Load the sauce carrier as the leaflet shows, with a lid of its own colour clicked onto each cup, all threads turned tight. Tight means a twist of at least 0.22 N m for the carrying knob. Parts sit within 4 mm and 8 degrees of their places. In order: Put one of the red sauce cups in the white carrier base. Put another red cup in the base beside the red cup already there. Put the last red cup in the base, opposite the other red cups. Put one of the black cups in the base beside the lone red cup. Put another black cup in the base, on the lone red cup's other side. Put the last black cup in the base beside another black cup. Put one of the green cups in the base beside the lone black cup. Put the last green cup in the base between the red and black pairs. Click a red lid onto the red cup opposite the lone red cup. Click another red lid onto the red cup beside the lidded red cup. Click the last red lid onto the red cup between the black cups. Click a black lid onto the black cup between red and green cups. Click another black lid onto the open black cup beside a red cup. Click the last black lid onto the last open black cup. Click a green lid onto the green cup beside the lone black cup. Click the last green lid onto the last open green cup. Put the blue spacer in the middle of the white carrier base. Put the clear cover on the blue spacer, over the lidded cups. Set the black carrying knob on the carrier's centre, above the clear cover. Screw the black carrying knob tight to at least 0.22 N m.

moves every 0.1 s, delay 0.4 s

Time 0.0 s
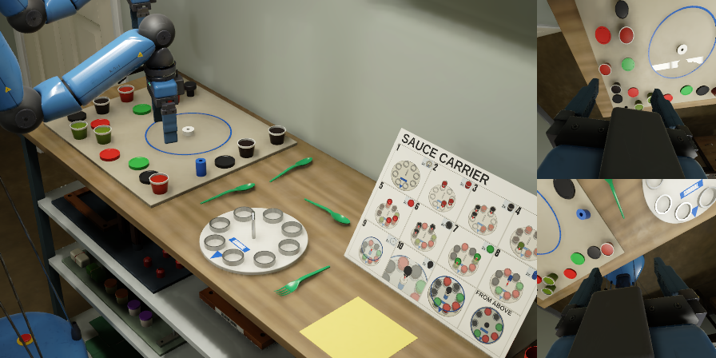C532 R438725661500600500532500405094e371691625 L409718784500600500532500405094e348685740

hold
B501497501
B504488503
B508476506
B511465509
B514456511
B517449513
L502499497 B519444515
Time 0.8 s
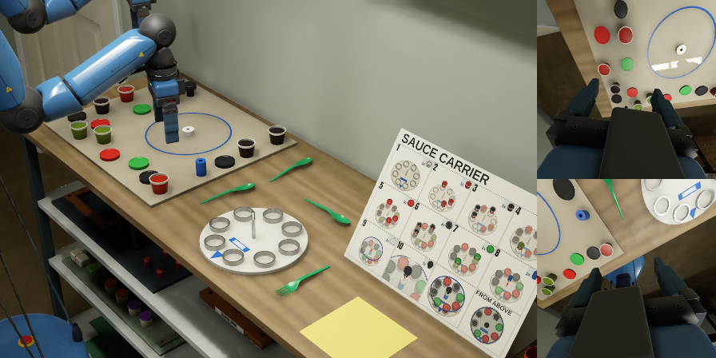C532 R440724660501600499533499406094e375691621 L410718782501600500533499406094e350685736

B520441516
B521440516
B520442515
B518446514
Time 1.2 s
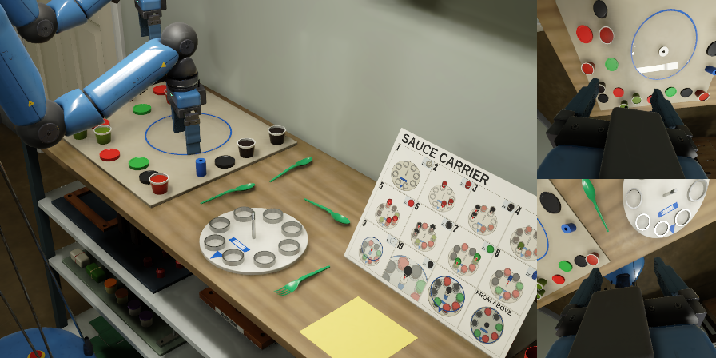C532 R455725645500600500537500407094e390691606 L420718766500600500537500407094e361685719

B516452513
B513460511
B510470508
B506481505
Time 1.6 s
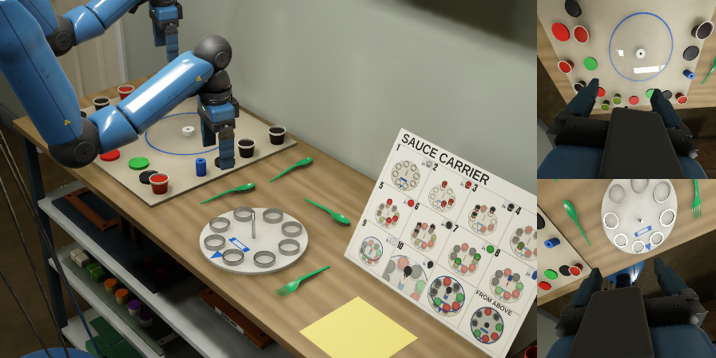C532 R472725630500600500541500409094e409691588 L432718750500600500541500409094e375685700

hold
hold
hold
hold
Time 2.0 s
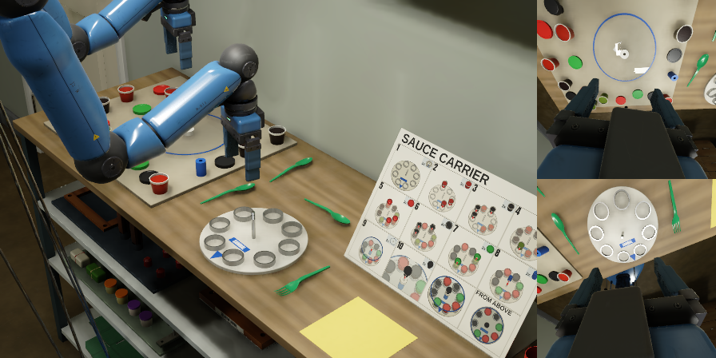C532 R482725622500600500544501410094e420691579 L439718740500600501544501410094e383685690

hold
hold
hold
hold
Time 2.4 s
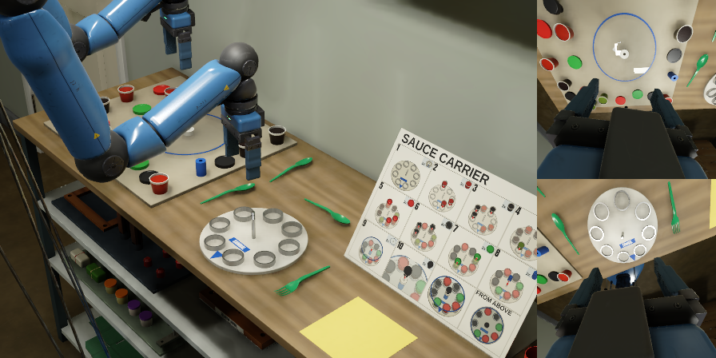C532 R481724624500600500544500410094e420691579 L438718742500600500544500410094e383685690

hold
hold
R503499494501502498500 L497500510500497499466
R509500484501505497500 L495501521501493499500
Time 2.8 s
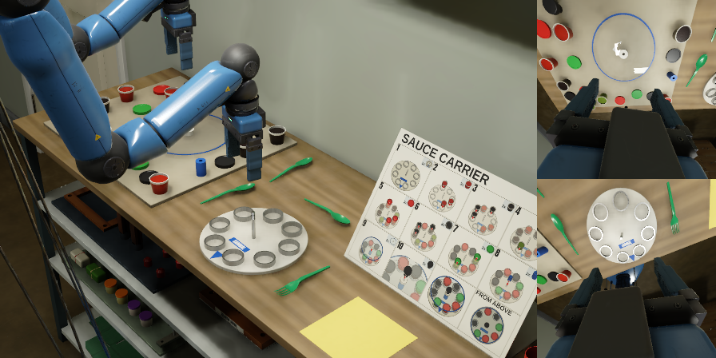C532 R482725623500600500544500410094e420691579 L439718741500600500544500410094e383685690

R515500473502508495500 L493502533501488498500
R520500464503510492500 L491502543502485497500
R521500457503511491500 L488502549503484497500
R521499454502511491500 L487502551503484497500
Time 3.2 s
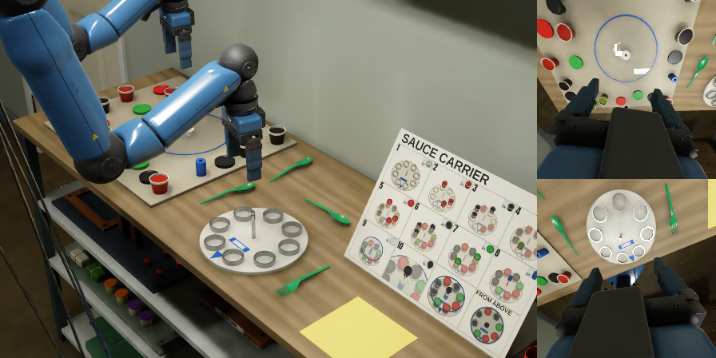C532 R483725620503600501540500408094e419692577 L437718746501600501548500412094e383684692

R519498453502511491500 L487502551503483497500
R517499451501511491500 L488502551503483497500
R514500449500511493500 L489502549504484498500
R510500448500510496500 L489501545504485498500
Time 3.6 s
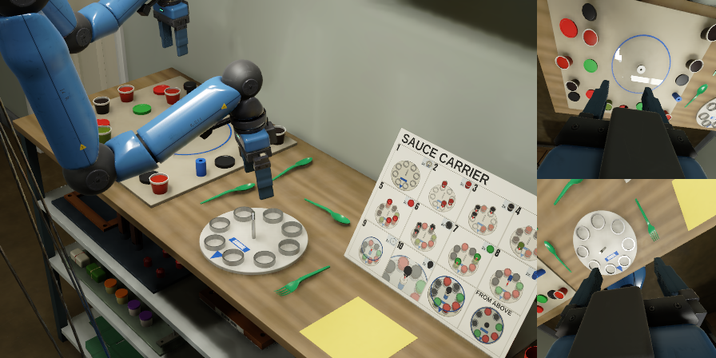C532 R492725602515599504525500403094e414694570 L433720766505600504567500426060e383679702

R506500448500510498500 L491501535503488498500
R503499448499512499500 L494500524502492499500
R499499447499512500500 L497500512
R497500447500512500500 L500499503501499500500
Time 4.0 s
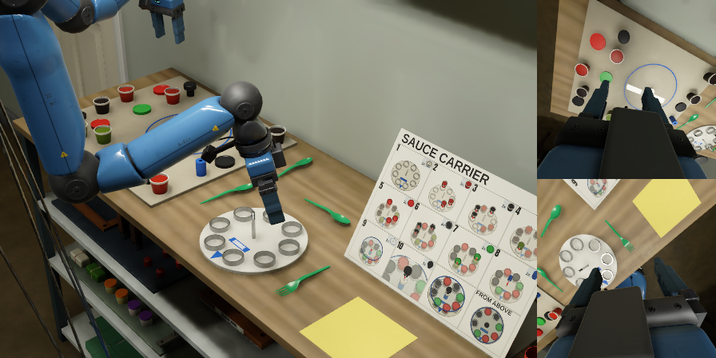C532 R498724583525597503511500401094e410694567 L428721785506599509582500443060e383673711

R495500452500512500500
R495500459499510500500
R496500470499507500500
R497500482499505500500
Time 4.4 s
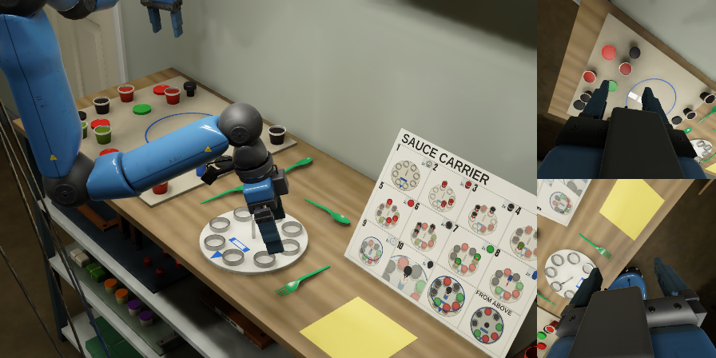C532 R499724560526597499494500400094e408695564 L426721794507599511587500451060e383668718

R498500492
hold
hold
hold
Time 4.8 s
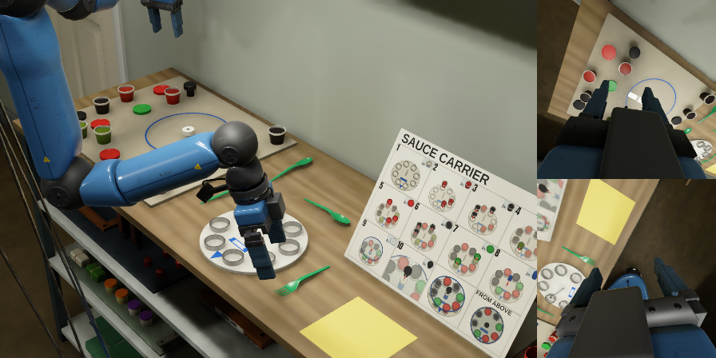C532 R497724544526597495481500402094e408695562 L426721794507599512587500451060e383668717

hold
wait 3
R500501500 L500501500
R500505500e501506500 L500505499e500507499
R500512499e501513500 L500511499e500514499
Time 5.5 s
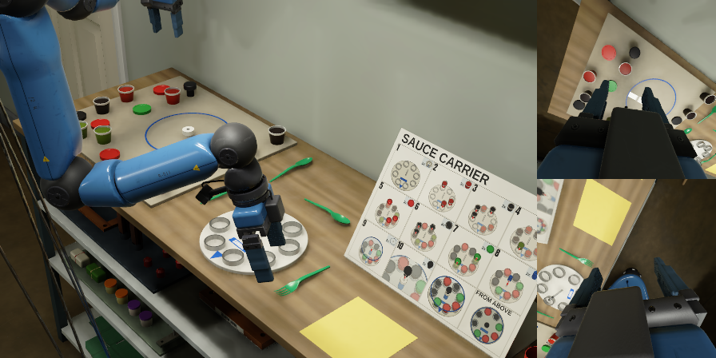C532 R496724543526596494479500402094e408695562 L426721794507599512587500451060e383668717

R500517499e501518500 L500518500e500519500
R500522500e500520500 L500522501e500520500
R500527501e499521500 L500526500e500521500
R500524500e499521500 L500524500e500521499
R500520500e501520500 L500520500e500521499
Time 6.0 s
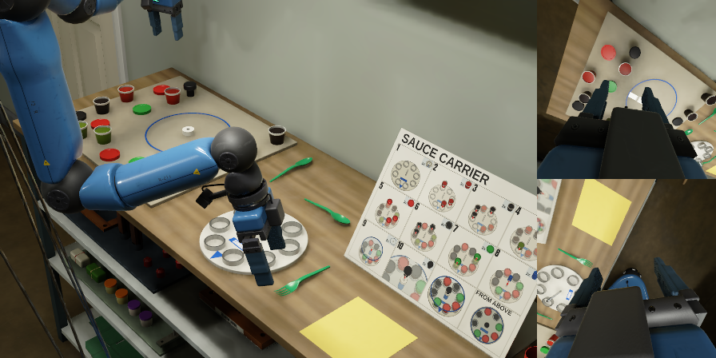C532 R496727542526597494479500402094e408697562 L426724794507599512587500451060e383671717

R500519500e501520500 L500518500e500521500
R500520500e500521500 L500520500e500521500
R500521500e500521500 L500522500e500521500
R500521500e500520500 L500521500e500521500
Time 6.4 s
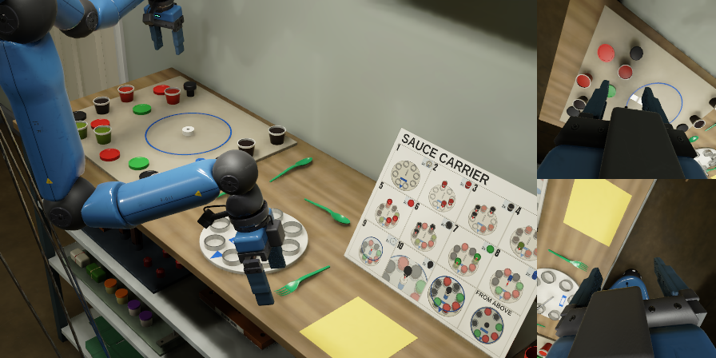C532 R496738543525597494479500402094e407707562 L426735794507599512587500451060e383680717

R499520500e500520500 L500519500e500521499
R499520500e500521500 L500520500e500521500
R500519499e501521500 L500520500e500521500
R500520499e501521500 L500520500e500521500
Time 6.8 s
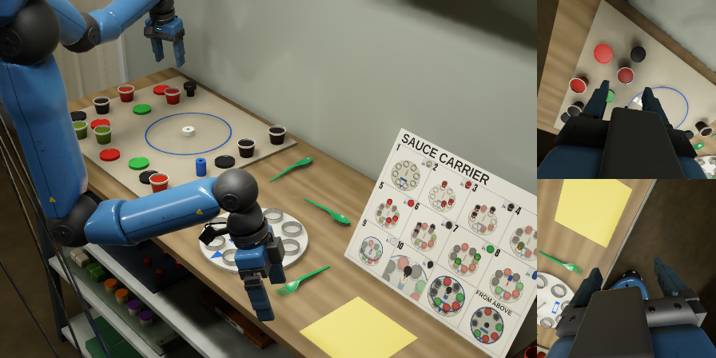C532 R497748543526596494479500402094e407718562 L426745794507599512587500451060e383692717

R500520500e501521500 L500520500e499522499
R500517500e501521500 L500517500e499522500
R500511500e502517500 L499511500e500518500
R500505500 L499505500
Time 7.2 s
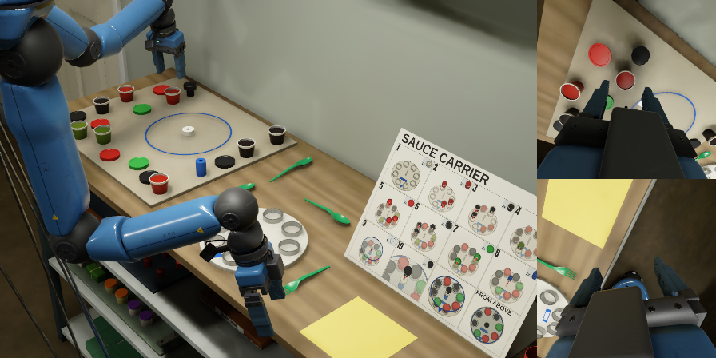C532 R496757542526596494479500402094e408727562 L426754794507599512587500451060e383701717

hold
hold
R499501500
hold
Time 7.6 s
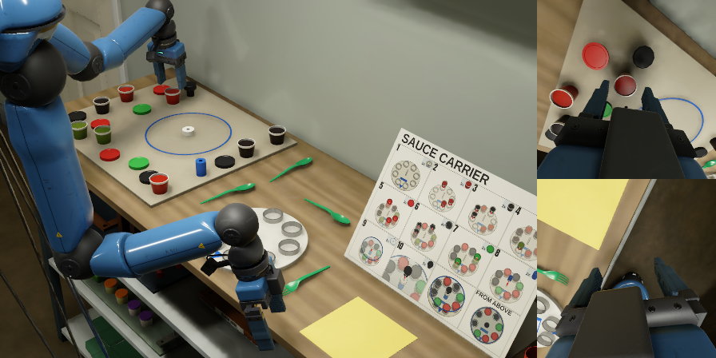C532 R496764542526596494479500402094e408735562 L426761794507599512587500451060e383708717

hold
L500506500
L500513500
L500517500
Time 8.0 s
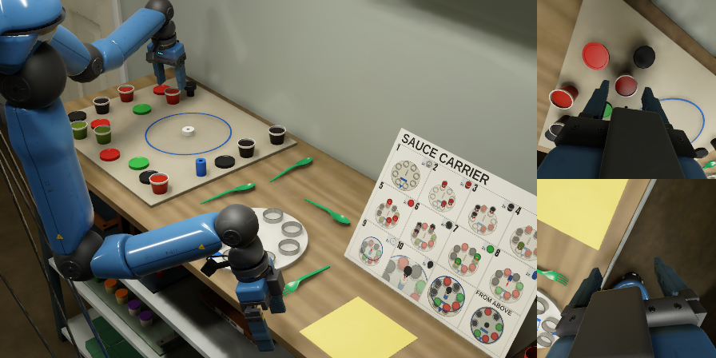C532 R496764542526596494479500402094e408734562 L426761794507599512587500451060e383708717

L500516499
L500510499
hold
hold
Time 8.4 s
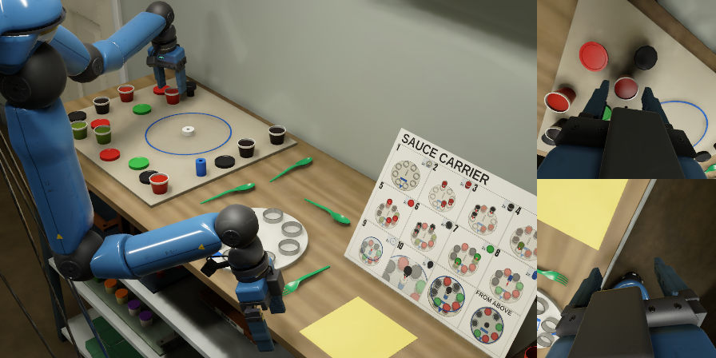C532 R496764542526596494479500402094e408734562 L426766794507599512587500451060e383708717

L500499500500499500481
hold
hold
hold
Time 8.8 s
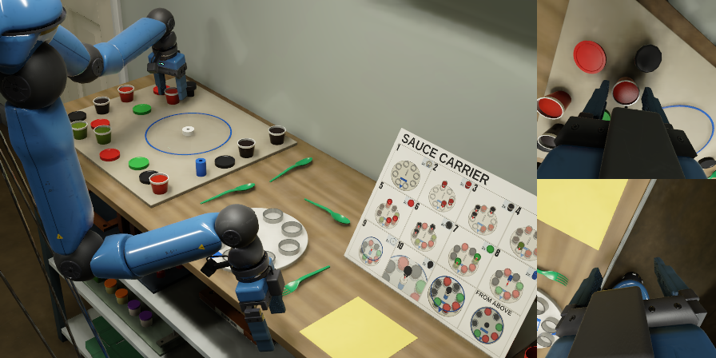C532 R496764543526596494479500402094e408734562 L426768794507599512587500451060e383708717

hold
L500493496
L500485490500501500493
L501484476500504500504
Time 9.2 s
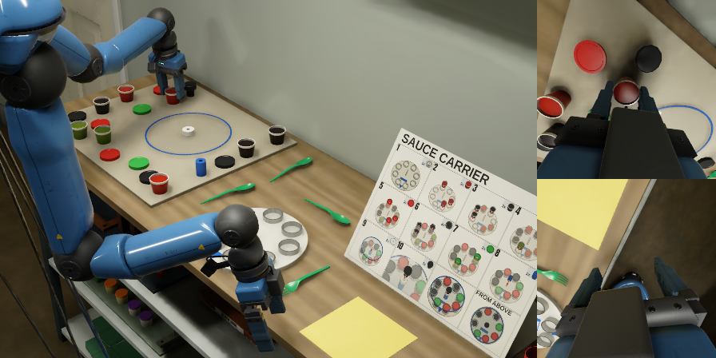C532 R496764543526596494479500402094e408734562 L426768794506599512588500452045e383708717

L502489460500508500500
L502494450500510500500
L503498447500512500500
L504500446499513500500
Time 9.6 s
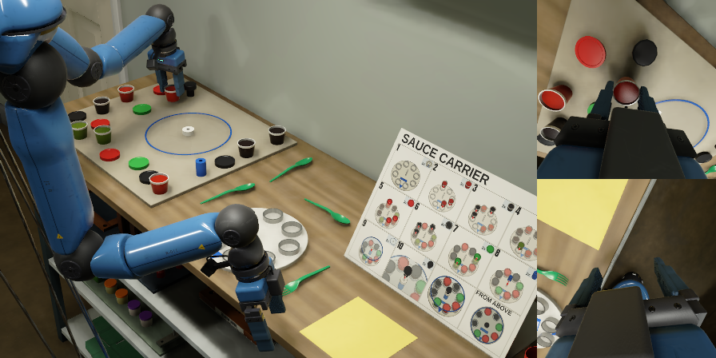C532 R496764543526596494479500402094e408734562 L426763789507599512586500450045e382712713

R500500500 L505501446499512500500
L506501447499512500500
L506500447499513500500
L507500446500513500500
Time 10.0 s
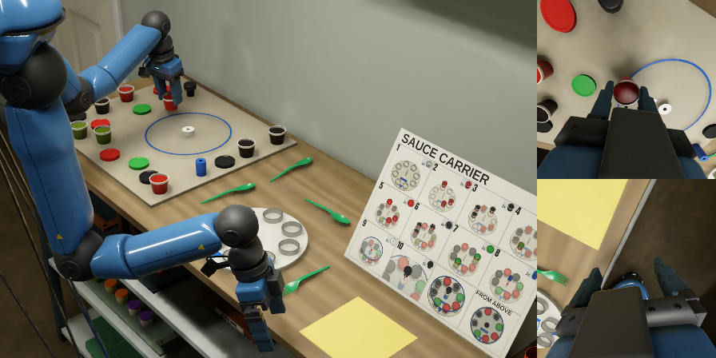C532 R496764542526596494479500402094e408734562 L427761769509599512578500437045e379721700

L508501446500512500500
L509500446499512500500
L510500447499512500500
L511500447499513500500
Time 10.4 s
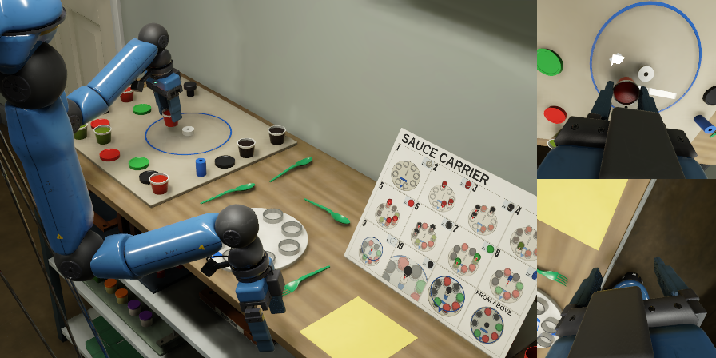C532 R496764543526596494479500402094e408734562 L430761743511599509563500422045e372730682

L512500448500513500500
L513500448500512500500
L514500447499512500500
L515500448499512500500
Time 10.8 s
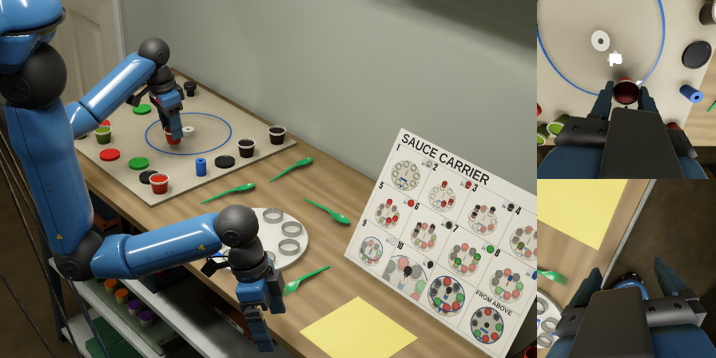C532 R496764542526596494479500402094e408734562 L435761719513599507547500412045e367733672

L515500448499512500500
L516500448499512500500
L517500449499512500500
L518500449499512500500
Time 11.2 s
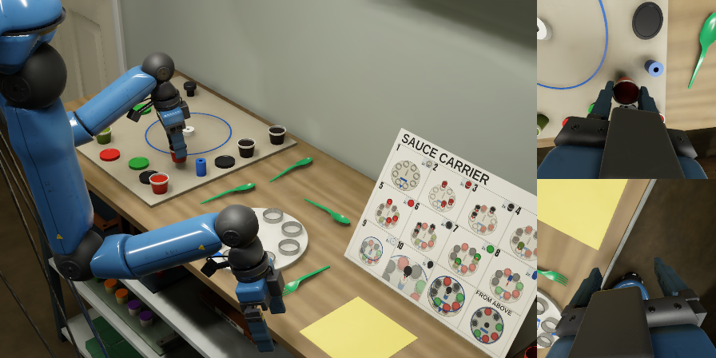C532 R496764542526596494479500402094e408734562 L441761696513599505531501405045e364734666

L519500448499512500500
L520500449499512500500
L520500450500512500500
L520499450500511499500
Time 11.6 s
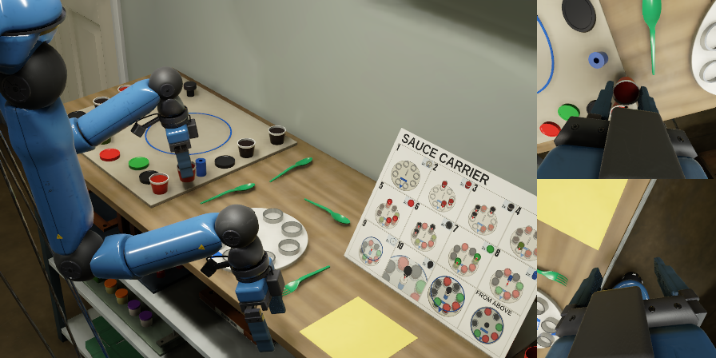C532 R496764542526596494479500402094e408734562 L448761674514599502513501401045e366734663

L521499449499511499500
L522500450499512500500
L523499451499512500500
L523499451499511500500
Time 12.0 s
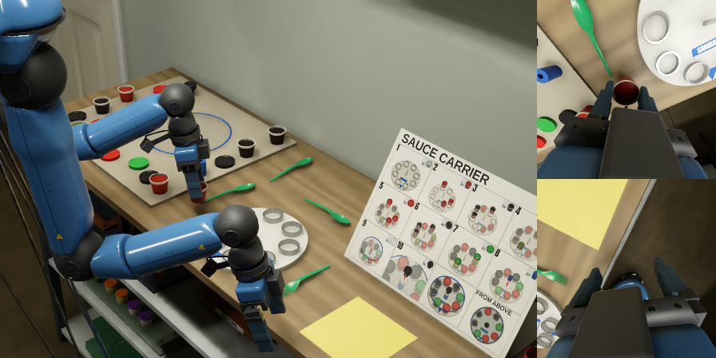C532 R496764542526596494479500402094e408734562 L455761654514599501497501400045e372733660

L524499451500511500500
L524499452500511500500
L523499455499510499500
L518499465499508499500
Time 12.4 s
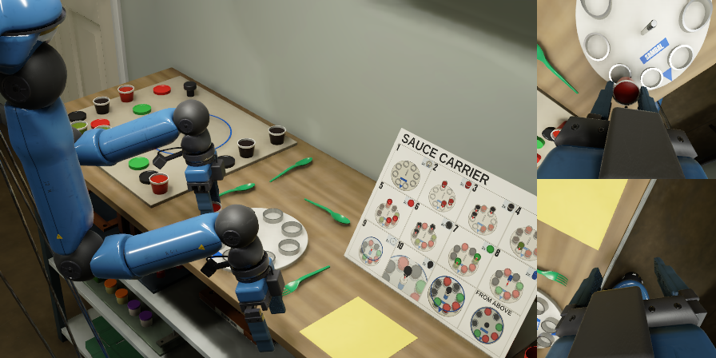C532 R496764542526596494479500402094e408734562 L464761633513599497480500402045e382729654

L513499476499506499500
L507499488
L502499496500501500500
hold
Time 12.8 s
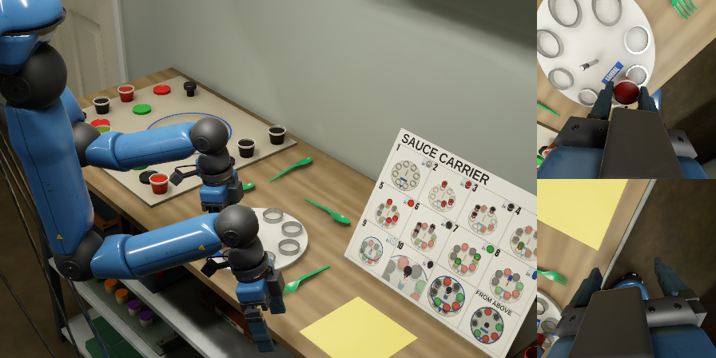C532 R497764542526596494479500402094e408734562 L475761611513599495464500407045e395722643

hold
hold
hold
hold
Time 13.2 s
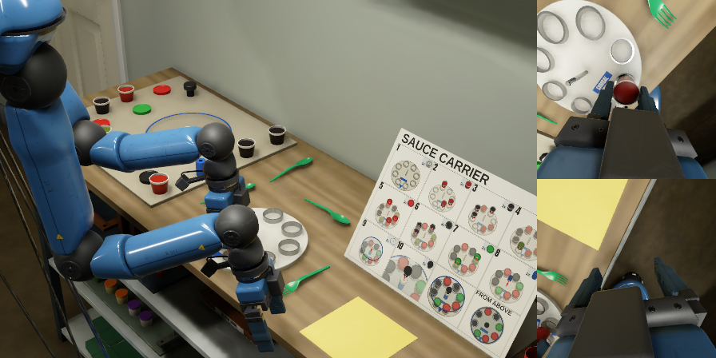C532 R496764542526596494479500402094e408734562 L477761608513599495461500408045e397720642

hold
L500500501
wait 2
L498507500
L497513501
L497512501
L499509500
L499509500
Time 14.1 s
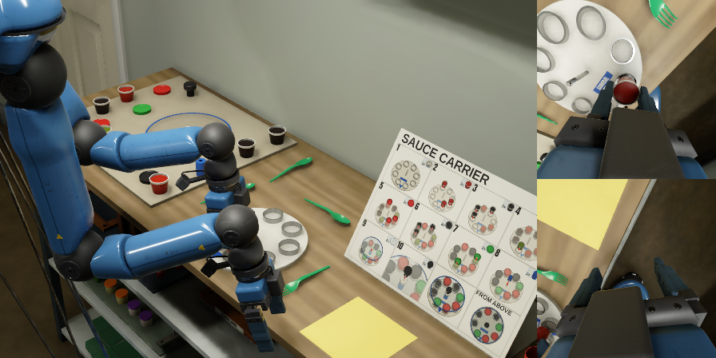C532 R496764542526596494479500402094e408734562 L477761608513599495461500408045e397720642

L499508500
L500504500
hold
hold
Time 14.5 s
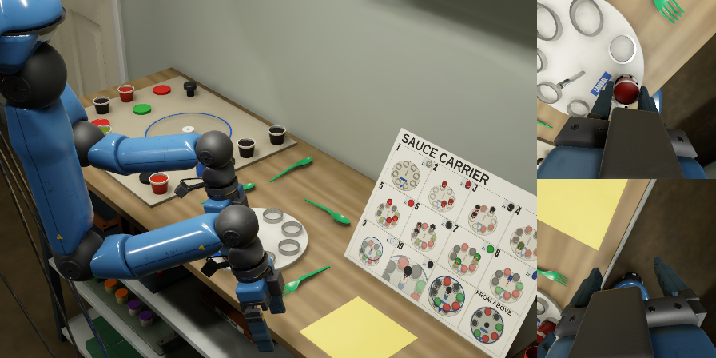C532 R496764542526596494479500402094e408734562 L476766608513599495461500408045e396721642

L500502500500500500515
hold
hold
hold
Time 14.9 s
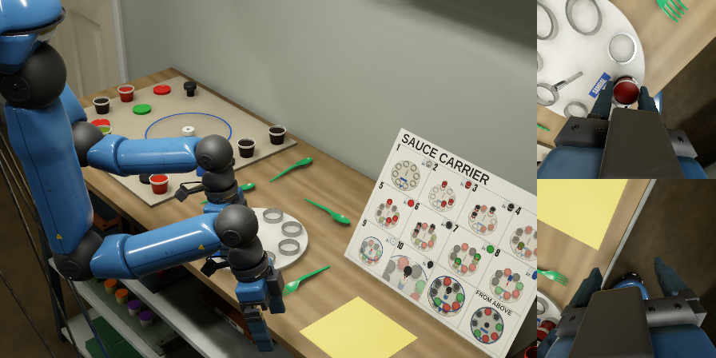C532 R496764542526596494479500402094e408734562 L476768608513599495461500408045e395721642

hold
hold
L498495502
L494486504
L486483510500498500500
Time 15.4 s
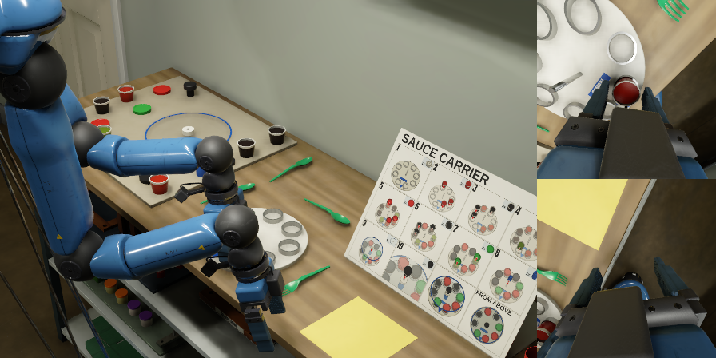C532 R496764542526597494479500402094e408734562 L476768608513599495461500408060e395722642

L475487519500493499500
L469493526499488498500
L470497531499485497500
L472499536499484497500
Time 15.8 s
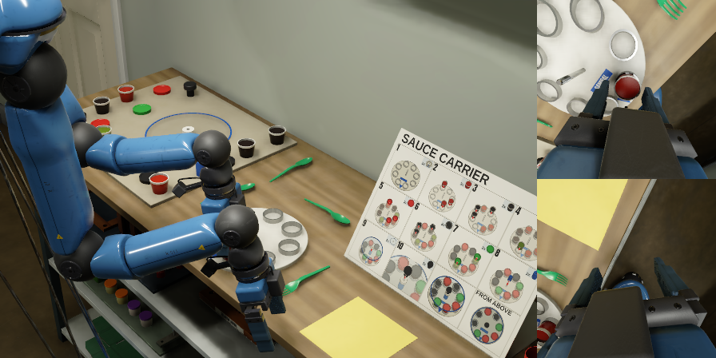C532 R497764542526597494479500402094e408734562 L473764611513599495462500407060e393723644

L472499541500485497500
L472499544500487498500
L473500545500488498500
L474500545500489498500
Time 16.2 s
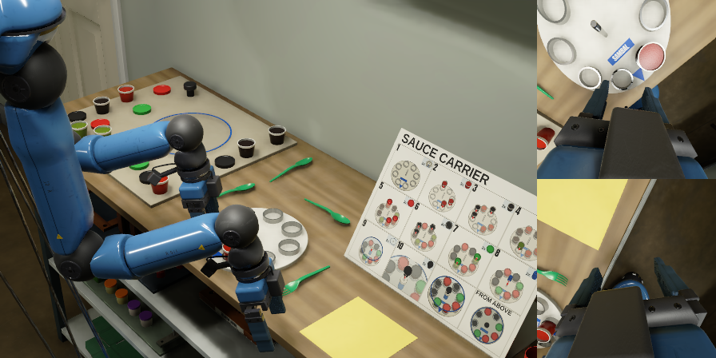C532 R496764542526596494479500402094e408734562 L460762624519598496482500402060e378730652

L474499546501491499500
L475499547501492499500
L476500547501492499500
L476500546501492499500
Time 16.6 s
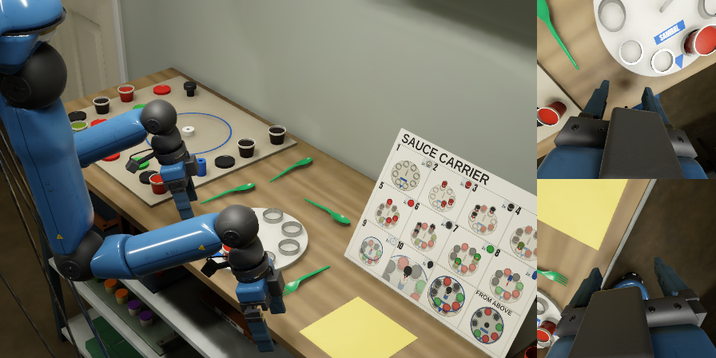C532 R496764542526597494479500402094e408734562 L449761641522597499499499400060e366734657

L477499544501493499500
L480499538501494499500
L486500527501495499500
L493500515
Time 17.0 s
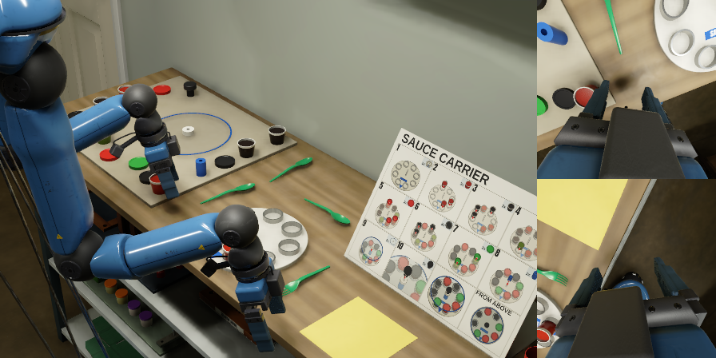C532 R496764542526596494479500402094e408734562 L437761664524597503513499401060e349735661

L498500506
hold
hold
hold
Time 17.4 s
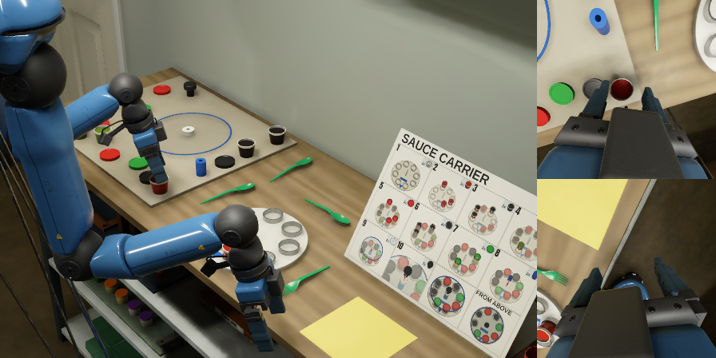C532 R496764542526596494479500402094e408734562 L430761676526597505520500402060e343734659

hold
L498507500
L497514501
L498517501
L499515500
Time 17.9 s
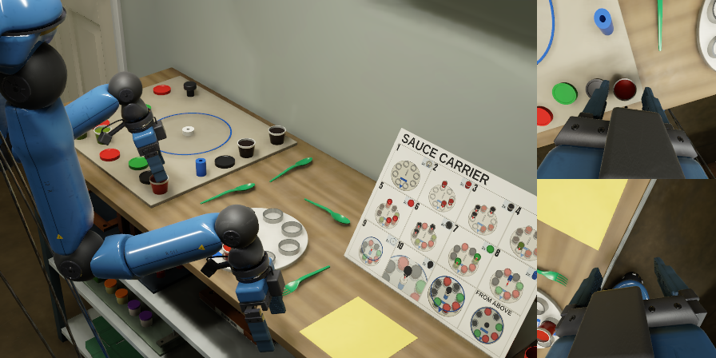C532 R496764542526596494479500402094e408734562 L431761677525597505520500402060e343734659

L500508500
hold
L500500500
hold
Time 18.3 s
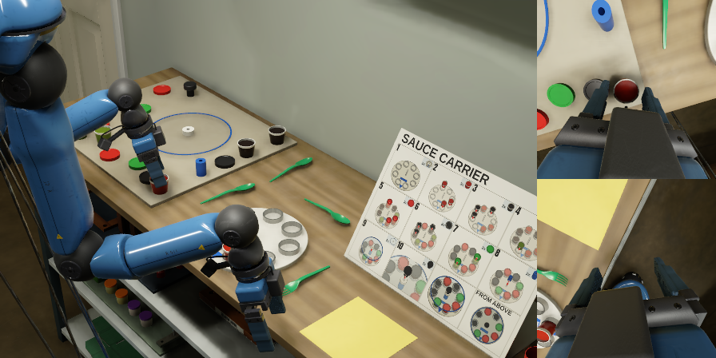C532 R496764542526596494479500402094e408734562 L430766677525597505520500402060e341734659

L500500500500500500481
hold
hold
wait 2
L500499500500500500493
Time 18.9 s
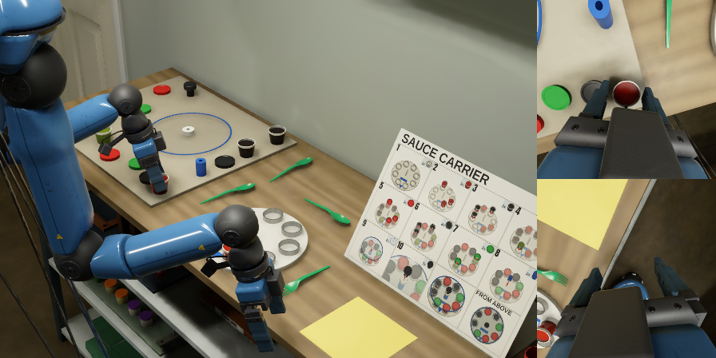C532 R496764542526596494479500402094e408734562 L430768677525597505520500402060e340734658

L500498499
L502491496
L506483490
L515482478500503500500
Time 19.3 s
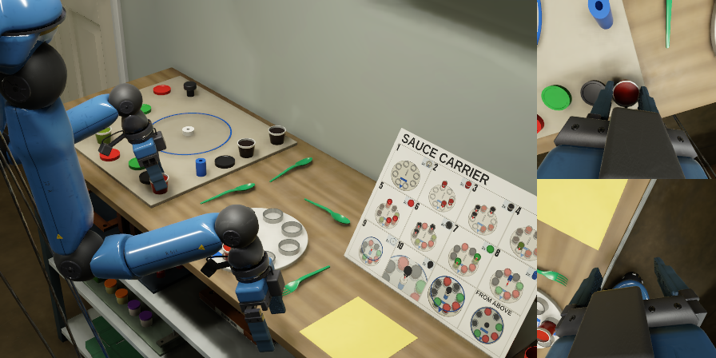C532 R496764542526596494479500402094e408734562 L430768677525597505520500402045e340734658

L523486466500507500500
L528491459500509500500
L530494456499509500500
L531495456499509500500
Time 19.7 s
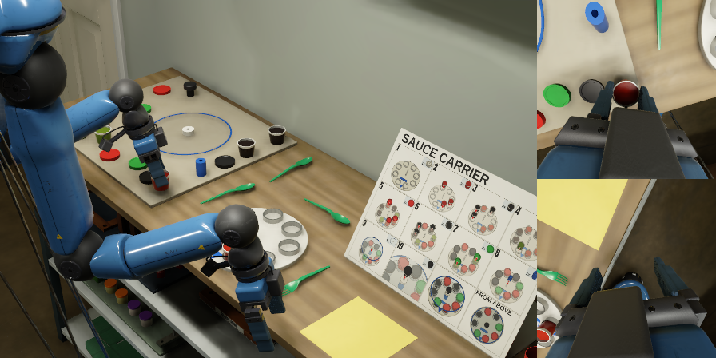C532 R496764543526596494479500402094e408734562 L433762672526597505518500402045e344734660

L532495457499509500500
L533495459499509500500
L534495459499510500500
L535495460500510500500
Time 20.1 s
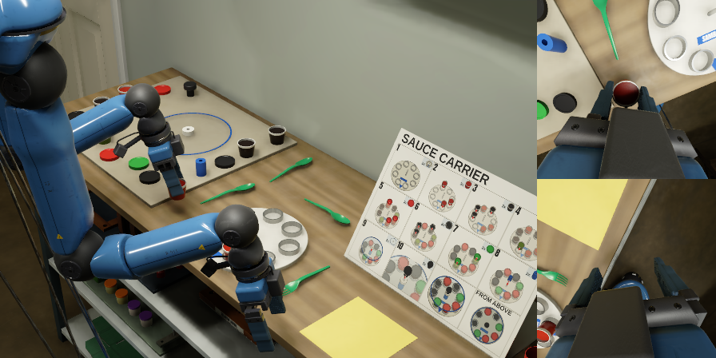C532 R496764542526596494479500402094e408734562 L446759653526597502505501400045e358735660

L537495462500510499500
L538495463499511499500
L539494464499512500500
L540494466500511500500
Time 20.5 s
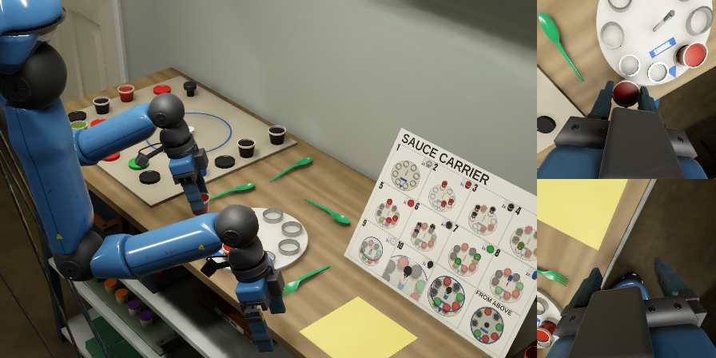C532 R496764542526596494479500402094e408734562 L461757635525597498491500400045e375732655

L541496468500509499500
L540502469499508499500
L536507472499508500500
L524513482
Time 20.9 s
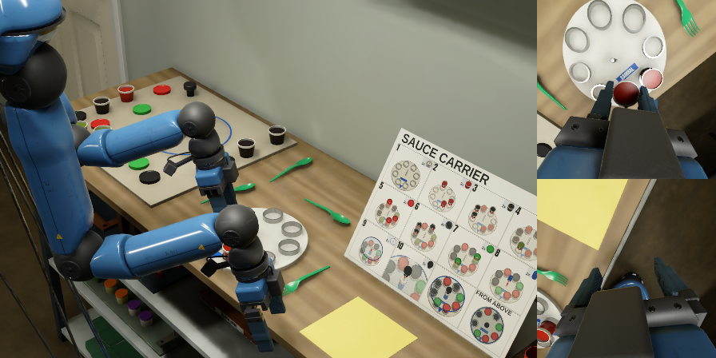C532 R496764542526596494479500402094e408734562 L478755619525597494474500403045e392724647

L512515492
L504511498500500499500
hold
hold
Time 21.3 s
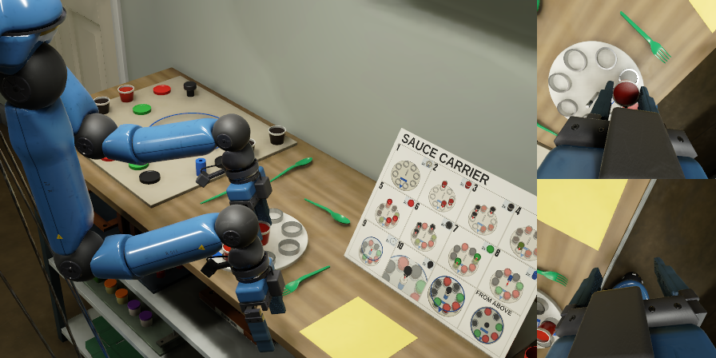C532 R497764542526596494479500402094e408734562 L492757608523597491465500406045e403716642

hold
hold
L499506500
L498512499
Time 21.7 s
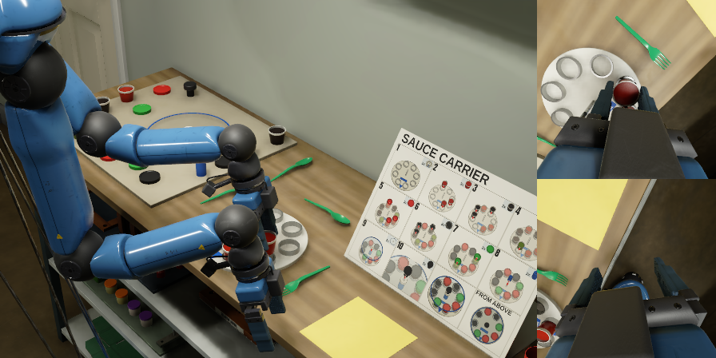C532 R496764543526596494479500402094e408734562 L494761607524597491464500407045e405714640

L498512499
L498510500
L499509500
L500508500
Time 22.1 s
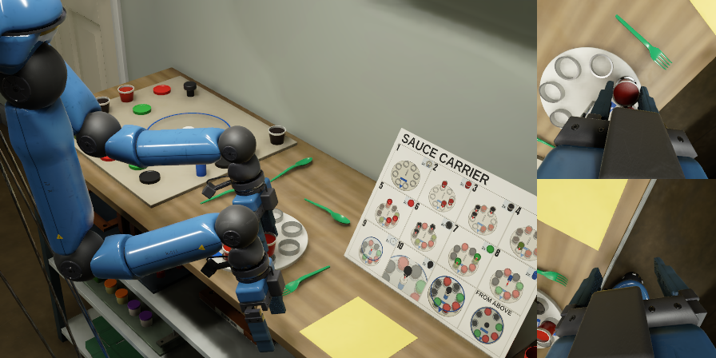C532 R496764542526597494479500402094e408734562 L493763607524597491465500407045e405714640

hold
L500501500
hold
hold
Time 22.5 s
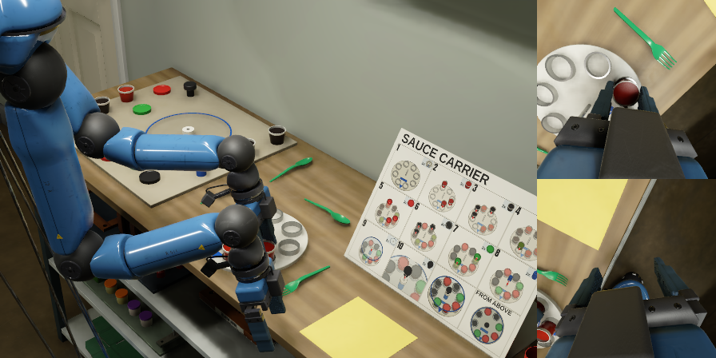C532 R496764542526596494479500402094e408734562 L493767606524597491465500407045e404715640

L500500500500500500515
hold
hold
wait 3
L500493500
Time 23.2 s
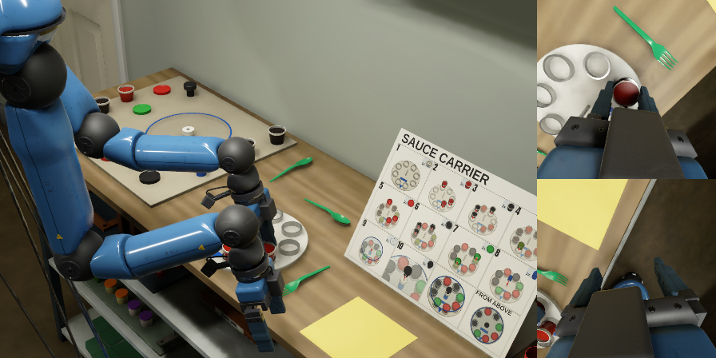C532 R496764542526596494479500402094e408734562 L493768606524597491465500407049e404715641

L500483500
L498471504
L495460509
L488465521500497500500
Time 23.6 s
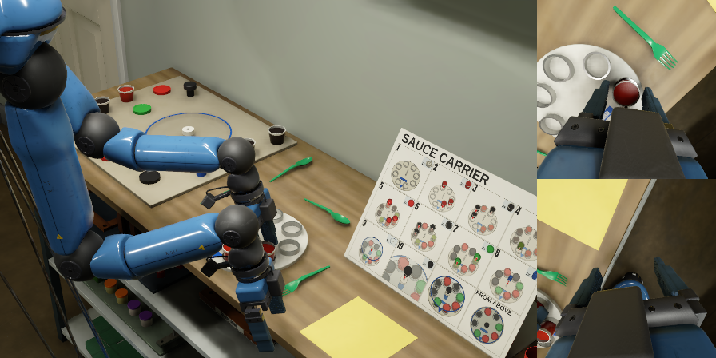C532 R496764542526596494479500402094e408734562 L493767606524597491465500407060e404715640

L480481537500492501500
L475495548500488502500
L474501550500487501500
L474502550501487501500
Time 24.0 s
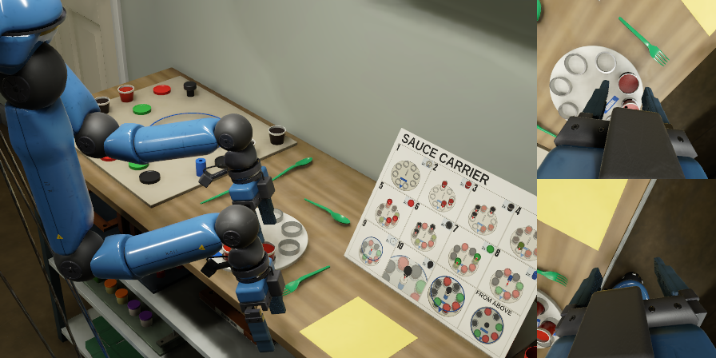C532 R496764542526597494479500402094e408734562 L492754609525596491465500406060e404715641

L474502551501487502500
L474502550500487502500
L474503550500487501500
L474503551501487501500
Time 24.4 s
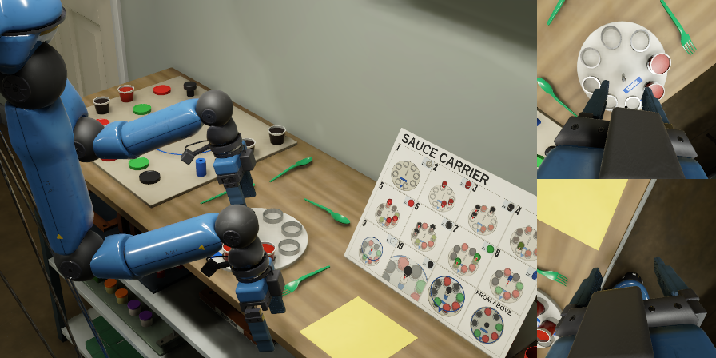C532 R496764543526597494479500402094e408734562 L480751632525597496484500401060e393724651

L473503551501487502500
L473502550500487502500
L473502550500487501500
L474502550501486501500
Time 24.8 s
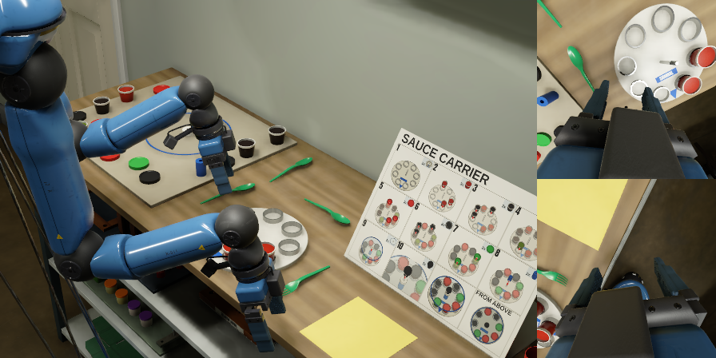C532 R496764542526597494479500402094e408734562 L470752651524597500501499400060e385728657

L474502550501486502500
L474502550500487502500
L473502550500487501500
L473502550500487501500
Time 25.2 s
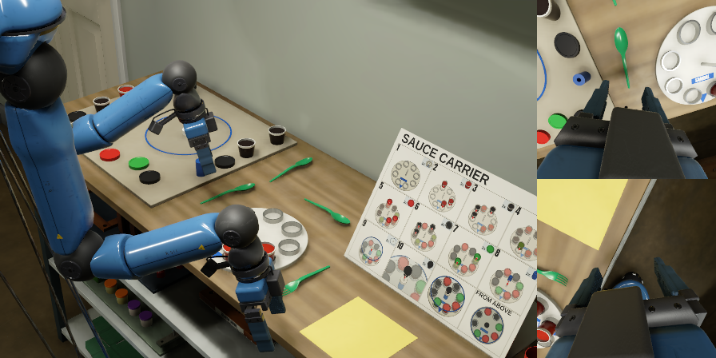C532 R496764542526596494479500402094e408734562 L457753676522598505523499403060e374732664

L473502550500487501500
L473502550500487501500
L474502550500487501500
L474502550500487502500
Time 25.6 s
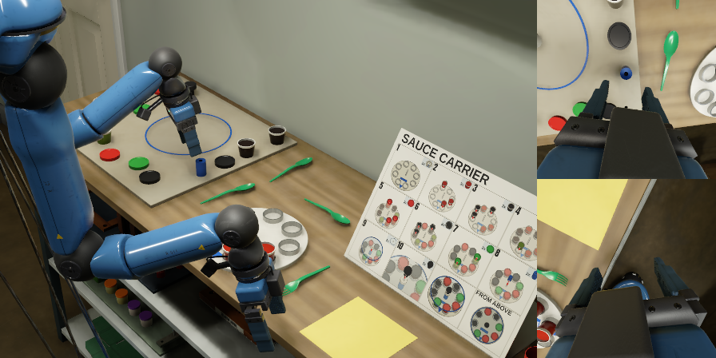C532 R496764542526596494479500402094e408734562 L445753698519598508542499409060e368733667

L473502550500487502500
L474502550500487501500
L474502550500487501500
L473502550500487501500
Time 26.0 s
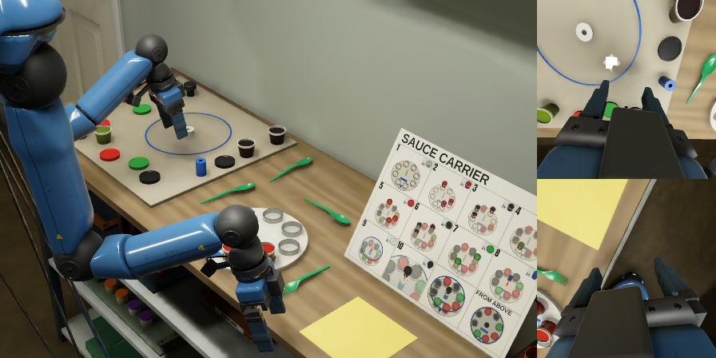C532 R496764542526596494479500402094e408734562 L434754720516598510559499419060e367733672

L473501550500487501500
L473502550500486501500
L474502550500486501500
L474501551500487501500
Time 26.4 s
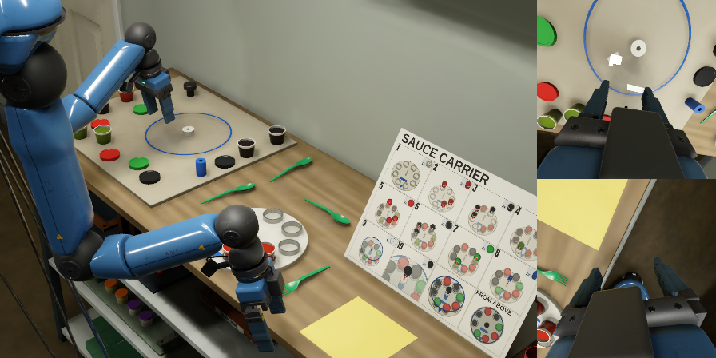C532 R496764542526596494479500402094e408734562 L422755742512599512573499432060e368731680

L473501550500487501500
L473502550500487501500
L474502550500487501500
L474502549500488501500
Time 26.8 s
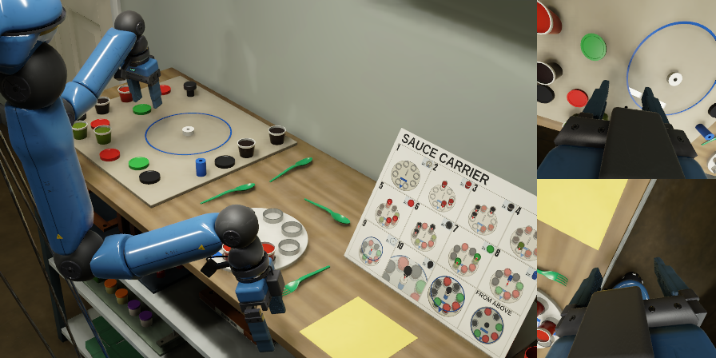C532 R496764542526596494479500402094e408734562 L411756764509599513585499448060e369728691

L475503547500489500500
L479506539500492500500
L486510527
L493509514
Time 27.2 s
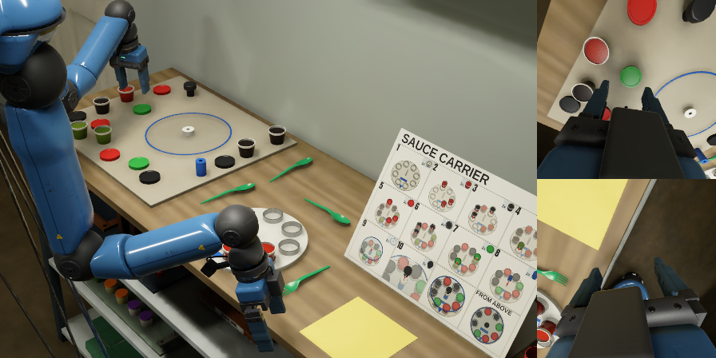C532 R496764542526596494479500402094e408734562 L399757785505599513594500465060e369721706

L498504505
hold
hold
hold
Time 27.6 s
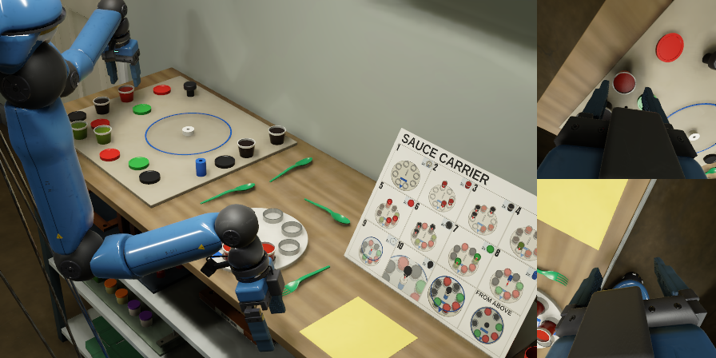C532 R496764543526596494479500402094e408734562 L392761798504599513596500472060e368716714

hold
L500507500
L500515500
L500517500
L500514500
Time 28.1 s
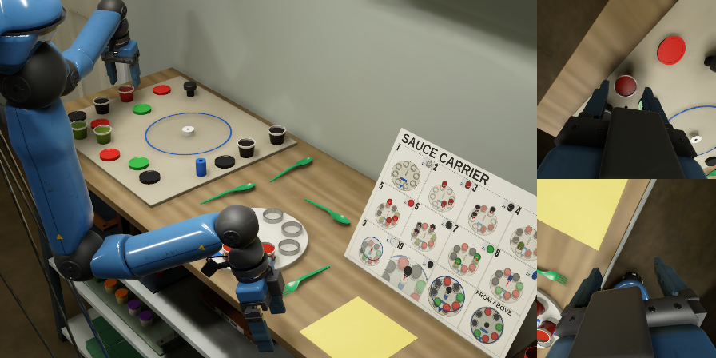C532 R496764542526596494479500402094e408734562 L392761798504599513596500472060e368716714

L500508500
hold
hold
hold
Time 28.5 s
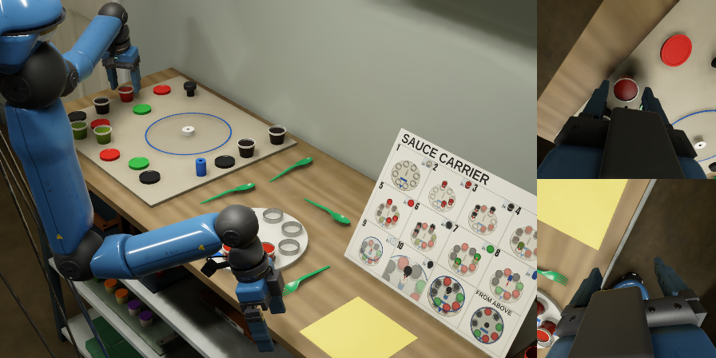C532 R496764542526596494479500402094e408734562 L393767798504599513596500472060e367716714

hold
L499500500500500500481
hold
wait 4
L500500499500500500493
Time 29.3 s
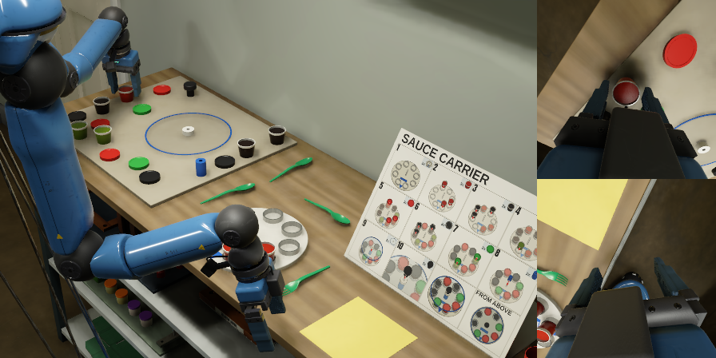C532 R496764543526596494479500402094e408734562 L392768798504599513596500472060e367716714

hold
L502495498
L505486494
L513483485500502500500
L523487472500507500500
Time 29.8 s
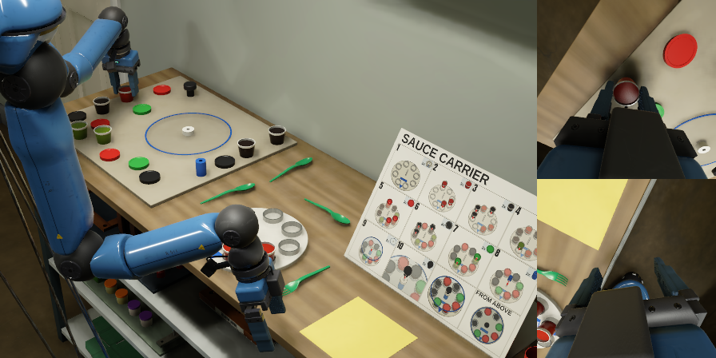C532 R496764542526596494479500402094e408734562 L392768798504599513596500472045e367716714

L530493464500510500500
L534497460500512500500
L535499458499512500500
L534500458499512500500
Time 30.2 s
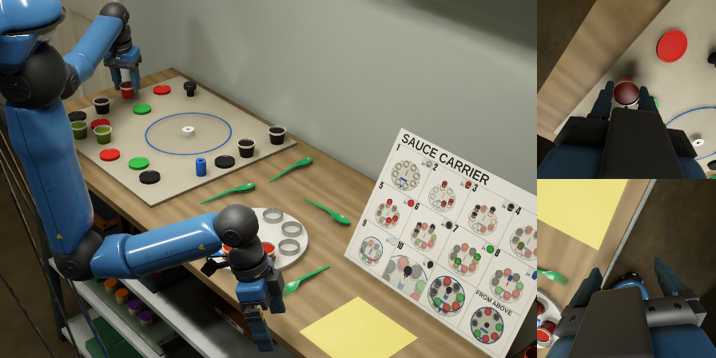C532 R496764543526596494479500402094e408734562 L397763793504599513595500469045e369719709

L533500458500513500500
L533500458500513500500
L533499458499512499500
L532499457499512499500
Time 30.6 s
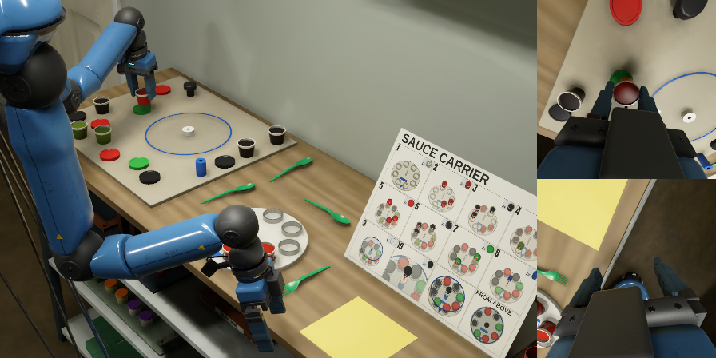C532 R496764542526596494479500402094e408734562 L411762775506599513588500453045e372724698

L532500457500512500500
L532500457500512500500
L532499457499512500500
L532499457499512500500
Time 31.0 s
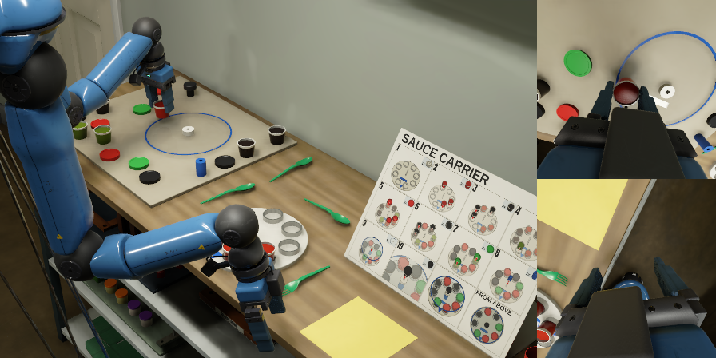C532 R496764542526596494479500402094e408734562 L424761759509599511579500439045e374727691

L531499457500512500500
L530500456500512499500
L530500456499512499500
L530499456499511500500
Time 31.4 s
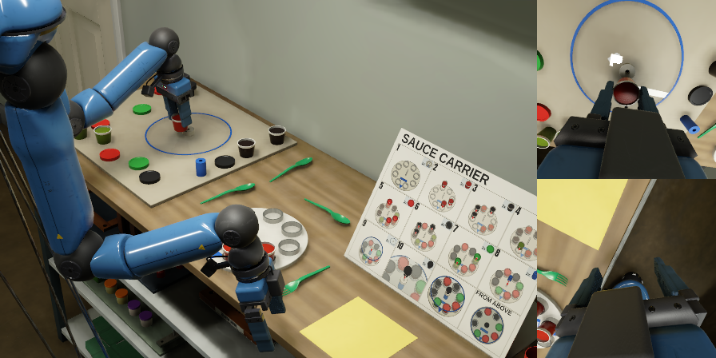C532 R496764542526596494479500402094e408734562 L440761737510599509564500424045e377729682

L530499456500511500500
L530499456500512500500
L530499456499512500500
L530499455499511500500
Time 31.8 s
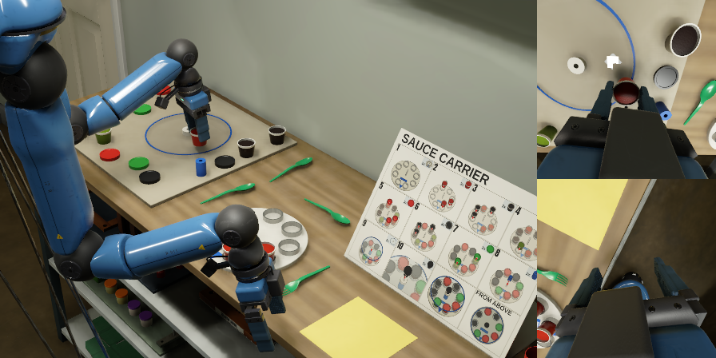C532 R496764542526596494479500402094e408734562 L454761718512599507550500413045e381729676

L529499455500511499500
L529499455500512499500
L528499455499512499500
L528499454499511500500
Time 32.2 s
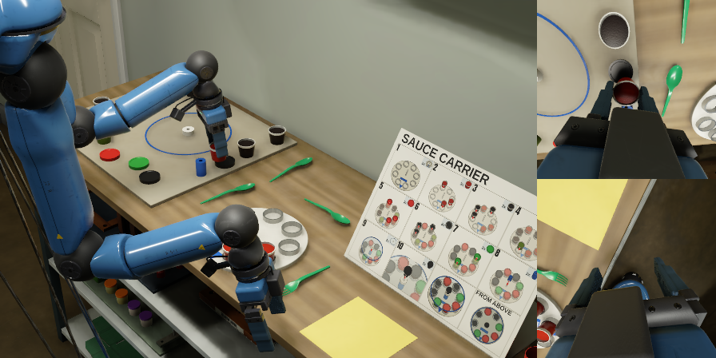C532 R496764542526596494479500402094e408734562 L467761698513599505533500406045e388727671

L528499455500511500500
L528499455500511500500
L527499455500511499500
L526499456500511499500
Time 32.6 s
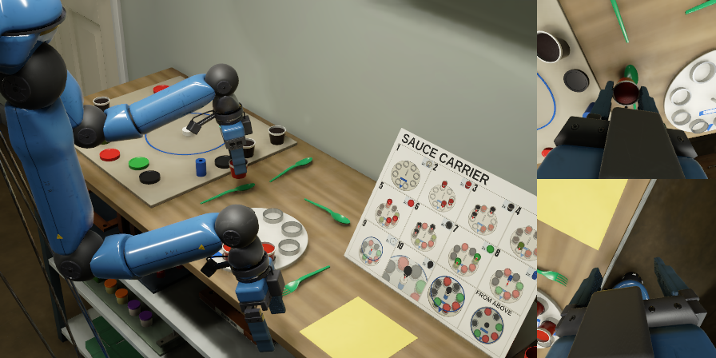C532 R496764542526596494479500402094e408734562 L480761678514599502516500401045e396723666

L522499463499509500500
L515499474499506500500
L509499485500504499500
hold
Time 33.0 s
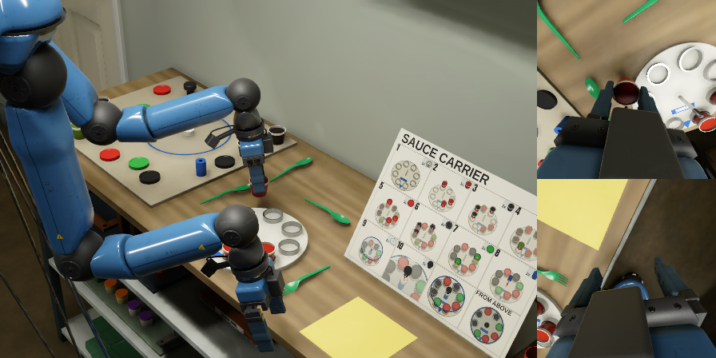C532 R496764542526596494479500402094e408734562 L491761660514599501502501400045e404718660

hold
hold
hold
hold
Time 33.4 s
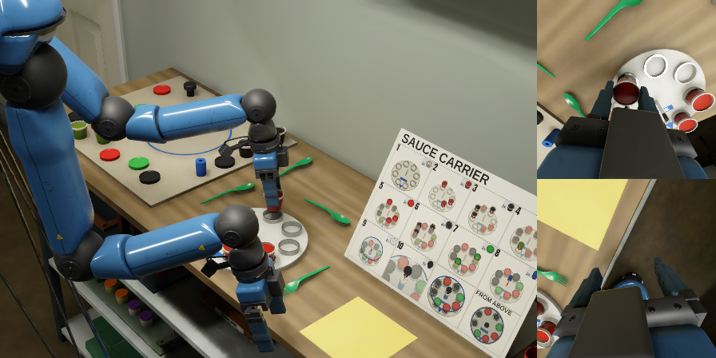C532 R497764542526597494479500402094e408734562 L498761647514599499491501400045e411713655

L499506499
L498512498
L498512499
L498510500
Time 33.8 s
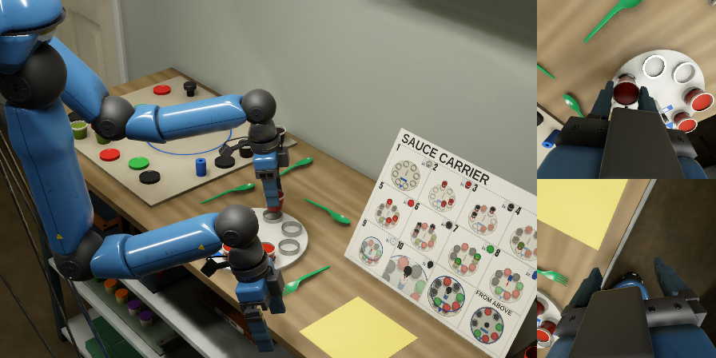C532 R496764542526596494479500402094e408734562 L498761647514599499491500400045e411713655

L499509500
L500507500
L500504500
hold
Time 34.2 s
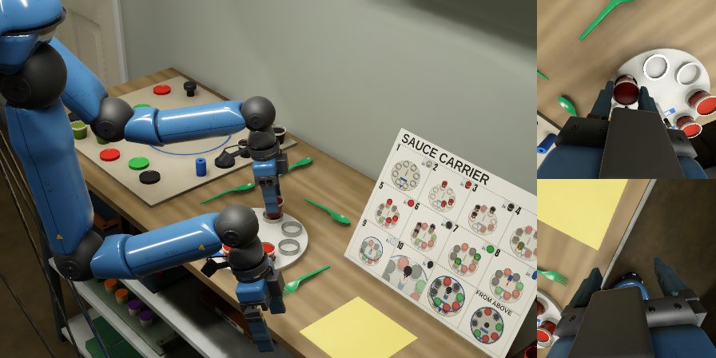C532 R496764542526596494479500402094e408734562 L498765647514599499491500400045e410713655

hold
L500500500500500500515
hold
hold
hold
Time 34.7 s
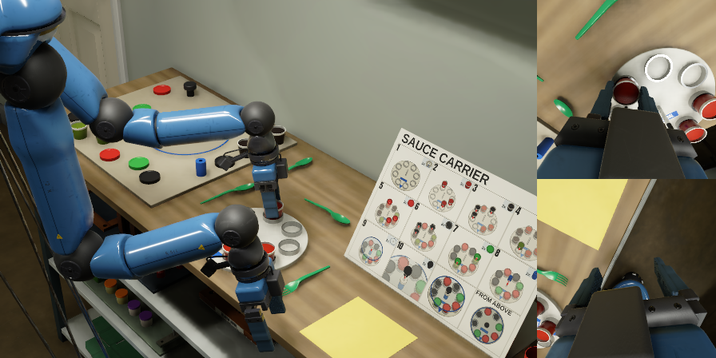C532 R496764542526596494479500402094e408734562 L497768647514599499491500400045e410714655

hold
hold
L500494500
L500484500
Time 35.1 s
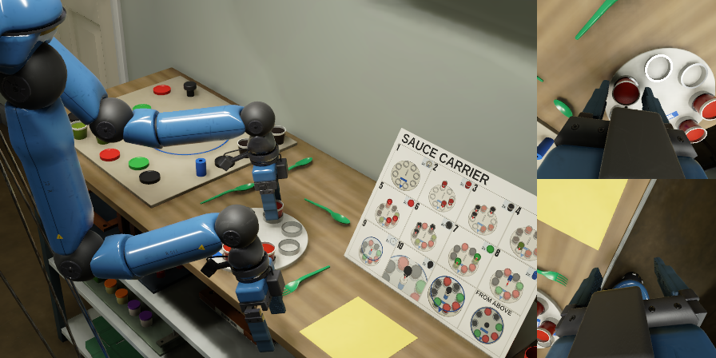C532 R496764542526597494479500402094e408734562 L497768647514599499491500400060e410714655

L498478510500498500500
L493479529500496500500
L490486544500493500500
L489495550499490500500
L488501552500489501500
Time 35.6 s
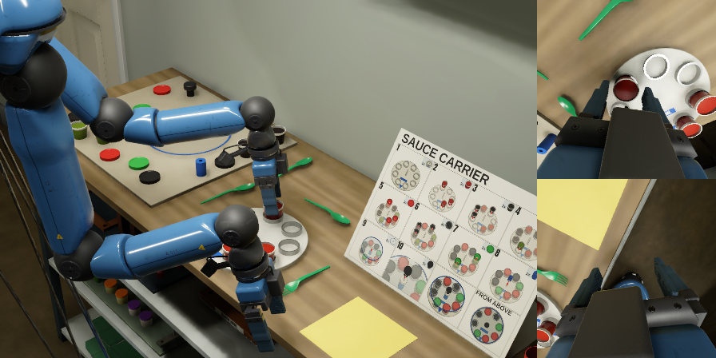C532 R496764542526597494479500402094e408734562 L497762648514599499492500400060e410714656

L488502552500489501500
L487502551500489500500
L487501551500489500500
L488501552501489500500
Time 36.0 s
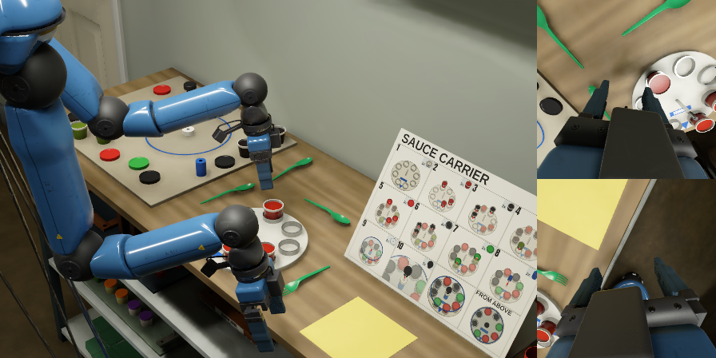C532 R496764543526596494479500402094e408734562 L492759670514599501505500400060e406717664

L488502553501489500500
L488502552500488500500
L489501549500489500500
L490501542501491500500
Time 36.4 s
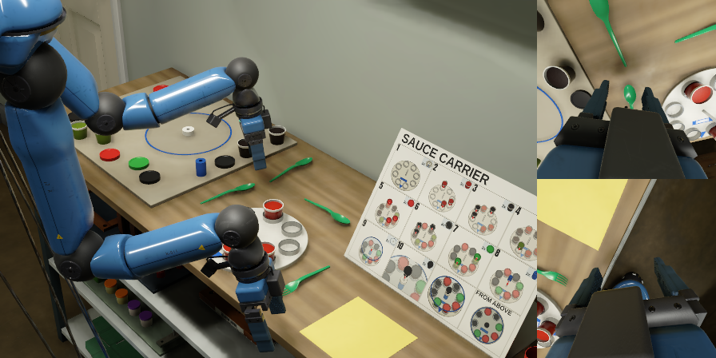C532 R496764542526596494479500402094e408734562 L487760692514599503522500402060e403718673

L493501531501493500500
L496501518500496500500
L498500506
L499499501
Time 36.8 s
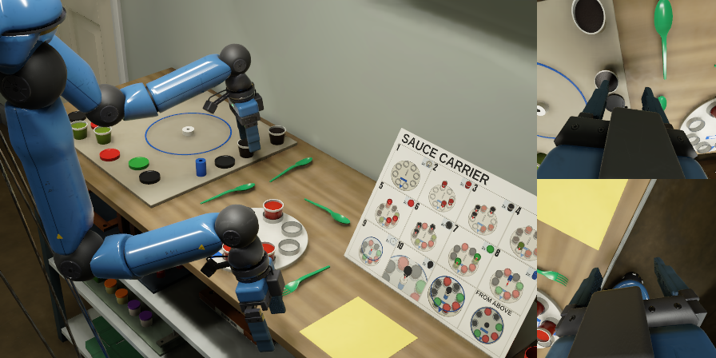C532 R496764543526596494479500402094e408734562 L483760712513599505536499407060e402717680

hold
hold
hold
L500507500
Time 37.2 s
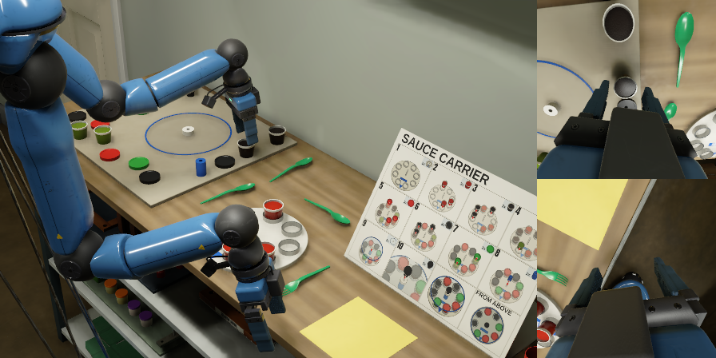C532 R496764542526596494479500402094e408734562 L481761719513599505541499409060e402717683

L499515500
L499517499
L499514500
L499508500
hold
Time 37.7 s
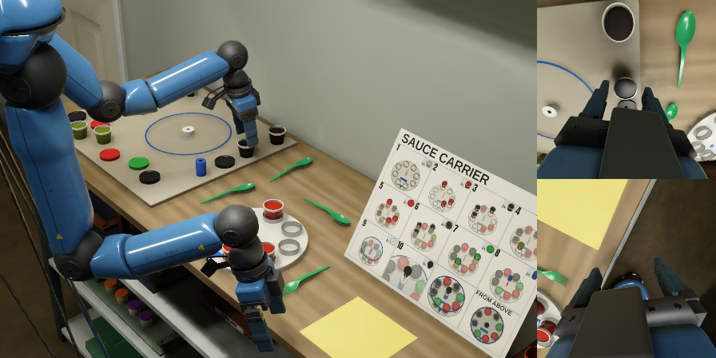C532 R496764542526596494479500402094e408734562 L481764719513599505541500409060e401717683

hold
hold
hold
L500500500500500500481
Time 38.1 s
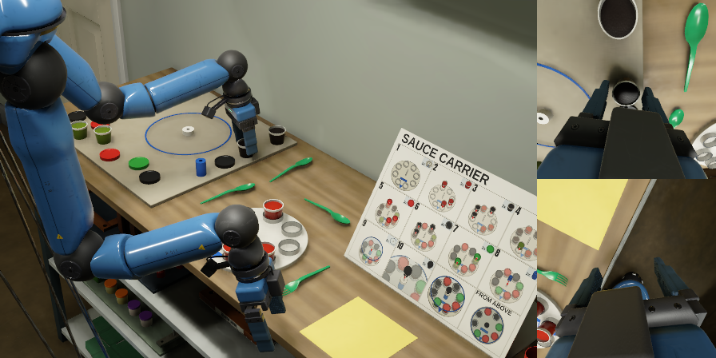C532 R496764542526596494479500402094e408734562 L481768719513599505541500409060e400717683

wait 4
L500499500500500500493
L501494497
L502485492
L506481480500502500500
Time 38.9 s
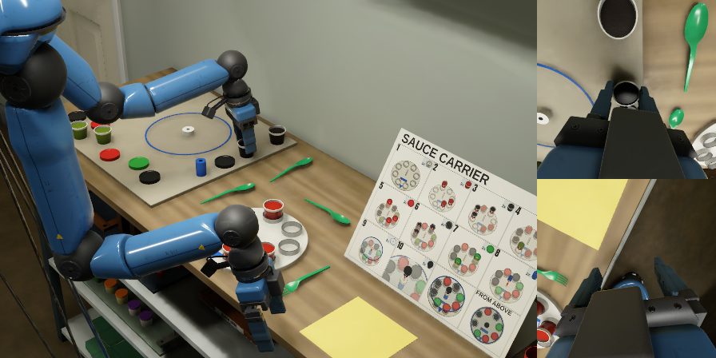C532 R496764542526596494479500402094e408734562 L481768719513599505541500409045e400717683

L512484464500506500500
L516489452500510500500
L517492448500511500500
L518494448500511500500
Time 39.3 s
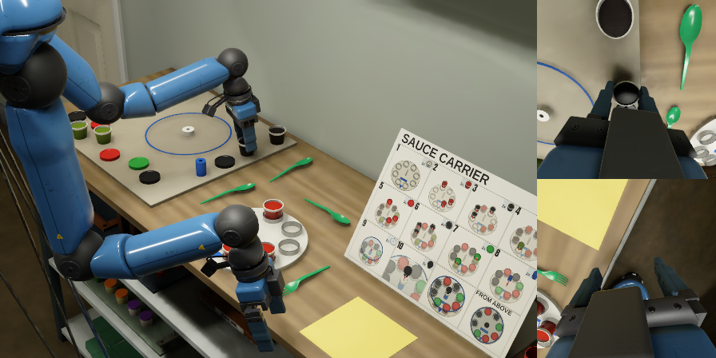C532 R496764543526596494479500402094e408734562 L481765717513599505541500409045e401717682

L517494448500512500500
L517495447500512500500
L517495448500511500500
L517494448499511500500
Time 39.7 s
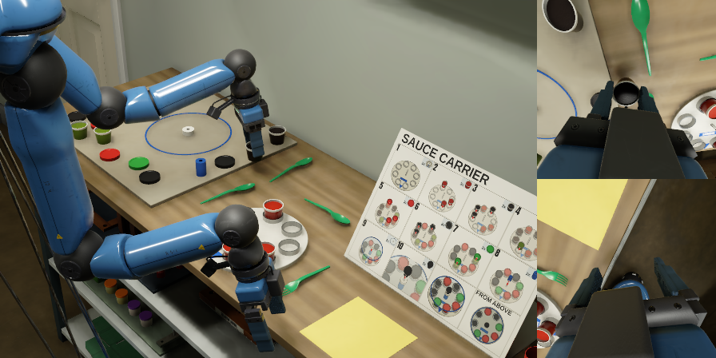C532 R496764542526596494479500402094e408734562 L487760698514599504529500404045e404717675

L517494448499512500500
L517494448500512500500
L517494447500511500500
L517497448500511500500
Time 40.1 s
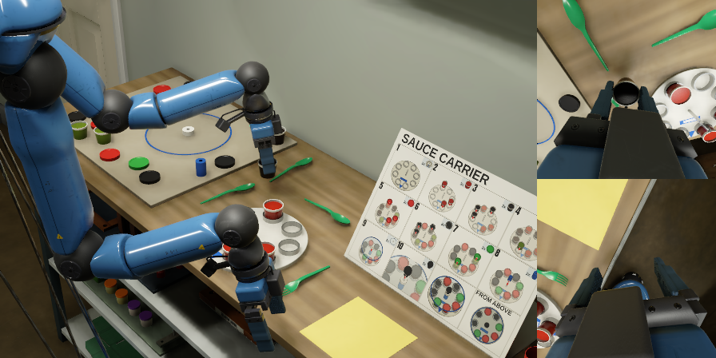C532 R496764543526596494479500402094e408734562 L496757672514599502509501400045e410713664

L517503450499510499500
L513509461499507499500
L507515478
L502514491
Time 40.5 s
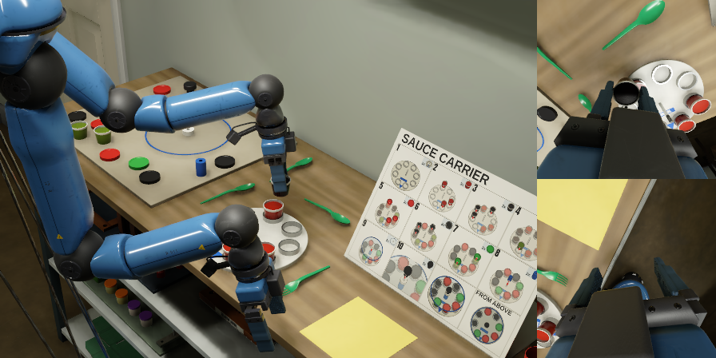C532 R496764542526596494479500402094e408734562 L504755648514599499492501400045e418706654

hold
L500501501500500500500
hold
hold
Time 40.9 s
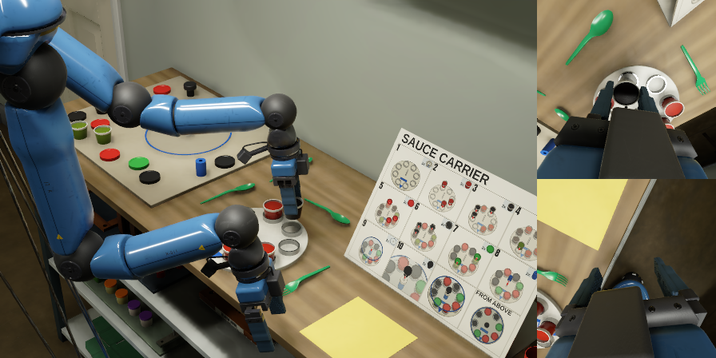C532 R497764542526597494479500402094e408734562 L508760634514599498483500401045e421701649

hold
L498506499
L497512499
L498513499
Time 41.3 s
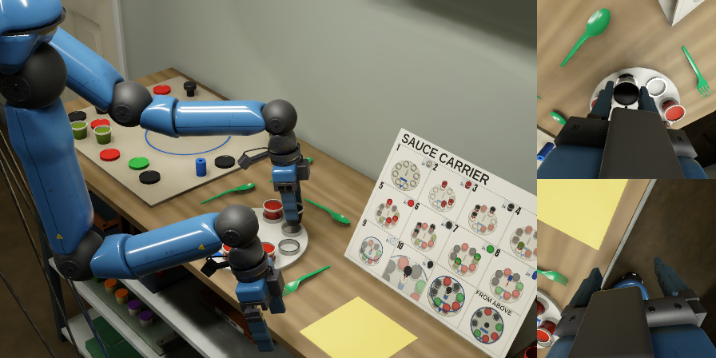C532 R496764543526596494479500402094e408734562 L509761634514599498483500401045e422701649

L499510500
L500508500
L500507500
L500504500
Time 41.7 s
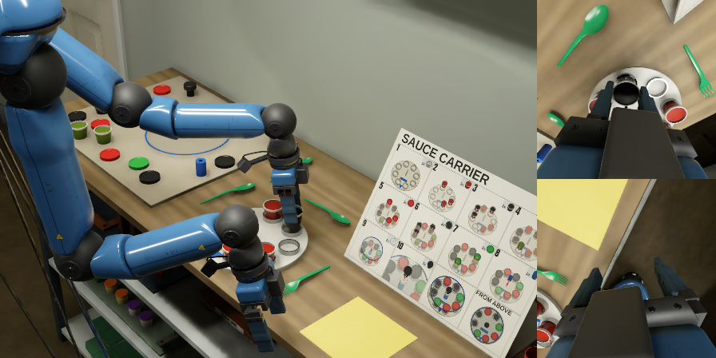C532 R496764542526596494479500402094e408734562 L508764634514599498483500401045e421701649

hold
hold
L500501500500500500515
hold
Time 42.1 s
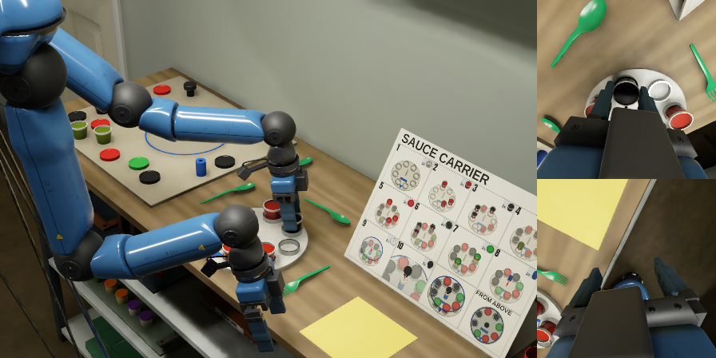C532 R496764542526596494479500402094e408734562 L508768634514599498483500401045e421701649

hold
hold
hold
hold
L499493500
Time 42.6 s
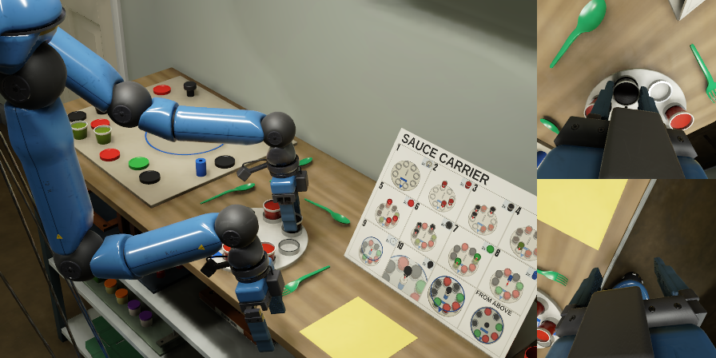C532 R496764542526596494479500402094e408734562 L508768634514599498483500401059e421701649

L499482501
L499477512500499500500
L498479532500496499500
L497487547500493499500
L496496554500491499500
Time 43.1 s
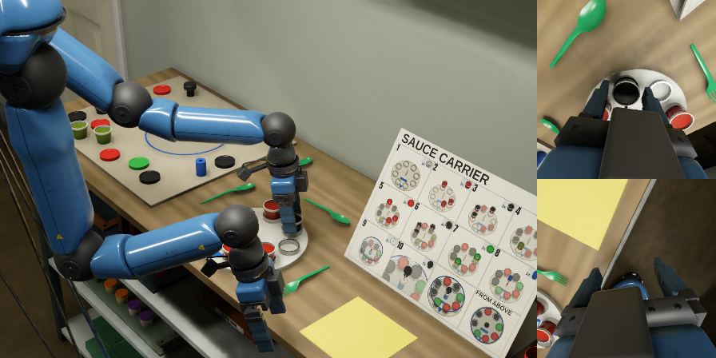C532 R496764542526597494479500402094e408734562 L508767634514599498483500401060e421701649

L496500555500490498500
L496501555500490498500
L496501555500490498500
L496501555500489498500
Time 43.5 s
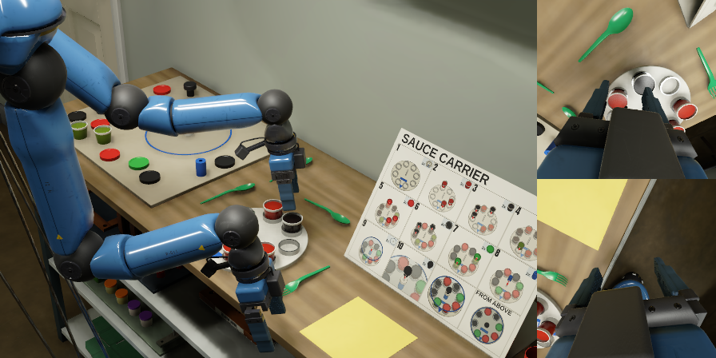C532 R496764542526597494479500402094e408734562 L507759646515599499489500401060e419705654

L496501556500489498500
L496502556501490498500
L496502555501490498500
L496501555501490498500
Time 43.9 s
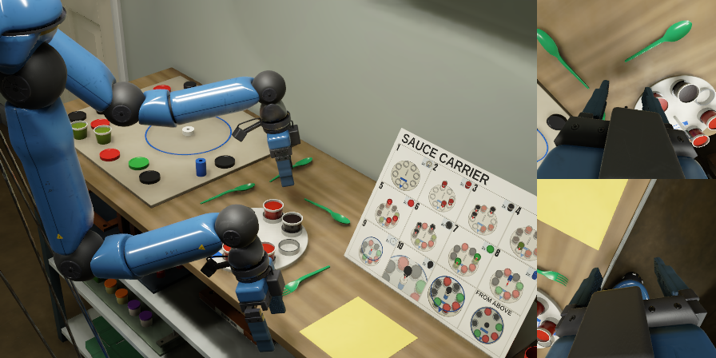C532 R496764542526596494479500402094e408734562 L505759670518598501504500400060e415709665

L496500555501490498500
L496500555501489498500
L496501555501489498500
L496501554501490498500
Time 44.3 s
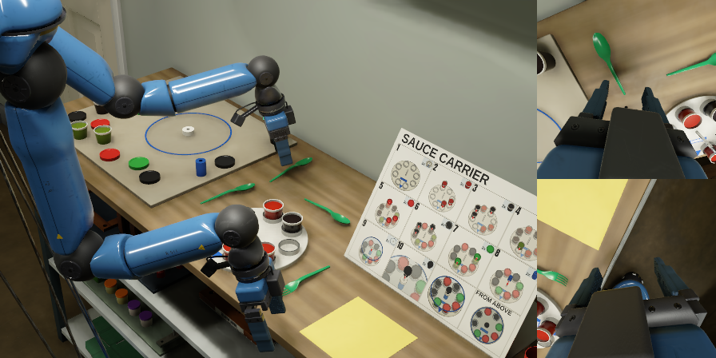C532 R496764543526596494479500402094e408734562 L504760698521598504522500403060e414708678

L496500546501492499500
L497500533501494499500
L499500519501496499500
L499500507
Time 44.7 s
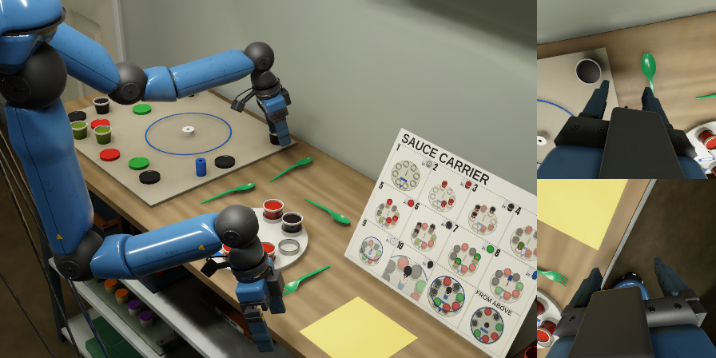C532 R496764542526596494479500402094e408734562 L502760720523597508536500407060e414705686

L500499501
hold
hold
hold
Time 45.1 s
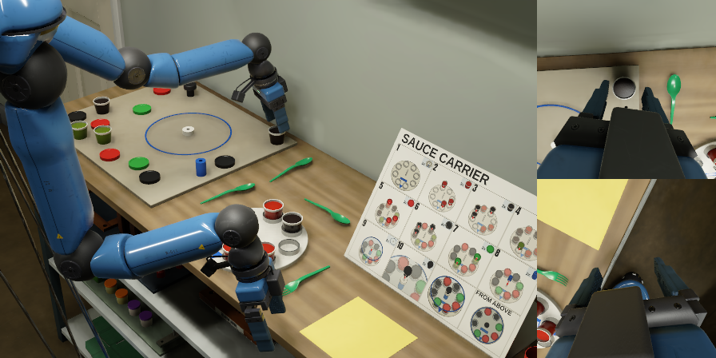C532 R496764543526596494479500402094e408734562 L501761735523597512545500411060e416700693

L499507499
L499514499
L499516499
L500514499
L500508499
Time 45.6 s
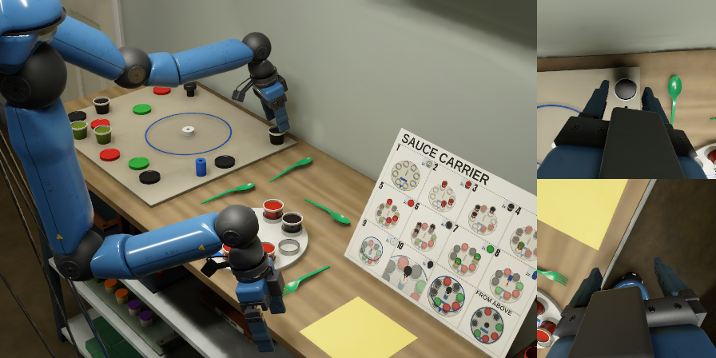C532 R496764542526596494479500402094e408734562 L501761735523597512545500411060e416700693

L500502500
hold
hold
L500499500500500500481
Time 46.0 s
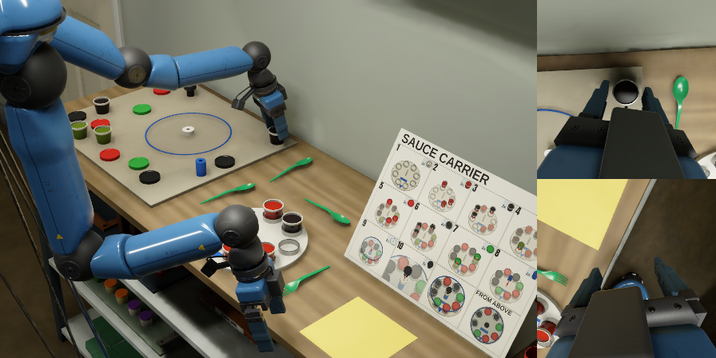C532 R496764542526596494479500402094e408734562 L501768735523597512545500411060e416700693

hold
hold
hold
L499500500500500500493
hold
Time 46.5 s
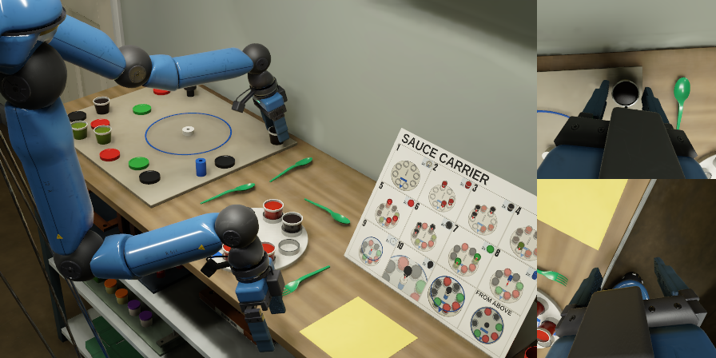C532 R496764542526596494479500402094e408734562 L501768735523597512545500411053e416699693

L500498499
L499491495
L497484488
L494485473500504500500
L491489458500507500500
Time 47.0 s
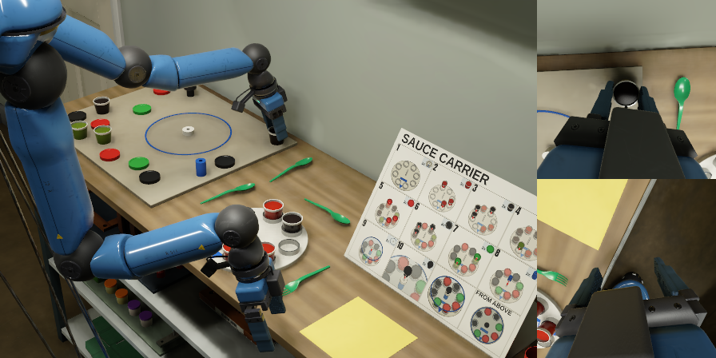C532 R496764542526596494479500402094e408734562 L501768735523597512545500411045e416700693

L489495450500509500500
L488498448500510500500
L488500448499510501500
L489501448499510501500
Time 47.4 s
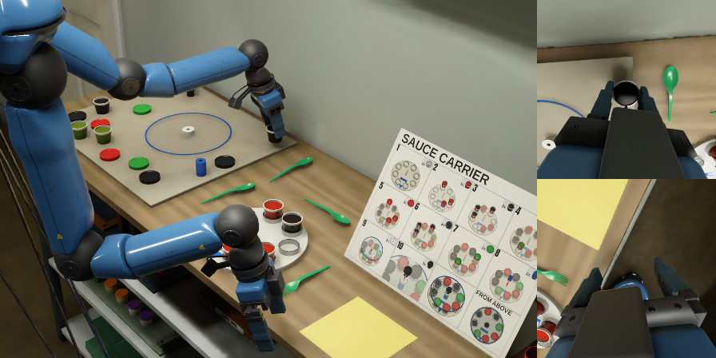C532 R496764543526597494479500402094e408734562 L498762724524596511540500408045e411709686

L489500448500510500500
L488500447500510500500
L488500447499511500500
L489499448499511500500
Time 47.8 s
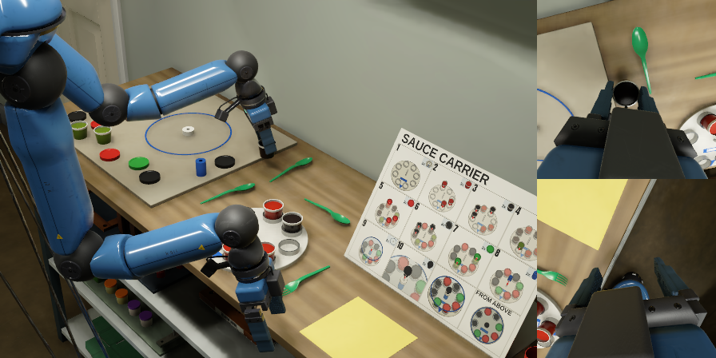C532 R496764542526597494479500402094e408734562 L493761701525597507526500403045e403718675

L489499448500510501500
L489500448500510501500
L489500450500510500500
L489500453499509500500
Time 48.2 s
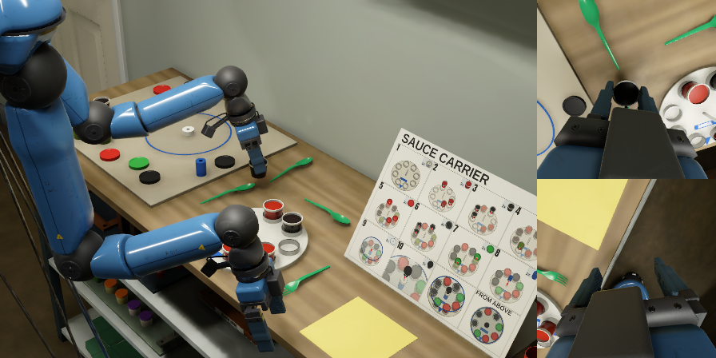C532 R496764542526597494479500402094e408734562 L489761680526596503512500401045e397722668

L492499464499507500500
L495499476500505500500
L497500488
L499500497
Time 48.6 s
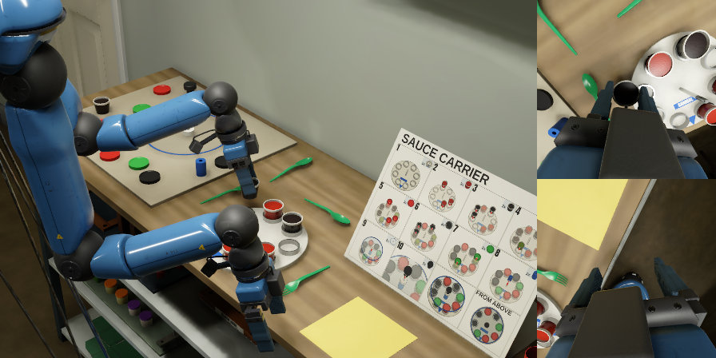C532 R496764542526597494479500402094e408734562 L483761655526597499495500400045e391726659

hold
hold
hold
L499506500
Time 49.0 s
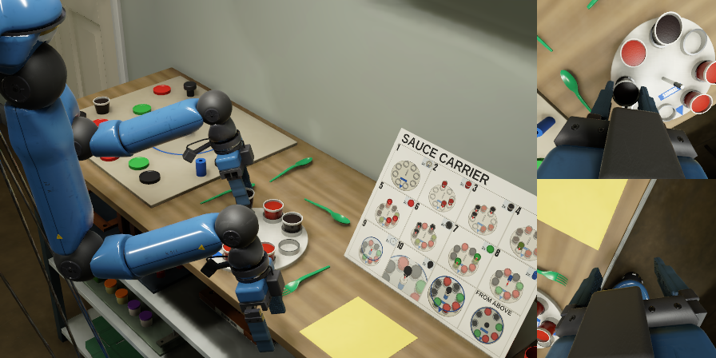C532 R496764542526596494479500402094e408734562 L481761649526597498491500400045e390726657

L499511499
L499512499
L499510500
L499509500
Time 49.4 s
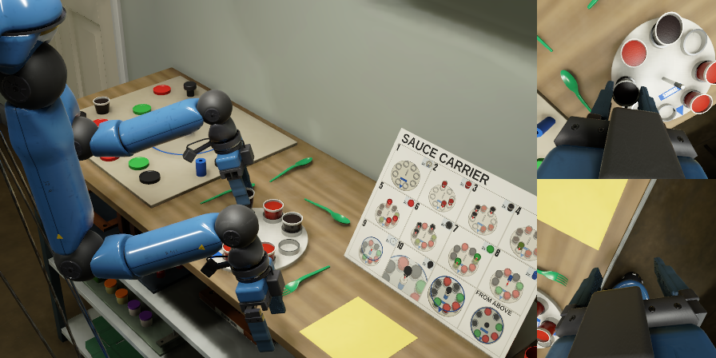C532 R496764542526596494479500402094e408734562 L481762649526597498491500400045e390726657

L499508500
hold
hold
L500501500500500500515
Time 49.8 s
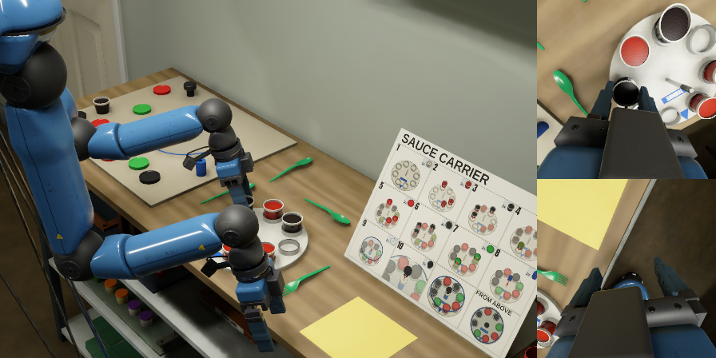C532 R496764542526596494479500402094e408734562 L481767649526597498491500400045e388727657

hold
hold
hold
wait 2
L500498500
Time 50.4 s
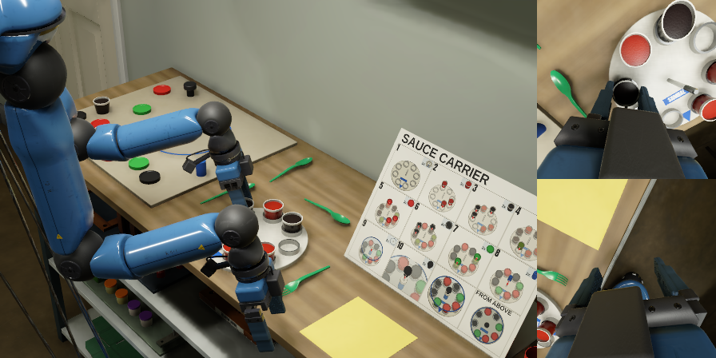C532 R496764542526596494479500402094e408734562 L481768649526596498491500400045e388727657

L500489500
L498479503
L488477515500497500500
L477481529500493501500
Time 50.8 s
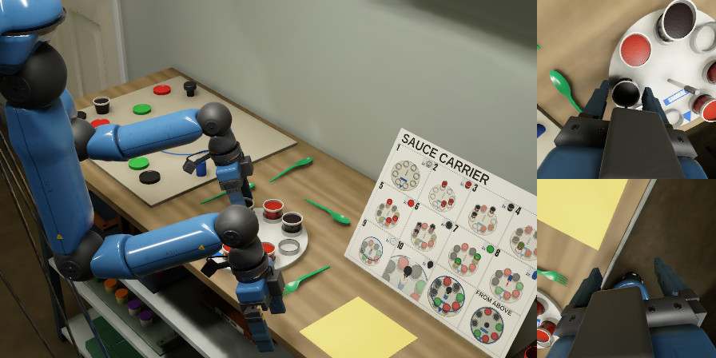C532 R496764542526597494479500402094e408734562 L481768649526597498491500400060e388727657

L470490538500490501500
L468498542500488501500
L467501542500487502500
L467501542500486502500
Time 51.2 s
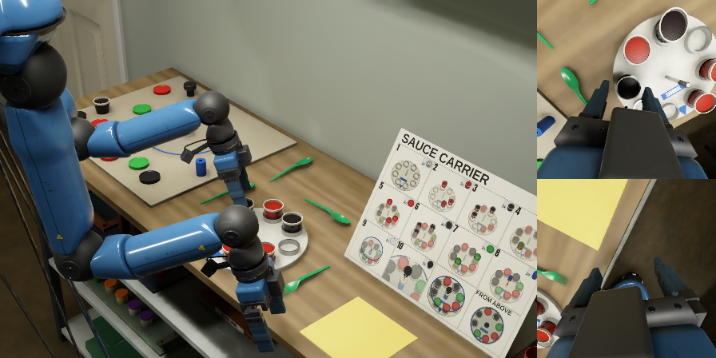C532 R497764542526597494479500402094e408734562 L479761652526596499493500400060e387727658

L467501542500486502500
L467502542500486502500
L466502543500486501500
L466501543500486501500
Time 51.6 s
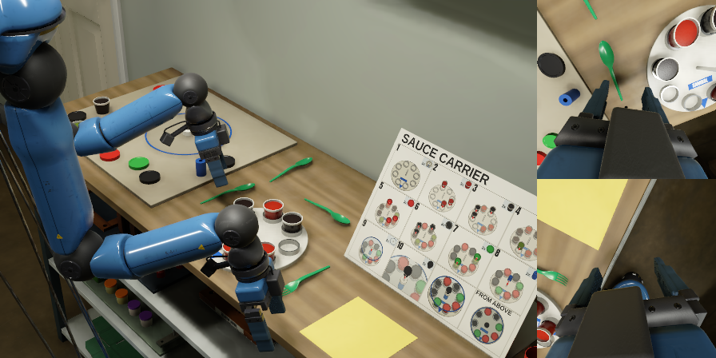C532 R496764543526596494479500402094e408734562 L464758671524597503513500401060e374732663

L466501542500486502500
L467501542500486502500
L467501542500486501500
L467501542500486501500
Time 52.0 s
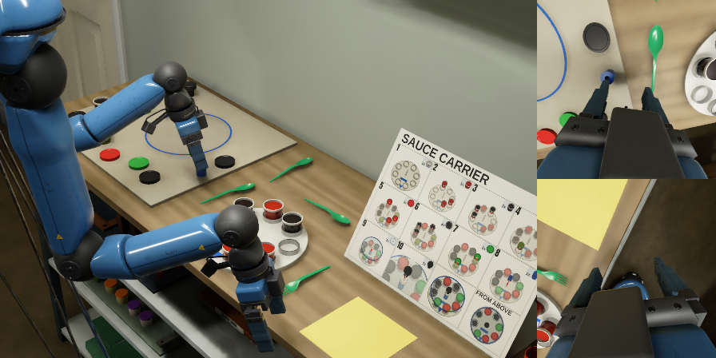C532 R496764542526597494479500402094e408734562 L451759688522597507531499405060e367733665

L467501542500487502500
L467501542500487502500
L467501542500486501500
L466502542500486501500
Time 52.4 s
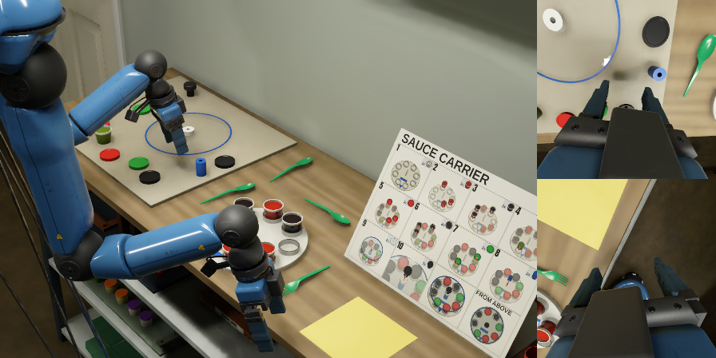C532 R496764542526597494479500402094e408734562 L434759709518598510552499415060e360734666

L466502542500486501500
L467501542499486501500
L467500543499486502500
L467500543500486502500
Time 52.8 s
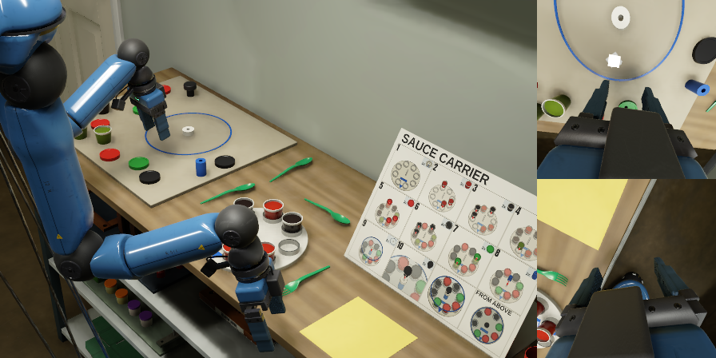C532 R496764542526596494479500402094e408734562 L420760727515598513569499427060e359734669

L467501542500486501500
L467501542500486501500
L467501542499486501500
L467501542499486501500
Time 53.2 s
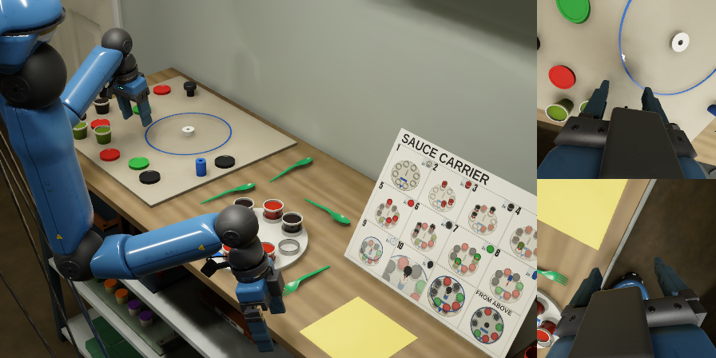C532 R496764542526596494479500402094e408734562 L405760745510599513582499443060e361733676

L468500541500487501500
L470500538500488501500
L476500529500491501500
L484500519500494500500
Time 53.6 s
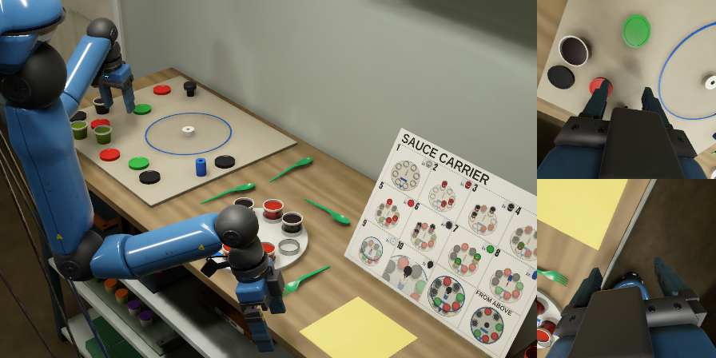C532 R496764542526596494479500402094e408734562 L391761764507599513592499462060e361730687

L493500509500496500500
L498499503
hold
hold
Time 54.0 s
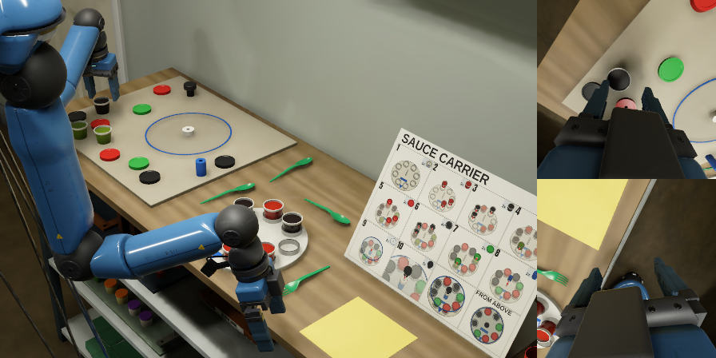C532 R496764543526596494479500402094e408734562 L379761778503599513597500477060e360727697

hold
L500508500
L500515500
L500516500
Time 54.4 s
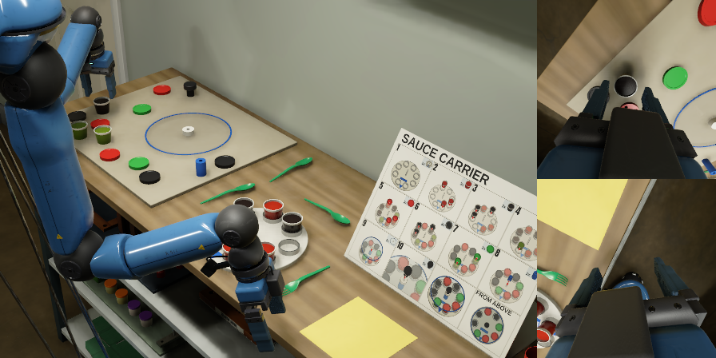C532 R496764542526596494479500402094e408734562 L378761780503599513598500479060e360727697

L500514501
L500508500
hold
hold
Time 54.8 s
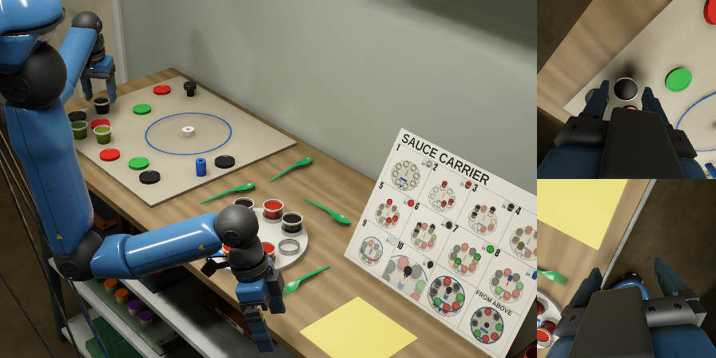C532 R496764542526596494479500402094e408734562 L378766780503599513598500479060e359727696

hold
L500500500
L500500500500500500481
hold
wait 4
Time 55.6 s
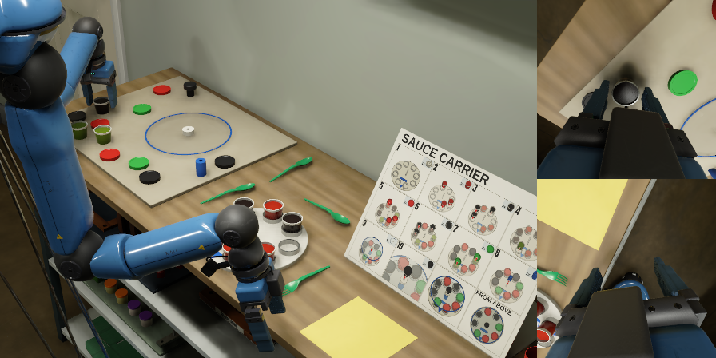C532 R496764542526596494479500402094e408734562 L378768780503599514598500479060e359727696

hold
L500500500500500500494
L501495498
L503487495
L510484484500503500500
L520487470500507500500
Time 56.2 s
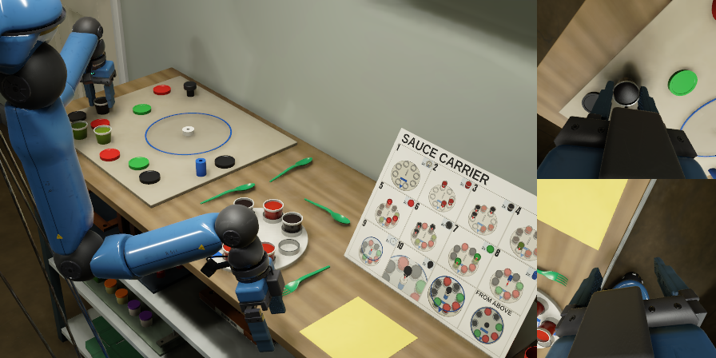C532 R496764542526596494479500402094e408734562 L378768780503599514598500479044e359727696

L526492460500511500500
L528496457500513500500
L528499456499513500500
L528500456499513500500
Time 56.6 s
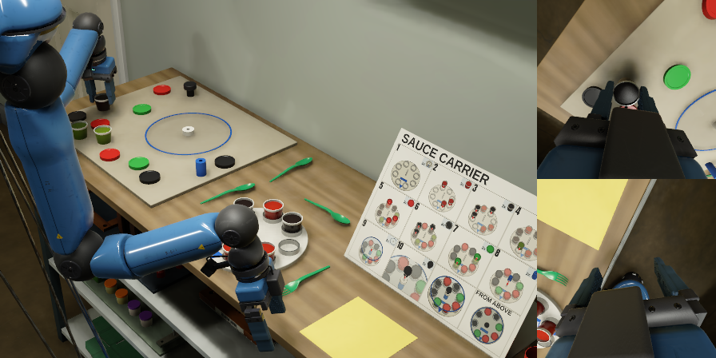C532 R496764543526596494479500402094e408734562 L381763775504599514597500476044e360729691

L528501456499514500500
L529501456500514499500
L529500455500514499500
L529499455499514500500
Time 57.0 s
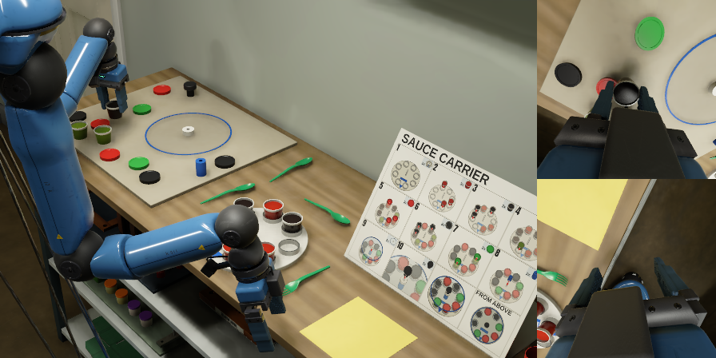C532 R496764542526596494479500402094e408734562 L393761756506599513591500458044e360733679

L528500456499513500500
L528500456499513500500
L529500456499514499500
L529500456499514499500
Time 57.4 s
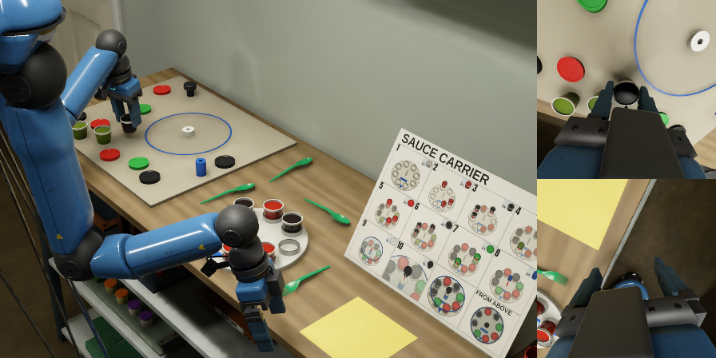C532 R496764542526596494479500402094e408734562 L406761736508599512580501440044e358734669

L529500456500513500500
L529500456500513500500
L529500456499514499500
L529499456499514499500
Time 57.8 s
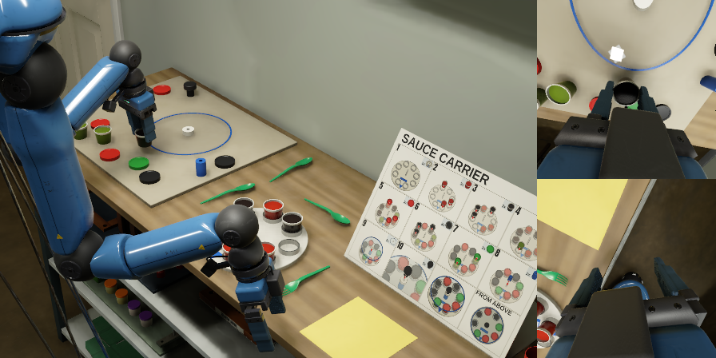C532 R496764543526596494479500402094e408734562 L418761717510599509566500425044e356735664

L529499456499513500500
L529500455499513500500
L529500455499514499500
L530499456499514499500
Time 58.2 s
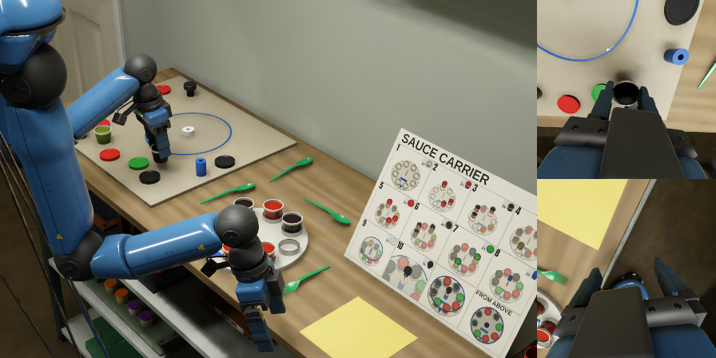C532 R496764542526596494479500402094e408734562 L429761700512599508551501414044e356735663

L529499455500514500500
L529500455500513500500
L529500455499513500500
L529499456499514500500
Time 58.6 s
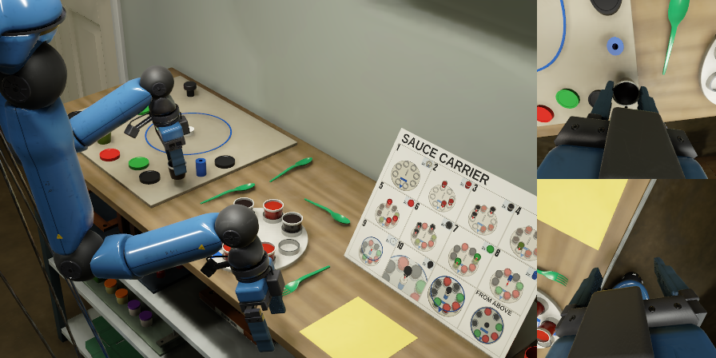C532 R496764542526596494479500402094e408734562 L442761680513599505533500406044e362734663

L529499456499514499500
L528499457499513499500
L523499464500511500500
L517499474500508500500
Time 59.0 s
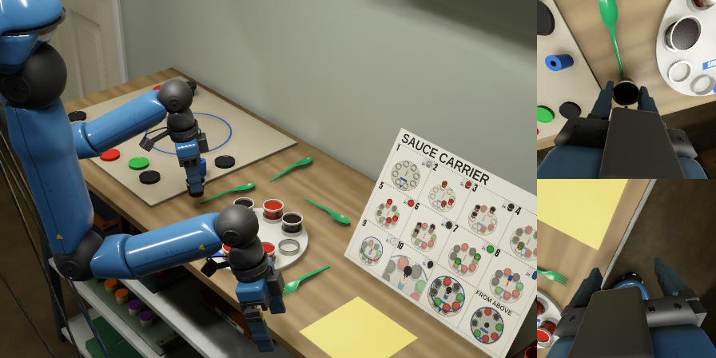C532 R496764542526596494479500402094e408734562 L456761658513599502511501401044e375732659

L510499485499504499500
L504499494
hold
hold
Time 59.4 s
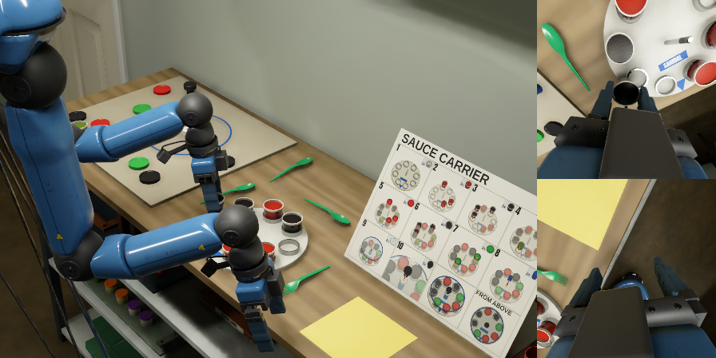C532 R496764542526596494479500402094e408734562 L466761641513599500492501400044e385728655

hold
hold
L499506500
L498512500
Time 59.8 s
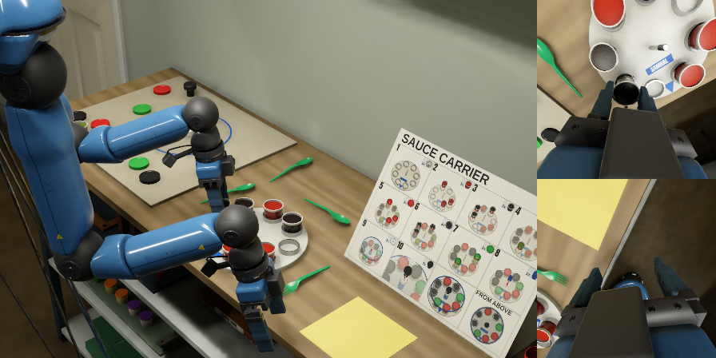C532 R496764542526596494479500402094e408734562 L468761638514599498490500400044e385728654

L498513500
L499510500
L500508500
L500507500
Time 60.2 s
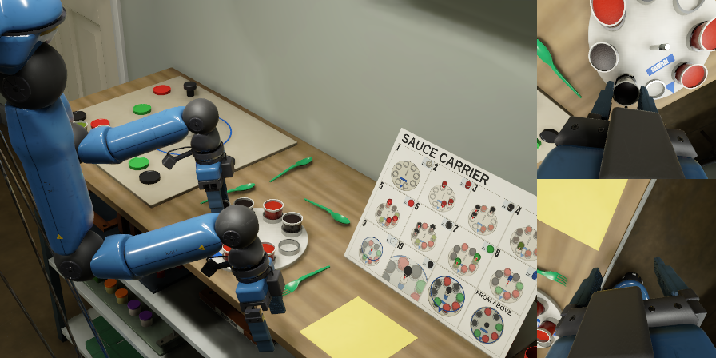C532 R496764542526597494479500402094e408734562 L468764638514599498490500400044e384728654

L499505500
hold
hold
L500501500500501501516
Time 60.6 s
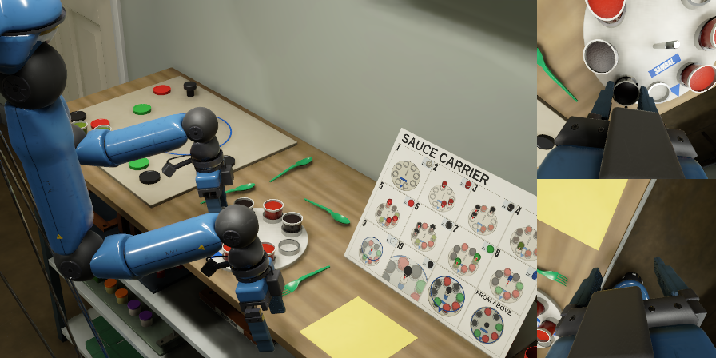C532 R496764542526596494479500402094e408734562 L467768638514599498490500400044e383729655

hold
L500501500500500500500
hold
hold
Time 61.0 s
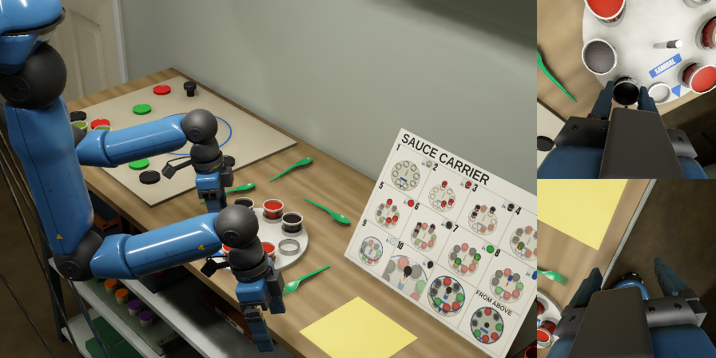C532 R496764542526596494479500402094e408734562 L467768638514599498490500401044e383729655

hold
L499494500
L499484500
L494478508500499500500
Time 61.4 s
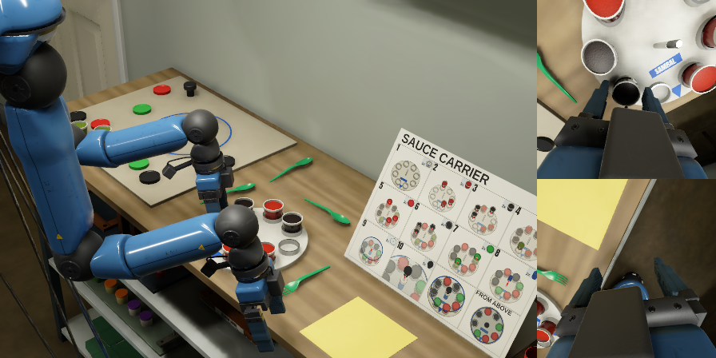C532 R496764542526597494479500402094e408734562 L468768638514599498490500401060e383729655

L483478522500497500500
L473485533500494499500
L468494538500492499500
L467500540500492499500
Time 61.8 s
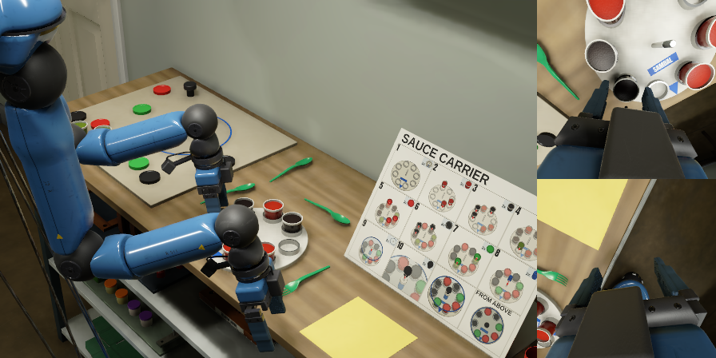C532 R496764542526597494479500402094e408734562 L466762640514599498490500400060e383729655

L467501541501491499500
L467501541501491499500
L467501540501491499500
L467502540500491499500
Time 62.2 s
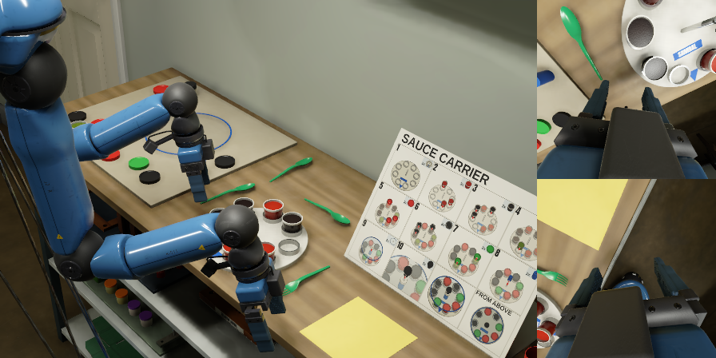C532 R496764543526596494479500402094e408734562 L454758656516599499501499400060e371733660

L466502541500491499500
L466502541501491499500
L467501541501491499500
L467501541501491499500
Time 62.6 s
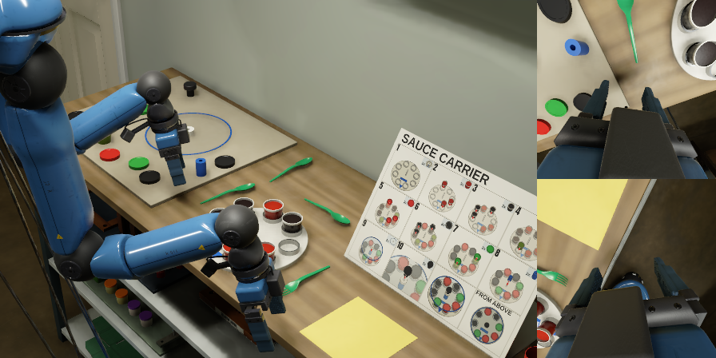C532 R496764542526597494479500402094e408734562 L439759673518598502515499401060e357735662

L467501541502491499500
L467502541502491499500
L467502541501490499500
L467501542501490499500
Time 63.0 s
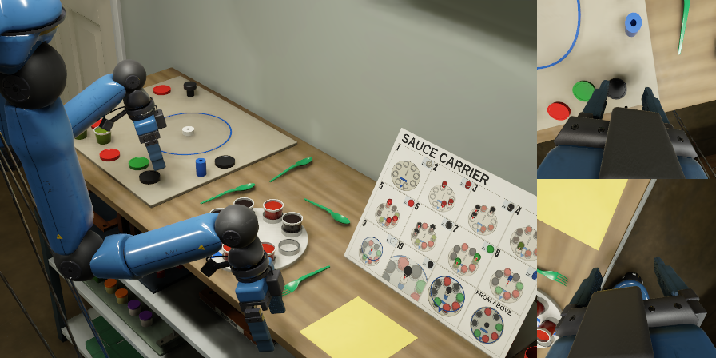C532 R496764542526596494479500402094e408734562 L426759689520598504526499403060e348735660

L467501542501491499500
L466502541502491499500
L466501541502491499500
L467501541501491500500
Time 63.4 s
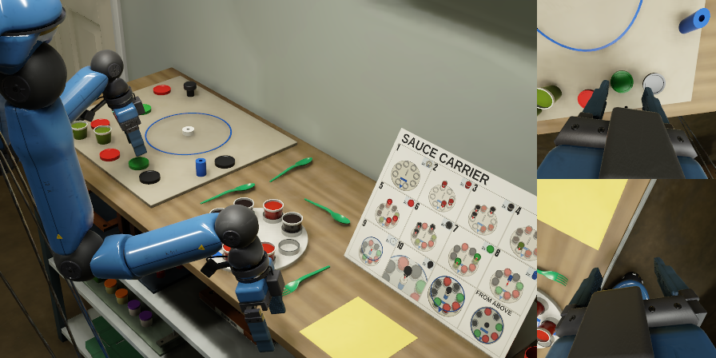C532 R496764542526596494479500402094e408734562 L410760710521597508541499409060e344734654

L468501540501491500500
L473501534501492500500
L481501525501495500500
L488501515501497500500
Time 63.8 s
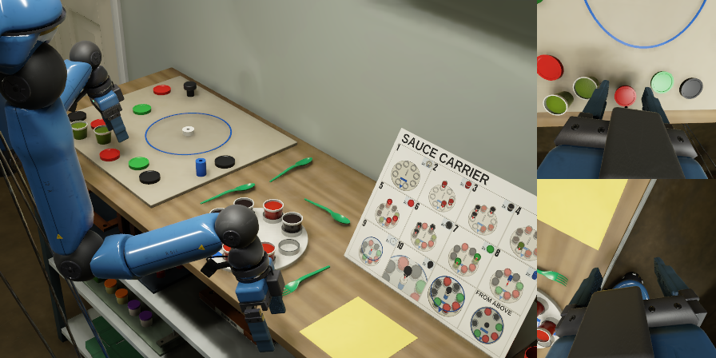C532 R496764542526596494479500402094e408734562 L395760727522597512553499415060e349734655

L495500506
hold
hold
hold
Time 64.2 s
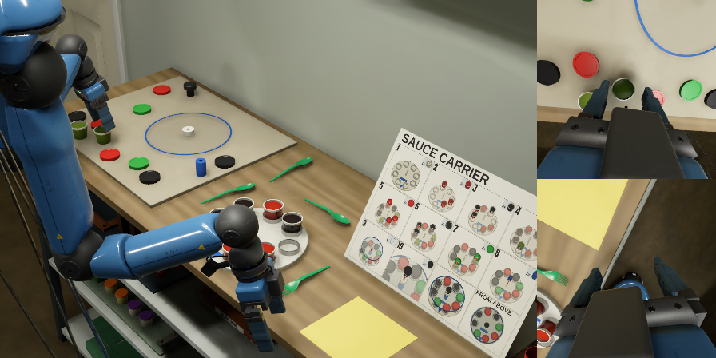C532 R496764543526596494479500402094e408734562 L387761738521597515559499420060e351735659

hold
L500507498
L501514496
L501516497
L500514500
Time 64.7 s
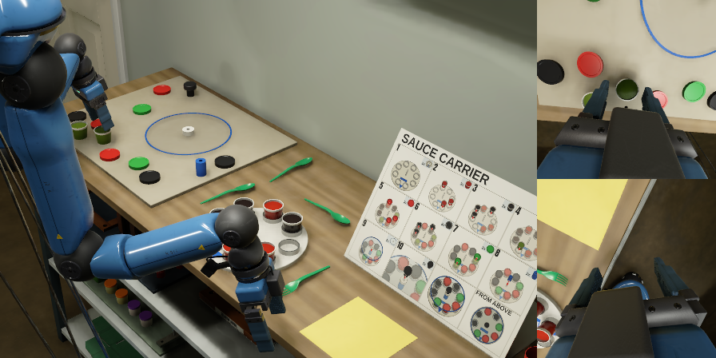C532 R496764542526596494479500402094e408734562 L386761739521597515560500420060e351735659

L500509500
hold
hold
hold
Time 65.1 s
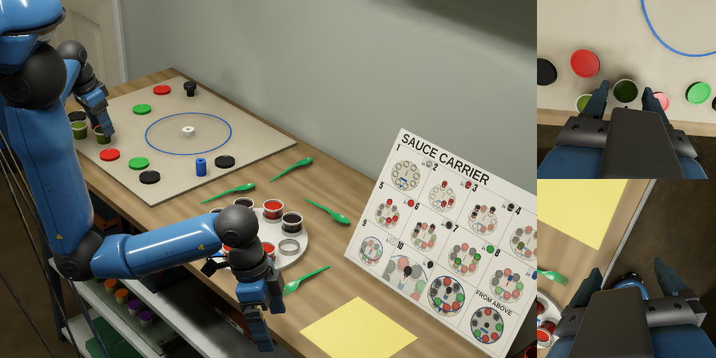C532 R496764542526596494479500402094e408734562 L386766738521597515560500420060e350735657

L500500500500500500480
hold
hold
hold
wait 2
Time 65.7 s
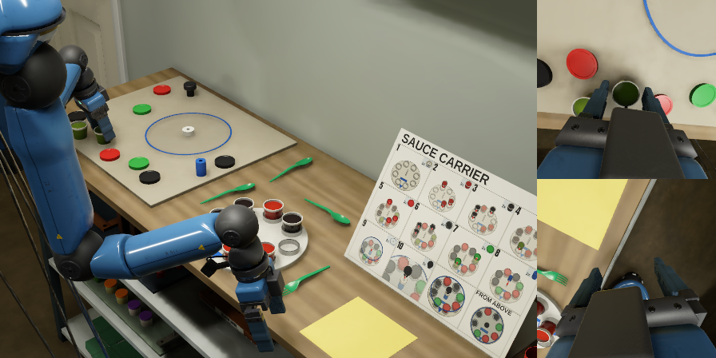C532 R496764542526596494479500402094e408734562 L386768738521597515560500420060e350735656

L502495498
L505486495500500500493
L515482487500500500504
L528485475
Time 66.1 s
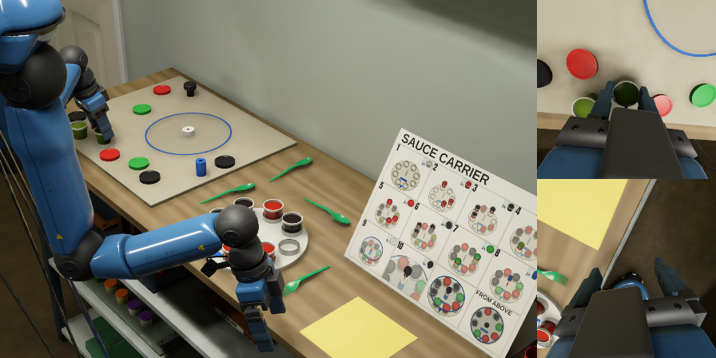C532 R496764542526596494479500402094e408734562 L386768738521597515560500420045e350735656

L537491467
L540495465
L541496464500500499500
L541497464
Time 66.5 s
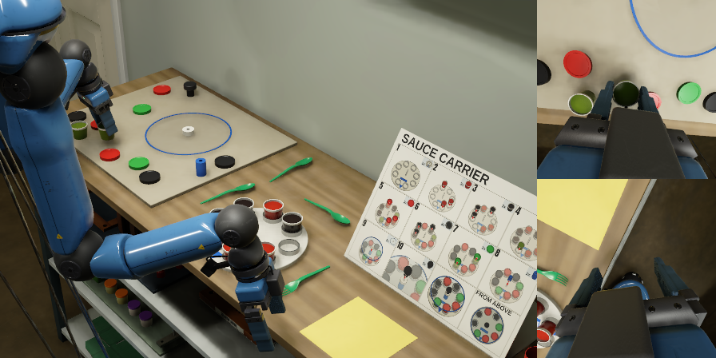C532 R496764543526596494479500402094e408734562 L391763734521597516560500420045e350735656

L541497464
L541497464
L541497464499499500500
L541497464
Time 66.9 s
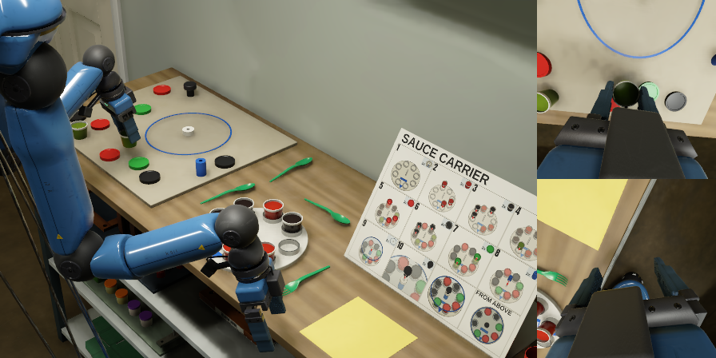C532 R496764542526596494479500402094e408734562 L411760716520597516561501420045e346734655

L541498464
L541497464
L541497463
L540497463
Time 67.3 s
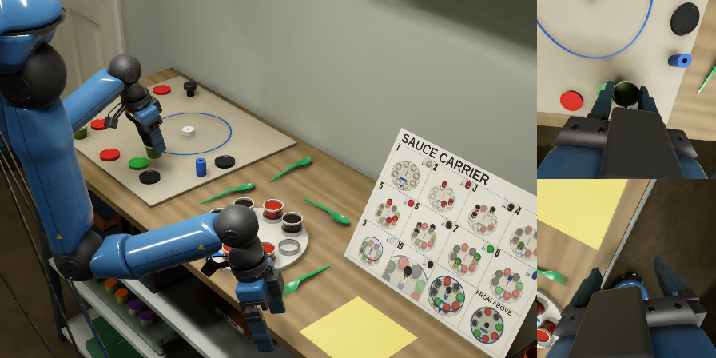C532 R496764542526596494479500402094e408734562 L426759702520597517561501421045e349735659

L540497463499500499500
L541497464
L541497463
L541496463
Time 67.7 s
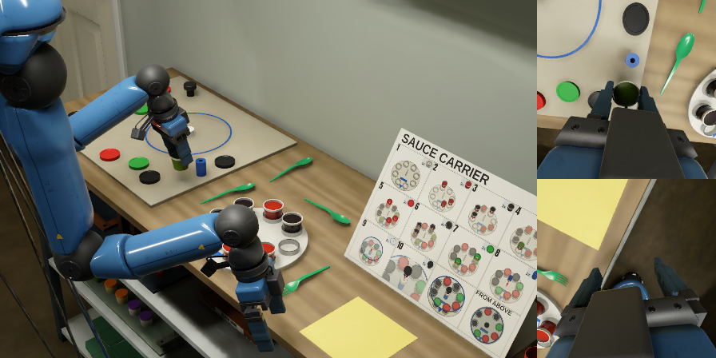C532 R496764543526596494479500402094e408734562 L444758686520597516561501421045e359734663

L540496463
L540497462500499500500
L539497462
L539496462
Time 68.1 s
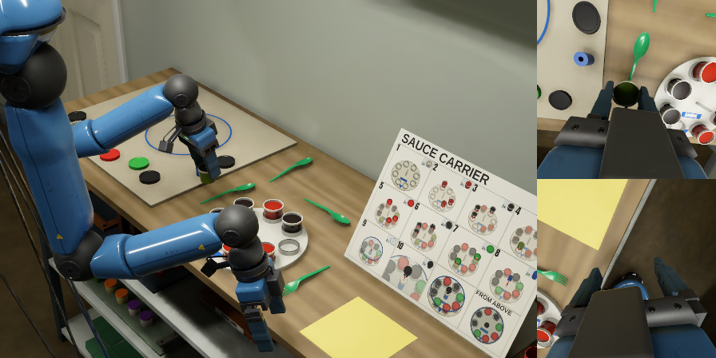C532 R496764542526596494479500402094e408734562 L464757668520597516562500421045e378731660

L538496461
L537496460499500499500
L535497459
L534497457500499499500
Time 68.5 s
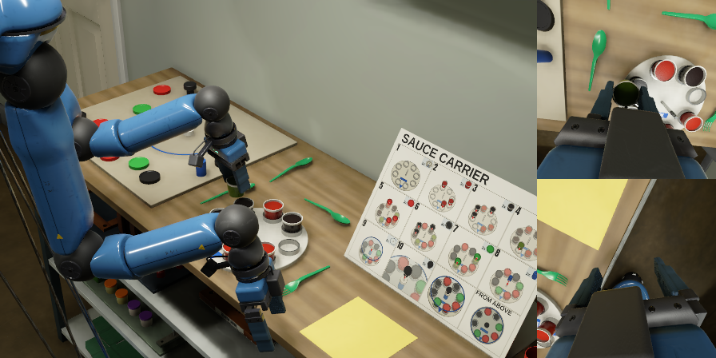C532 R496764542526596494479500402094e408734562 L481755651520597517563501422045e395724654

L532499457
L530505459
L523511468
L513515482
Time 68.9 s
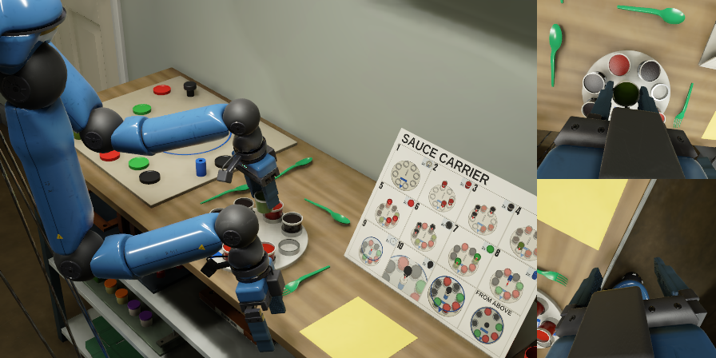C532 R496764542526596494479500402094e408734562 L495755635520597517563501422045e406716647

L506514493
hold
hold
hold
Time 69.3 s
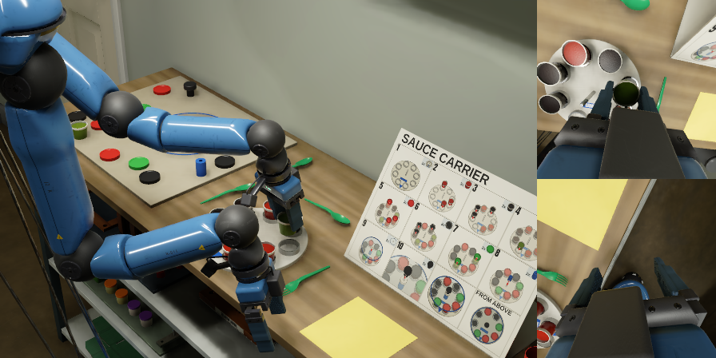C532 R497764542526597494479500402094e408734562 L506758619520596517563501423045e419701637

hold
hold
L499507500
L498513499
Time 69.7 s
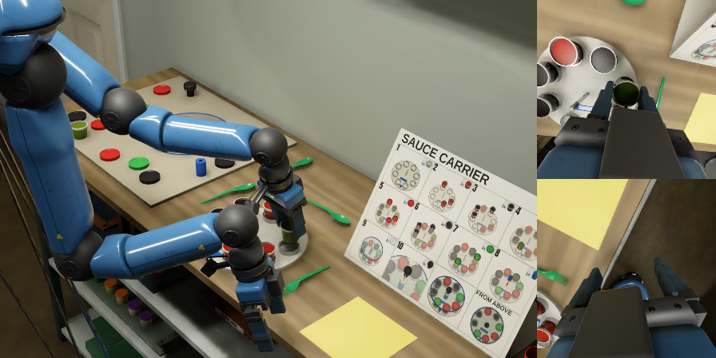C532 R496764543526596494479500402094e408734562 L507761618520596517563500423045e420698636

L498513499
L499509499
L499508500
L499508500
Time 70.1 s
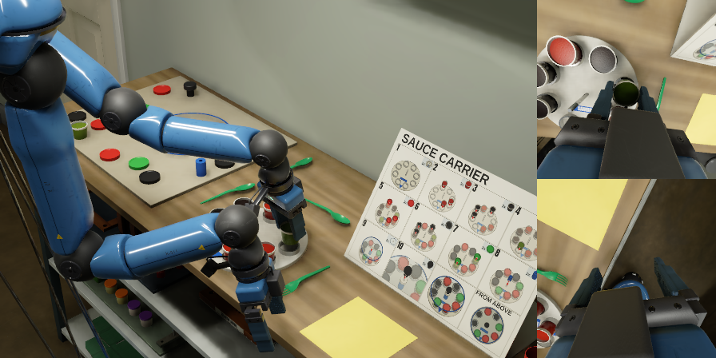C532 R496764542526596494479500402094e408734562 L507764618520596517563500423045e420698635

hold
hold
L500501500500500500515
hold
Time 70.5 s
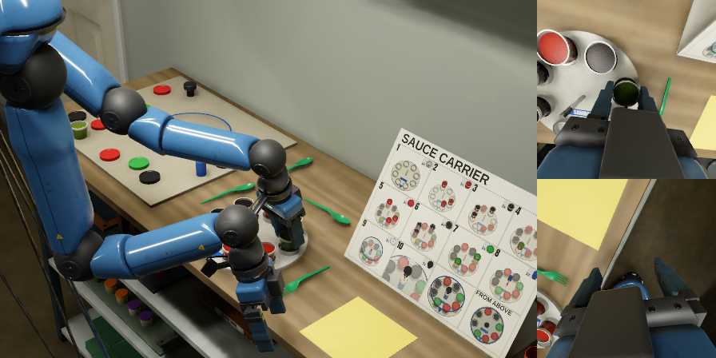C532 R496764542526596494479500402094e408734562 L506768618520596517563500423045e420698635

hold
hold
L500500500
hold
L499498500
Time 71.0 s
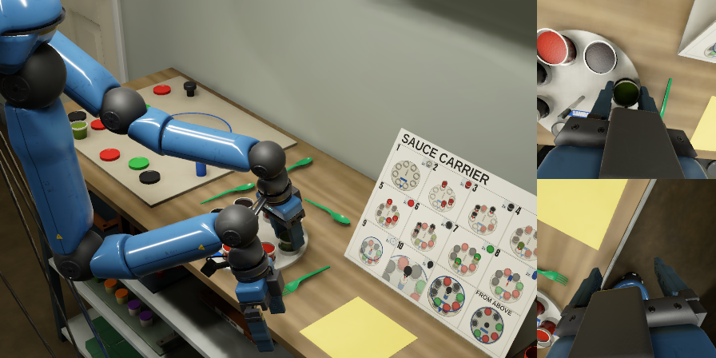C532 R496764542526596494479500402094e408734562 L506768618521596517563500423056e420698635

L499489500
L498480503
L491478515
L481481529500499501500
L474489538500497501500
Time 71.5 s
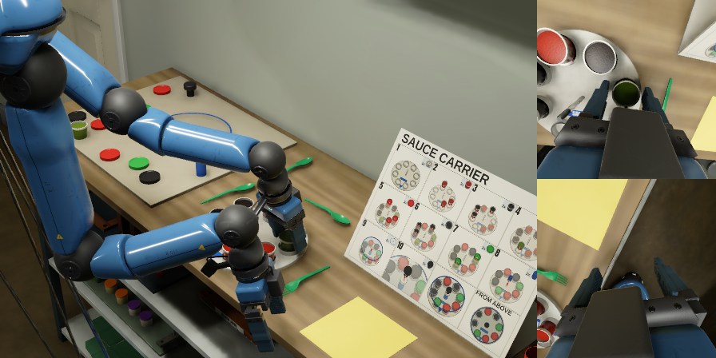C532 R496764542526596494479500402094e408734562 L506767618520596517563500423060e420699635

R499499501500501500500 L471497543500497500500
L469501544500497500500
R500500500 L468501543500497501500
L468501543500497501500
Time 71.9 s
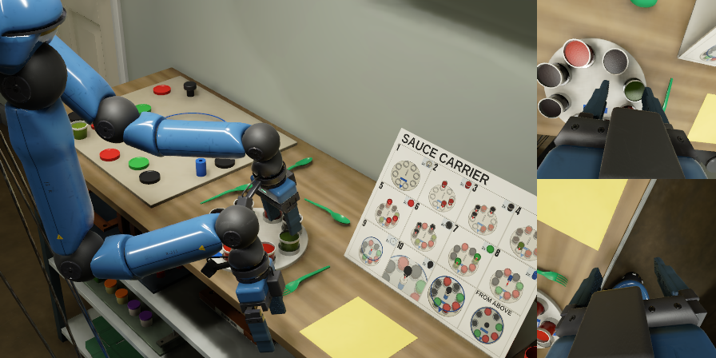C532 R497764542526597494479500402094e408734562 L501758626520597517564500423060e411710642

L467502543501497500500
L466502542501497500500
L465501541500497501500
L465501540500496501500
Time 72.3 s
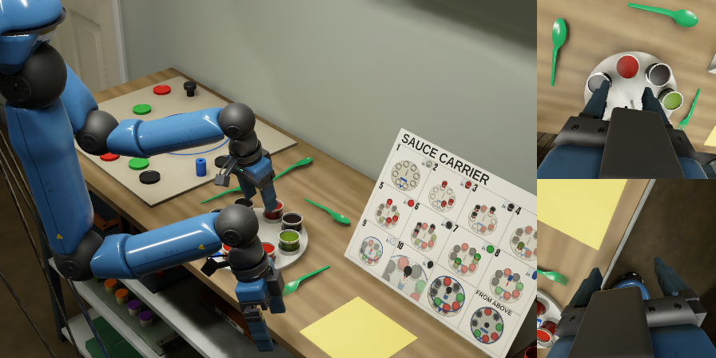C532 R496764543525597494478500402094e408734562 L487758645519597517567499426060e398722652

L464502540501496500500
L463502539501497500500
L463501539500497501500
L463501538500497501500
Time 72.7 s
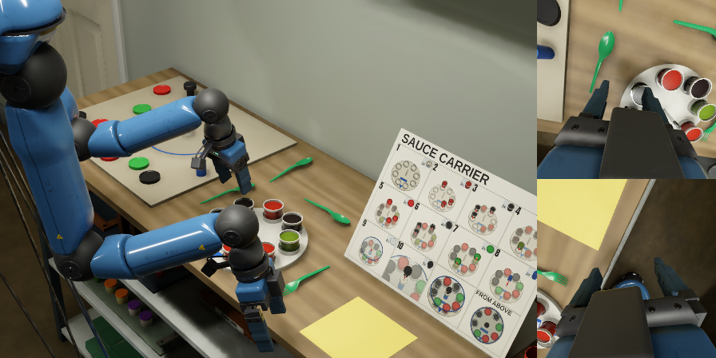C532 R496764543525597494478500402094e408734562 L472759663519597518570499429060e384729659

L462501537501497501500
L461501536501497500500
L460501535500497500500
L460501535500497501500
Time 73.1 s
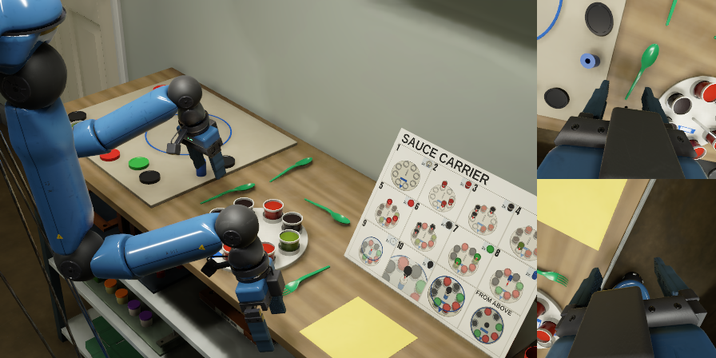C532 R496764542525597494478500402094e408734562 L456759680518597518574499433060e370733663

L460501534501497501500
L459501534501497500500
L459501533501497500500
L458501532501497501500
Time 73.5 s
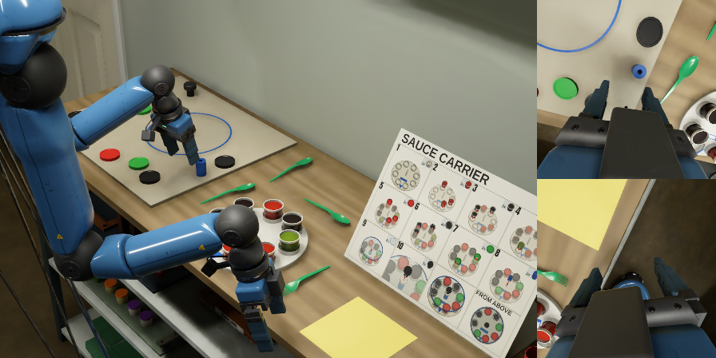C532 R496764543525597494478500402094e408734562 L439760696517597519576499436060e357735663

L458501532500497501500
L457501532500497500500
L457501531501497500500
L456501530501497501500
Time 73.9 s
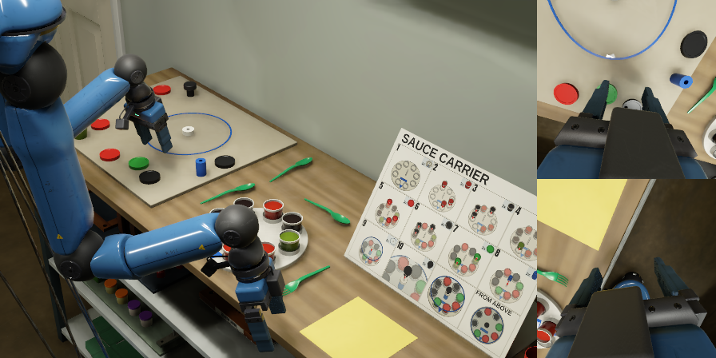C532 R496764543525597494478500402094e408734562 L421760711517597520579499439060e349735659

L456501529501497501500
L456501529501497501500
L455501529500497501500
L456501528500497500500
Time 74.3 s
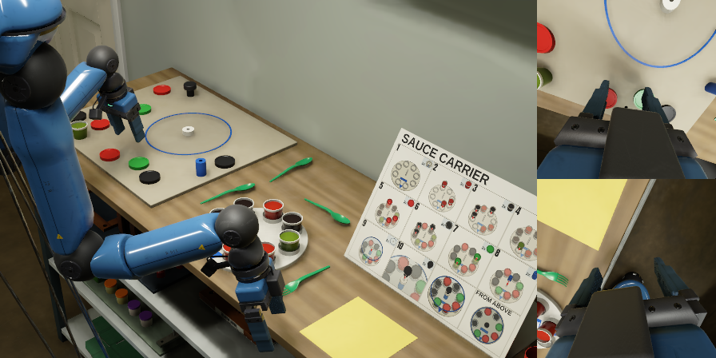C532 R496764543525597494478500402094e408734562 L402760724516597521582499442060e347734654

L458501526501497501500
L467500520501498501500
L478500514
L488500508500499501500
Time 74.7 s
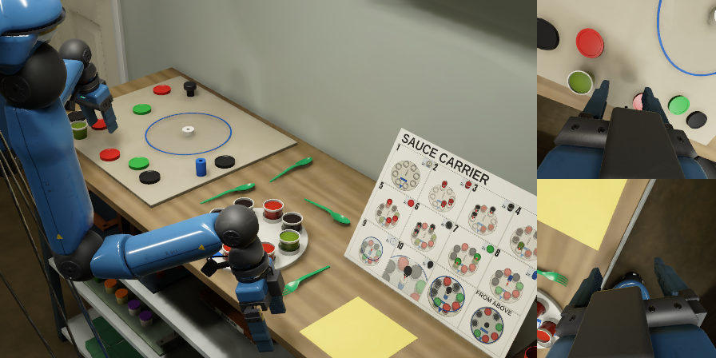C532 R496764542525597494478500402094e408734562 L382761736515597521584499446060e350735655

hold
hold
hold
hold
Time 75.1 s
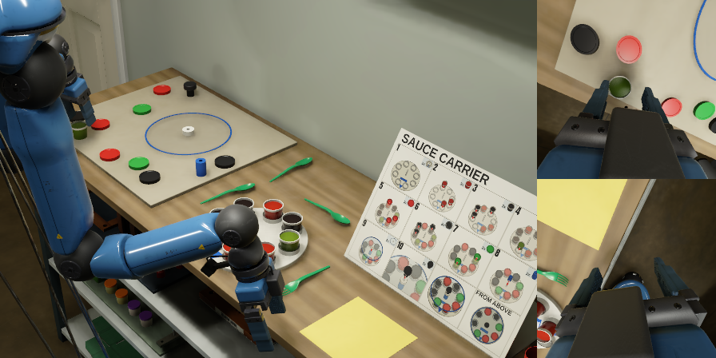C532 R496764543526597494478500402094e408734562 L370761744515596522585499447060e351735658

L499508500
L499515500
L499516501
L500514501
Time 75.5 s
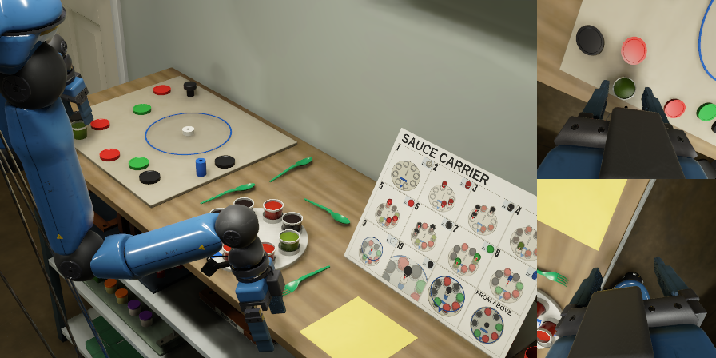C532 R496764543525597494478500402094e408734562 L369761744513597522585500448060e351735658

L500509500
hold
hold
hold
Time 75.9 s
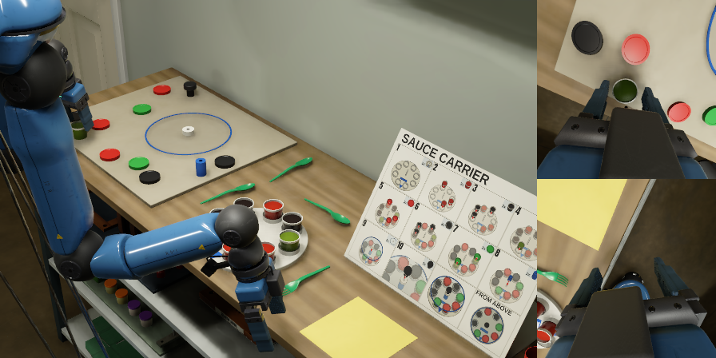C532 R496764543525597494478500402094e408734562 L369766745513597522585500448060e351735657

L500500500500500500481
hold
hold
hold
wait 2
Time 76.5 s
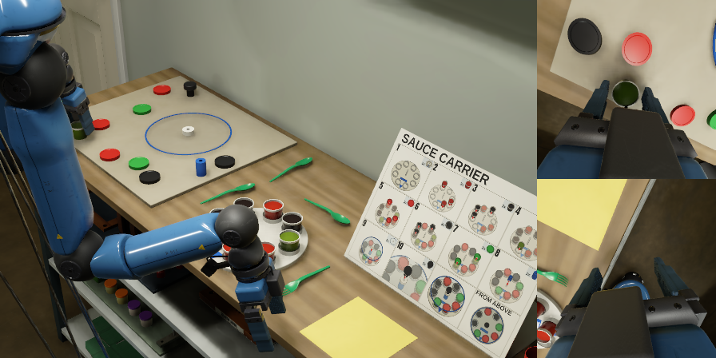C532 R496764543525597494478500402094e408734562 L369768745513597522585500448060e351735656

L502494498500500500493
L506486496500500500504
L516483491500504500500
L530486483500510500500
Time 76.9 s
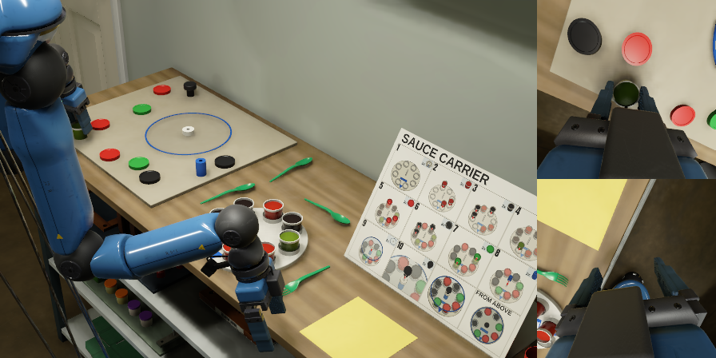C532 R496764543525597494478500402094e408734562 L369768745513597522585500448045e351735656

L536491478500515499500
L535495478500518499500
L533497478500519499500
L532498475499519500500
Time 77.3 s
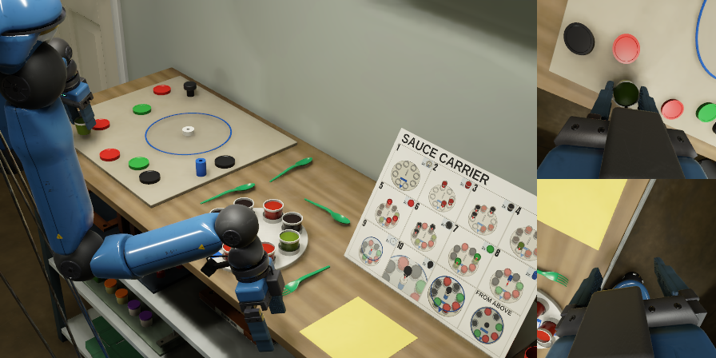C532 R496764543526597494478500402094e408734562 L377762740514597521582501442045e350735655

L532497472499519500500
L532497470500519499500
L533497467500519499500
L534497464500519500500
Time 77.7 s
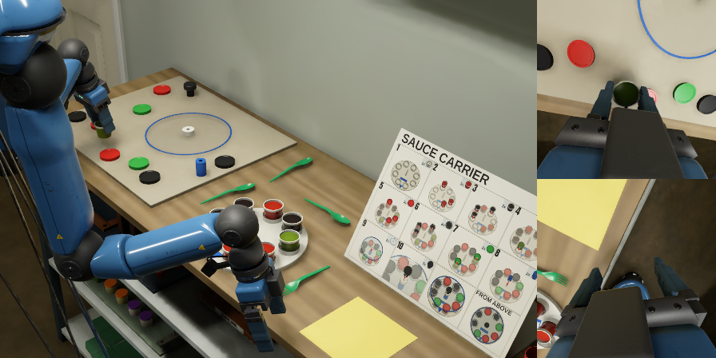C532 R496764542525597494478500402094e408734562 L390761731520597517565500424045e349734654

L534497461499518500500
L533497459499518499500
L533497457499519499500
L533497455499518499500
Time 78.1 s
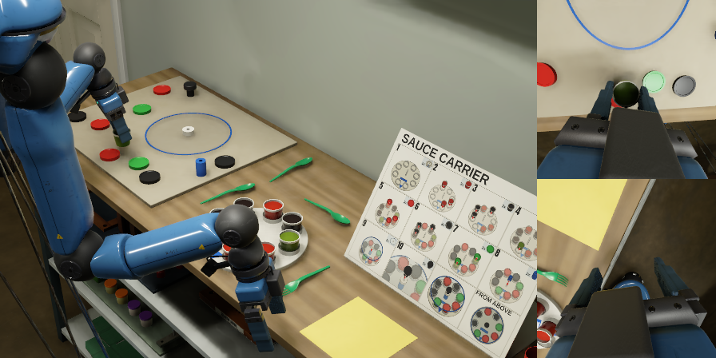C532 R496764542525597494478500402094e408734562 L406759715523597511538501407045e345734653

L532497455499517500500
L531497454500517500500
L531497454499516499500
L530497453499516499500
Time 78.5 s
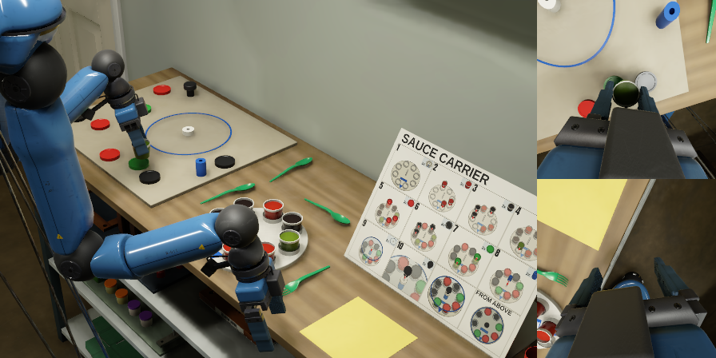C532 R496764543525597494478500402094e408734562 L421758697526597503511500401045e344734656

L529496453499516500500
L528496454499517500500
L528497454499519500500
L528497454499519500500
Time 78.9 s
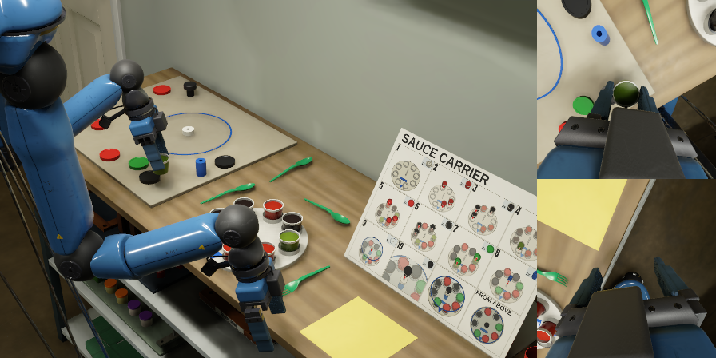C532 R496764543525597494478500402094e408734562 L432757679526597498490501401045e347735659

L528496454499519499500
L527496454500519499500
L527497455500518500500
L528497455499518500500
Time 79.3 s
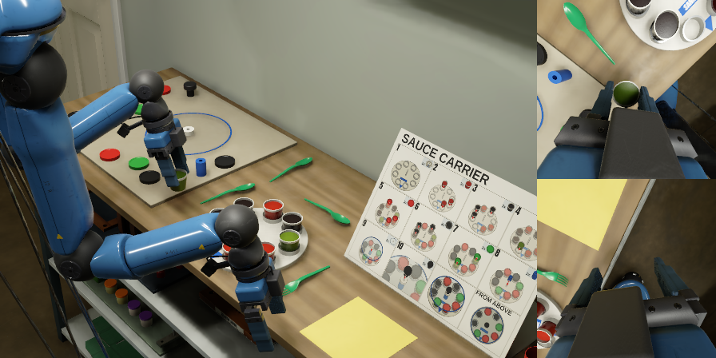C532 R496764543525597494478500402094e408734562 L446756656523597490460500408045e361734661

L527500456499517500500
L525505458499516500500
L520511468500511499500
L512516482500505499500
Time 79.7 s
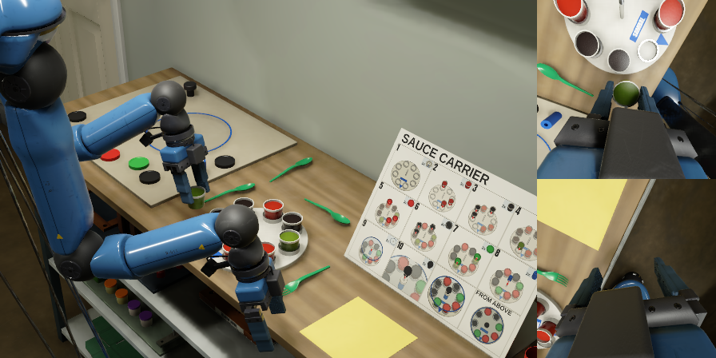C532 R496764543525597494478500402094e408734562 L456755638520597485439500421045e371733658

L505514493
hold
L500501500
hold
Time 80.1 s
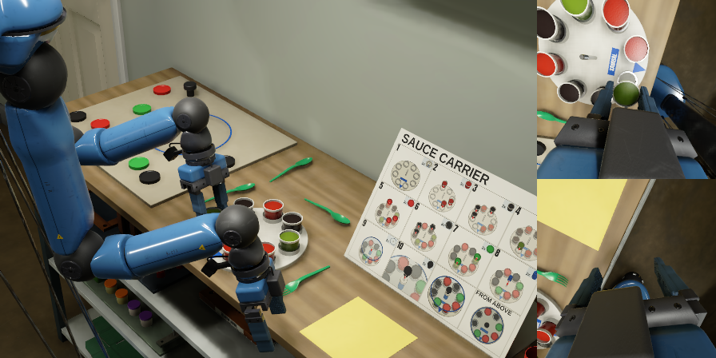C532 R497764542525597494478500402094e408734562 L466759622517597481425500434045e383729652

hold
hold
L499506500
L498512500
L498512500
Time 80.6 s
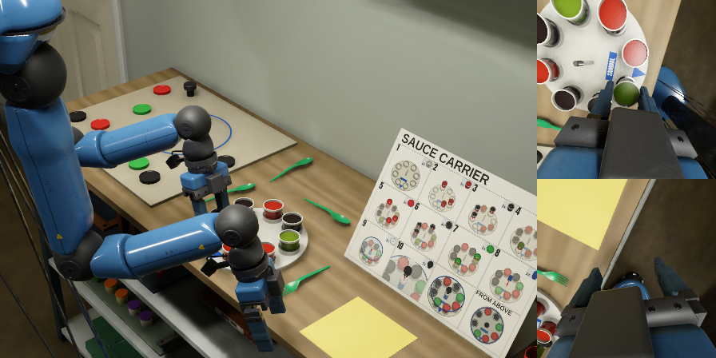C532 R496764543525597494478500402094e408734562 L466761621517597481425500434045e383729652

L499510500
L499508500
L500507500
L500504500
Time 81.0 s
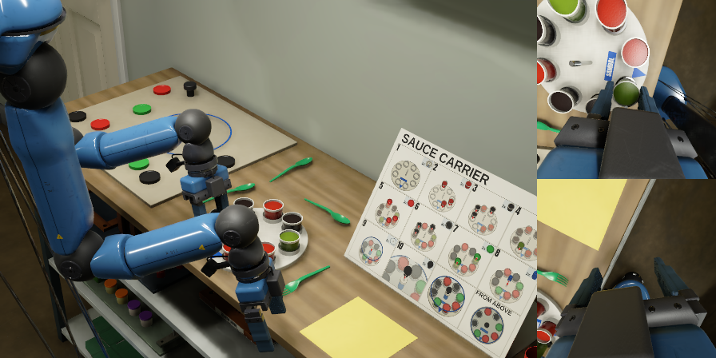C532 R496764543525597494478500402094e408734562 L466764621517597481425500434045e381729653

hold
hold
L500500500500500500519
hold
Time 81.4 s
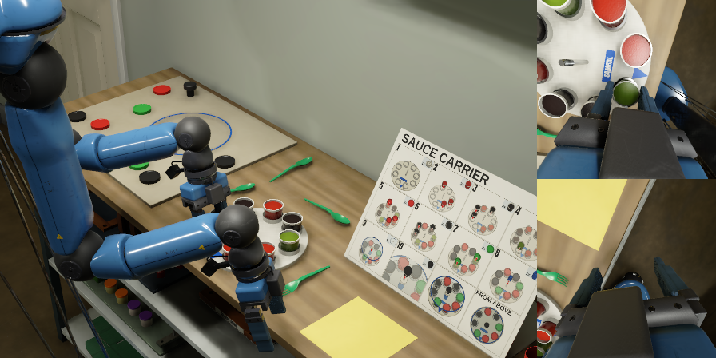C532 R496764542525597494478500402094e408734562 L466768621517597481425500434045e381730653

hold
hold
hold
hold
L500494500
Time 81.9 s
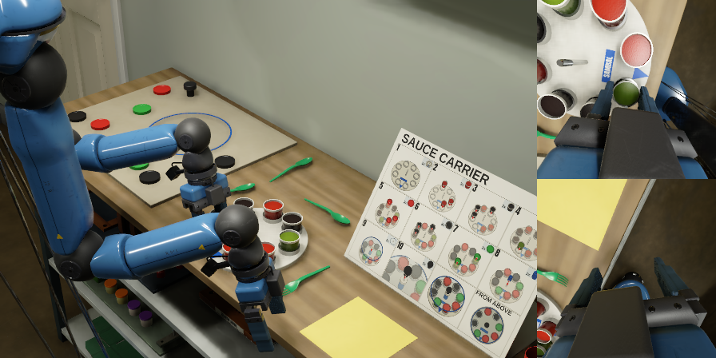C532 R496764543525597494478500402094e408734562 L466768621517597481425500434055e381730653

L499483501
L495477507500497500500
L488479517500492500500
L481487526500488500500
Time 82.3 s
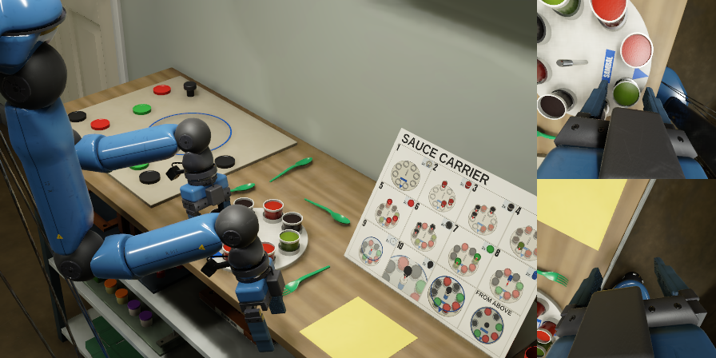C532 R496764543525597494478500402094e408734562 L466768621517597481425500434064e381730653

L477495530500484501500
L477499531500482501500
L479501530501481501500
L480501529501481501500
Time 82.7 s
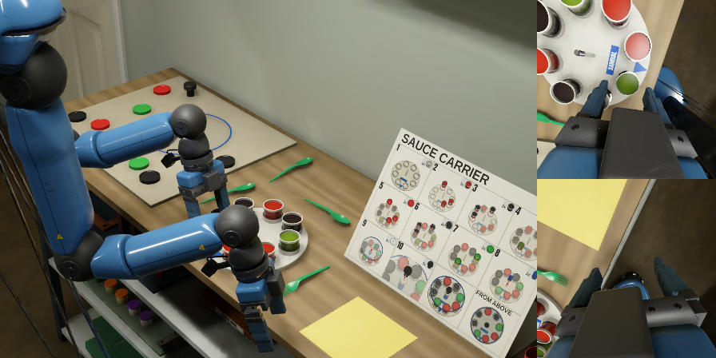C532 R497764542525597494478500402094e408734562 L462759626519597482430500428064e377731655

L480501528500482500500
L479501529500482500500
L479501529500481501500
L479502528501481501500
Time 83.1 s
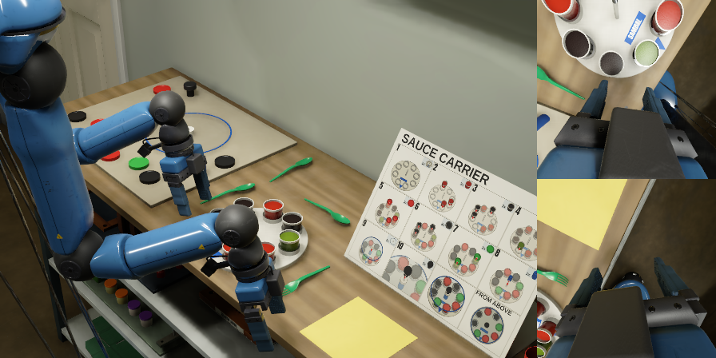C532 R496764543525597494478500402094e408734562 L454759638522597487449500414064e368733658

L479502528501482501500
L479501529500482501500
L479501529500481501500
L479501528501481500500
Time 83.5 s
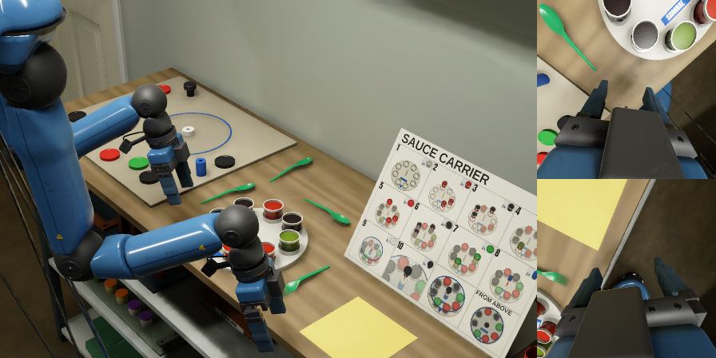C532 R496764543525597494478500402094e408734562 L443759652524597494479499402064e355735661

L479501528501481500500
L479501529500482501500
L479501529500482501500
L479501529500481501500
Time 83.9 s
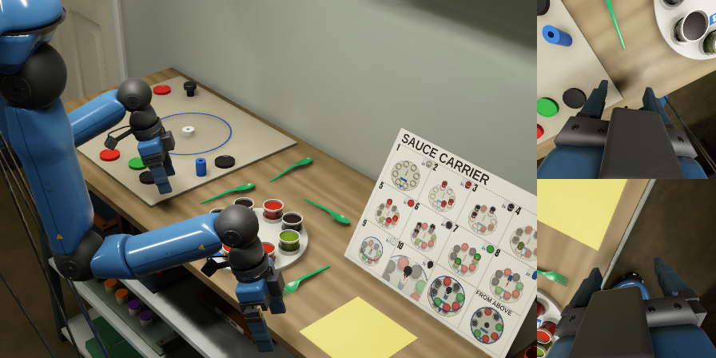C532 R496764542525597494478500402094e408734562 L435760664524597500504499400064e348735661

L478501528500481501500
L478501528501481500500
L478501528501482500500
L478501528500482501500
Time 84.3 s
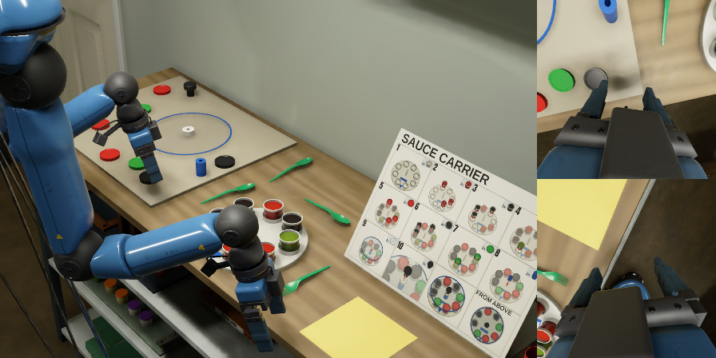C532 R496764543525597494478500402094e408734562 L425760678522597508536499407064e339734658

L479501528500481501500
L479501529500481501500
L478501528500482501500
L478500528500482500500
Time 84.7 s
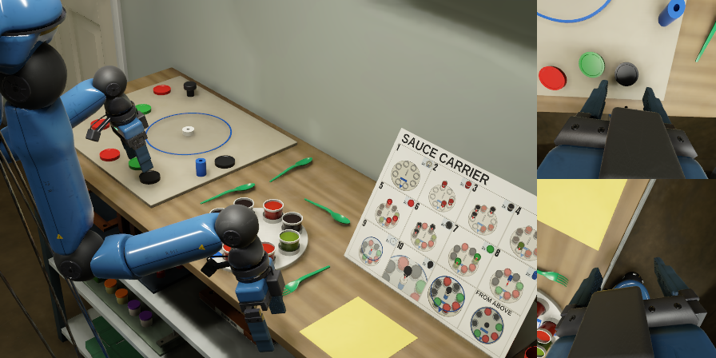C532 R496764543525597494478500402094e408734562 L416761689519597513558499418064e336733655

L478500528500481500500
L479501528500481501500
L480501527500482501500
L482500523500485501500
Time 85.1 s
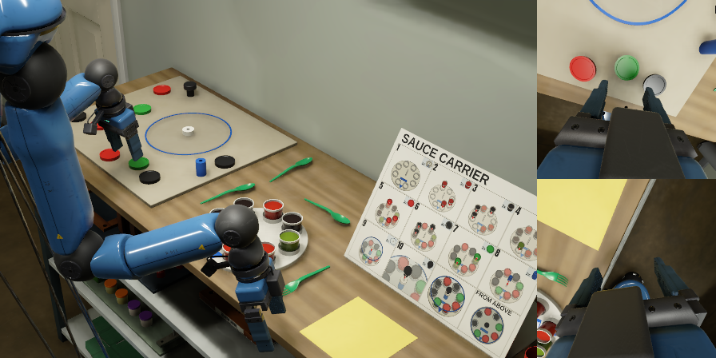C532 R496764543525597494478500402094e408734562 L407761701514598516578499438064e336733651

L487500516501489501500
L492500510501494500500
L497500504500498500500
hold
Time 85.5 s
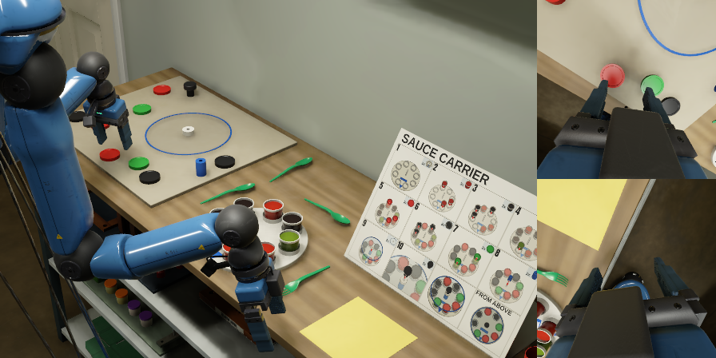C532 R496764543525597494478500402094e408734562 L396761715508598519594499465064e342733649

hold
hold
hold
L500507500
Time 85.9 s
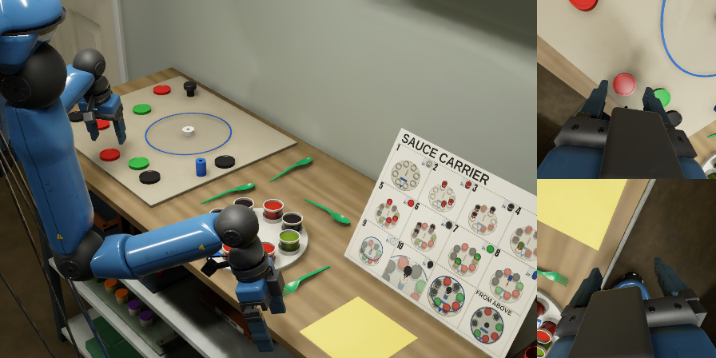C532 R496764543525597494478500402094e408734562 L393762719506598520596499473064e342734650

L499514500
L499517500
L499518500
L499517500
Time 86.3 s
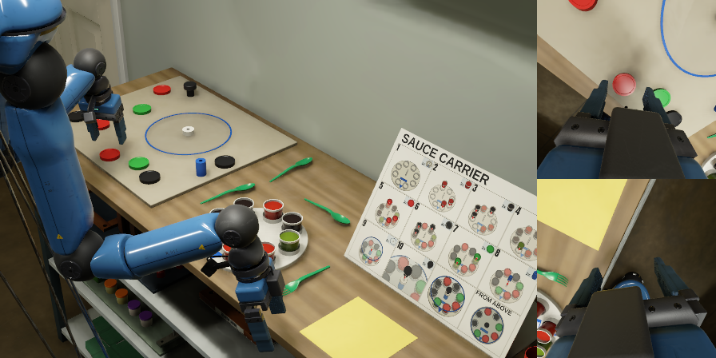C532 R496764543525597494478500402094e408734562 L393762719506598520596500473064e342734650

L500514500
L500507500
L500502500
hold
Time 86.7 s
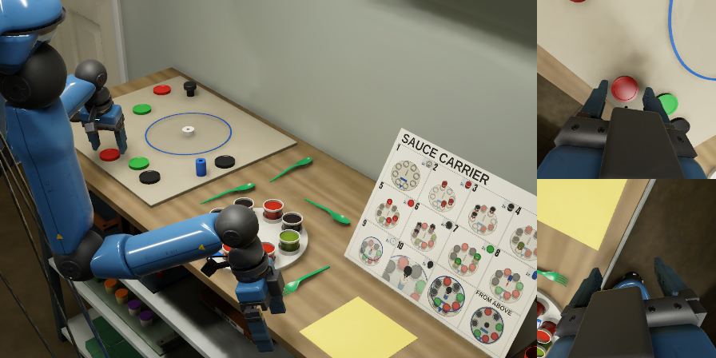C532 R496764543525597494478500402094e408734562 L393771719506598520596500473064e341733647

hold
L500500500500500500460
L500500500500500500460
L500499500500500500460
hold
L500500500500500500460
L499500500500500500460
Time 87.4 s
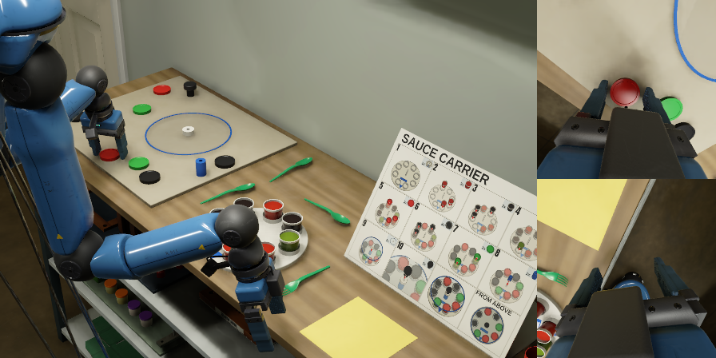C532 R496764543525597494478500402094e408734562 L393773719506598520596500473064e340733647

L499500500500500500490
L500500500500500500490
L500500500500500500490
hold
hold
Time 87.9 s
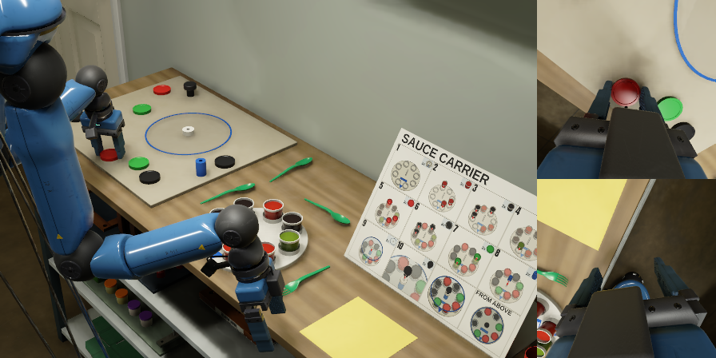C532 R496764542525597494478500402094e408734562 L393773719506598520596500473050e340733647

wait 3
L503491496
L507483491500501500500
L516483480500506500500
L525487468500512500500
L530491462500516500500
L531495461499518500500
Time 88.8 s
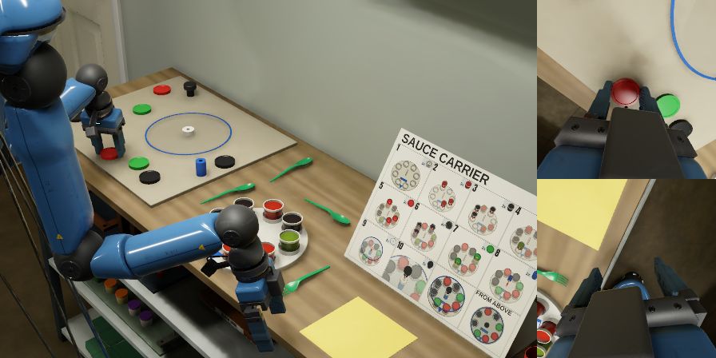C532 R496764543525597494478500402094e408734562 L394770717506598520596500473050e340733647

L532497460499518499500
L532497460499518499500
L531496460499519500500
L531496460499519500500
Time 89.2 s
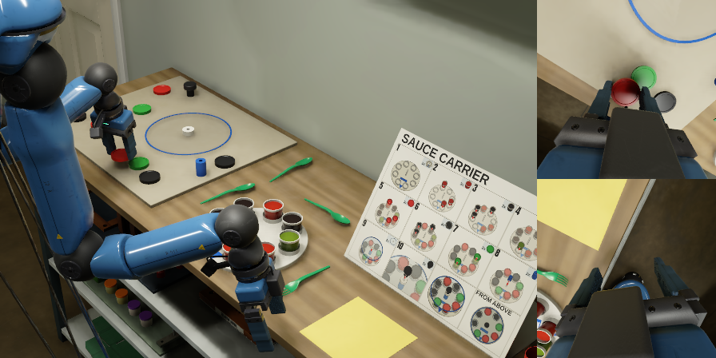C532 R496764542525597494478500402094e408734562 L406765701510598519588501452050e336733651

L532496460499518500500
L532496459499518500500
L532496459499519499500
L532496459499519499500
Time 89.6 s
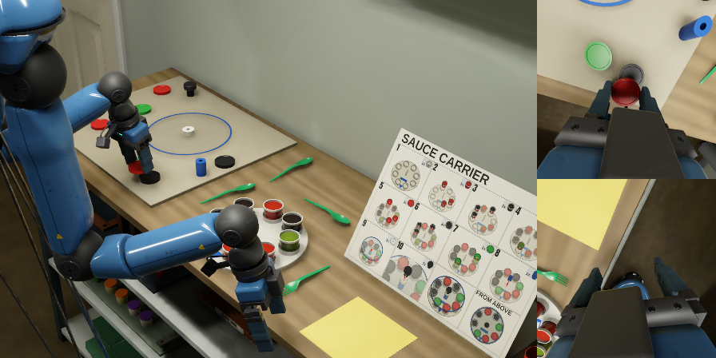C532 R496764543525597494478500402094e408734562 L420763684514598516571501430050e339734658

L531496460499519500500
L531496460499519500500
L532496459499518500500
L532496459500518500500
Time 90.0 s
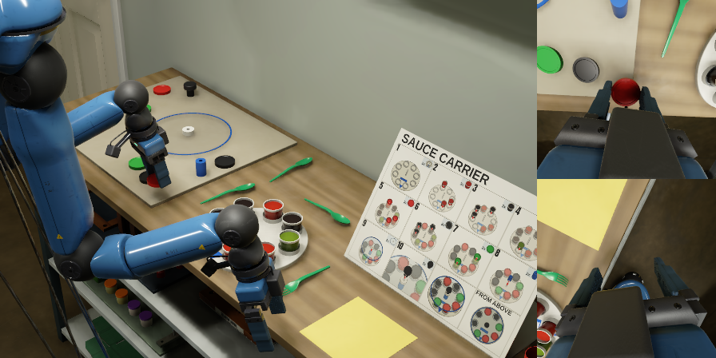C532 R496764543525597494478500402094e408734562 L434761666518598511549500413050e349735661

L531496460500519500500
L531496460499519500500
L530496460499518499500
L530496460500518499500
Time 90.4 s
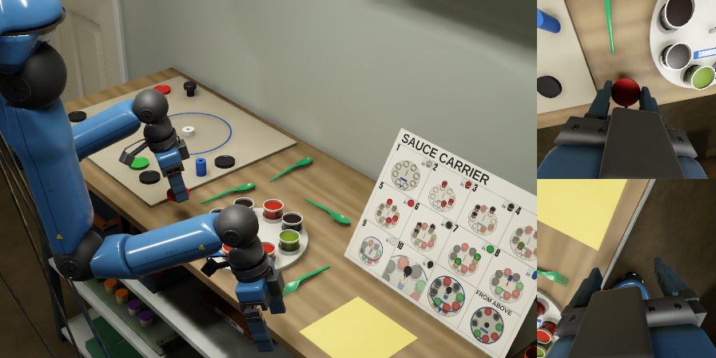C532 R496764543525597494478500402094e408734562 L448760648520598505523501403050e364734659

L531495460500518500500
L530495460499518500500
L529496461499518500500
L527496464499516499500
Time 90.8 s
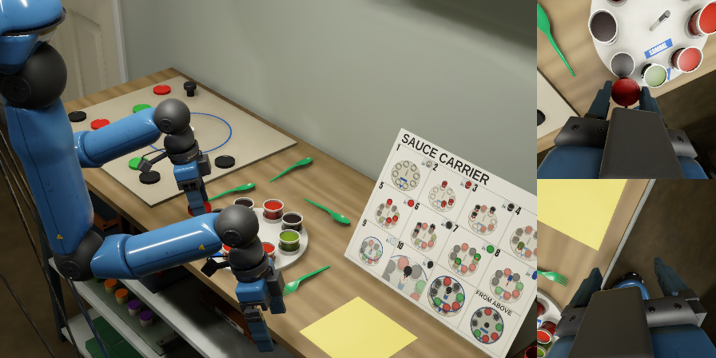C532 R496764543525597494478500402094e408734562 L459758633521598500499501400050e374732654

L521496472499513499500
L514497482500509500500
L507499491
hold
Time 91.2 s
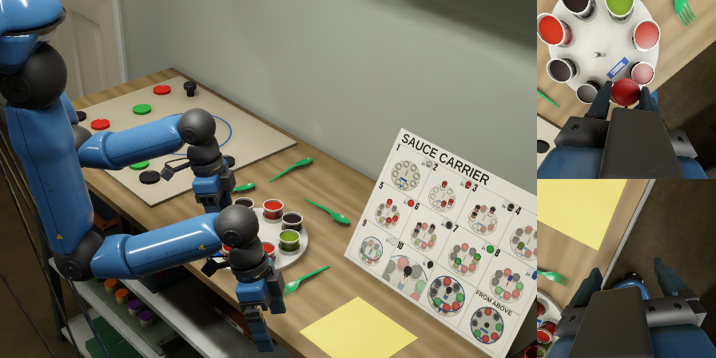C532 R496764542525597494478500402094e408734562 L474756613520598494469500405050e392724645

hold
hold
hold
hold
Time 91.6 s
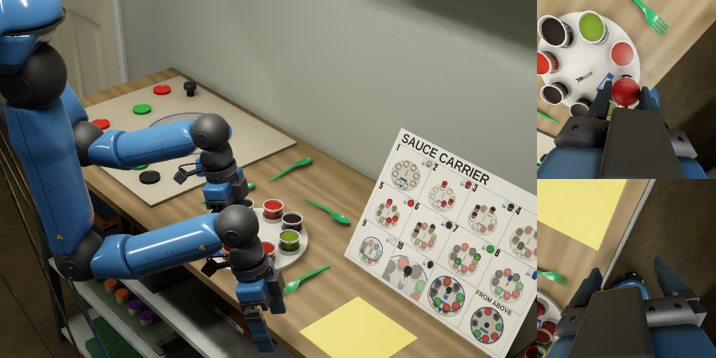C532 R496764542525597494478500402094e408734562 L478756608519598492461500408050e396721642

hold
L499510499
L498519499
L497518500
L498513500
L500511500
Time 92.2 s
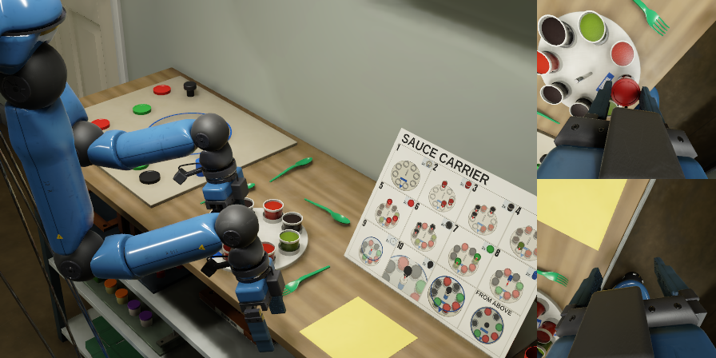C532 R496764542525597494478500402094e408734562 L478756608519598492462500408050e395721643

L500510500
L500509500
L500512500500500500500
L499513500
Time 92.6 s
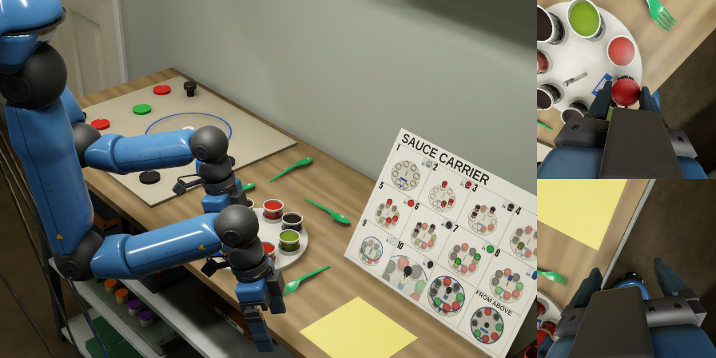C532 R496764543525597494478500402094e408734562 L477763608519598492462500408050e394723643

hold
hold
L500506500
L500500501
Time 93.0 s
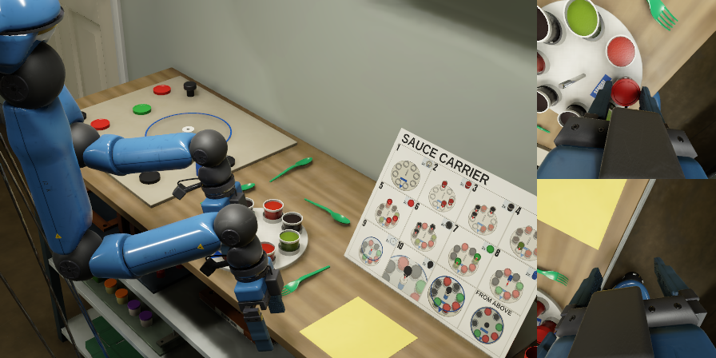C532 R496764543526596494478500402094e408734562 L477765608520598492462500408050e393723643

L500494500
L500490500
L499491500
hold
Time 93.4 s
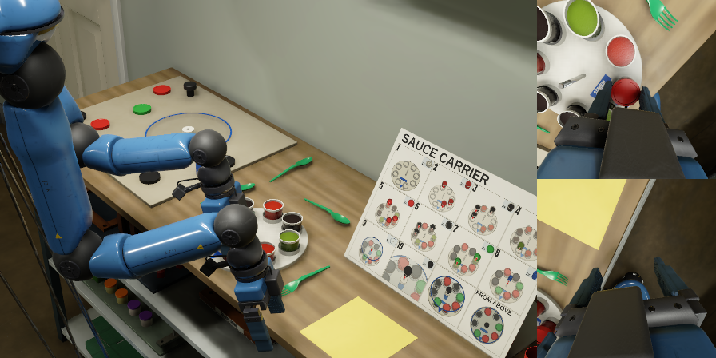C532 R496764543526597494478500402094e408734562 L477765608520598492462500408050e393723643

hold
hold
hold
L500503500
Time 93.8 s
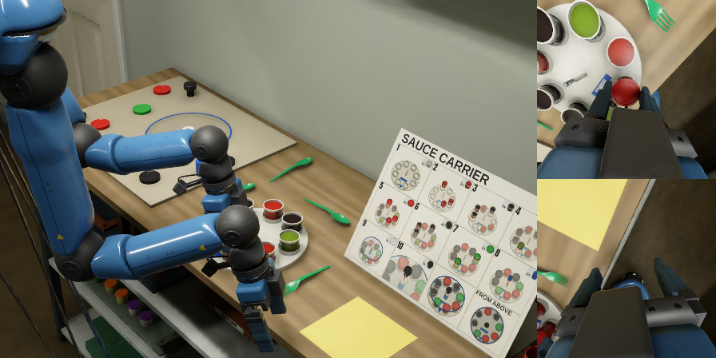C532 R496764542525597494478500402094e408734562 L477762608519598492462500408050e394723643

L500506500
L500507500
L500507500
hold
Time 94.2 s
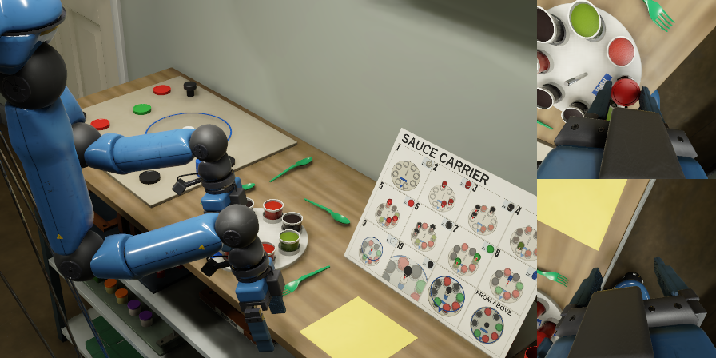C532 R497764542525597494478500402094e408734562 L477762608519598492462500408050e394723643

hold
hold
L500502500500500500514
hold
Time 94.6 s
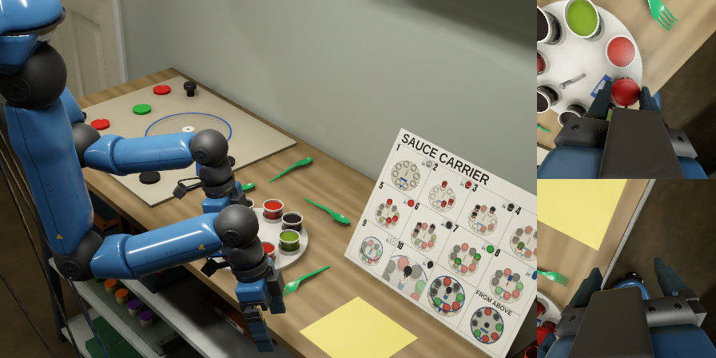C532 R496764543525597494478500402094e408734562 L477765608519598492462500408050e393723643

hold
hold
hold
hold
L498495503
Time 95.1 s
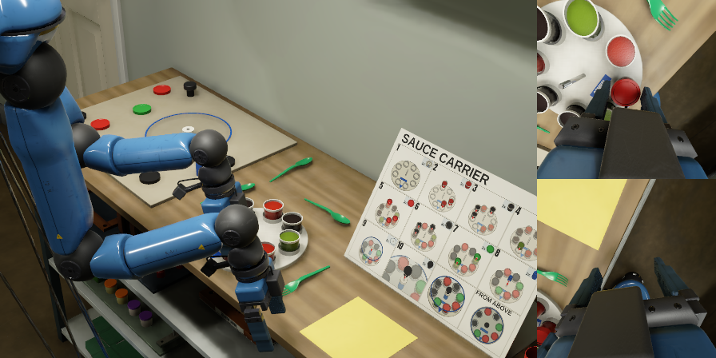C532 R496764543525597494478500402094e408734562 L477765608520598492462500408064e393723643

L495486507
L488484518500497500500
L479489533500491500500
L473494543500487500500
L470498547500485501500
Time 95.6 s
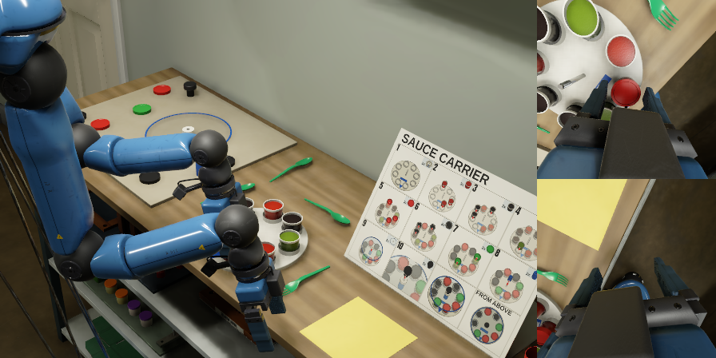C532 R496764542525597494478500402094e408734562 L476764609520598492462500408064e393723644

L470501548500485501500
L470502548501484500500
L470501547501484500500
L470501547500484500500
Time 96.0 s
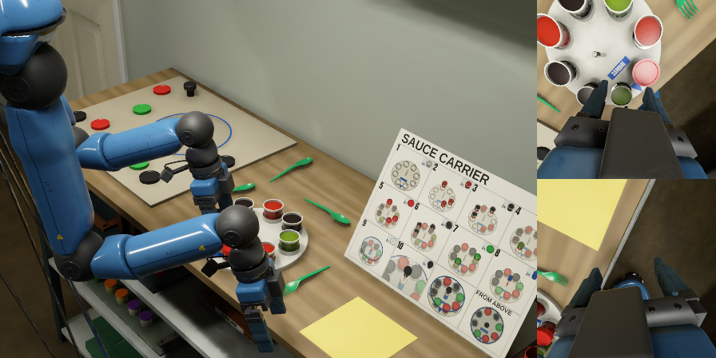C532 R496764542525597494478500402094e408734562 L467759624521598494475500403064e381729652

L470501548500484501500
L470501548501484501500
L470501548501485500500
L469502548500485500500
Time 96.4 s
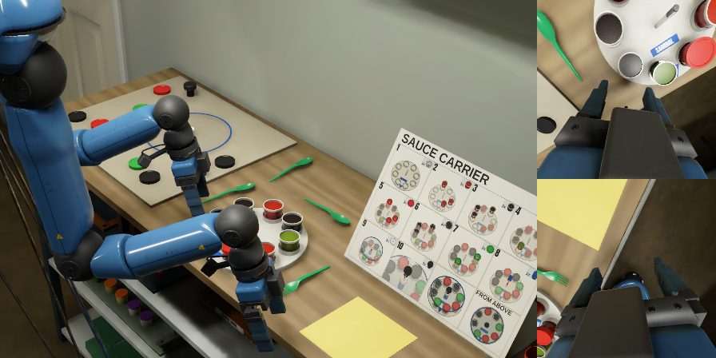C532 R496764542525597494478500402094e408734562 L454759645522598499498500400064e367733659

L469501548500484501500
L470501548501484501500
L470501547501484500500
L470501547501484500500
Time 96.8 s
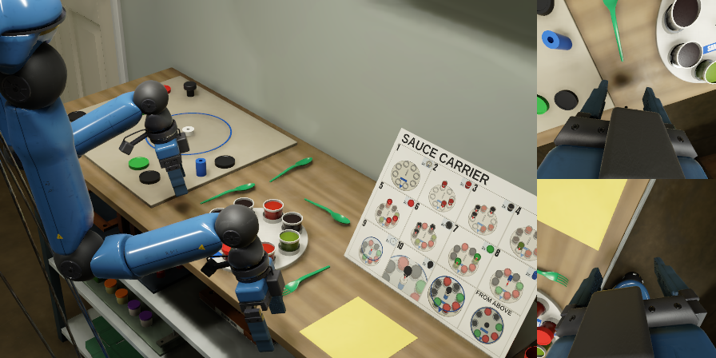C532 R496764543525597494478500402094e408734562 L441760666521598504522499402064e354735661

L470501548501484500500
L469501548501484501500
L469501548501484501500
L470501548501484500500
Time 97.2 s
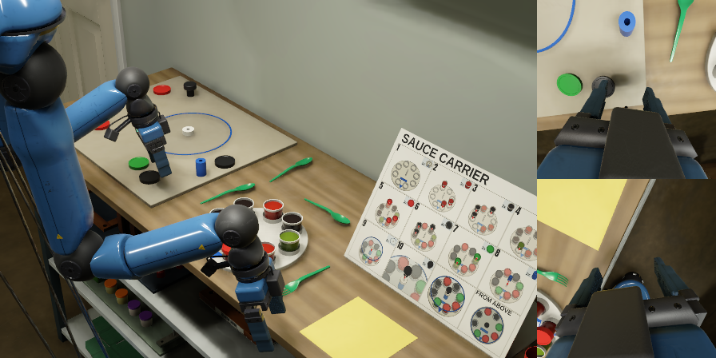C532 R496764543525597494478500402094e408734562 L427760686519598508544499410064e346734659

L469502548501484500500
L469501548501484501500
L469501548501485501500
L469501548500485501500
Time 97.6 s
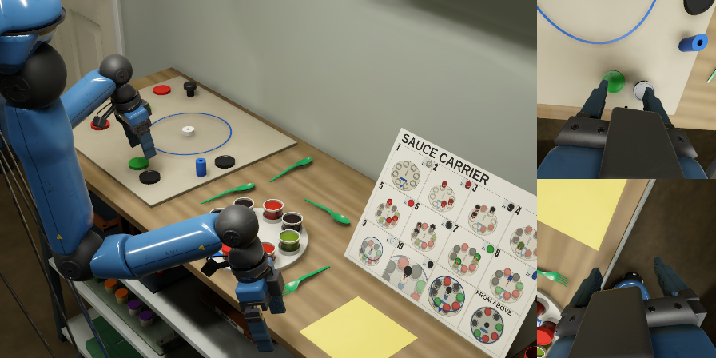C532 R496764542525597494478500402094e408734562 L414760707517598513564499423064e345734656

L469501548500484501500
L469501549501484501500
L470501548501484501500
L470500546501485500500
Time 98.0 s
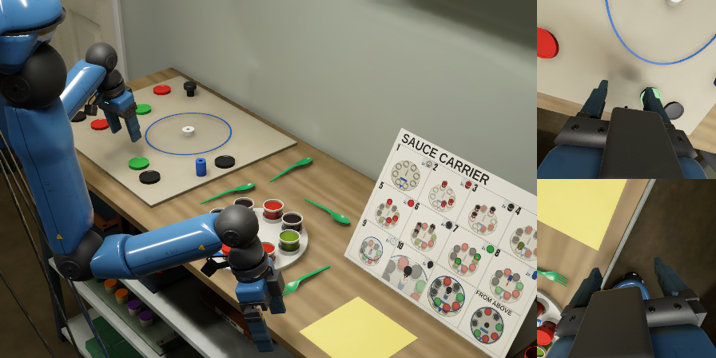C532 R496764542525597494478500402094e408734562 L400761728513598516580499440064e351735659

L474500539501487500500
L481500529501490501500
L489500518501494501500
L496499508
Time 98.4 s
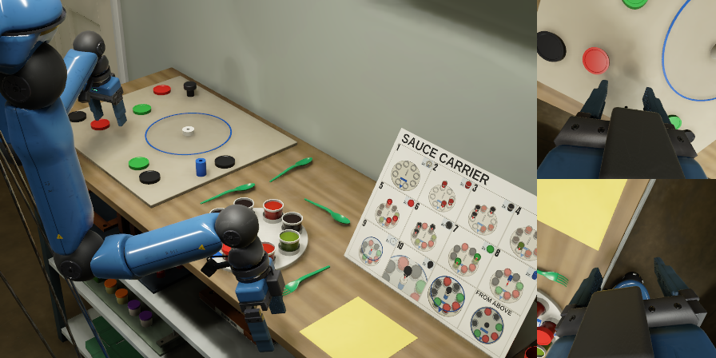C532 R496764543525597494478500402094e408734562 L387762748509598518592499461064e355734670

hold
L500500500500500500500
hold
hold
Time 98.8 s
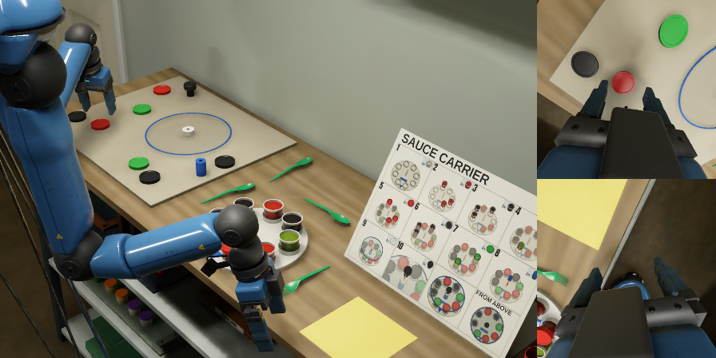C532 R496764543526597494478500402094e408734562 L380762759506598520596500472064e356733676

hold
L499506500
L499513500
L500518499
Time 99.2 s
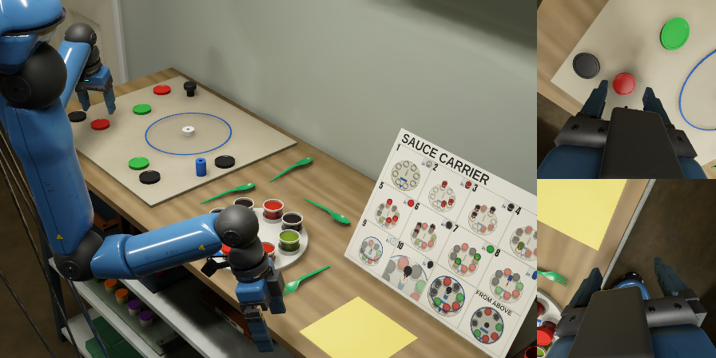C532 R496764543525597494478500402094e408734562 L380762759506598520596500473064e356733676

L500518500
L499516500
L499514500
L500508500
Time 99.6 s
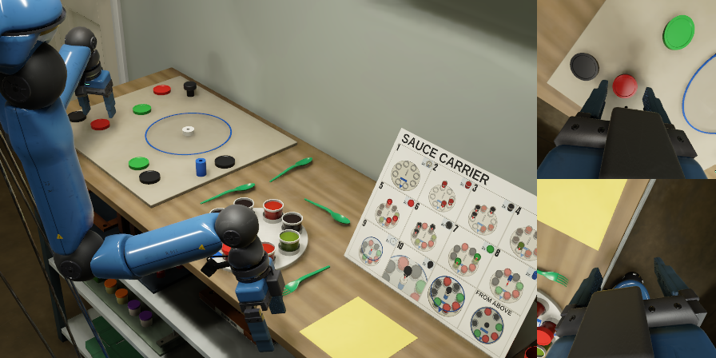C532 R496764543525597494478500402094e408734562 L380767759506598520596500473064e356734675

L500502500
hold
hold
L500499500500500500460
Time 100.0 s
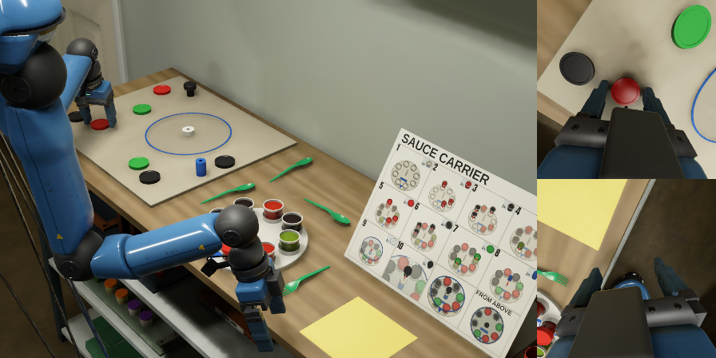C532 R496764543525597494478500402094e408734562 L380773760506598520596500473064e355734673

L500500500500500500460
L500500500500500500460
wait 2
L500499500500500500460
L500500500500500500490
L500500500500500500490
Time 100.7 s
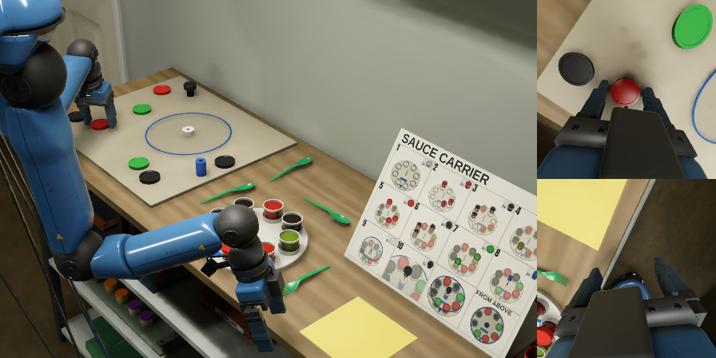C532 R496764543525597494478500402094e408734562 L380773760506598520596500473060e355734673

L500500500500500500490
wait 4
L502491496
L506482490
L516482477500504500500
L525487464500508500500
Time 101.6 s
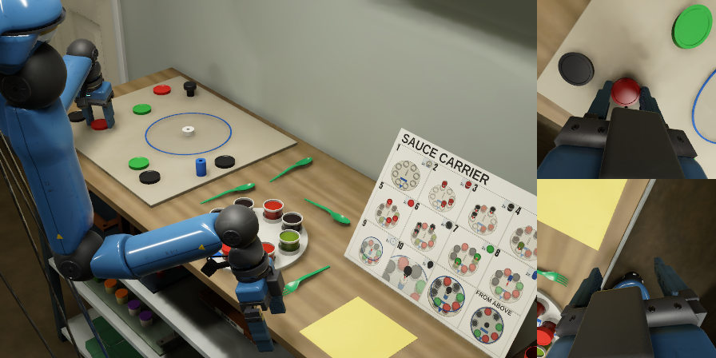C532 R496764543525597494478500402094e408734562 L380773760506598520596500473051e355734673

L528492458500510500500
L530495456499511500500
L530496456499511500500
L530496456500511499500
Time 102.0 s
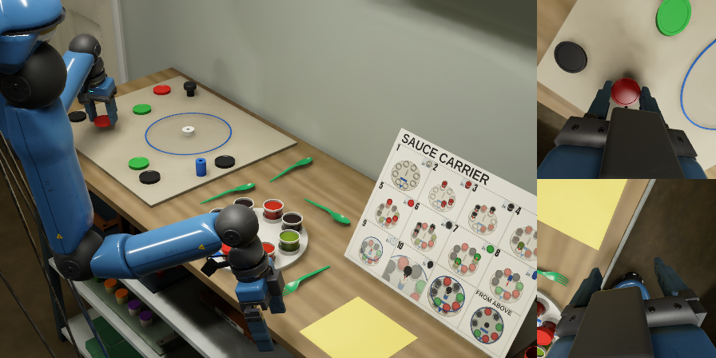C532 R496764543526597494478500402094e408734562 L385766752507598520595500469051e355734671

L530496455499511499500
L531496455499510500500
L531496456499508500500
L530497456499507499500
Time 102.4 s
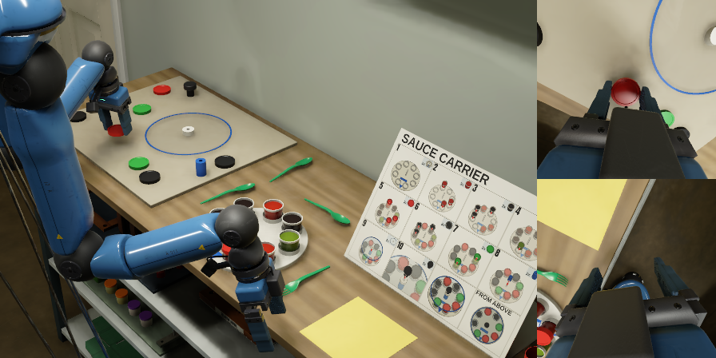C532 R496764542525597494478500402094e408734562 L398764733509598519589501454051e352735661

L531497456499508499500
L531496456500508499500
L531496456500508499500
L531496456499508500500
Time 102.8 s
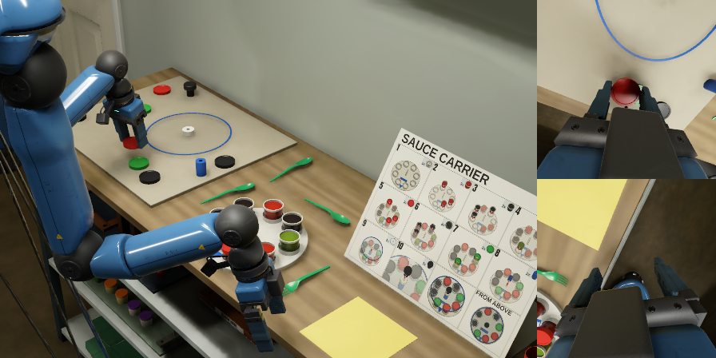C532 R496764542525597494478500402094e408734562 L413762711512598517581501441051e346734657

L532496456499509500500
L532496456499509500500
L532496456499509500500
L532496456499509499500
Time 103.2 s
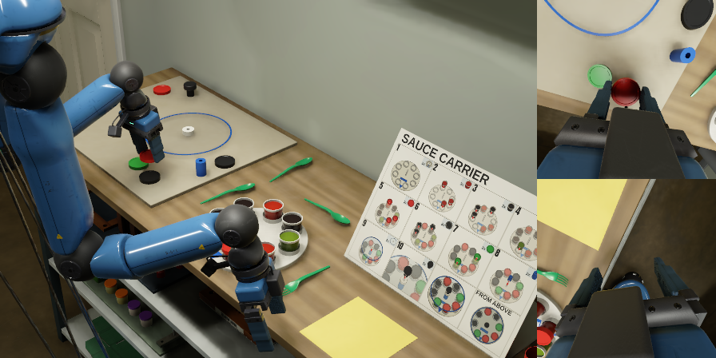C532 R496764543525597494478500402094e408734562 L424760694514598517574501433051e346735659

L532496456499510499500
L532496456499511500500
L533496456499511500500
L533496456499512500500
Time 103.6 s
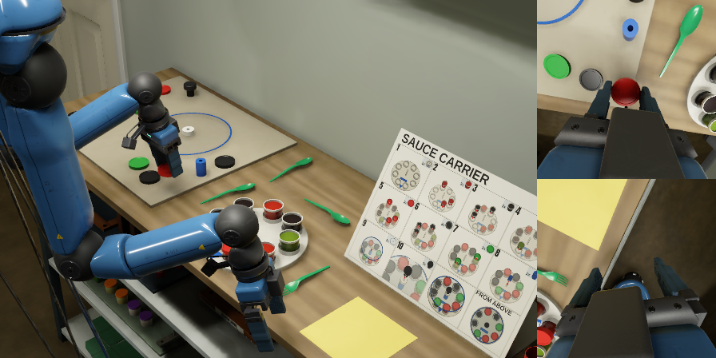C532 R496764543525597494478500402094e408734562 L440758672516598514563501423051e358735661

L533495456499512499500
L534495457500513499500
L534495457500515500500
L534496458499516500500
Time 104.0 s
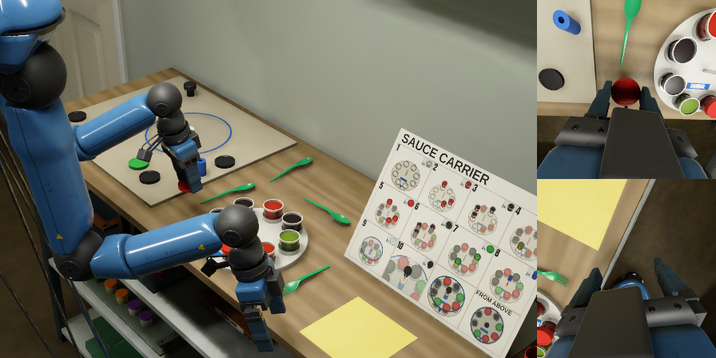C532 R496764543525597494478500402094e408734562 L452757655517598511552501414051e368733659

L533496461499517499500
L532496464499518499500
L533495465500516500500
L536495465500513500500
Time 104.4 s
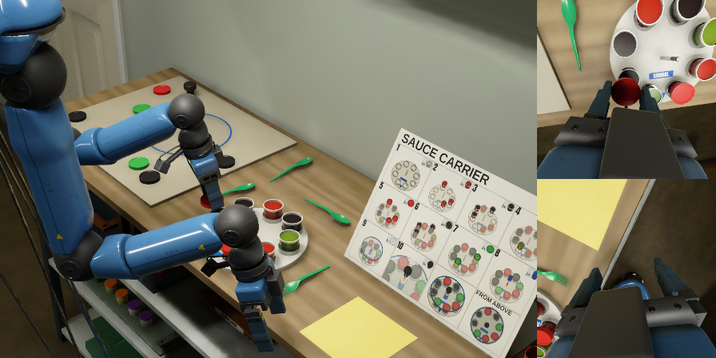C532 R496764542525597494478500402094e408734562 L468755634519598507530501405051e385728651

L537497465499511499500
L535500467499509499500
L526505475
L516508485
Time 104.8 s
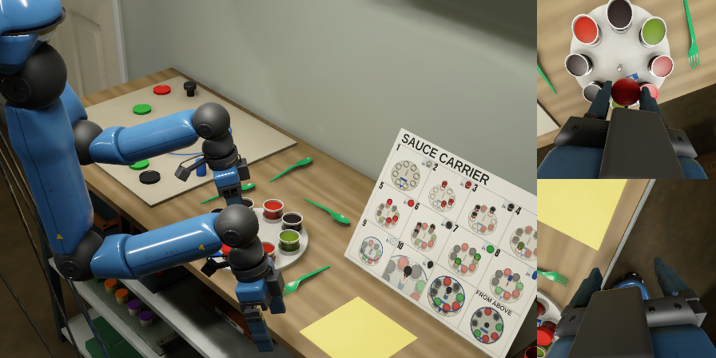C532 R496764543526597494478500402094e408734562 L482754618520598502507501400051e399720644

L507505494
hold
hold
hold
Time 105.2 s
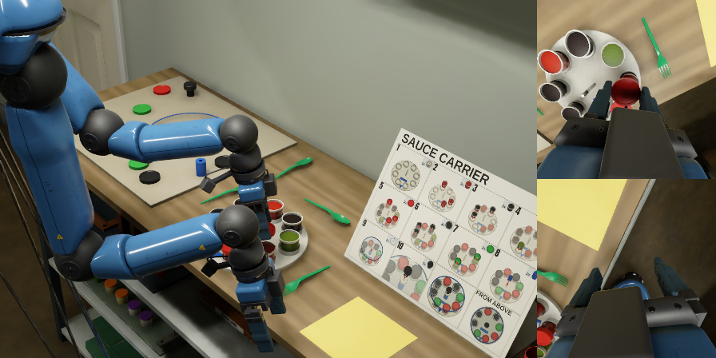C532 R497764542525597494478500402094e408734562 L494756607521598500499500400051e409711637

hold
hold
L500500500
hold
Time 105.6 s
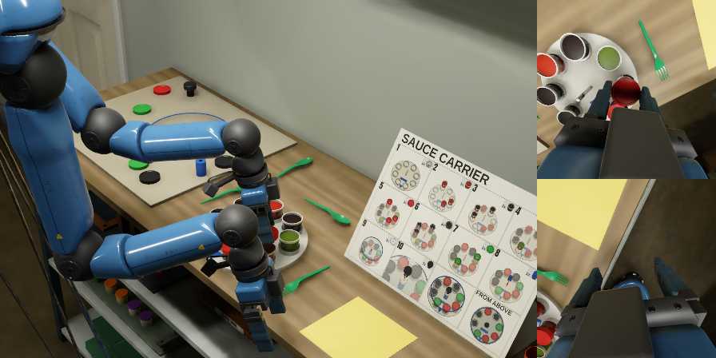C532 R496764543525597494478500402094e408734562 L494756607521598499499500400051e409711637

hold
L499507499
L498515499
L498517499
L499514500
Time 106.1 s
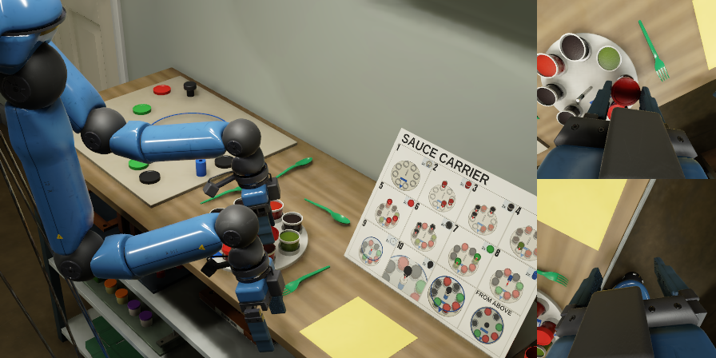C532 R496764543525597494478500402094e408734562 L494756607521598500499500400051e409711637

L499511500
L499508500
L499508500
L499511500
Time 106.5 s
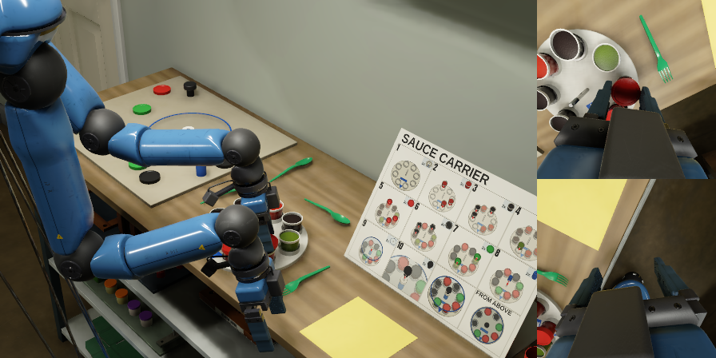C532 R496764542525597494478500402094e408734562 L494762607521598500499500400051e408711637

L499512500
L499515500
hold
L500512501
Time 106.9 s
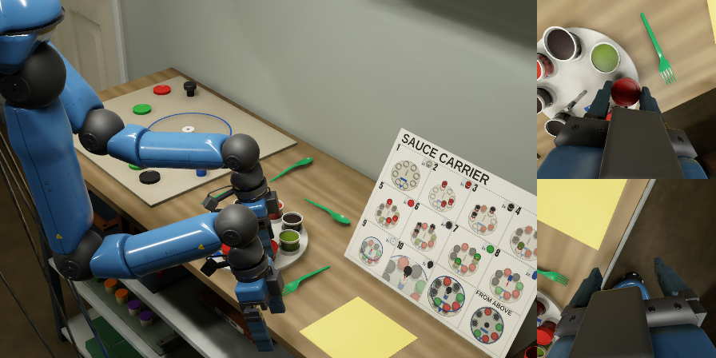C532 R496764543526596494478500402094e408734562 L494764607522598500499500400051e408711638

hold
hold
L500506501
L500500501
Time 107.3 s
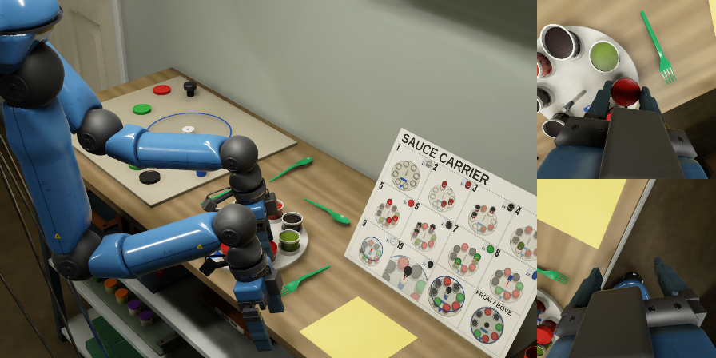C532 R496764543526596494478500402094e408734562 L494765606522597499499500400051e408712638

L500495501
L500490500
L500490500
hold
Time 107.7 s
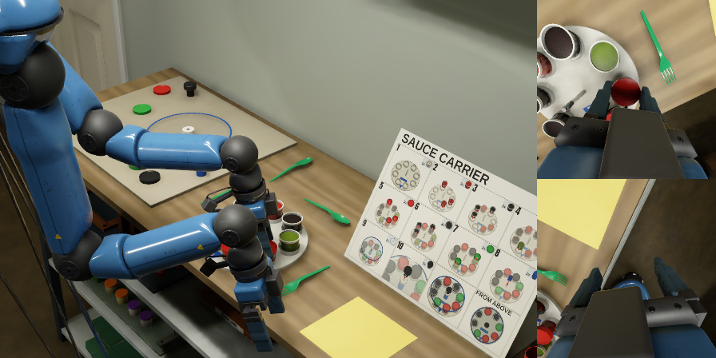C532 R496764542526597494478500402094e408734562 L494765606522598499499500400051e407712638

hold
hold
hold
L500504500
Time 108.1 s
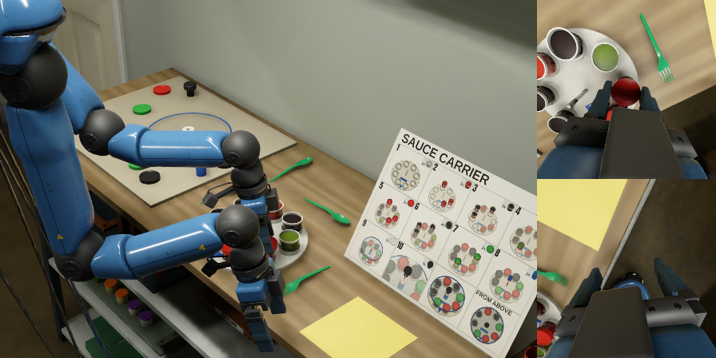C532 R496764542526597494478500402094e408734562 L494762607521598500499500400051e408712638

L499507500
L499507500
L500506500
L500504500
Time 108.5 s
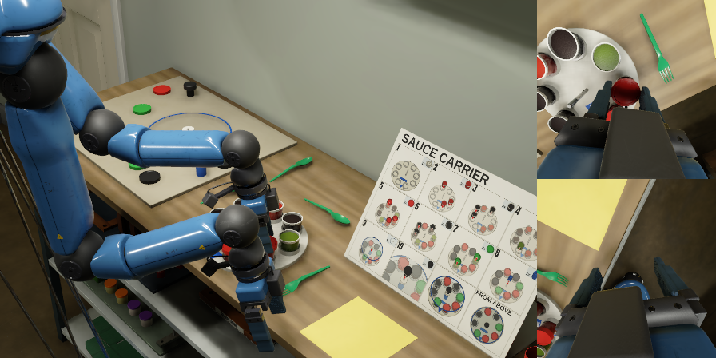C532 R497764543525597494478500402094e408734562 L494762607521598500499500400051e408712638

hold
hold
L500502500500500501513
hold
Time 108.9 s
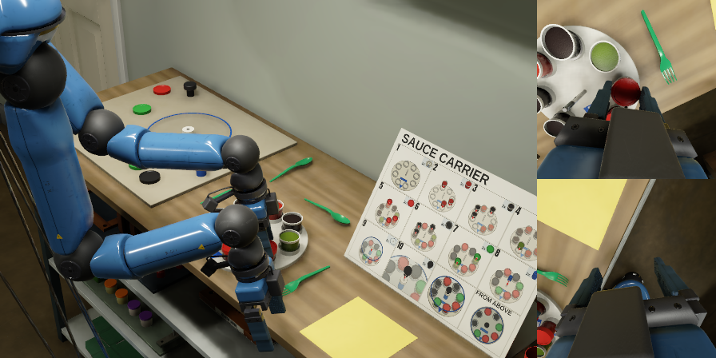C532 R496764543526596494478500402094e408734562 L494765607521598500499500400051e408712638

hold
hold
hold
hold
L500493500
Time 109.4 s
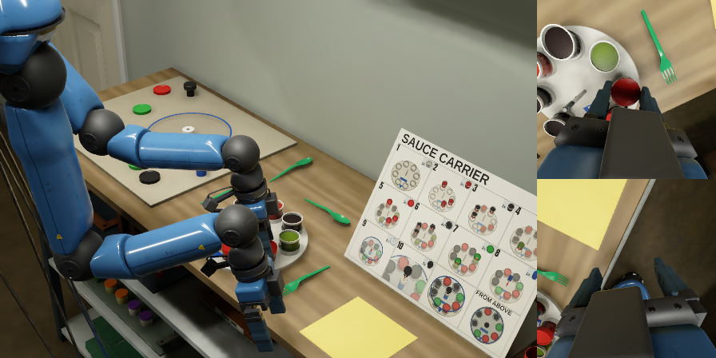C532 R496764543526597494478500402094e408734562 L494765607521598500499500400052e408712638

L500482500
L496474507
L490470518500498499500
L483476531500495499500
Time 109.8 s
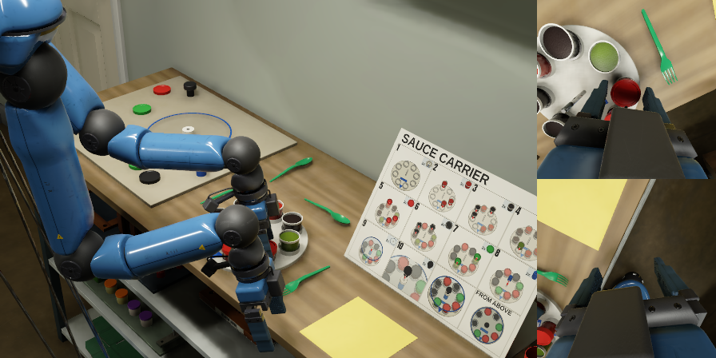C532 R496764542525597494478500402094e408734562 L494764607521598500499500400064e408712638

L478489542500492500500
L476499549501489500500
L476503551501488499500
L476503551500488499500
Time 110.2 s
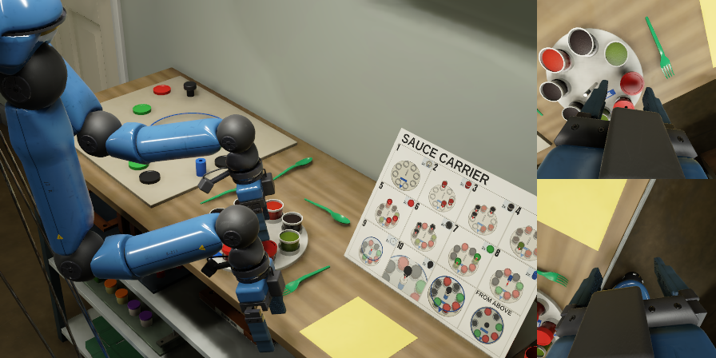C532 R497764542525597494478500402094e408734562 L490753614522598500502499400064e404715641

L476503551500488500500
L478503551501489500500
L478503552501489500500
L479503553501490499500
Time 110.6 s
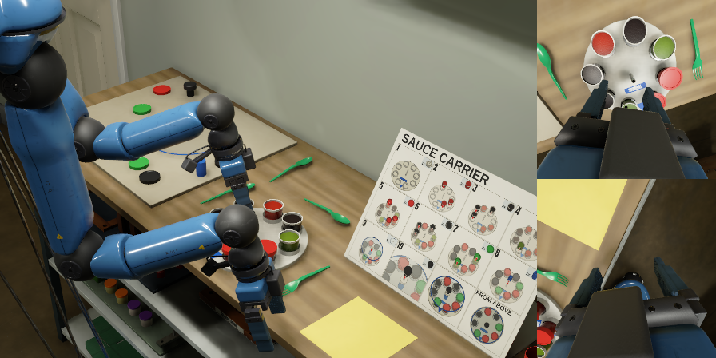C532 R496764543525597494478500402094e408734562 L481753633523597503517500401064e396722648

L479503552501491499500
L479503552501491500500
L480503552501491500500
L481502552501491500500
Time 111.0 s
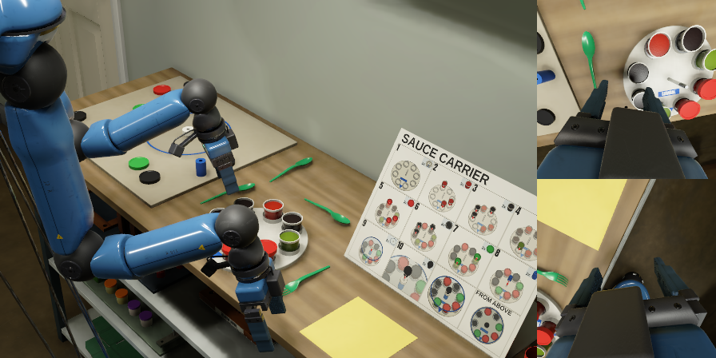C532 R496764542525597494478500402094e408734562 L471754655523597507533499406064e386728657

L481502552501491500500
L481502552501492499500
L481503552501492499500
L481503552501492500500
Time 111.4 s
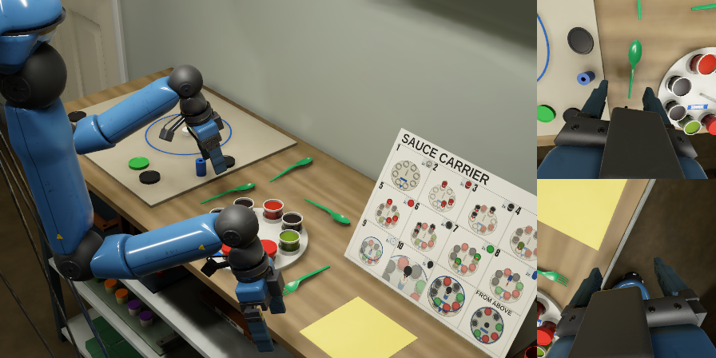C532 R496764543525597494478500402094e408734562 L462755679523597511545500411064e377731663

L482502552501493500500
L482502552501493500500
L482502552501493500500
L483502553501493499500
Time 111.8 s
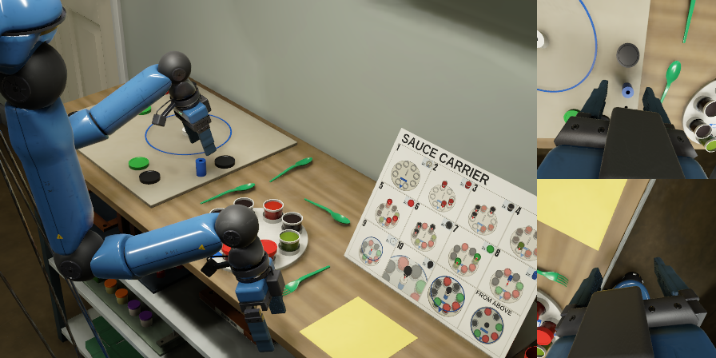C532 R496764543525597494478500402094e408734562 L453756704522597515557500418064e372732669

L483502553501493499500
L483502553501493500500
L483502553501494500500
L483502553501493500500
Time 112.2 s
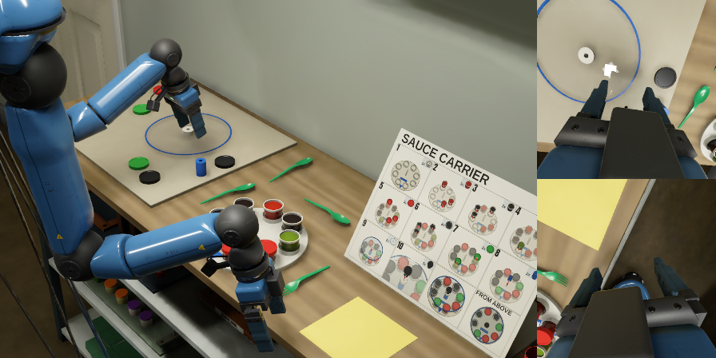C532 R496764542525597494478500402094e408734562 L445757728521596517566499425064e372731675

L483502553501492500500
L483502552501492500500
L483501552501491499500
L483501553501491499500
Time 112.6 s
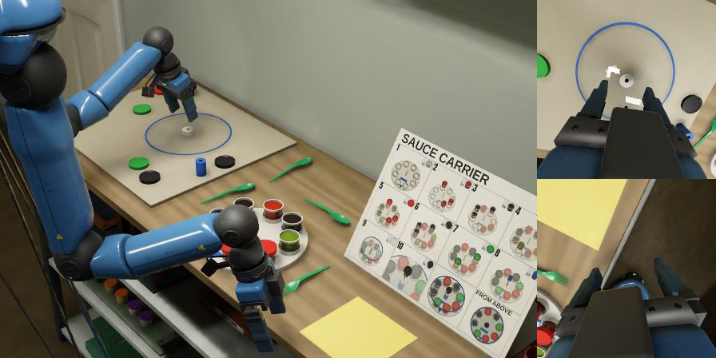C532 R496764543525597494478500402094e408734562 L438759748520596519572499431064e373730682

L483502553502491500500
L483502553502491500500
L483501553501492500500
L484501552501492500500
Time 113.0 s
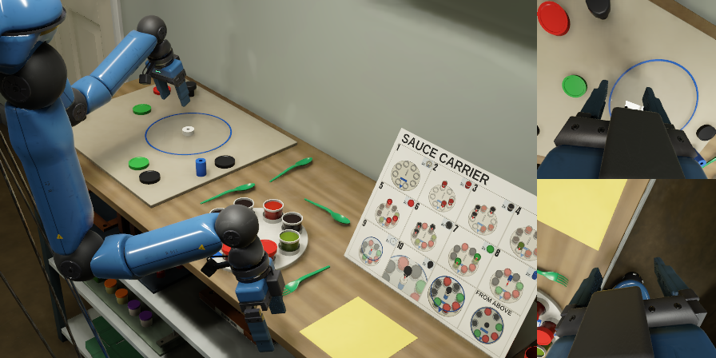C532 R496764543525597494478500402094e408734562 L430759771518596522580499441064e376725694

L484501551501491500500
L487501543501493499500
L491500531502495499500
L495500518501497500500
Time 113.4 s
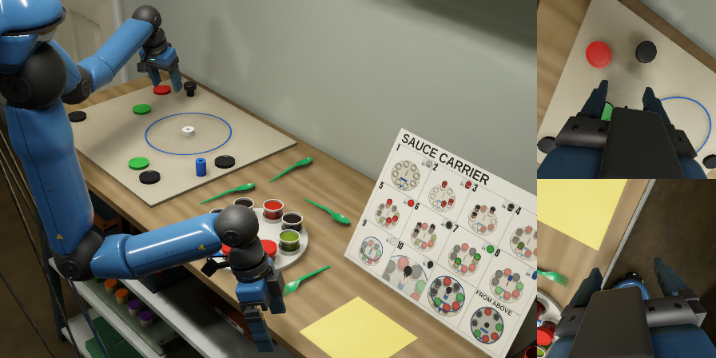C532 R496764543525597494478500402094e408734562 L422761798514596526588500453064e377715712

L498499507
hold
hold
hold
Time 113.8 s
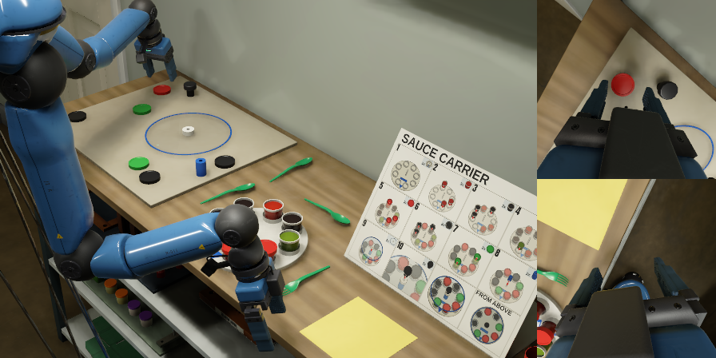C532 R496764543526597494478500402094e408734562 L417762812513595528592500460064e378707721

hold
L501507500
L501514500
L500517500
L500517500
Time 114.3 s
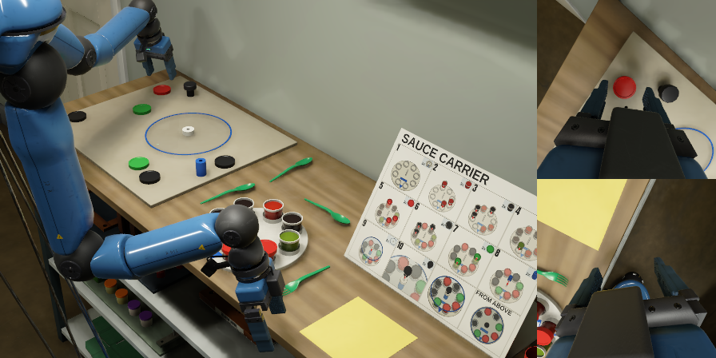C532 R496764543525597494478500402094e408734562 L417761812512595528592500460064e378705722

L500516500
L500513500
L500507500
hold
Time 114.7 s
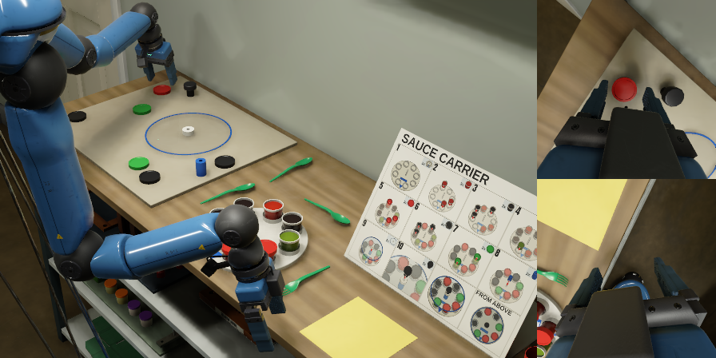C532 R496764543525597494478500402094e408734562 L417767813512595528592500460064e378705723

hold
hold
hold
L500500500500499500460
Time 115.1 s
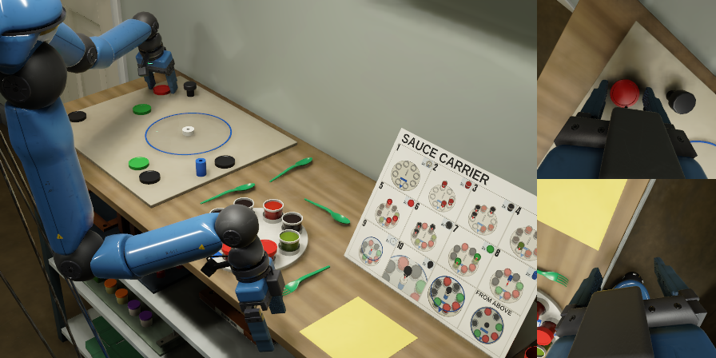C532 R496764543525597494478500402094e408734562 L417772813512595528592500460064e379704723

L500500500500499500460
L500499500500500500460
hold
L500500500500500500460
L500500500500500500490
L500500500500500500490
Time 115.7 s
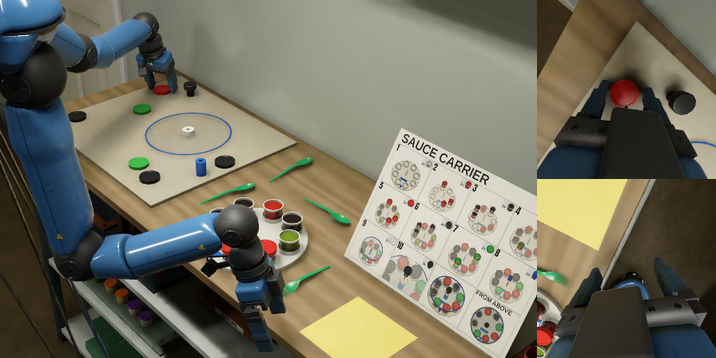C532 R496764543525597494478500402094e408734562 L417772813512595528592500461064e379704723

L500500500500500500490
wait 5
L501491495
L504482488500501500500
L509483473500505500500
L513488460500510500500
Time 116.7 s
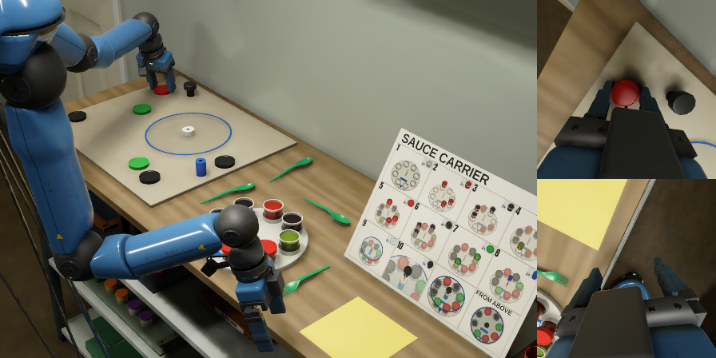C532 R496764543525597494478500402094e408734562 L417772813512595528592500461051e379704724

L515493454500514500500
L517496454500517500500
L519498452500518500500
L522498450499518500500
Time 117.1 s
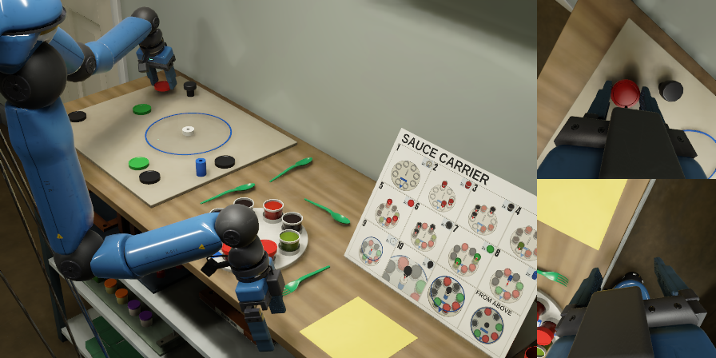C532 R496764543525597494478500402094e408734562 L419767807513595528591500458051e378710718

L523498449499517500500
L524498450499516500500
L524498450500515500500
L524497450500514500500
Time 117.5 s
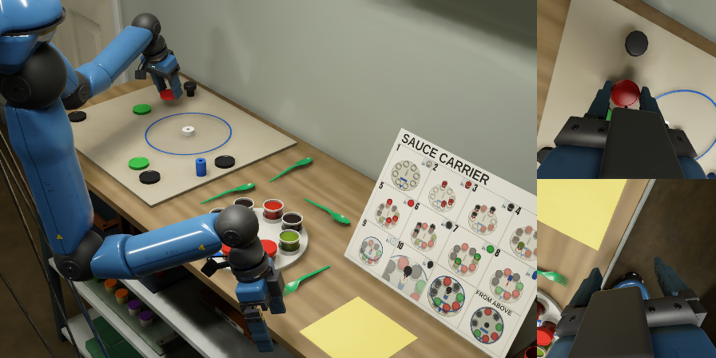C532 R496764542525597494478500402094e408734562 L426764786520595525578500438051e376721703

L525497450499513500500
L525497451499512500500
L525498451499512500500
L525497451500512500500
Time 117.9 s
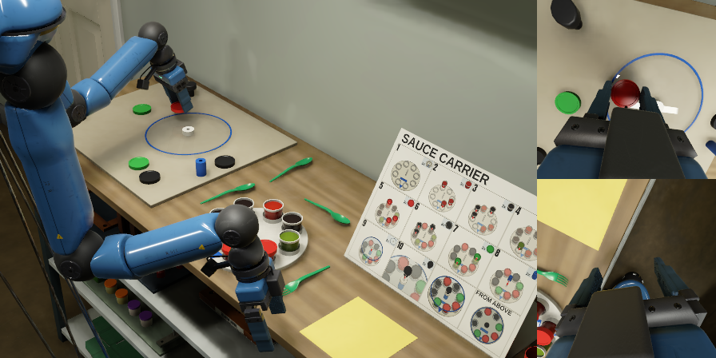C532 R496764543525597494478500402094e408734562 L438763761525595519559501419051e375727689

L525497452500511500500
L526497452499511500500
L526497452499510500500
L526497452500510500500
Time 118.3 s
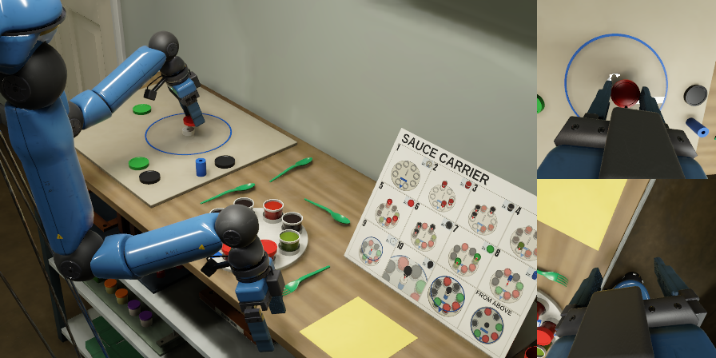C532 R496764543525597494478500402094e408734562 L448762742528595514545500411051e375729682

L526497452500510499500
L526496453499509499500
L526496453499509500500
L526497453499509500500
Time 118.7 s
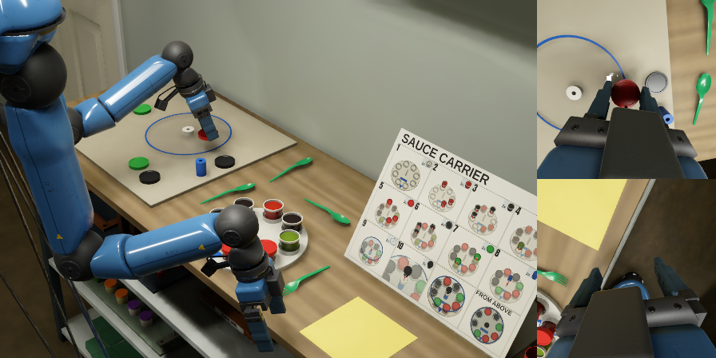C532 R496764543525597494478500402094e408734562 L460760718529595509528501404051e378730675

L526497453500509500500
L527497453500509500500
L527496453499510499500
L526496452499511499500
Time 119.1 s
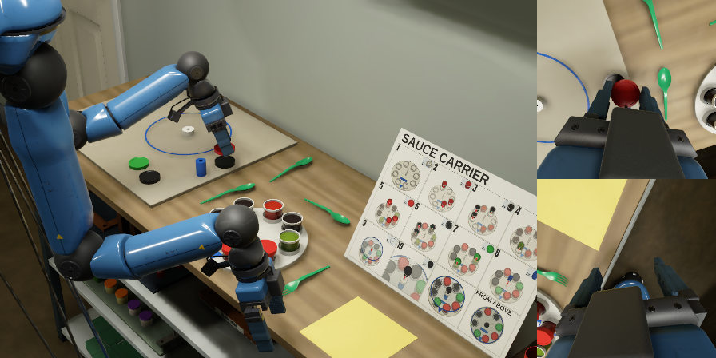C532 R496764543525597494478500402094e408734562 L471759700530595505516500401051e381729671

L526496452500512500500
L526496453500512500500
L526496454499512500500
L524497457499511500500
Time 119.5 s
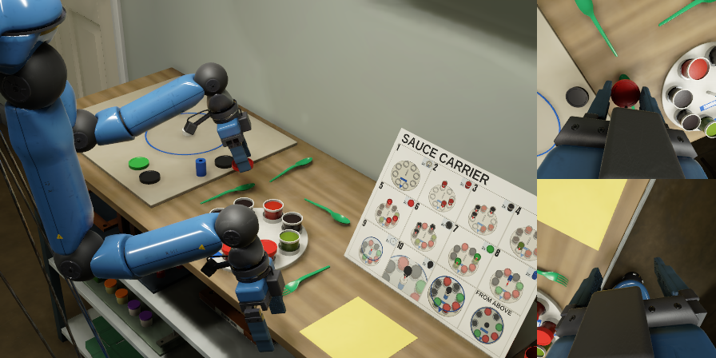C532 R496764543525597494478500402094e408734562 L484758676531595500499500400051e391726665

L518497467500509499500
L512498478500506499500
L506499489
L501499497
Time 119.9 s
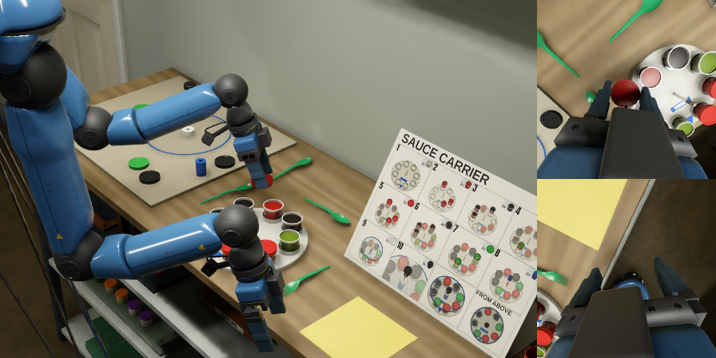C532 R496764542525597494478500402094e408734562 L495756655530595494481500402051e402720659

hold
hold
hold
hold
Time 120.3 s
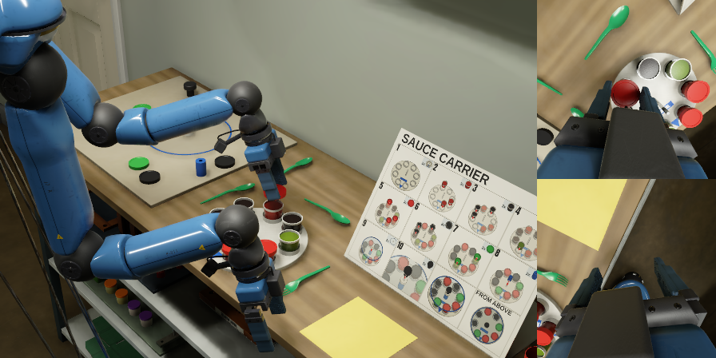C532 R496764542525597494478500402094e408734562 L500756647530595492474500403051e404718657

hold
L499508500
L498515500
L498516499
L499514499
L499511500
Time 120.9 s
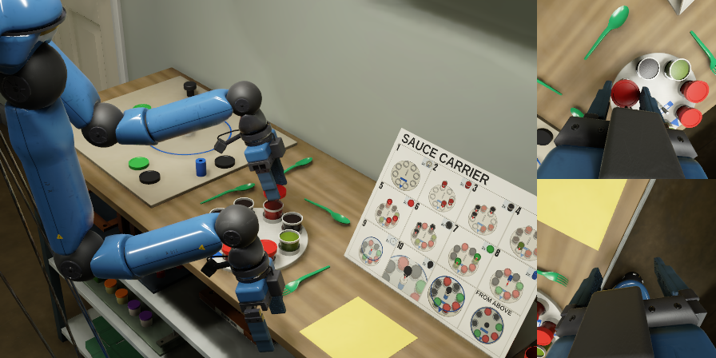C532 R496764542525597494478500402094e408734562 L500755647530595492474500403051e404718657

L500508500
L500508500
L500509500
L499511501
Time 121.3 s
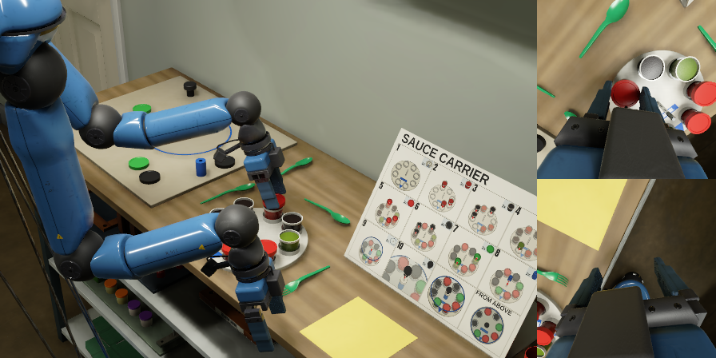C532 R496764543525597494478500402094e408734562 L499762646530595492474500403051e403719657

L500513501
L500513501
hold
hold
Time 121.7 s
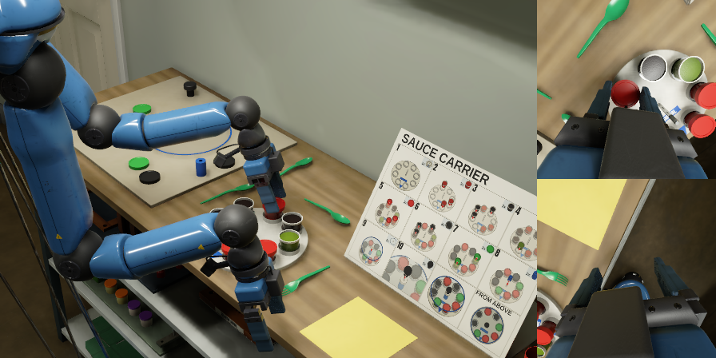C532 R496764542526596494478500402094e408734562 L499764646531595492474500403051e402719657

L500507501
L500501501
L501496500
L501491500
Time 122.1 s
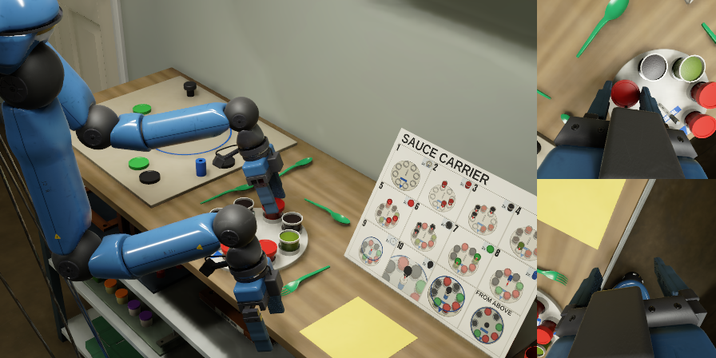C532 R496764542526596494478500402094e408734562 L499764646531595492474500403051e402719657

L500491500
hold
hold
hold
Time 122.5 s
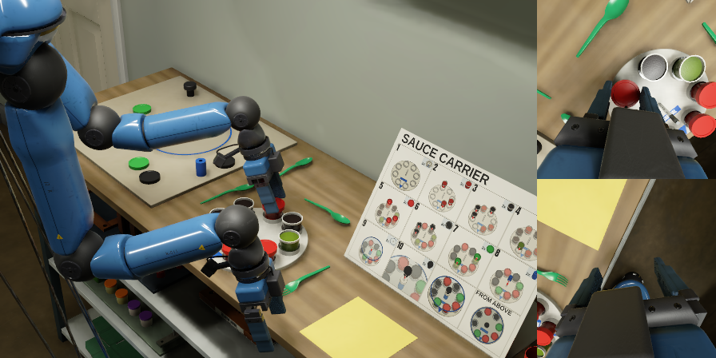C532 R497764543525597494478500402094e408734562 L499764646530595492474500403051e403719657

hold
L500503500
L500505500
L500506500
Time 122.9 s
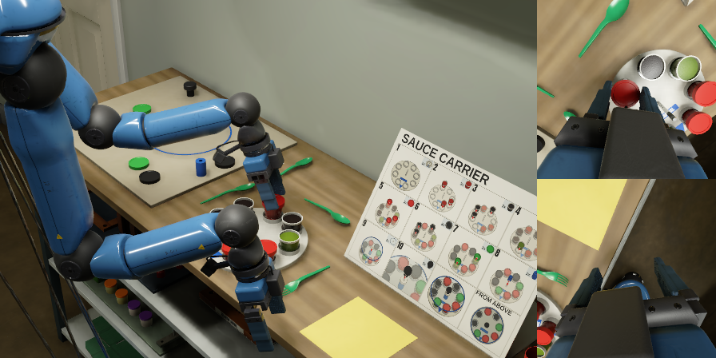C532 R496764542526597494478500402094e408734562 L499762646530595492474500403051e403719657

L500506500
hold
hold
hold
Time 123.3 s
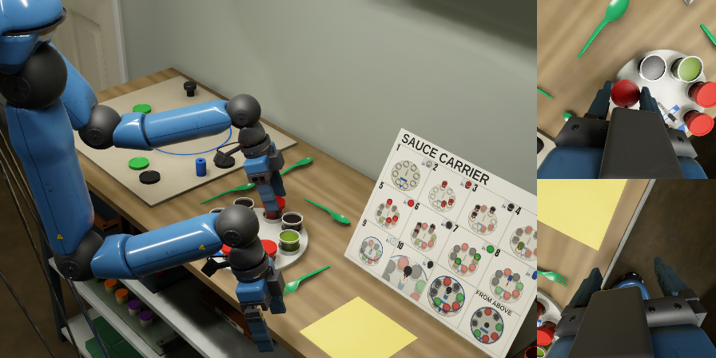C532 R496764542525597494478500402094e408734562 L499764646530595492474500403051e403719657

L500503500500500500513
hold
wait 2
L501500500
hold
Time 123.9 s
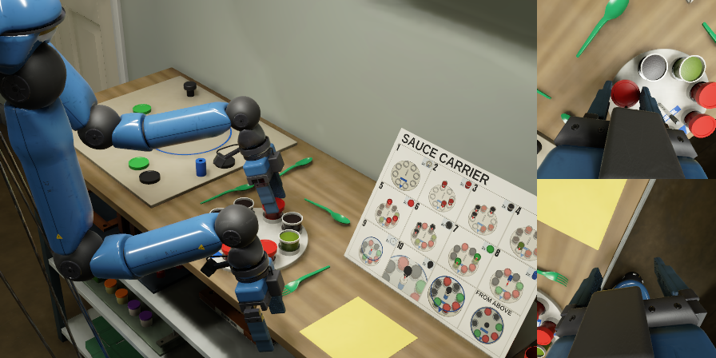C532 R496764542526597494478500402094e408734562 L499764646530595492474500403051e402719657

L498494503
L496486508
L490484520500497501500
L482490536500491502500
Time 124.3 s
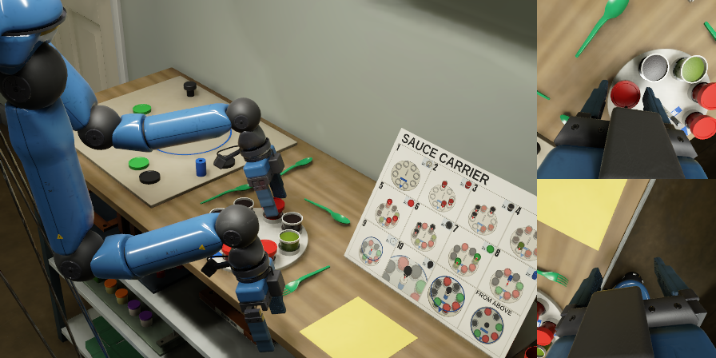C532 R497764543525597494478500402094e408734562 L499765646530595492474500403064e402719657

L477497546500486502500
L475500550501484502500
L475502551501484503500
L475502550500484503500
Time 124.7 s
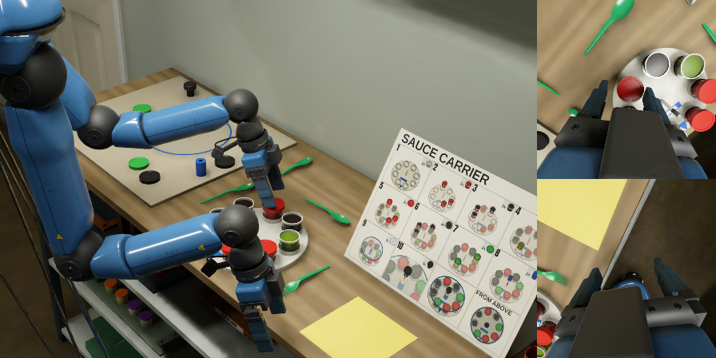C532 R496764542525597494478500402094e408734562 L496760653530595493478500403064e399721660

L475502550500484503500
L475503550500484503500
L475503549500484503500
L475502549500484503500
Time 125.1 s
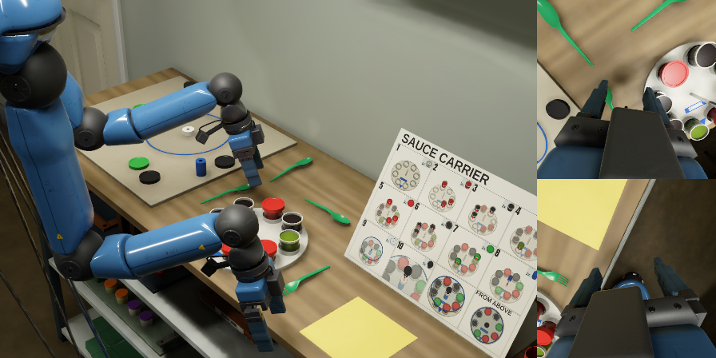C532 R496764543525597494478500402094e408734562 L485760675527596500501500400064e392725667

L479501542500486502500
L484501530500490502500
L491501517500494501500
L497500506
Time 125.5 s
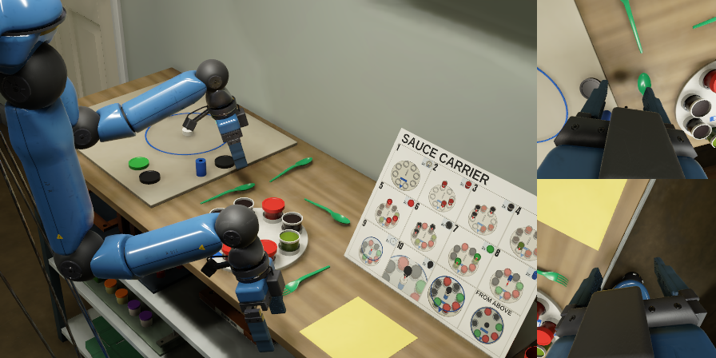C532 R496764543525597494478500402094e408734562 L474761697523597506526500403064e387727672

hold
hold
L500500500
hold
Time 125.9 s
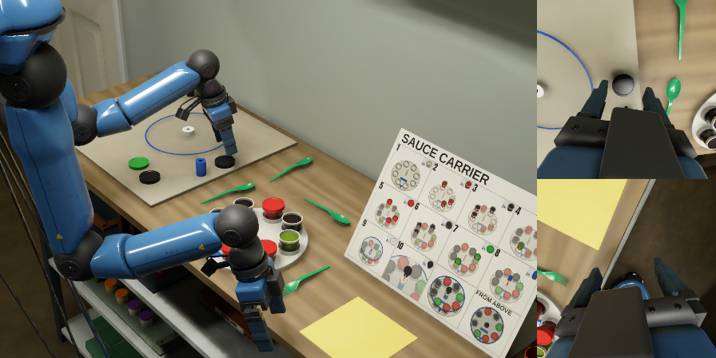C532 R496764543525597494478500402094e408734562 L468762709520598508538500408064e386727675

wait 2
L500507500
L499514500
L498518499
L499517499
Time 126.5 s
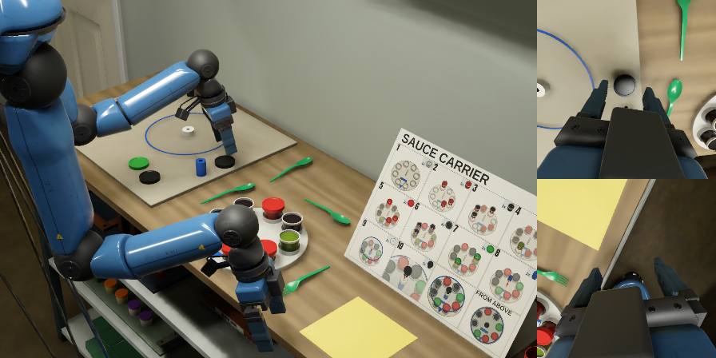C532 R496764543525597494478500402094e408734562 L468762709520598508538500408064e386727675

L499516500
L500514500
L500508500
hold
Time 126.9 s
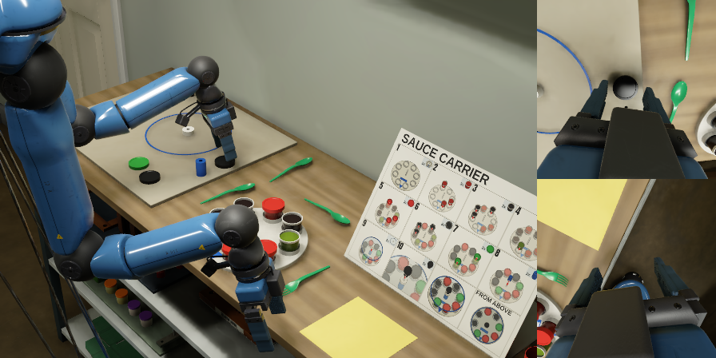C532 R496764543525597494478500402094e408734562 L468767708520598508538500408064e384728674

L499500500
hold
L500500500500500500460
L500499500500500500460
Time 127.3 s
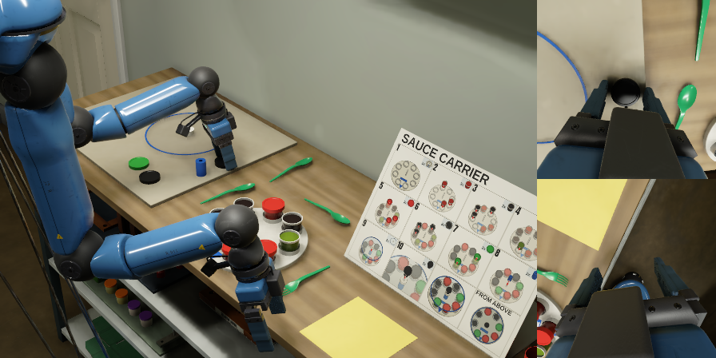C532 R496764543525597494478500402094e408734562 L468773708520598508538500408064e383728674

L500499500500500500460
hold
L500500500500500500460
L500500500500500500490
L500500500500500500490
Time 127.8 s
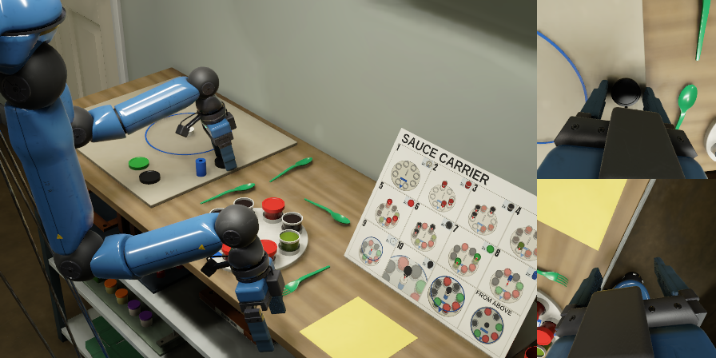C532 R496764543525597494478500402094e408734562 L468772708520598508538500408063e383728674

L500500500500500500490
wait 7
L502490495
L506481489500501500500
L512481479500508500500
L517487470500515501500
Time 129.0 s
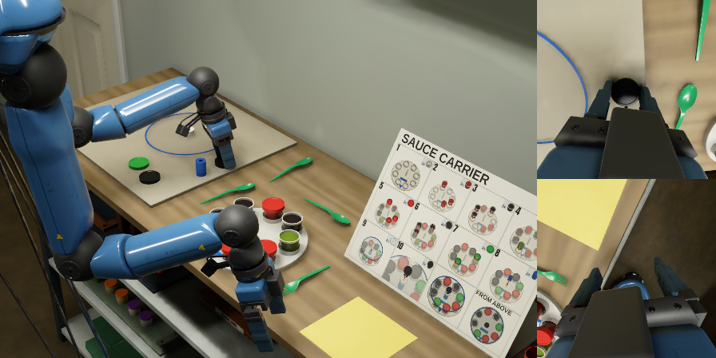C532 R496764543525597494478500402094e408734562 L468773708520598508538500408050e383728674

L520490465500518500500
L520493464500518500500
L520495464500518500500
L520495465499519500500
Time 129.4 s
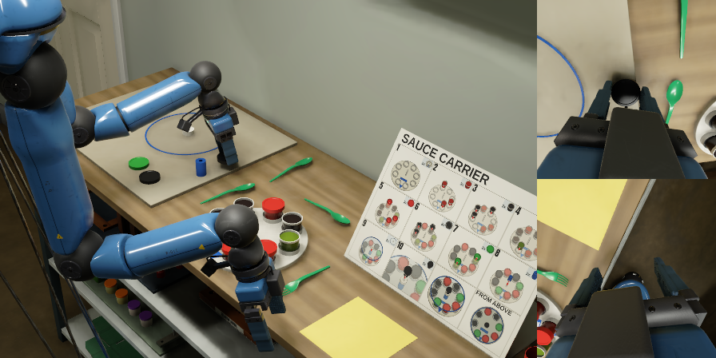C532 R496764543525597494478500402094e408734562 L472766702520598507530500405050e387727672

L519494465499519500500
L519494465500519500500
L519495465500519500500
L519495465500519500500
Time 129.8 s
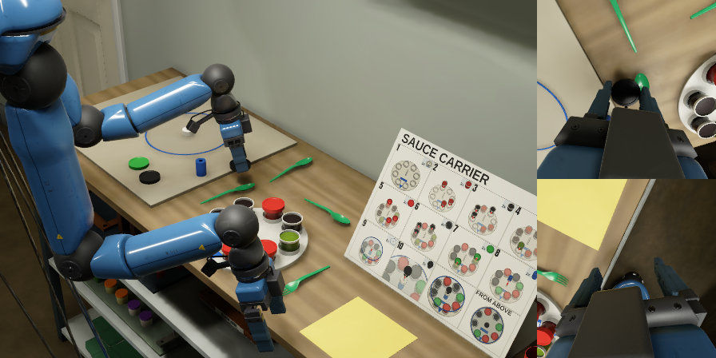C532 R496764542525597494478500402094e408734562 L479763688521598502507501400050e391725670

L519495465499518499500
L519495465499518499500
L519494466500519500500
L519494465500519500500
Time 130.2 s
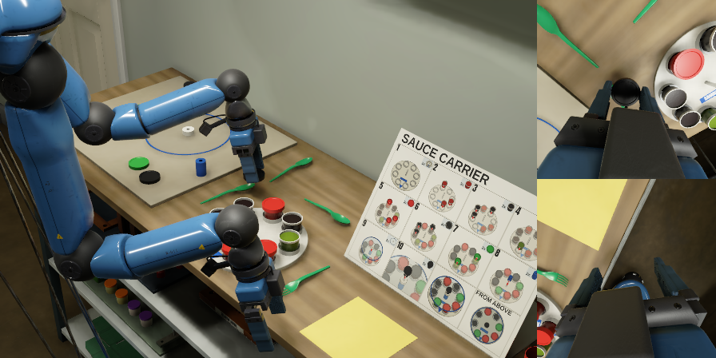C532 R496764543525597494478500402094e408734562 L489761670520598495474500404050e401720665

L519494465500518500500
L518495466500518500500
L518495466500518500500
L517495468500517499500
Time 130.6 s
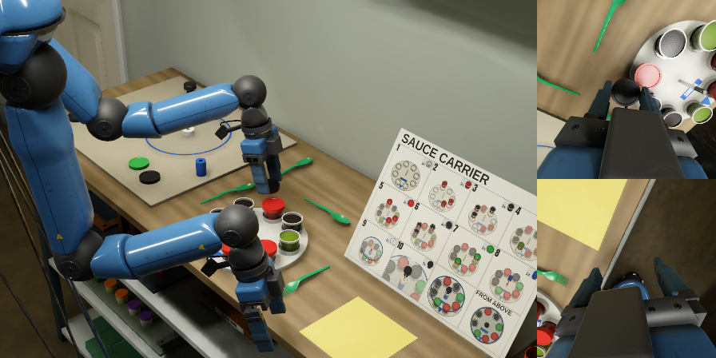C532 R496764543525597494478500402094e408734562 L498759655518598489447500415050e410714660

L513495476499513499500
L508497484499509500500
L504498492500505500500
hold
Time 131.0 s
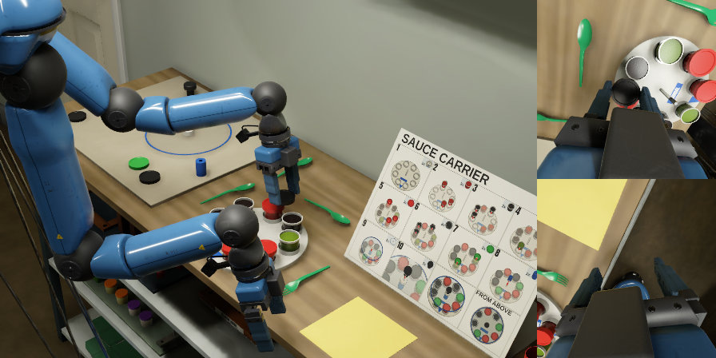C532 R496764543525597494478500402094e408734562 L505757641514598486428500431050e417707656

hold
hold
hold
hold
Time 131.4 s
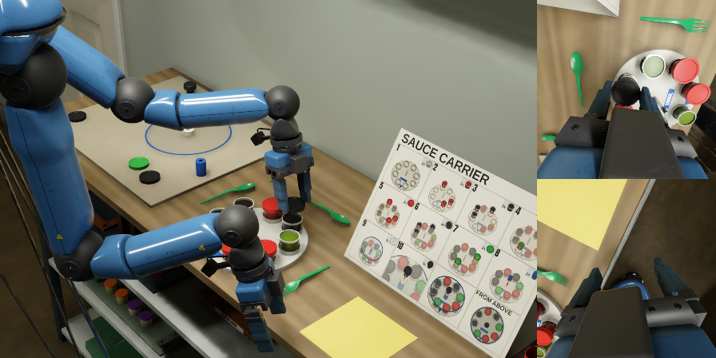C532 R496764542525597494478500402094e408734562 L509756633512598483418500442050e423700653

hold
L499508499
L498515499
L498516499
L499514499
L499511500
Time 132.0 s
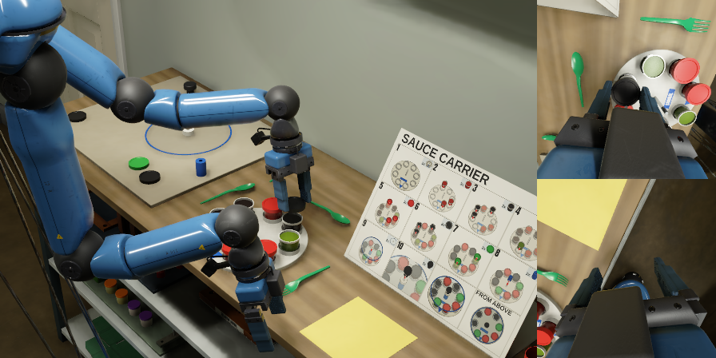C532 R496764542525597494478500402094e408734562 L509756633512598483418500442050e422700653

L499508500
L499508500
L500511501
L500514501
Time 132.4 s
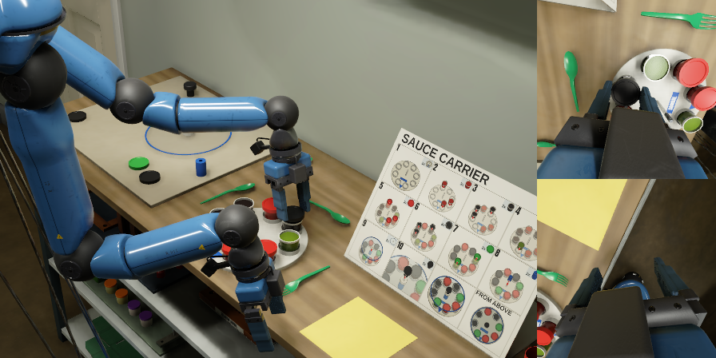C532 R496764543525597494478500402094e408734562 L508763633512598483418500442050e422701652

L501512501
L500512501
hold
hold
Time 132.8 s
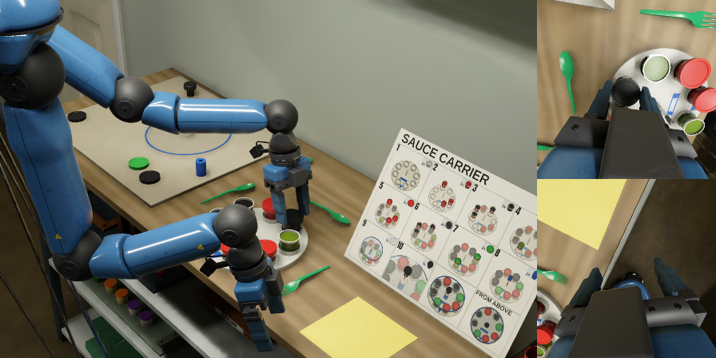C532 R496764542526596494478500402094e408734562 L508765633512598483418500442050e422701652

L500506501
L500500501
L500494500
L500490500
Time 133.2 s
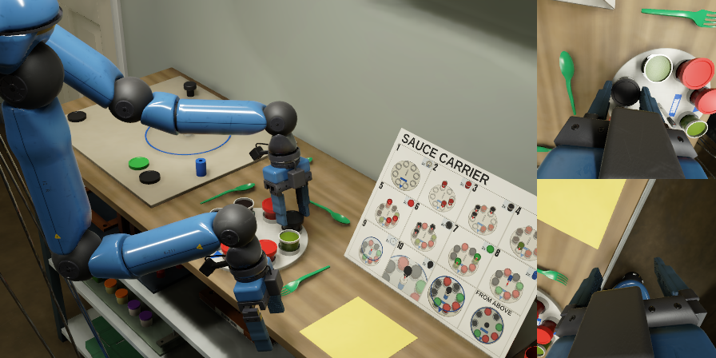C532 R496764542526596494478500402094e408734562 L508765633513598482418500442050e422700653

L499491500
hold
hold
hold
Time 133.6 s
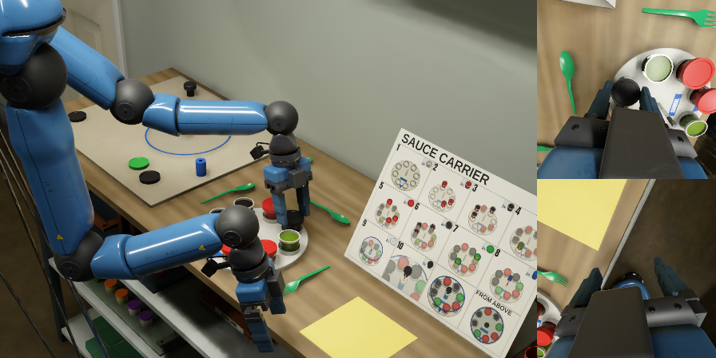C532 R497764542525597494478500402094e408734562 L508764633512598483418500442050e422701652

hold
hold
hold
L500502500
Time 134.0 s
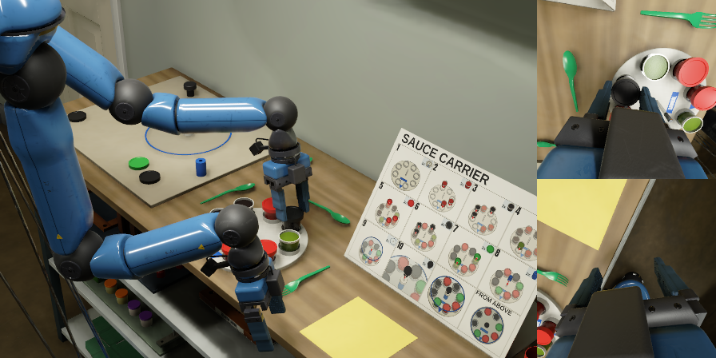C532 R496764542526597494478500402094e408734562 L508762633512598483418500442050e422701652

L500506500
L500508500
L500507500
L500503500
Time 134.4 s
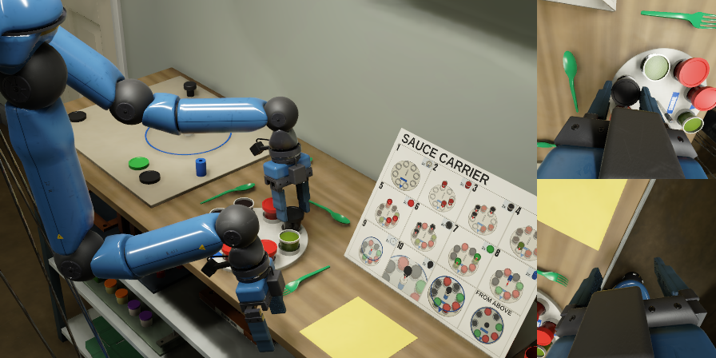C532 R497764543525597494478500402094e408734562 L508762633512598483418500442050e422701652

hold
hold
L500502500500500500514
hold
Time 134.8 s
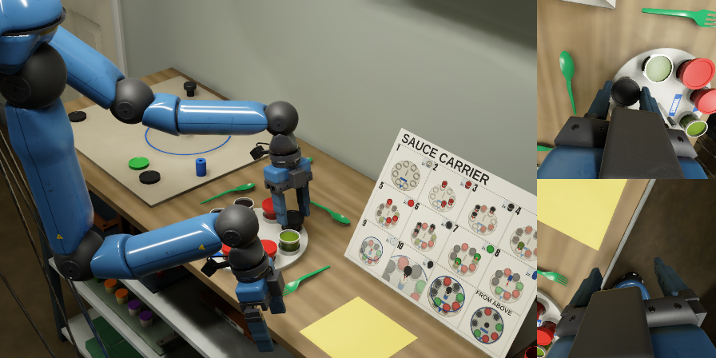C532 R496764543526597494478500402094e408734562 L508765633512598483418500442050e422701652

hold
hold
hold
hold
L499498500
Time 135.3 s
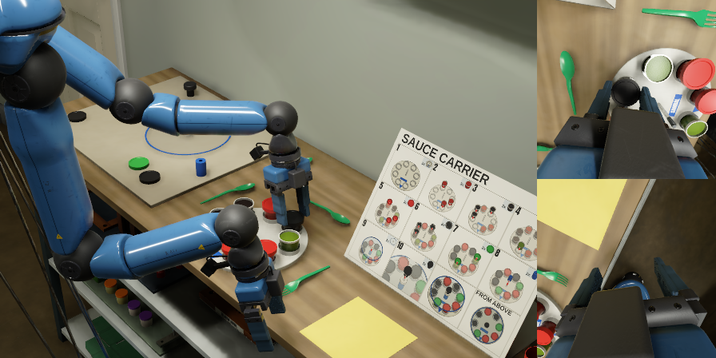C532 R496764543526597494478500402094e408734562 L508765633513598483418500442050e422701652

L499489500
L497481502
L485479510500497500500
L472482519500493500500
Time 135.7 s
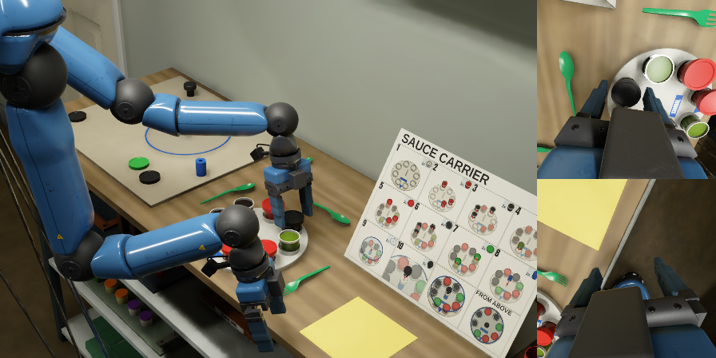C532 R497764542525597494478500402094e408734562 L508765633512598483418500442064e422701652

L463491525500490501500
L458499527500488501500
L457503528500487500500
L457504529500487500500
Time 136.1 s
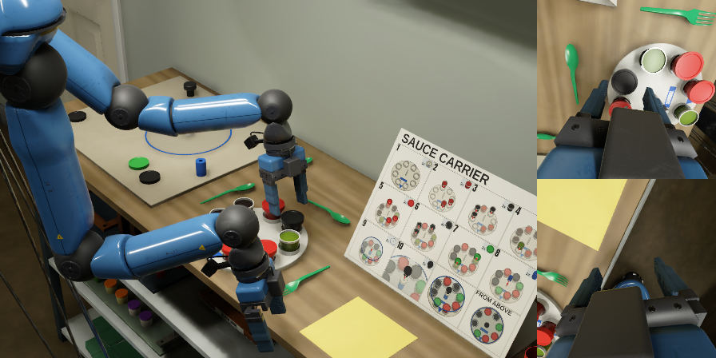C532 R497764542525597494478500402094e408734562 L502757637514598484422501438064e415709655

L457504529500486501500
L457504528500486501500
L458504528500487501500
L457504529500486501500
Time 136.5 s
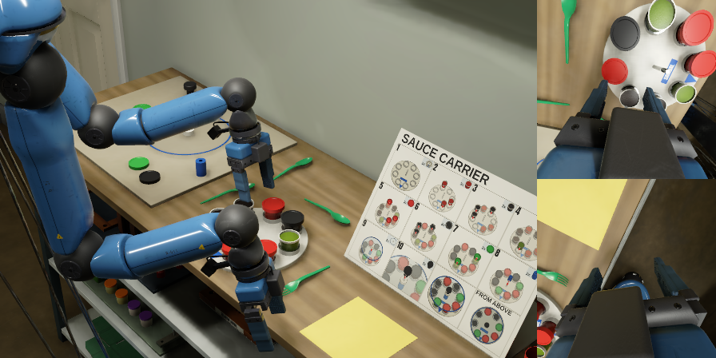C532 R496764543525597494478500402094e408734562 L486757648516598486433501426064e402720658

L457504529500486500500
L457504529500486500500
L457503529500486501500
L458503528500487501500
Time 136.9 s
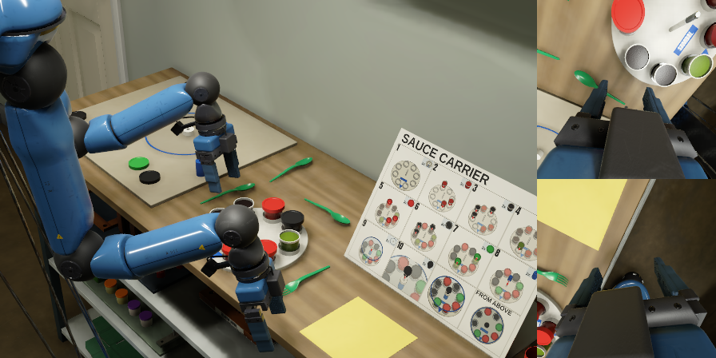C532 R496764543525597494478500402094e408734562 L465758662519598490452500412064e380730663

L458504528501487501500
L458504529501486501500
L459504528500486500500
L461503526500488500500
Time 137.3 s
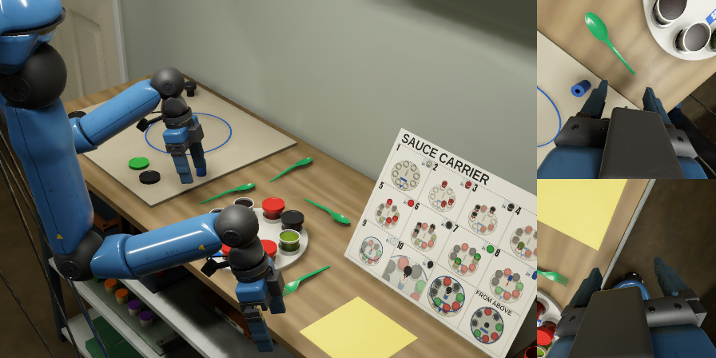C532 R496764543525597494478500402094e408734562 L449759673520598493469500405064e367733663

L470503520500491501500
L481502513501493501500
L491501507
L497501502
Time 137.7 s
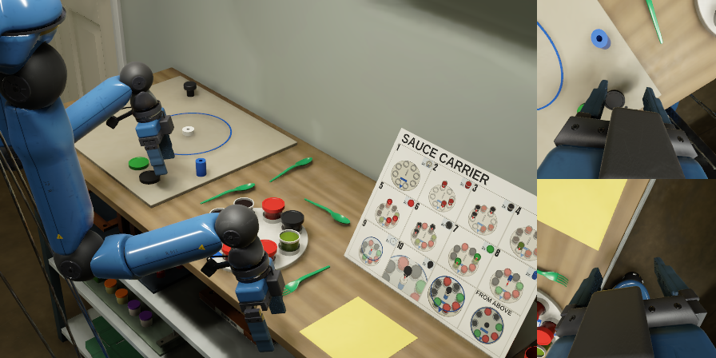C532 R496764543525597494478500402094e408734562 L428761687522598497490500400064e348735659

L499500500500500500500
L500500500
hold
hold
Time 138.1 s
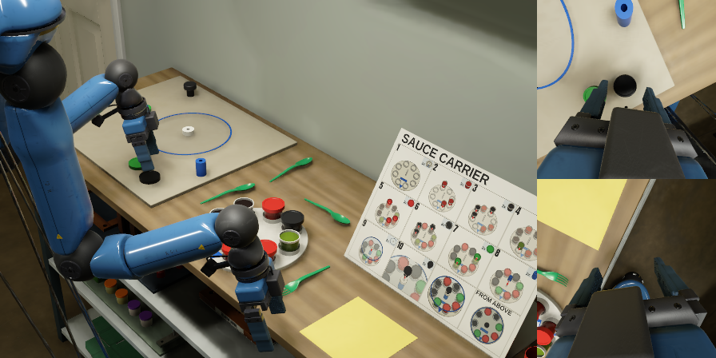C532 R496764542525597494478500402094e408734562 L423761690521598499496500400064e345734657

L500507500
L499514500
L498517500
L499517500
L499516500
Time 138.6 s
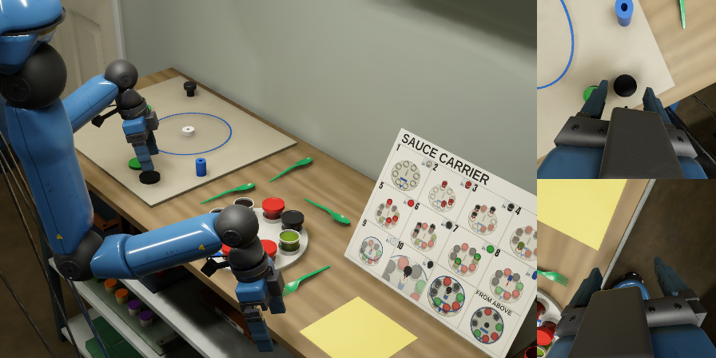C532 R496764543525597494478500402094e408734562 L423762690521598499496500400064e344734657

L499514500
L499508500
hold
hold
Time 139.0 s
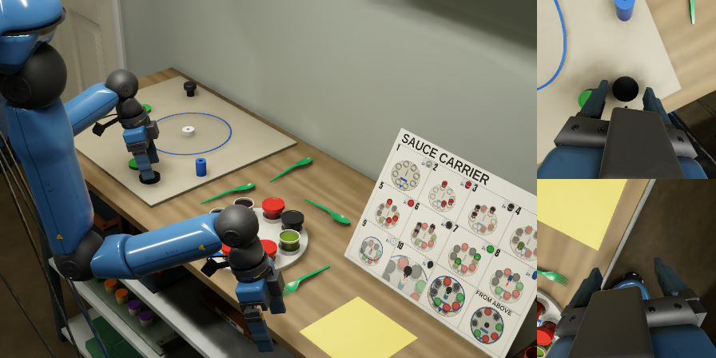C532 R496764543525597494478500402094e408734562 L423770690521598499496500400064e342734656

L500500500500500500460
L500500500500500500460
L500499500500500500460
hold
L500500500500500500460
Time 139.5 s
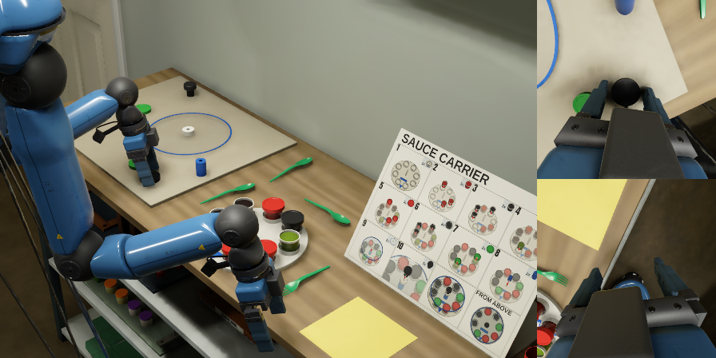C532 R496764543525597494478500402094e408734562 L422773690521598499496500400064e341734655

L500500500500500500490
L500500500500500500490
L500500500500500500490
hold
hold
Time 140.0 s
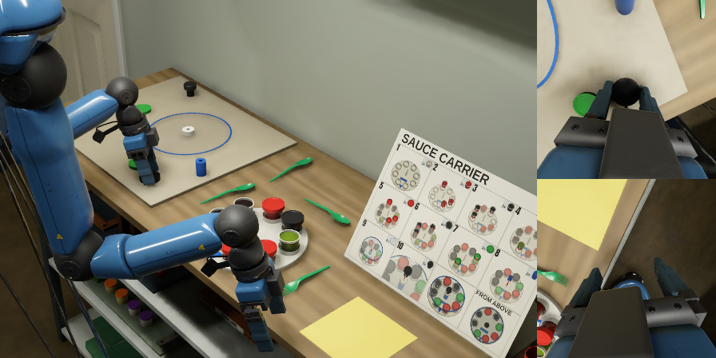C532 R496764543525597494478500402094e408734562 L423772690521598499496500400050e341734655

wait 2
L504491498
L509482494
L521481486
L533484477500501500500
L540488473
L542491471499501500500
L542493471499501500500
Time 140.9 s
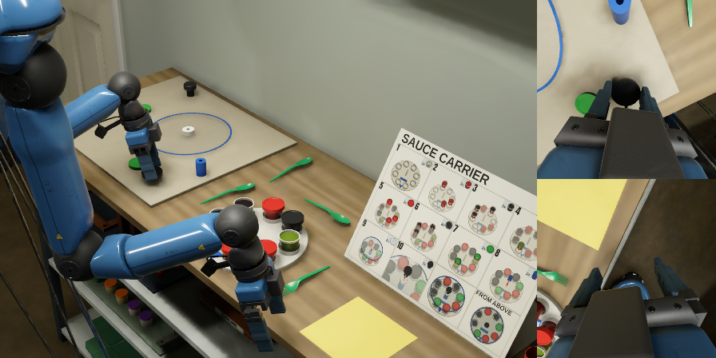C532 R496764543526597494478500402094e408734562 L427767687521598500497500400050e345734658

L542492471
L541492471499502499500
L541492471
L542492471500501500500
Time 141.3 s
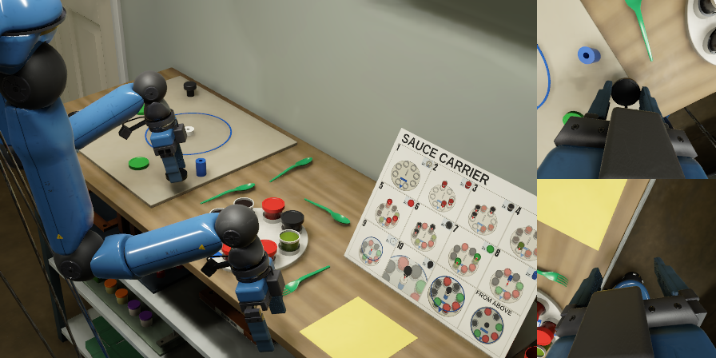C532 R496764543525597494478500402094e408734562 L445762675520598499495500400050e360734662

L542492471500501500500
L541493473
L538493475500502499500
L528494480
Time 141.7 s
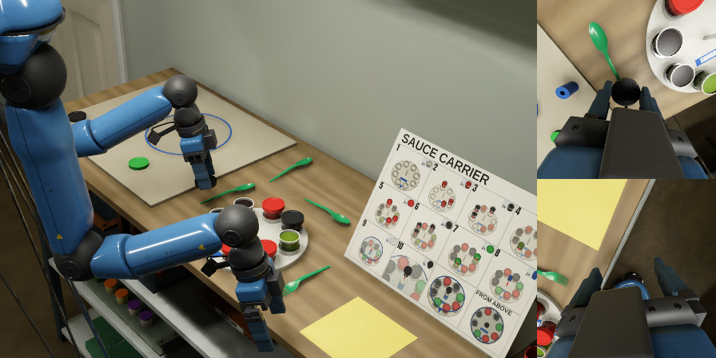C532 R496764543526597494478500402094e408734562 L461759663521598499493500400050e373732662

L518496487
L509498494
hold
hold
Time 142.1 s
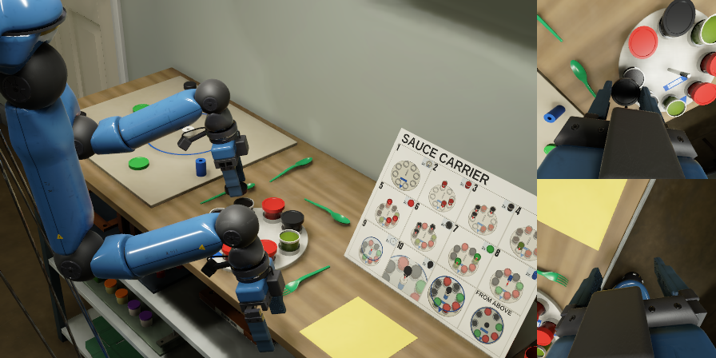C532 R497764542525597494478500402094e408734562 L480756651521598499491501400050e392725658

hold
hold
hold
hold
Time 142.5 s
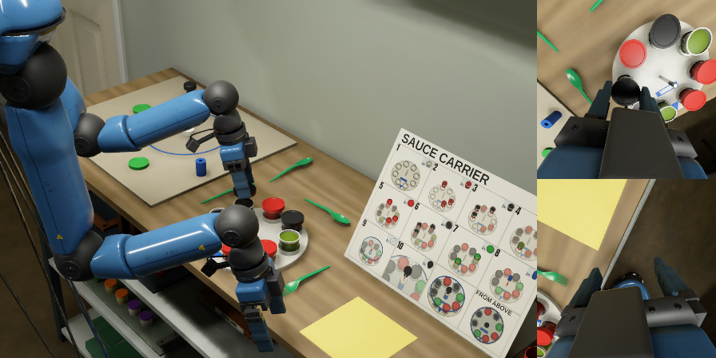C532 R496764543525597494478500402094e408734562 L482756649521598498491500400050e394724657

L499510499
L498519499
L498518499
L499513500
L500511500
L500509500
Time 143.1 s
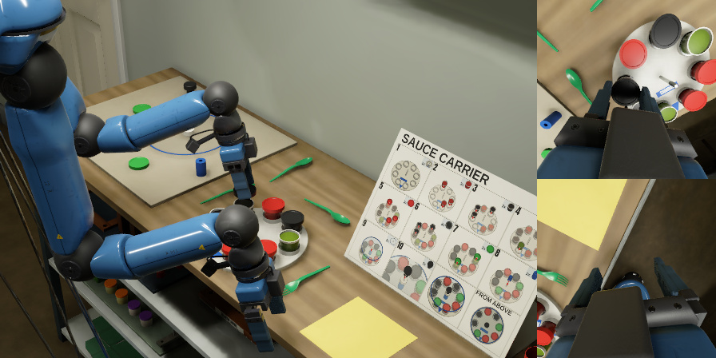C532 R496764542525597494478500402094e408734562 L482758649521598498491500400050e394724657

L500509500
L500512500
L500513500
L500512500
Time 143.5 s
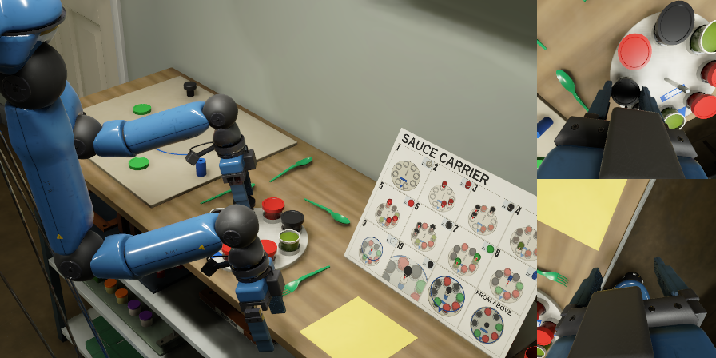C532 R496764543525597494478500402094e408734562 L482764649521598498491500400050e392725657

hold
hold
L500506500
L500500500
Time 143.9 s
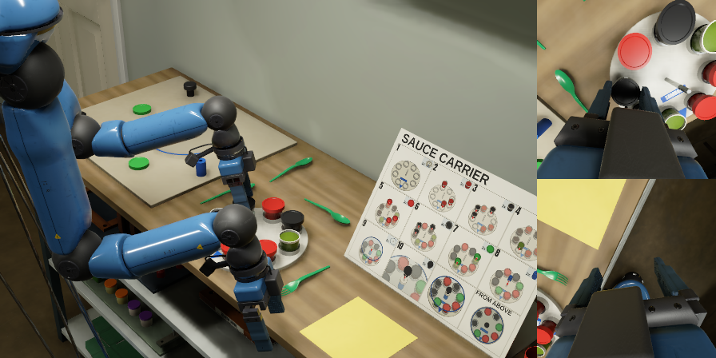C532 R496764542526596494478500402094e408734562 L482765649522598499491501400050e392725657

L500495500
L500490500
L499491500
L499496500
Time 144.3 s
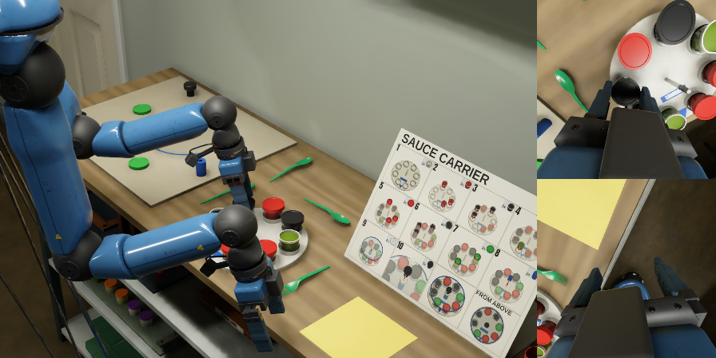C532 R496764542526597494478500402094e408734562 L482764649521598499491500400050e392726657

hold
hold
hold
L500503500
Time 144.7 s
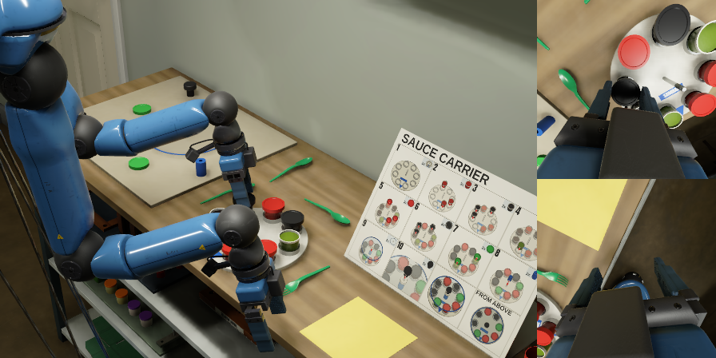C532 R496764542526597494478500402094e408734562 L481762649521598498491500400050e392725657

L500506500
L500507500
L500506500
L500504500
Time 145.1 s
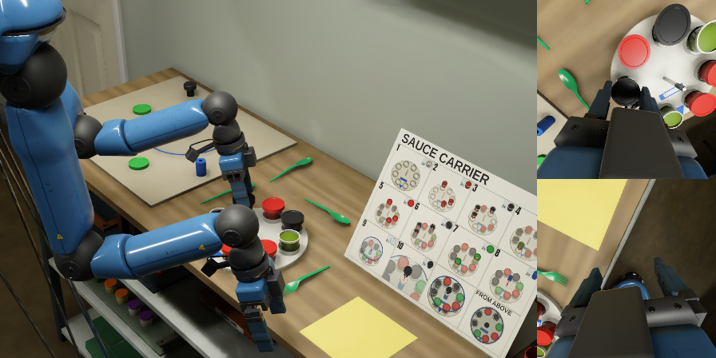C532 R497764543525597494478500402094e408734562 L482762649521598498491500400050e392725657

hold
hold
L500502500500500500514
hold
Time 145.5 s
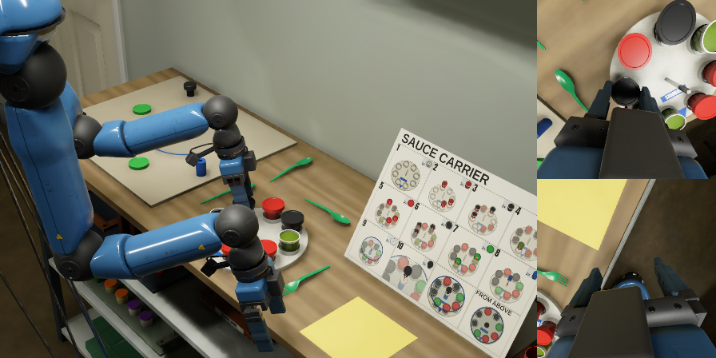C532 R496764543526596494478500402094e408734562 L482764649521598498491500400050e392725657

hold
hold
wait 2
L498495502
L494487505
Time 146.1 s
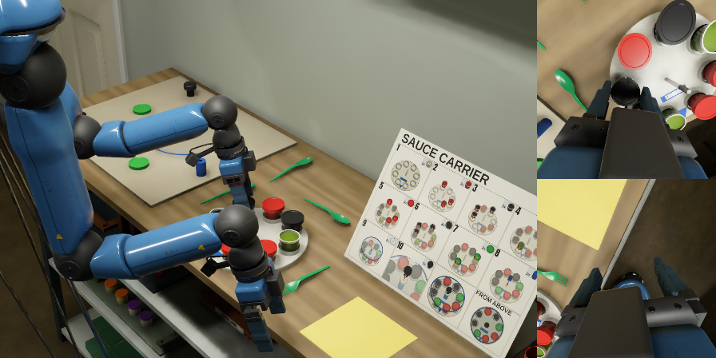C532 R496764543525597494478500402094e408734562 L482765649521598498491500400064e392725657

L486484514500497500500
L474488526500492500500
L466494535500488500500
L463498538500486501500
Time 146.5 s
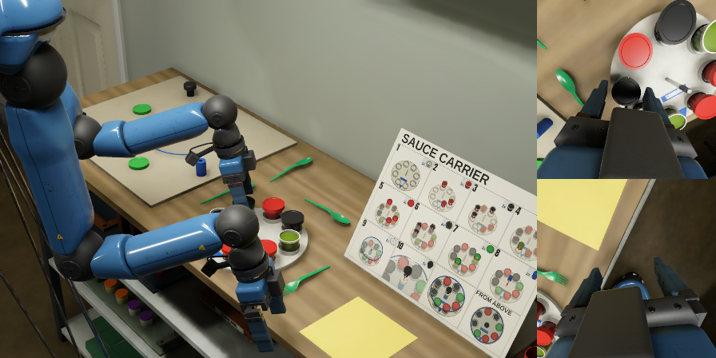C532 R496764542525597494478500402094e408734562 L481762650521598498491500400064e391726657

L463500539500486501500
L463502539500486500500
L463502538500485500500
L463501538500485501500
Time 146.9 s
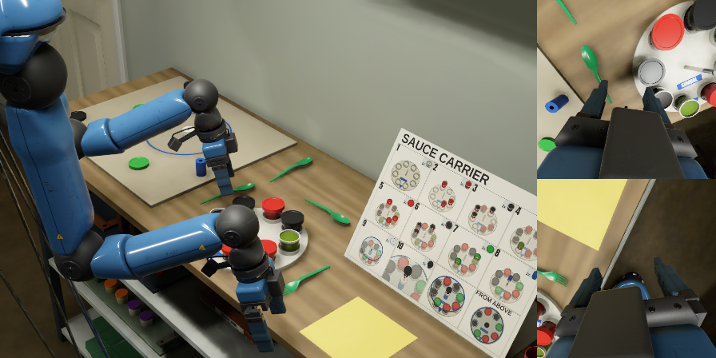C532 R496764543525597494478500402094e408734562 L467759664521598502507500400064e380730661

L463501539500485501500
L462501539501486500500
L462501539501486500500
L463501539501485500500
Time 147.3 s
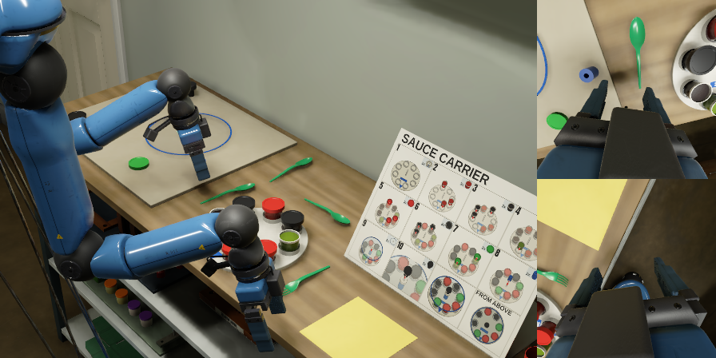C532 R496764542525597494478500402094e408734562 L453759678521598505526499403064e370733663

L463501538500485501500
L463501538500485501500
L463501539501485500500
L462501539501486500500
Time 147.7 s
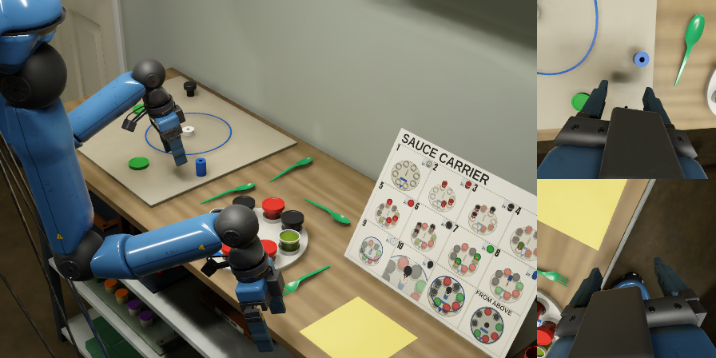C532 R496764543525597494478500402094e408734562 L434760698519598510549499413064e356735663

L462501539501486501500
L463501539501485501500
L463501539500485501500
L462501539500485500500
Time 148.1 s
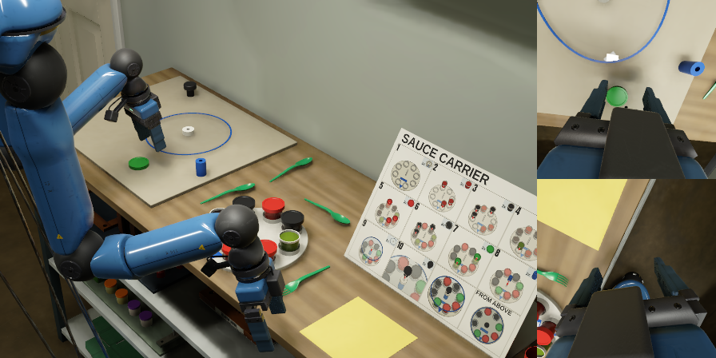C532 R496764543525597494478500402094e408734562 L418760714516598513567499426064e351735660

L462501540501485500500
L462501540501485501500
L462500539501486501500
L462501539501486501500
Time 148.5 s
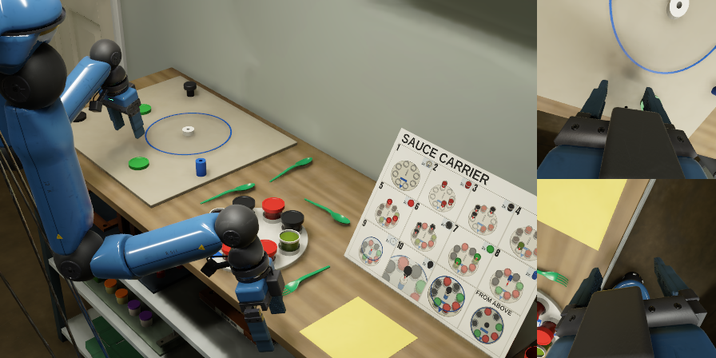C532 R496764542525597494478500402094e408734562 L401761731513598516582499442064e352735661

L462501539500485501500
L462501539500485501500
L462500539501486501500
L463500538501486500500
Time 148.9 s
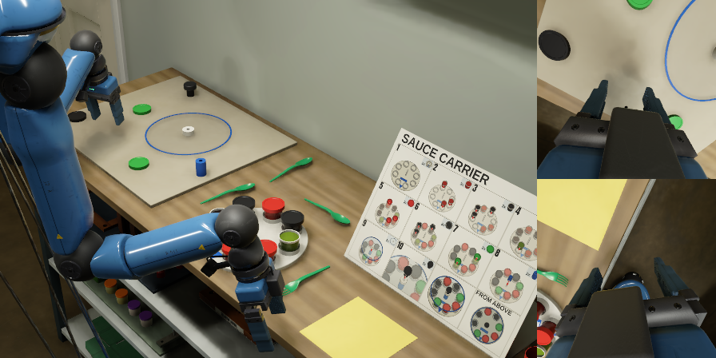C532 R496764543525597494478500402094e408734562 L385761748509598519592499461064e354734668

L469500532500488500500
L478500523500491501500
L487500514501495501500
L495499506501498500500
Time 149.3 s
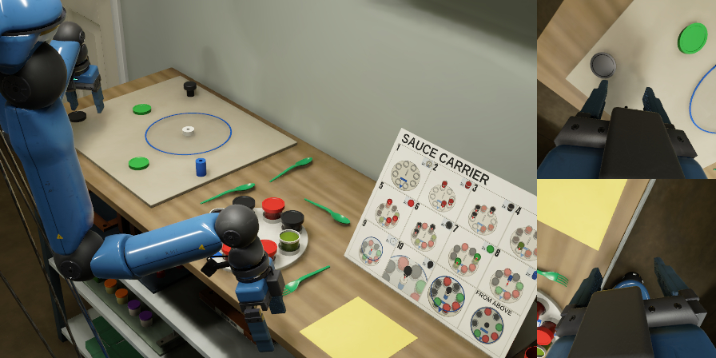C532 R496764543525597494478500402094e408734562 L368762765504598520598499482064e354733679

hold
hold
hold
hold
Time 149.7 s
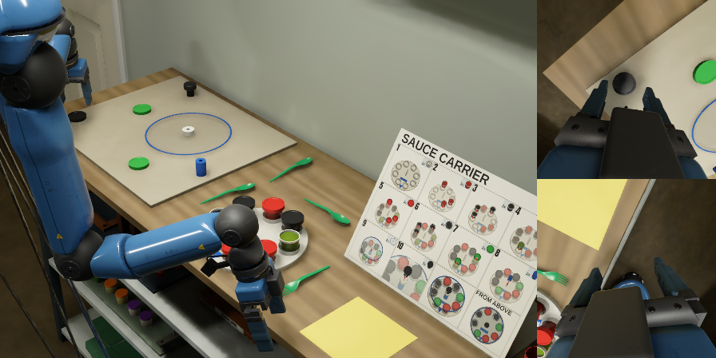C532 R496764543525597494478500402094e408734562 L362762771502598521600500491064e354732684

L500507500
L500514500
L499518500
L499518500
L500516500
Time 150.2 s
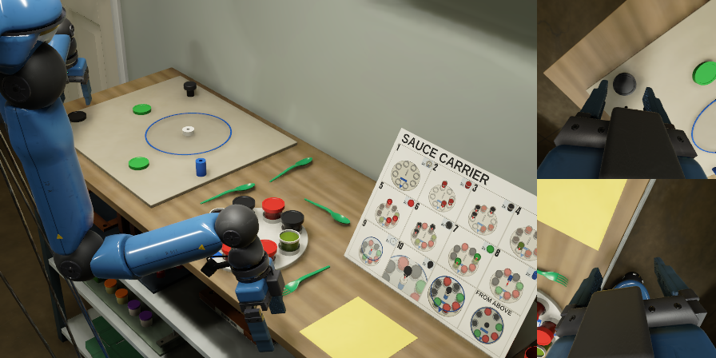C532 R496764543525597494478500402094e408734562 L362762771502598521600500491064e354732684

L500514500
L500508500
hold
hold
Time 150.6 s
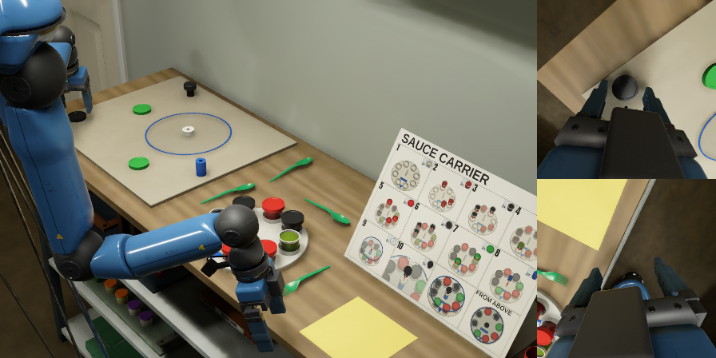C532 R496764543525597494478500402094e408734562 L362770771502598521600500491064e354732682

L500500500500500500460
L500500500500500500460
L500499500500500500460
hold
L500500500500500500460
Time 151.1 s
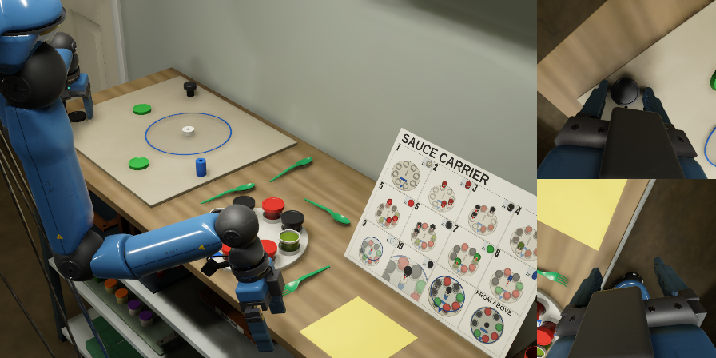C532 R496764543525597494478500402094e408734562 L362773771502598521600500491064e354732681

L500500500500500500490
L500500500500500500490
L500500500500500500490
hold
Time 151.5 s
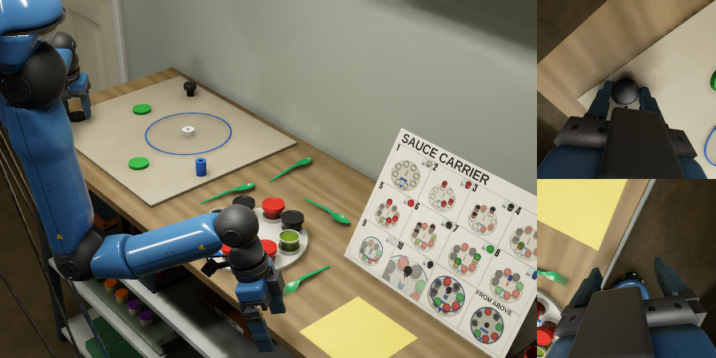C532 R496764543525597494478500402094e408734562 L362773771502598521600500491050e354732681

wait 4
L502491496
L507482490
L518483479500503500500
L527488467500506500500
L532492461500508500500
L533495459499509500500
L533497459499509500500
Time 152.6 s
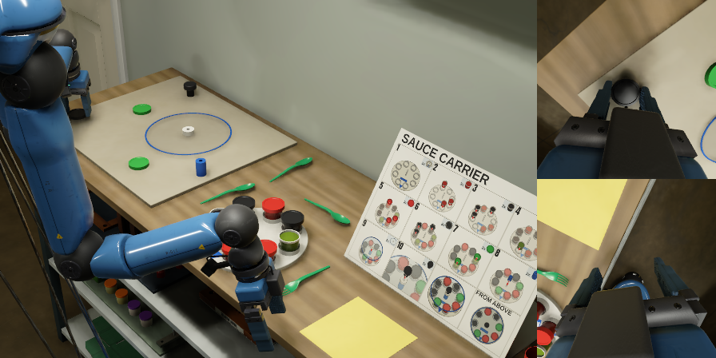C532 R496764543526597494478500402094e408734562 L364768768502598521600500491050e354733678

L534497459500509500500
L534497459500509499500
L534497459499509499500
L534497459499509500500
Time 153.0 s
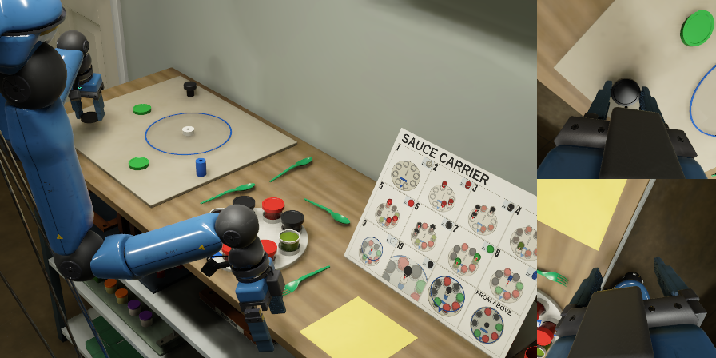C532 R496764542525597494478500402094e408734562 L378765751504598521598500479050e353735666

L534497458499510500500
L534497459499510499500
L534497459499509499500
L534497459500509499500
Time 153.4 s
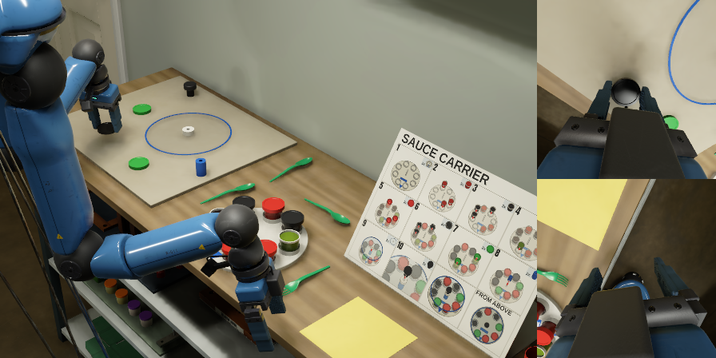C532 R496764543525597494478500402094e408734562 L391763735507598520594500467050e350735659

L534498458500509499500
L535497458499509500500
L535497459499509500500
L535497459499510499500
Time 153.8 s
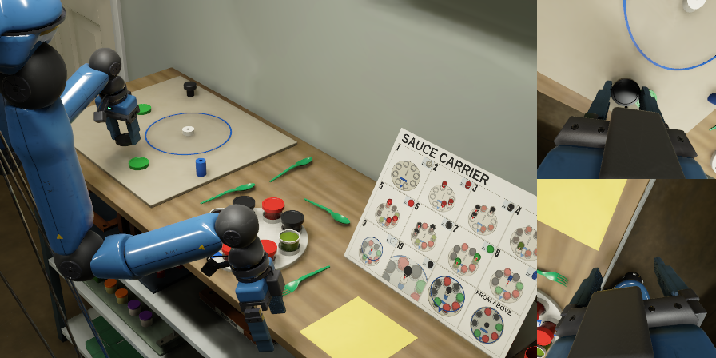C532 R496764543525597494478500402094e408734562 L406762717509598519589501454050e346734656

L535497458499510499500
L534497458499509500500
L534496459499509500500
L535496459499509500500
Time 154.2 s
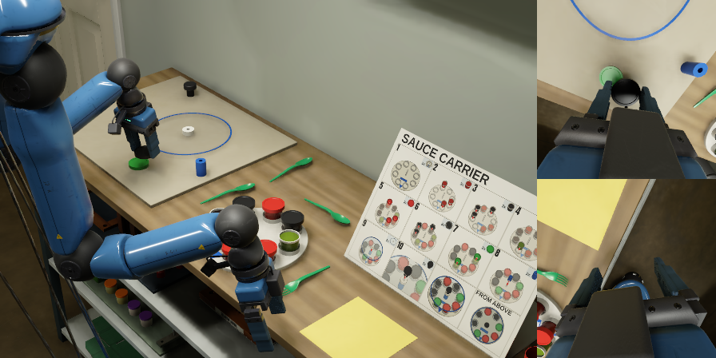C532 R496764543525597494478500402094e408734562 L422760696512598518581501441050e348735659

L535497458499509499500
L535497458499509499500
L535496458499509500500
L535496458499509500500
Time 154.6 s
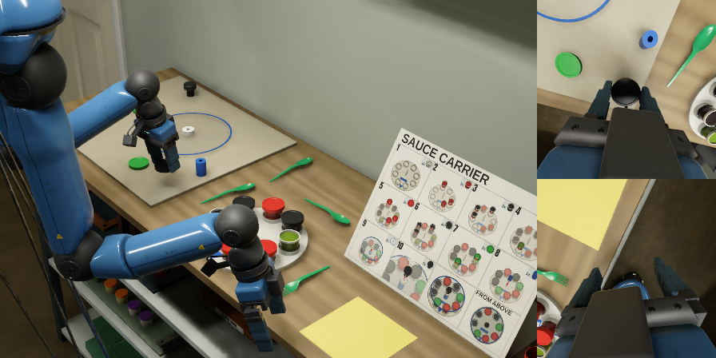C532 R496764543525597494478500402094e408734562 L437759678514598516572501431050e358735661

L534497458500509500500
L534497459500509499500
L532496462499509499500
L524497471499507500500
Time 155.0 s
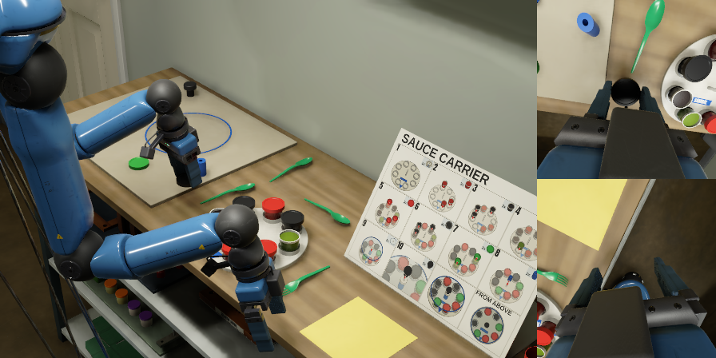C532 R496764543525597494478500402094e408734562 L452758660516598513562500422050e372732659

L516498481499504500500
L508498490500502499500
hold
hold
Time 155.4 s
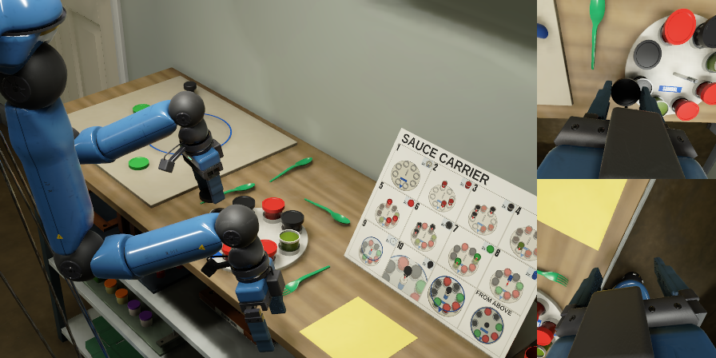C532 R496764542525597494478500402094e408734562 L466756643518598511551500414050e384728653

hold
hold
hold
L500500500
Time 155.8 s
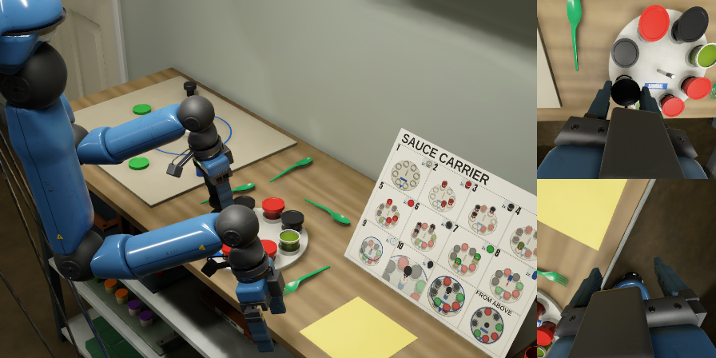C532 R496764542525597494478500402094e408734562 L469756639519598511549500413050e386728652

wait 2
L499508500
L499515500
L498516500
L498514499
L499511499
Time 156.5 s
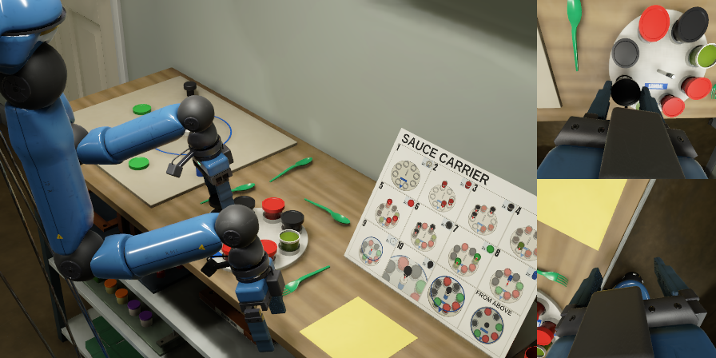C532 R496764543525597494478500402094e408734562 L469756639519598511549500413050e386728652

L500508500
L500507500
L500507500
L500510500
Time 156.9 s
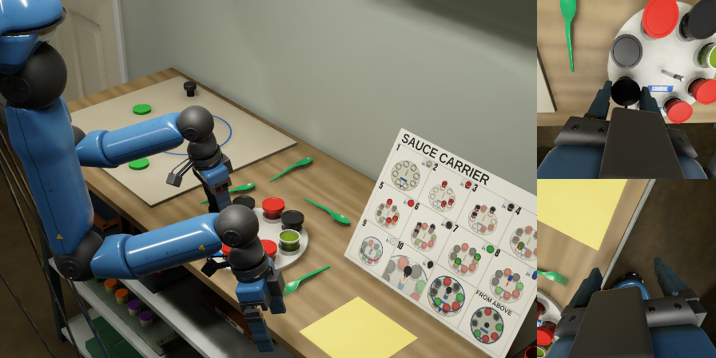C532 R496764543525597494478500402094e408734562 L468763639518598511549500413050e383729652

L500513501
hold
hold
hold
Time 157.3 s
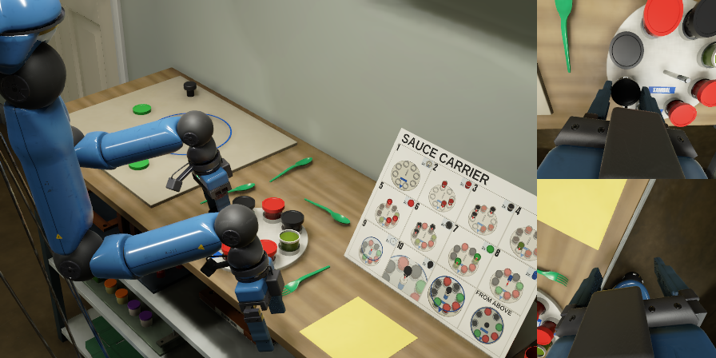C532 R496764542526596494478500402094e408734562 L468765639519598511549500413050e383729653

L500506501
L500500501
L501495501
L500490500
L500491500
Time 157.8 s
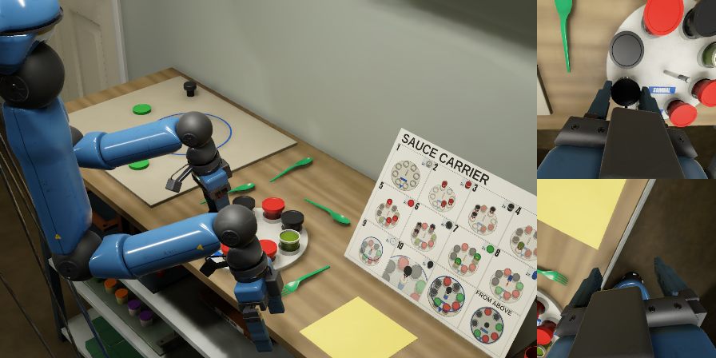C532 R496764542526596494478500402094e408734562 L468765639519598511549500413050e383729653

L500496500
hold
hold
hold
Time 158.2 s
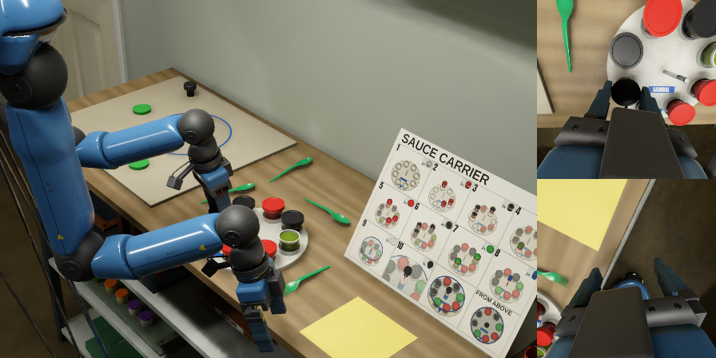C532 R497764542525597494478500402094e408734562 L468762639519598510549500413050e384729652

L500503500
L499506500
L499508500
L500507500
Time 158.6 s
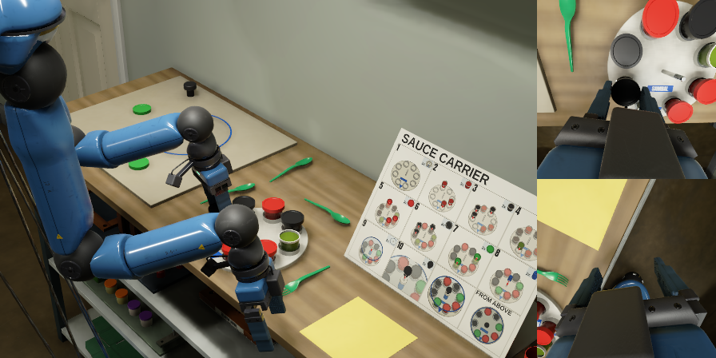C532 R496764543526597494478500402094e408734562 L468762639519598511549500413050e384729652

hold
hold
L501502500500500500514
hold
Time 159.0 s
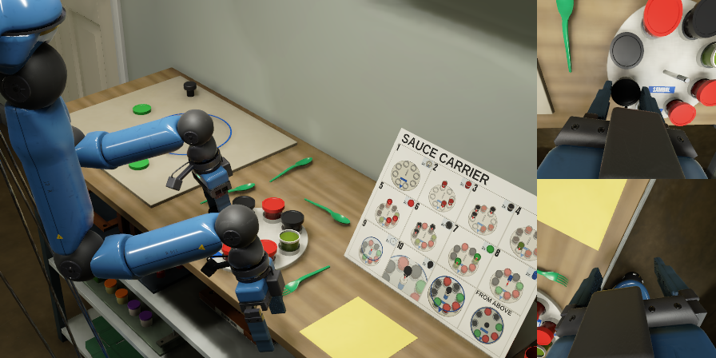C532 R496764542525597494478500402094e408734562 L468765639518598511549500413050e383729653

hold
hold
hold
hold
L499498500
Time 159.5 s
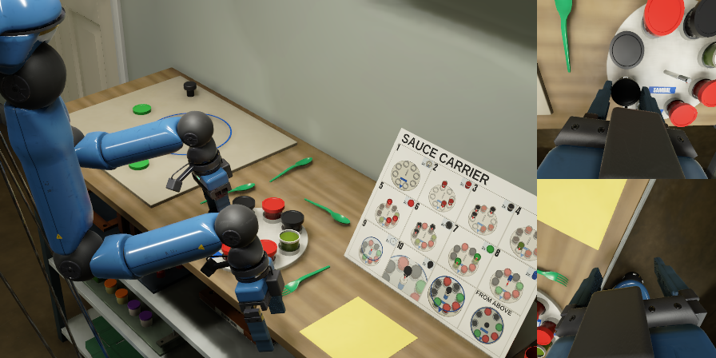C532 R496764543526597494478500402094e408734562 L468765639519598511549500413051e383729653

L499489501
L497479503
L487478516
L476484531500499501500
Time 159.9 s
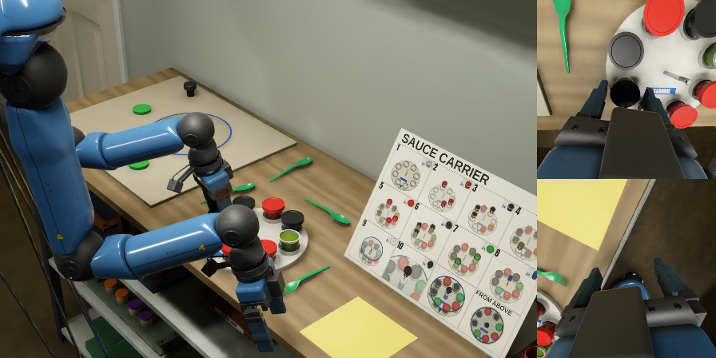C532 R496764542525597494478500402094e408734562 L468765639519598511549500413064e383729653

L468493540500498501500
L465500543500497500500
L465504543500497500500
L466505543500497500500
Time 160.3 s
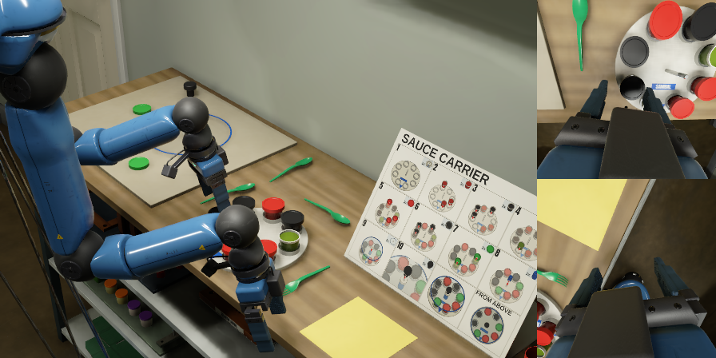C532 R497764542525597494478500402094e408734562 L465758644519598511549500413064e382729653

L466505543
L465504543501498501500
L465504543501497501500
L465504543501497500500
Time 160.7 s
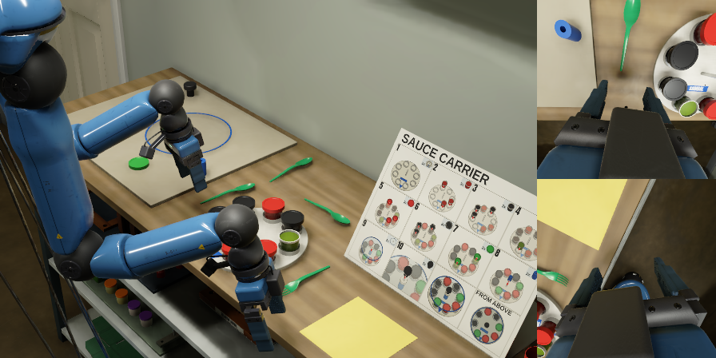C532 R496764543525597494478500402094e408734562 L448758665519598510553499415064e365734661

L465504543501497500500
L465504544501497501500
L467504542500497501500
L469504539501497500500
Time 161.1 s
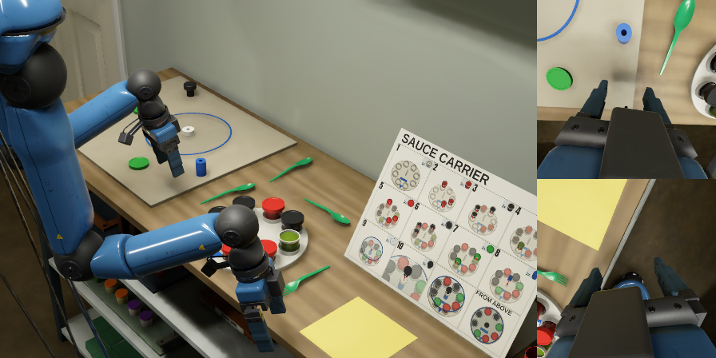C532 R496764543525597494478500402094e408734562 L433759683518598511556499417064e351735661

L475503531501498500500
L483503521
L492502511501499501500
L497500504
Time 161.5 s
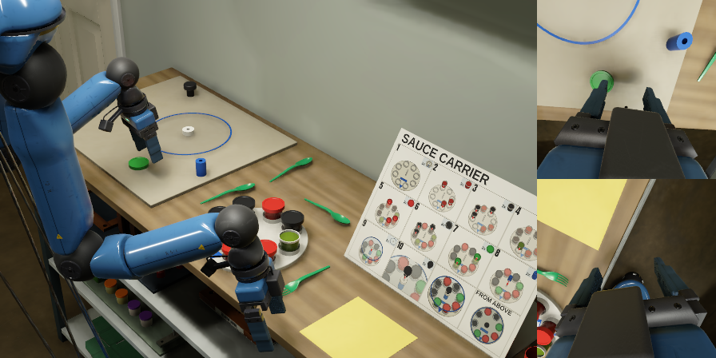C532 R496764543525597494478500402094e408734562 L420761700517598511559499419064e346735658

hold
L500500500
hold
hold
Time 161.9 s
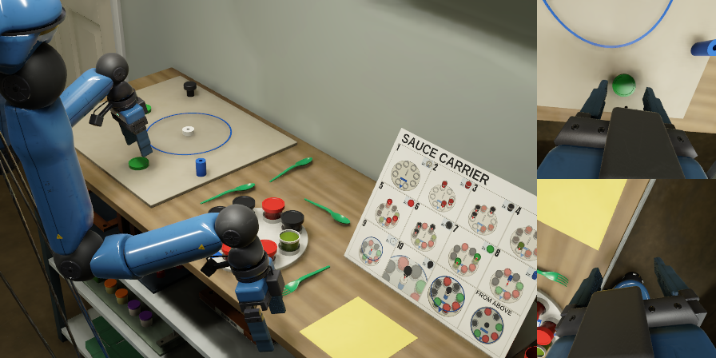C532 R496764543525597494478500402094e408734562 L414762707517598512560500420064e345734656

hold
L500507500
L499514500
L499517500
L499518500
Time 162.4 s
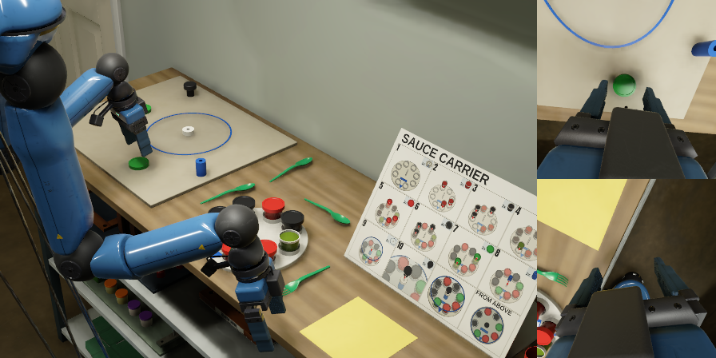C532 R496764543525597494478500402094e408734562 L414762707517598513560500420064e345734656

L499517500
L499514500
hold
L500502499
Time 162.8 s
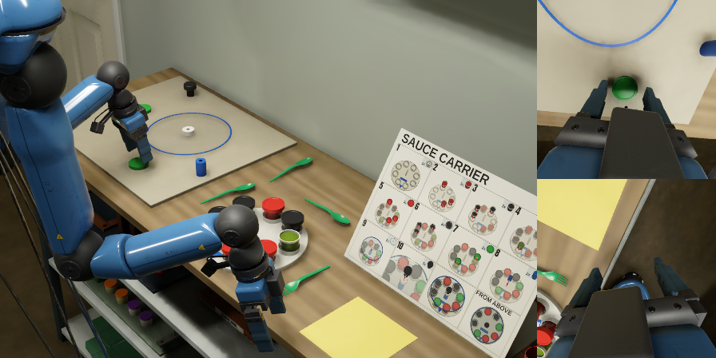C532 R496764543525597494478500402094e408734562 L414769707516598513560500420064e343734654

hold
L500500500
L500499500500500500460
L500500500500500500460
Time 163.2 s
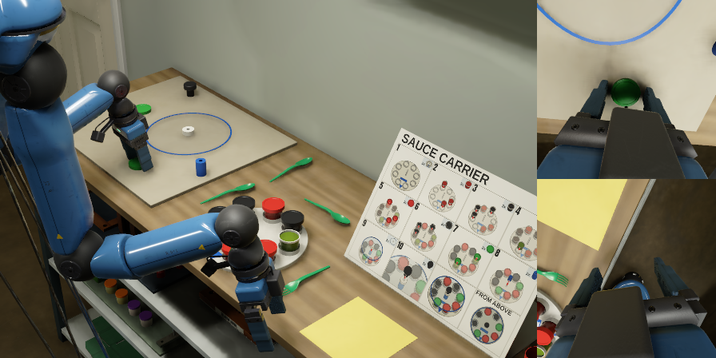C532 R496764543525597494478500402094e408734562 L414772707517598513560500420064e342734653

L500500500500500500460
L500500500500500500460
L500499500500500500490
L500499500500500500490
L500500500500500500490
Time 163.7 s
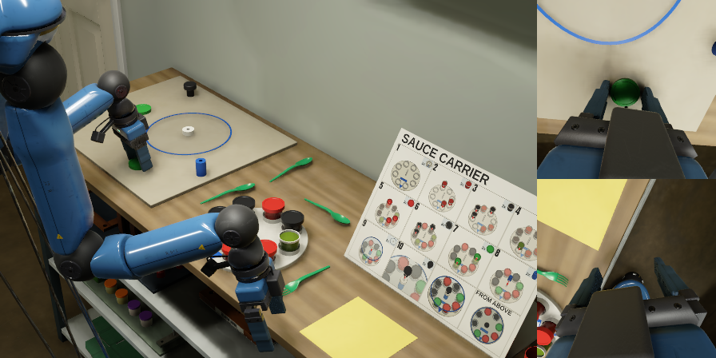C532 R496764543525597494478500402094e408734562 L414773707517598513560500420051e342734653

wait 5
L503490497
L509481493
L521481485
L533485476500499500500
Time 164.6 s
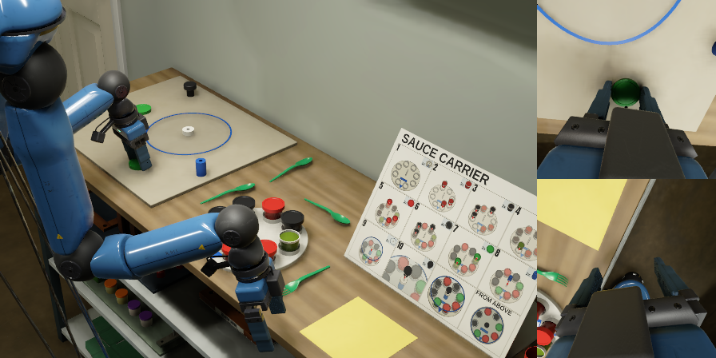C532 R496764543525597494478500402094e408734562 L414773707517598513560500420051e342734653

L540488470
L542491468499499500500
L542493468499498500500
L541493468
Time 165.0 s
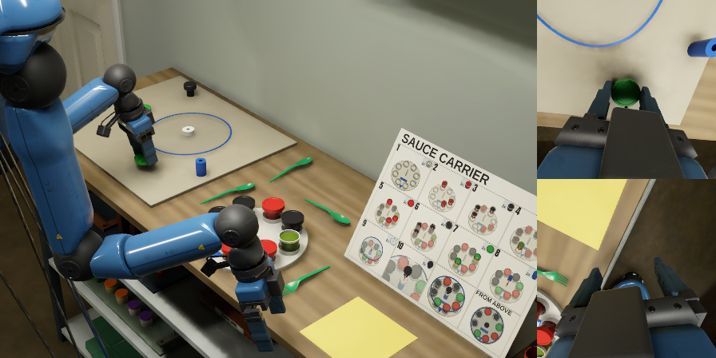C532 R496764543526597494478500402094e408734562 L422765701516598514561501421051e346735658

L541493467499499499500
L541492466499499499500
L540492466499499499500
L540493466499499500500
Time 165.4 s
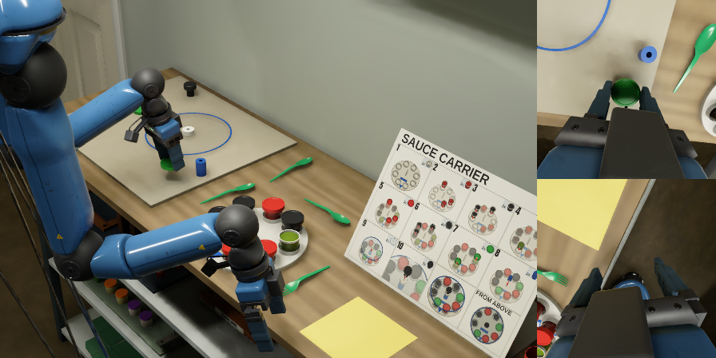C532 R496764543525597494478500402094e408734562 L438762688516598514563501422051e356735662

L539493465500498500500
L539492465
L538492464499499499500
L537492463499498499500
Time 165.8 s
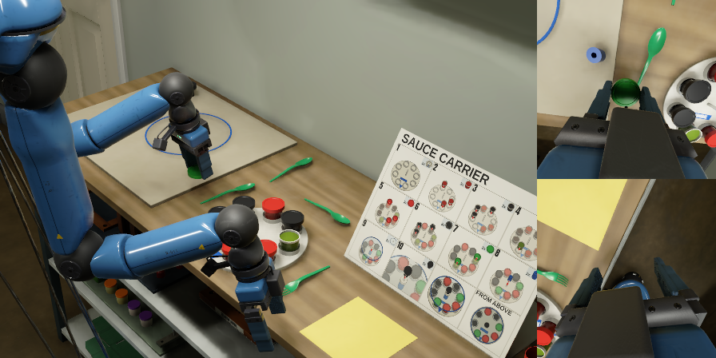C532 R496764543525597494478500402094e408734562 L456759673516598514564500423051e371733662

L536492462
L535492462500499500500
L535492461500498500500
L534493460499498499500
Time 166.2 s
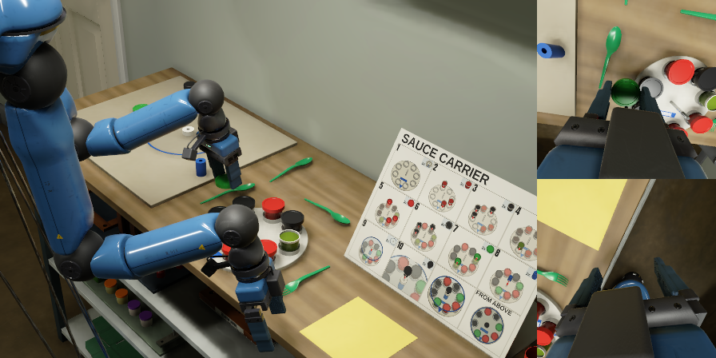C532 R496764543525597494478500402094e408734562 L475755655515598514566500425051e392725656

L534493460499499499500
L533493460
L531498462500499499500
L529505466
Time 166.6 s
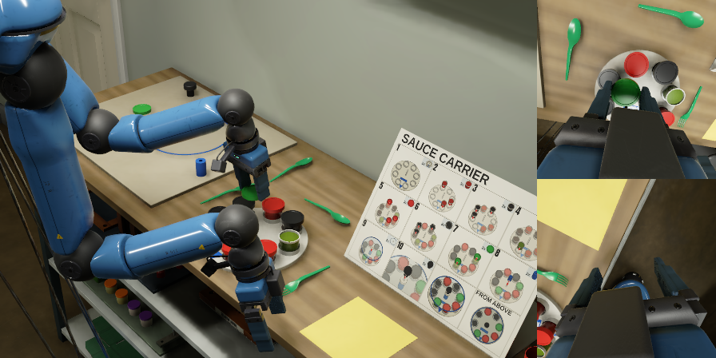C532 R496764543525597494478500402094e408734562 L489752640515598515568501427051e403718650

L520511477499499500500
L510514489
L503511497499500499500
L501504500
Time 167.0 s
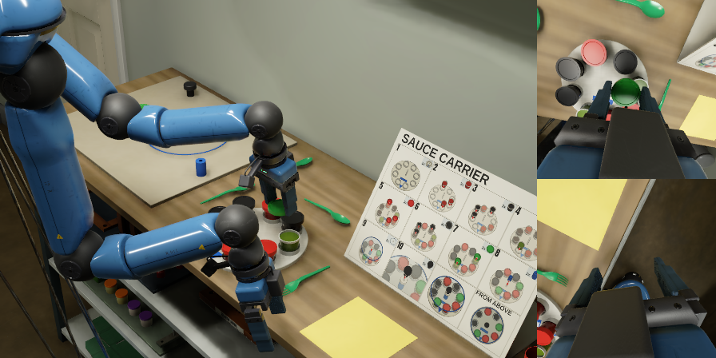C532 R496764542525597494478500402094e408734562 L503751623515598515570501428051e417703640

hold
hold
hold
hold
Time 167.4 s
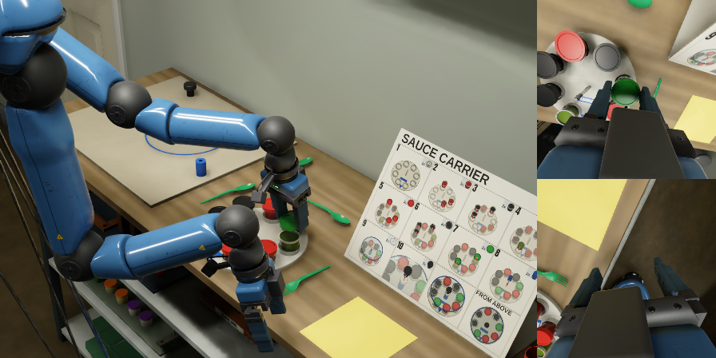C532 R496764543525597494478500402094e408734562 L507756618515598514570500429051e423695636

hold
hold
L499507500
L498515499
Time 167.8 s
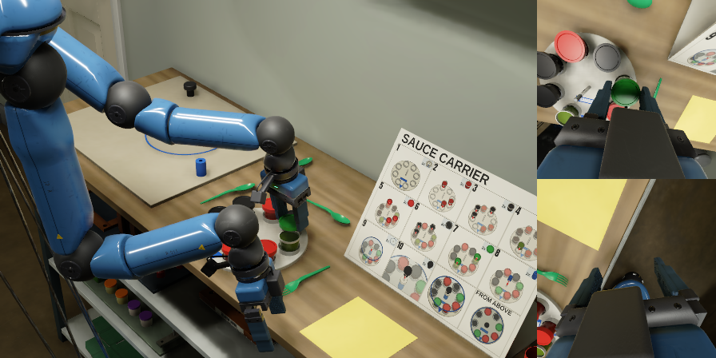C532 R496764542525597494478500402094e408734562 L507756618515598514570500429051e423695636

L498516499
L498514499
L499511499
L499509500
L500506500
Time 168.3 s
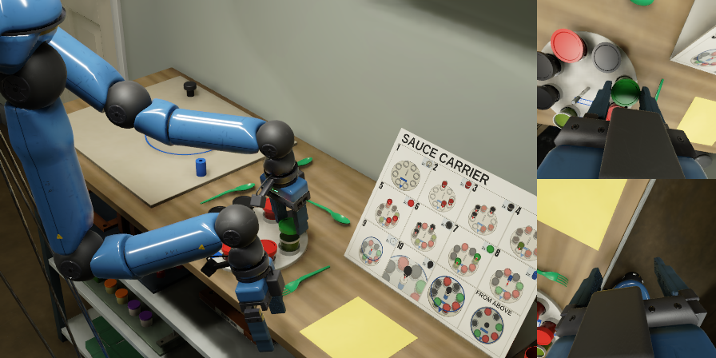C532 R496764543525597494478500402094e408734562 L507760618515598514570500428051e423695636

L500507501
L499510501
L499512501
L499513501
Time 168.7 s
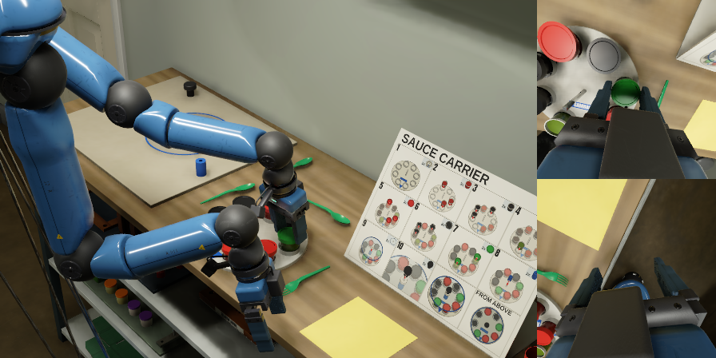C532 R496764543525597494478500402094e408734562 L507765618515598514570500429051e423694635

hold
hold
L500506501
L500500501
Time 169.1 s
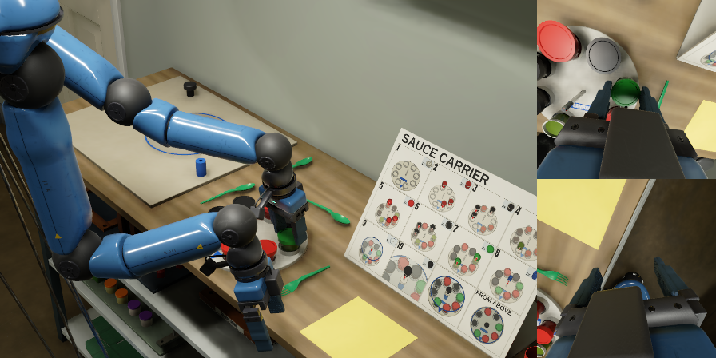C532 R496764543526596494478500402094e408734562 L507765618516598515570499429051e424693635

L500495501
L499490500
L499491500
L499496500
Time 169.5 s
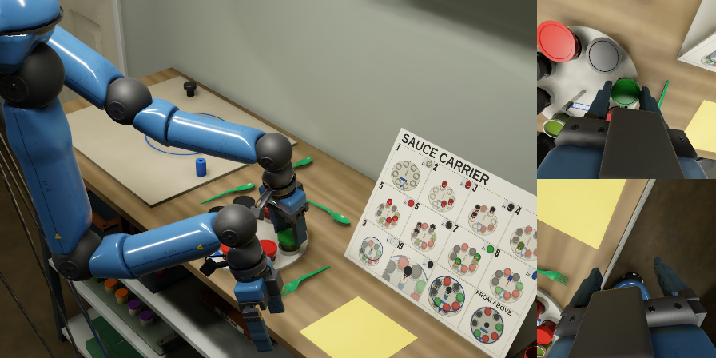C532 R496764543526596494478500402094e408734562 L507765618515598515570500429051e424694635

hold
hold
hold
hold
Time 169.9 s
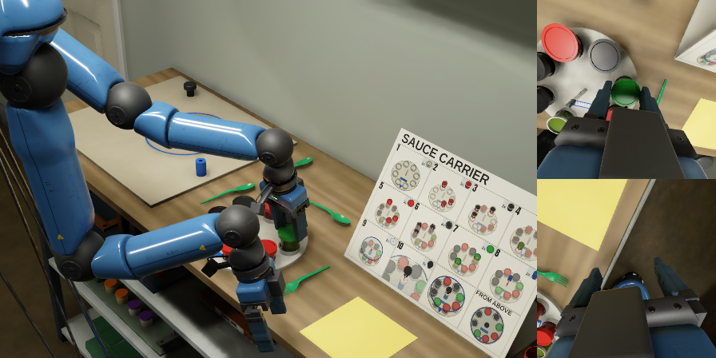C532 R497764542525597494478500402094e408734562 L507762618515598514570500428051e423695636

hold
L499503500
L500506500
L500507500
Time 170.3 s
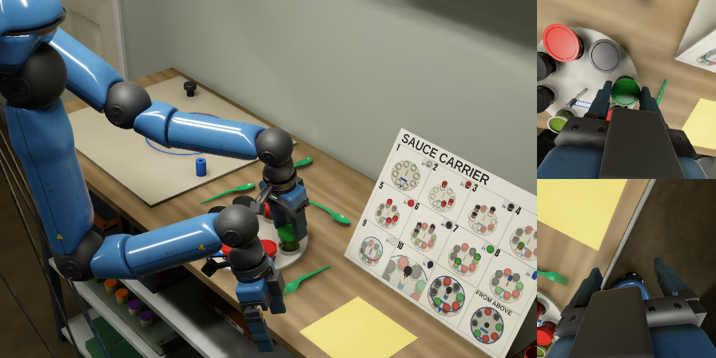C532 R497764542525597494478500402094e408734562 L507762618515598514570500429051e423695636

L500506500
L499504500
L500502500
hold
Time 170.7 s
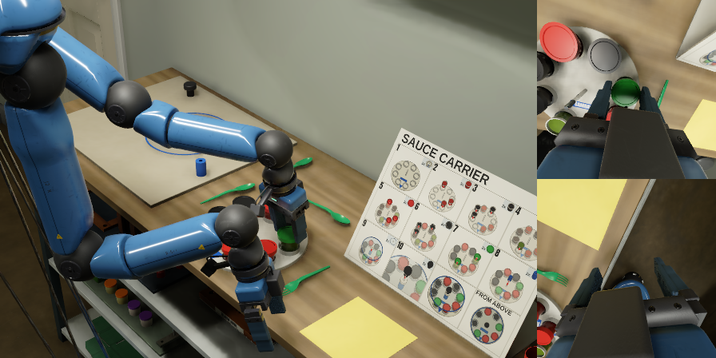C532 R496764543525597494478500402094e408734562 L507764618515598514570500429051e423694636

hold
L500502500500500500513
hold
hold
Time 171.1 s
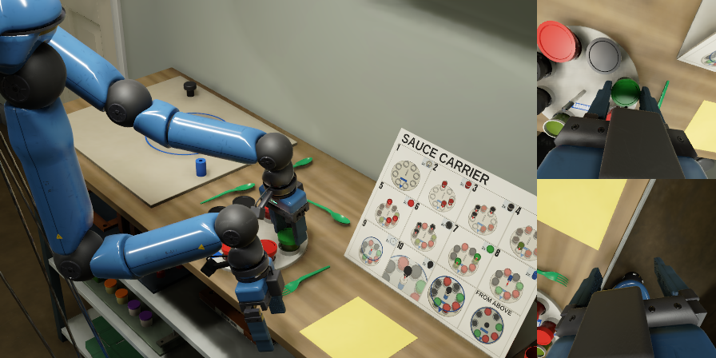C532 R496764543526597494478500402094e408734562 L507765618515598515570500429051e424694635

hold
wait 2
L499498500
L499488501
L498479503
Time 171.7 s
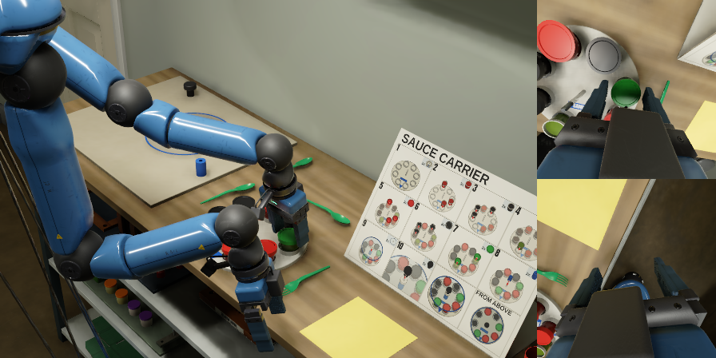C532 R496764542525597494478500402094e408734562 L507765618515598515570500429064e424694635

L491479515500499500500
L482483529
L475490539500498500500
L472497544500497500500
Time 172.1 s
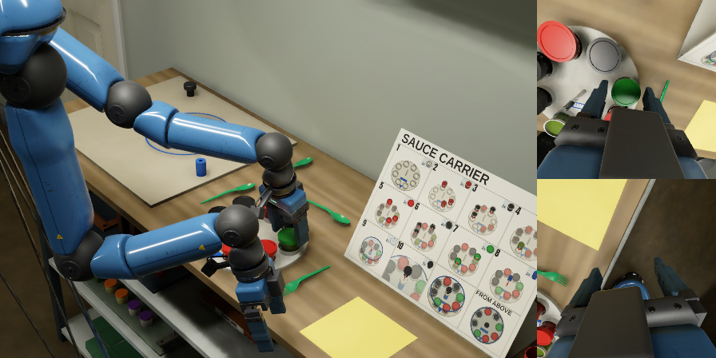C532 R496764542525597494478500402094e408734562 L506762618515598515570500428064e422696636

L471502546500497501500
L472503546500497501500
L472503546501497501500
L472502546501496501500
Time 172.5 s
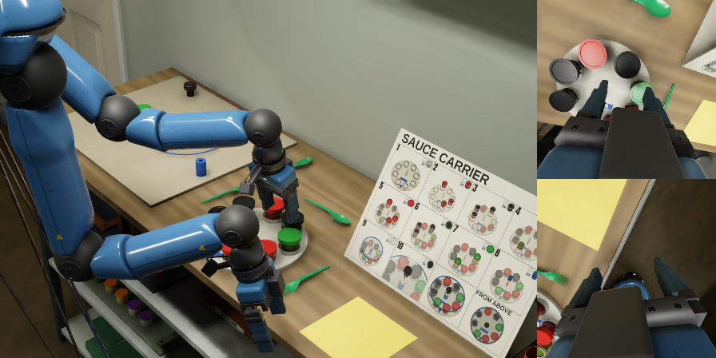C532 R496764542525597494478500402094e408734562 L498756631516598515572499430064e411711645

L471502546
L471502547500497500500
L471502547501496500500
L472502546501496501500
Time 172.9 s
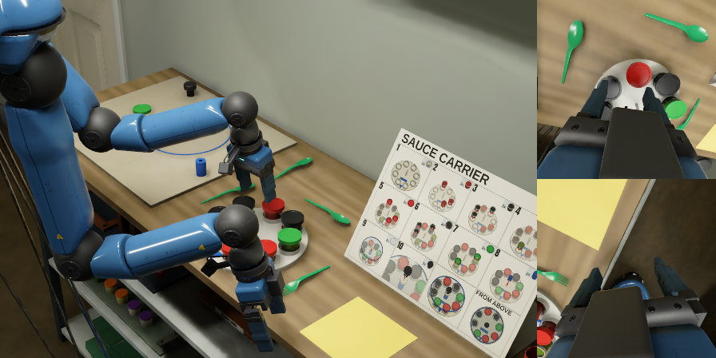C532 R496764542525597494478500402094e408734562 L486757651514598515575500433064e400721655

L472502545500497501500
L472502546500497500500
L472502546501497500500
L472502545501497500500
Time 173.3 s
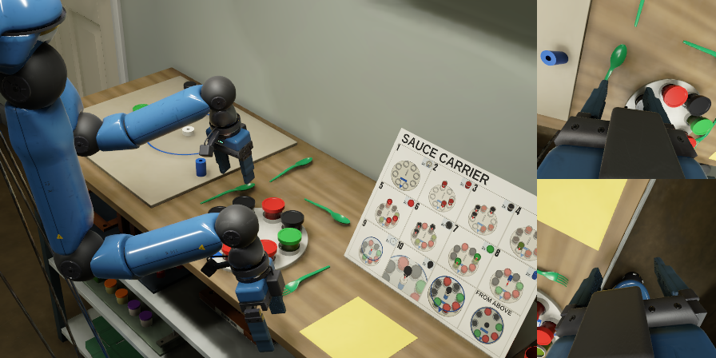C532 R496764543525597494478500402094e408734562 L473757672514598516578499437064e389727662

L472502545500497501500
L472502546500496501500
L472501545501496500500
L472502545501497500500
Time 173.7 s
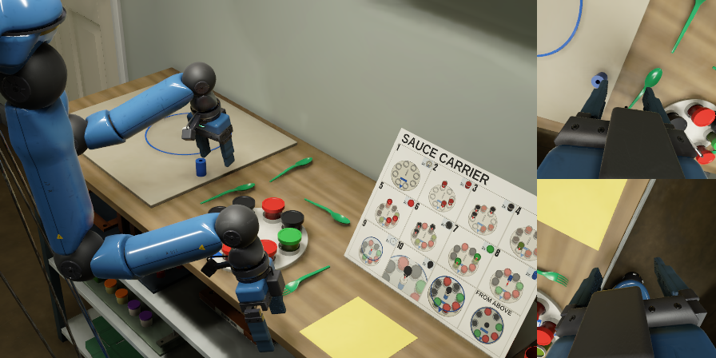C532 R496764543525597494478500402094e408734562 L461758692513598516581499441064e379730668

L472501545501497500500
L472501546501497500500
L472502545500497501500
L472502545500497501500
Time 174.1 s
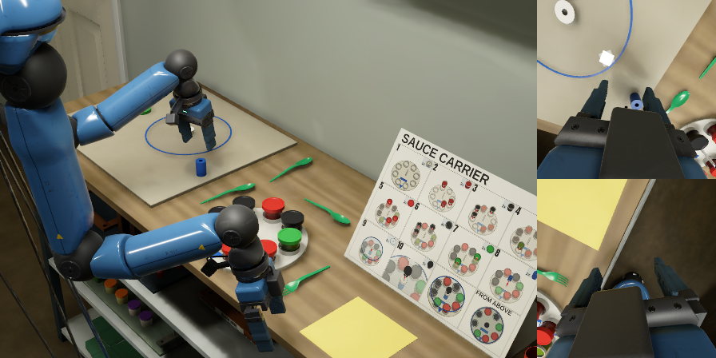C532 R496764543525597494478500402094e408734562 L450759710512598517583499445064e375731671

L472501546501497500500
L472501546501496500500
L472501545501496500500
L472501545500497500500
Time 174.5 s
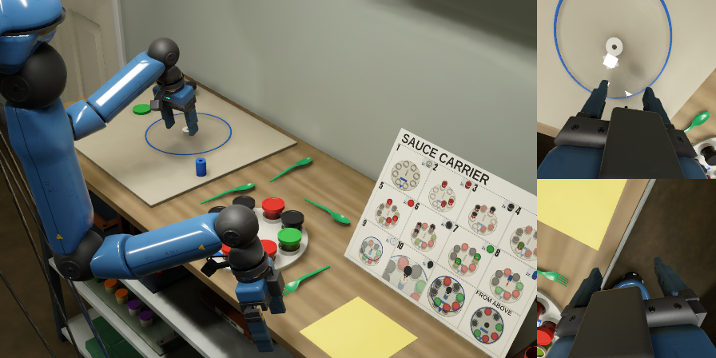C532 R496764542525597494478500402094e408734562 L436760732511598517586499449064e371731677

L472501546500497500500
L472502545501497501500
L473502544501497501500
L474501543501497500500
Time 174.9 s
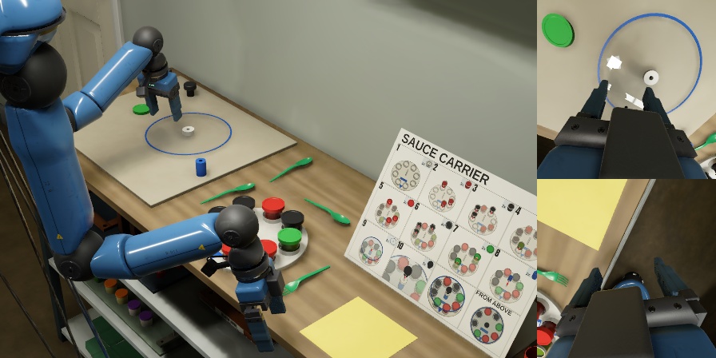C532 R496764543525597494478500402094e408734562 L424761753510598518588499453064e370730685

L479500534500497500500
L486500523
L493499512
hold
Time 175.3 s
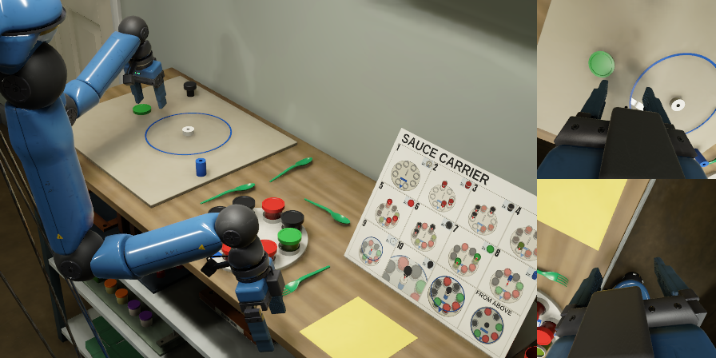C532 R496764543525597494478500402094e408734562 L411761773509598518590500457064e369726696

L500499500
hold
hold
L500507500
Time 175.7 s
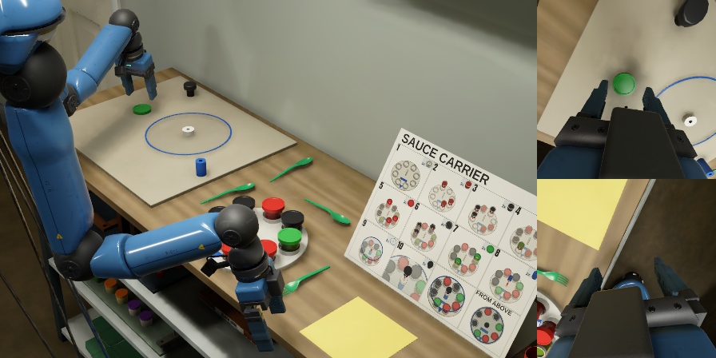C532 R496764543526597494478500402094e408734562 L406762781509598518591499459064e369724700

L500514500
L500518499
L500519499
L500517499
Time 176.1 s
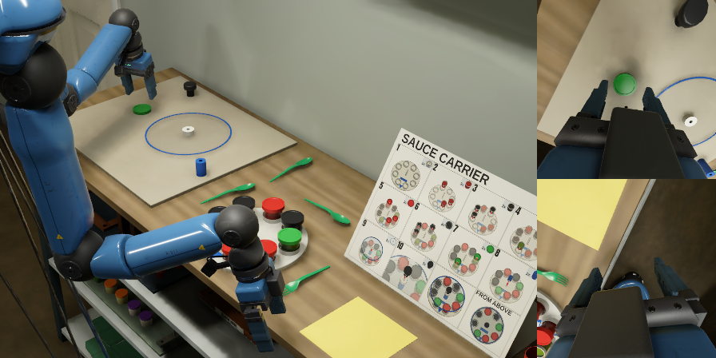C532 R496764543525597494478500402094e408734562 L406762782509598519591500459064e369724700

L500513500
L500507500
hold
hold
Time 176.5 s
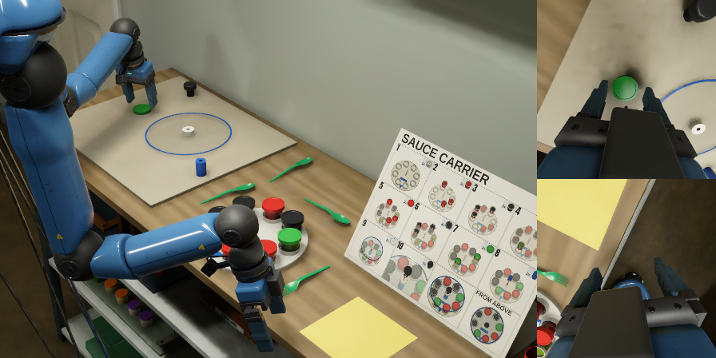C532 R496764543525597494478500402094e408734562 L406770781509598518591500459064e368725698

hold
L500500500501500500460
L500500500500500500460
L500500500500500500460
hold
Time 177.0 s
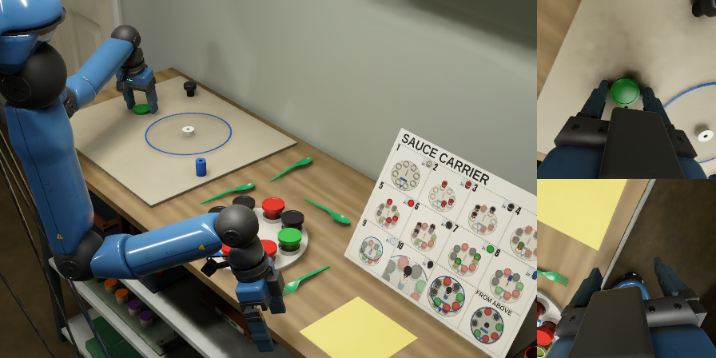C532 R496764543525597494478500402094e408734562 L406773781509598519591500459064e368725698

hold
hold
hold
L499499500500500500460
L499499500500500500490
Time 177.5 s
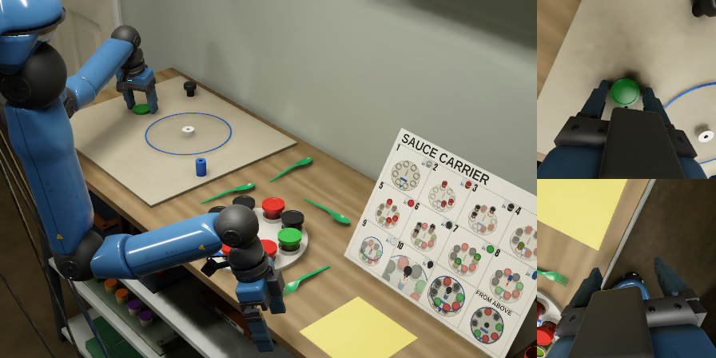C532 R496764543525597494478500402094e408734562 L406773781509598519591500459064e368725698

L500500500500500500490
L500500500500500500490
hold
hold
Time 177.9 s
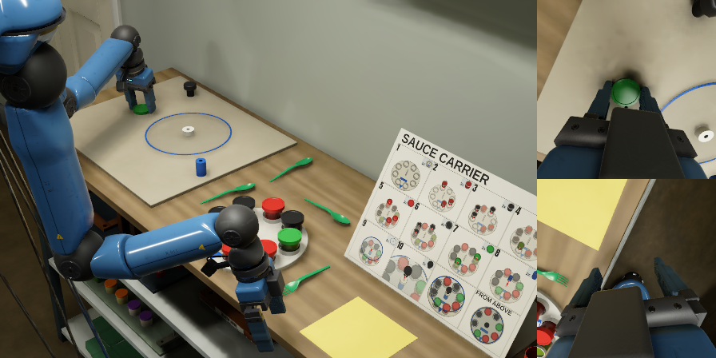C532 R496764543525597494478500402094e408734562 L406773781509598519591500459051e368725698

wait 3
L502491495
L505482488500501500500
L510483474500506500500
L515488461500512500500
L518492453499516500500
L519496450499518500500
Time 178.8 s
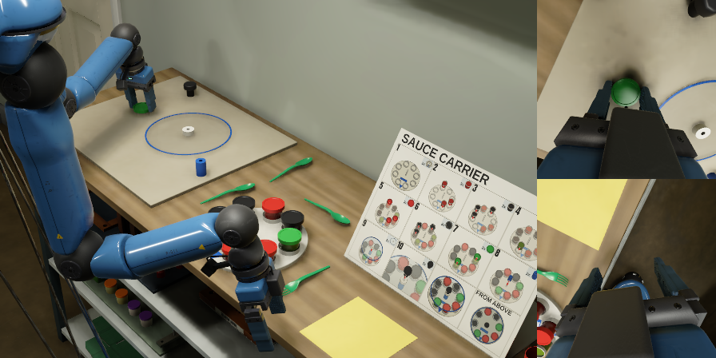C532 R496764543525597494478500402094e408734562 L407769779509598519591500458051e368726696

L520498450499519500500
L520497450500519500500
L520497450500519500500
L520497450499518500500
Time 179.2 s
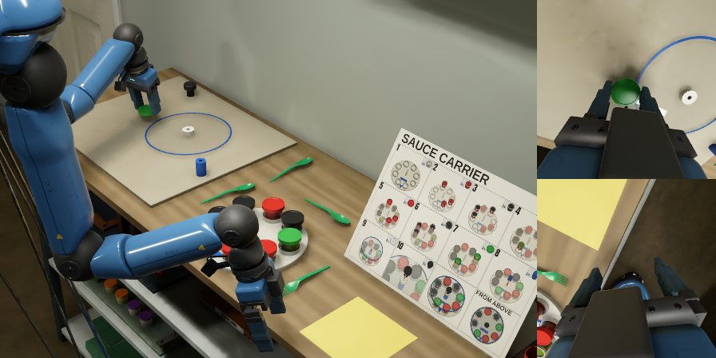C532 R496764542525597494478500402094e408734562 L414765760513598517580500439051e366730685

L520497449499518500500
L519497450499519500500
L519497450499519500500
L520497450499519500500
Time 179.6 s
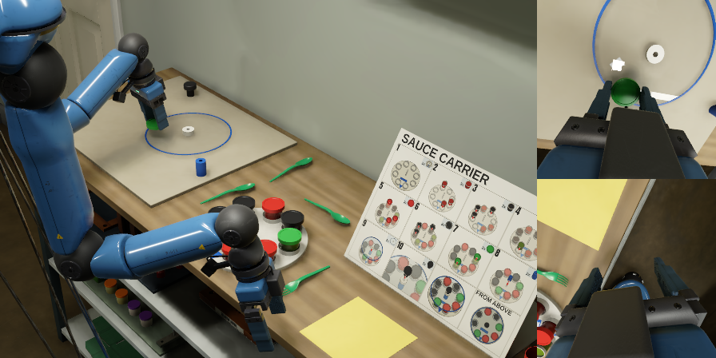C532 R496764543525597494478500402094e408734562 L423763738517598513560500420051e363733674

L520498450500519500500
L520497450500518500500
L519497449499518500500
L519497449499519499500
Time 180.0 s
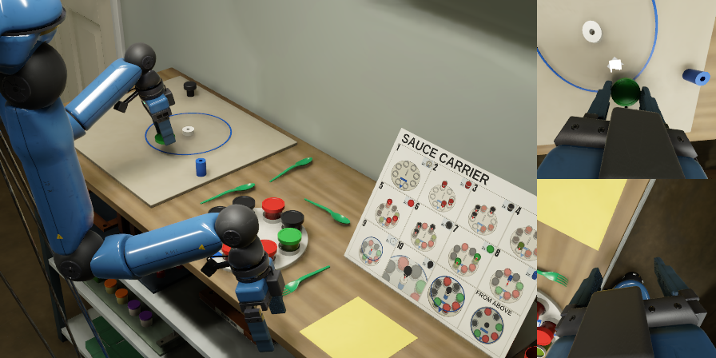C532 R496764543525597494478500402094e408734562 L432762715519598507534500406051e360734667

L519497450499519499500
L520497450499519500500
L520497450499519500500
L520497449499518500500
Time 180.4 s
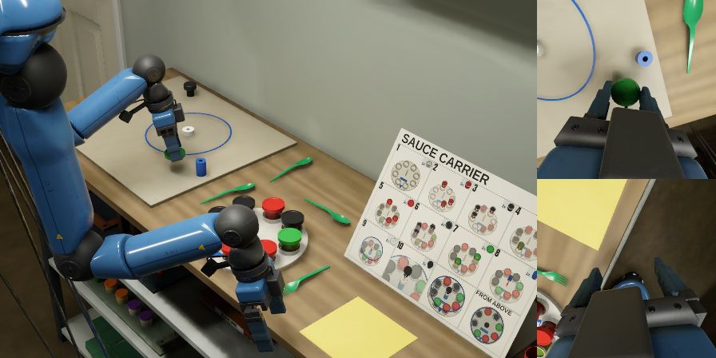C532 R496764543525597494478500402094e408734562 L440761693521598502507501400051e360734664

L520496449499518500500
L519496450499519500500
L519497450500519500500
L519497449500519500500
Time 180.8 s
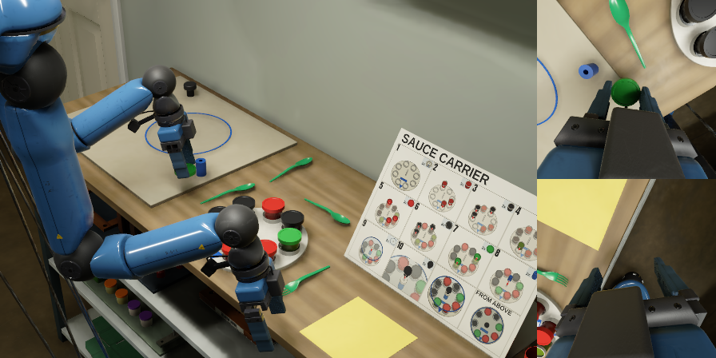C532 R496764543525597494478500402094e408734562 L448759671520598496479501402051e364734663

L519496449499518500500
L520496450499518500500
L519497451499518500500
L517497454499517500500
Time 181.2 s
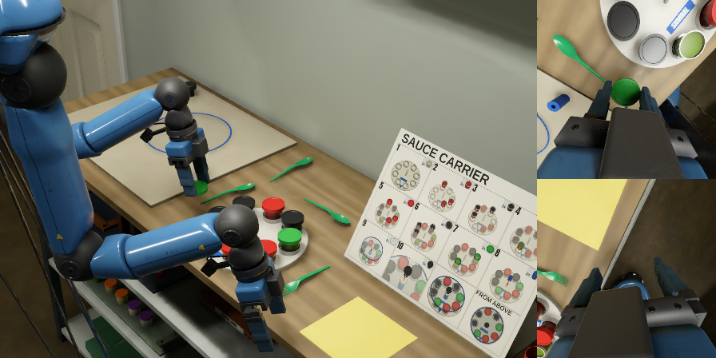C532 R496764543525597494478500402094e408734562 L456758649518598491452501412051e373732659

L513497465500513499500
L509498477500509499500
L504499488
hold
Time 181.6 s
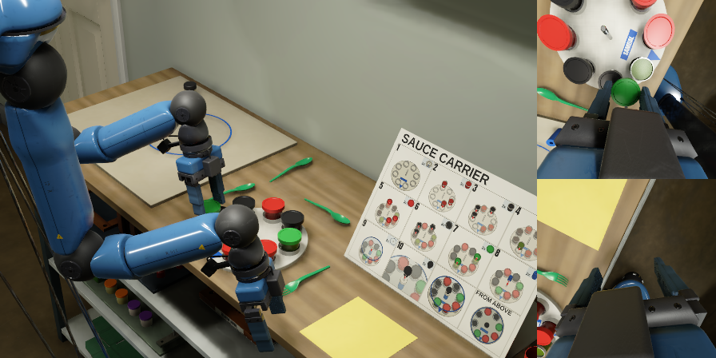C532 R496764542525597494478500402094e408734562 L464757627514598486430500428051e384729653

hold
hold
hold
hold
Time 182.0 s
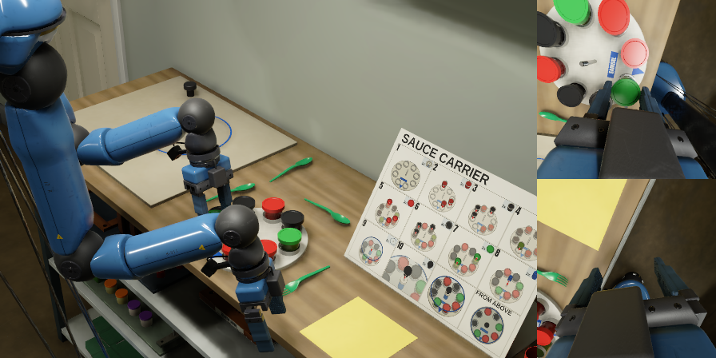C532 R496764542525597494478500402094e408734562 L467756621514598485425500434051e387727651

hold
L499510500
L499519500
L499518500
L499513500
L499510500
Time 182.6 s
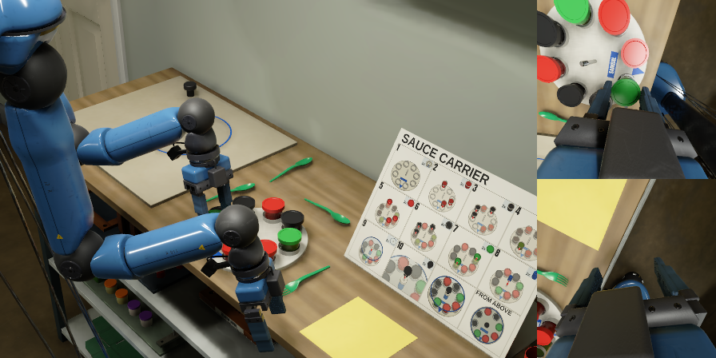C532 R496764542525597494478500402094e408734562 L467756621514598485425500434051e386727651

L500509500
L500513501
L500516501
R502501500 L500516501501500500500
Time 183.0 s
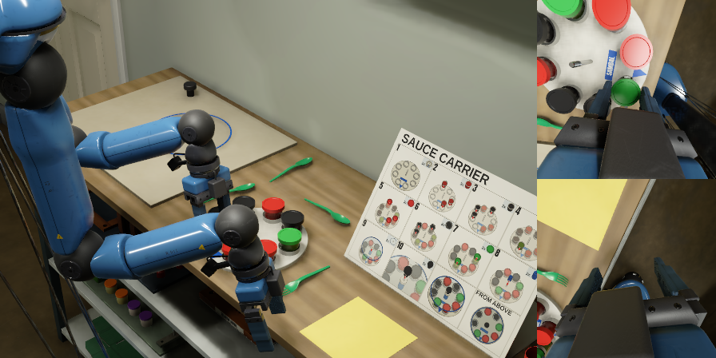C532 R496764543525597494478500402094e408734562 L466763621514598485425500434051e384728651

hold
L501511501
hold
L501510501
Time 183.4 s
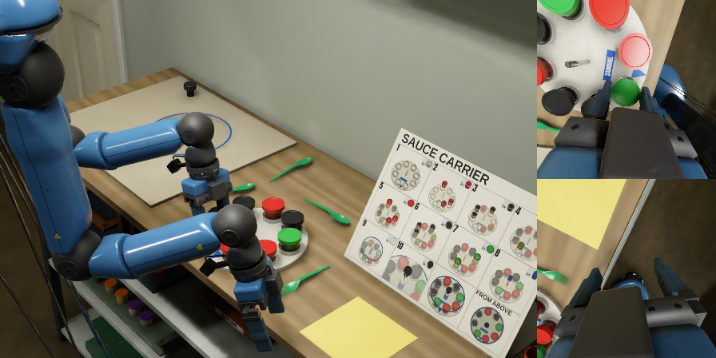C532 R496764542526596494478500402094e408734562 L466765621514598484425500434051e384728652

L501505501
L501499501
L501494501
L500489501
L500491501
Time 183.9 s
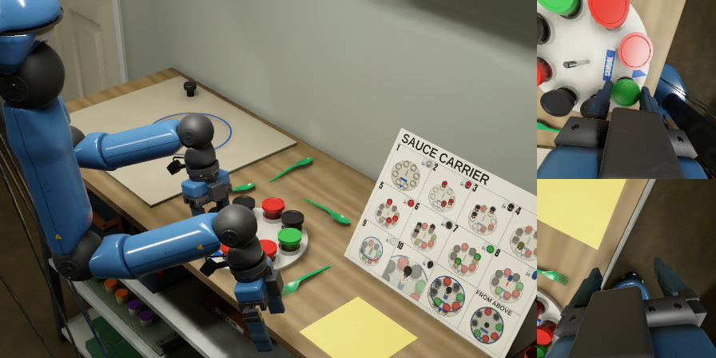C532 R496764542526596494478500402094e408734562 L466765621514598484425500434051e384728652

hold
hold
hold
L500503500
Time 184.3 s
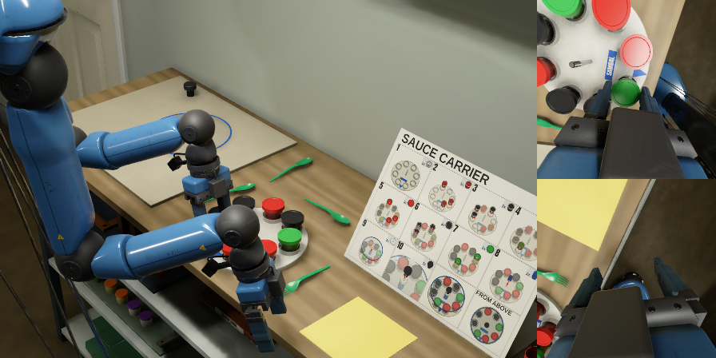C532 R497764542525597494478500402094e408734562 L466762621514598484425500434051e385728651

L499506500
L499509500
L499511500
L499512500
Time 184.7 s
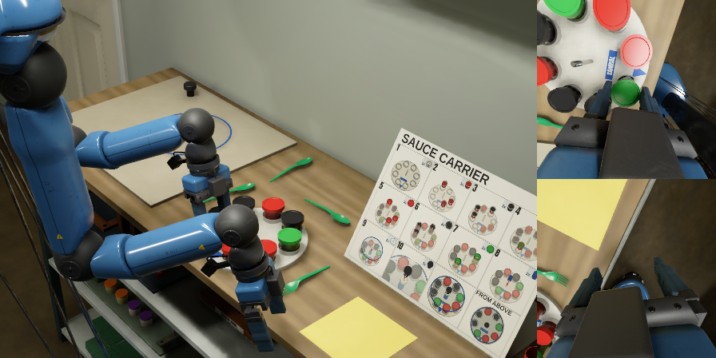C532 R496764542525597494478500402094e408734562 L466762621514598484425500434051e385728651

hold
hold
hold
hold
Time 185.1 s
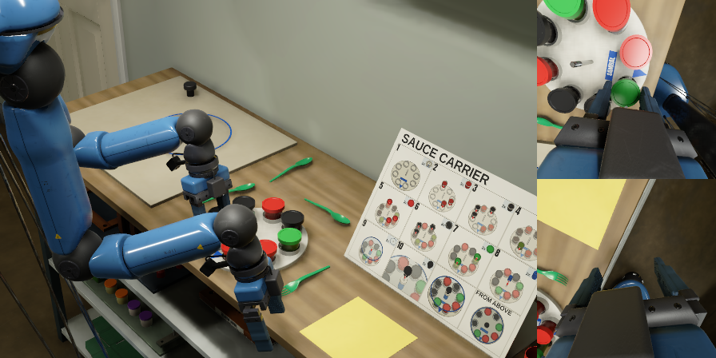C532 R496764542526596494478500402094e408734562 L466762621516598485425502434051e384728651

L500502501501500500513
hold
hold
hold
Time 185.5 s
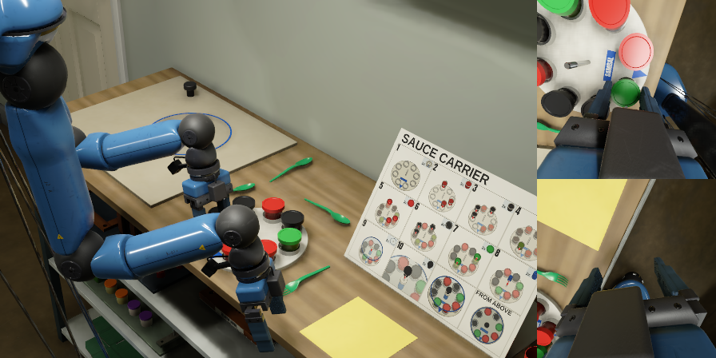C532 R497764542525597494478500402094e408734562 L466765621514598484425500434051e384728652

L500498501
L498490503
L495484507500499500500
L489486517500493500500
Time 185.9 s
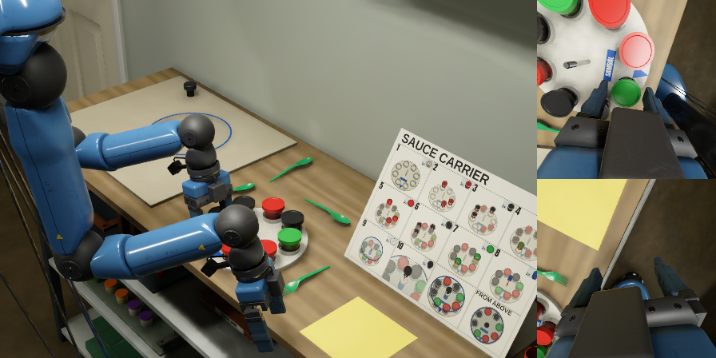C532 R496764542525597494478500402094e408734562 L466765621514598484425500434064e384728652

L484491526500487501500
L487496524501485501500
L492499517501484501500
L494501516501483501500
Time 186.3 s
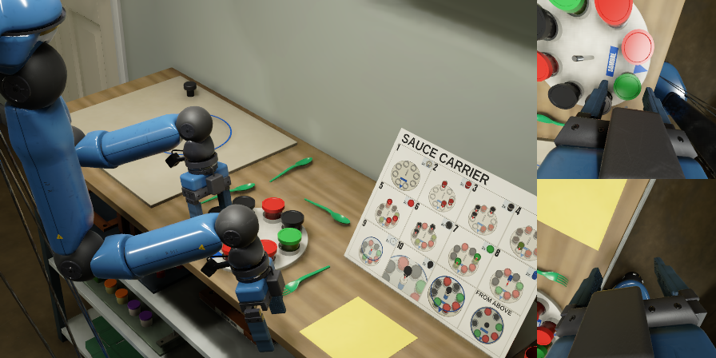C532 R496764542525597494478500402094e408734562 L464760625515598485428500431064e382729653

L495501519501482501500
L495501523500483501500
L496500526500483501500
L495501530501483501500
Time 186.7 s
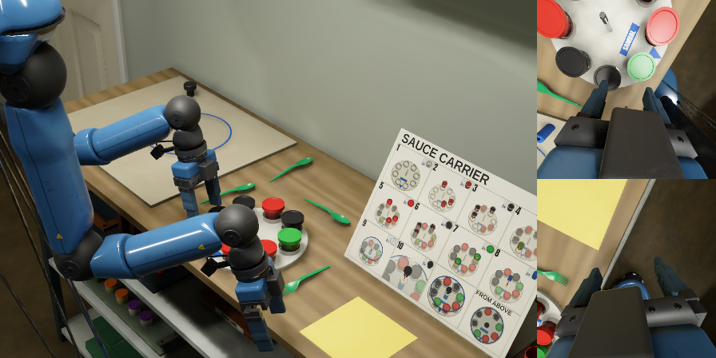C532 R496764543525597494478500402094e408734562 L459759634517598490447500415064e377731656

L495501534501483501500
L496501537500483501500
L496501539500483501500
L496501543501483501500
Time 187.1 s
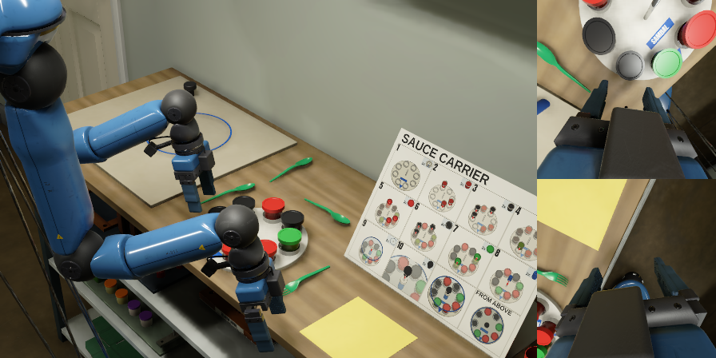C532 R496764542525597494478500402094e408734562 L457760646517598495471500404064e374732658

L496501547501483501500
L496501549500483501500
L497501550500484501500
L497501549500485501500
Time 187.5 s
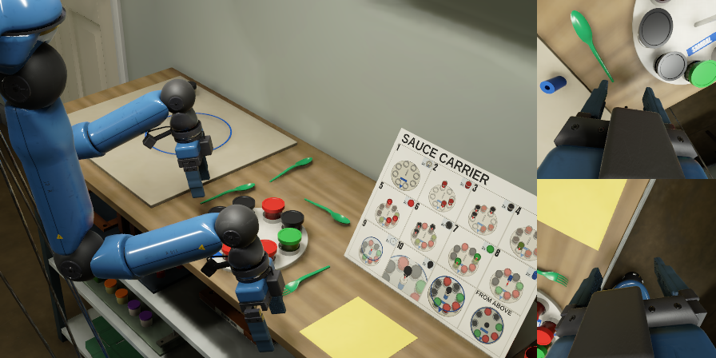C532 R496764542525597494478500402094e408734562 L456760663516599499497500400064e372732661

L498501544500487501500
L499500533501490501500
L499500521501493501500
L499500509
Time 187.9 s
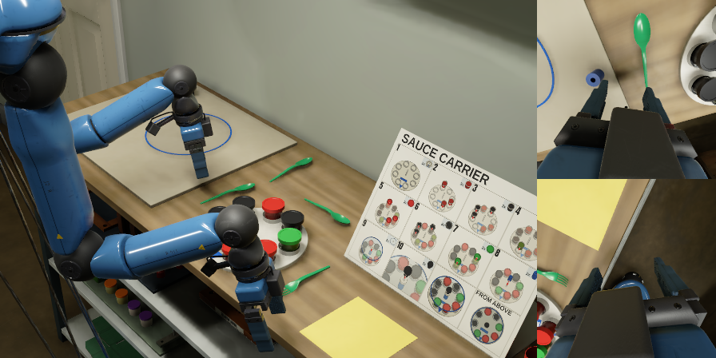C532 R496764542525597494478500402094e408734562 L454761682515599502519499402064e373732665

hold
hold
hold
hold
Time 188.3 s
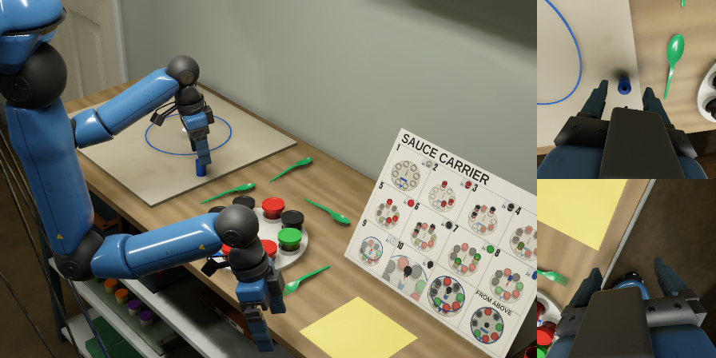C532 R496764543525597494478500402094e408734562 L454761695513599504533500405064e375731669

L500506500500500500478
L499513500
L499515500
L499513500
L499508499
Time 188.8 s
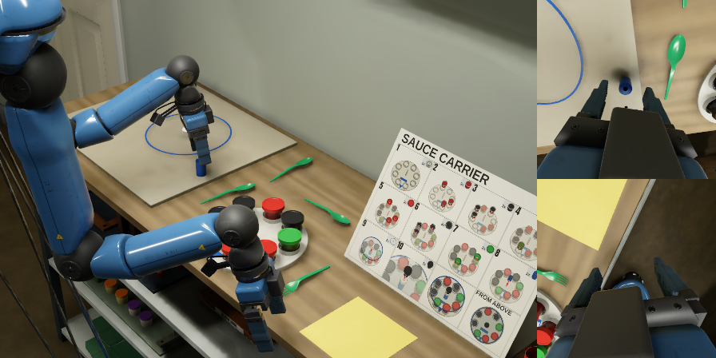C532 R496764542525597494478500402094e408734562 L454761695513599504532500405064e375731669

hold
L500500500
hold
L500500500500500500480
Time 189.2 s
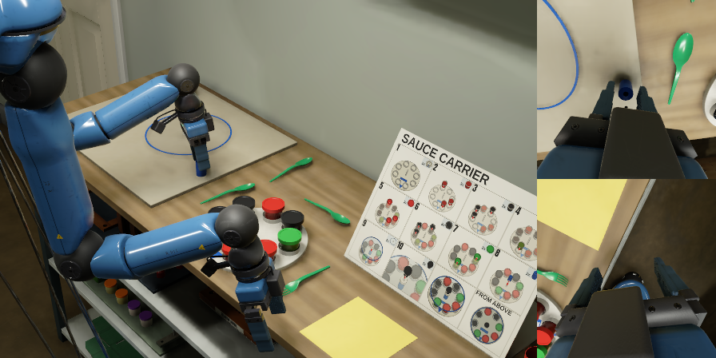C532 R496764542525597494478500402094e408734562 L453767695513599504532500405042e373732668

hold
hold
hold
hold
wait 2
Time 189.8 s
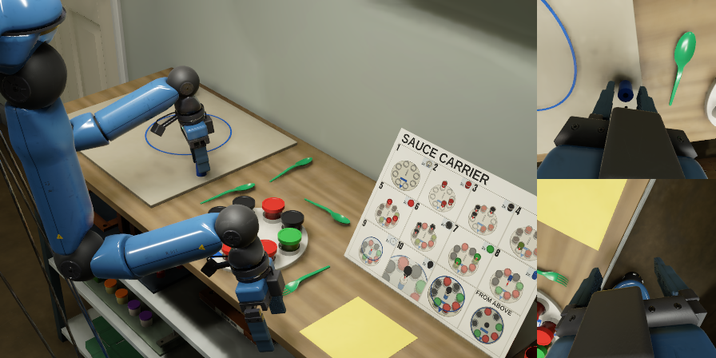C532 R496764542525597494478500402094e408734562 L453768695513599504532500405042e373732668

L499499500500500500495
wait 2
L500500500
L501498499
L502490496
L505482490
L512480477500504500500
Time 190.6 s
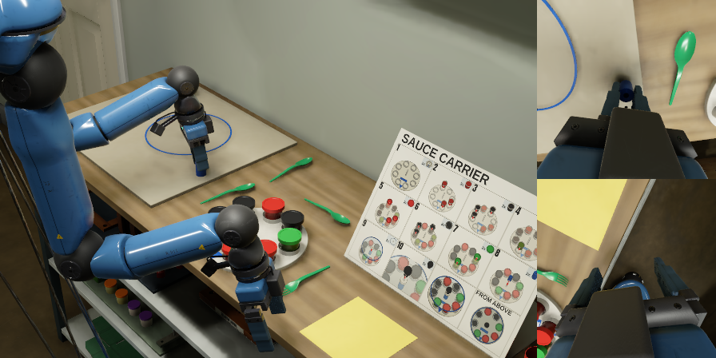C532 R496764542525597494478500402094e408734562 L453767695513599504532500405025e373732668

L519482463500508500500
L523486455500511500500
L524489453500512500500
L524490453499512500500
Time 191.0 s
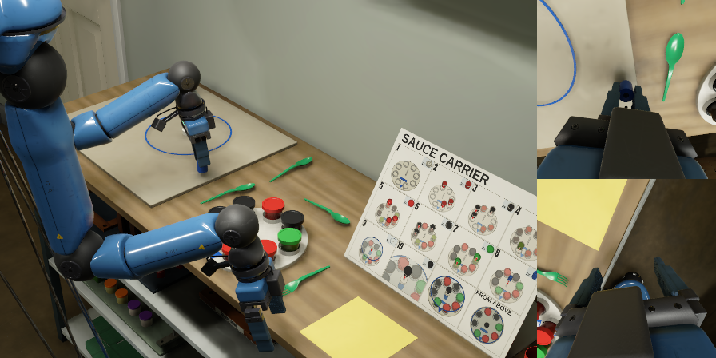C532 R496764543526597494478500402094e408734562 L456761690513599504530500405025e376731668

L524490453499512500500
L524490453499512499500
L523490453500512499500
L523490453500512500500
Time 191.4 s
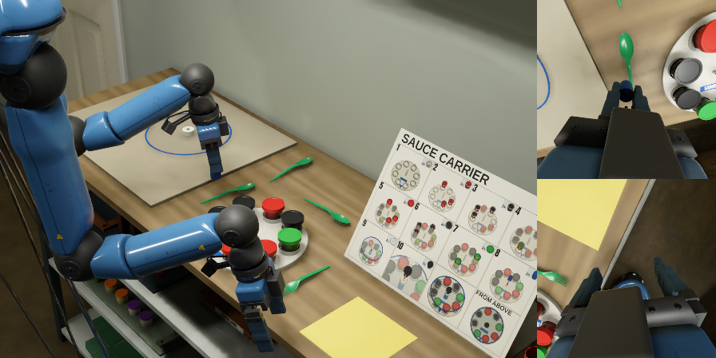C532 R496764542525597494478500402094e408734562 L466756669513599502513500401025e385728663

L524489453499512500500
L523489454499512500500
L521490458500511500500
L517493467500508499500
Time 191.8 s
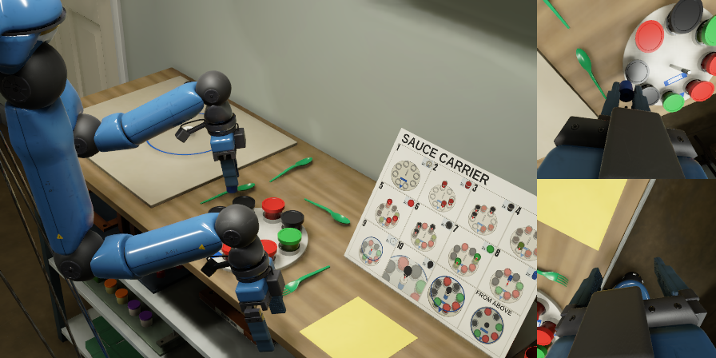C532 R496764542525597494478500402094e408734562 L477752649514599500495501400025e395724656

L511495478499506499500
L505497490
hold
hold
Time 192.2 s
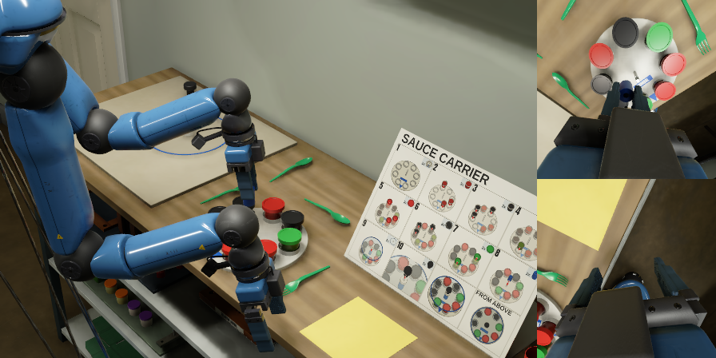C532 R497764542525597494478500402094e408734562 L486748630514599498479501402025e405717649

hold
hold
hold
hold
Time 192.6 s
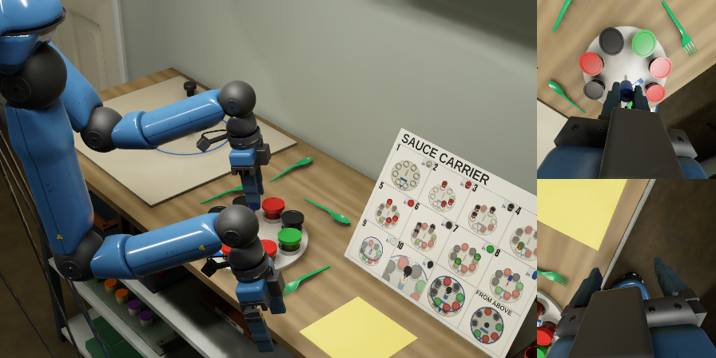C532 R496764542525597494478500402094e408734562 L487747628514599496476500403025e406716648

L498504499
L497508499
L498509500
L499508500
L499505500
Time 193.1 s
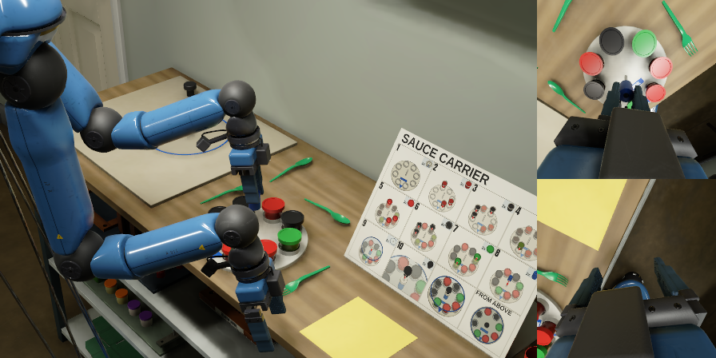C532 R496764542525597494478500402094e408734562 L487748628514599496476500403025e406716648

hold
L500500500
hold
hold
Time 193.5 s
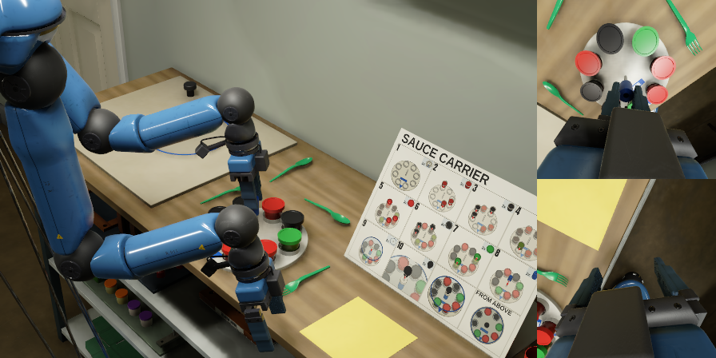C532 R496764542525597494478500402094e408734562 L487751628514599496476500403025e404717648

L500505500
L500512500
L499515500
L500514500
L500514500
L500515500
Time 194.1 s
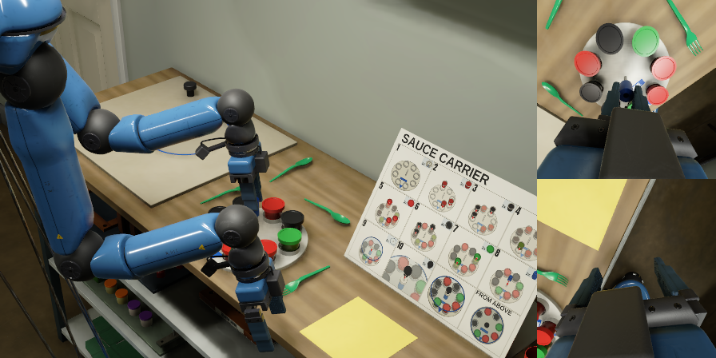C532 R496764542525597494478500402094e408734562 L487752627514599496476500403025e404717648

L500515500
L499514501
L500513501
L500512500
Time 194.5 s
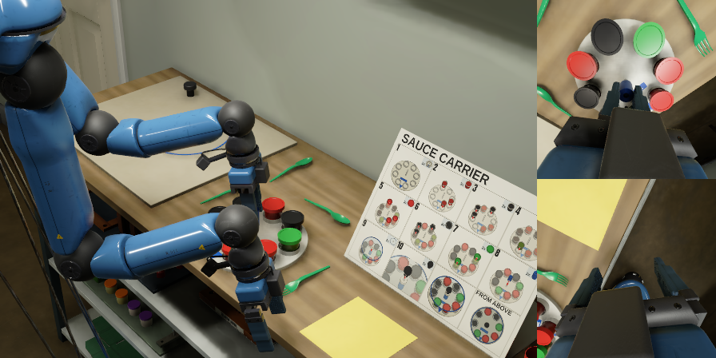C532 R496764542525597494478500402094e408734562 L487759627514599496476500403025e403718648

L499507500
L499502500
hold
hold
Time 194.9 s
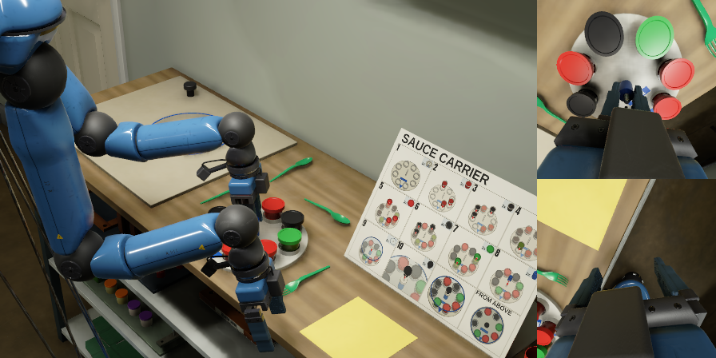C532 R496764542525597494478500402094e408734562 L487766628514599496476500403025e402719649

L500500500500500500521
hold
hold
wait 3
L500494500
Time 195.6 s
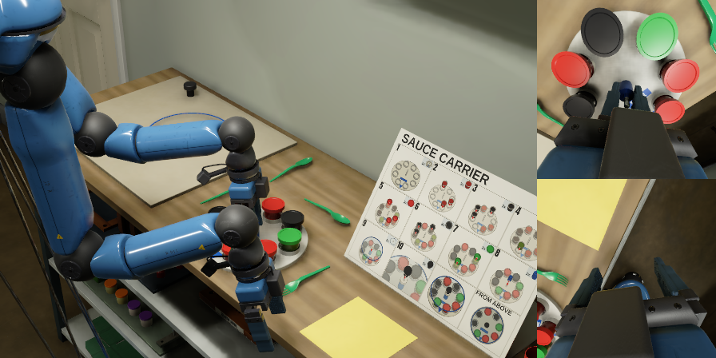C532 R496764542525597494478500402094e408734562 L487767628514599496476500403025e401719649

L499483500
L492477507500498500500
L479479520500495500500
L471486529500491500500
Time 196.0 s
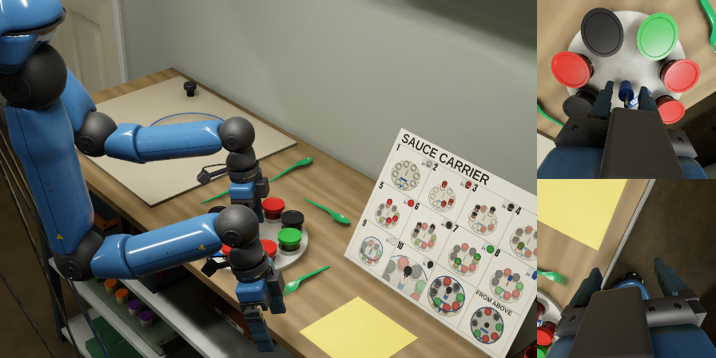C532 R496764542525597494478500402094e408734562 L487768628514599496476500403046e401719649

L471495531500487500500
L474500534500484500500
L476502539501482500500
L477502543501482500500
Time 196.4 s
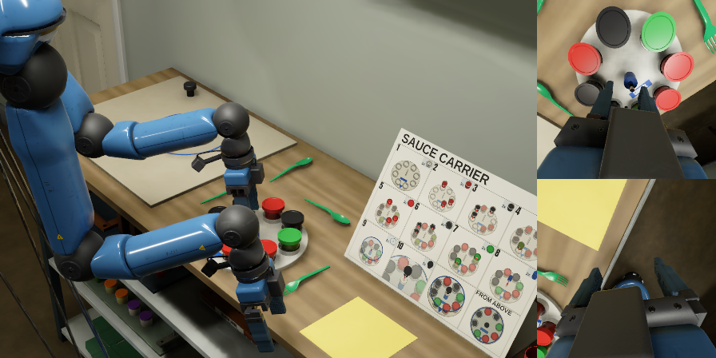C532 R497764542525597494478500402094e408734562 L481759633514599497482500402046e396723652

L478502547500483500500
L479502550500485500500
L480502551500486500500
L482502551501487500500
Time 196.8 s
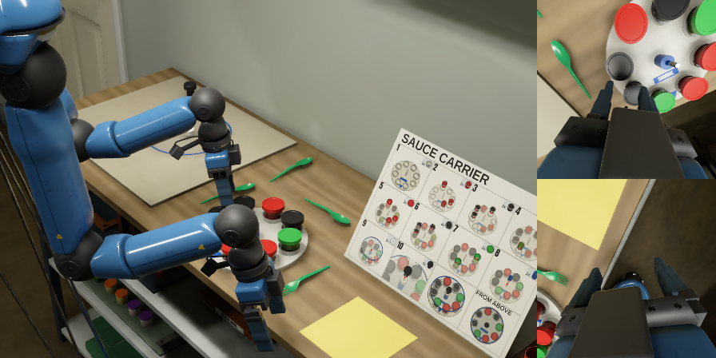C532 R496764542525597494478500402094e408734562 L470758649515599501506500400046e385728658

L484502551501488500500
L484502552501489500500
L485501552501489500500
L485502552501490500500
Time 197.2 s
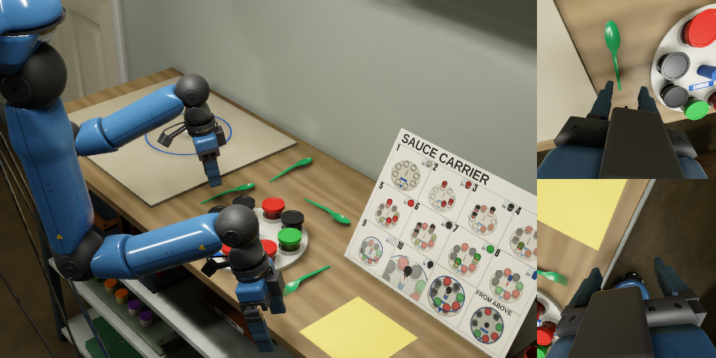C532 R496764542525597494478500402094e408734562 L461759671515599504529499404046e377731664

L486502552501490500500
L487501552500490500500
L487501552500491500500
L487501553501491500500
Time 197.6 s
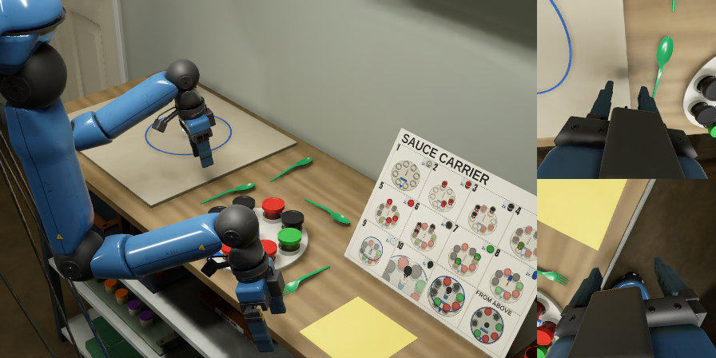C532 R496764542525597494478500402094e408734562 L454760694515599507545500411046e374732669

L488501553501492500500
L488501552501492500500
L488502550501492500500
L491501542501494499500
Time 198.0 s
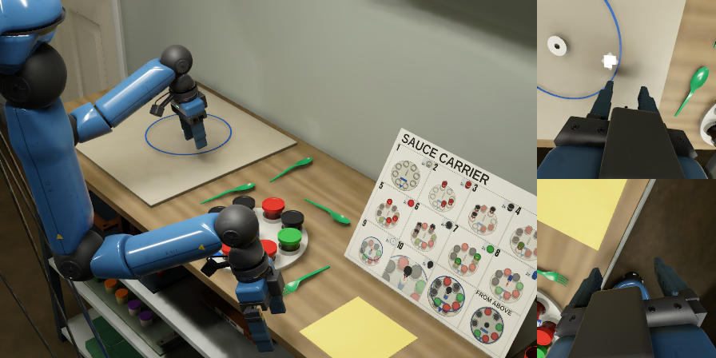C532 R496764542525597494478500402094e408734562 L448761717514599509558499418046e375730676

L494500530501495500500
L496500517501497500500
hold
hold
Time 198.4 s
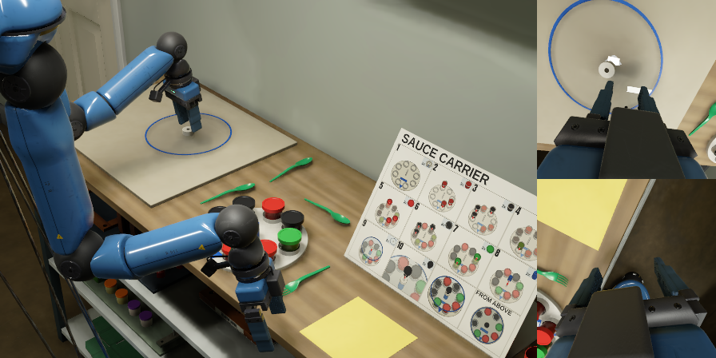C532 R496764542525597494478500402094e408734562 L443761738513599511566499425046e377728682

hold
hold
hold
L500506501
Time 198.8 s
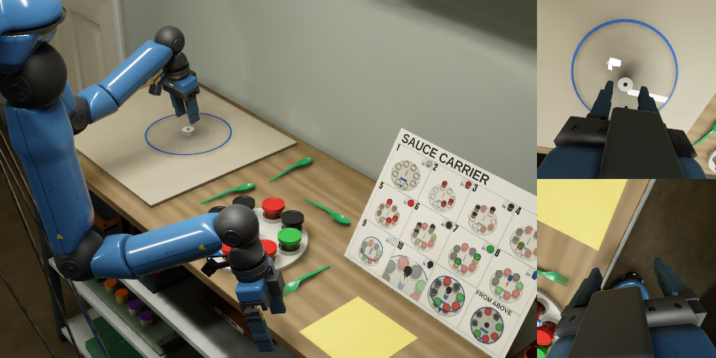C532 R496764542525597494478500402094e408734562 L441762746513598512570500428046e378727686

L500512500
L499516500
L499517500
L500515500
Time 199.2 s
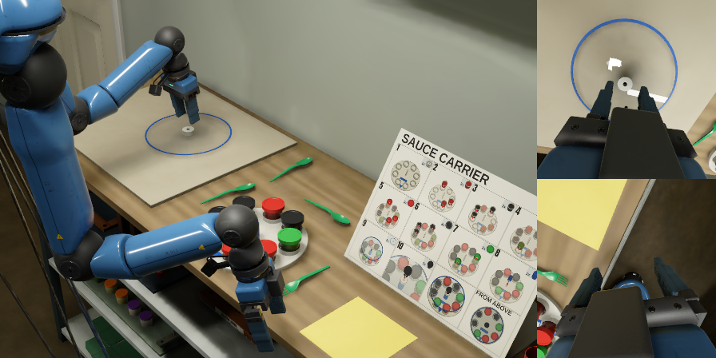C532 R496764542525597494478500402094e408734562 L441763746513598512569500428046e378727686

L500512500
L499507500
hold
L500500499
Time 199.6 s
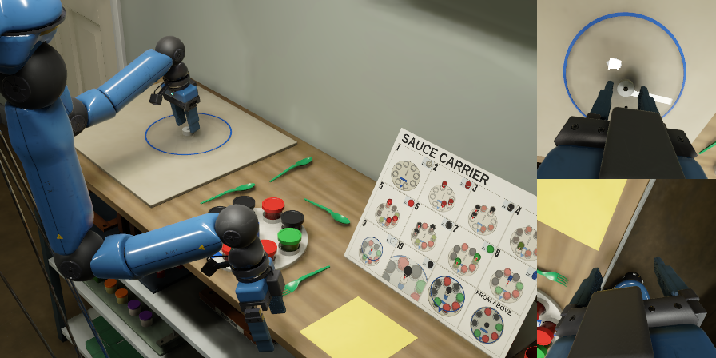C532 R496764542525597494478500402094e408734562 L441770746513598512569500428046e377728685

hold
hold
hold
L500500500500500500460
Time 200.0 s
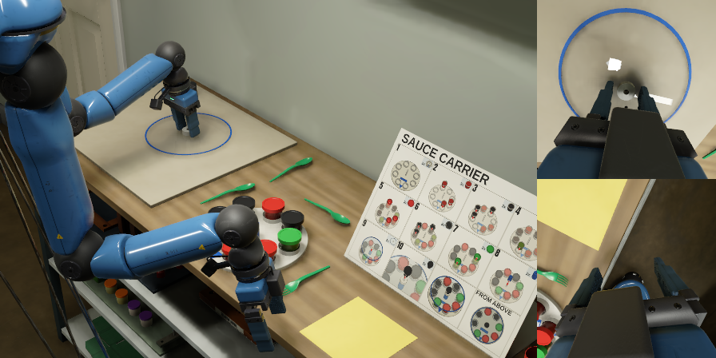C532 R496764542525597494478500402094e408734562 L441772746513598512569500428046e377728685

L500500500500500500460
L500499500500500500460
hold
hold
L500500500500500500467
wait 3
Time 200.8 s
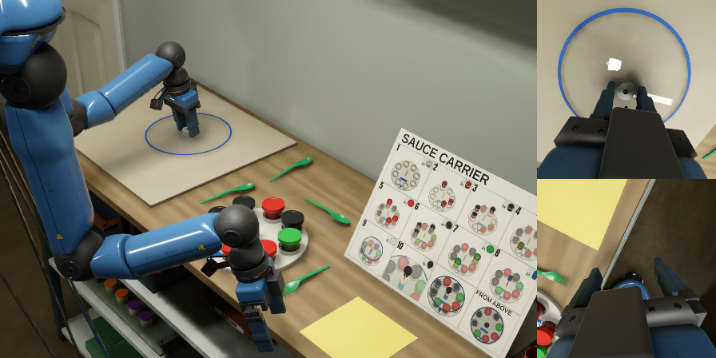C532 R496764542525597494478500402094e408734562 L441772746513598512569500428030e377728685

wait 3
L501491497
L504482491500501500500
L510480476500504500500
L515482462500508500500
L517485455500511500500
L518488453500512500500
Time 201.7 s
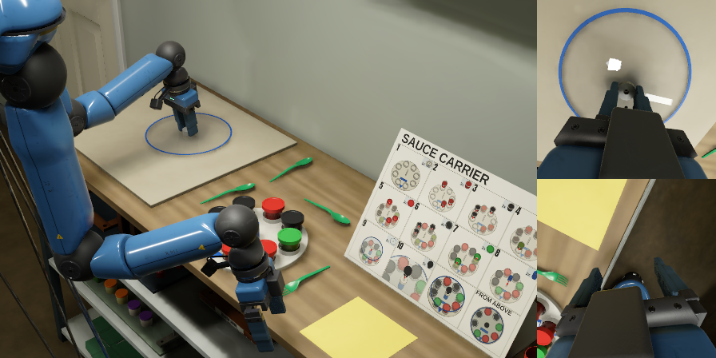C532 R496764543525597494478500402094e408734562 L441770746513598512569500428030e377728685

L519491452500512500500
L519491452499512500500
L519491452499513500500
L519491453500513500500
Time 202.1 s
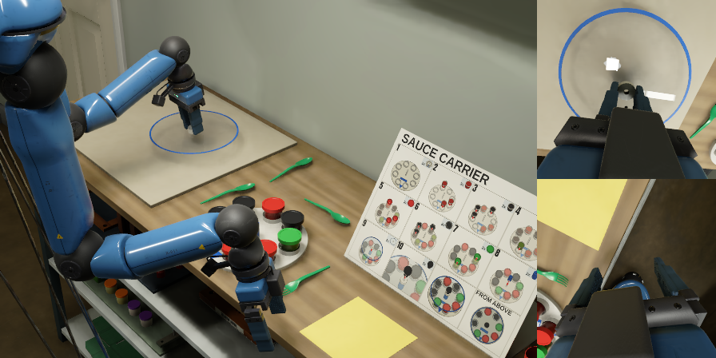C532 R496764542525597494478500402094e408734562 L448762728514598511559500419030e377729678

L519491452500512500500
L519490452499512500500
L519490452499513500500
L519490453500513499500
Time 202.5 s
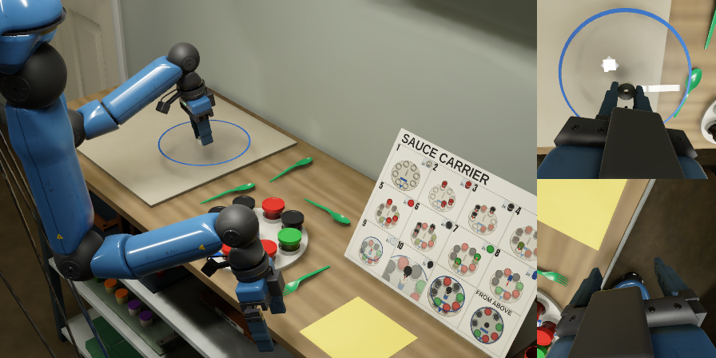C532 R496764543525597494478500402094e408734562 L456758707516598508543500410030e379730672

L518491453500512499500
L519491452499512500500
L519490452499513500500
L518490452500513500500
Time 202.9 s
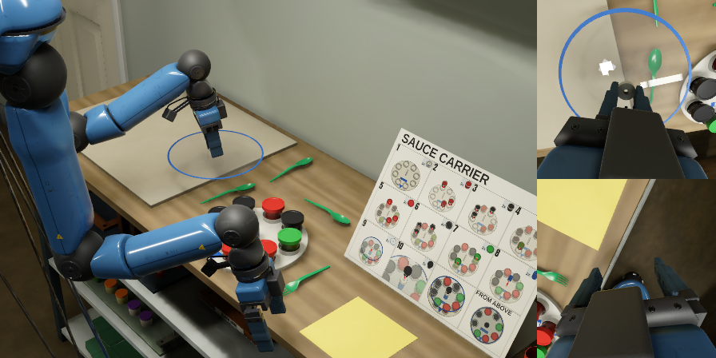C532 R496764542525597494478500402094e408734562 L465754686517598505525500403030e384729667

L518490452500512500500
L519490452500512500500
L519491453499512499500
L518492453499512499500
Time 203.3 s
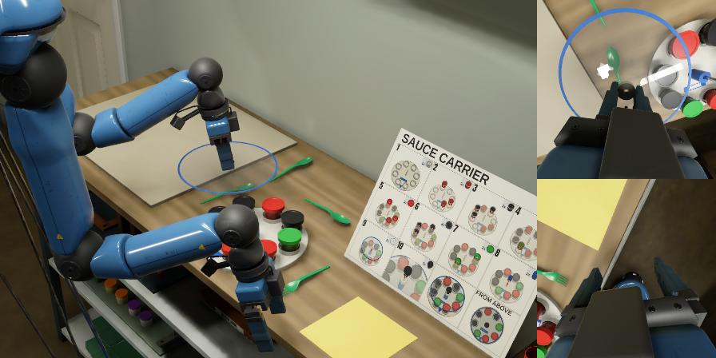C532 R496764542525597494478500402094e408734562 L473751665517598501506500400030e391726661

L517497454500511500500
L516503458500509500500
L510510473499505500500
L504514488
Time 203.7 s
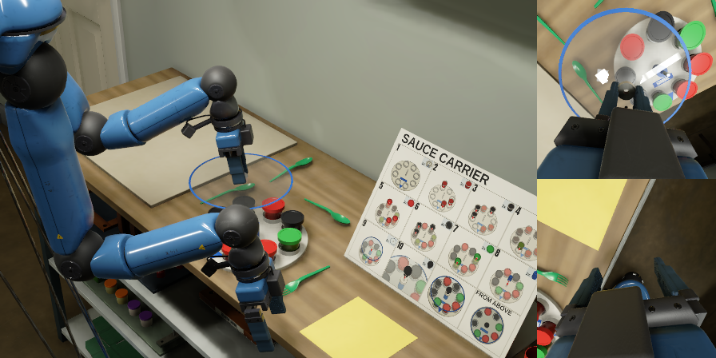C532 R496764542525597494478500402094e408734562 L481747643517598498487500401030e400721653

L501509496
L500502500500500499500
hold
hold
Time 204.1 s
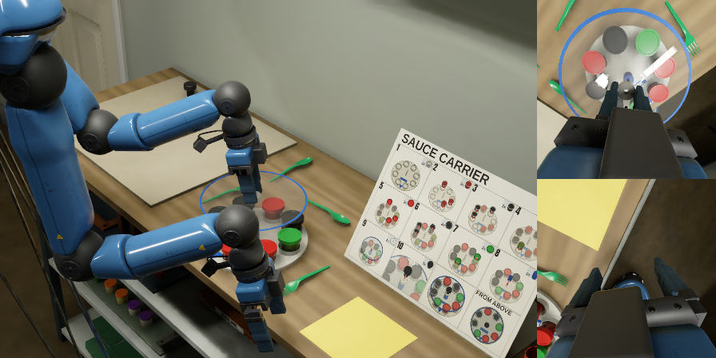C532 R497764542525597494478500402094e408734562 L487750628516599496477500403030e403718648

hold
hold
hold
L498504500
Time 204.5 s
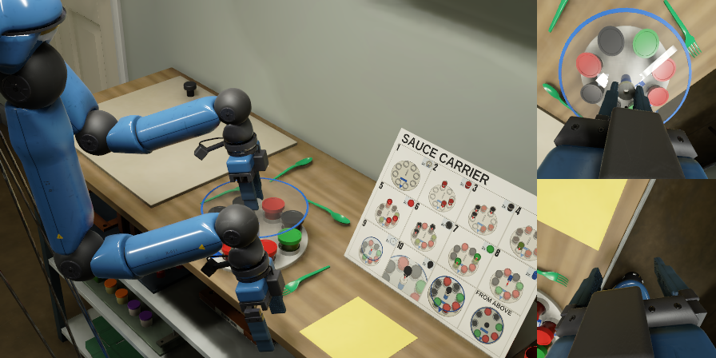C532 R496764543525597494478500402094e408734562 L487751628517598496476500403030e403718648

L497508499
L497509499
L499507499
L500504500
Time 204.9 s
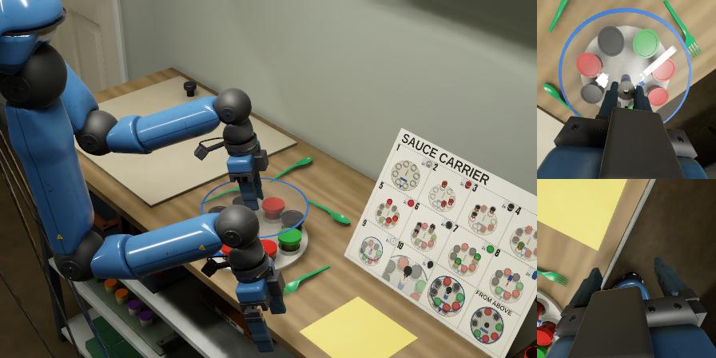C532 R496764542525597494478500402094e408734562 L487751628517598496477500403030e403718648

hold
hold
hold
L499506500
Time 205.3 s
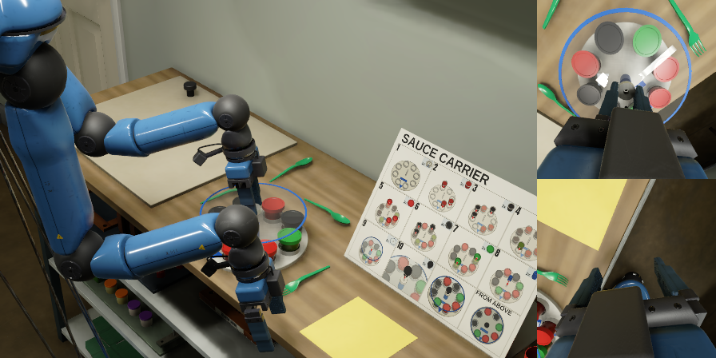C532 R496764542525597494478500402094e408734562 L486755627517598496477500403030e402719648

L499512500
L500514500
L500512500
L499507500
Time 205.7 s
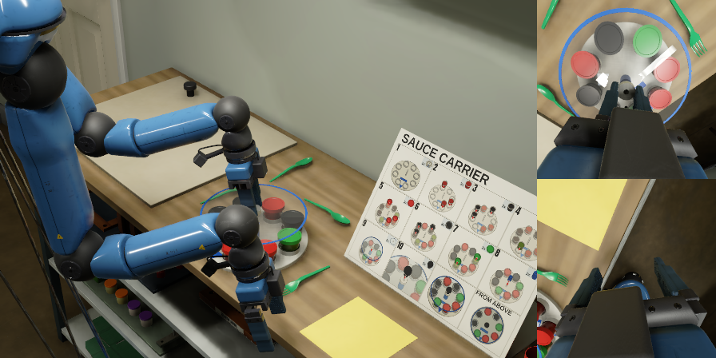C532 R496764542525597494478500402094e408734562 L487756628517598496477500403030e402719649

hold
hold
L500501500500500500524
hold
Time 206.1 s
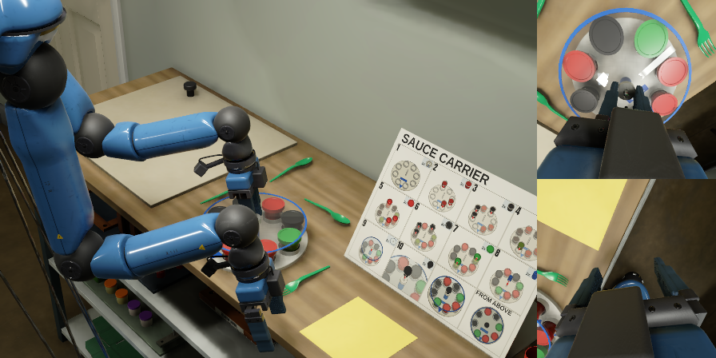C532 R496764542525597494478500402094e408734562 L486762628517598496477500403030e400720649

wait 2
L500500500
hold
L499493500
L499483500
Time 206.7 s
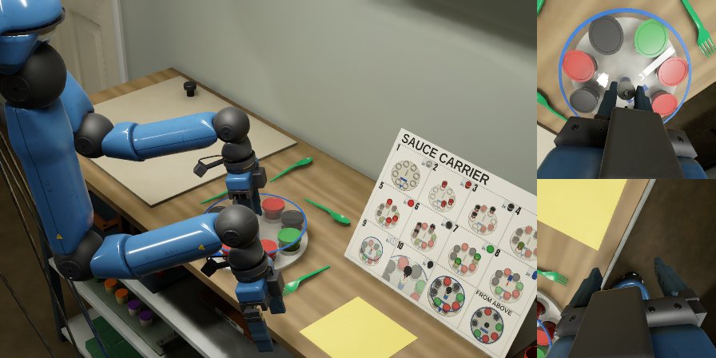C532 R496764542526597494478500402094e408734562 L486762628517598496477500403039e400720649

L497478511500499500500
L493480529500496500500
L488487543500493500500
L486496550500490500500
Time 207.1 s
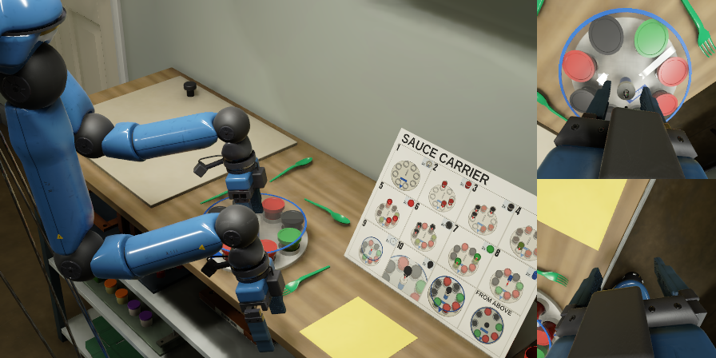C532 R496764542525597494478500402094e408734562 L486760628517598496477500403054e400720649

L486501553500489500500
L486502553500489499500
L486503552500489499500
L486503552501489500500
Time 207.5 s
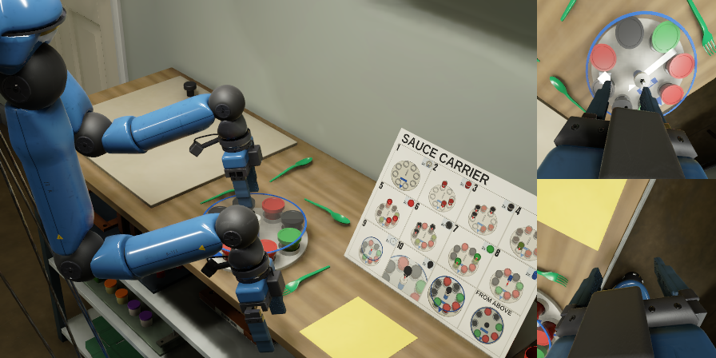C532 R497764542525597494478500402094e408734562 L483753639518598497482500402054e398722653

L486503552501489500500
L486503552500489499500
L485502552500489499500
L485502552501489500500
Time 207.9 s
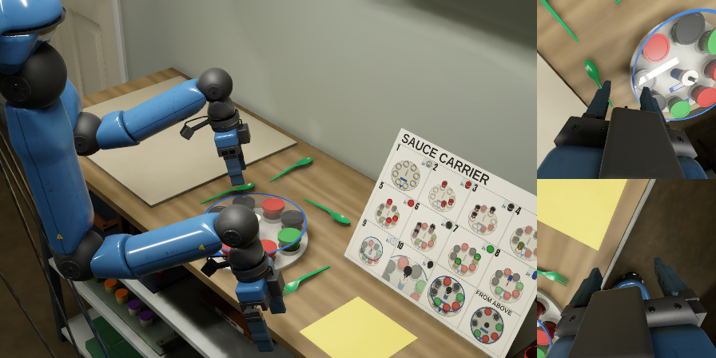C532 R496764542525597494478500402094e408734562 L477754662520598499499499400054e391726661

L486502552501489500500
L486503553501489499500
L486503553501489499500
L486503552501489500500
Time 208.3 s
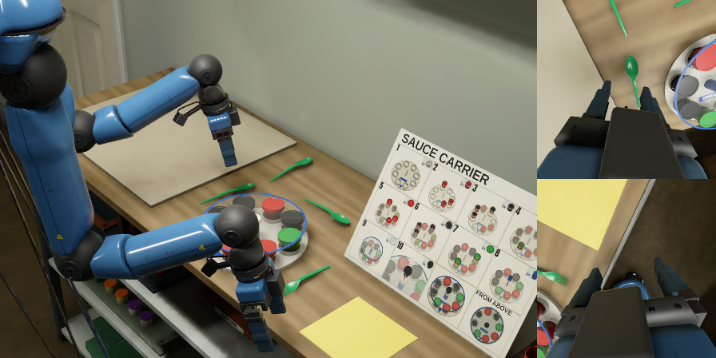C532 R496764542525597494478500402094e408734562 L470755688520598503518499402054e386728670

L486502552501489500500
L485502552501489499500
L485502552501489499500
L486502552501488499500
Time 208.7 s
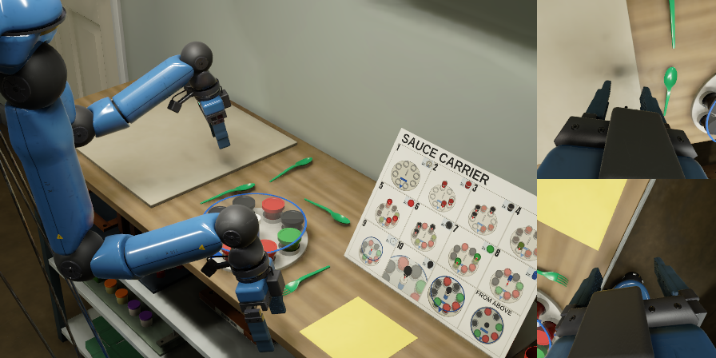C532 R496764542525597494478500402094e408734562 L465756709521598506532499405054e384728675

L486502552501488499500
L485503552501489500500
L485502552501489500500
L485502553501489499500
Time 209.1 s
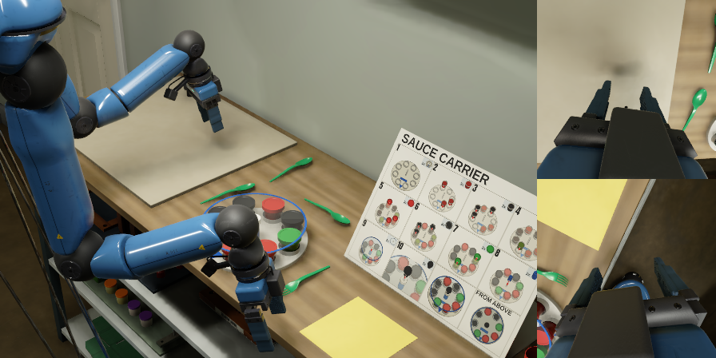C532 R496764542525597494478500402094e408734562 L458757732520597510548500412054e384726683

L485502553501489499500
L486502552501489500500
L486502552501489500500
L485502552501489499500
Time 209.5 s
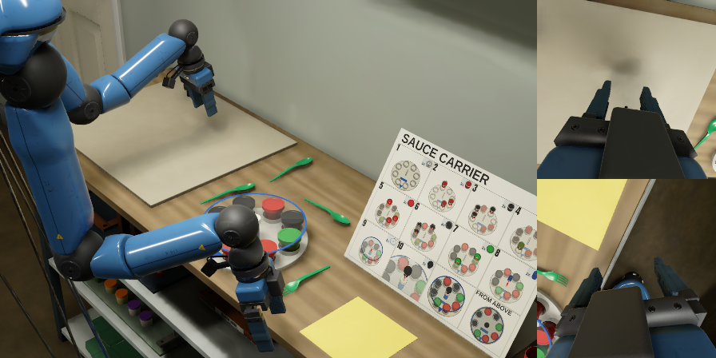C532 R496764542525597494478500402094e408734562 L451759758518597515564500423054e386721696

L485501551501489499500
L486501550501489500500
L489501543501491500500
L492501531501494500500
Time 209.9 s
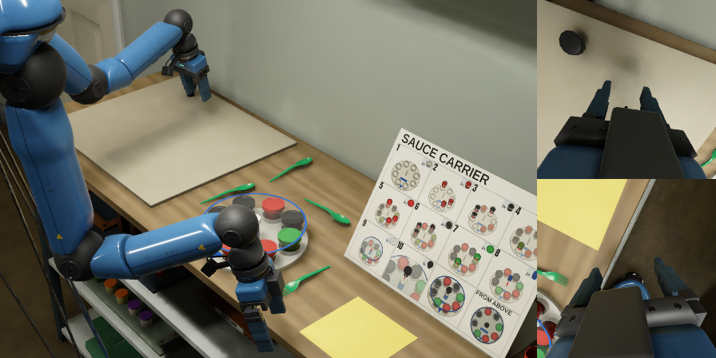C532 R496764542525597494478500402094e408734562 L445760781516597518576500435054e387712709

L495500517501496500500
L499499506
hold
hold
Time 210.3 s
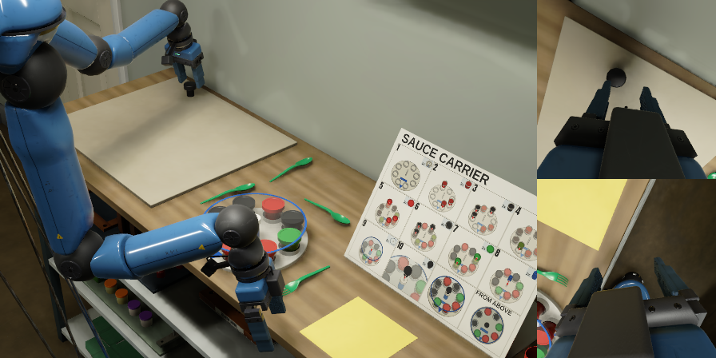C532 R496764543526597494478500402094e408734562 L439761800514597521584500446054e389702720

hold
L500500500
hold
hold
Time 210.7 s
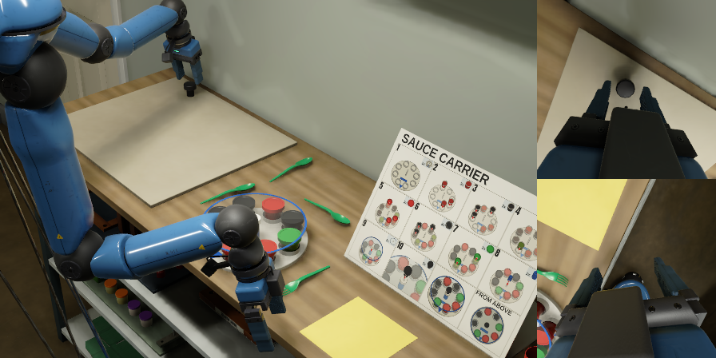C532 R496764542525597494478500402094e408734562 L438761805513597522586500449054e389698723

L500507500
L500514500
L499516500
L499514500
L500508500
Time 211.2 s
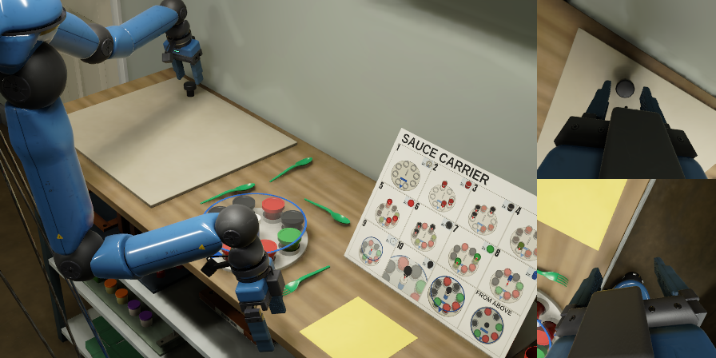C532 R496764542525597494478500402094e408734562 L438762805513597522586500449054e389698724

L500502500
hold
hold
hold
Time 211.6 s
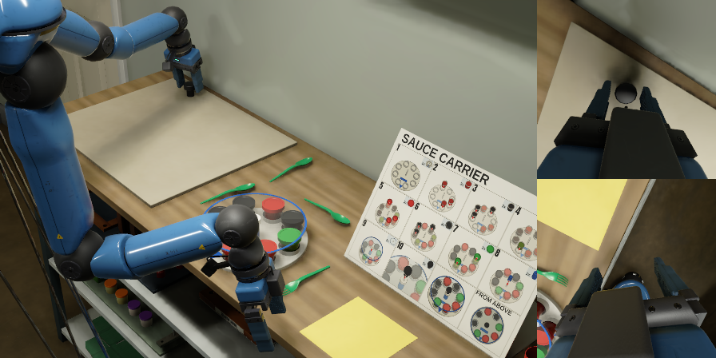C532 R496764543525597494478500402094e408734562 L438768805513597522586500449054e390697724

L500500500500500500460
L500500500500500500460
L500500499500500500460
hold
L500500500500500500460
L500499500500500499490
L500499500500500499490
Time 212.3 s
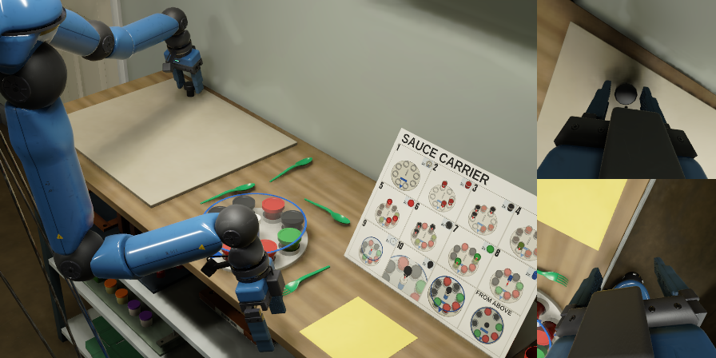C532 R496764542525597494478500402094e408734562 L438768805513597522586500449054e390697724

L499500500500500500490
hold
hold
hold
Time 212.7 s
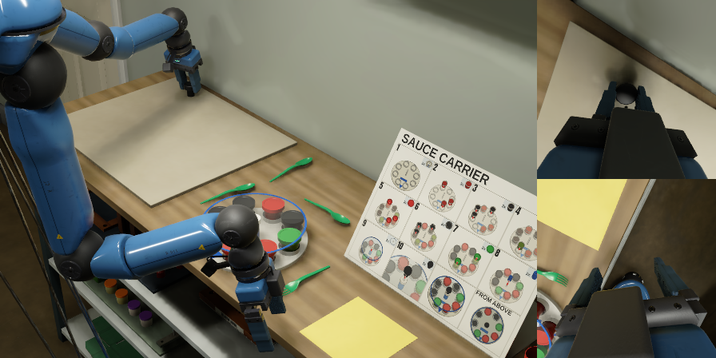C532 R496764542525597494478500402094e408734562 L438768804514597522586499449036e389697724

hold
L502490496
L504482489
L508483473500504500500
L512487458500508500500
L514491450500510500500
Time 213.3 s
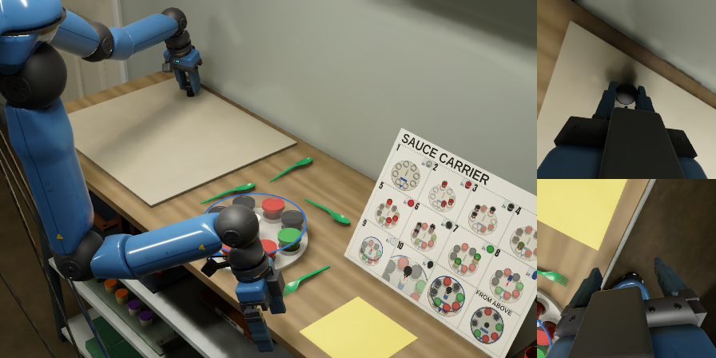C532 R496764542525597494478500402094e408734562 L438768804514597522586500449036e390697724

L515495448500511500500
L515497447500511501500
L515497448499511501500
L515497448499511500500
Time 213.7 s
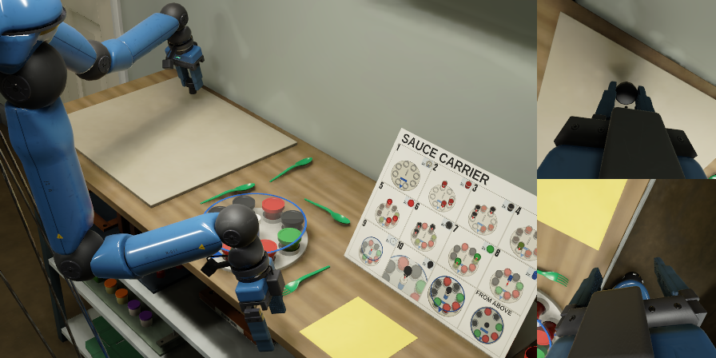C532 R496764543525597494478500402094e408734562 L442761791516596522582500442036e387711711

L515496448499511500500
L515496447499511500500
L515496447500511500500
L515497448500512500500
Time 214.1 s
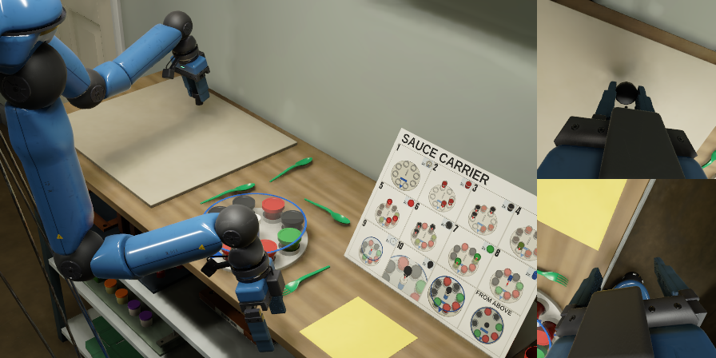C532 R496764542525597494478500402094e408734562 L449759768518597519571500430036e385720697

L515496449499512500500
L515496448499511500500
L515496448500511500500
L515496448500511500500
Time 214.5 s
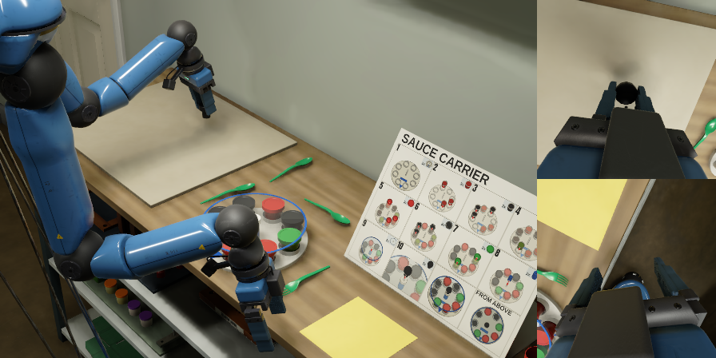C532 R496764542525597494478500402094e408734562 L455757745521596516558501419036e384725686

L514496448499511500500
L515496449499511500500
L515496449499511500500
L515496448500511500500
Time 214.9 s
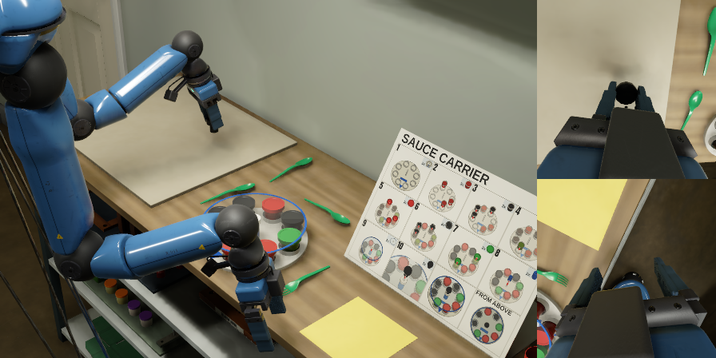C532 R496764542525597494478500402094e408734562 L462755722523596512544501410036e383728677

L514496448500511500500
L514496449499511500500
L515495449499511500500
L514495448500511500500
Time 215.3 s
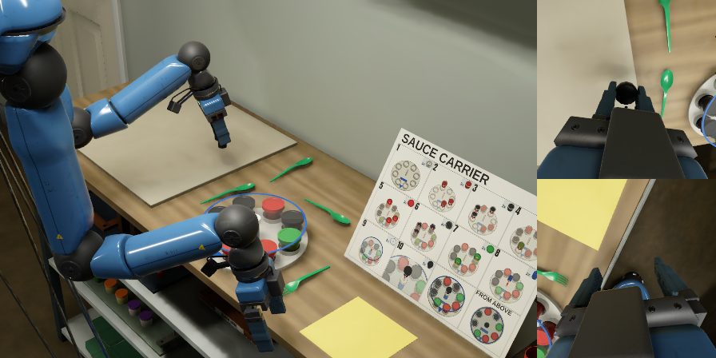C532 R496764542525597494478500402094e408734562 L467754702525597508530500405036e384728672

L514496448500511500500
L515496449499511499500
L514495449499511499500
L514495449499511500500
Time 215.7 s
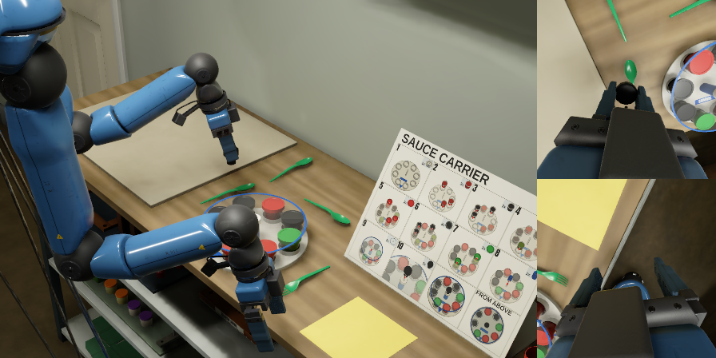C532 R496764542525597494478500402094e408734562 L474752676525597503512501401036e387727664

L514495449500511500500
L514495450500510500500
L513496453500510500500
L510497464499508500500
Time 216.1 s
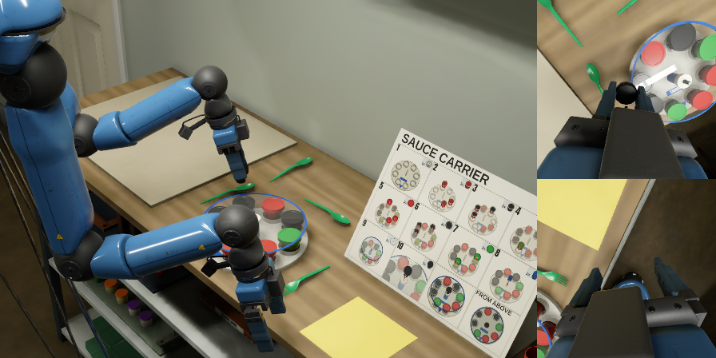C532 R496764542525597494478500402094e408734562 L481750653526596499495500400036e393725658

L506498476499505500500
L503498489
hold
hold
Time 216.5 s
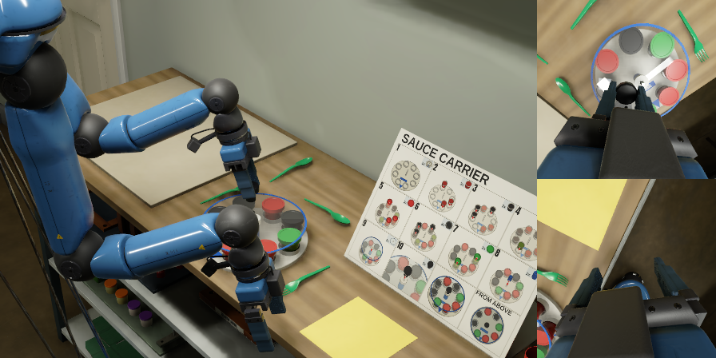C532 R496764542525597494478500402094e408734562 L487748632525597495479501402036e400720650

hold
hold
hold
hold
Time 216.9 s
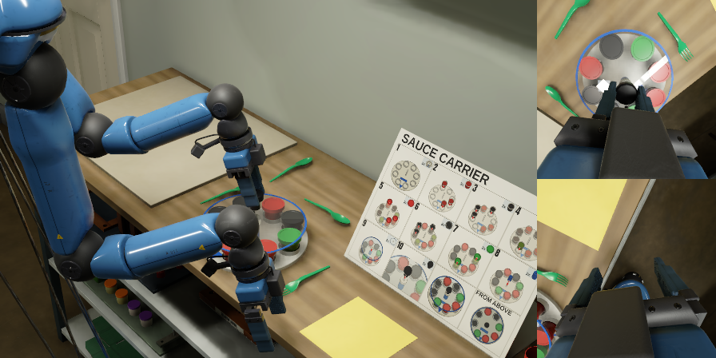C532 R496764542525597494478500402094e408734562 L488748628525597494477500403036e400720649

L498504499
L497508499
L497509499
L498508500
L500509500
L501508500
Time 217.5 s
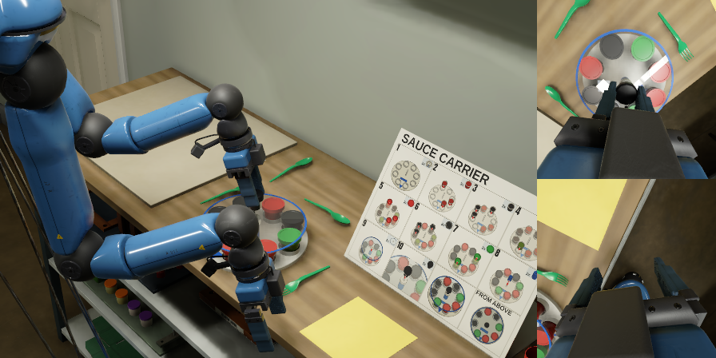C532 R496764542525597494478500402094e408734562 L487749627525597494477500403036e400720649

hold
hold
hold
L500502500500500500514
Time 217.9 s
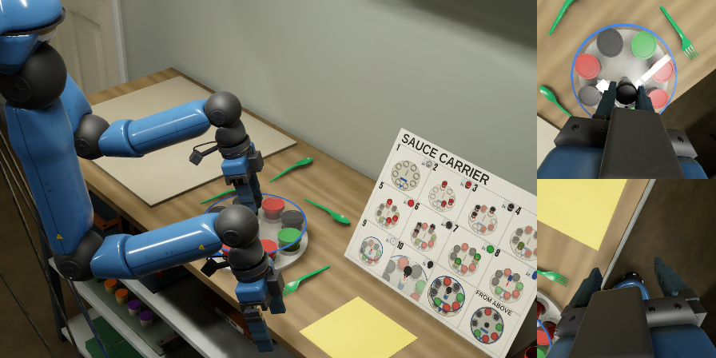C532 R496764542525597494478500402094e408734562 L487753627525597494477500403036e398721649

hold
hold
hold
hold
L500499500
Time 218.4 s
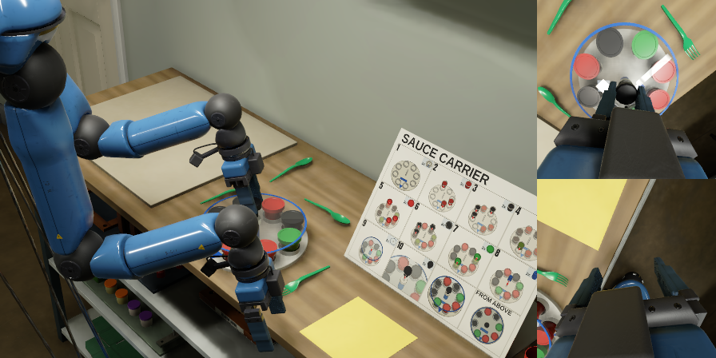C532 R496764542526597494478500402094e408734562 L487753627525597494477500403036e398721649

L500499500500500501500
L500499500501500505500
L500499500503500510500
L500499500504500514500
L499499500503500514500
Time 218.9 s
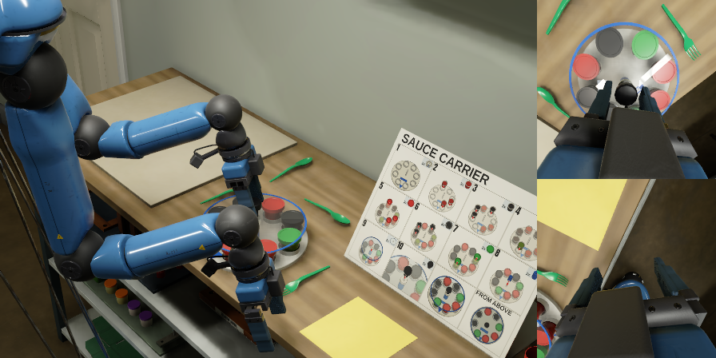C532 R496764542525597494478500402094e408734562 L487754627525597494477500403050e399721649

L499498500502500511500
L499498500501496507500
L499499500501489503500
L499499500500479500500
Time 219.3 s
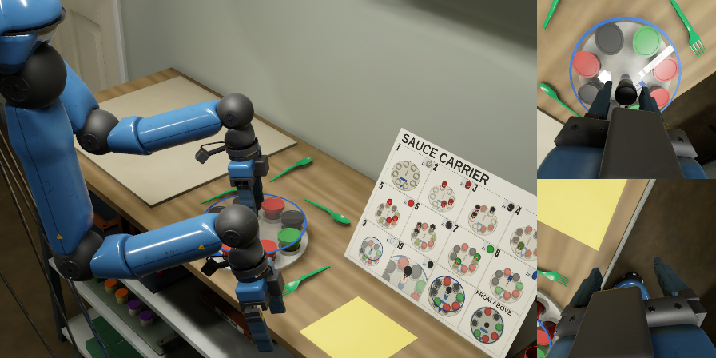C532 R496764542526597494478500402094e408734562 L487754627511599498477500403050e405716648

L499499500500469500500
L500500501500460500500
L500500500500453500500
L500500500500449500500
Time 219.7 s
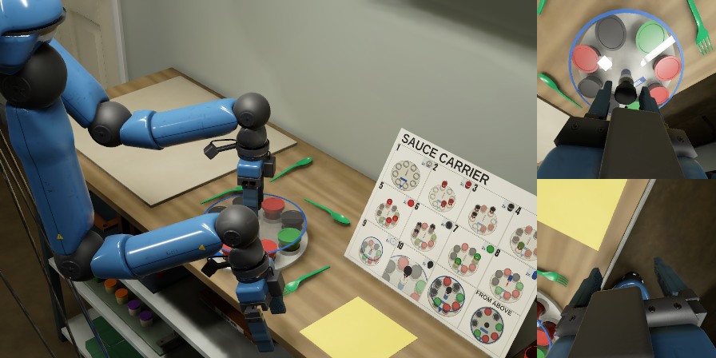C532 R496764542525597494478500402094e408734562 L487753627500600500489500401050e411712646

L500500500500448500500
L500500500500448500500
L500500500500448500500
L500499500500448499500
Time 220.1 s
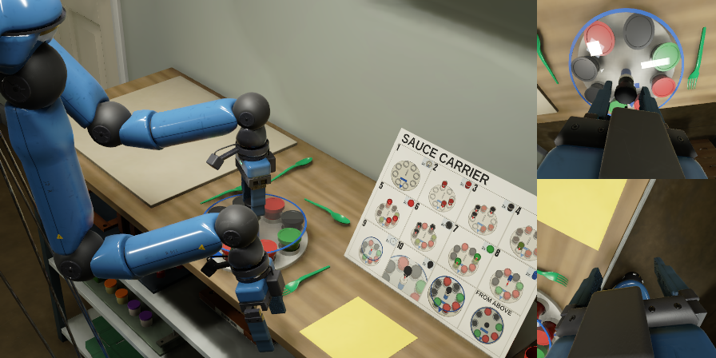C532 R496764542525597494478500402094e408734562 L486753628500600500542500409050e411712646

L500499500500448499500
L499500500500448500500
L499500500500449500500
L500500500500455500500
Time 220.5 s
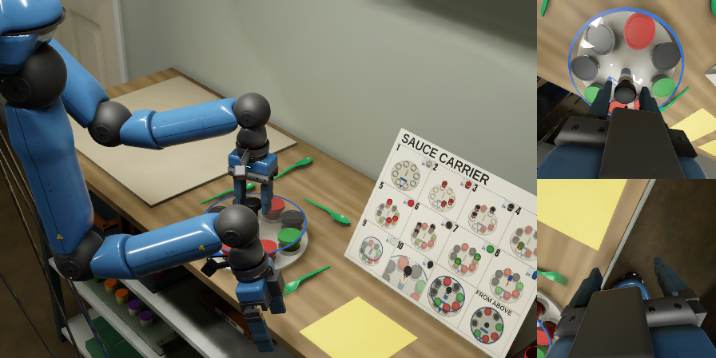C532 R496764542525597494478500402094e408734562 L487753628500600500597500476050e411712646

L500500500500465500500
L500499500500478500500
L500499500500491500500
hold
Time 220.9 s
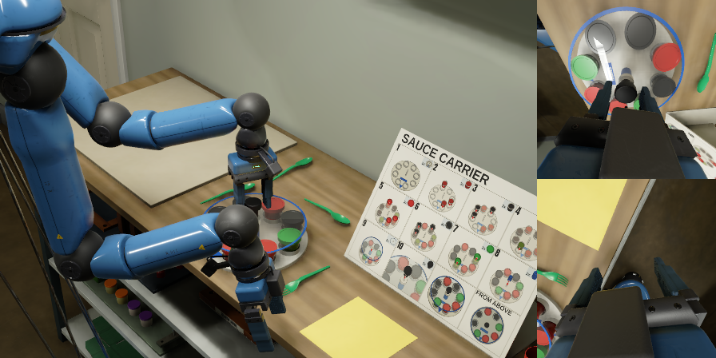C532 R496764542525597494478500402094e408734562 L486753628500600500586500551050e411712646

hold
L500500500500500500460
L500500500500500500460
L499500500500500500460
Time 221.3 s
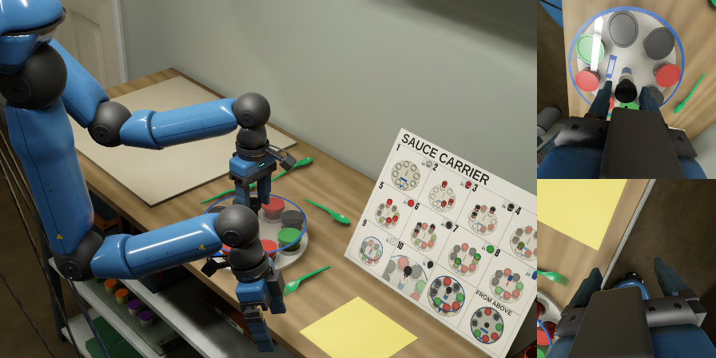C532 R496764542525597494478500402094e408734562 L487753627500600500569500572050e411711646

L499500500500500500460
L500500501500500500463
hold
L500500501500501500500
L499501501500508500500
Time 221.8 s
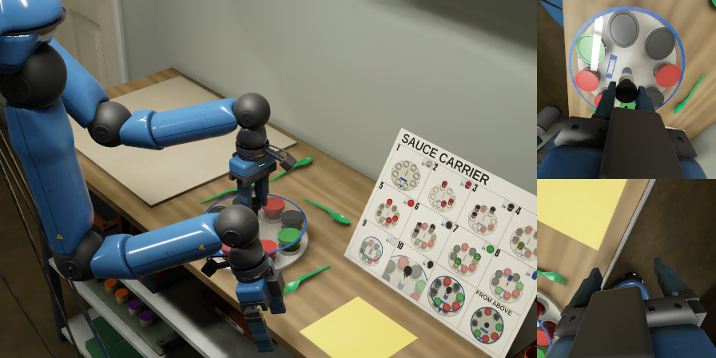C532 R496764542525597494478500402094e408734562 L486753627500600500569500572036e411712646

L499502501500517500500
L499502501500527500500
L499503501500536500500
L499502501500545500500
L499502501500550500500
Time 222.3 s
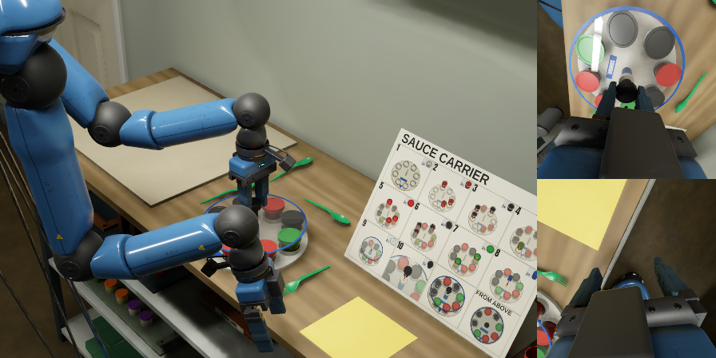C532 R496764542525597494478500402094e408734562 L486753627500600500573500569036e411712646

L500502501500553500500
L500502502500554500500
L500502502500554500500
L501502501500553500500
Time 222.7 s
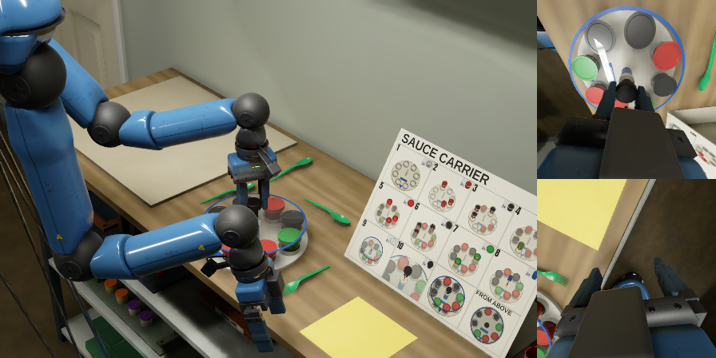C532 R496764542526597494478500402094e408734562 L486753627500600500597500523036e411712646

L501502501500553500500
L501502501500554500500
L501502501500554500500
L501502501500554500500
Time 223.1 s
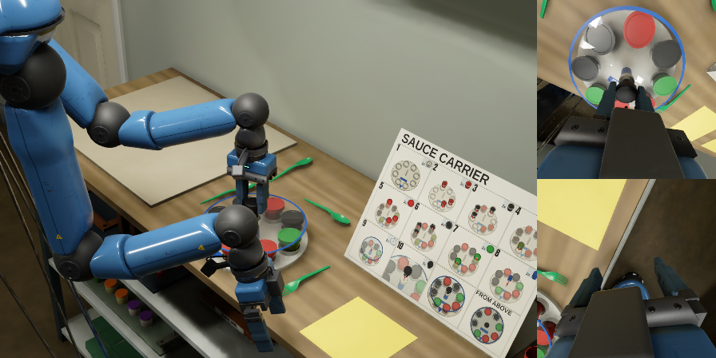C532 R496764542526597494478500402094e408734562 L486753627500600500578500438036e410712646

L501502501500554500500
L501502500500554500500
L501502500500553499500
L501502500500553499500
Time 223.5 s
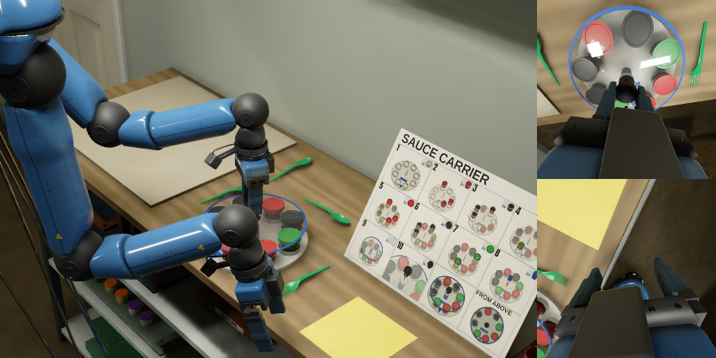C532 R496764542526596494478500402094e408734562 L486753628500600500509500400036e410712646

L501502499500554500500
L501502499500554500500
L501502499500554500500
L501502499500554500500
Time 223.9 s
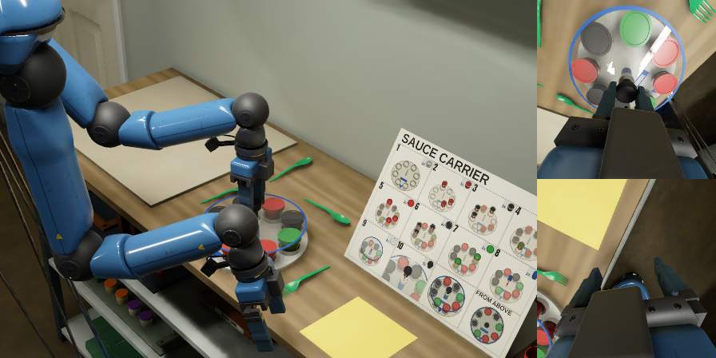C532 R496764543526597494478500402094e408734562 L486753628500600500442500419036e410712647

L500502499500554500500
L500502499500554500500
L500502499500554500500
L499502499500554500500
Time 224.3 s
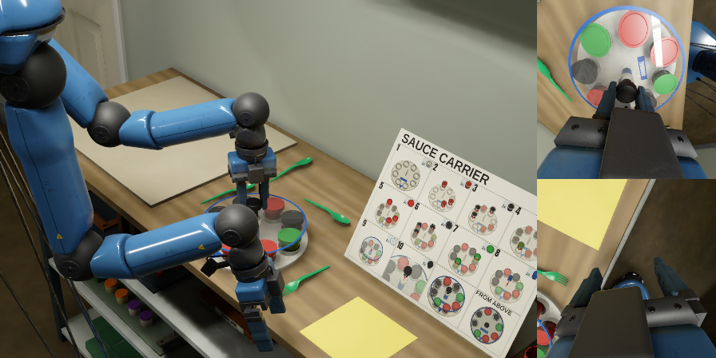C532 R496764543526597494478500402094e408734562 L486754628500600500400500496036e411712647

L499502499500553500500
L499502499500551500500
L499502499500542500500
L499501499500530500500
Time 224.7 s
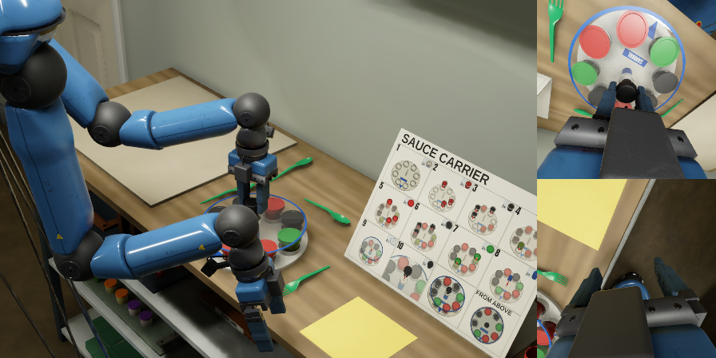C532 R496764542525597494478500402094e408734562 L486754628500600500429500570036e411712646

L499501500500516500500
L499501500500506500500
hold
hold
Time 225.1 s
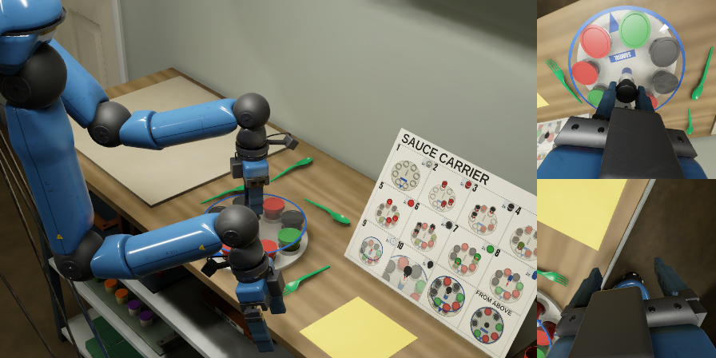C532 R496764542525597494478500402094e408734562 L487754628500600500488500599036e411712646

L499501500500500500514
hold
hold
hold
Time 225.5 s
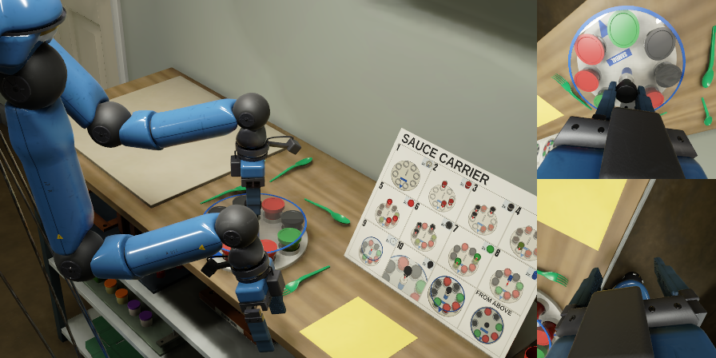C532 R496764542525597494478500402094e408734562 L487754628500600500498500600036e410712646

hold
hold
L500500500500499500500
L500499500500492500500
L500498500500484500500
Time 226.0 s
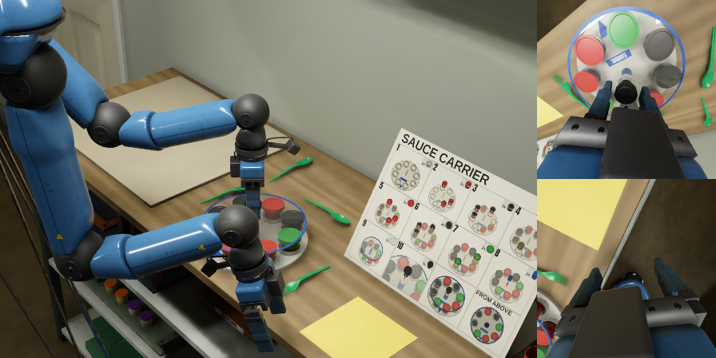C532 R496764542525597494478500402094e408734562 L486754628500600500498500600050e410712646

L500499500500474500500
L499500500500465500500
L499500500500457500500
L500499500500451500500
L500499500500449500500
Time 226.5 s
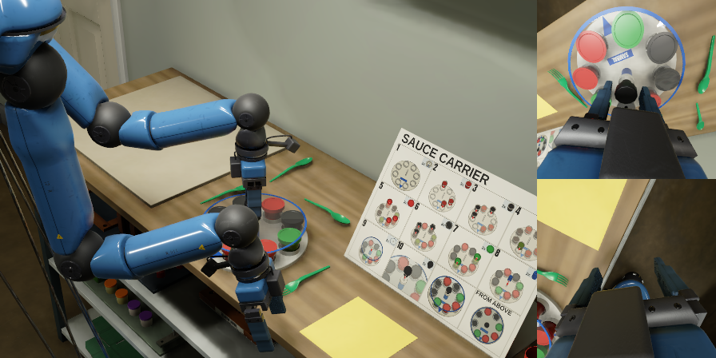C532 R496764542525597494478500402094e408734562 L486754628500600500480500598050e410712646

L500500500500449500500
L500500500500448500500
L500500500500448500500
L500500500500449500500
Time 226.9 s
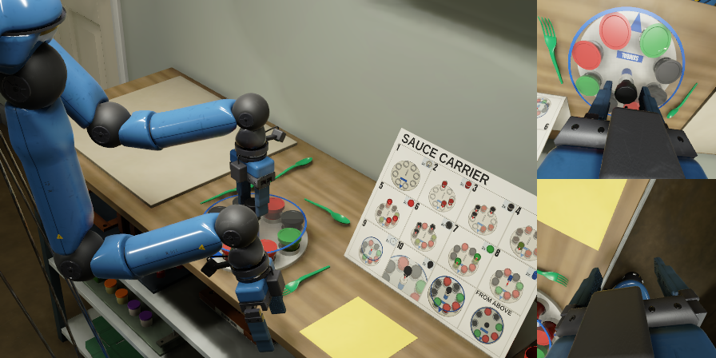C532 R496764542525597494478500402094e408734562 L486754628500600500423500564050e410712646

L499500500500448500500
L499499500500448500500
L500500500500449500500
L500500500500449500500
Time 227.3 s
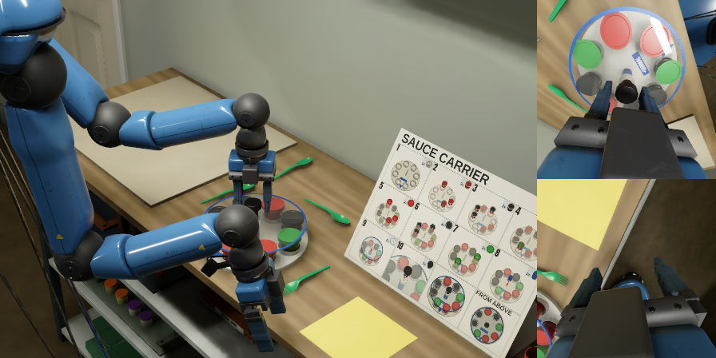C532 R496764542525597494478500402094e408734562 L486754628500600500400500490050e410712646

L500499500500448500500
L500499500500448500500
L500500500500448500500
L500500500500448500500
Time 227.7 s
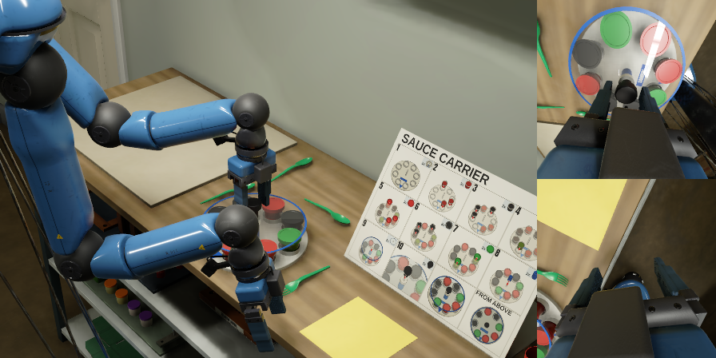C532 R496764542525597494478500402094e408734562 L486754628500600500437500422050e410712646

L500500500500449499500
L499500500500449499500
L499500500499448500500
L500499500499448500500
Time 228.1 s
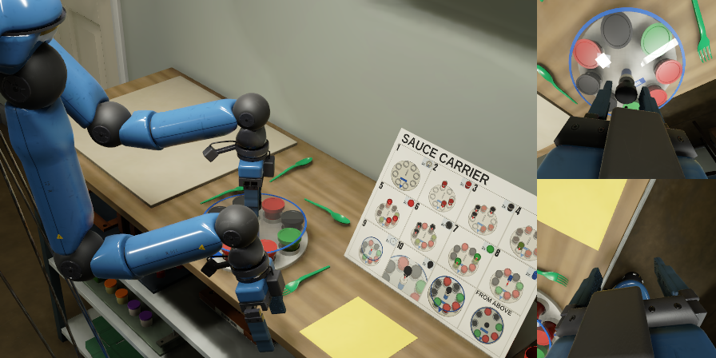C532 R496764542525597494478500402094e408734562 L486754628500600500502500400050e411712646

L500499500500448500500
L500500500500449500500
L500500500500449500500
L500500500500448500500
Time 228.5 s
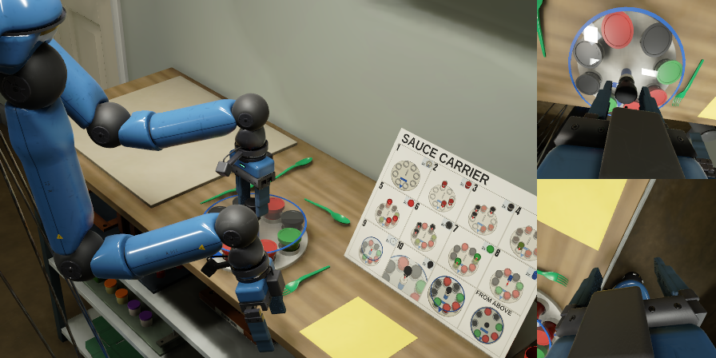C532 R496764542525597494478500402094e408734562 L486754628500600500572500431050e410712646

L500500500500448500500
L500500500500449500500
L500499500500451500500
L499499500500460500500
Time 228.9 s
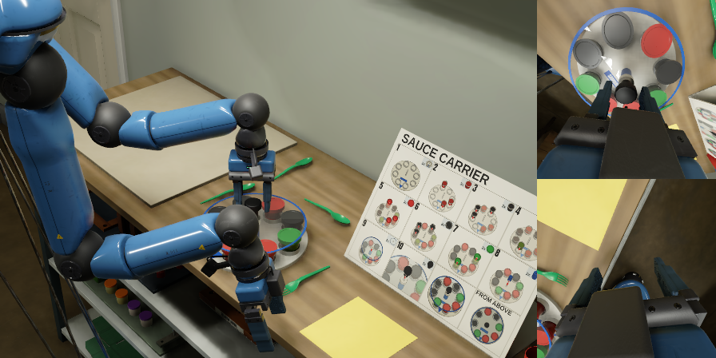C532 R496764542525597494478500402094e408734562 L486754628500600500599500512050e410712646

L499500500500472500500
L500500500500485500500
hold
hold
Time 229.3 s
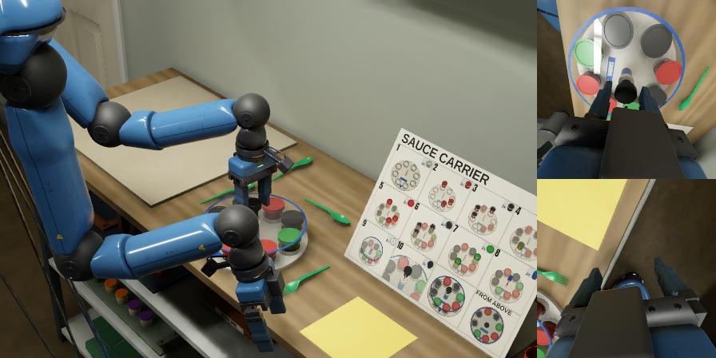C532 R496764542525597494478500402094e408734562 L486754628500600500570500572050e411712646

hold
L499500500500500500460
L499500500500500500460
L500500500500500500460
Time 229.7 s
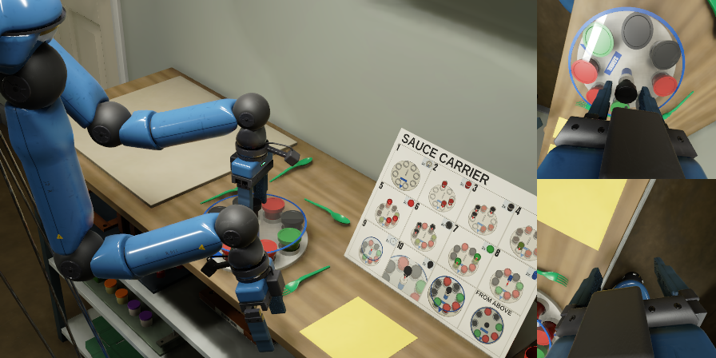C532 R496764542525597494478500402094e408734562 L486754628500600500548500588050e411712646

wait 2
L500499500500500500460
L500499500500500499463
hold
L500500500500504500500
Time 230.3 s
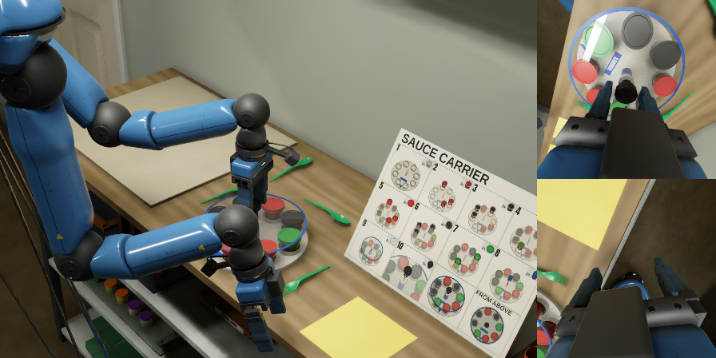C532 R496764542525597494478500402094e408734562 L486754628500600500548500588037e411712646

L499501500500512500500
L499502500500521500500
L499502500500530500500
L499502500500540500500
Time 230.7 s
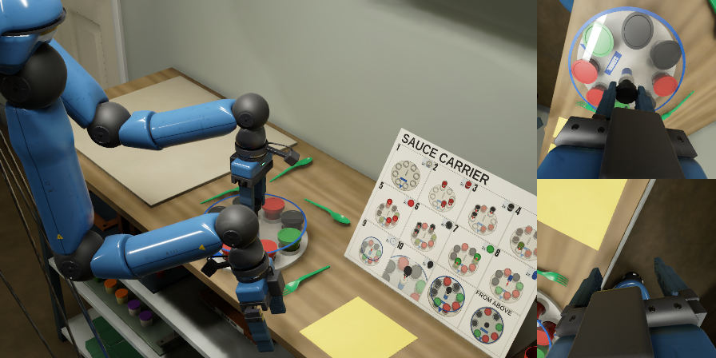C532 R496764542525597494478500402094e408734562 L486754628500600500550500587036e410712646

L500502500501547500500
L500502500501551500500
L500502500500552500500
L500502500500552500500
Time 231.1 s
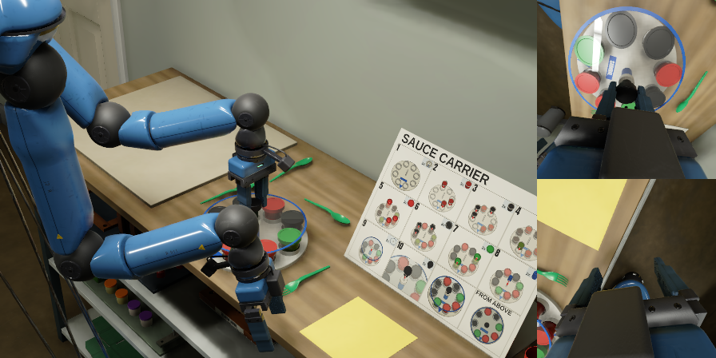C532 R496764542526597494478500402094e408734562 L486754628500600500582500557036e410712646

L500502500500552500500
L500501500500553500500
L500501500500553500500
L500501500500552500500
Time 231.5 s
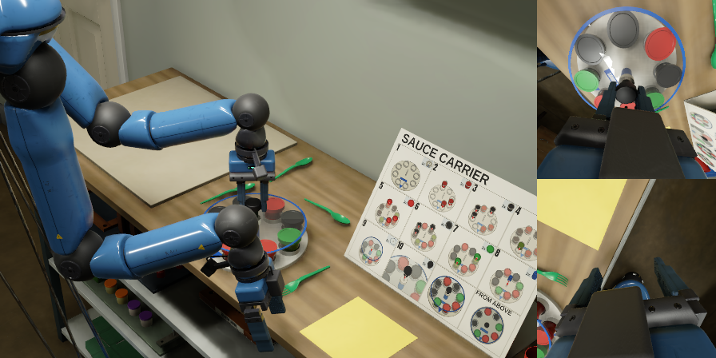C532 R496764542526597494478500402094e408734562 L486754628500600500600500492036e410712646

L500501500500551500500
L500501500500552500500
L500501500500552500500
L500501500500552500500
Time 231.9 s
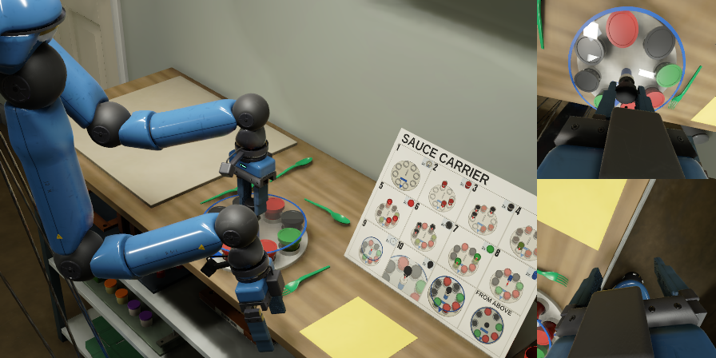C532 R496764542525597494478500402094e408734562 L486754628500600500556500417036e410712646

L500501500500552500500
L500501500500552500500
L500501500500552500500
L500501500500552500500
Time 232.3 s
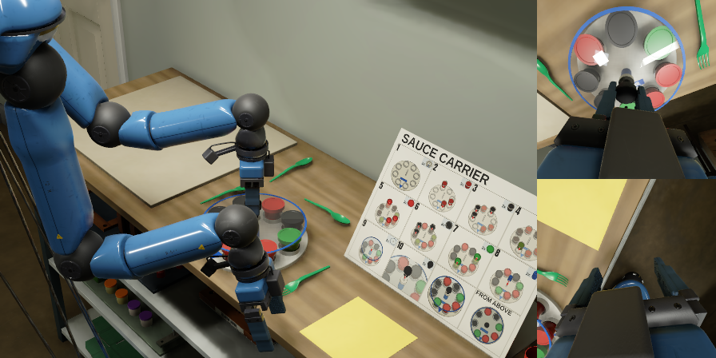C532 R496764542526597494478500402094e408734562 L486754628500600500481500402036e410712646

L500501500500551500500
L500501499500551500500
L500501499500552500500
L500501499500552500500
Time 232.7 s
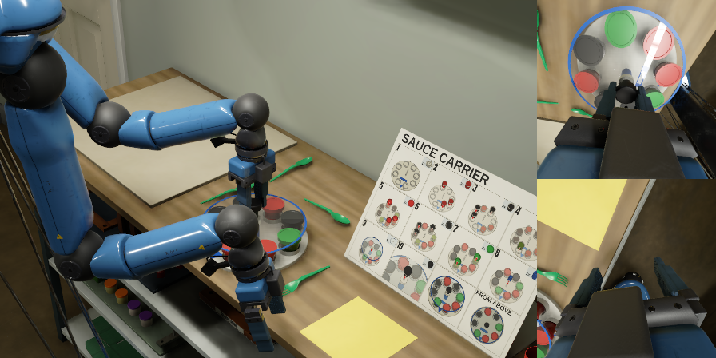C532 R496764542525597494478500402094e408734562 L486754628500600500422500437036e410712646

L500501500500552500500
L500501500500552500500
L500501500500552500500
L500501499500552500500
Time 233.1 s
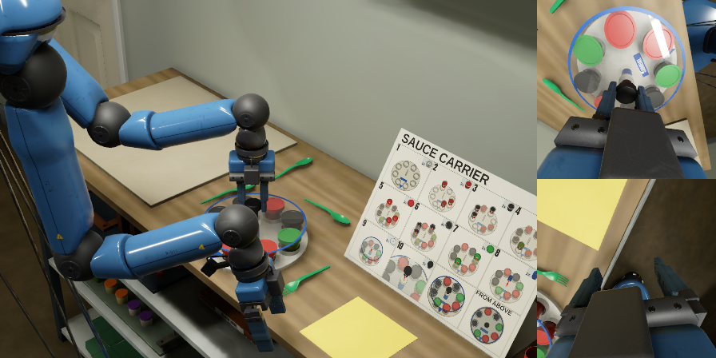C532 R496764543525597494478500402094e408734562 L486754628500600500402500520036e410712646

L500501500500551500500
L499501500500545500500
L499501500500534500500
L499501500500522500500
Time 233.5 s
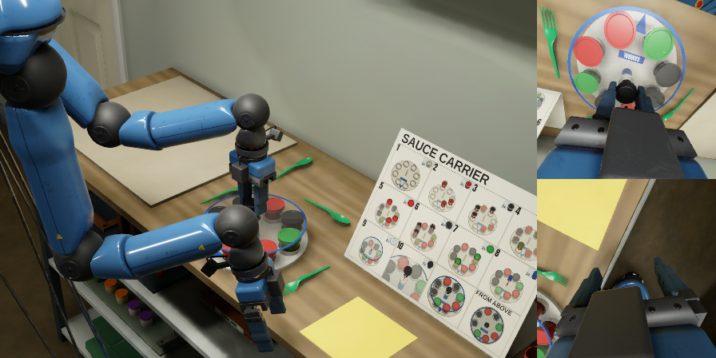C532 R496764542525597494478500402094e408734562 L486754628500600500446500584036e410712646

hold
L499501500500502500500
hold
hold
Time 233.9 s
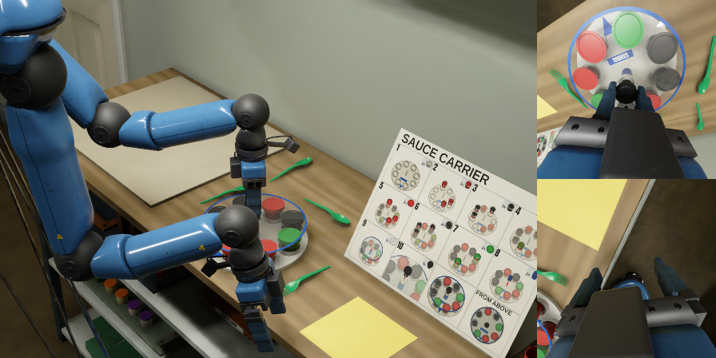C532 R496764542525597494478500402094e408734562 L486754628500600500496500600036e410712646

L499501500500500500514
hold
hold
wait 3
L500499500500495500500
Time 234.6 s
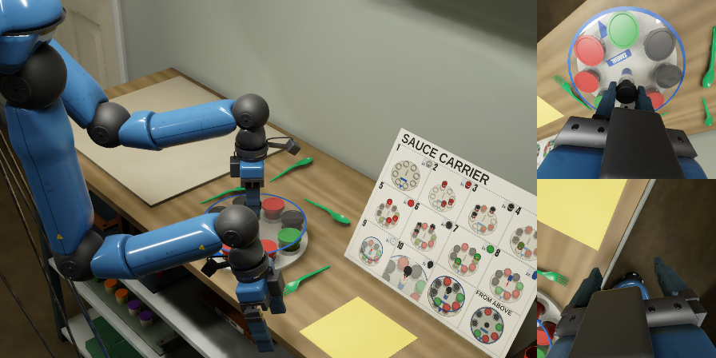C532 R496764542525597494478500402094e408734562 L486754628500600500498500600041e410712646

L500498500500488500500
L500498500500479500500
L500499500500469500500
L500500500500461500500
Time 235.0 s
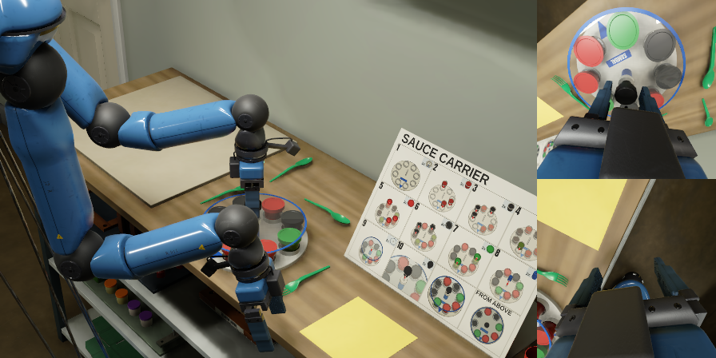C532 R496764542525597494478500402094e408734562 L486754628500600500497500600050e410712646

L500500500500454500500
L500499500500449500500
L500499500500449500500
L500500500500449500500
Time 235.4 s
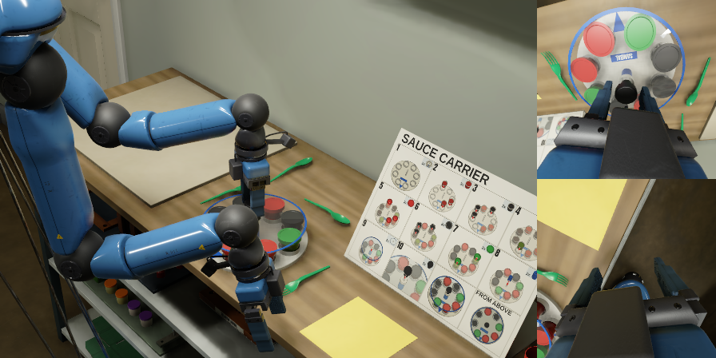C532 R496764542525597494478500402094e408734562 L486754628500600500453500588050e410712646

L500500500500448500500
L500500500500448500500
L500500500500448500500
L499500500500448500500
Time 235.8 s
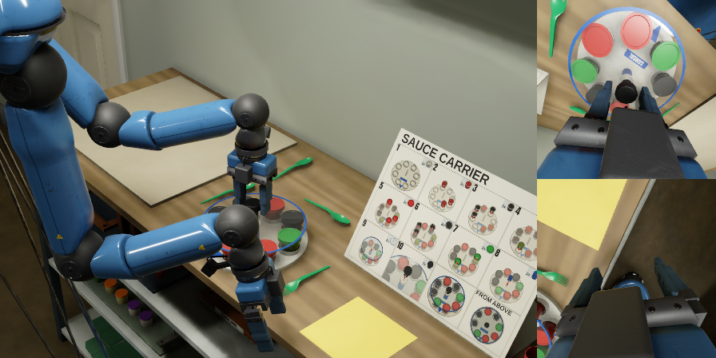C532 R496764542525597494478500402094e408734562 L486754628500600500404500530050e410712646

L499499500500449500500
L500500500500449500500
L500500500500448500500
L500500500500448500500
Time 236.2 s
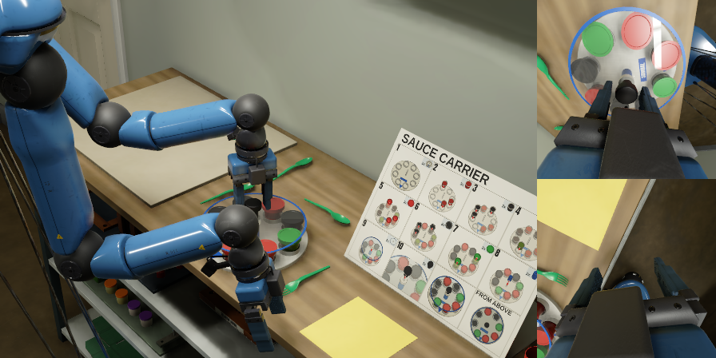C532 R496764542525597494478500402094e408734562 L486754628500600500408500461050e410712646

L500499500500448500500
L500499500500448500500
L500500500500449499500
L499500500500449499500
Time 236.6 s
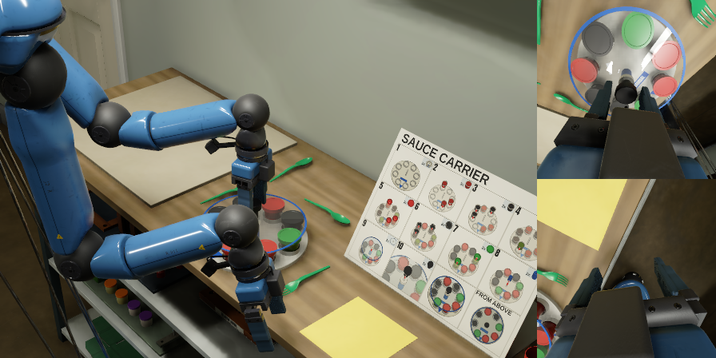C532 R496764542525597494478500402094e408734562 L486754628500600500463500407050e410712646

L499500500499448500500
L500500500499448500500
L500500500500448500500
L500499500500449500500
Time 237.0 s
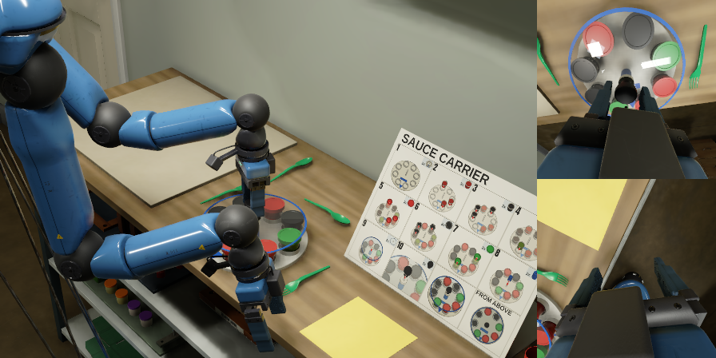C532 R496764542525597494478500402094e408734562 L486754628500600501549500413050e410712646

L500499500500449500500
L500500500500448500500
L500500500500448500500
L500499500500449500500
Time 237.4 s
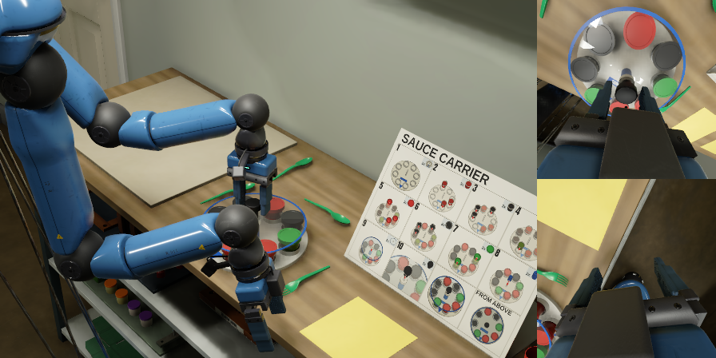C532 R496764542525597494478500402094e408734562 L486754628500600500596500473050e410712646

L500499500500450500500
L499500500500455500500
L499500500500465499500
L500500500500478499500
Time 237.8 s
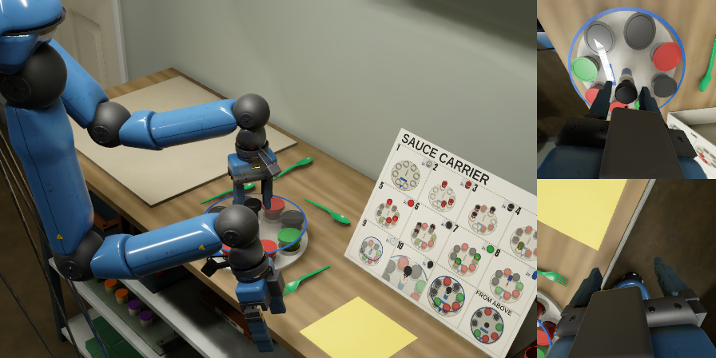C532 R496764542525597494478500402094e408734562 L486754628500600500587500550050e410712646

L500500500500491500500
hold
hold
L500499500500500500460
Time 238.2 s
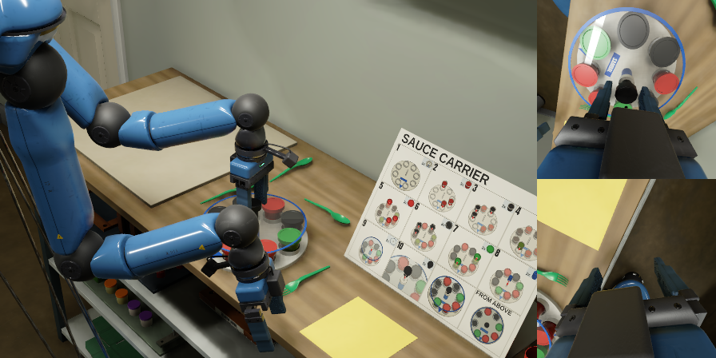C532 R496764542525597494478500402094e408734562 L486754628501600500549500587050e410712646

L500499500500500500460
L500500500500500500460
hold
L500500500500500500460
L500499500500500500463
hold
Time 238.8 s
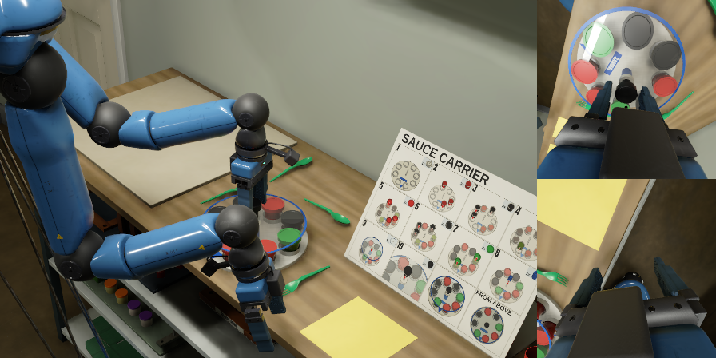C532 R496764542525597494478500402094e408734562 L486754628500600500548500588048e410712646

hold
L500500500500505500500
L500501500500512500500
L500501500500521500500
L500502500500531500500
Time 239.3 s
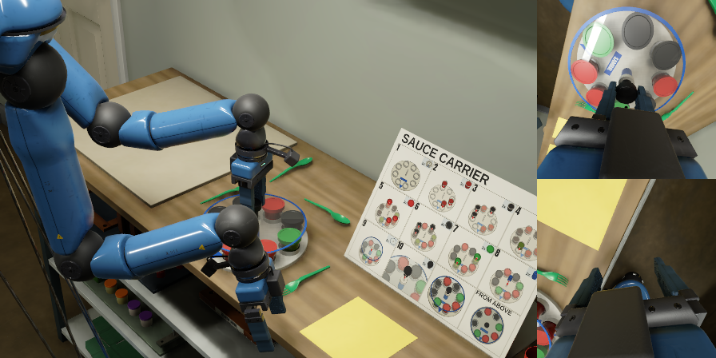C532 R496764542525597494478500402094e408734562 L486754628500600500548500588036e410712646

L500502500500539500500
L500501500500546500500
L500501500500551500500
L500501500500552500500
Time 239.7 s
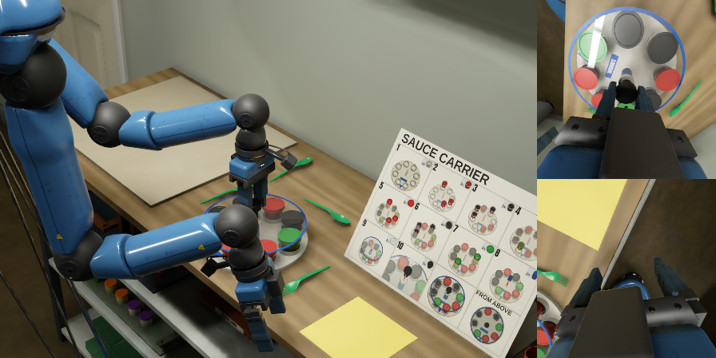C532 R496764542526597494478500402094e408734562 L486754628500600500572500569036e410712646

L500501500500552500500
L501501500500552500500
L501501500500551500500
L501501500500552500500
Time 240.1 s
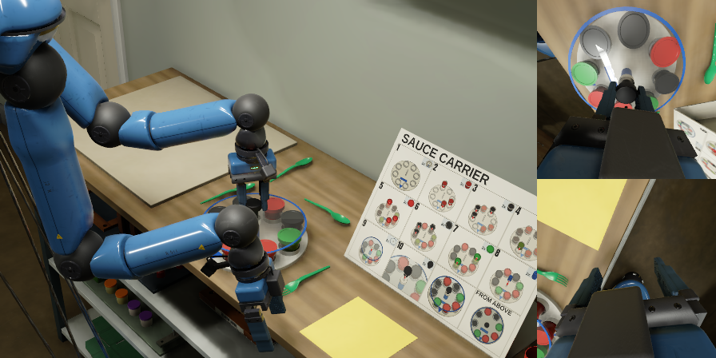C532 R496764542525597494478500402094e408734562 L486754628500600500600500502036e410712646

L501501500500552500500
L501501500500552500500
L501501500500552500500
L501501500500551500500
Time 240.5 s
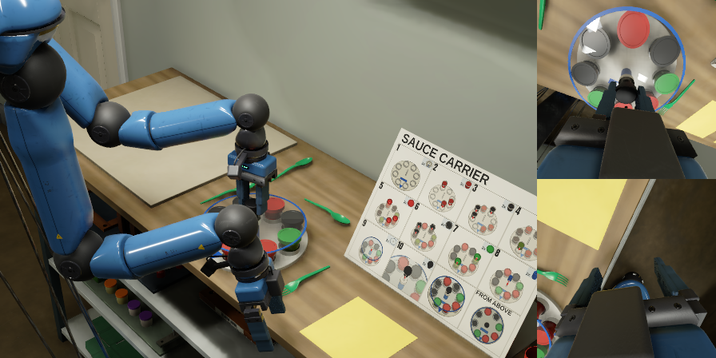C532 R496764542526597494478500402094e408734562 L486754628500600500578500438036e410712646

L501501500500551500500
L501501500500552500500
L501501500500552500500
L501501500500552500500
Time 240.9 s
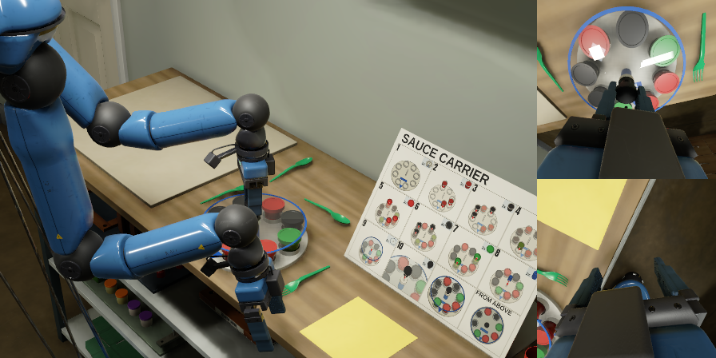C532 R496764542526597494478500402094e408734562 L486754628500600500501500400036e410712646

L501501500500552500500
L501501500500552500500
L501501500500551500500
L501501500500551500500
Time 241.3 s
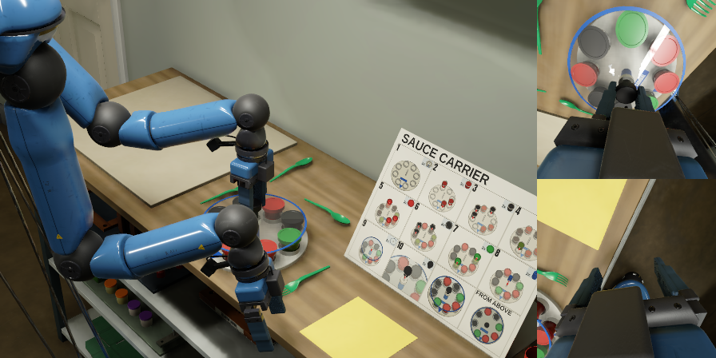C532 R496764542526597494478500402094e408734562 L486754628500600500429500430036e410712646

L501501500500552500500
L501501500500552500500
L500501500500552500500
L500501500500552500500
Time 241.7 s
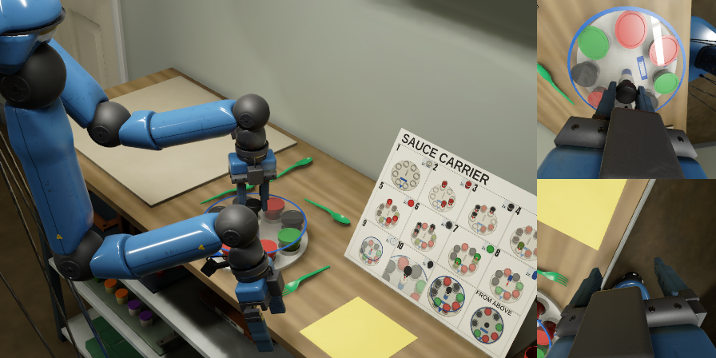C532 R496764542526597494478500402094e408734562 L486754628500600500400500500036e410712646

L500501500500551500500
L500501500500551500500
L500501500500545500500
L500500500500534500500
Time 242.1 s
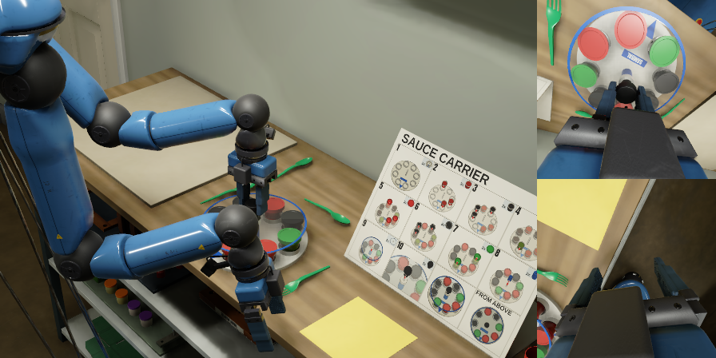C532 R496764542525597494478500402094e408734562 L486754628500600500430500572036e410712646

L500500500500522500500
L500500500500510500500
hold
hold
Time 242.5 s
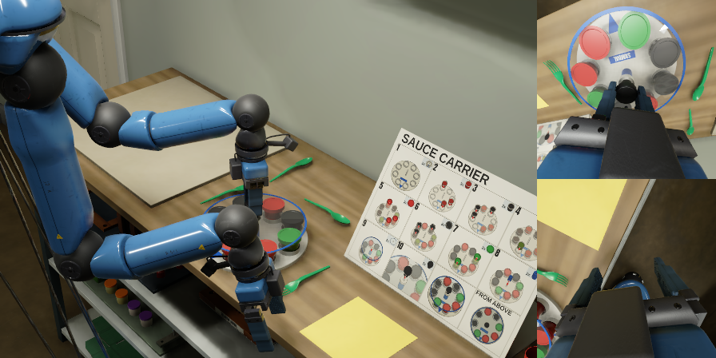C532 R496764542526597494478500402094e408734562 L486754628500600500484500599036e410712646

L500500500500500500514
hold
hold
hold
L500500500500498500500
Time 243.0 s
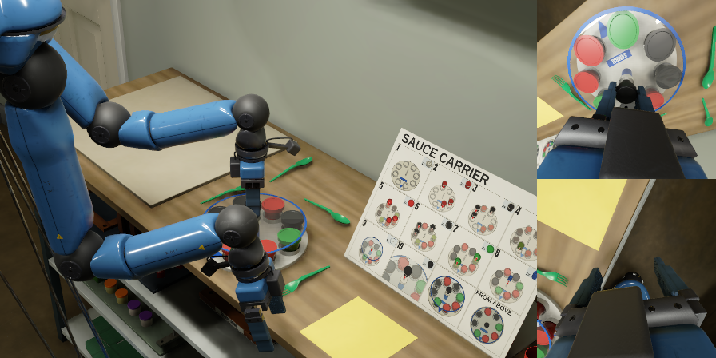C532 R496764542525597494478500402094e408734562 L486754628500600500498500600036e410712646

L500499500500492500500
L500498500500484500500
L500499500500474500500
L500500500500465500500
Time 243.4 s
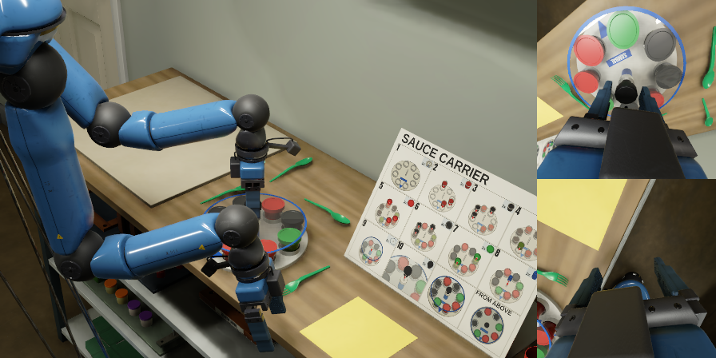C532 R496764542525597494478500402094e408734562 L486754628500600500497500600050e410712646

L500500500500457500500
L500499500500451500500
L500499500500449500500
L500500500500448500500
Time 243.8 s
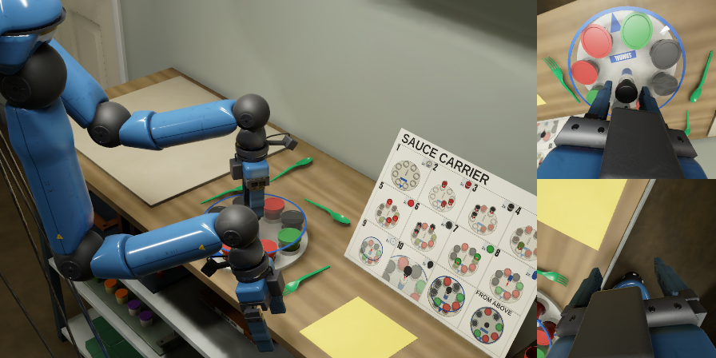C532 R496764542525597494478500402094e408734562 L486754628500600500460500592050e410712646

L499500500500448500500
L499500500500449500500
L500500500500449500500
L500500500500448500500
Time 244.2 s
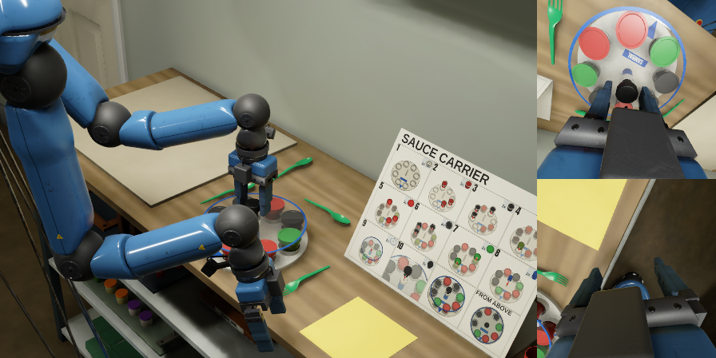C532 R496764542525597494478500402094e408734562 L487754628500600500408500538050e411712646

L500499500500448500500
L500500500500448500500
L500500500500449500500
L500500500500449500500
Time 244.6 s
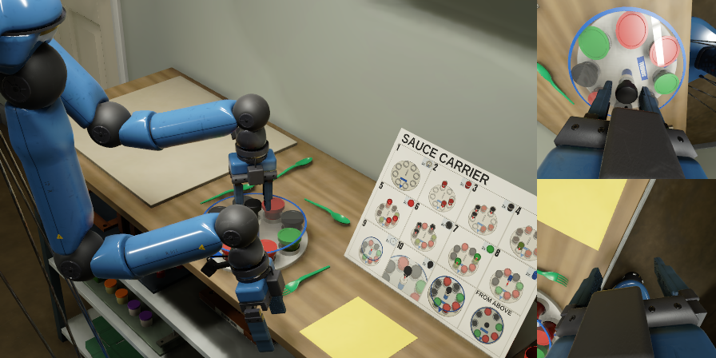C532 R496764542525597494478500402094e408734562 L486754628500600500408500461050e410712646

L500499500500448500500
L499499500500448500500
L499500500500448500500
L500500500500449500500
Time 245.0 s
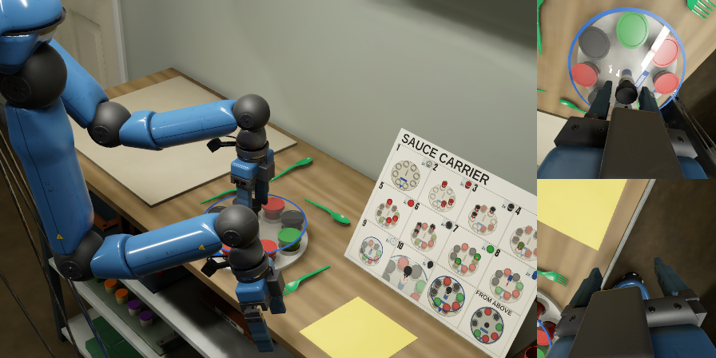C532 R496764542525597494478500402094e408734562 L486754628500600500454500411050e410712646

L500500500500449500500
L500499500500448499500
L500500500500448499500
L500500500500448500500
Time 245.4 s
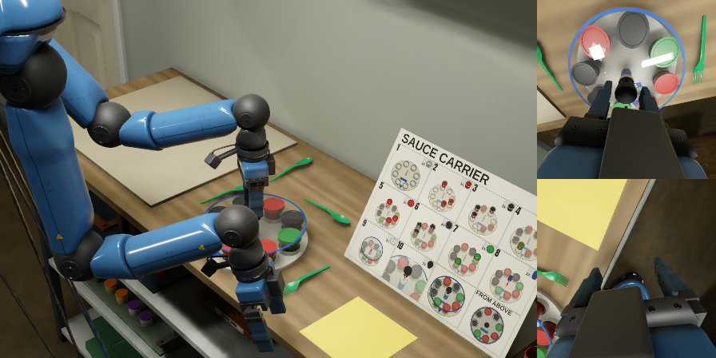C532 R496764542525597494478500402094e408734562 L486754628500600500540500408050e411712646

L499500500499449500500
L500499500499449500500
L500500500500448500500
L500500500500448500500
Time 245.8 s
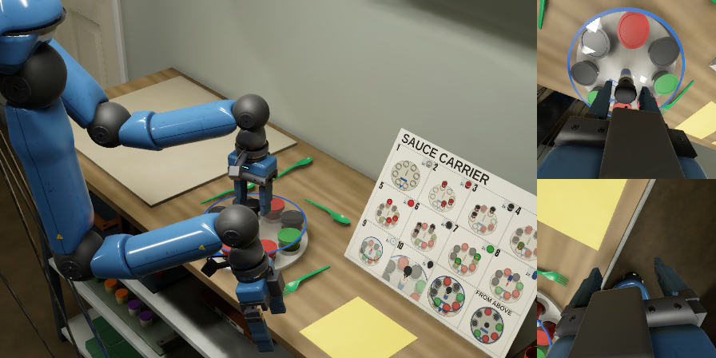C532 R496764542525597494478500402094e408734562 L486754628500600500593500464050e410712646

L499500500500449500500
L500499500500451500500
L500499500500460500500
L500500500500472500500
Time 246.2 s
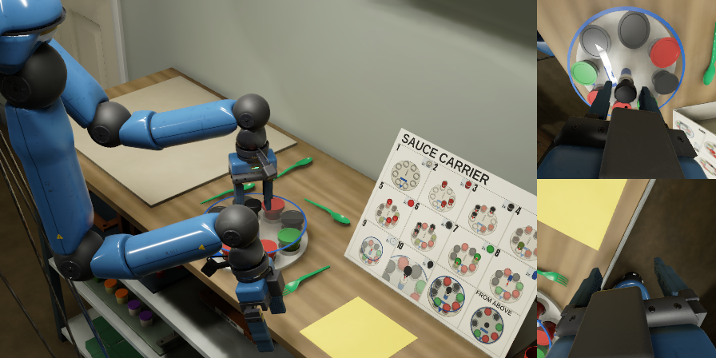C532 R496764542525597494478500402094e408734562 L486754628500600500595500532050e410712646

L500500500500485500500
hold
hold
L499500500500500500460
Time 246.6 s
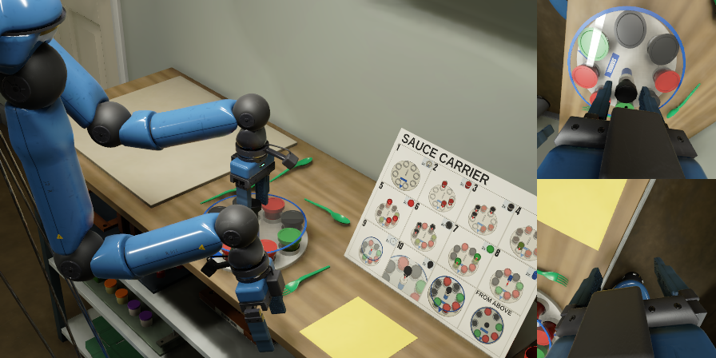C532 R496764542525597494478500402094e408734562 L486754628500600500552500586050e410712646

L499500500500500500460
L500500500500501500460
L500499500
L500499500500500500460
L500499500500500500490
L500500500500501500490
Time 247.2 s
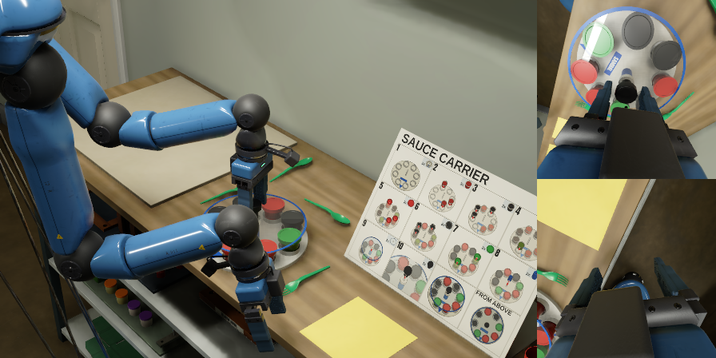C532 R496764542525597494478500402094e408734562 L486754628500600500548500588050e410712646

L500501500500507500490
L499502500500516500500
L499502500500526500500
L499502500500535500500
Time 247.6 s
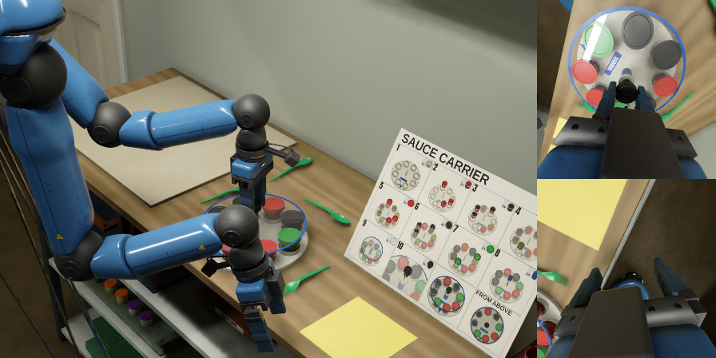C532 R496764542525597494478500402094e408734562 L486754628500600500548500588036e410712646

L499502500500544500500
L500502500500550500500
L500502501500552500500
L500502501500552500500
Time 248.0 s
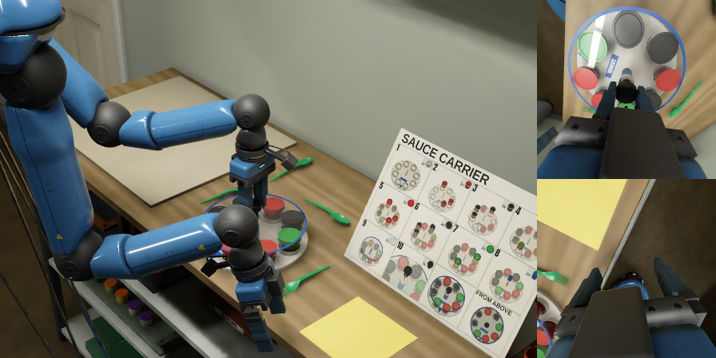C532 R496764542526597494478500402094e408734562 L486754627500600500572500569036e410712646

L500502501500552500500
L500502501500552500500
L500502501500552500500
L500502500500552500500
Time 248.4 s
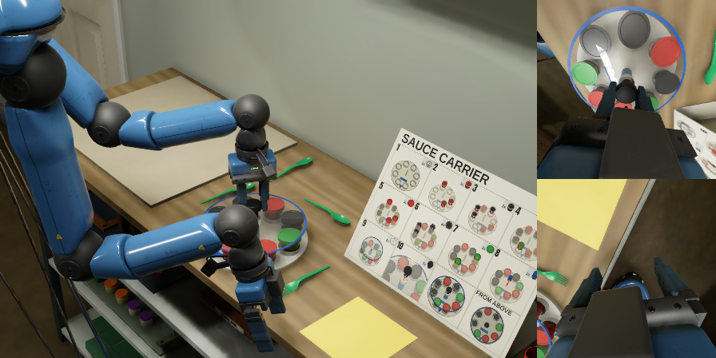C532 R496764542526597494478500402094e408734562 L486754627500600500600500502036e410712646

L500502500500553500500
L500502500500553500500
L501501500500552500500
L501501500500552500500
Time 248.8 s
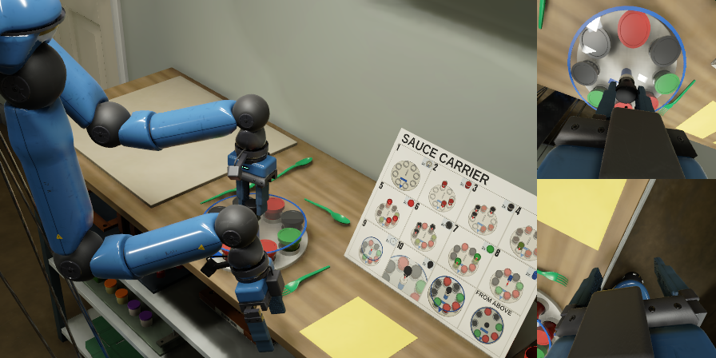C532 R496764542526597494478500402094e408734562 L486754627500600500572500431036e410712646

L501501500500552500500
L501501500500552500500
L501501500500552500500
L501501500500552500500
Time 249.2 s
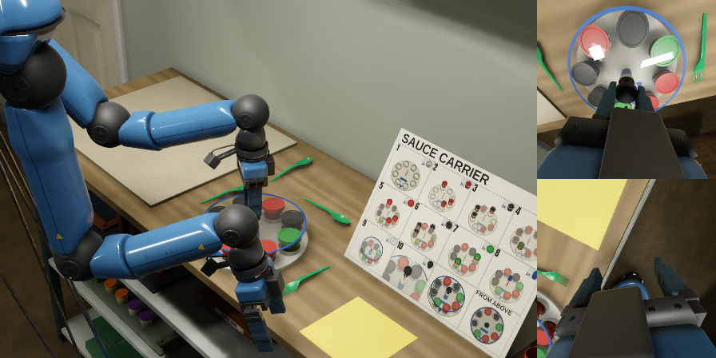C532 R496764543526597494478500402094e408734562 L486754628500600500511500401036e410712646

L500501500500552500500
L500501499500553500500
L500501499500553500500
L500501499500552500500
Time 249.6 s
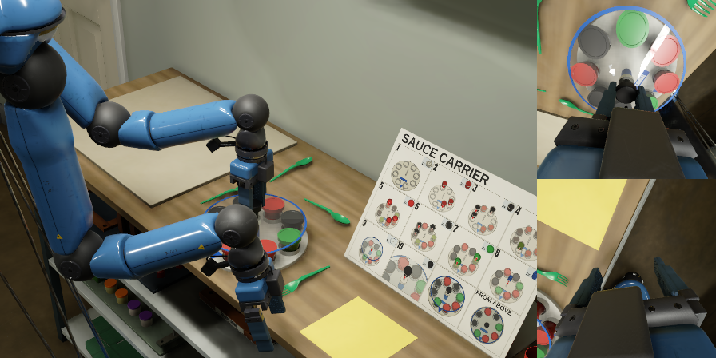C532 R496764543526597494478500402094e408734562 L486754628500600500437500422036e410712646

L500501499500552500500
L500501499500552500500
L500501499500552500500
L500501499500552500500
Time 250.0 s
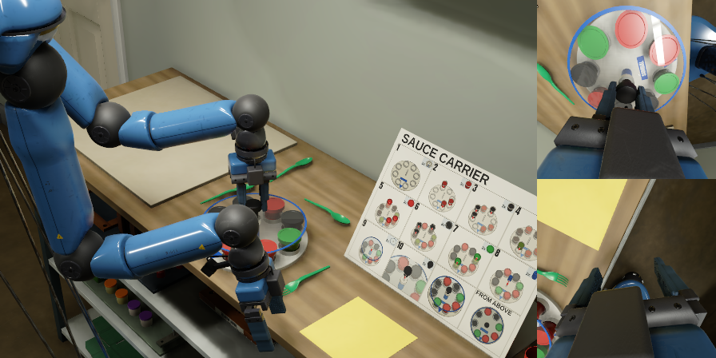C532 R496764543525597494478500402094e408734562 L486754628500600500400500491036e410712646

L500501499500551500500
L499501499500549500500
L499501500500540500500
L499501500500529500500
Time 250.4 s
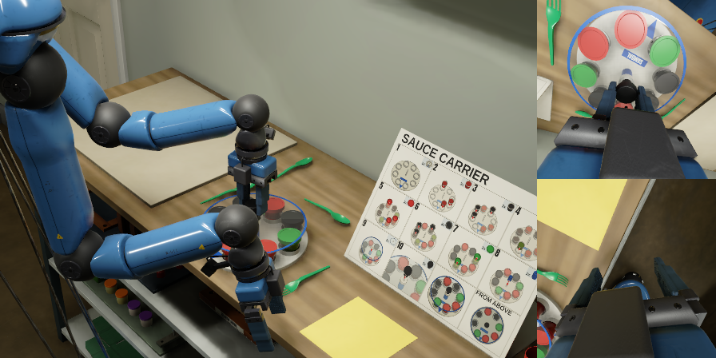C532 R496764542525597494478500402094e408734562 L486754628500600500424500565036e410712646

L499501500500515500500
hold
hold
L499501500500500500514
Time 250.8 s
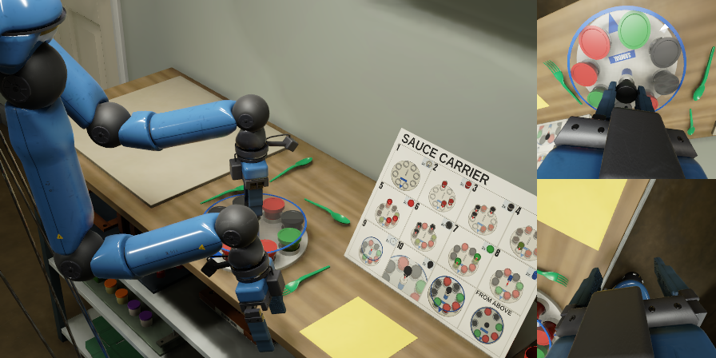C532 R496764542525597494478500402094e408734562 L486754628500600500489500599036e410712646

hold
hold
hold
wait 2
L500499500500499500500
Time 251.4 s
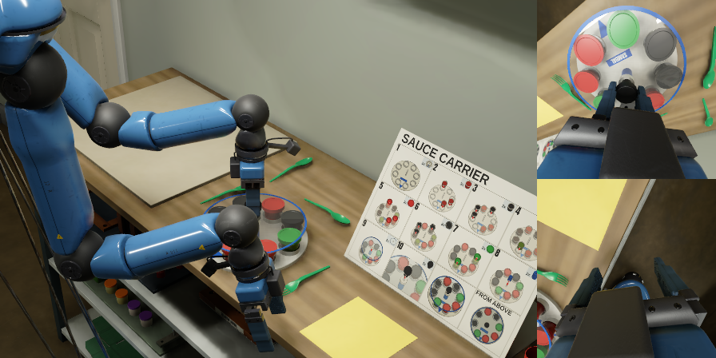C532 R496764542525597494478500402094e408734562 L486755628501600500498500600036e410712647

L500499500500492500500
L500498500500484500500
L500498500500474500500
L500499500500465500500
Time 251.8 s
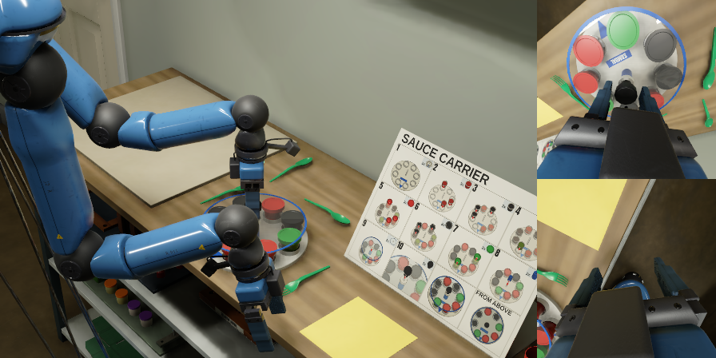C532 R496764542525597494478500402094e408734562 L486755628500600500497500600050e410712647

L500500500500457500500
L500500500500451500500
L500500500500448500500
L500500500500448500500
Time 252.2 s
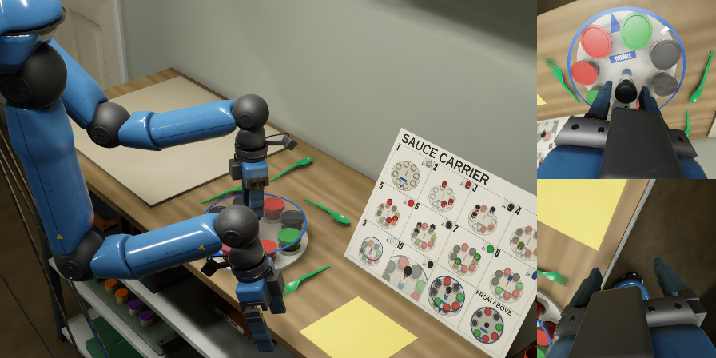C532 R496764542525597494478500402094e408734562 L486754628500600500460500592050e410712646

L500500500500448500500
L500499500500448500500
L500499500500448500500
L500500500500448500500
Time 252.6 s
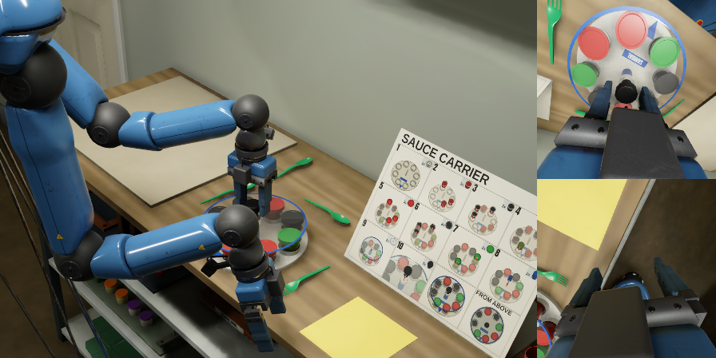C532 R496764542525597494478500402094e408734562 L486754628500600500407500538050e410712646

L499500500500449500500
L499500500500449500500
L500500500499448500500
L500500500499448500500
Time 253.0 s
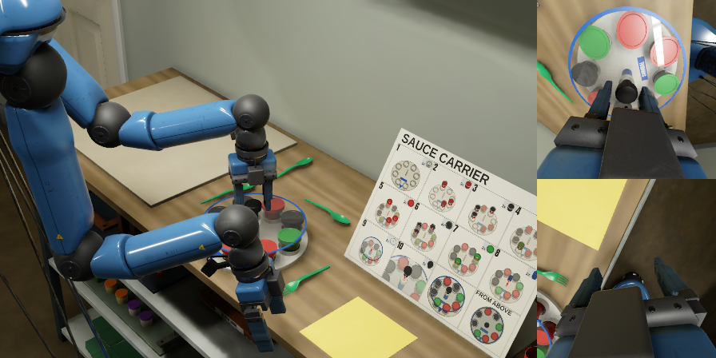C532 R496764542525597494478500402094e408734562 L486754628500600500405500470050e410712646

L500499500500448500500
L500499500500448500500
L500500500500448500500
L499500500500448500500
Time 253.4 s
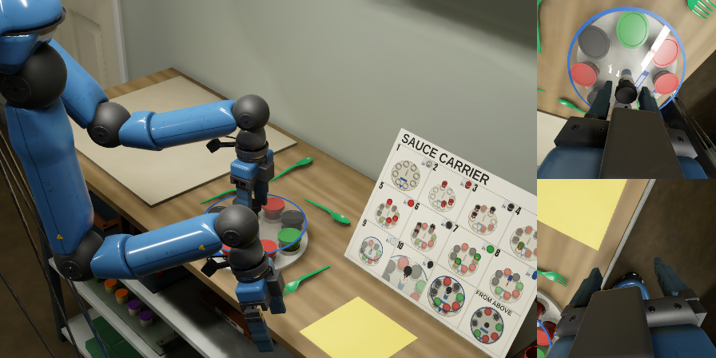C532 R496764542525597494478500402094e408734562 L486754628500600500464500407050e410712647

L499500500500449500500
L500500500500451500500
L500500500500460500500
L500499500500472500500
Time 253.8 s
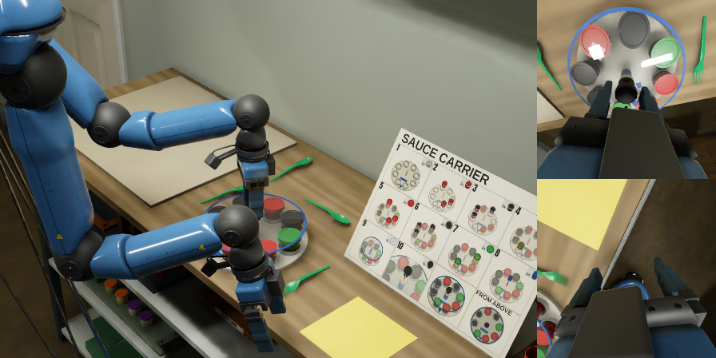C532 R496764542525597494478500402094e408734562 L486754628500600500532500405050e410712646

L500499500500485500500
hold
hold
L500500500500500500460
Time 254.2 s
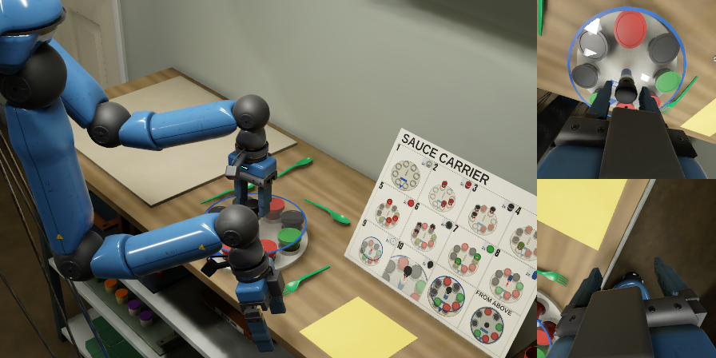C532 R496764542525597494478500402094e408734562 L486754628500600500586500448050e410712646

L500500500500500500460
L500500500500500500460
hold
L499500500500500500460
L500499500500500499490
L500500500500502499490
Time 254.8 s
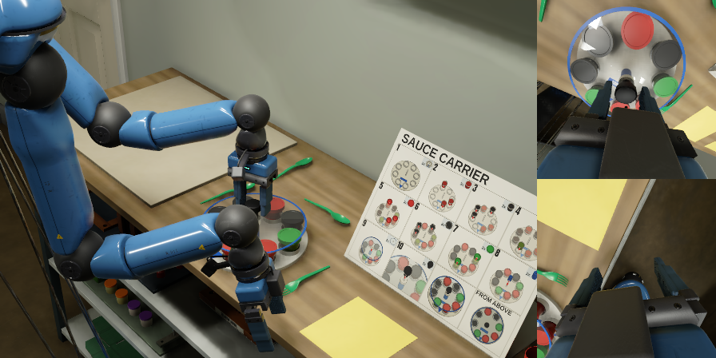C532 R496764542525597494478500402094e408734562 L486754628500600500588500452050e410712646

L500501500500508500490
L500502500500517500500
L500502500500527500500
L500502500500536500500
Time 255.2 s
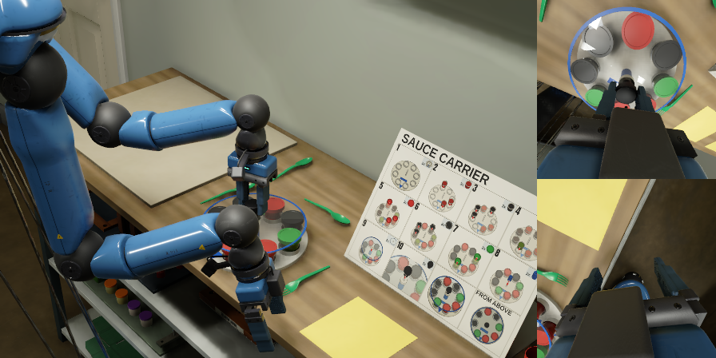C532 R497764542525597494478500402094e408734562 L486754628500600500588500452036e410712646

L500502500500545500500
L500502500500551500500
L500502500500554500500
L500502500500554500500
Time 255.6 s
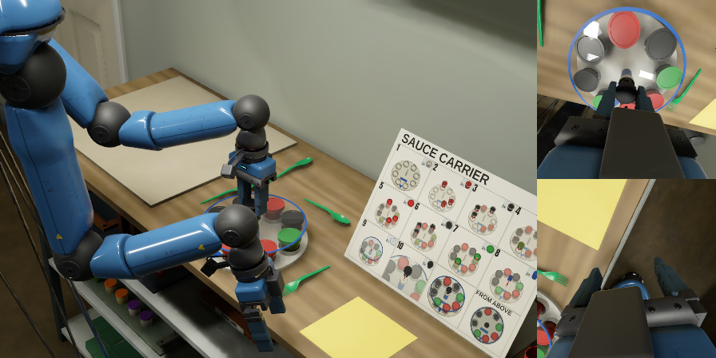C532 R496764542526597494478500402094e408734562 L486755628500600500563500422036e410712646

L500502500500554500500
L500502500500554500500
L500502500500554500500
L500502500500554500500
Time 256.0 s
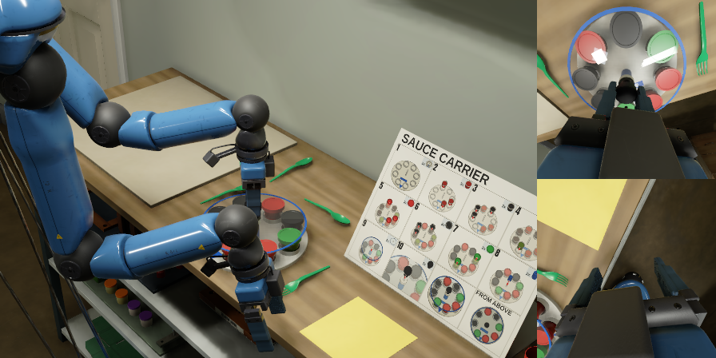C532 R496764542526597494478500402094e408734562 L486755628500600500488500401036e410712646

L500502500500554500500
L500502500500554500500
L500502500500554500500
L500502500500552500500
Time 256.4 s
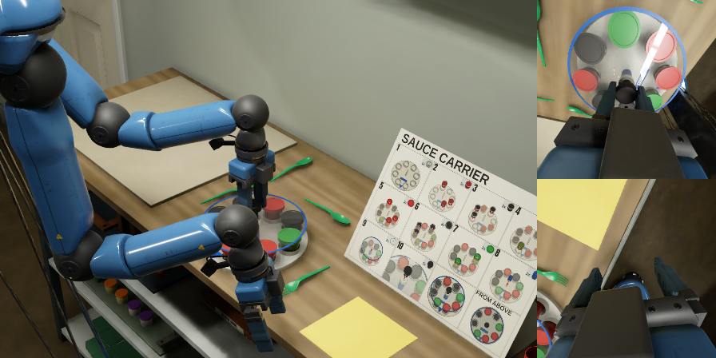C532 R496764542526597494478500402094e408734562 L486755628501600500420500441036e410712646

L500502500500542500500
L500502500500531500500
L500502500501519500500
hold
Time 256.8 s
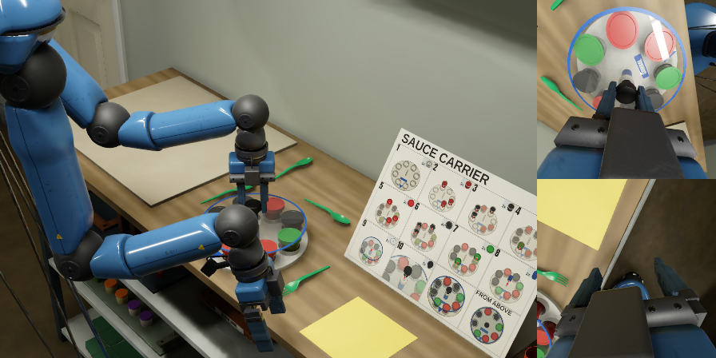C532 R496764542526597494478500402094e408734562 L486755628500600500401500515036e410712647

hold
L500502500500503500518
hold
hold
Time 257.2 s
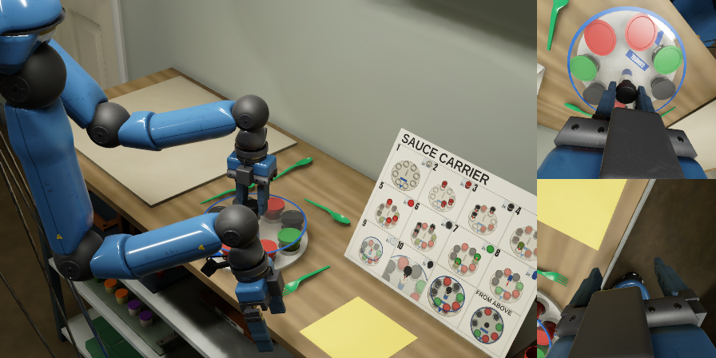C532 R496764542526597494478500402094e408734562 L486755628501600500409500541036e410712646

hold
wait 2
L500498500
L501489500499501496500
L501478500498501491500
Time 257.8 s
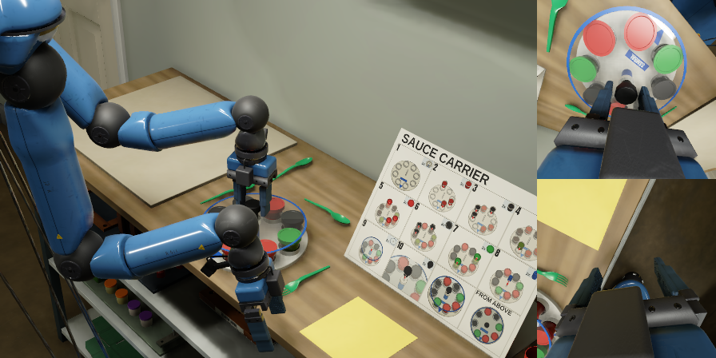C532 R496764542525597494478500402094e408734562 L486755628500600500409500542054e410712646

L499470500497500487500
L495465501496500484500
L488461503496500483500
L483461504496500484500
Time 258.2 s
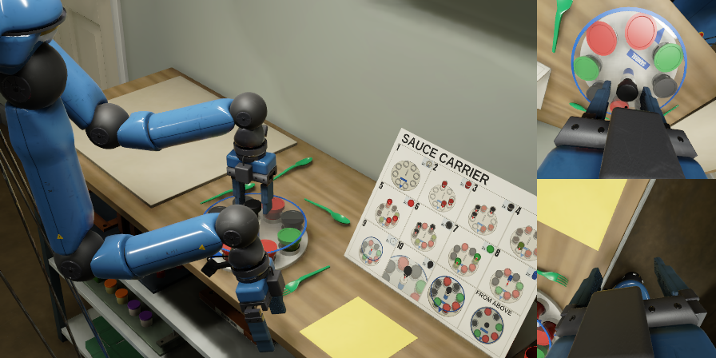C532 R497764542525597494478500402094e408734562 L487750628507600499410507543054e408714647

L485469503496500487500
L490480503497500491500
L495490502499500496500
L499497500500500499500
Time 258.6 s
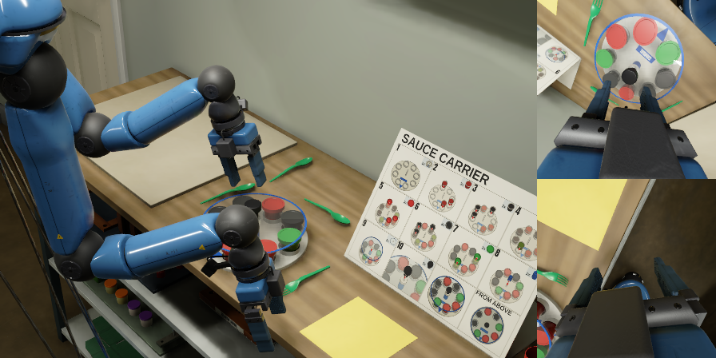C532 R496764542525597494478500402094e408734562 L483736628529596494414529542054e401719649

hold
hold
hold
hold
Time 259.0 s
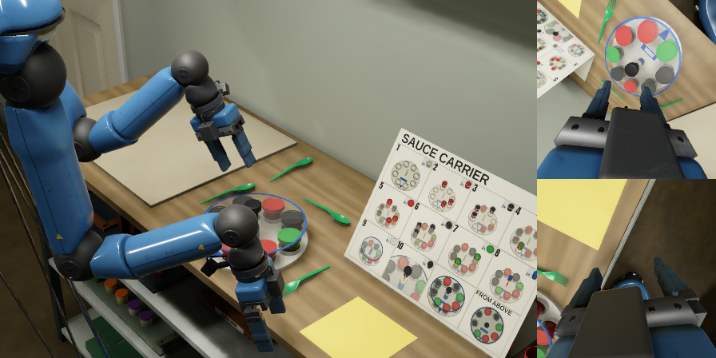C532 R496764542525597494478500402094e408734562 L479728629540591490418540541054e395723650

hold
hold
hold
hold
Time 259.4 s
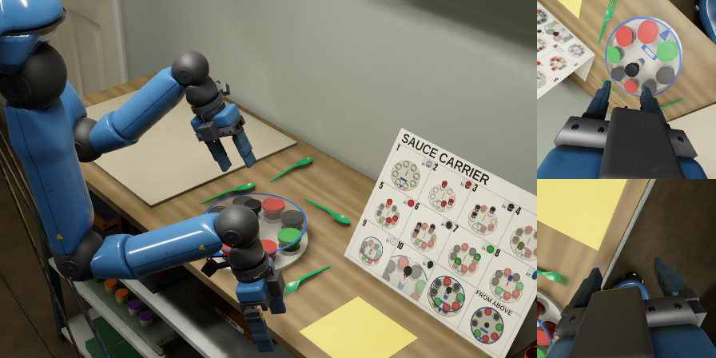C532 R496764542525597494478500402094e408734562 L479728629540591490418540541054e395723650

hold
hold
hold
hold
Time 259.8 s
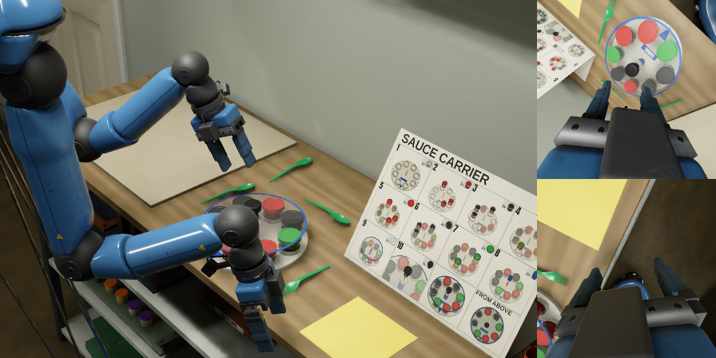C532 R496764542525597494478500402094e408734562 L480728629540591490418540541054e395723650

done
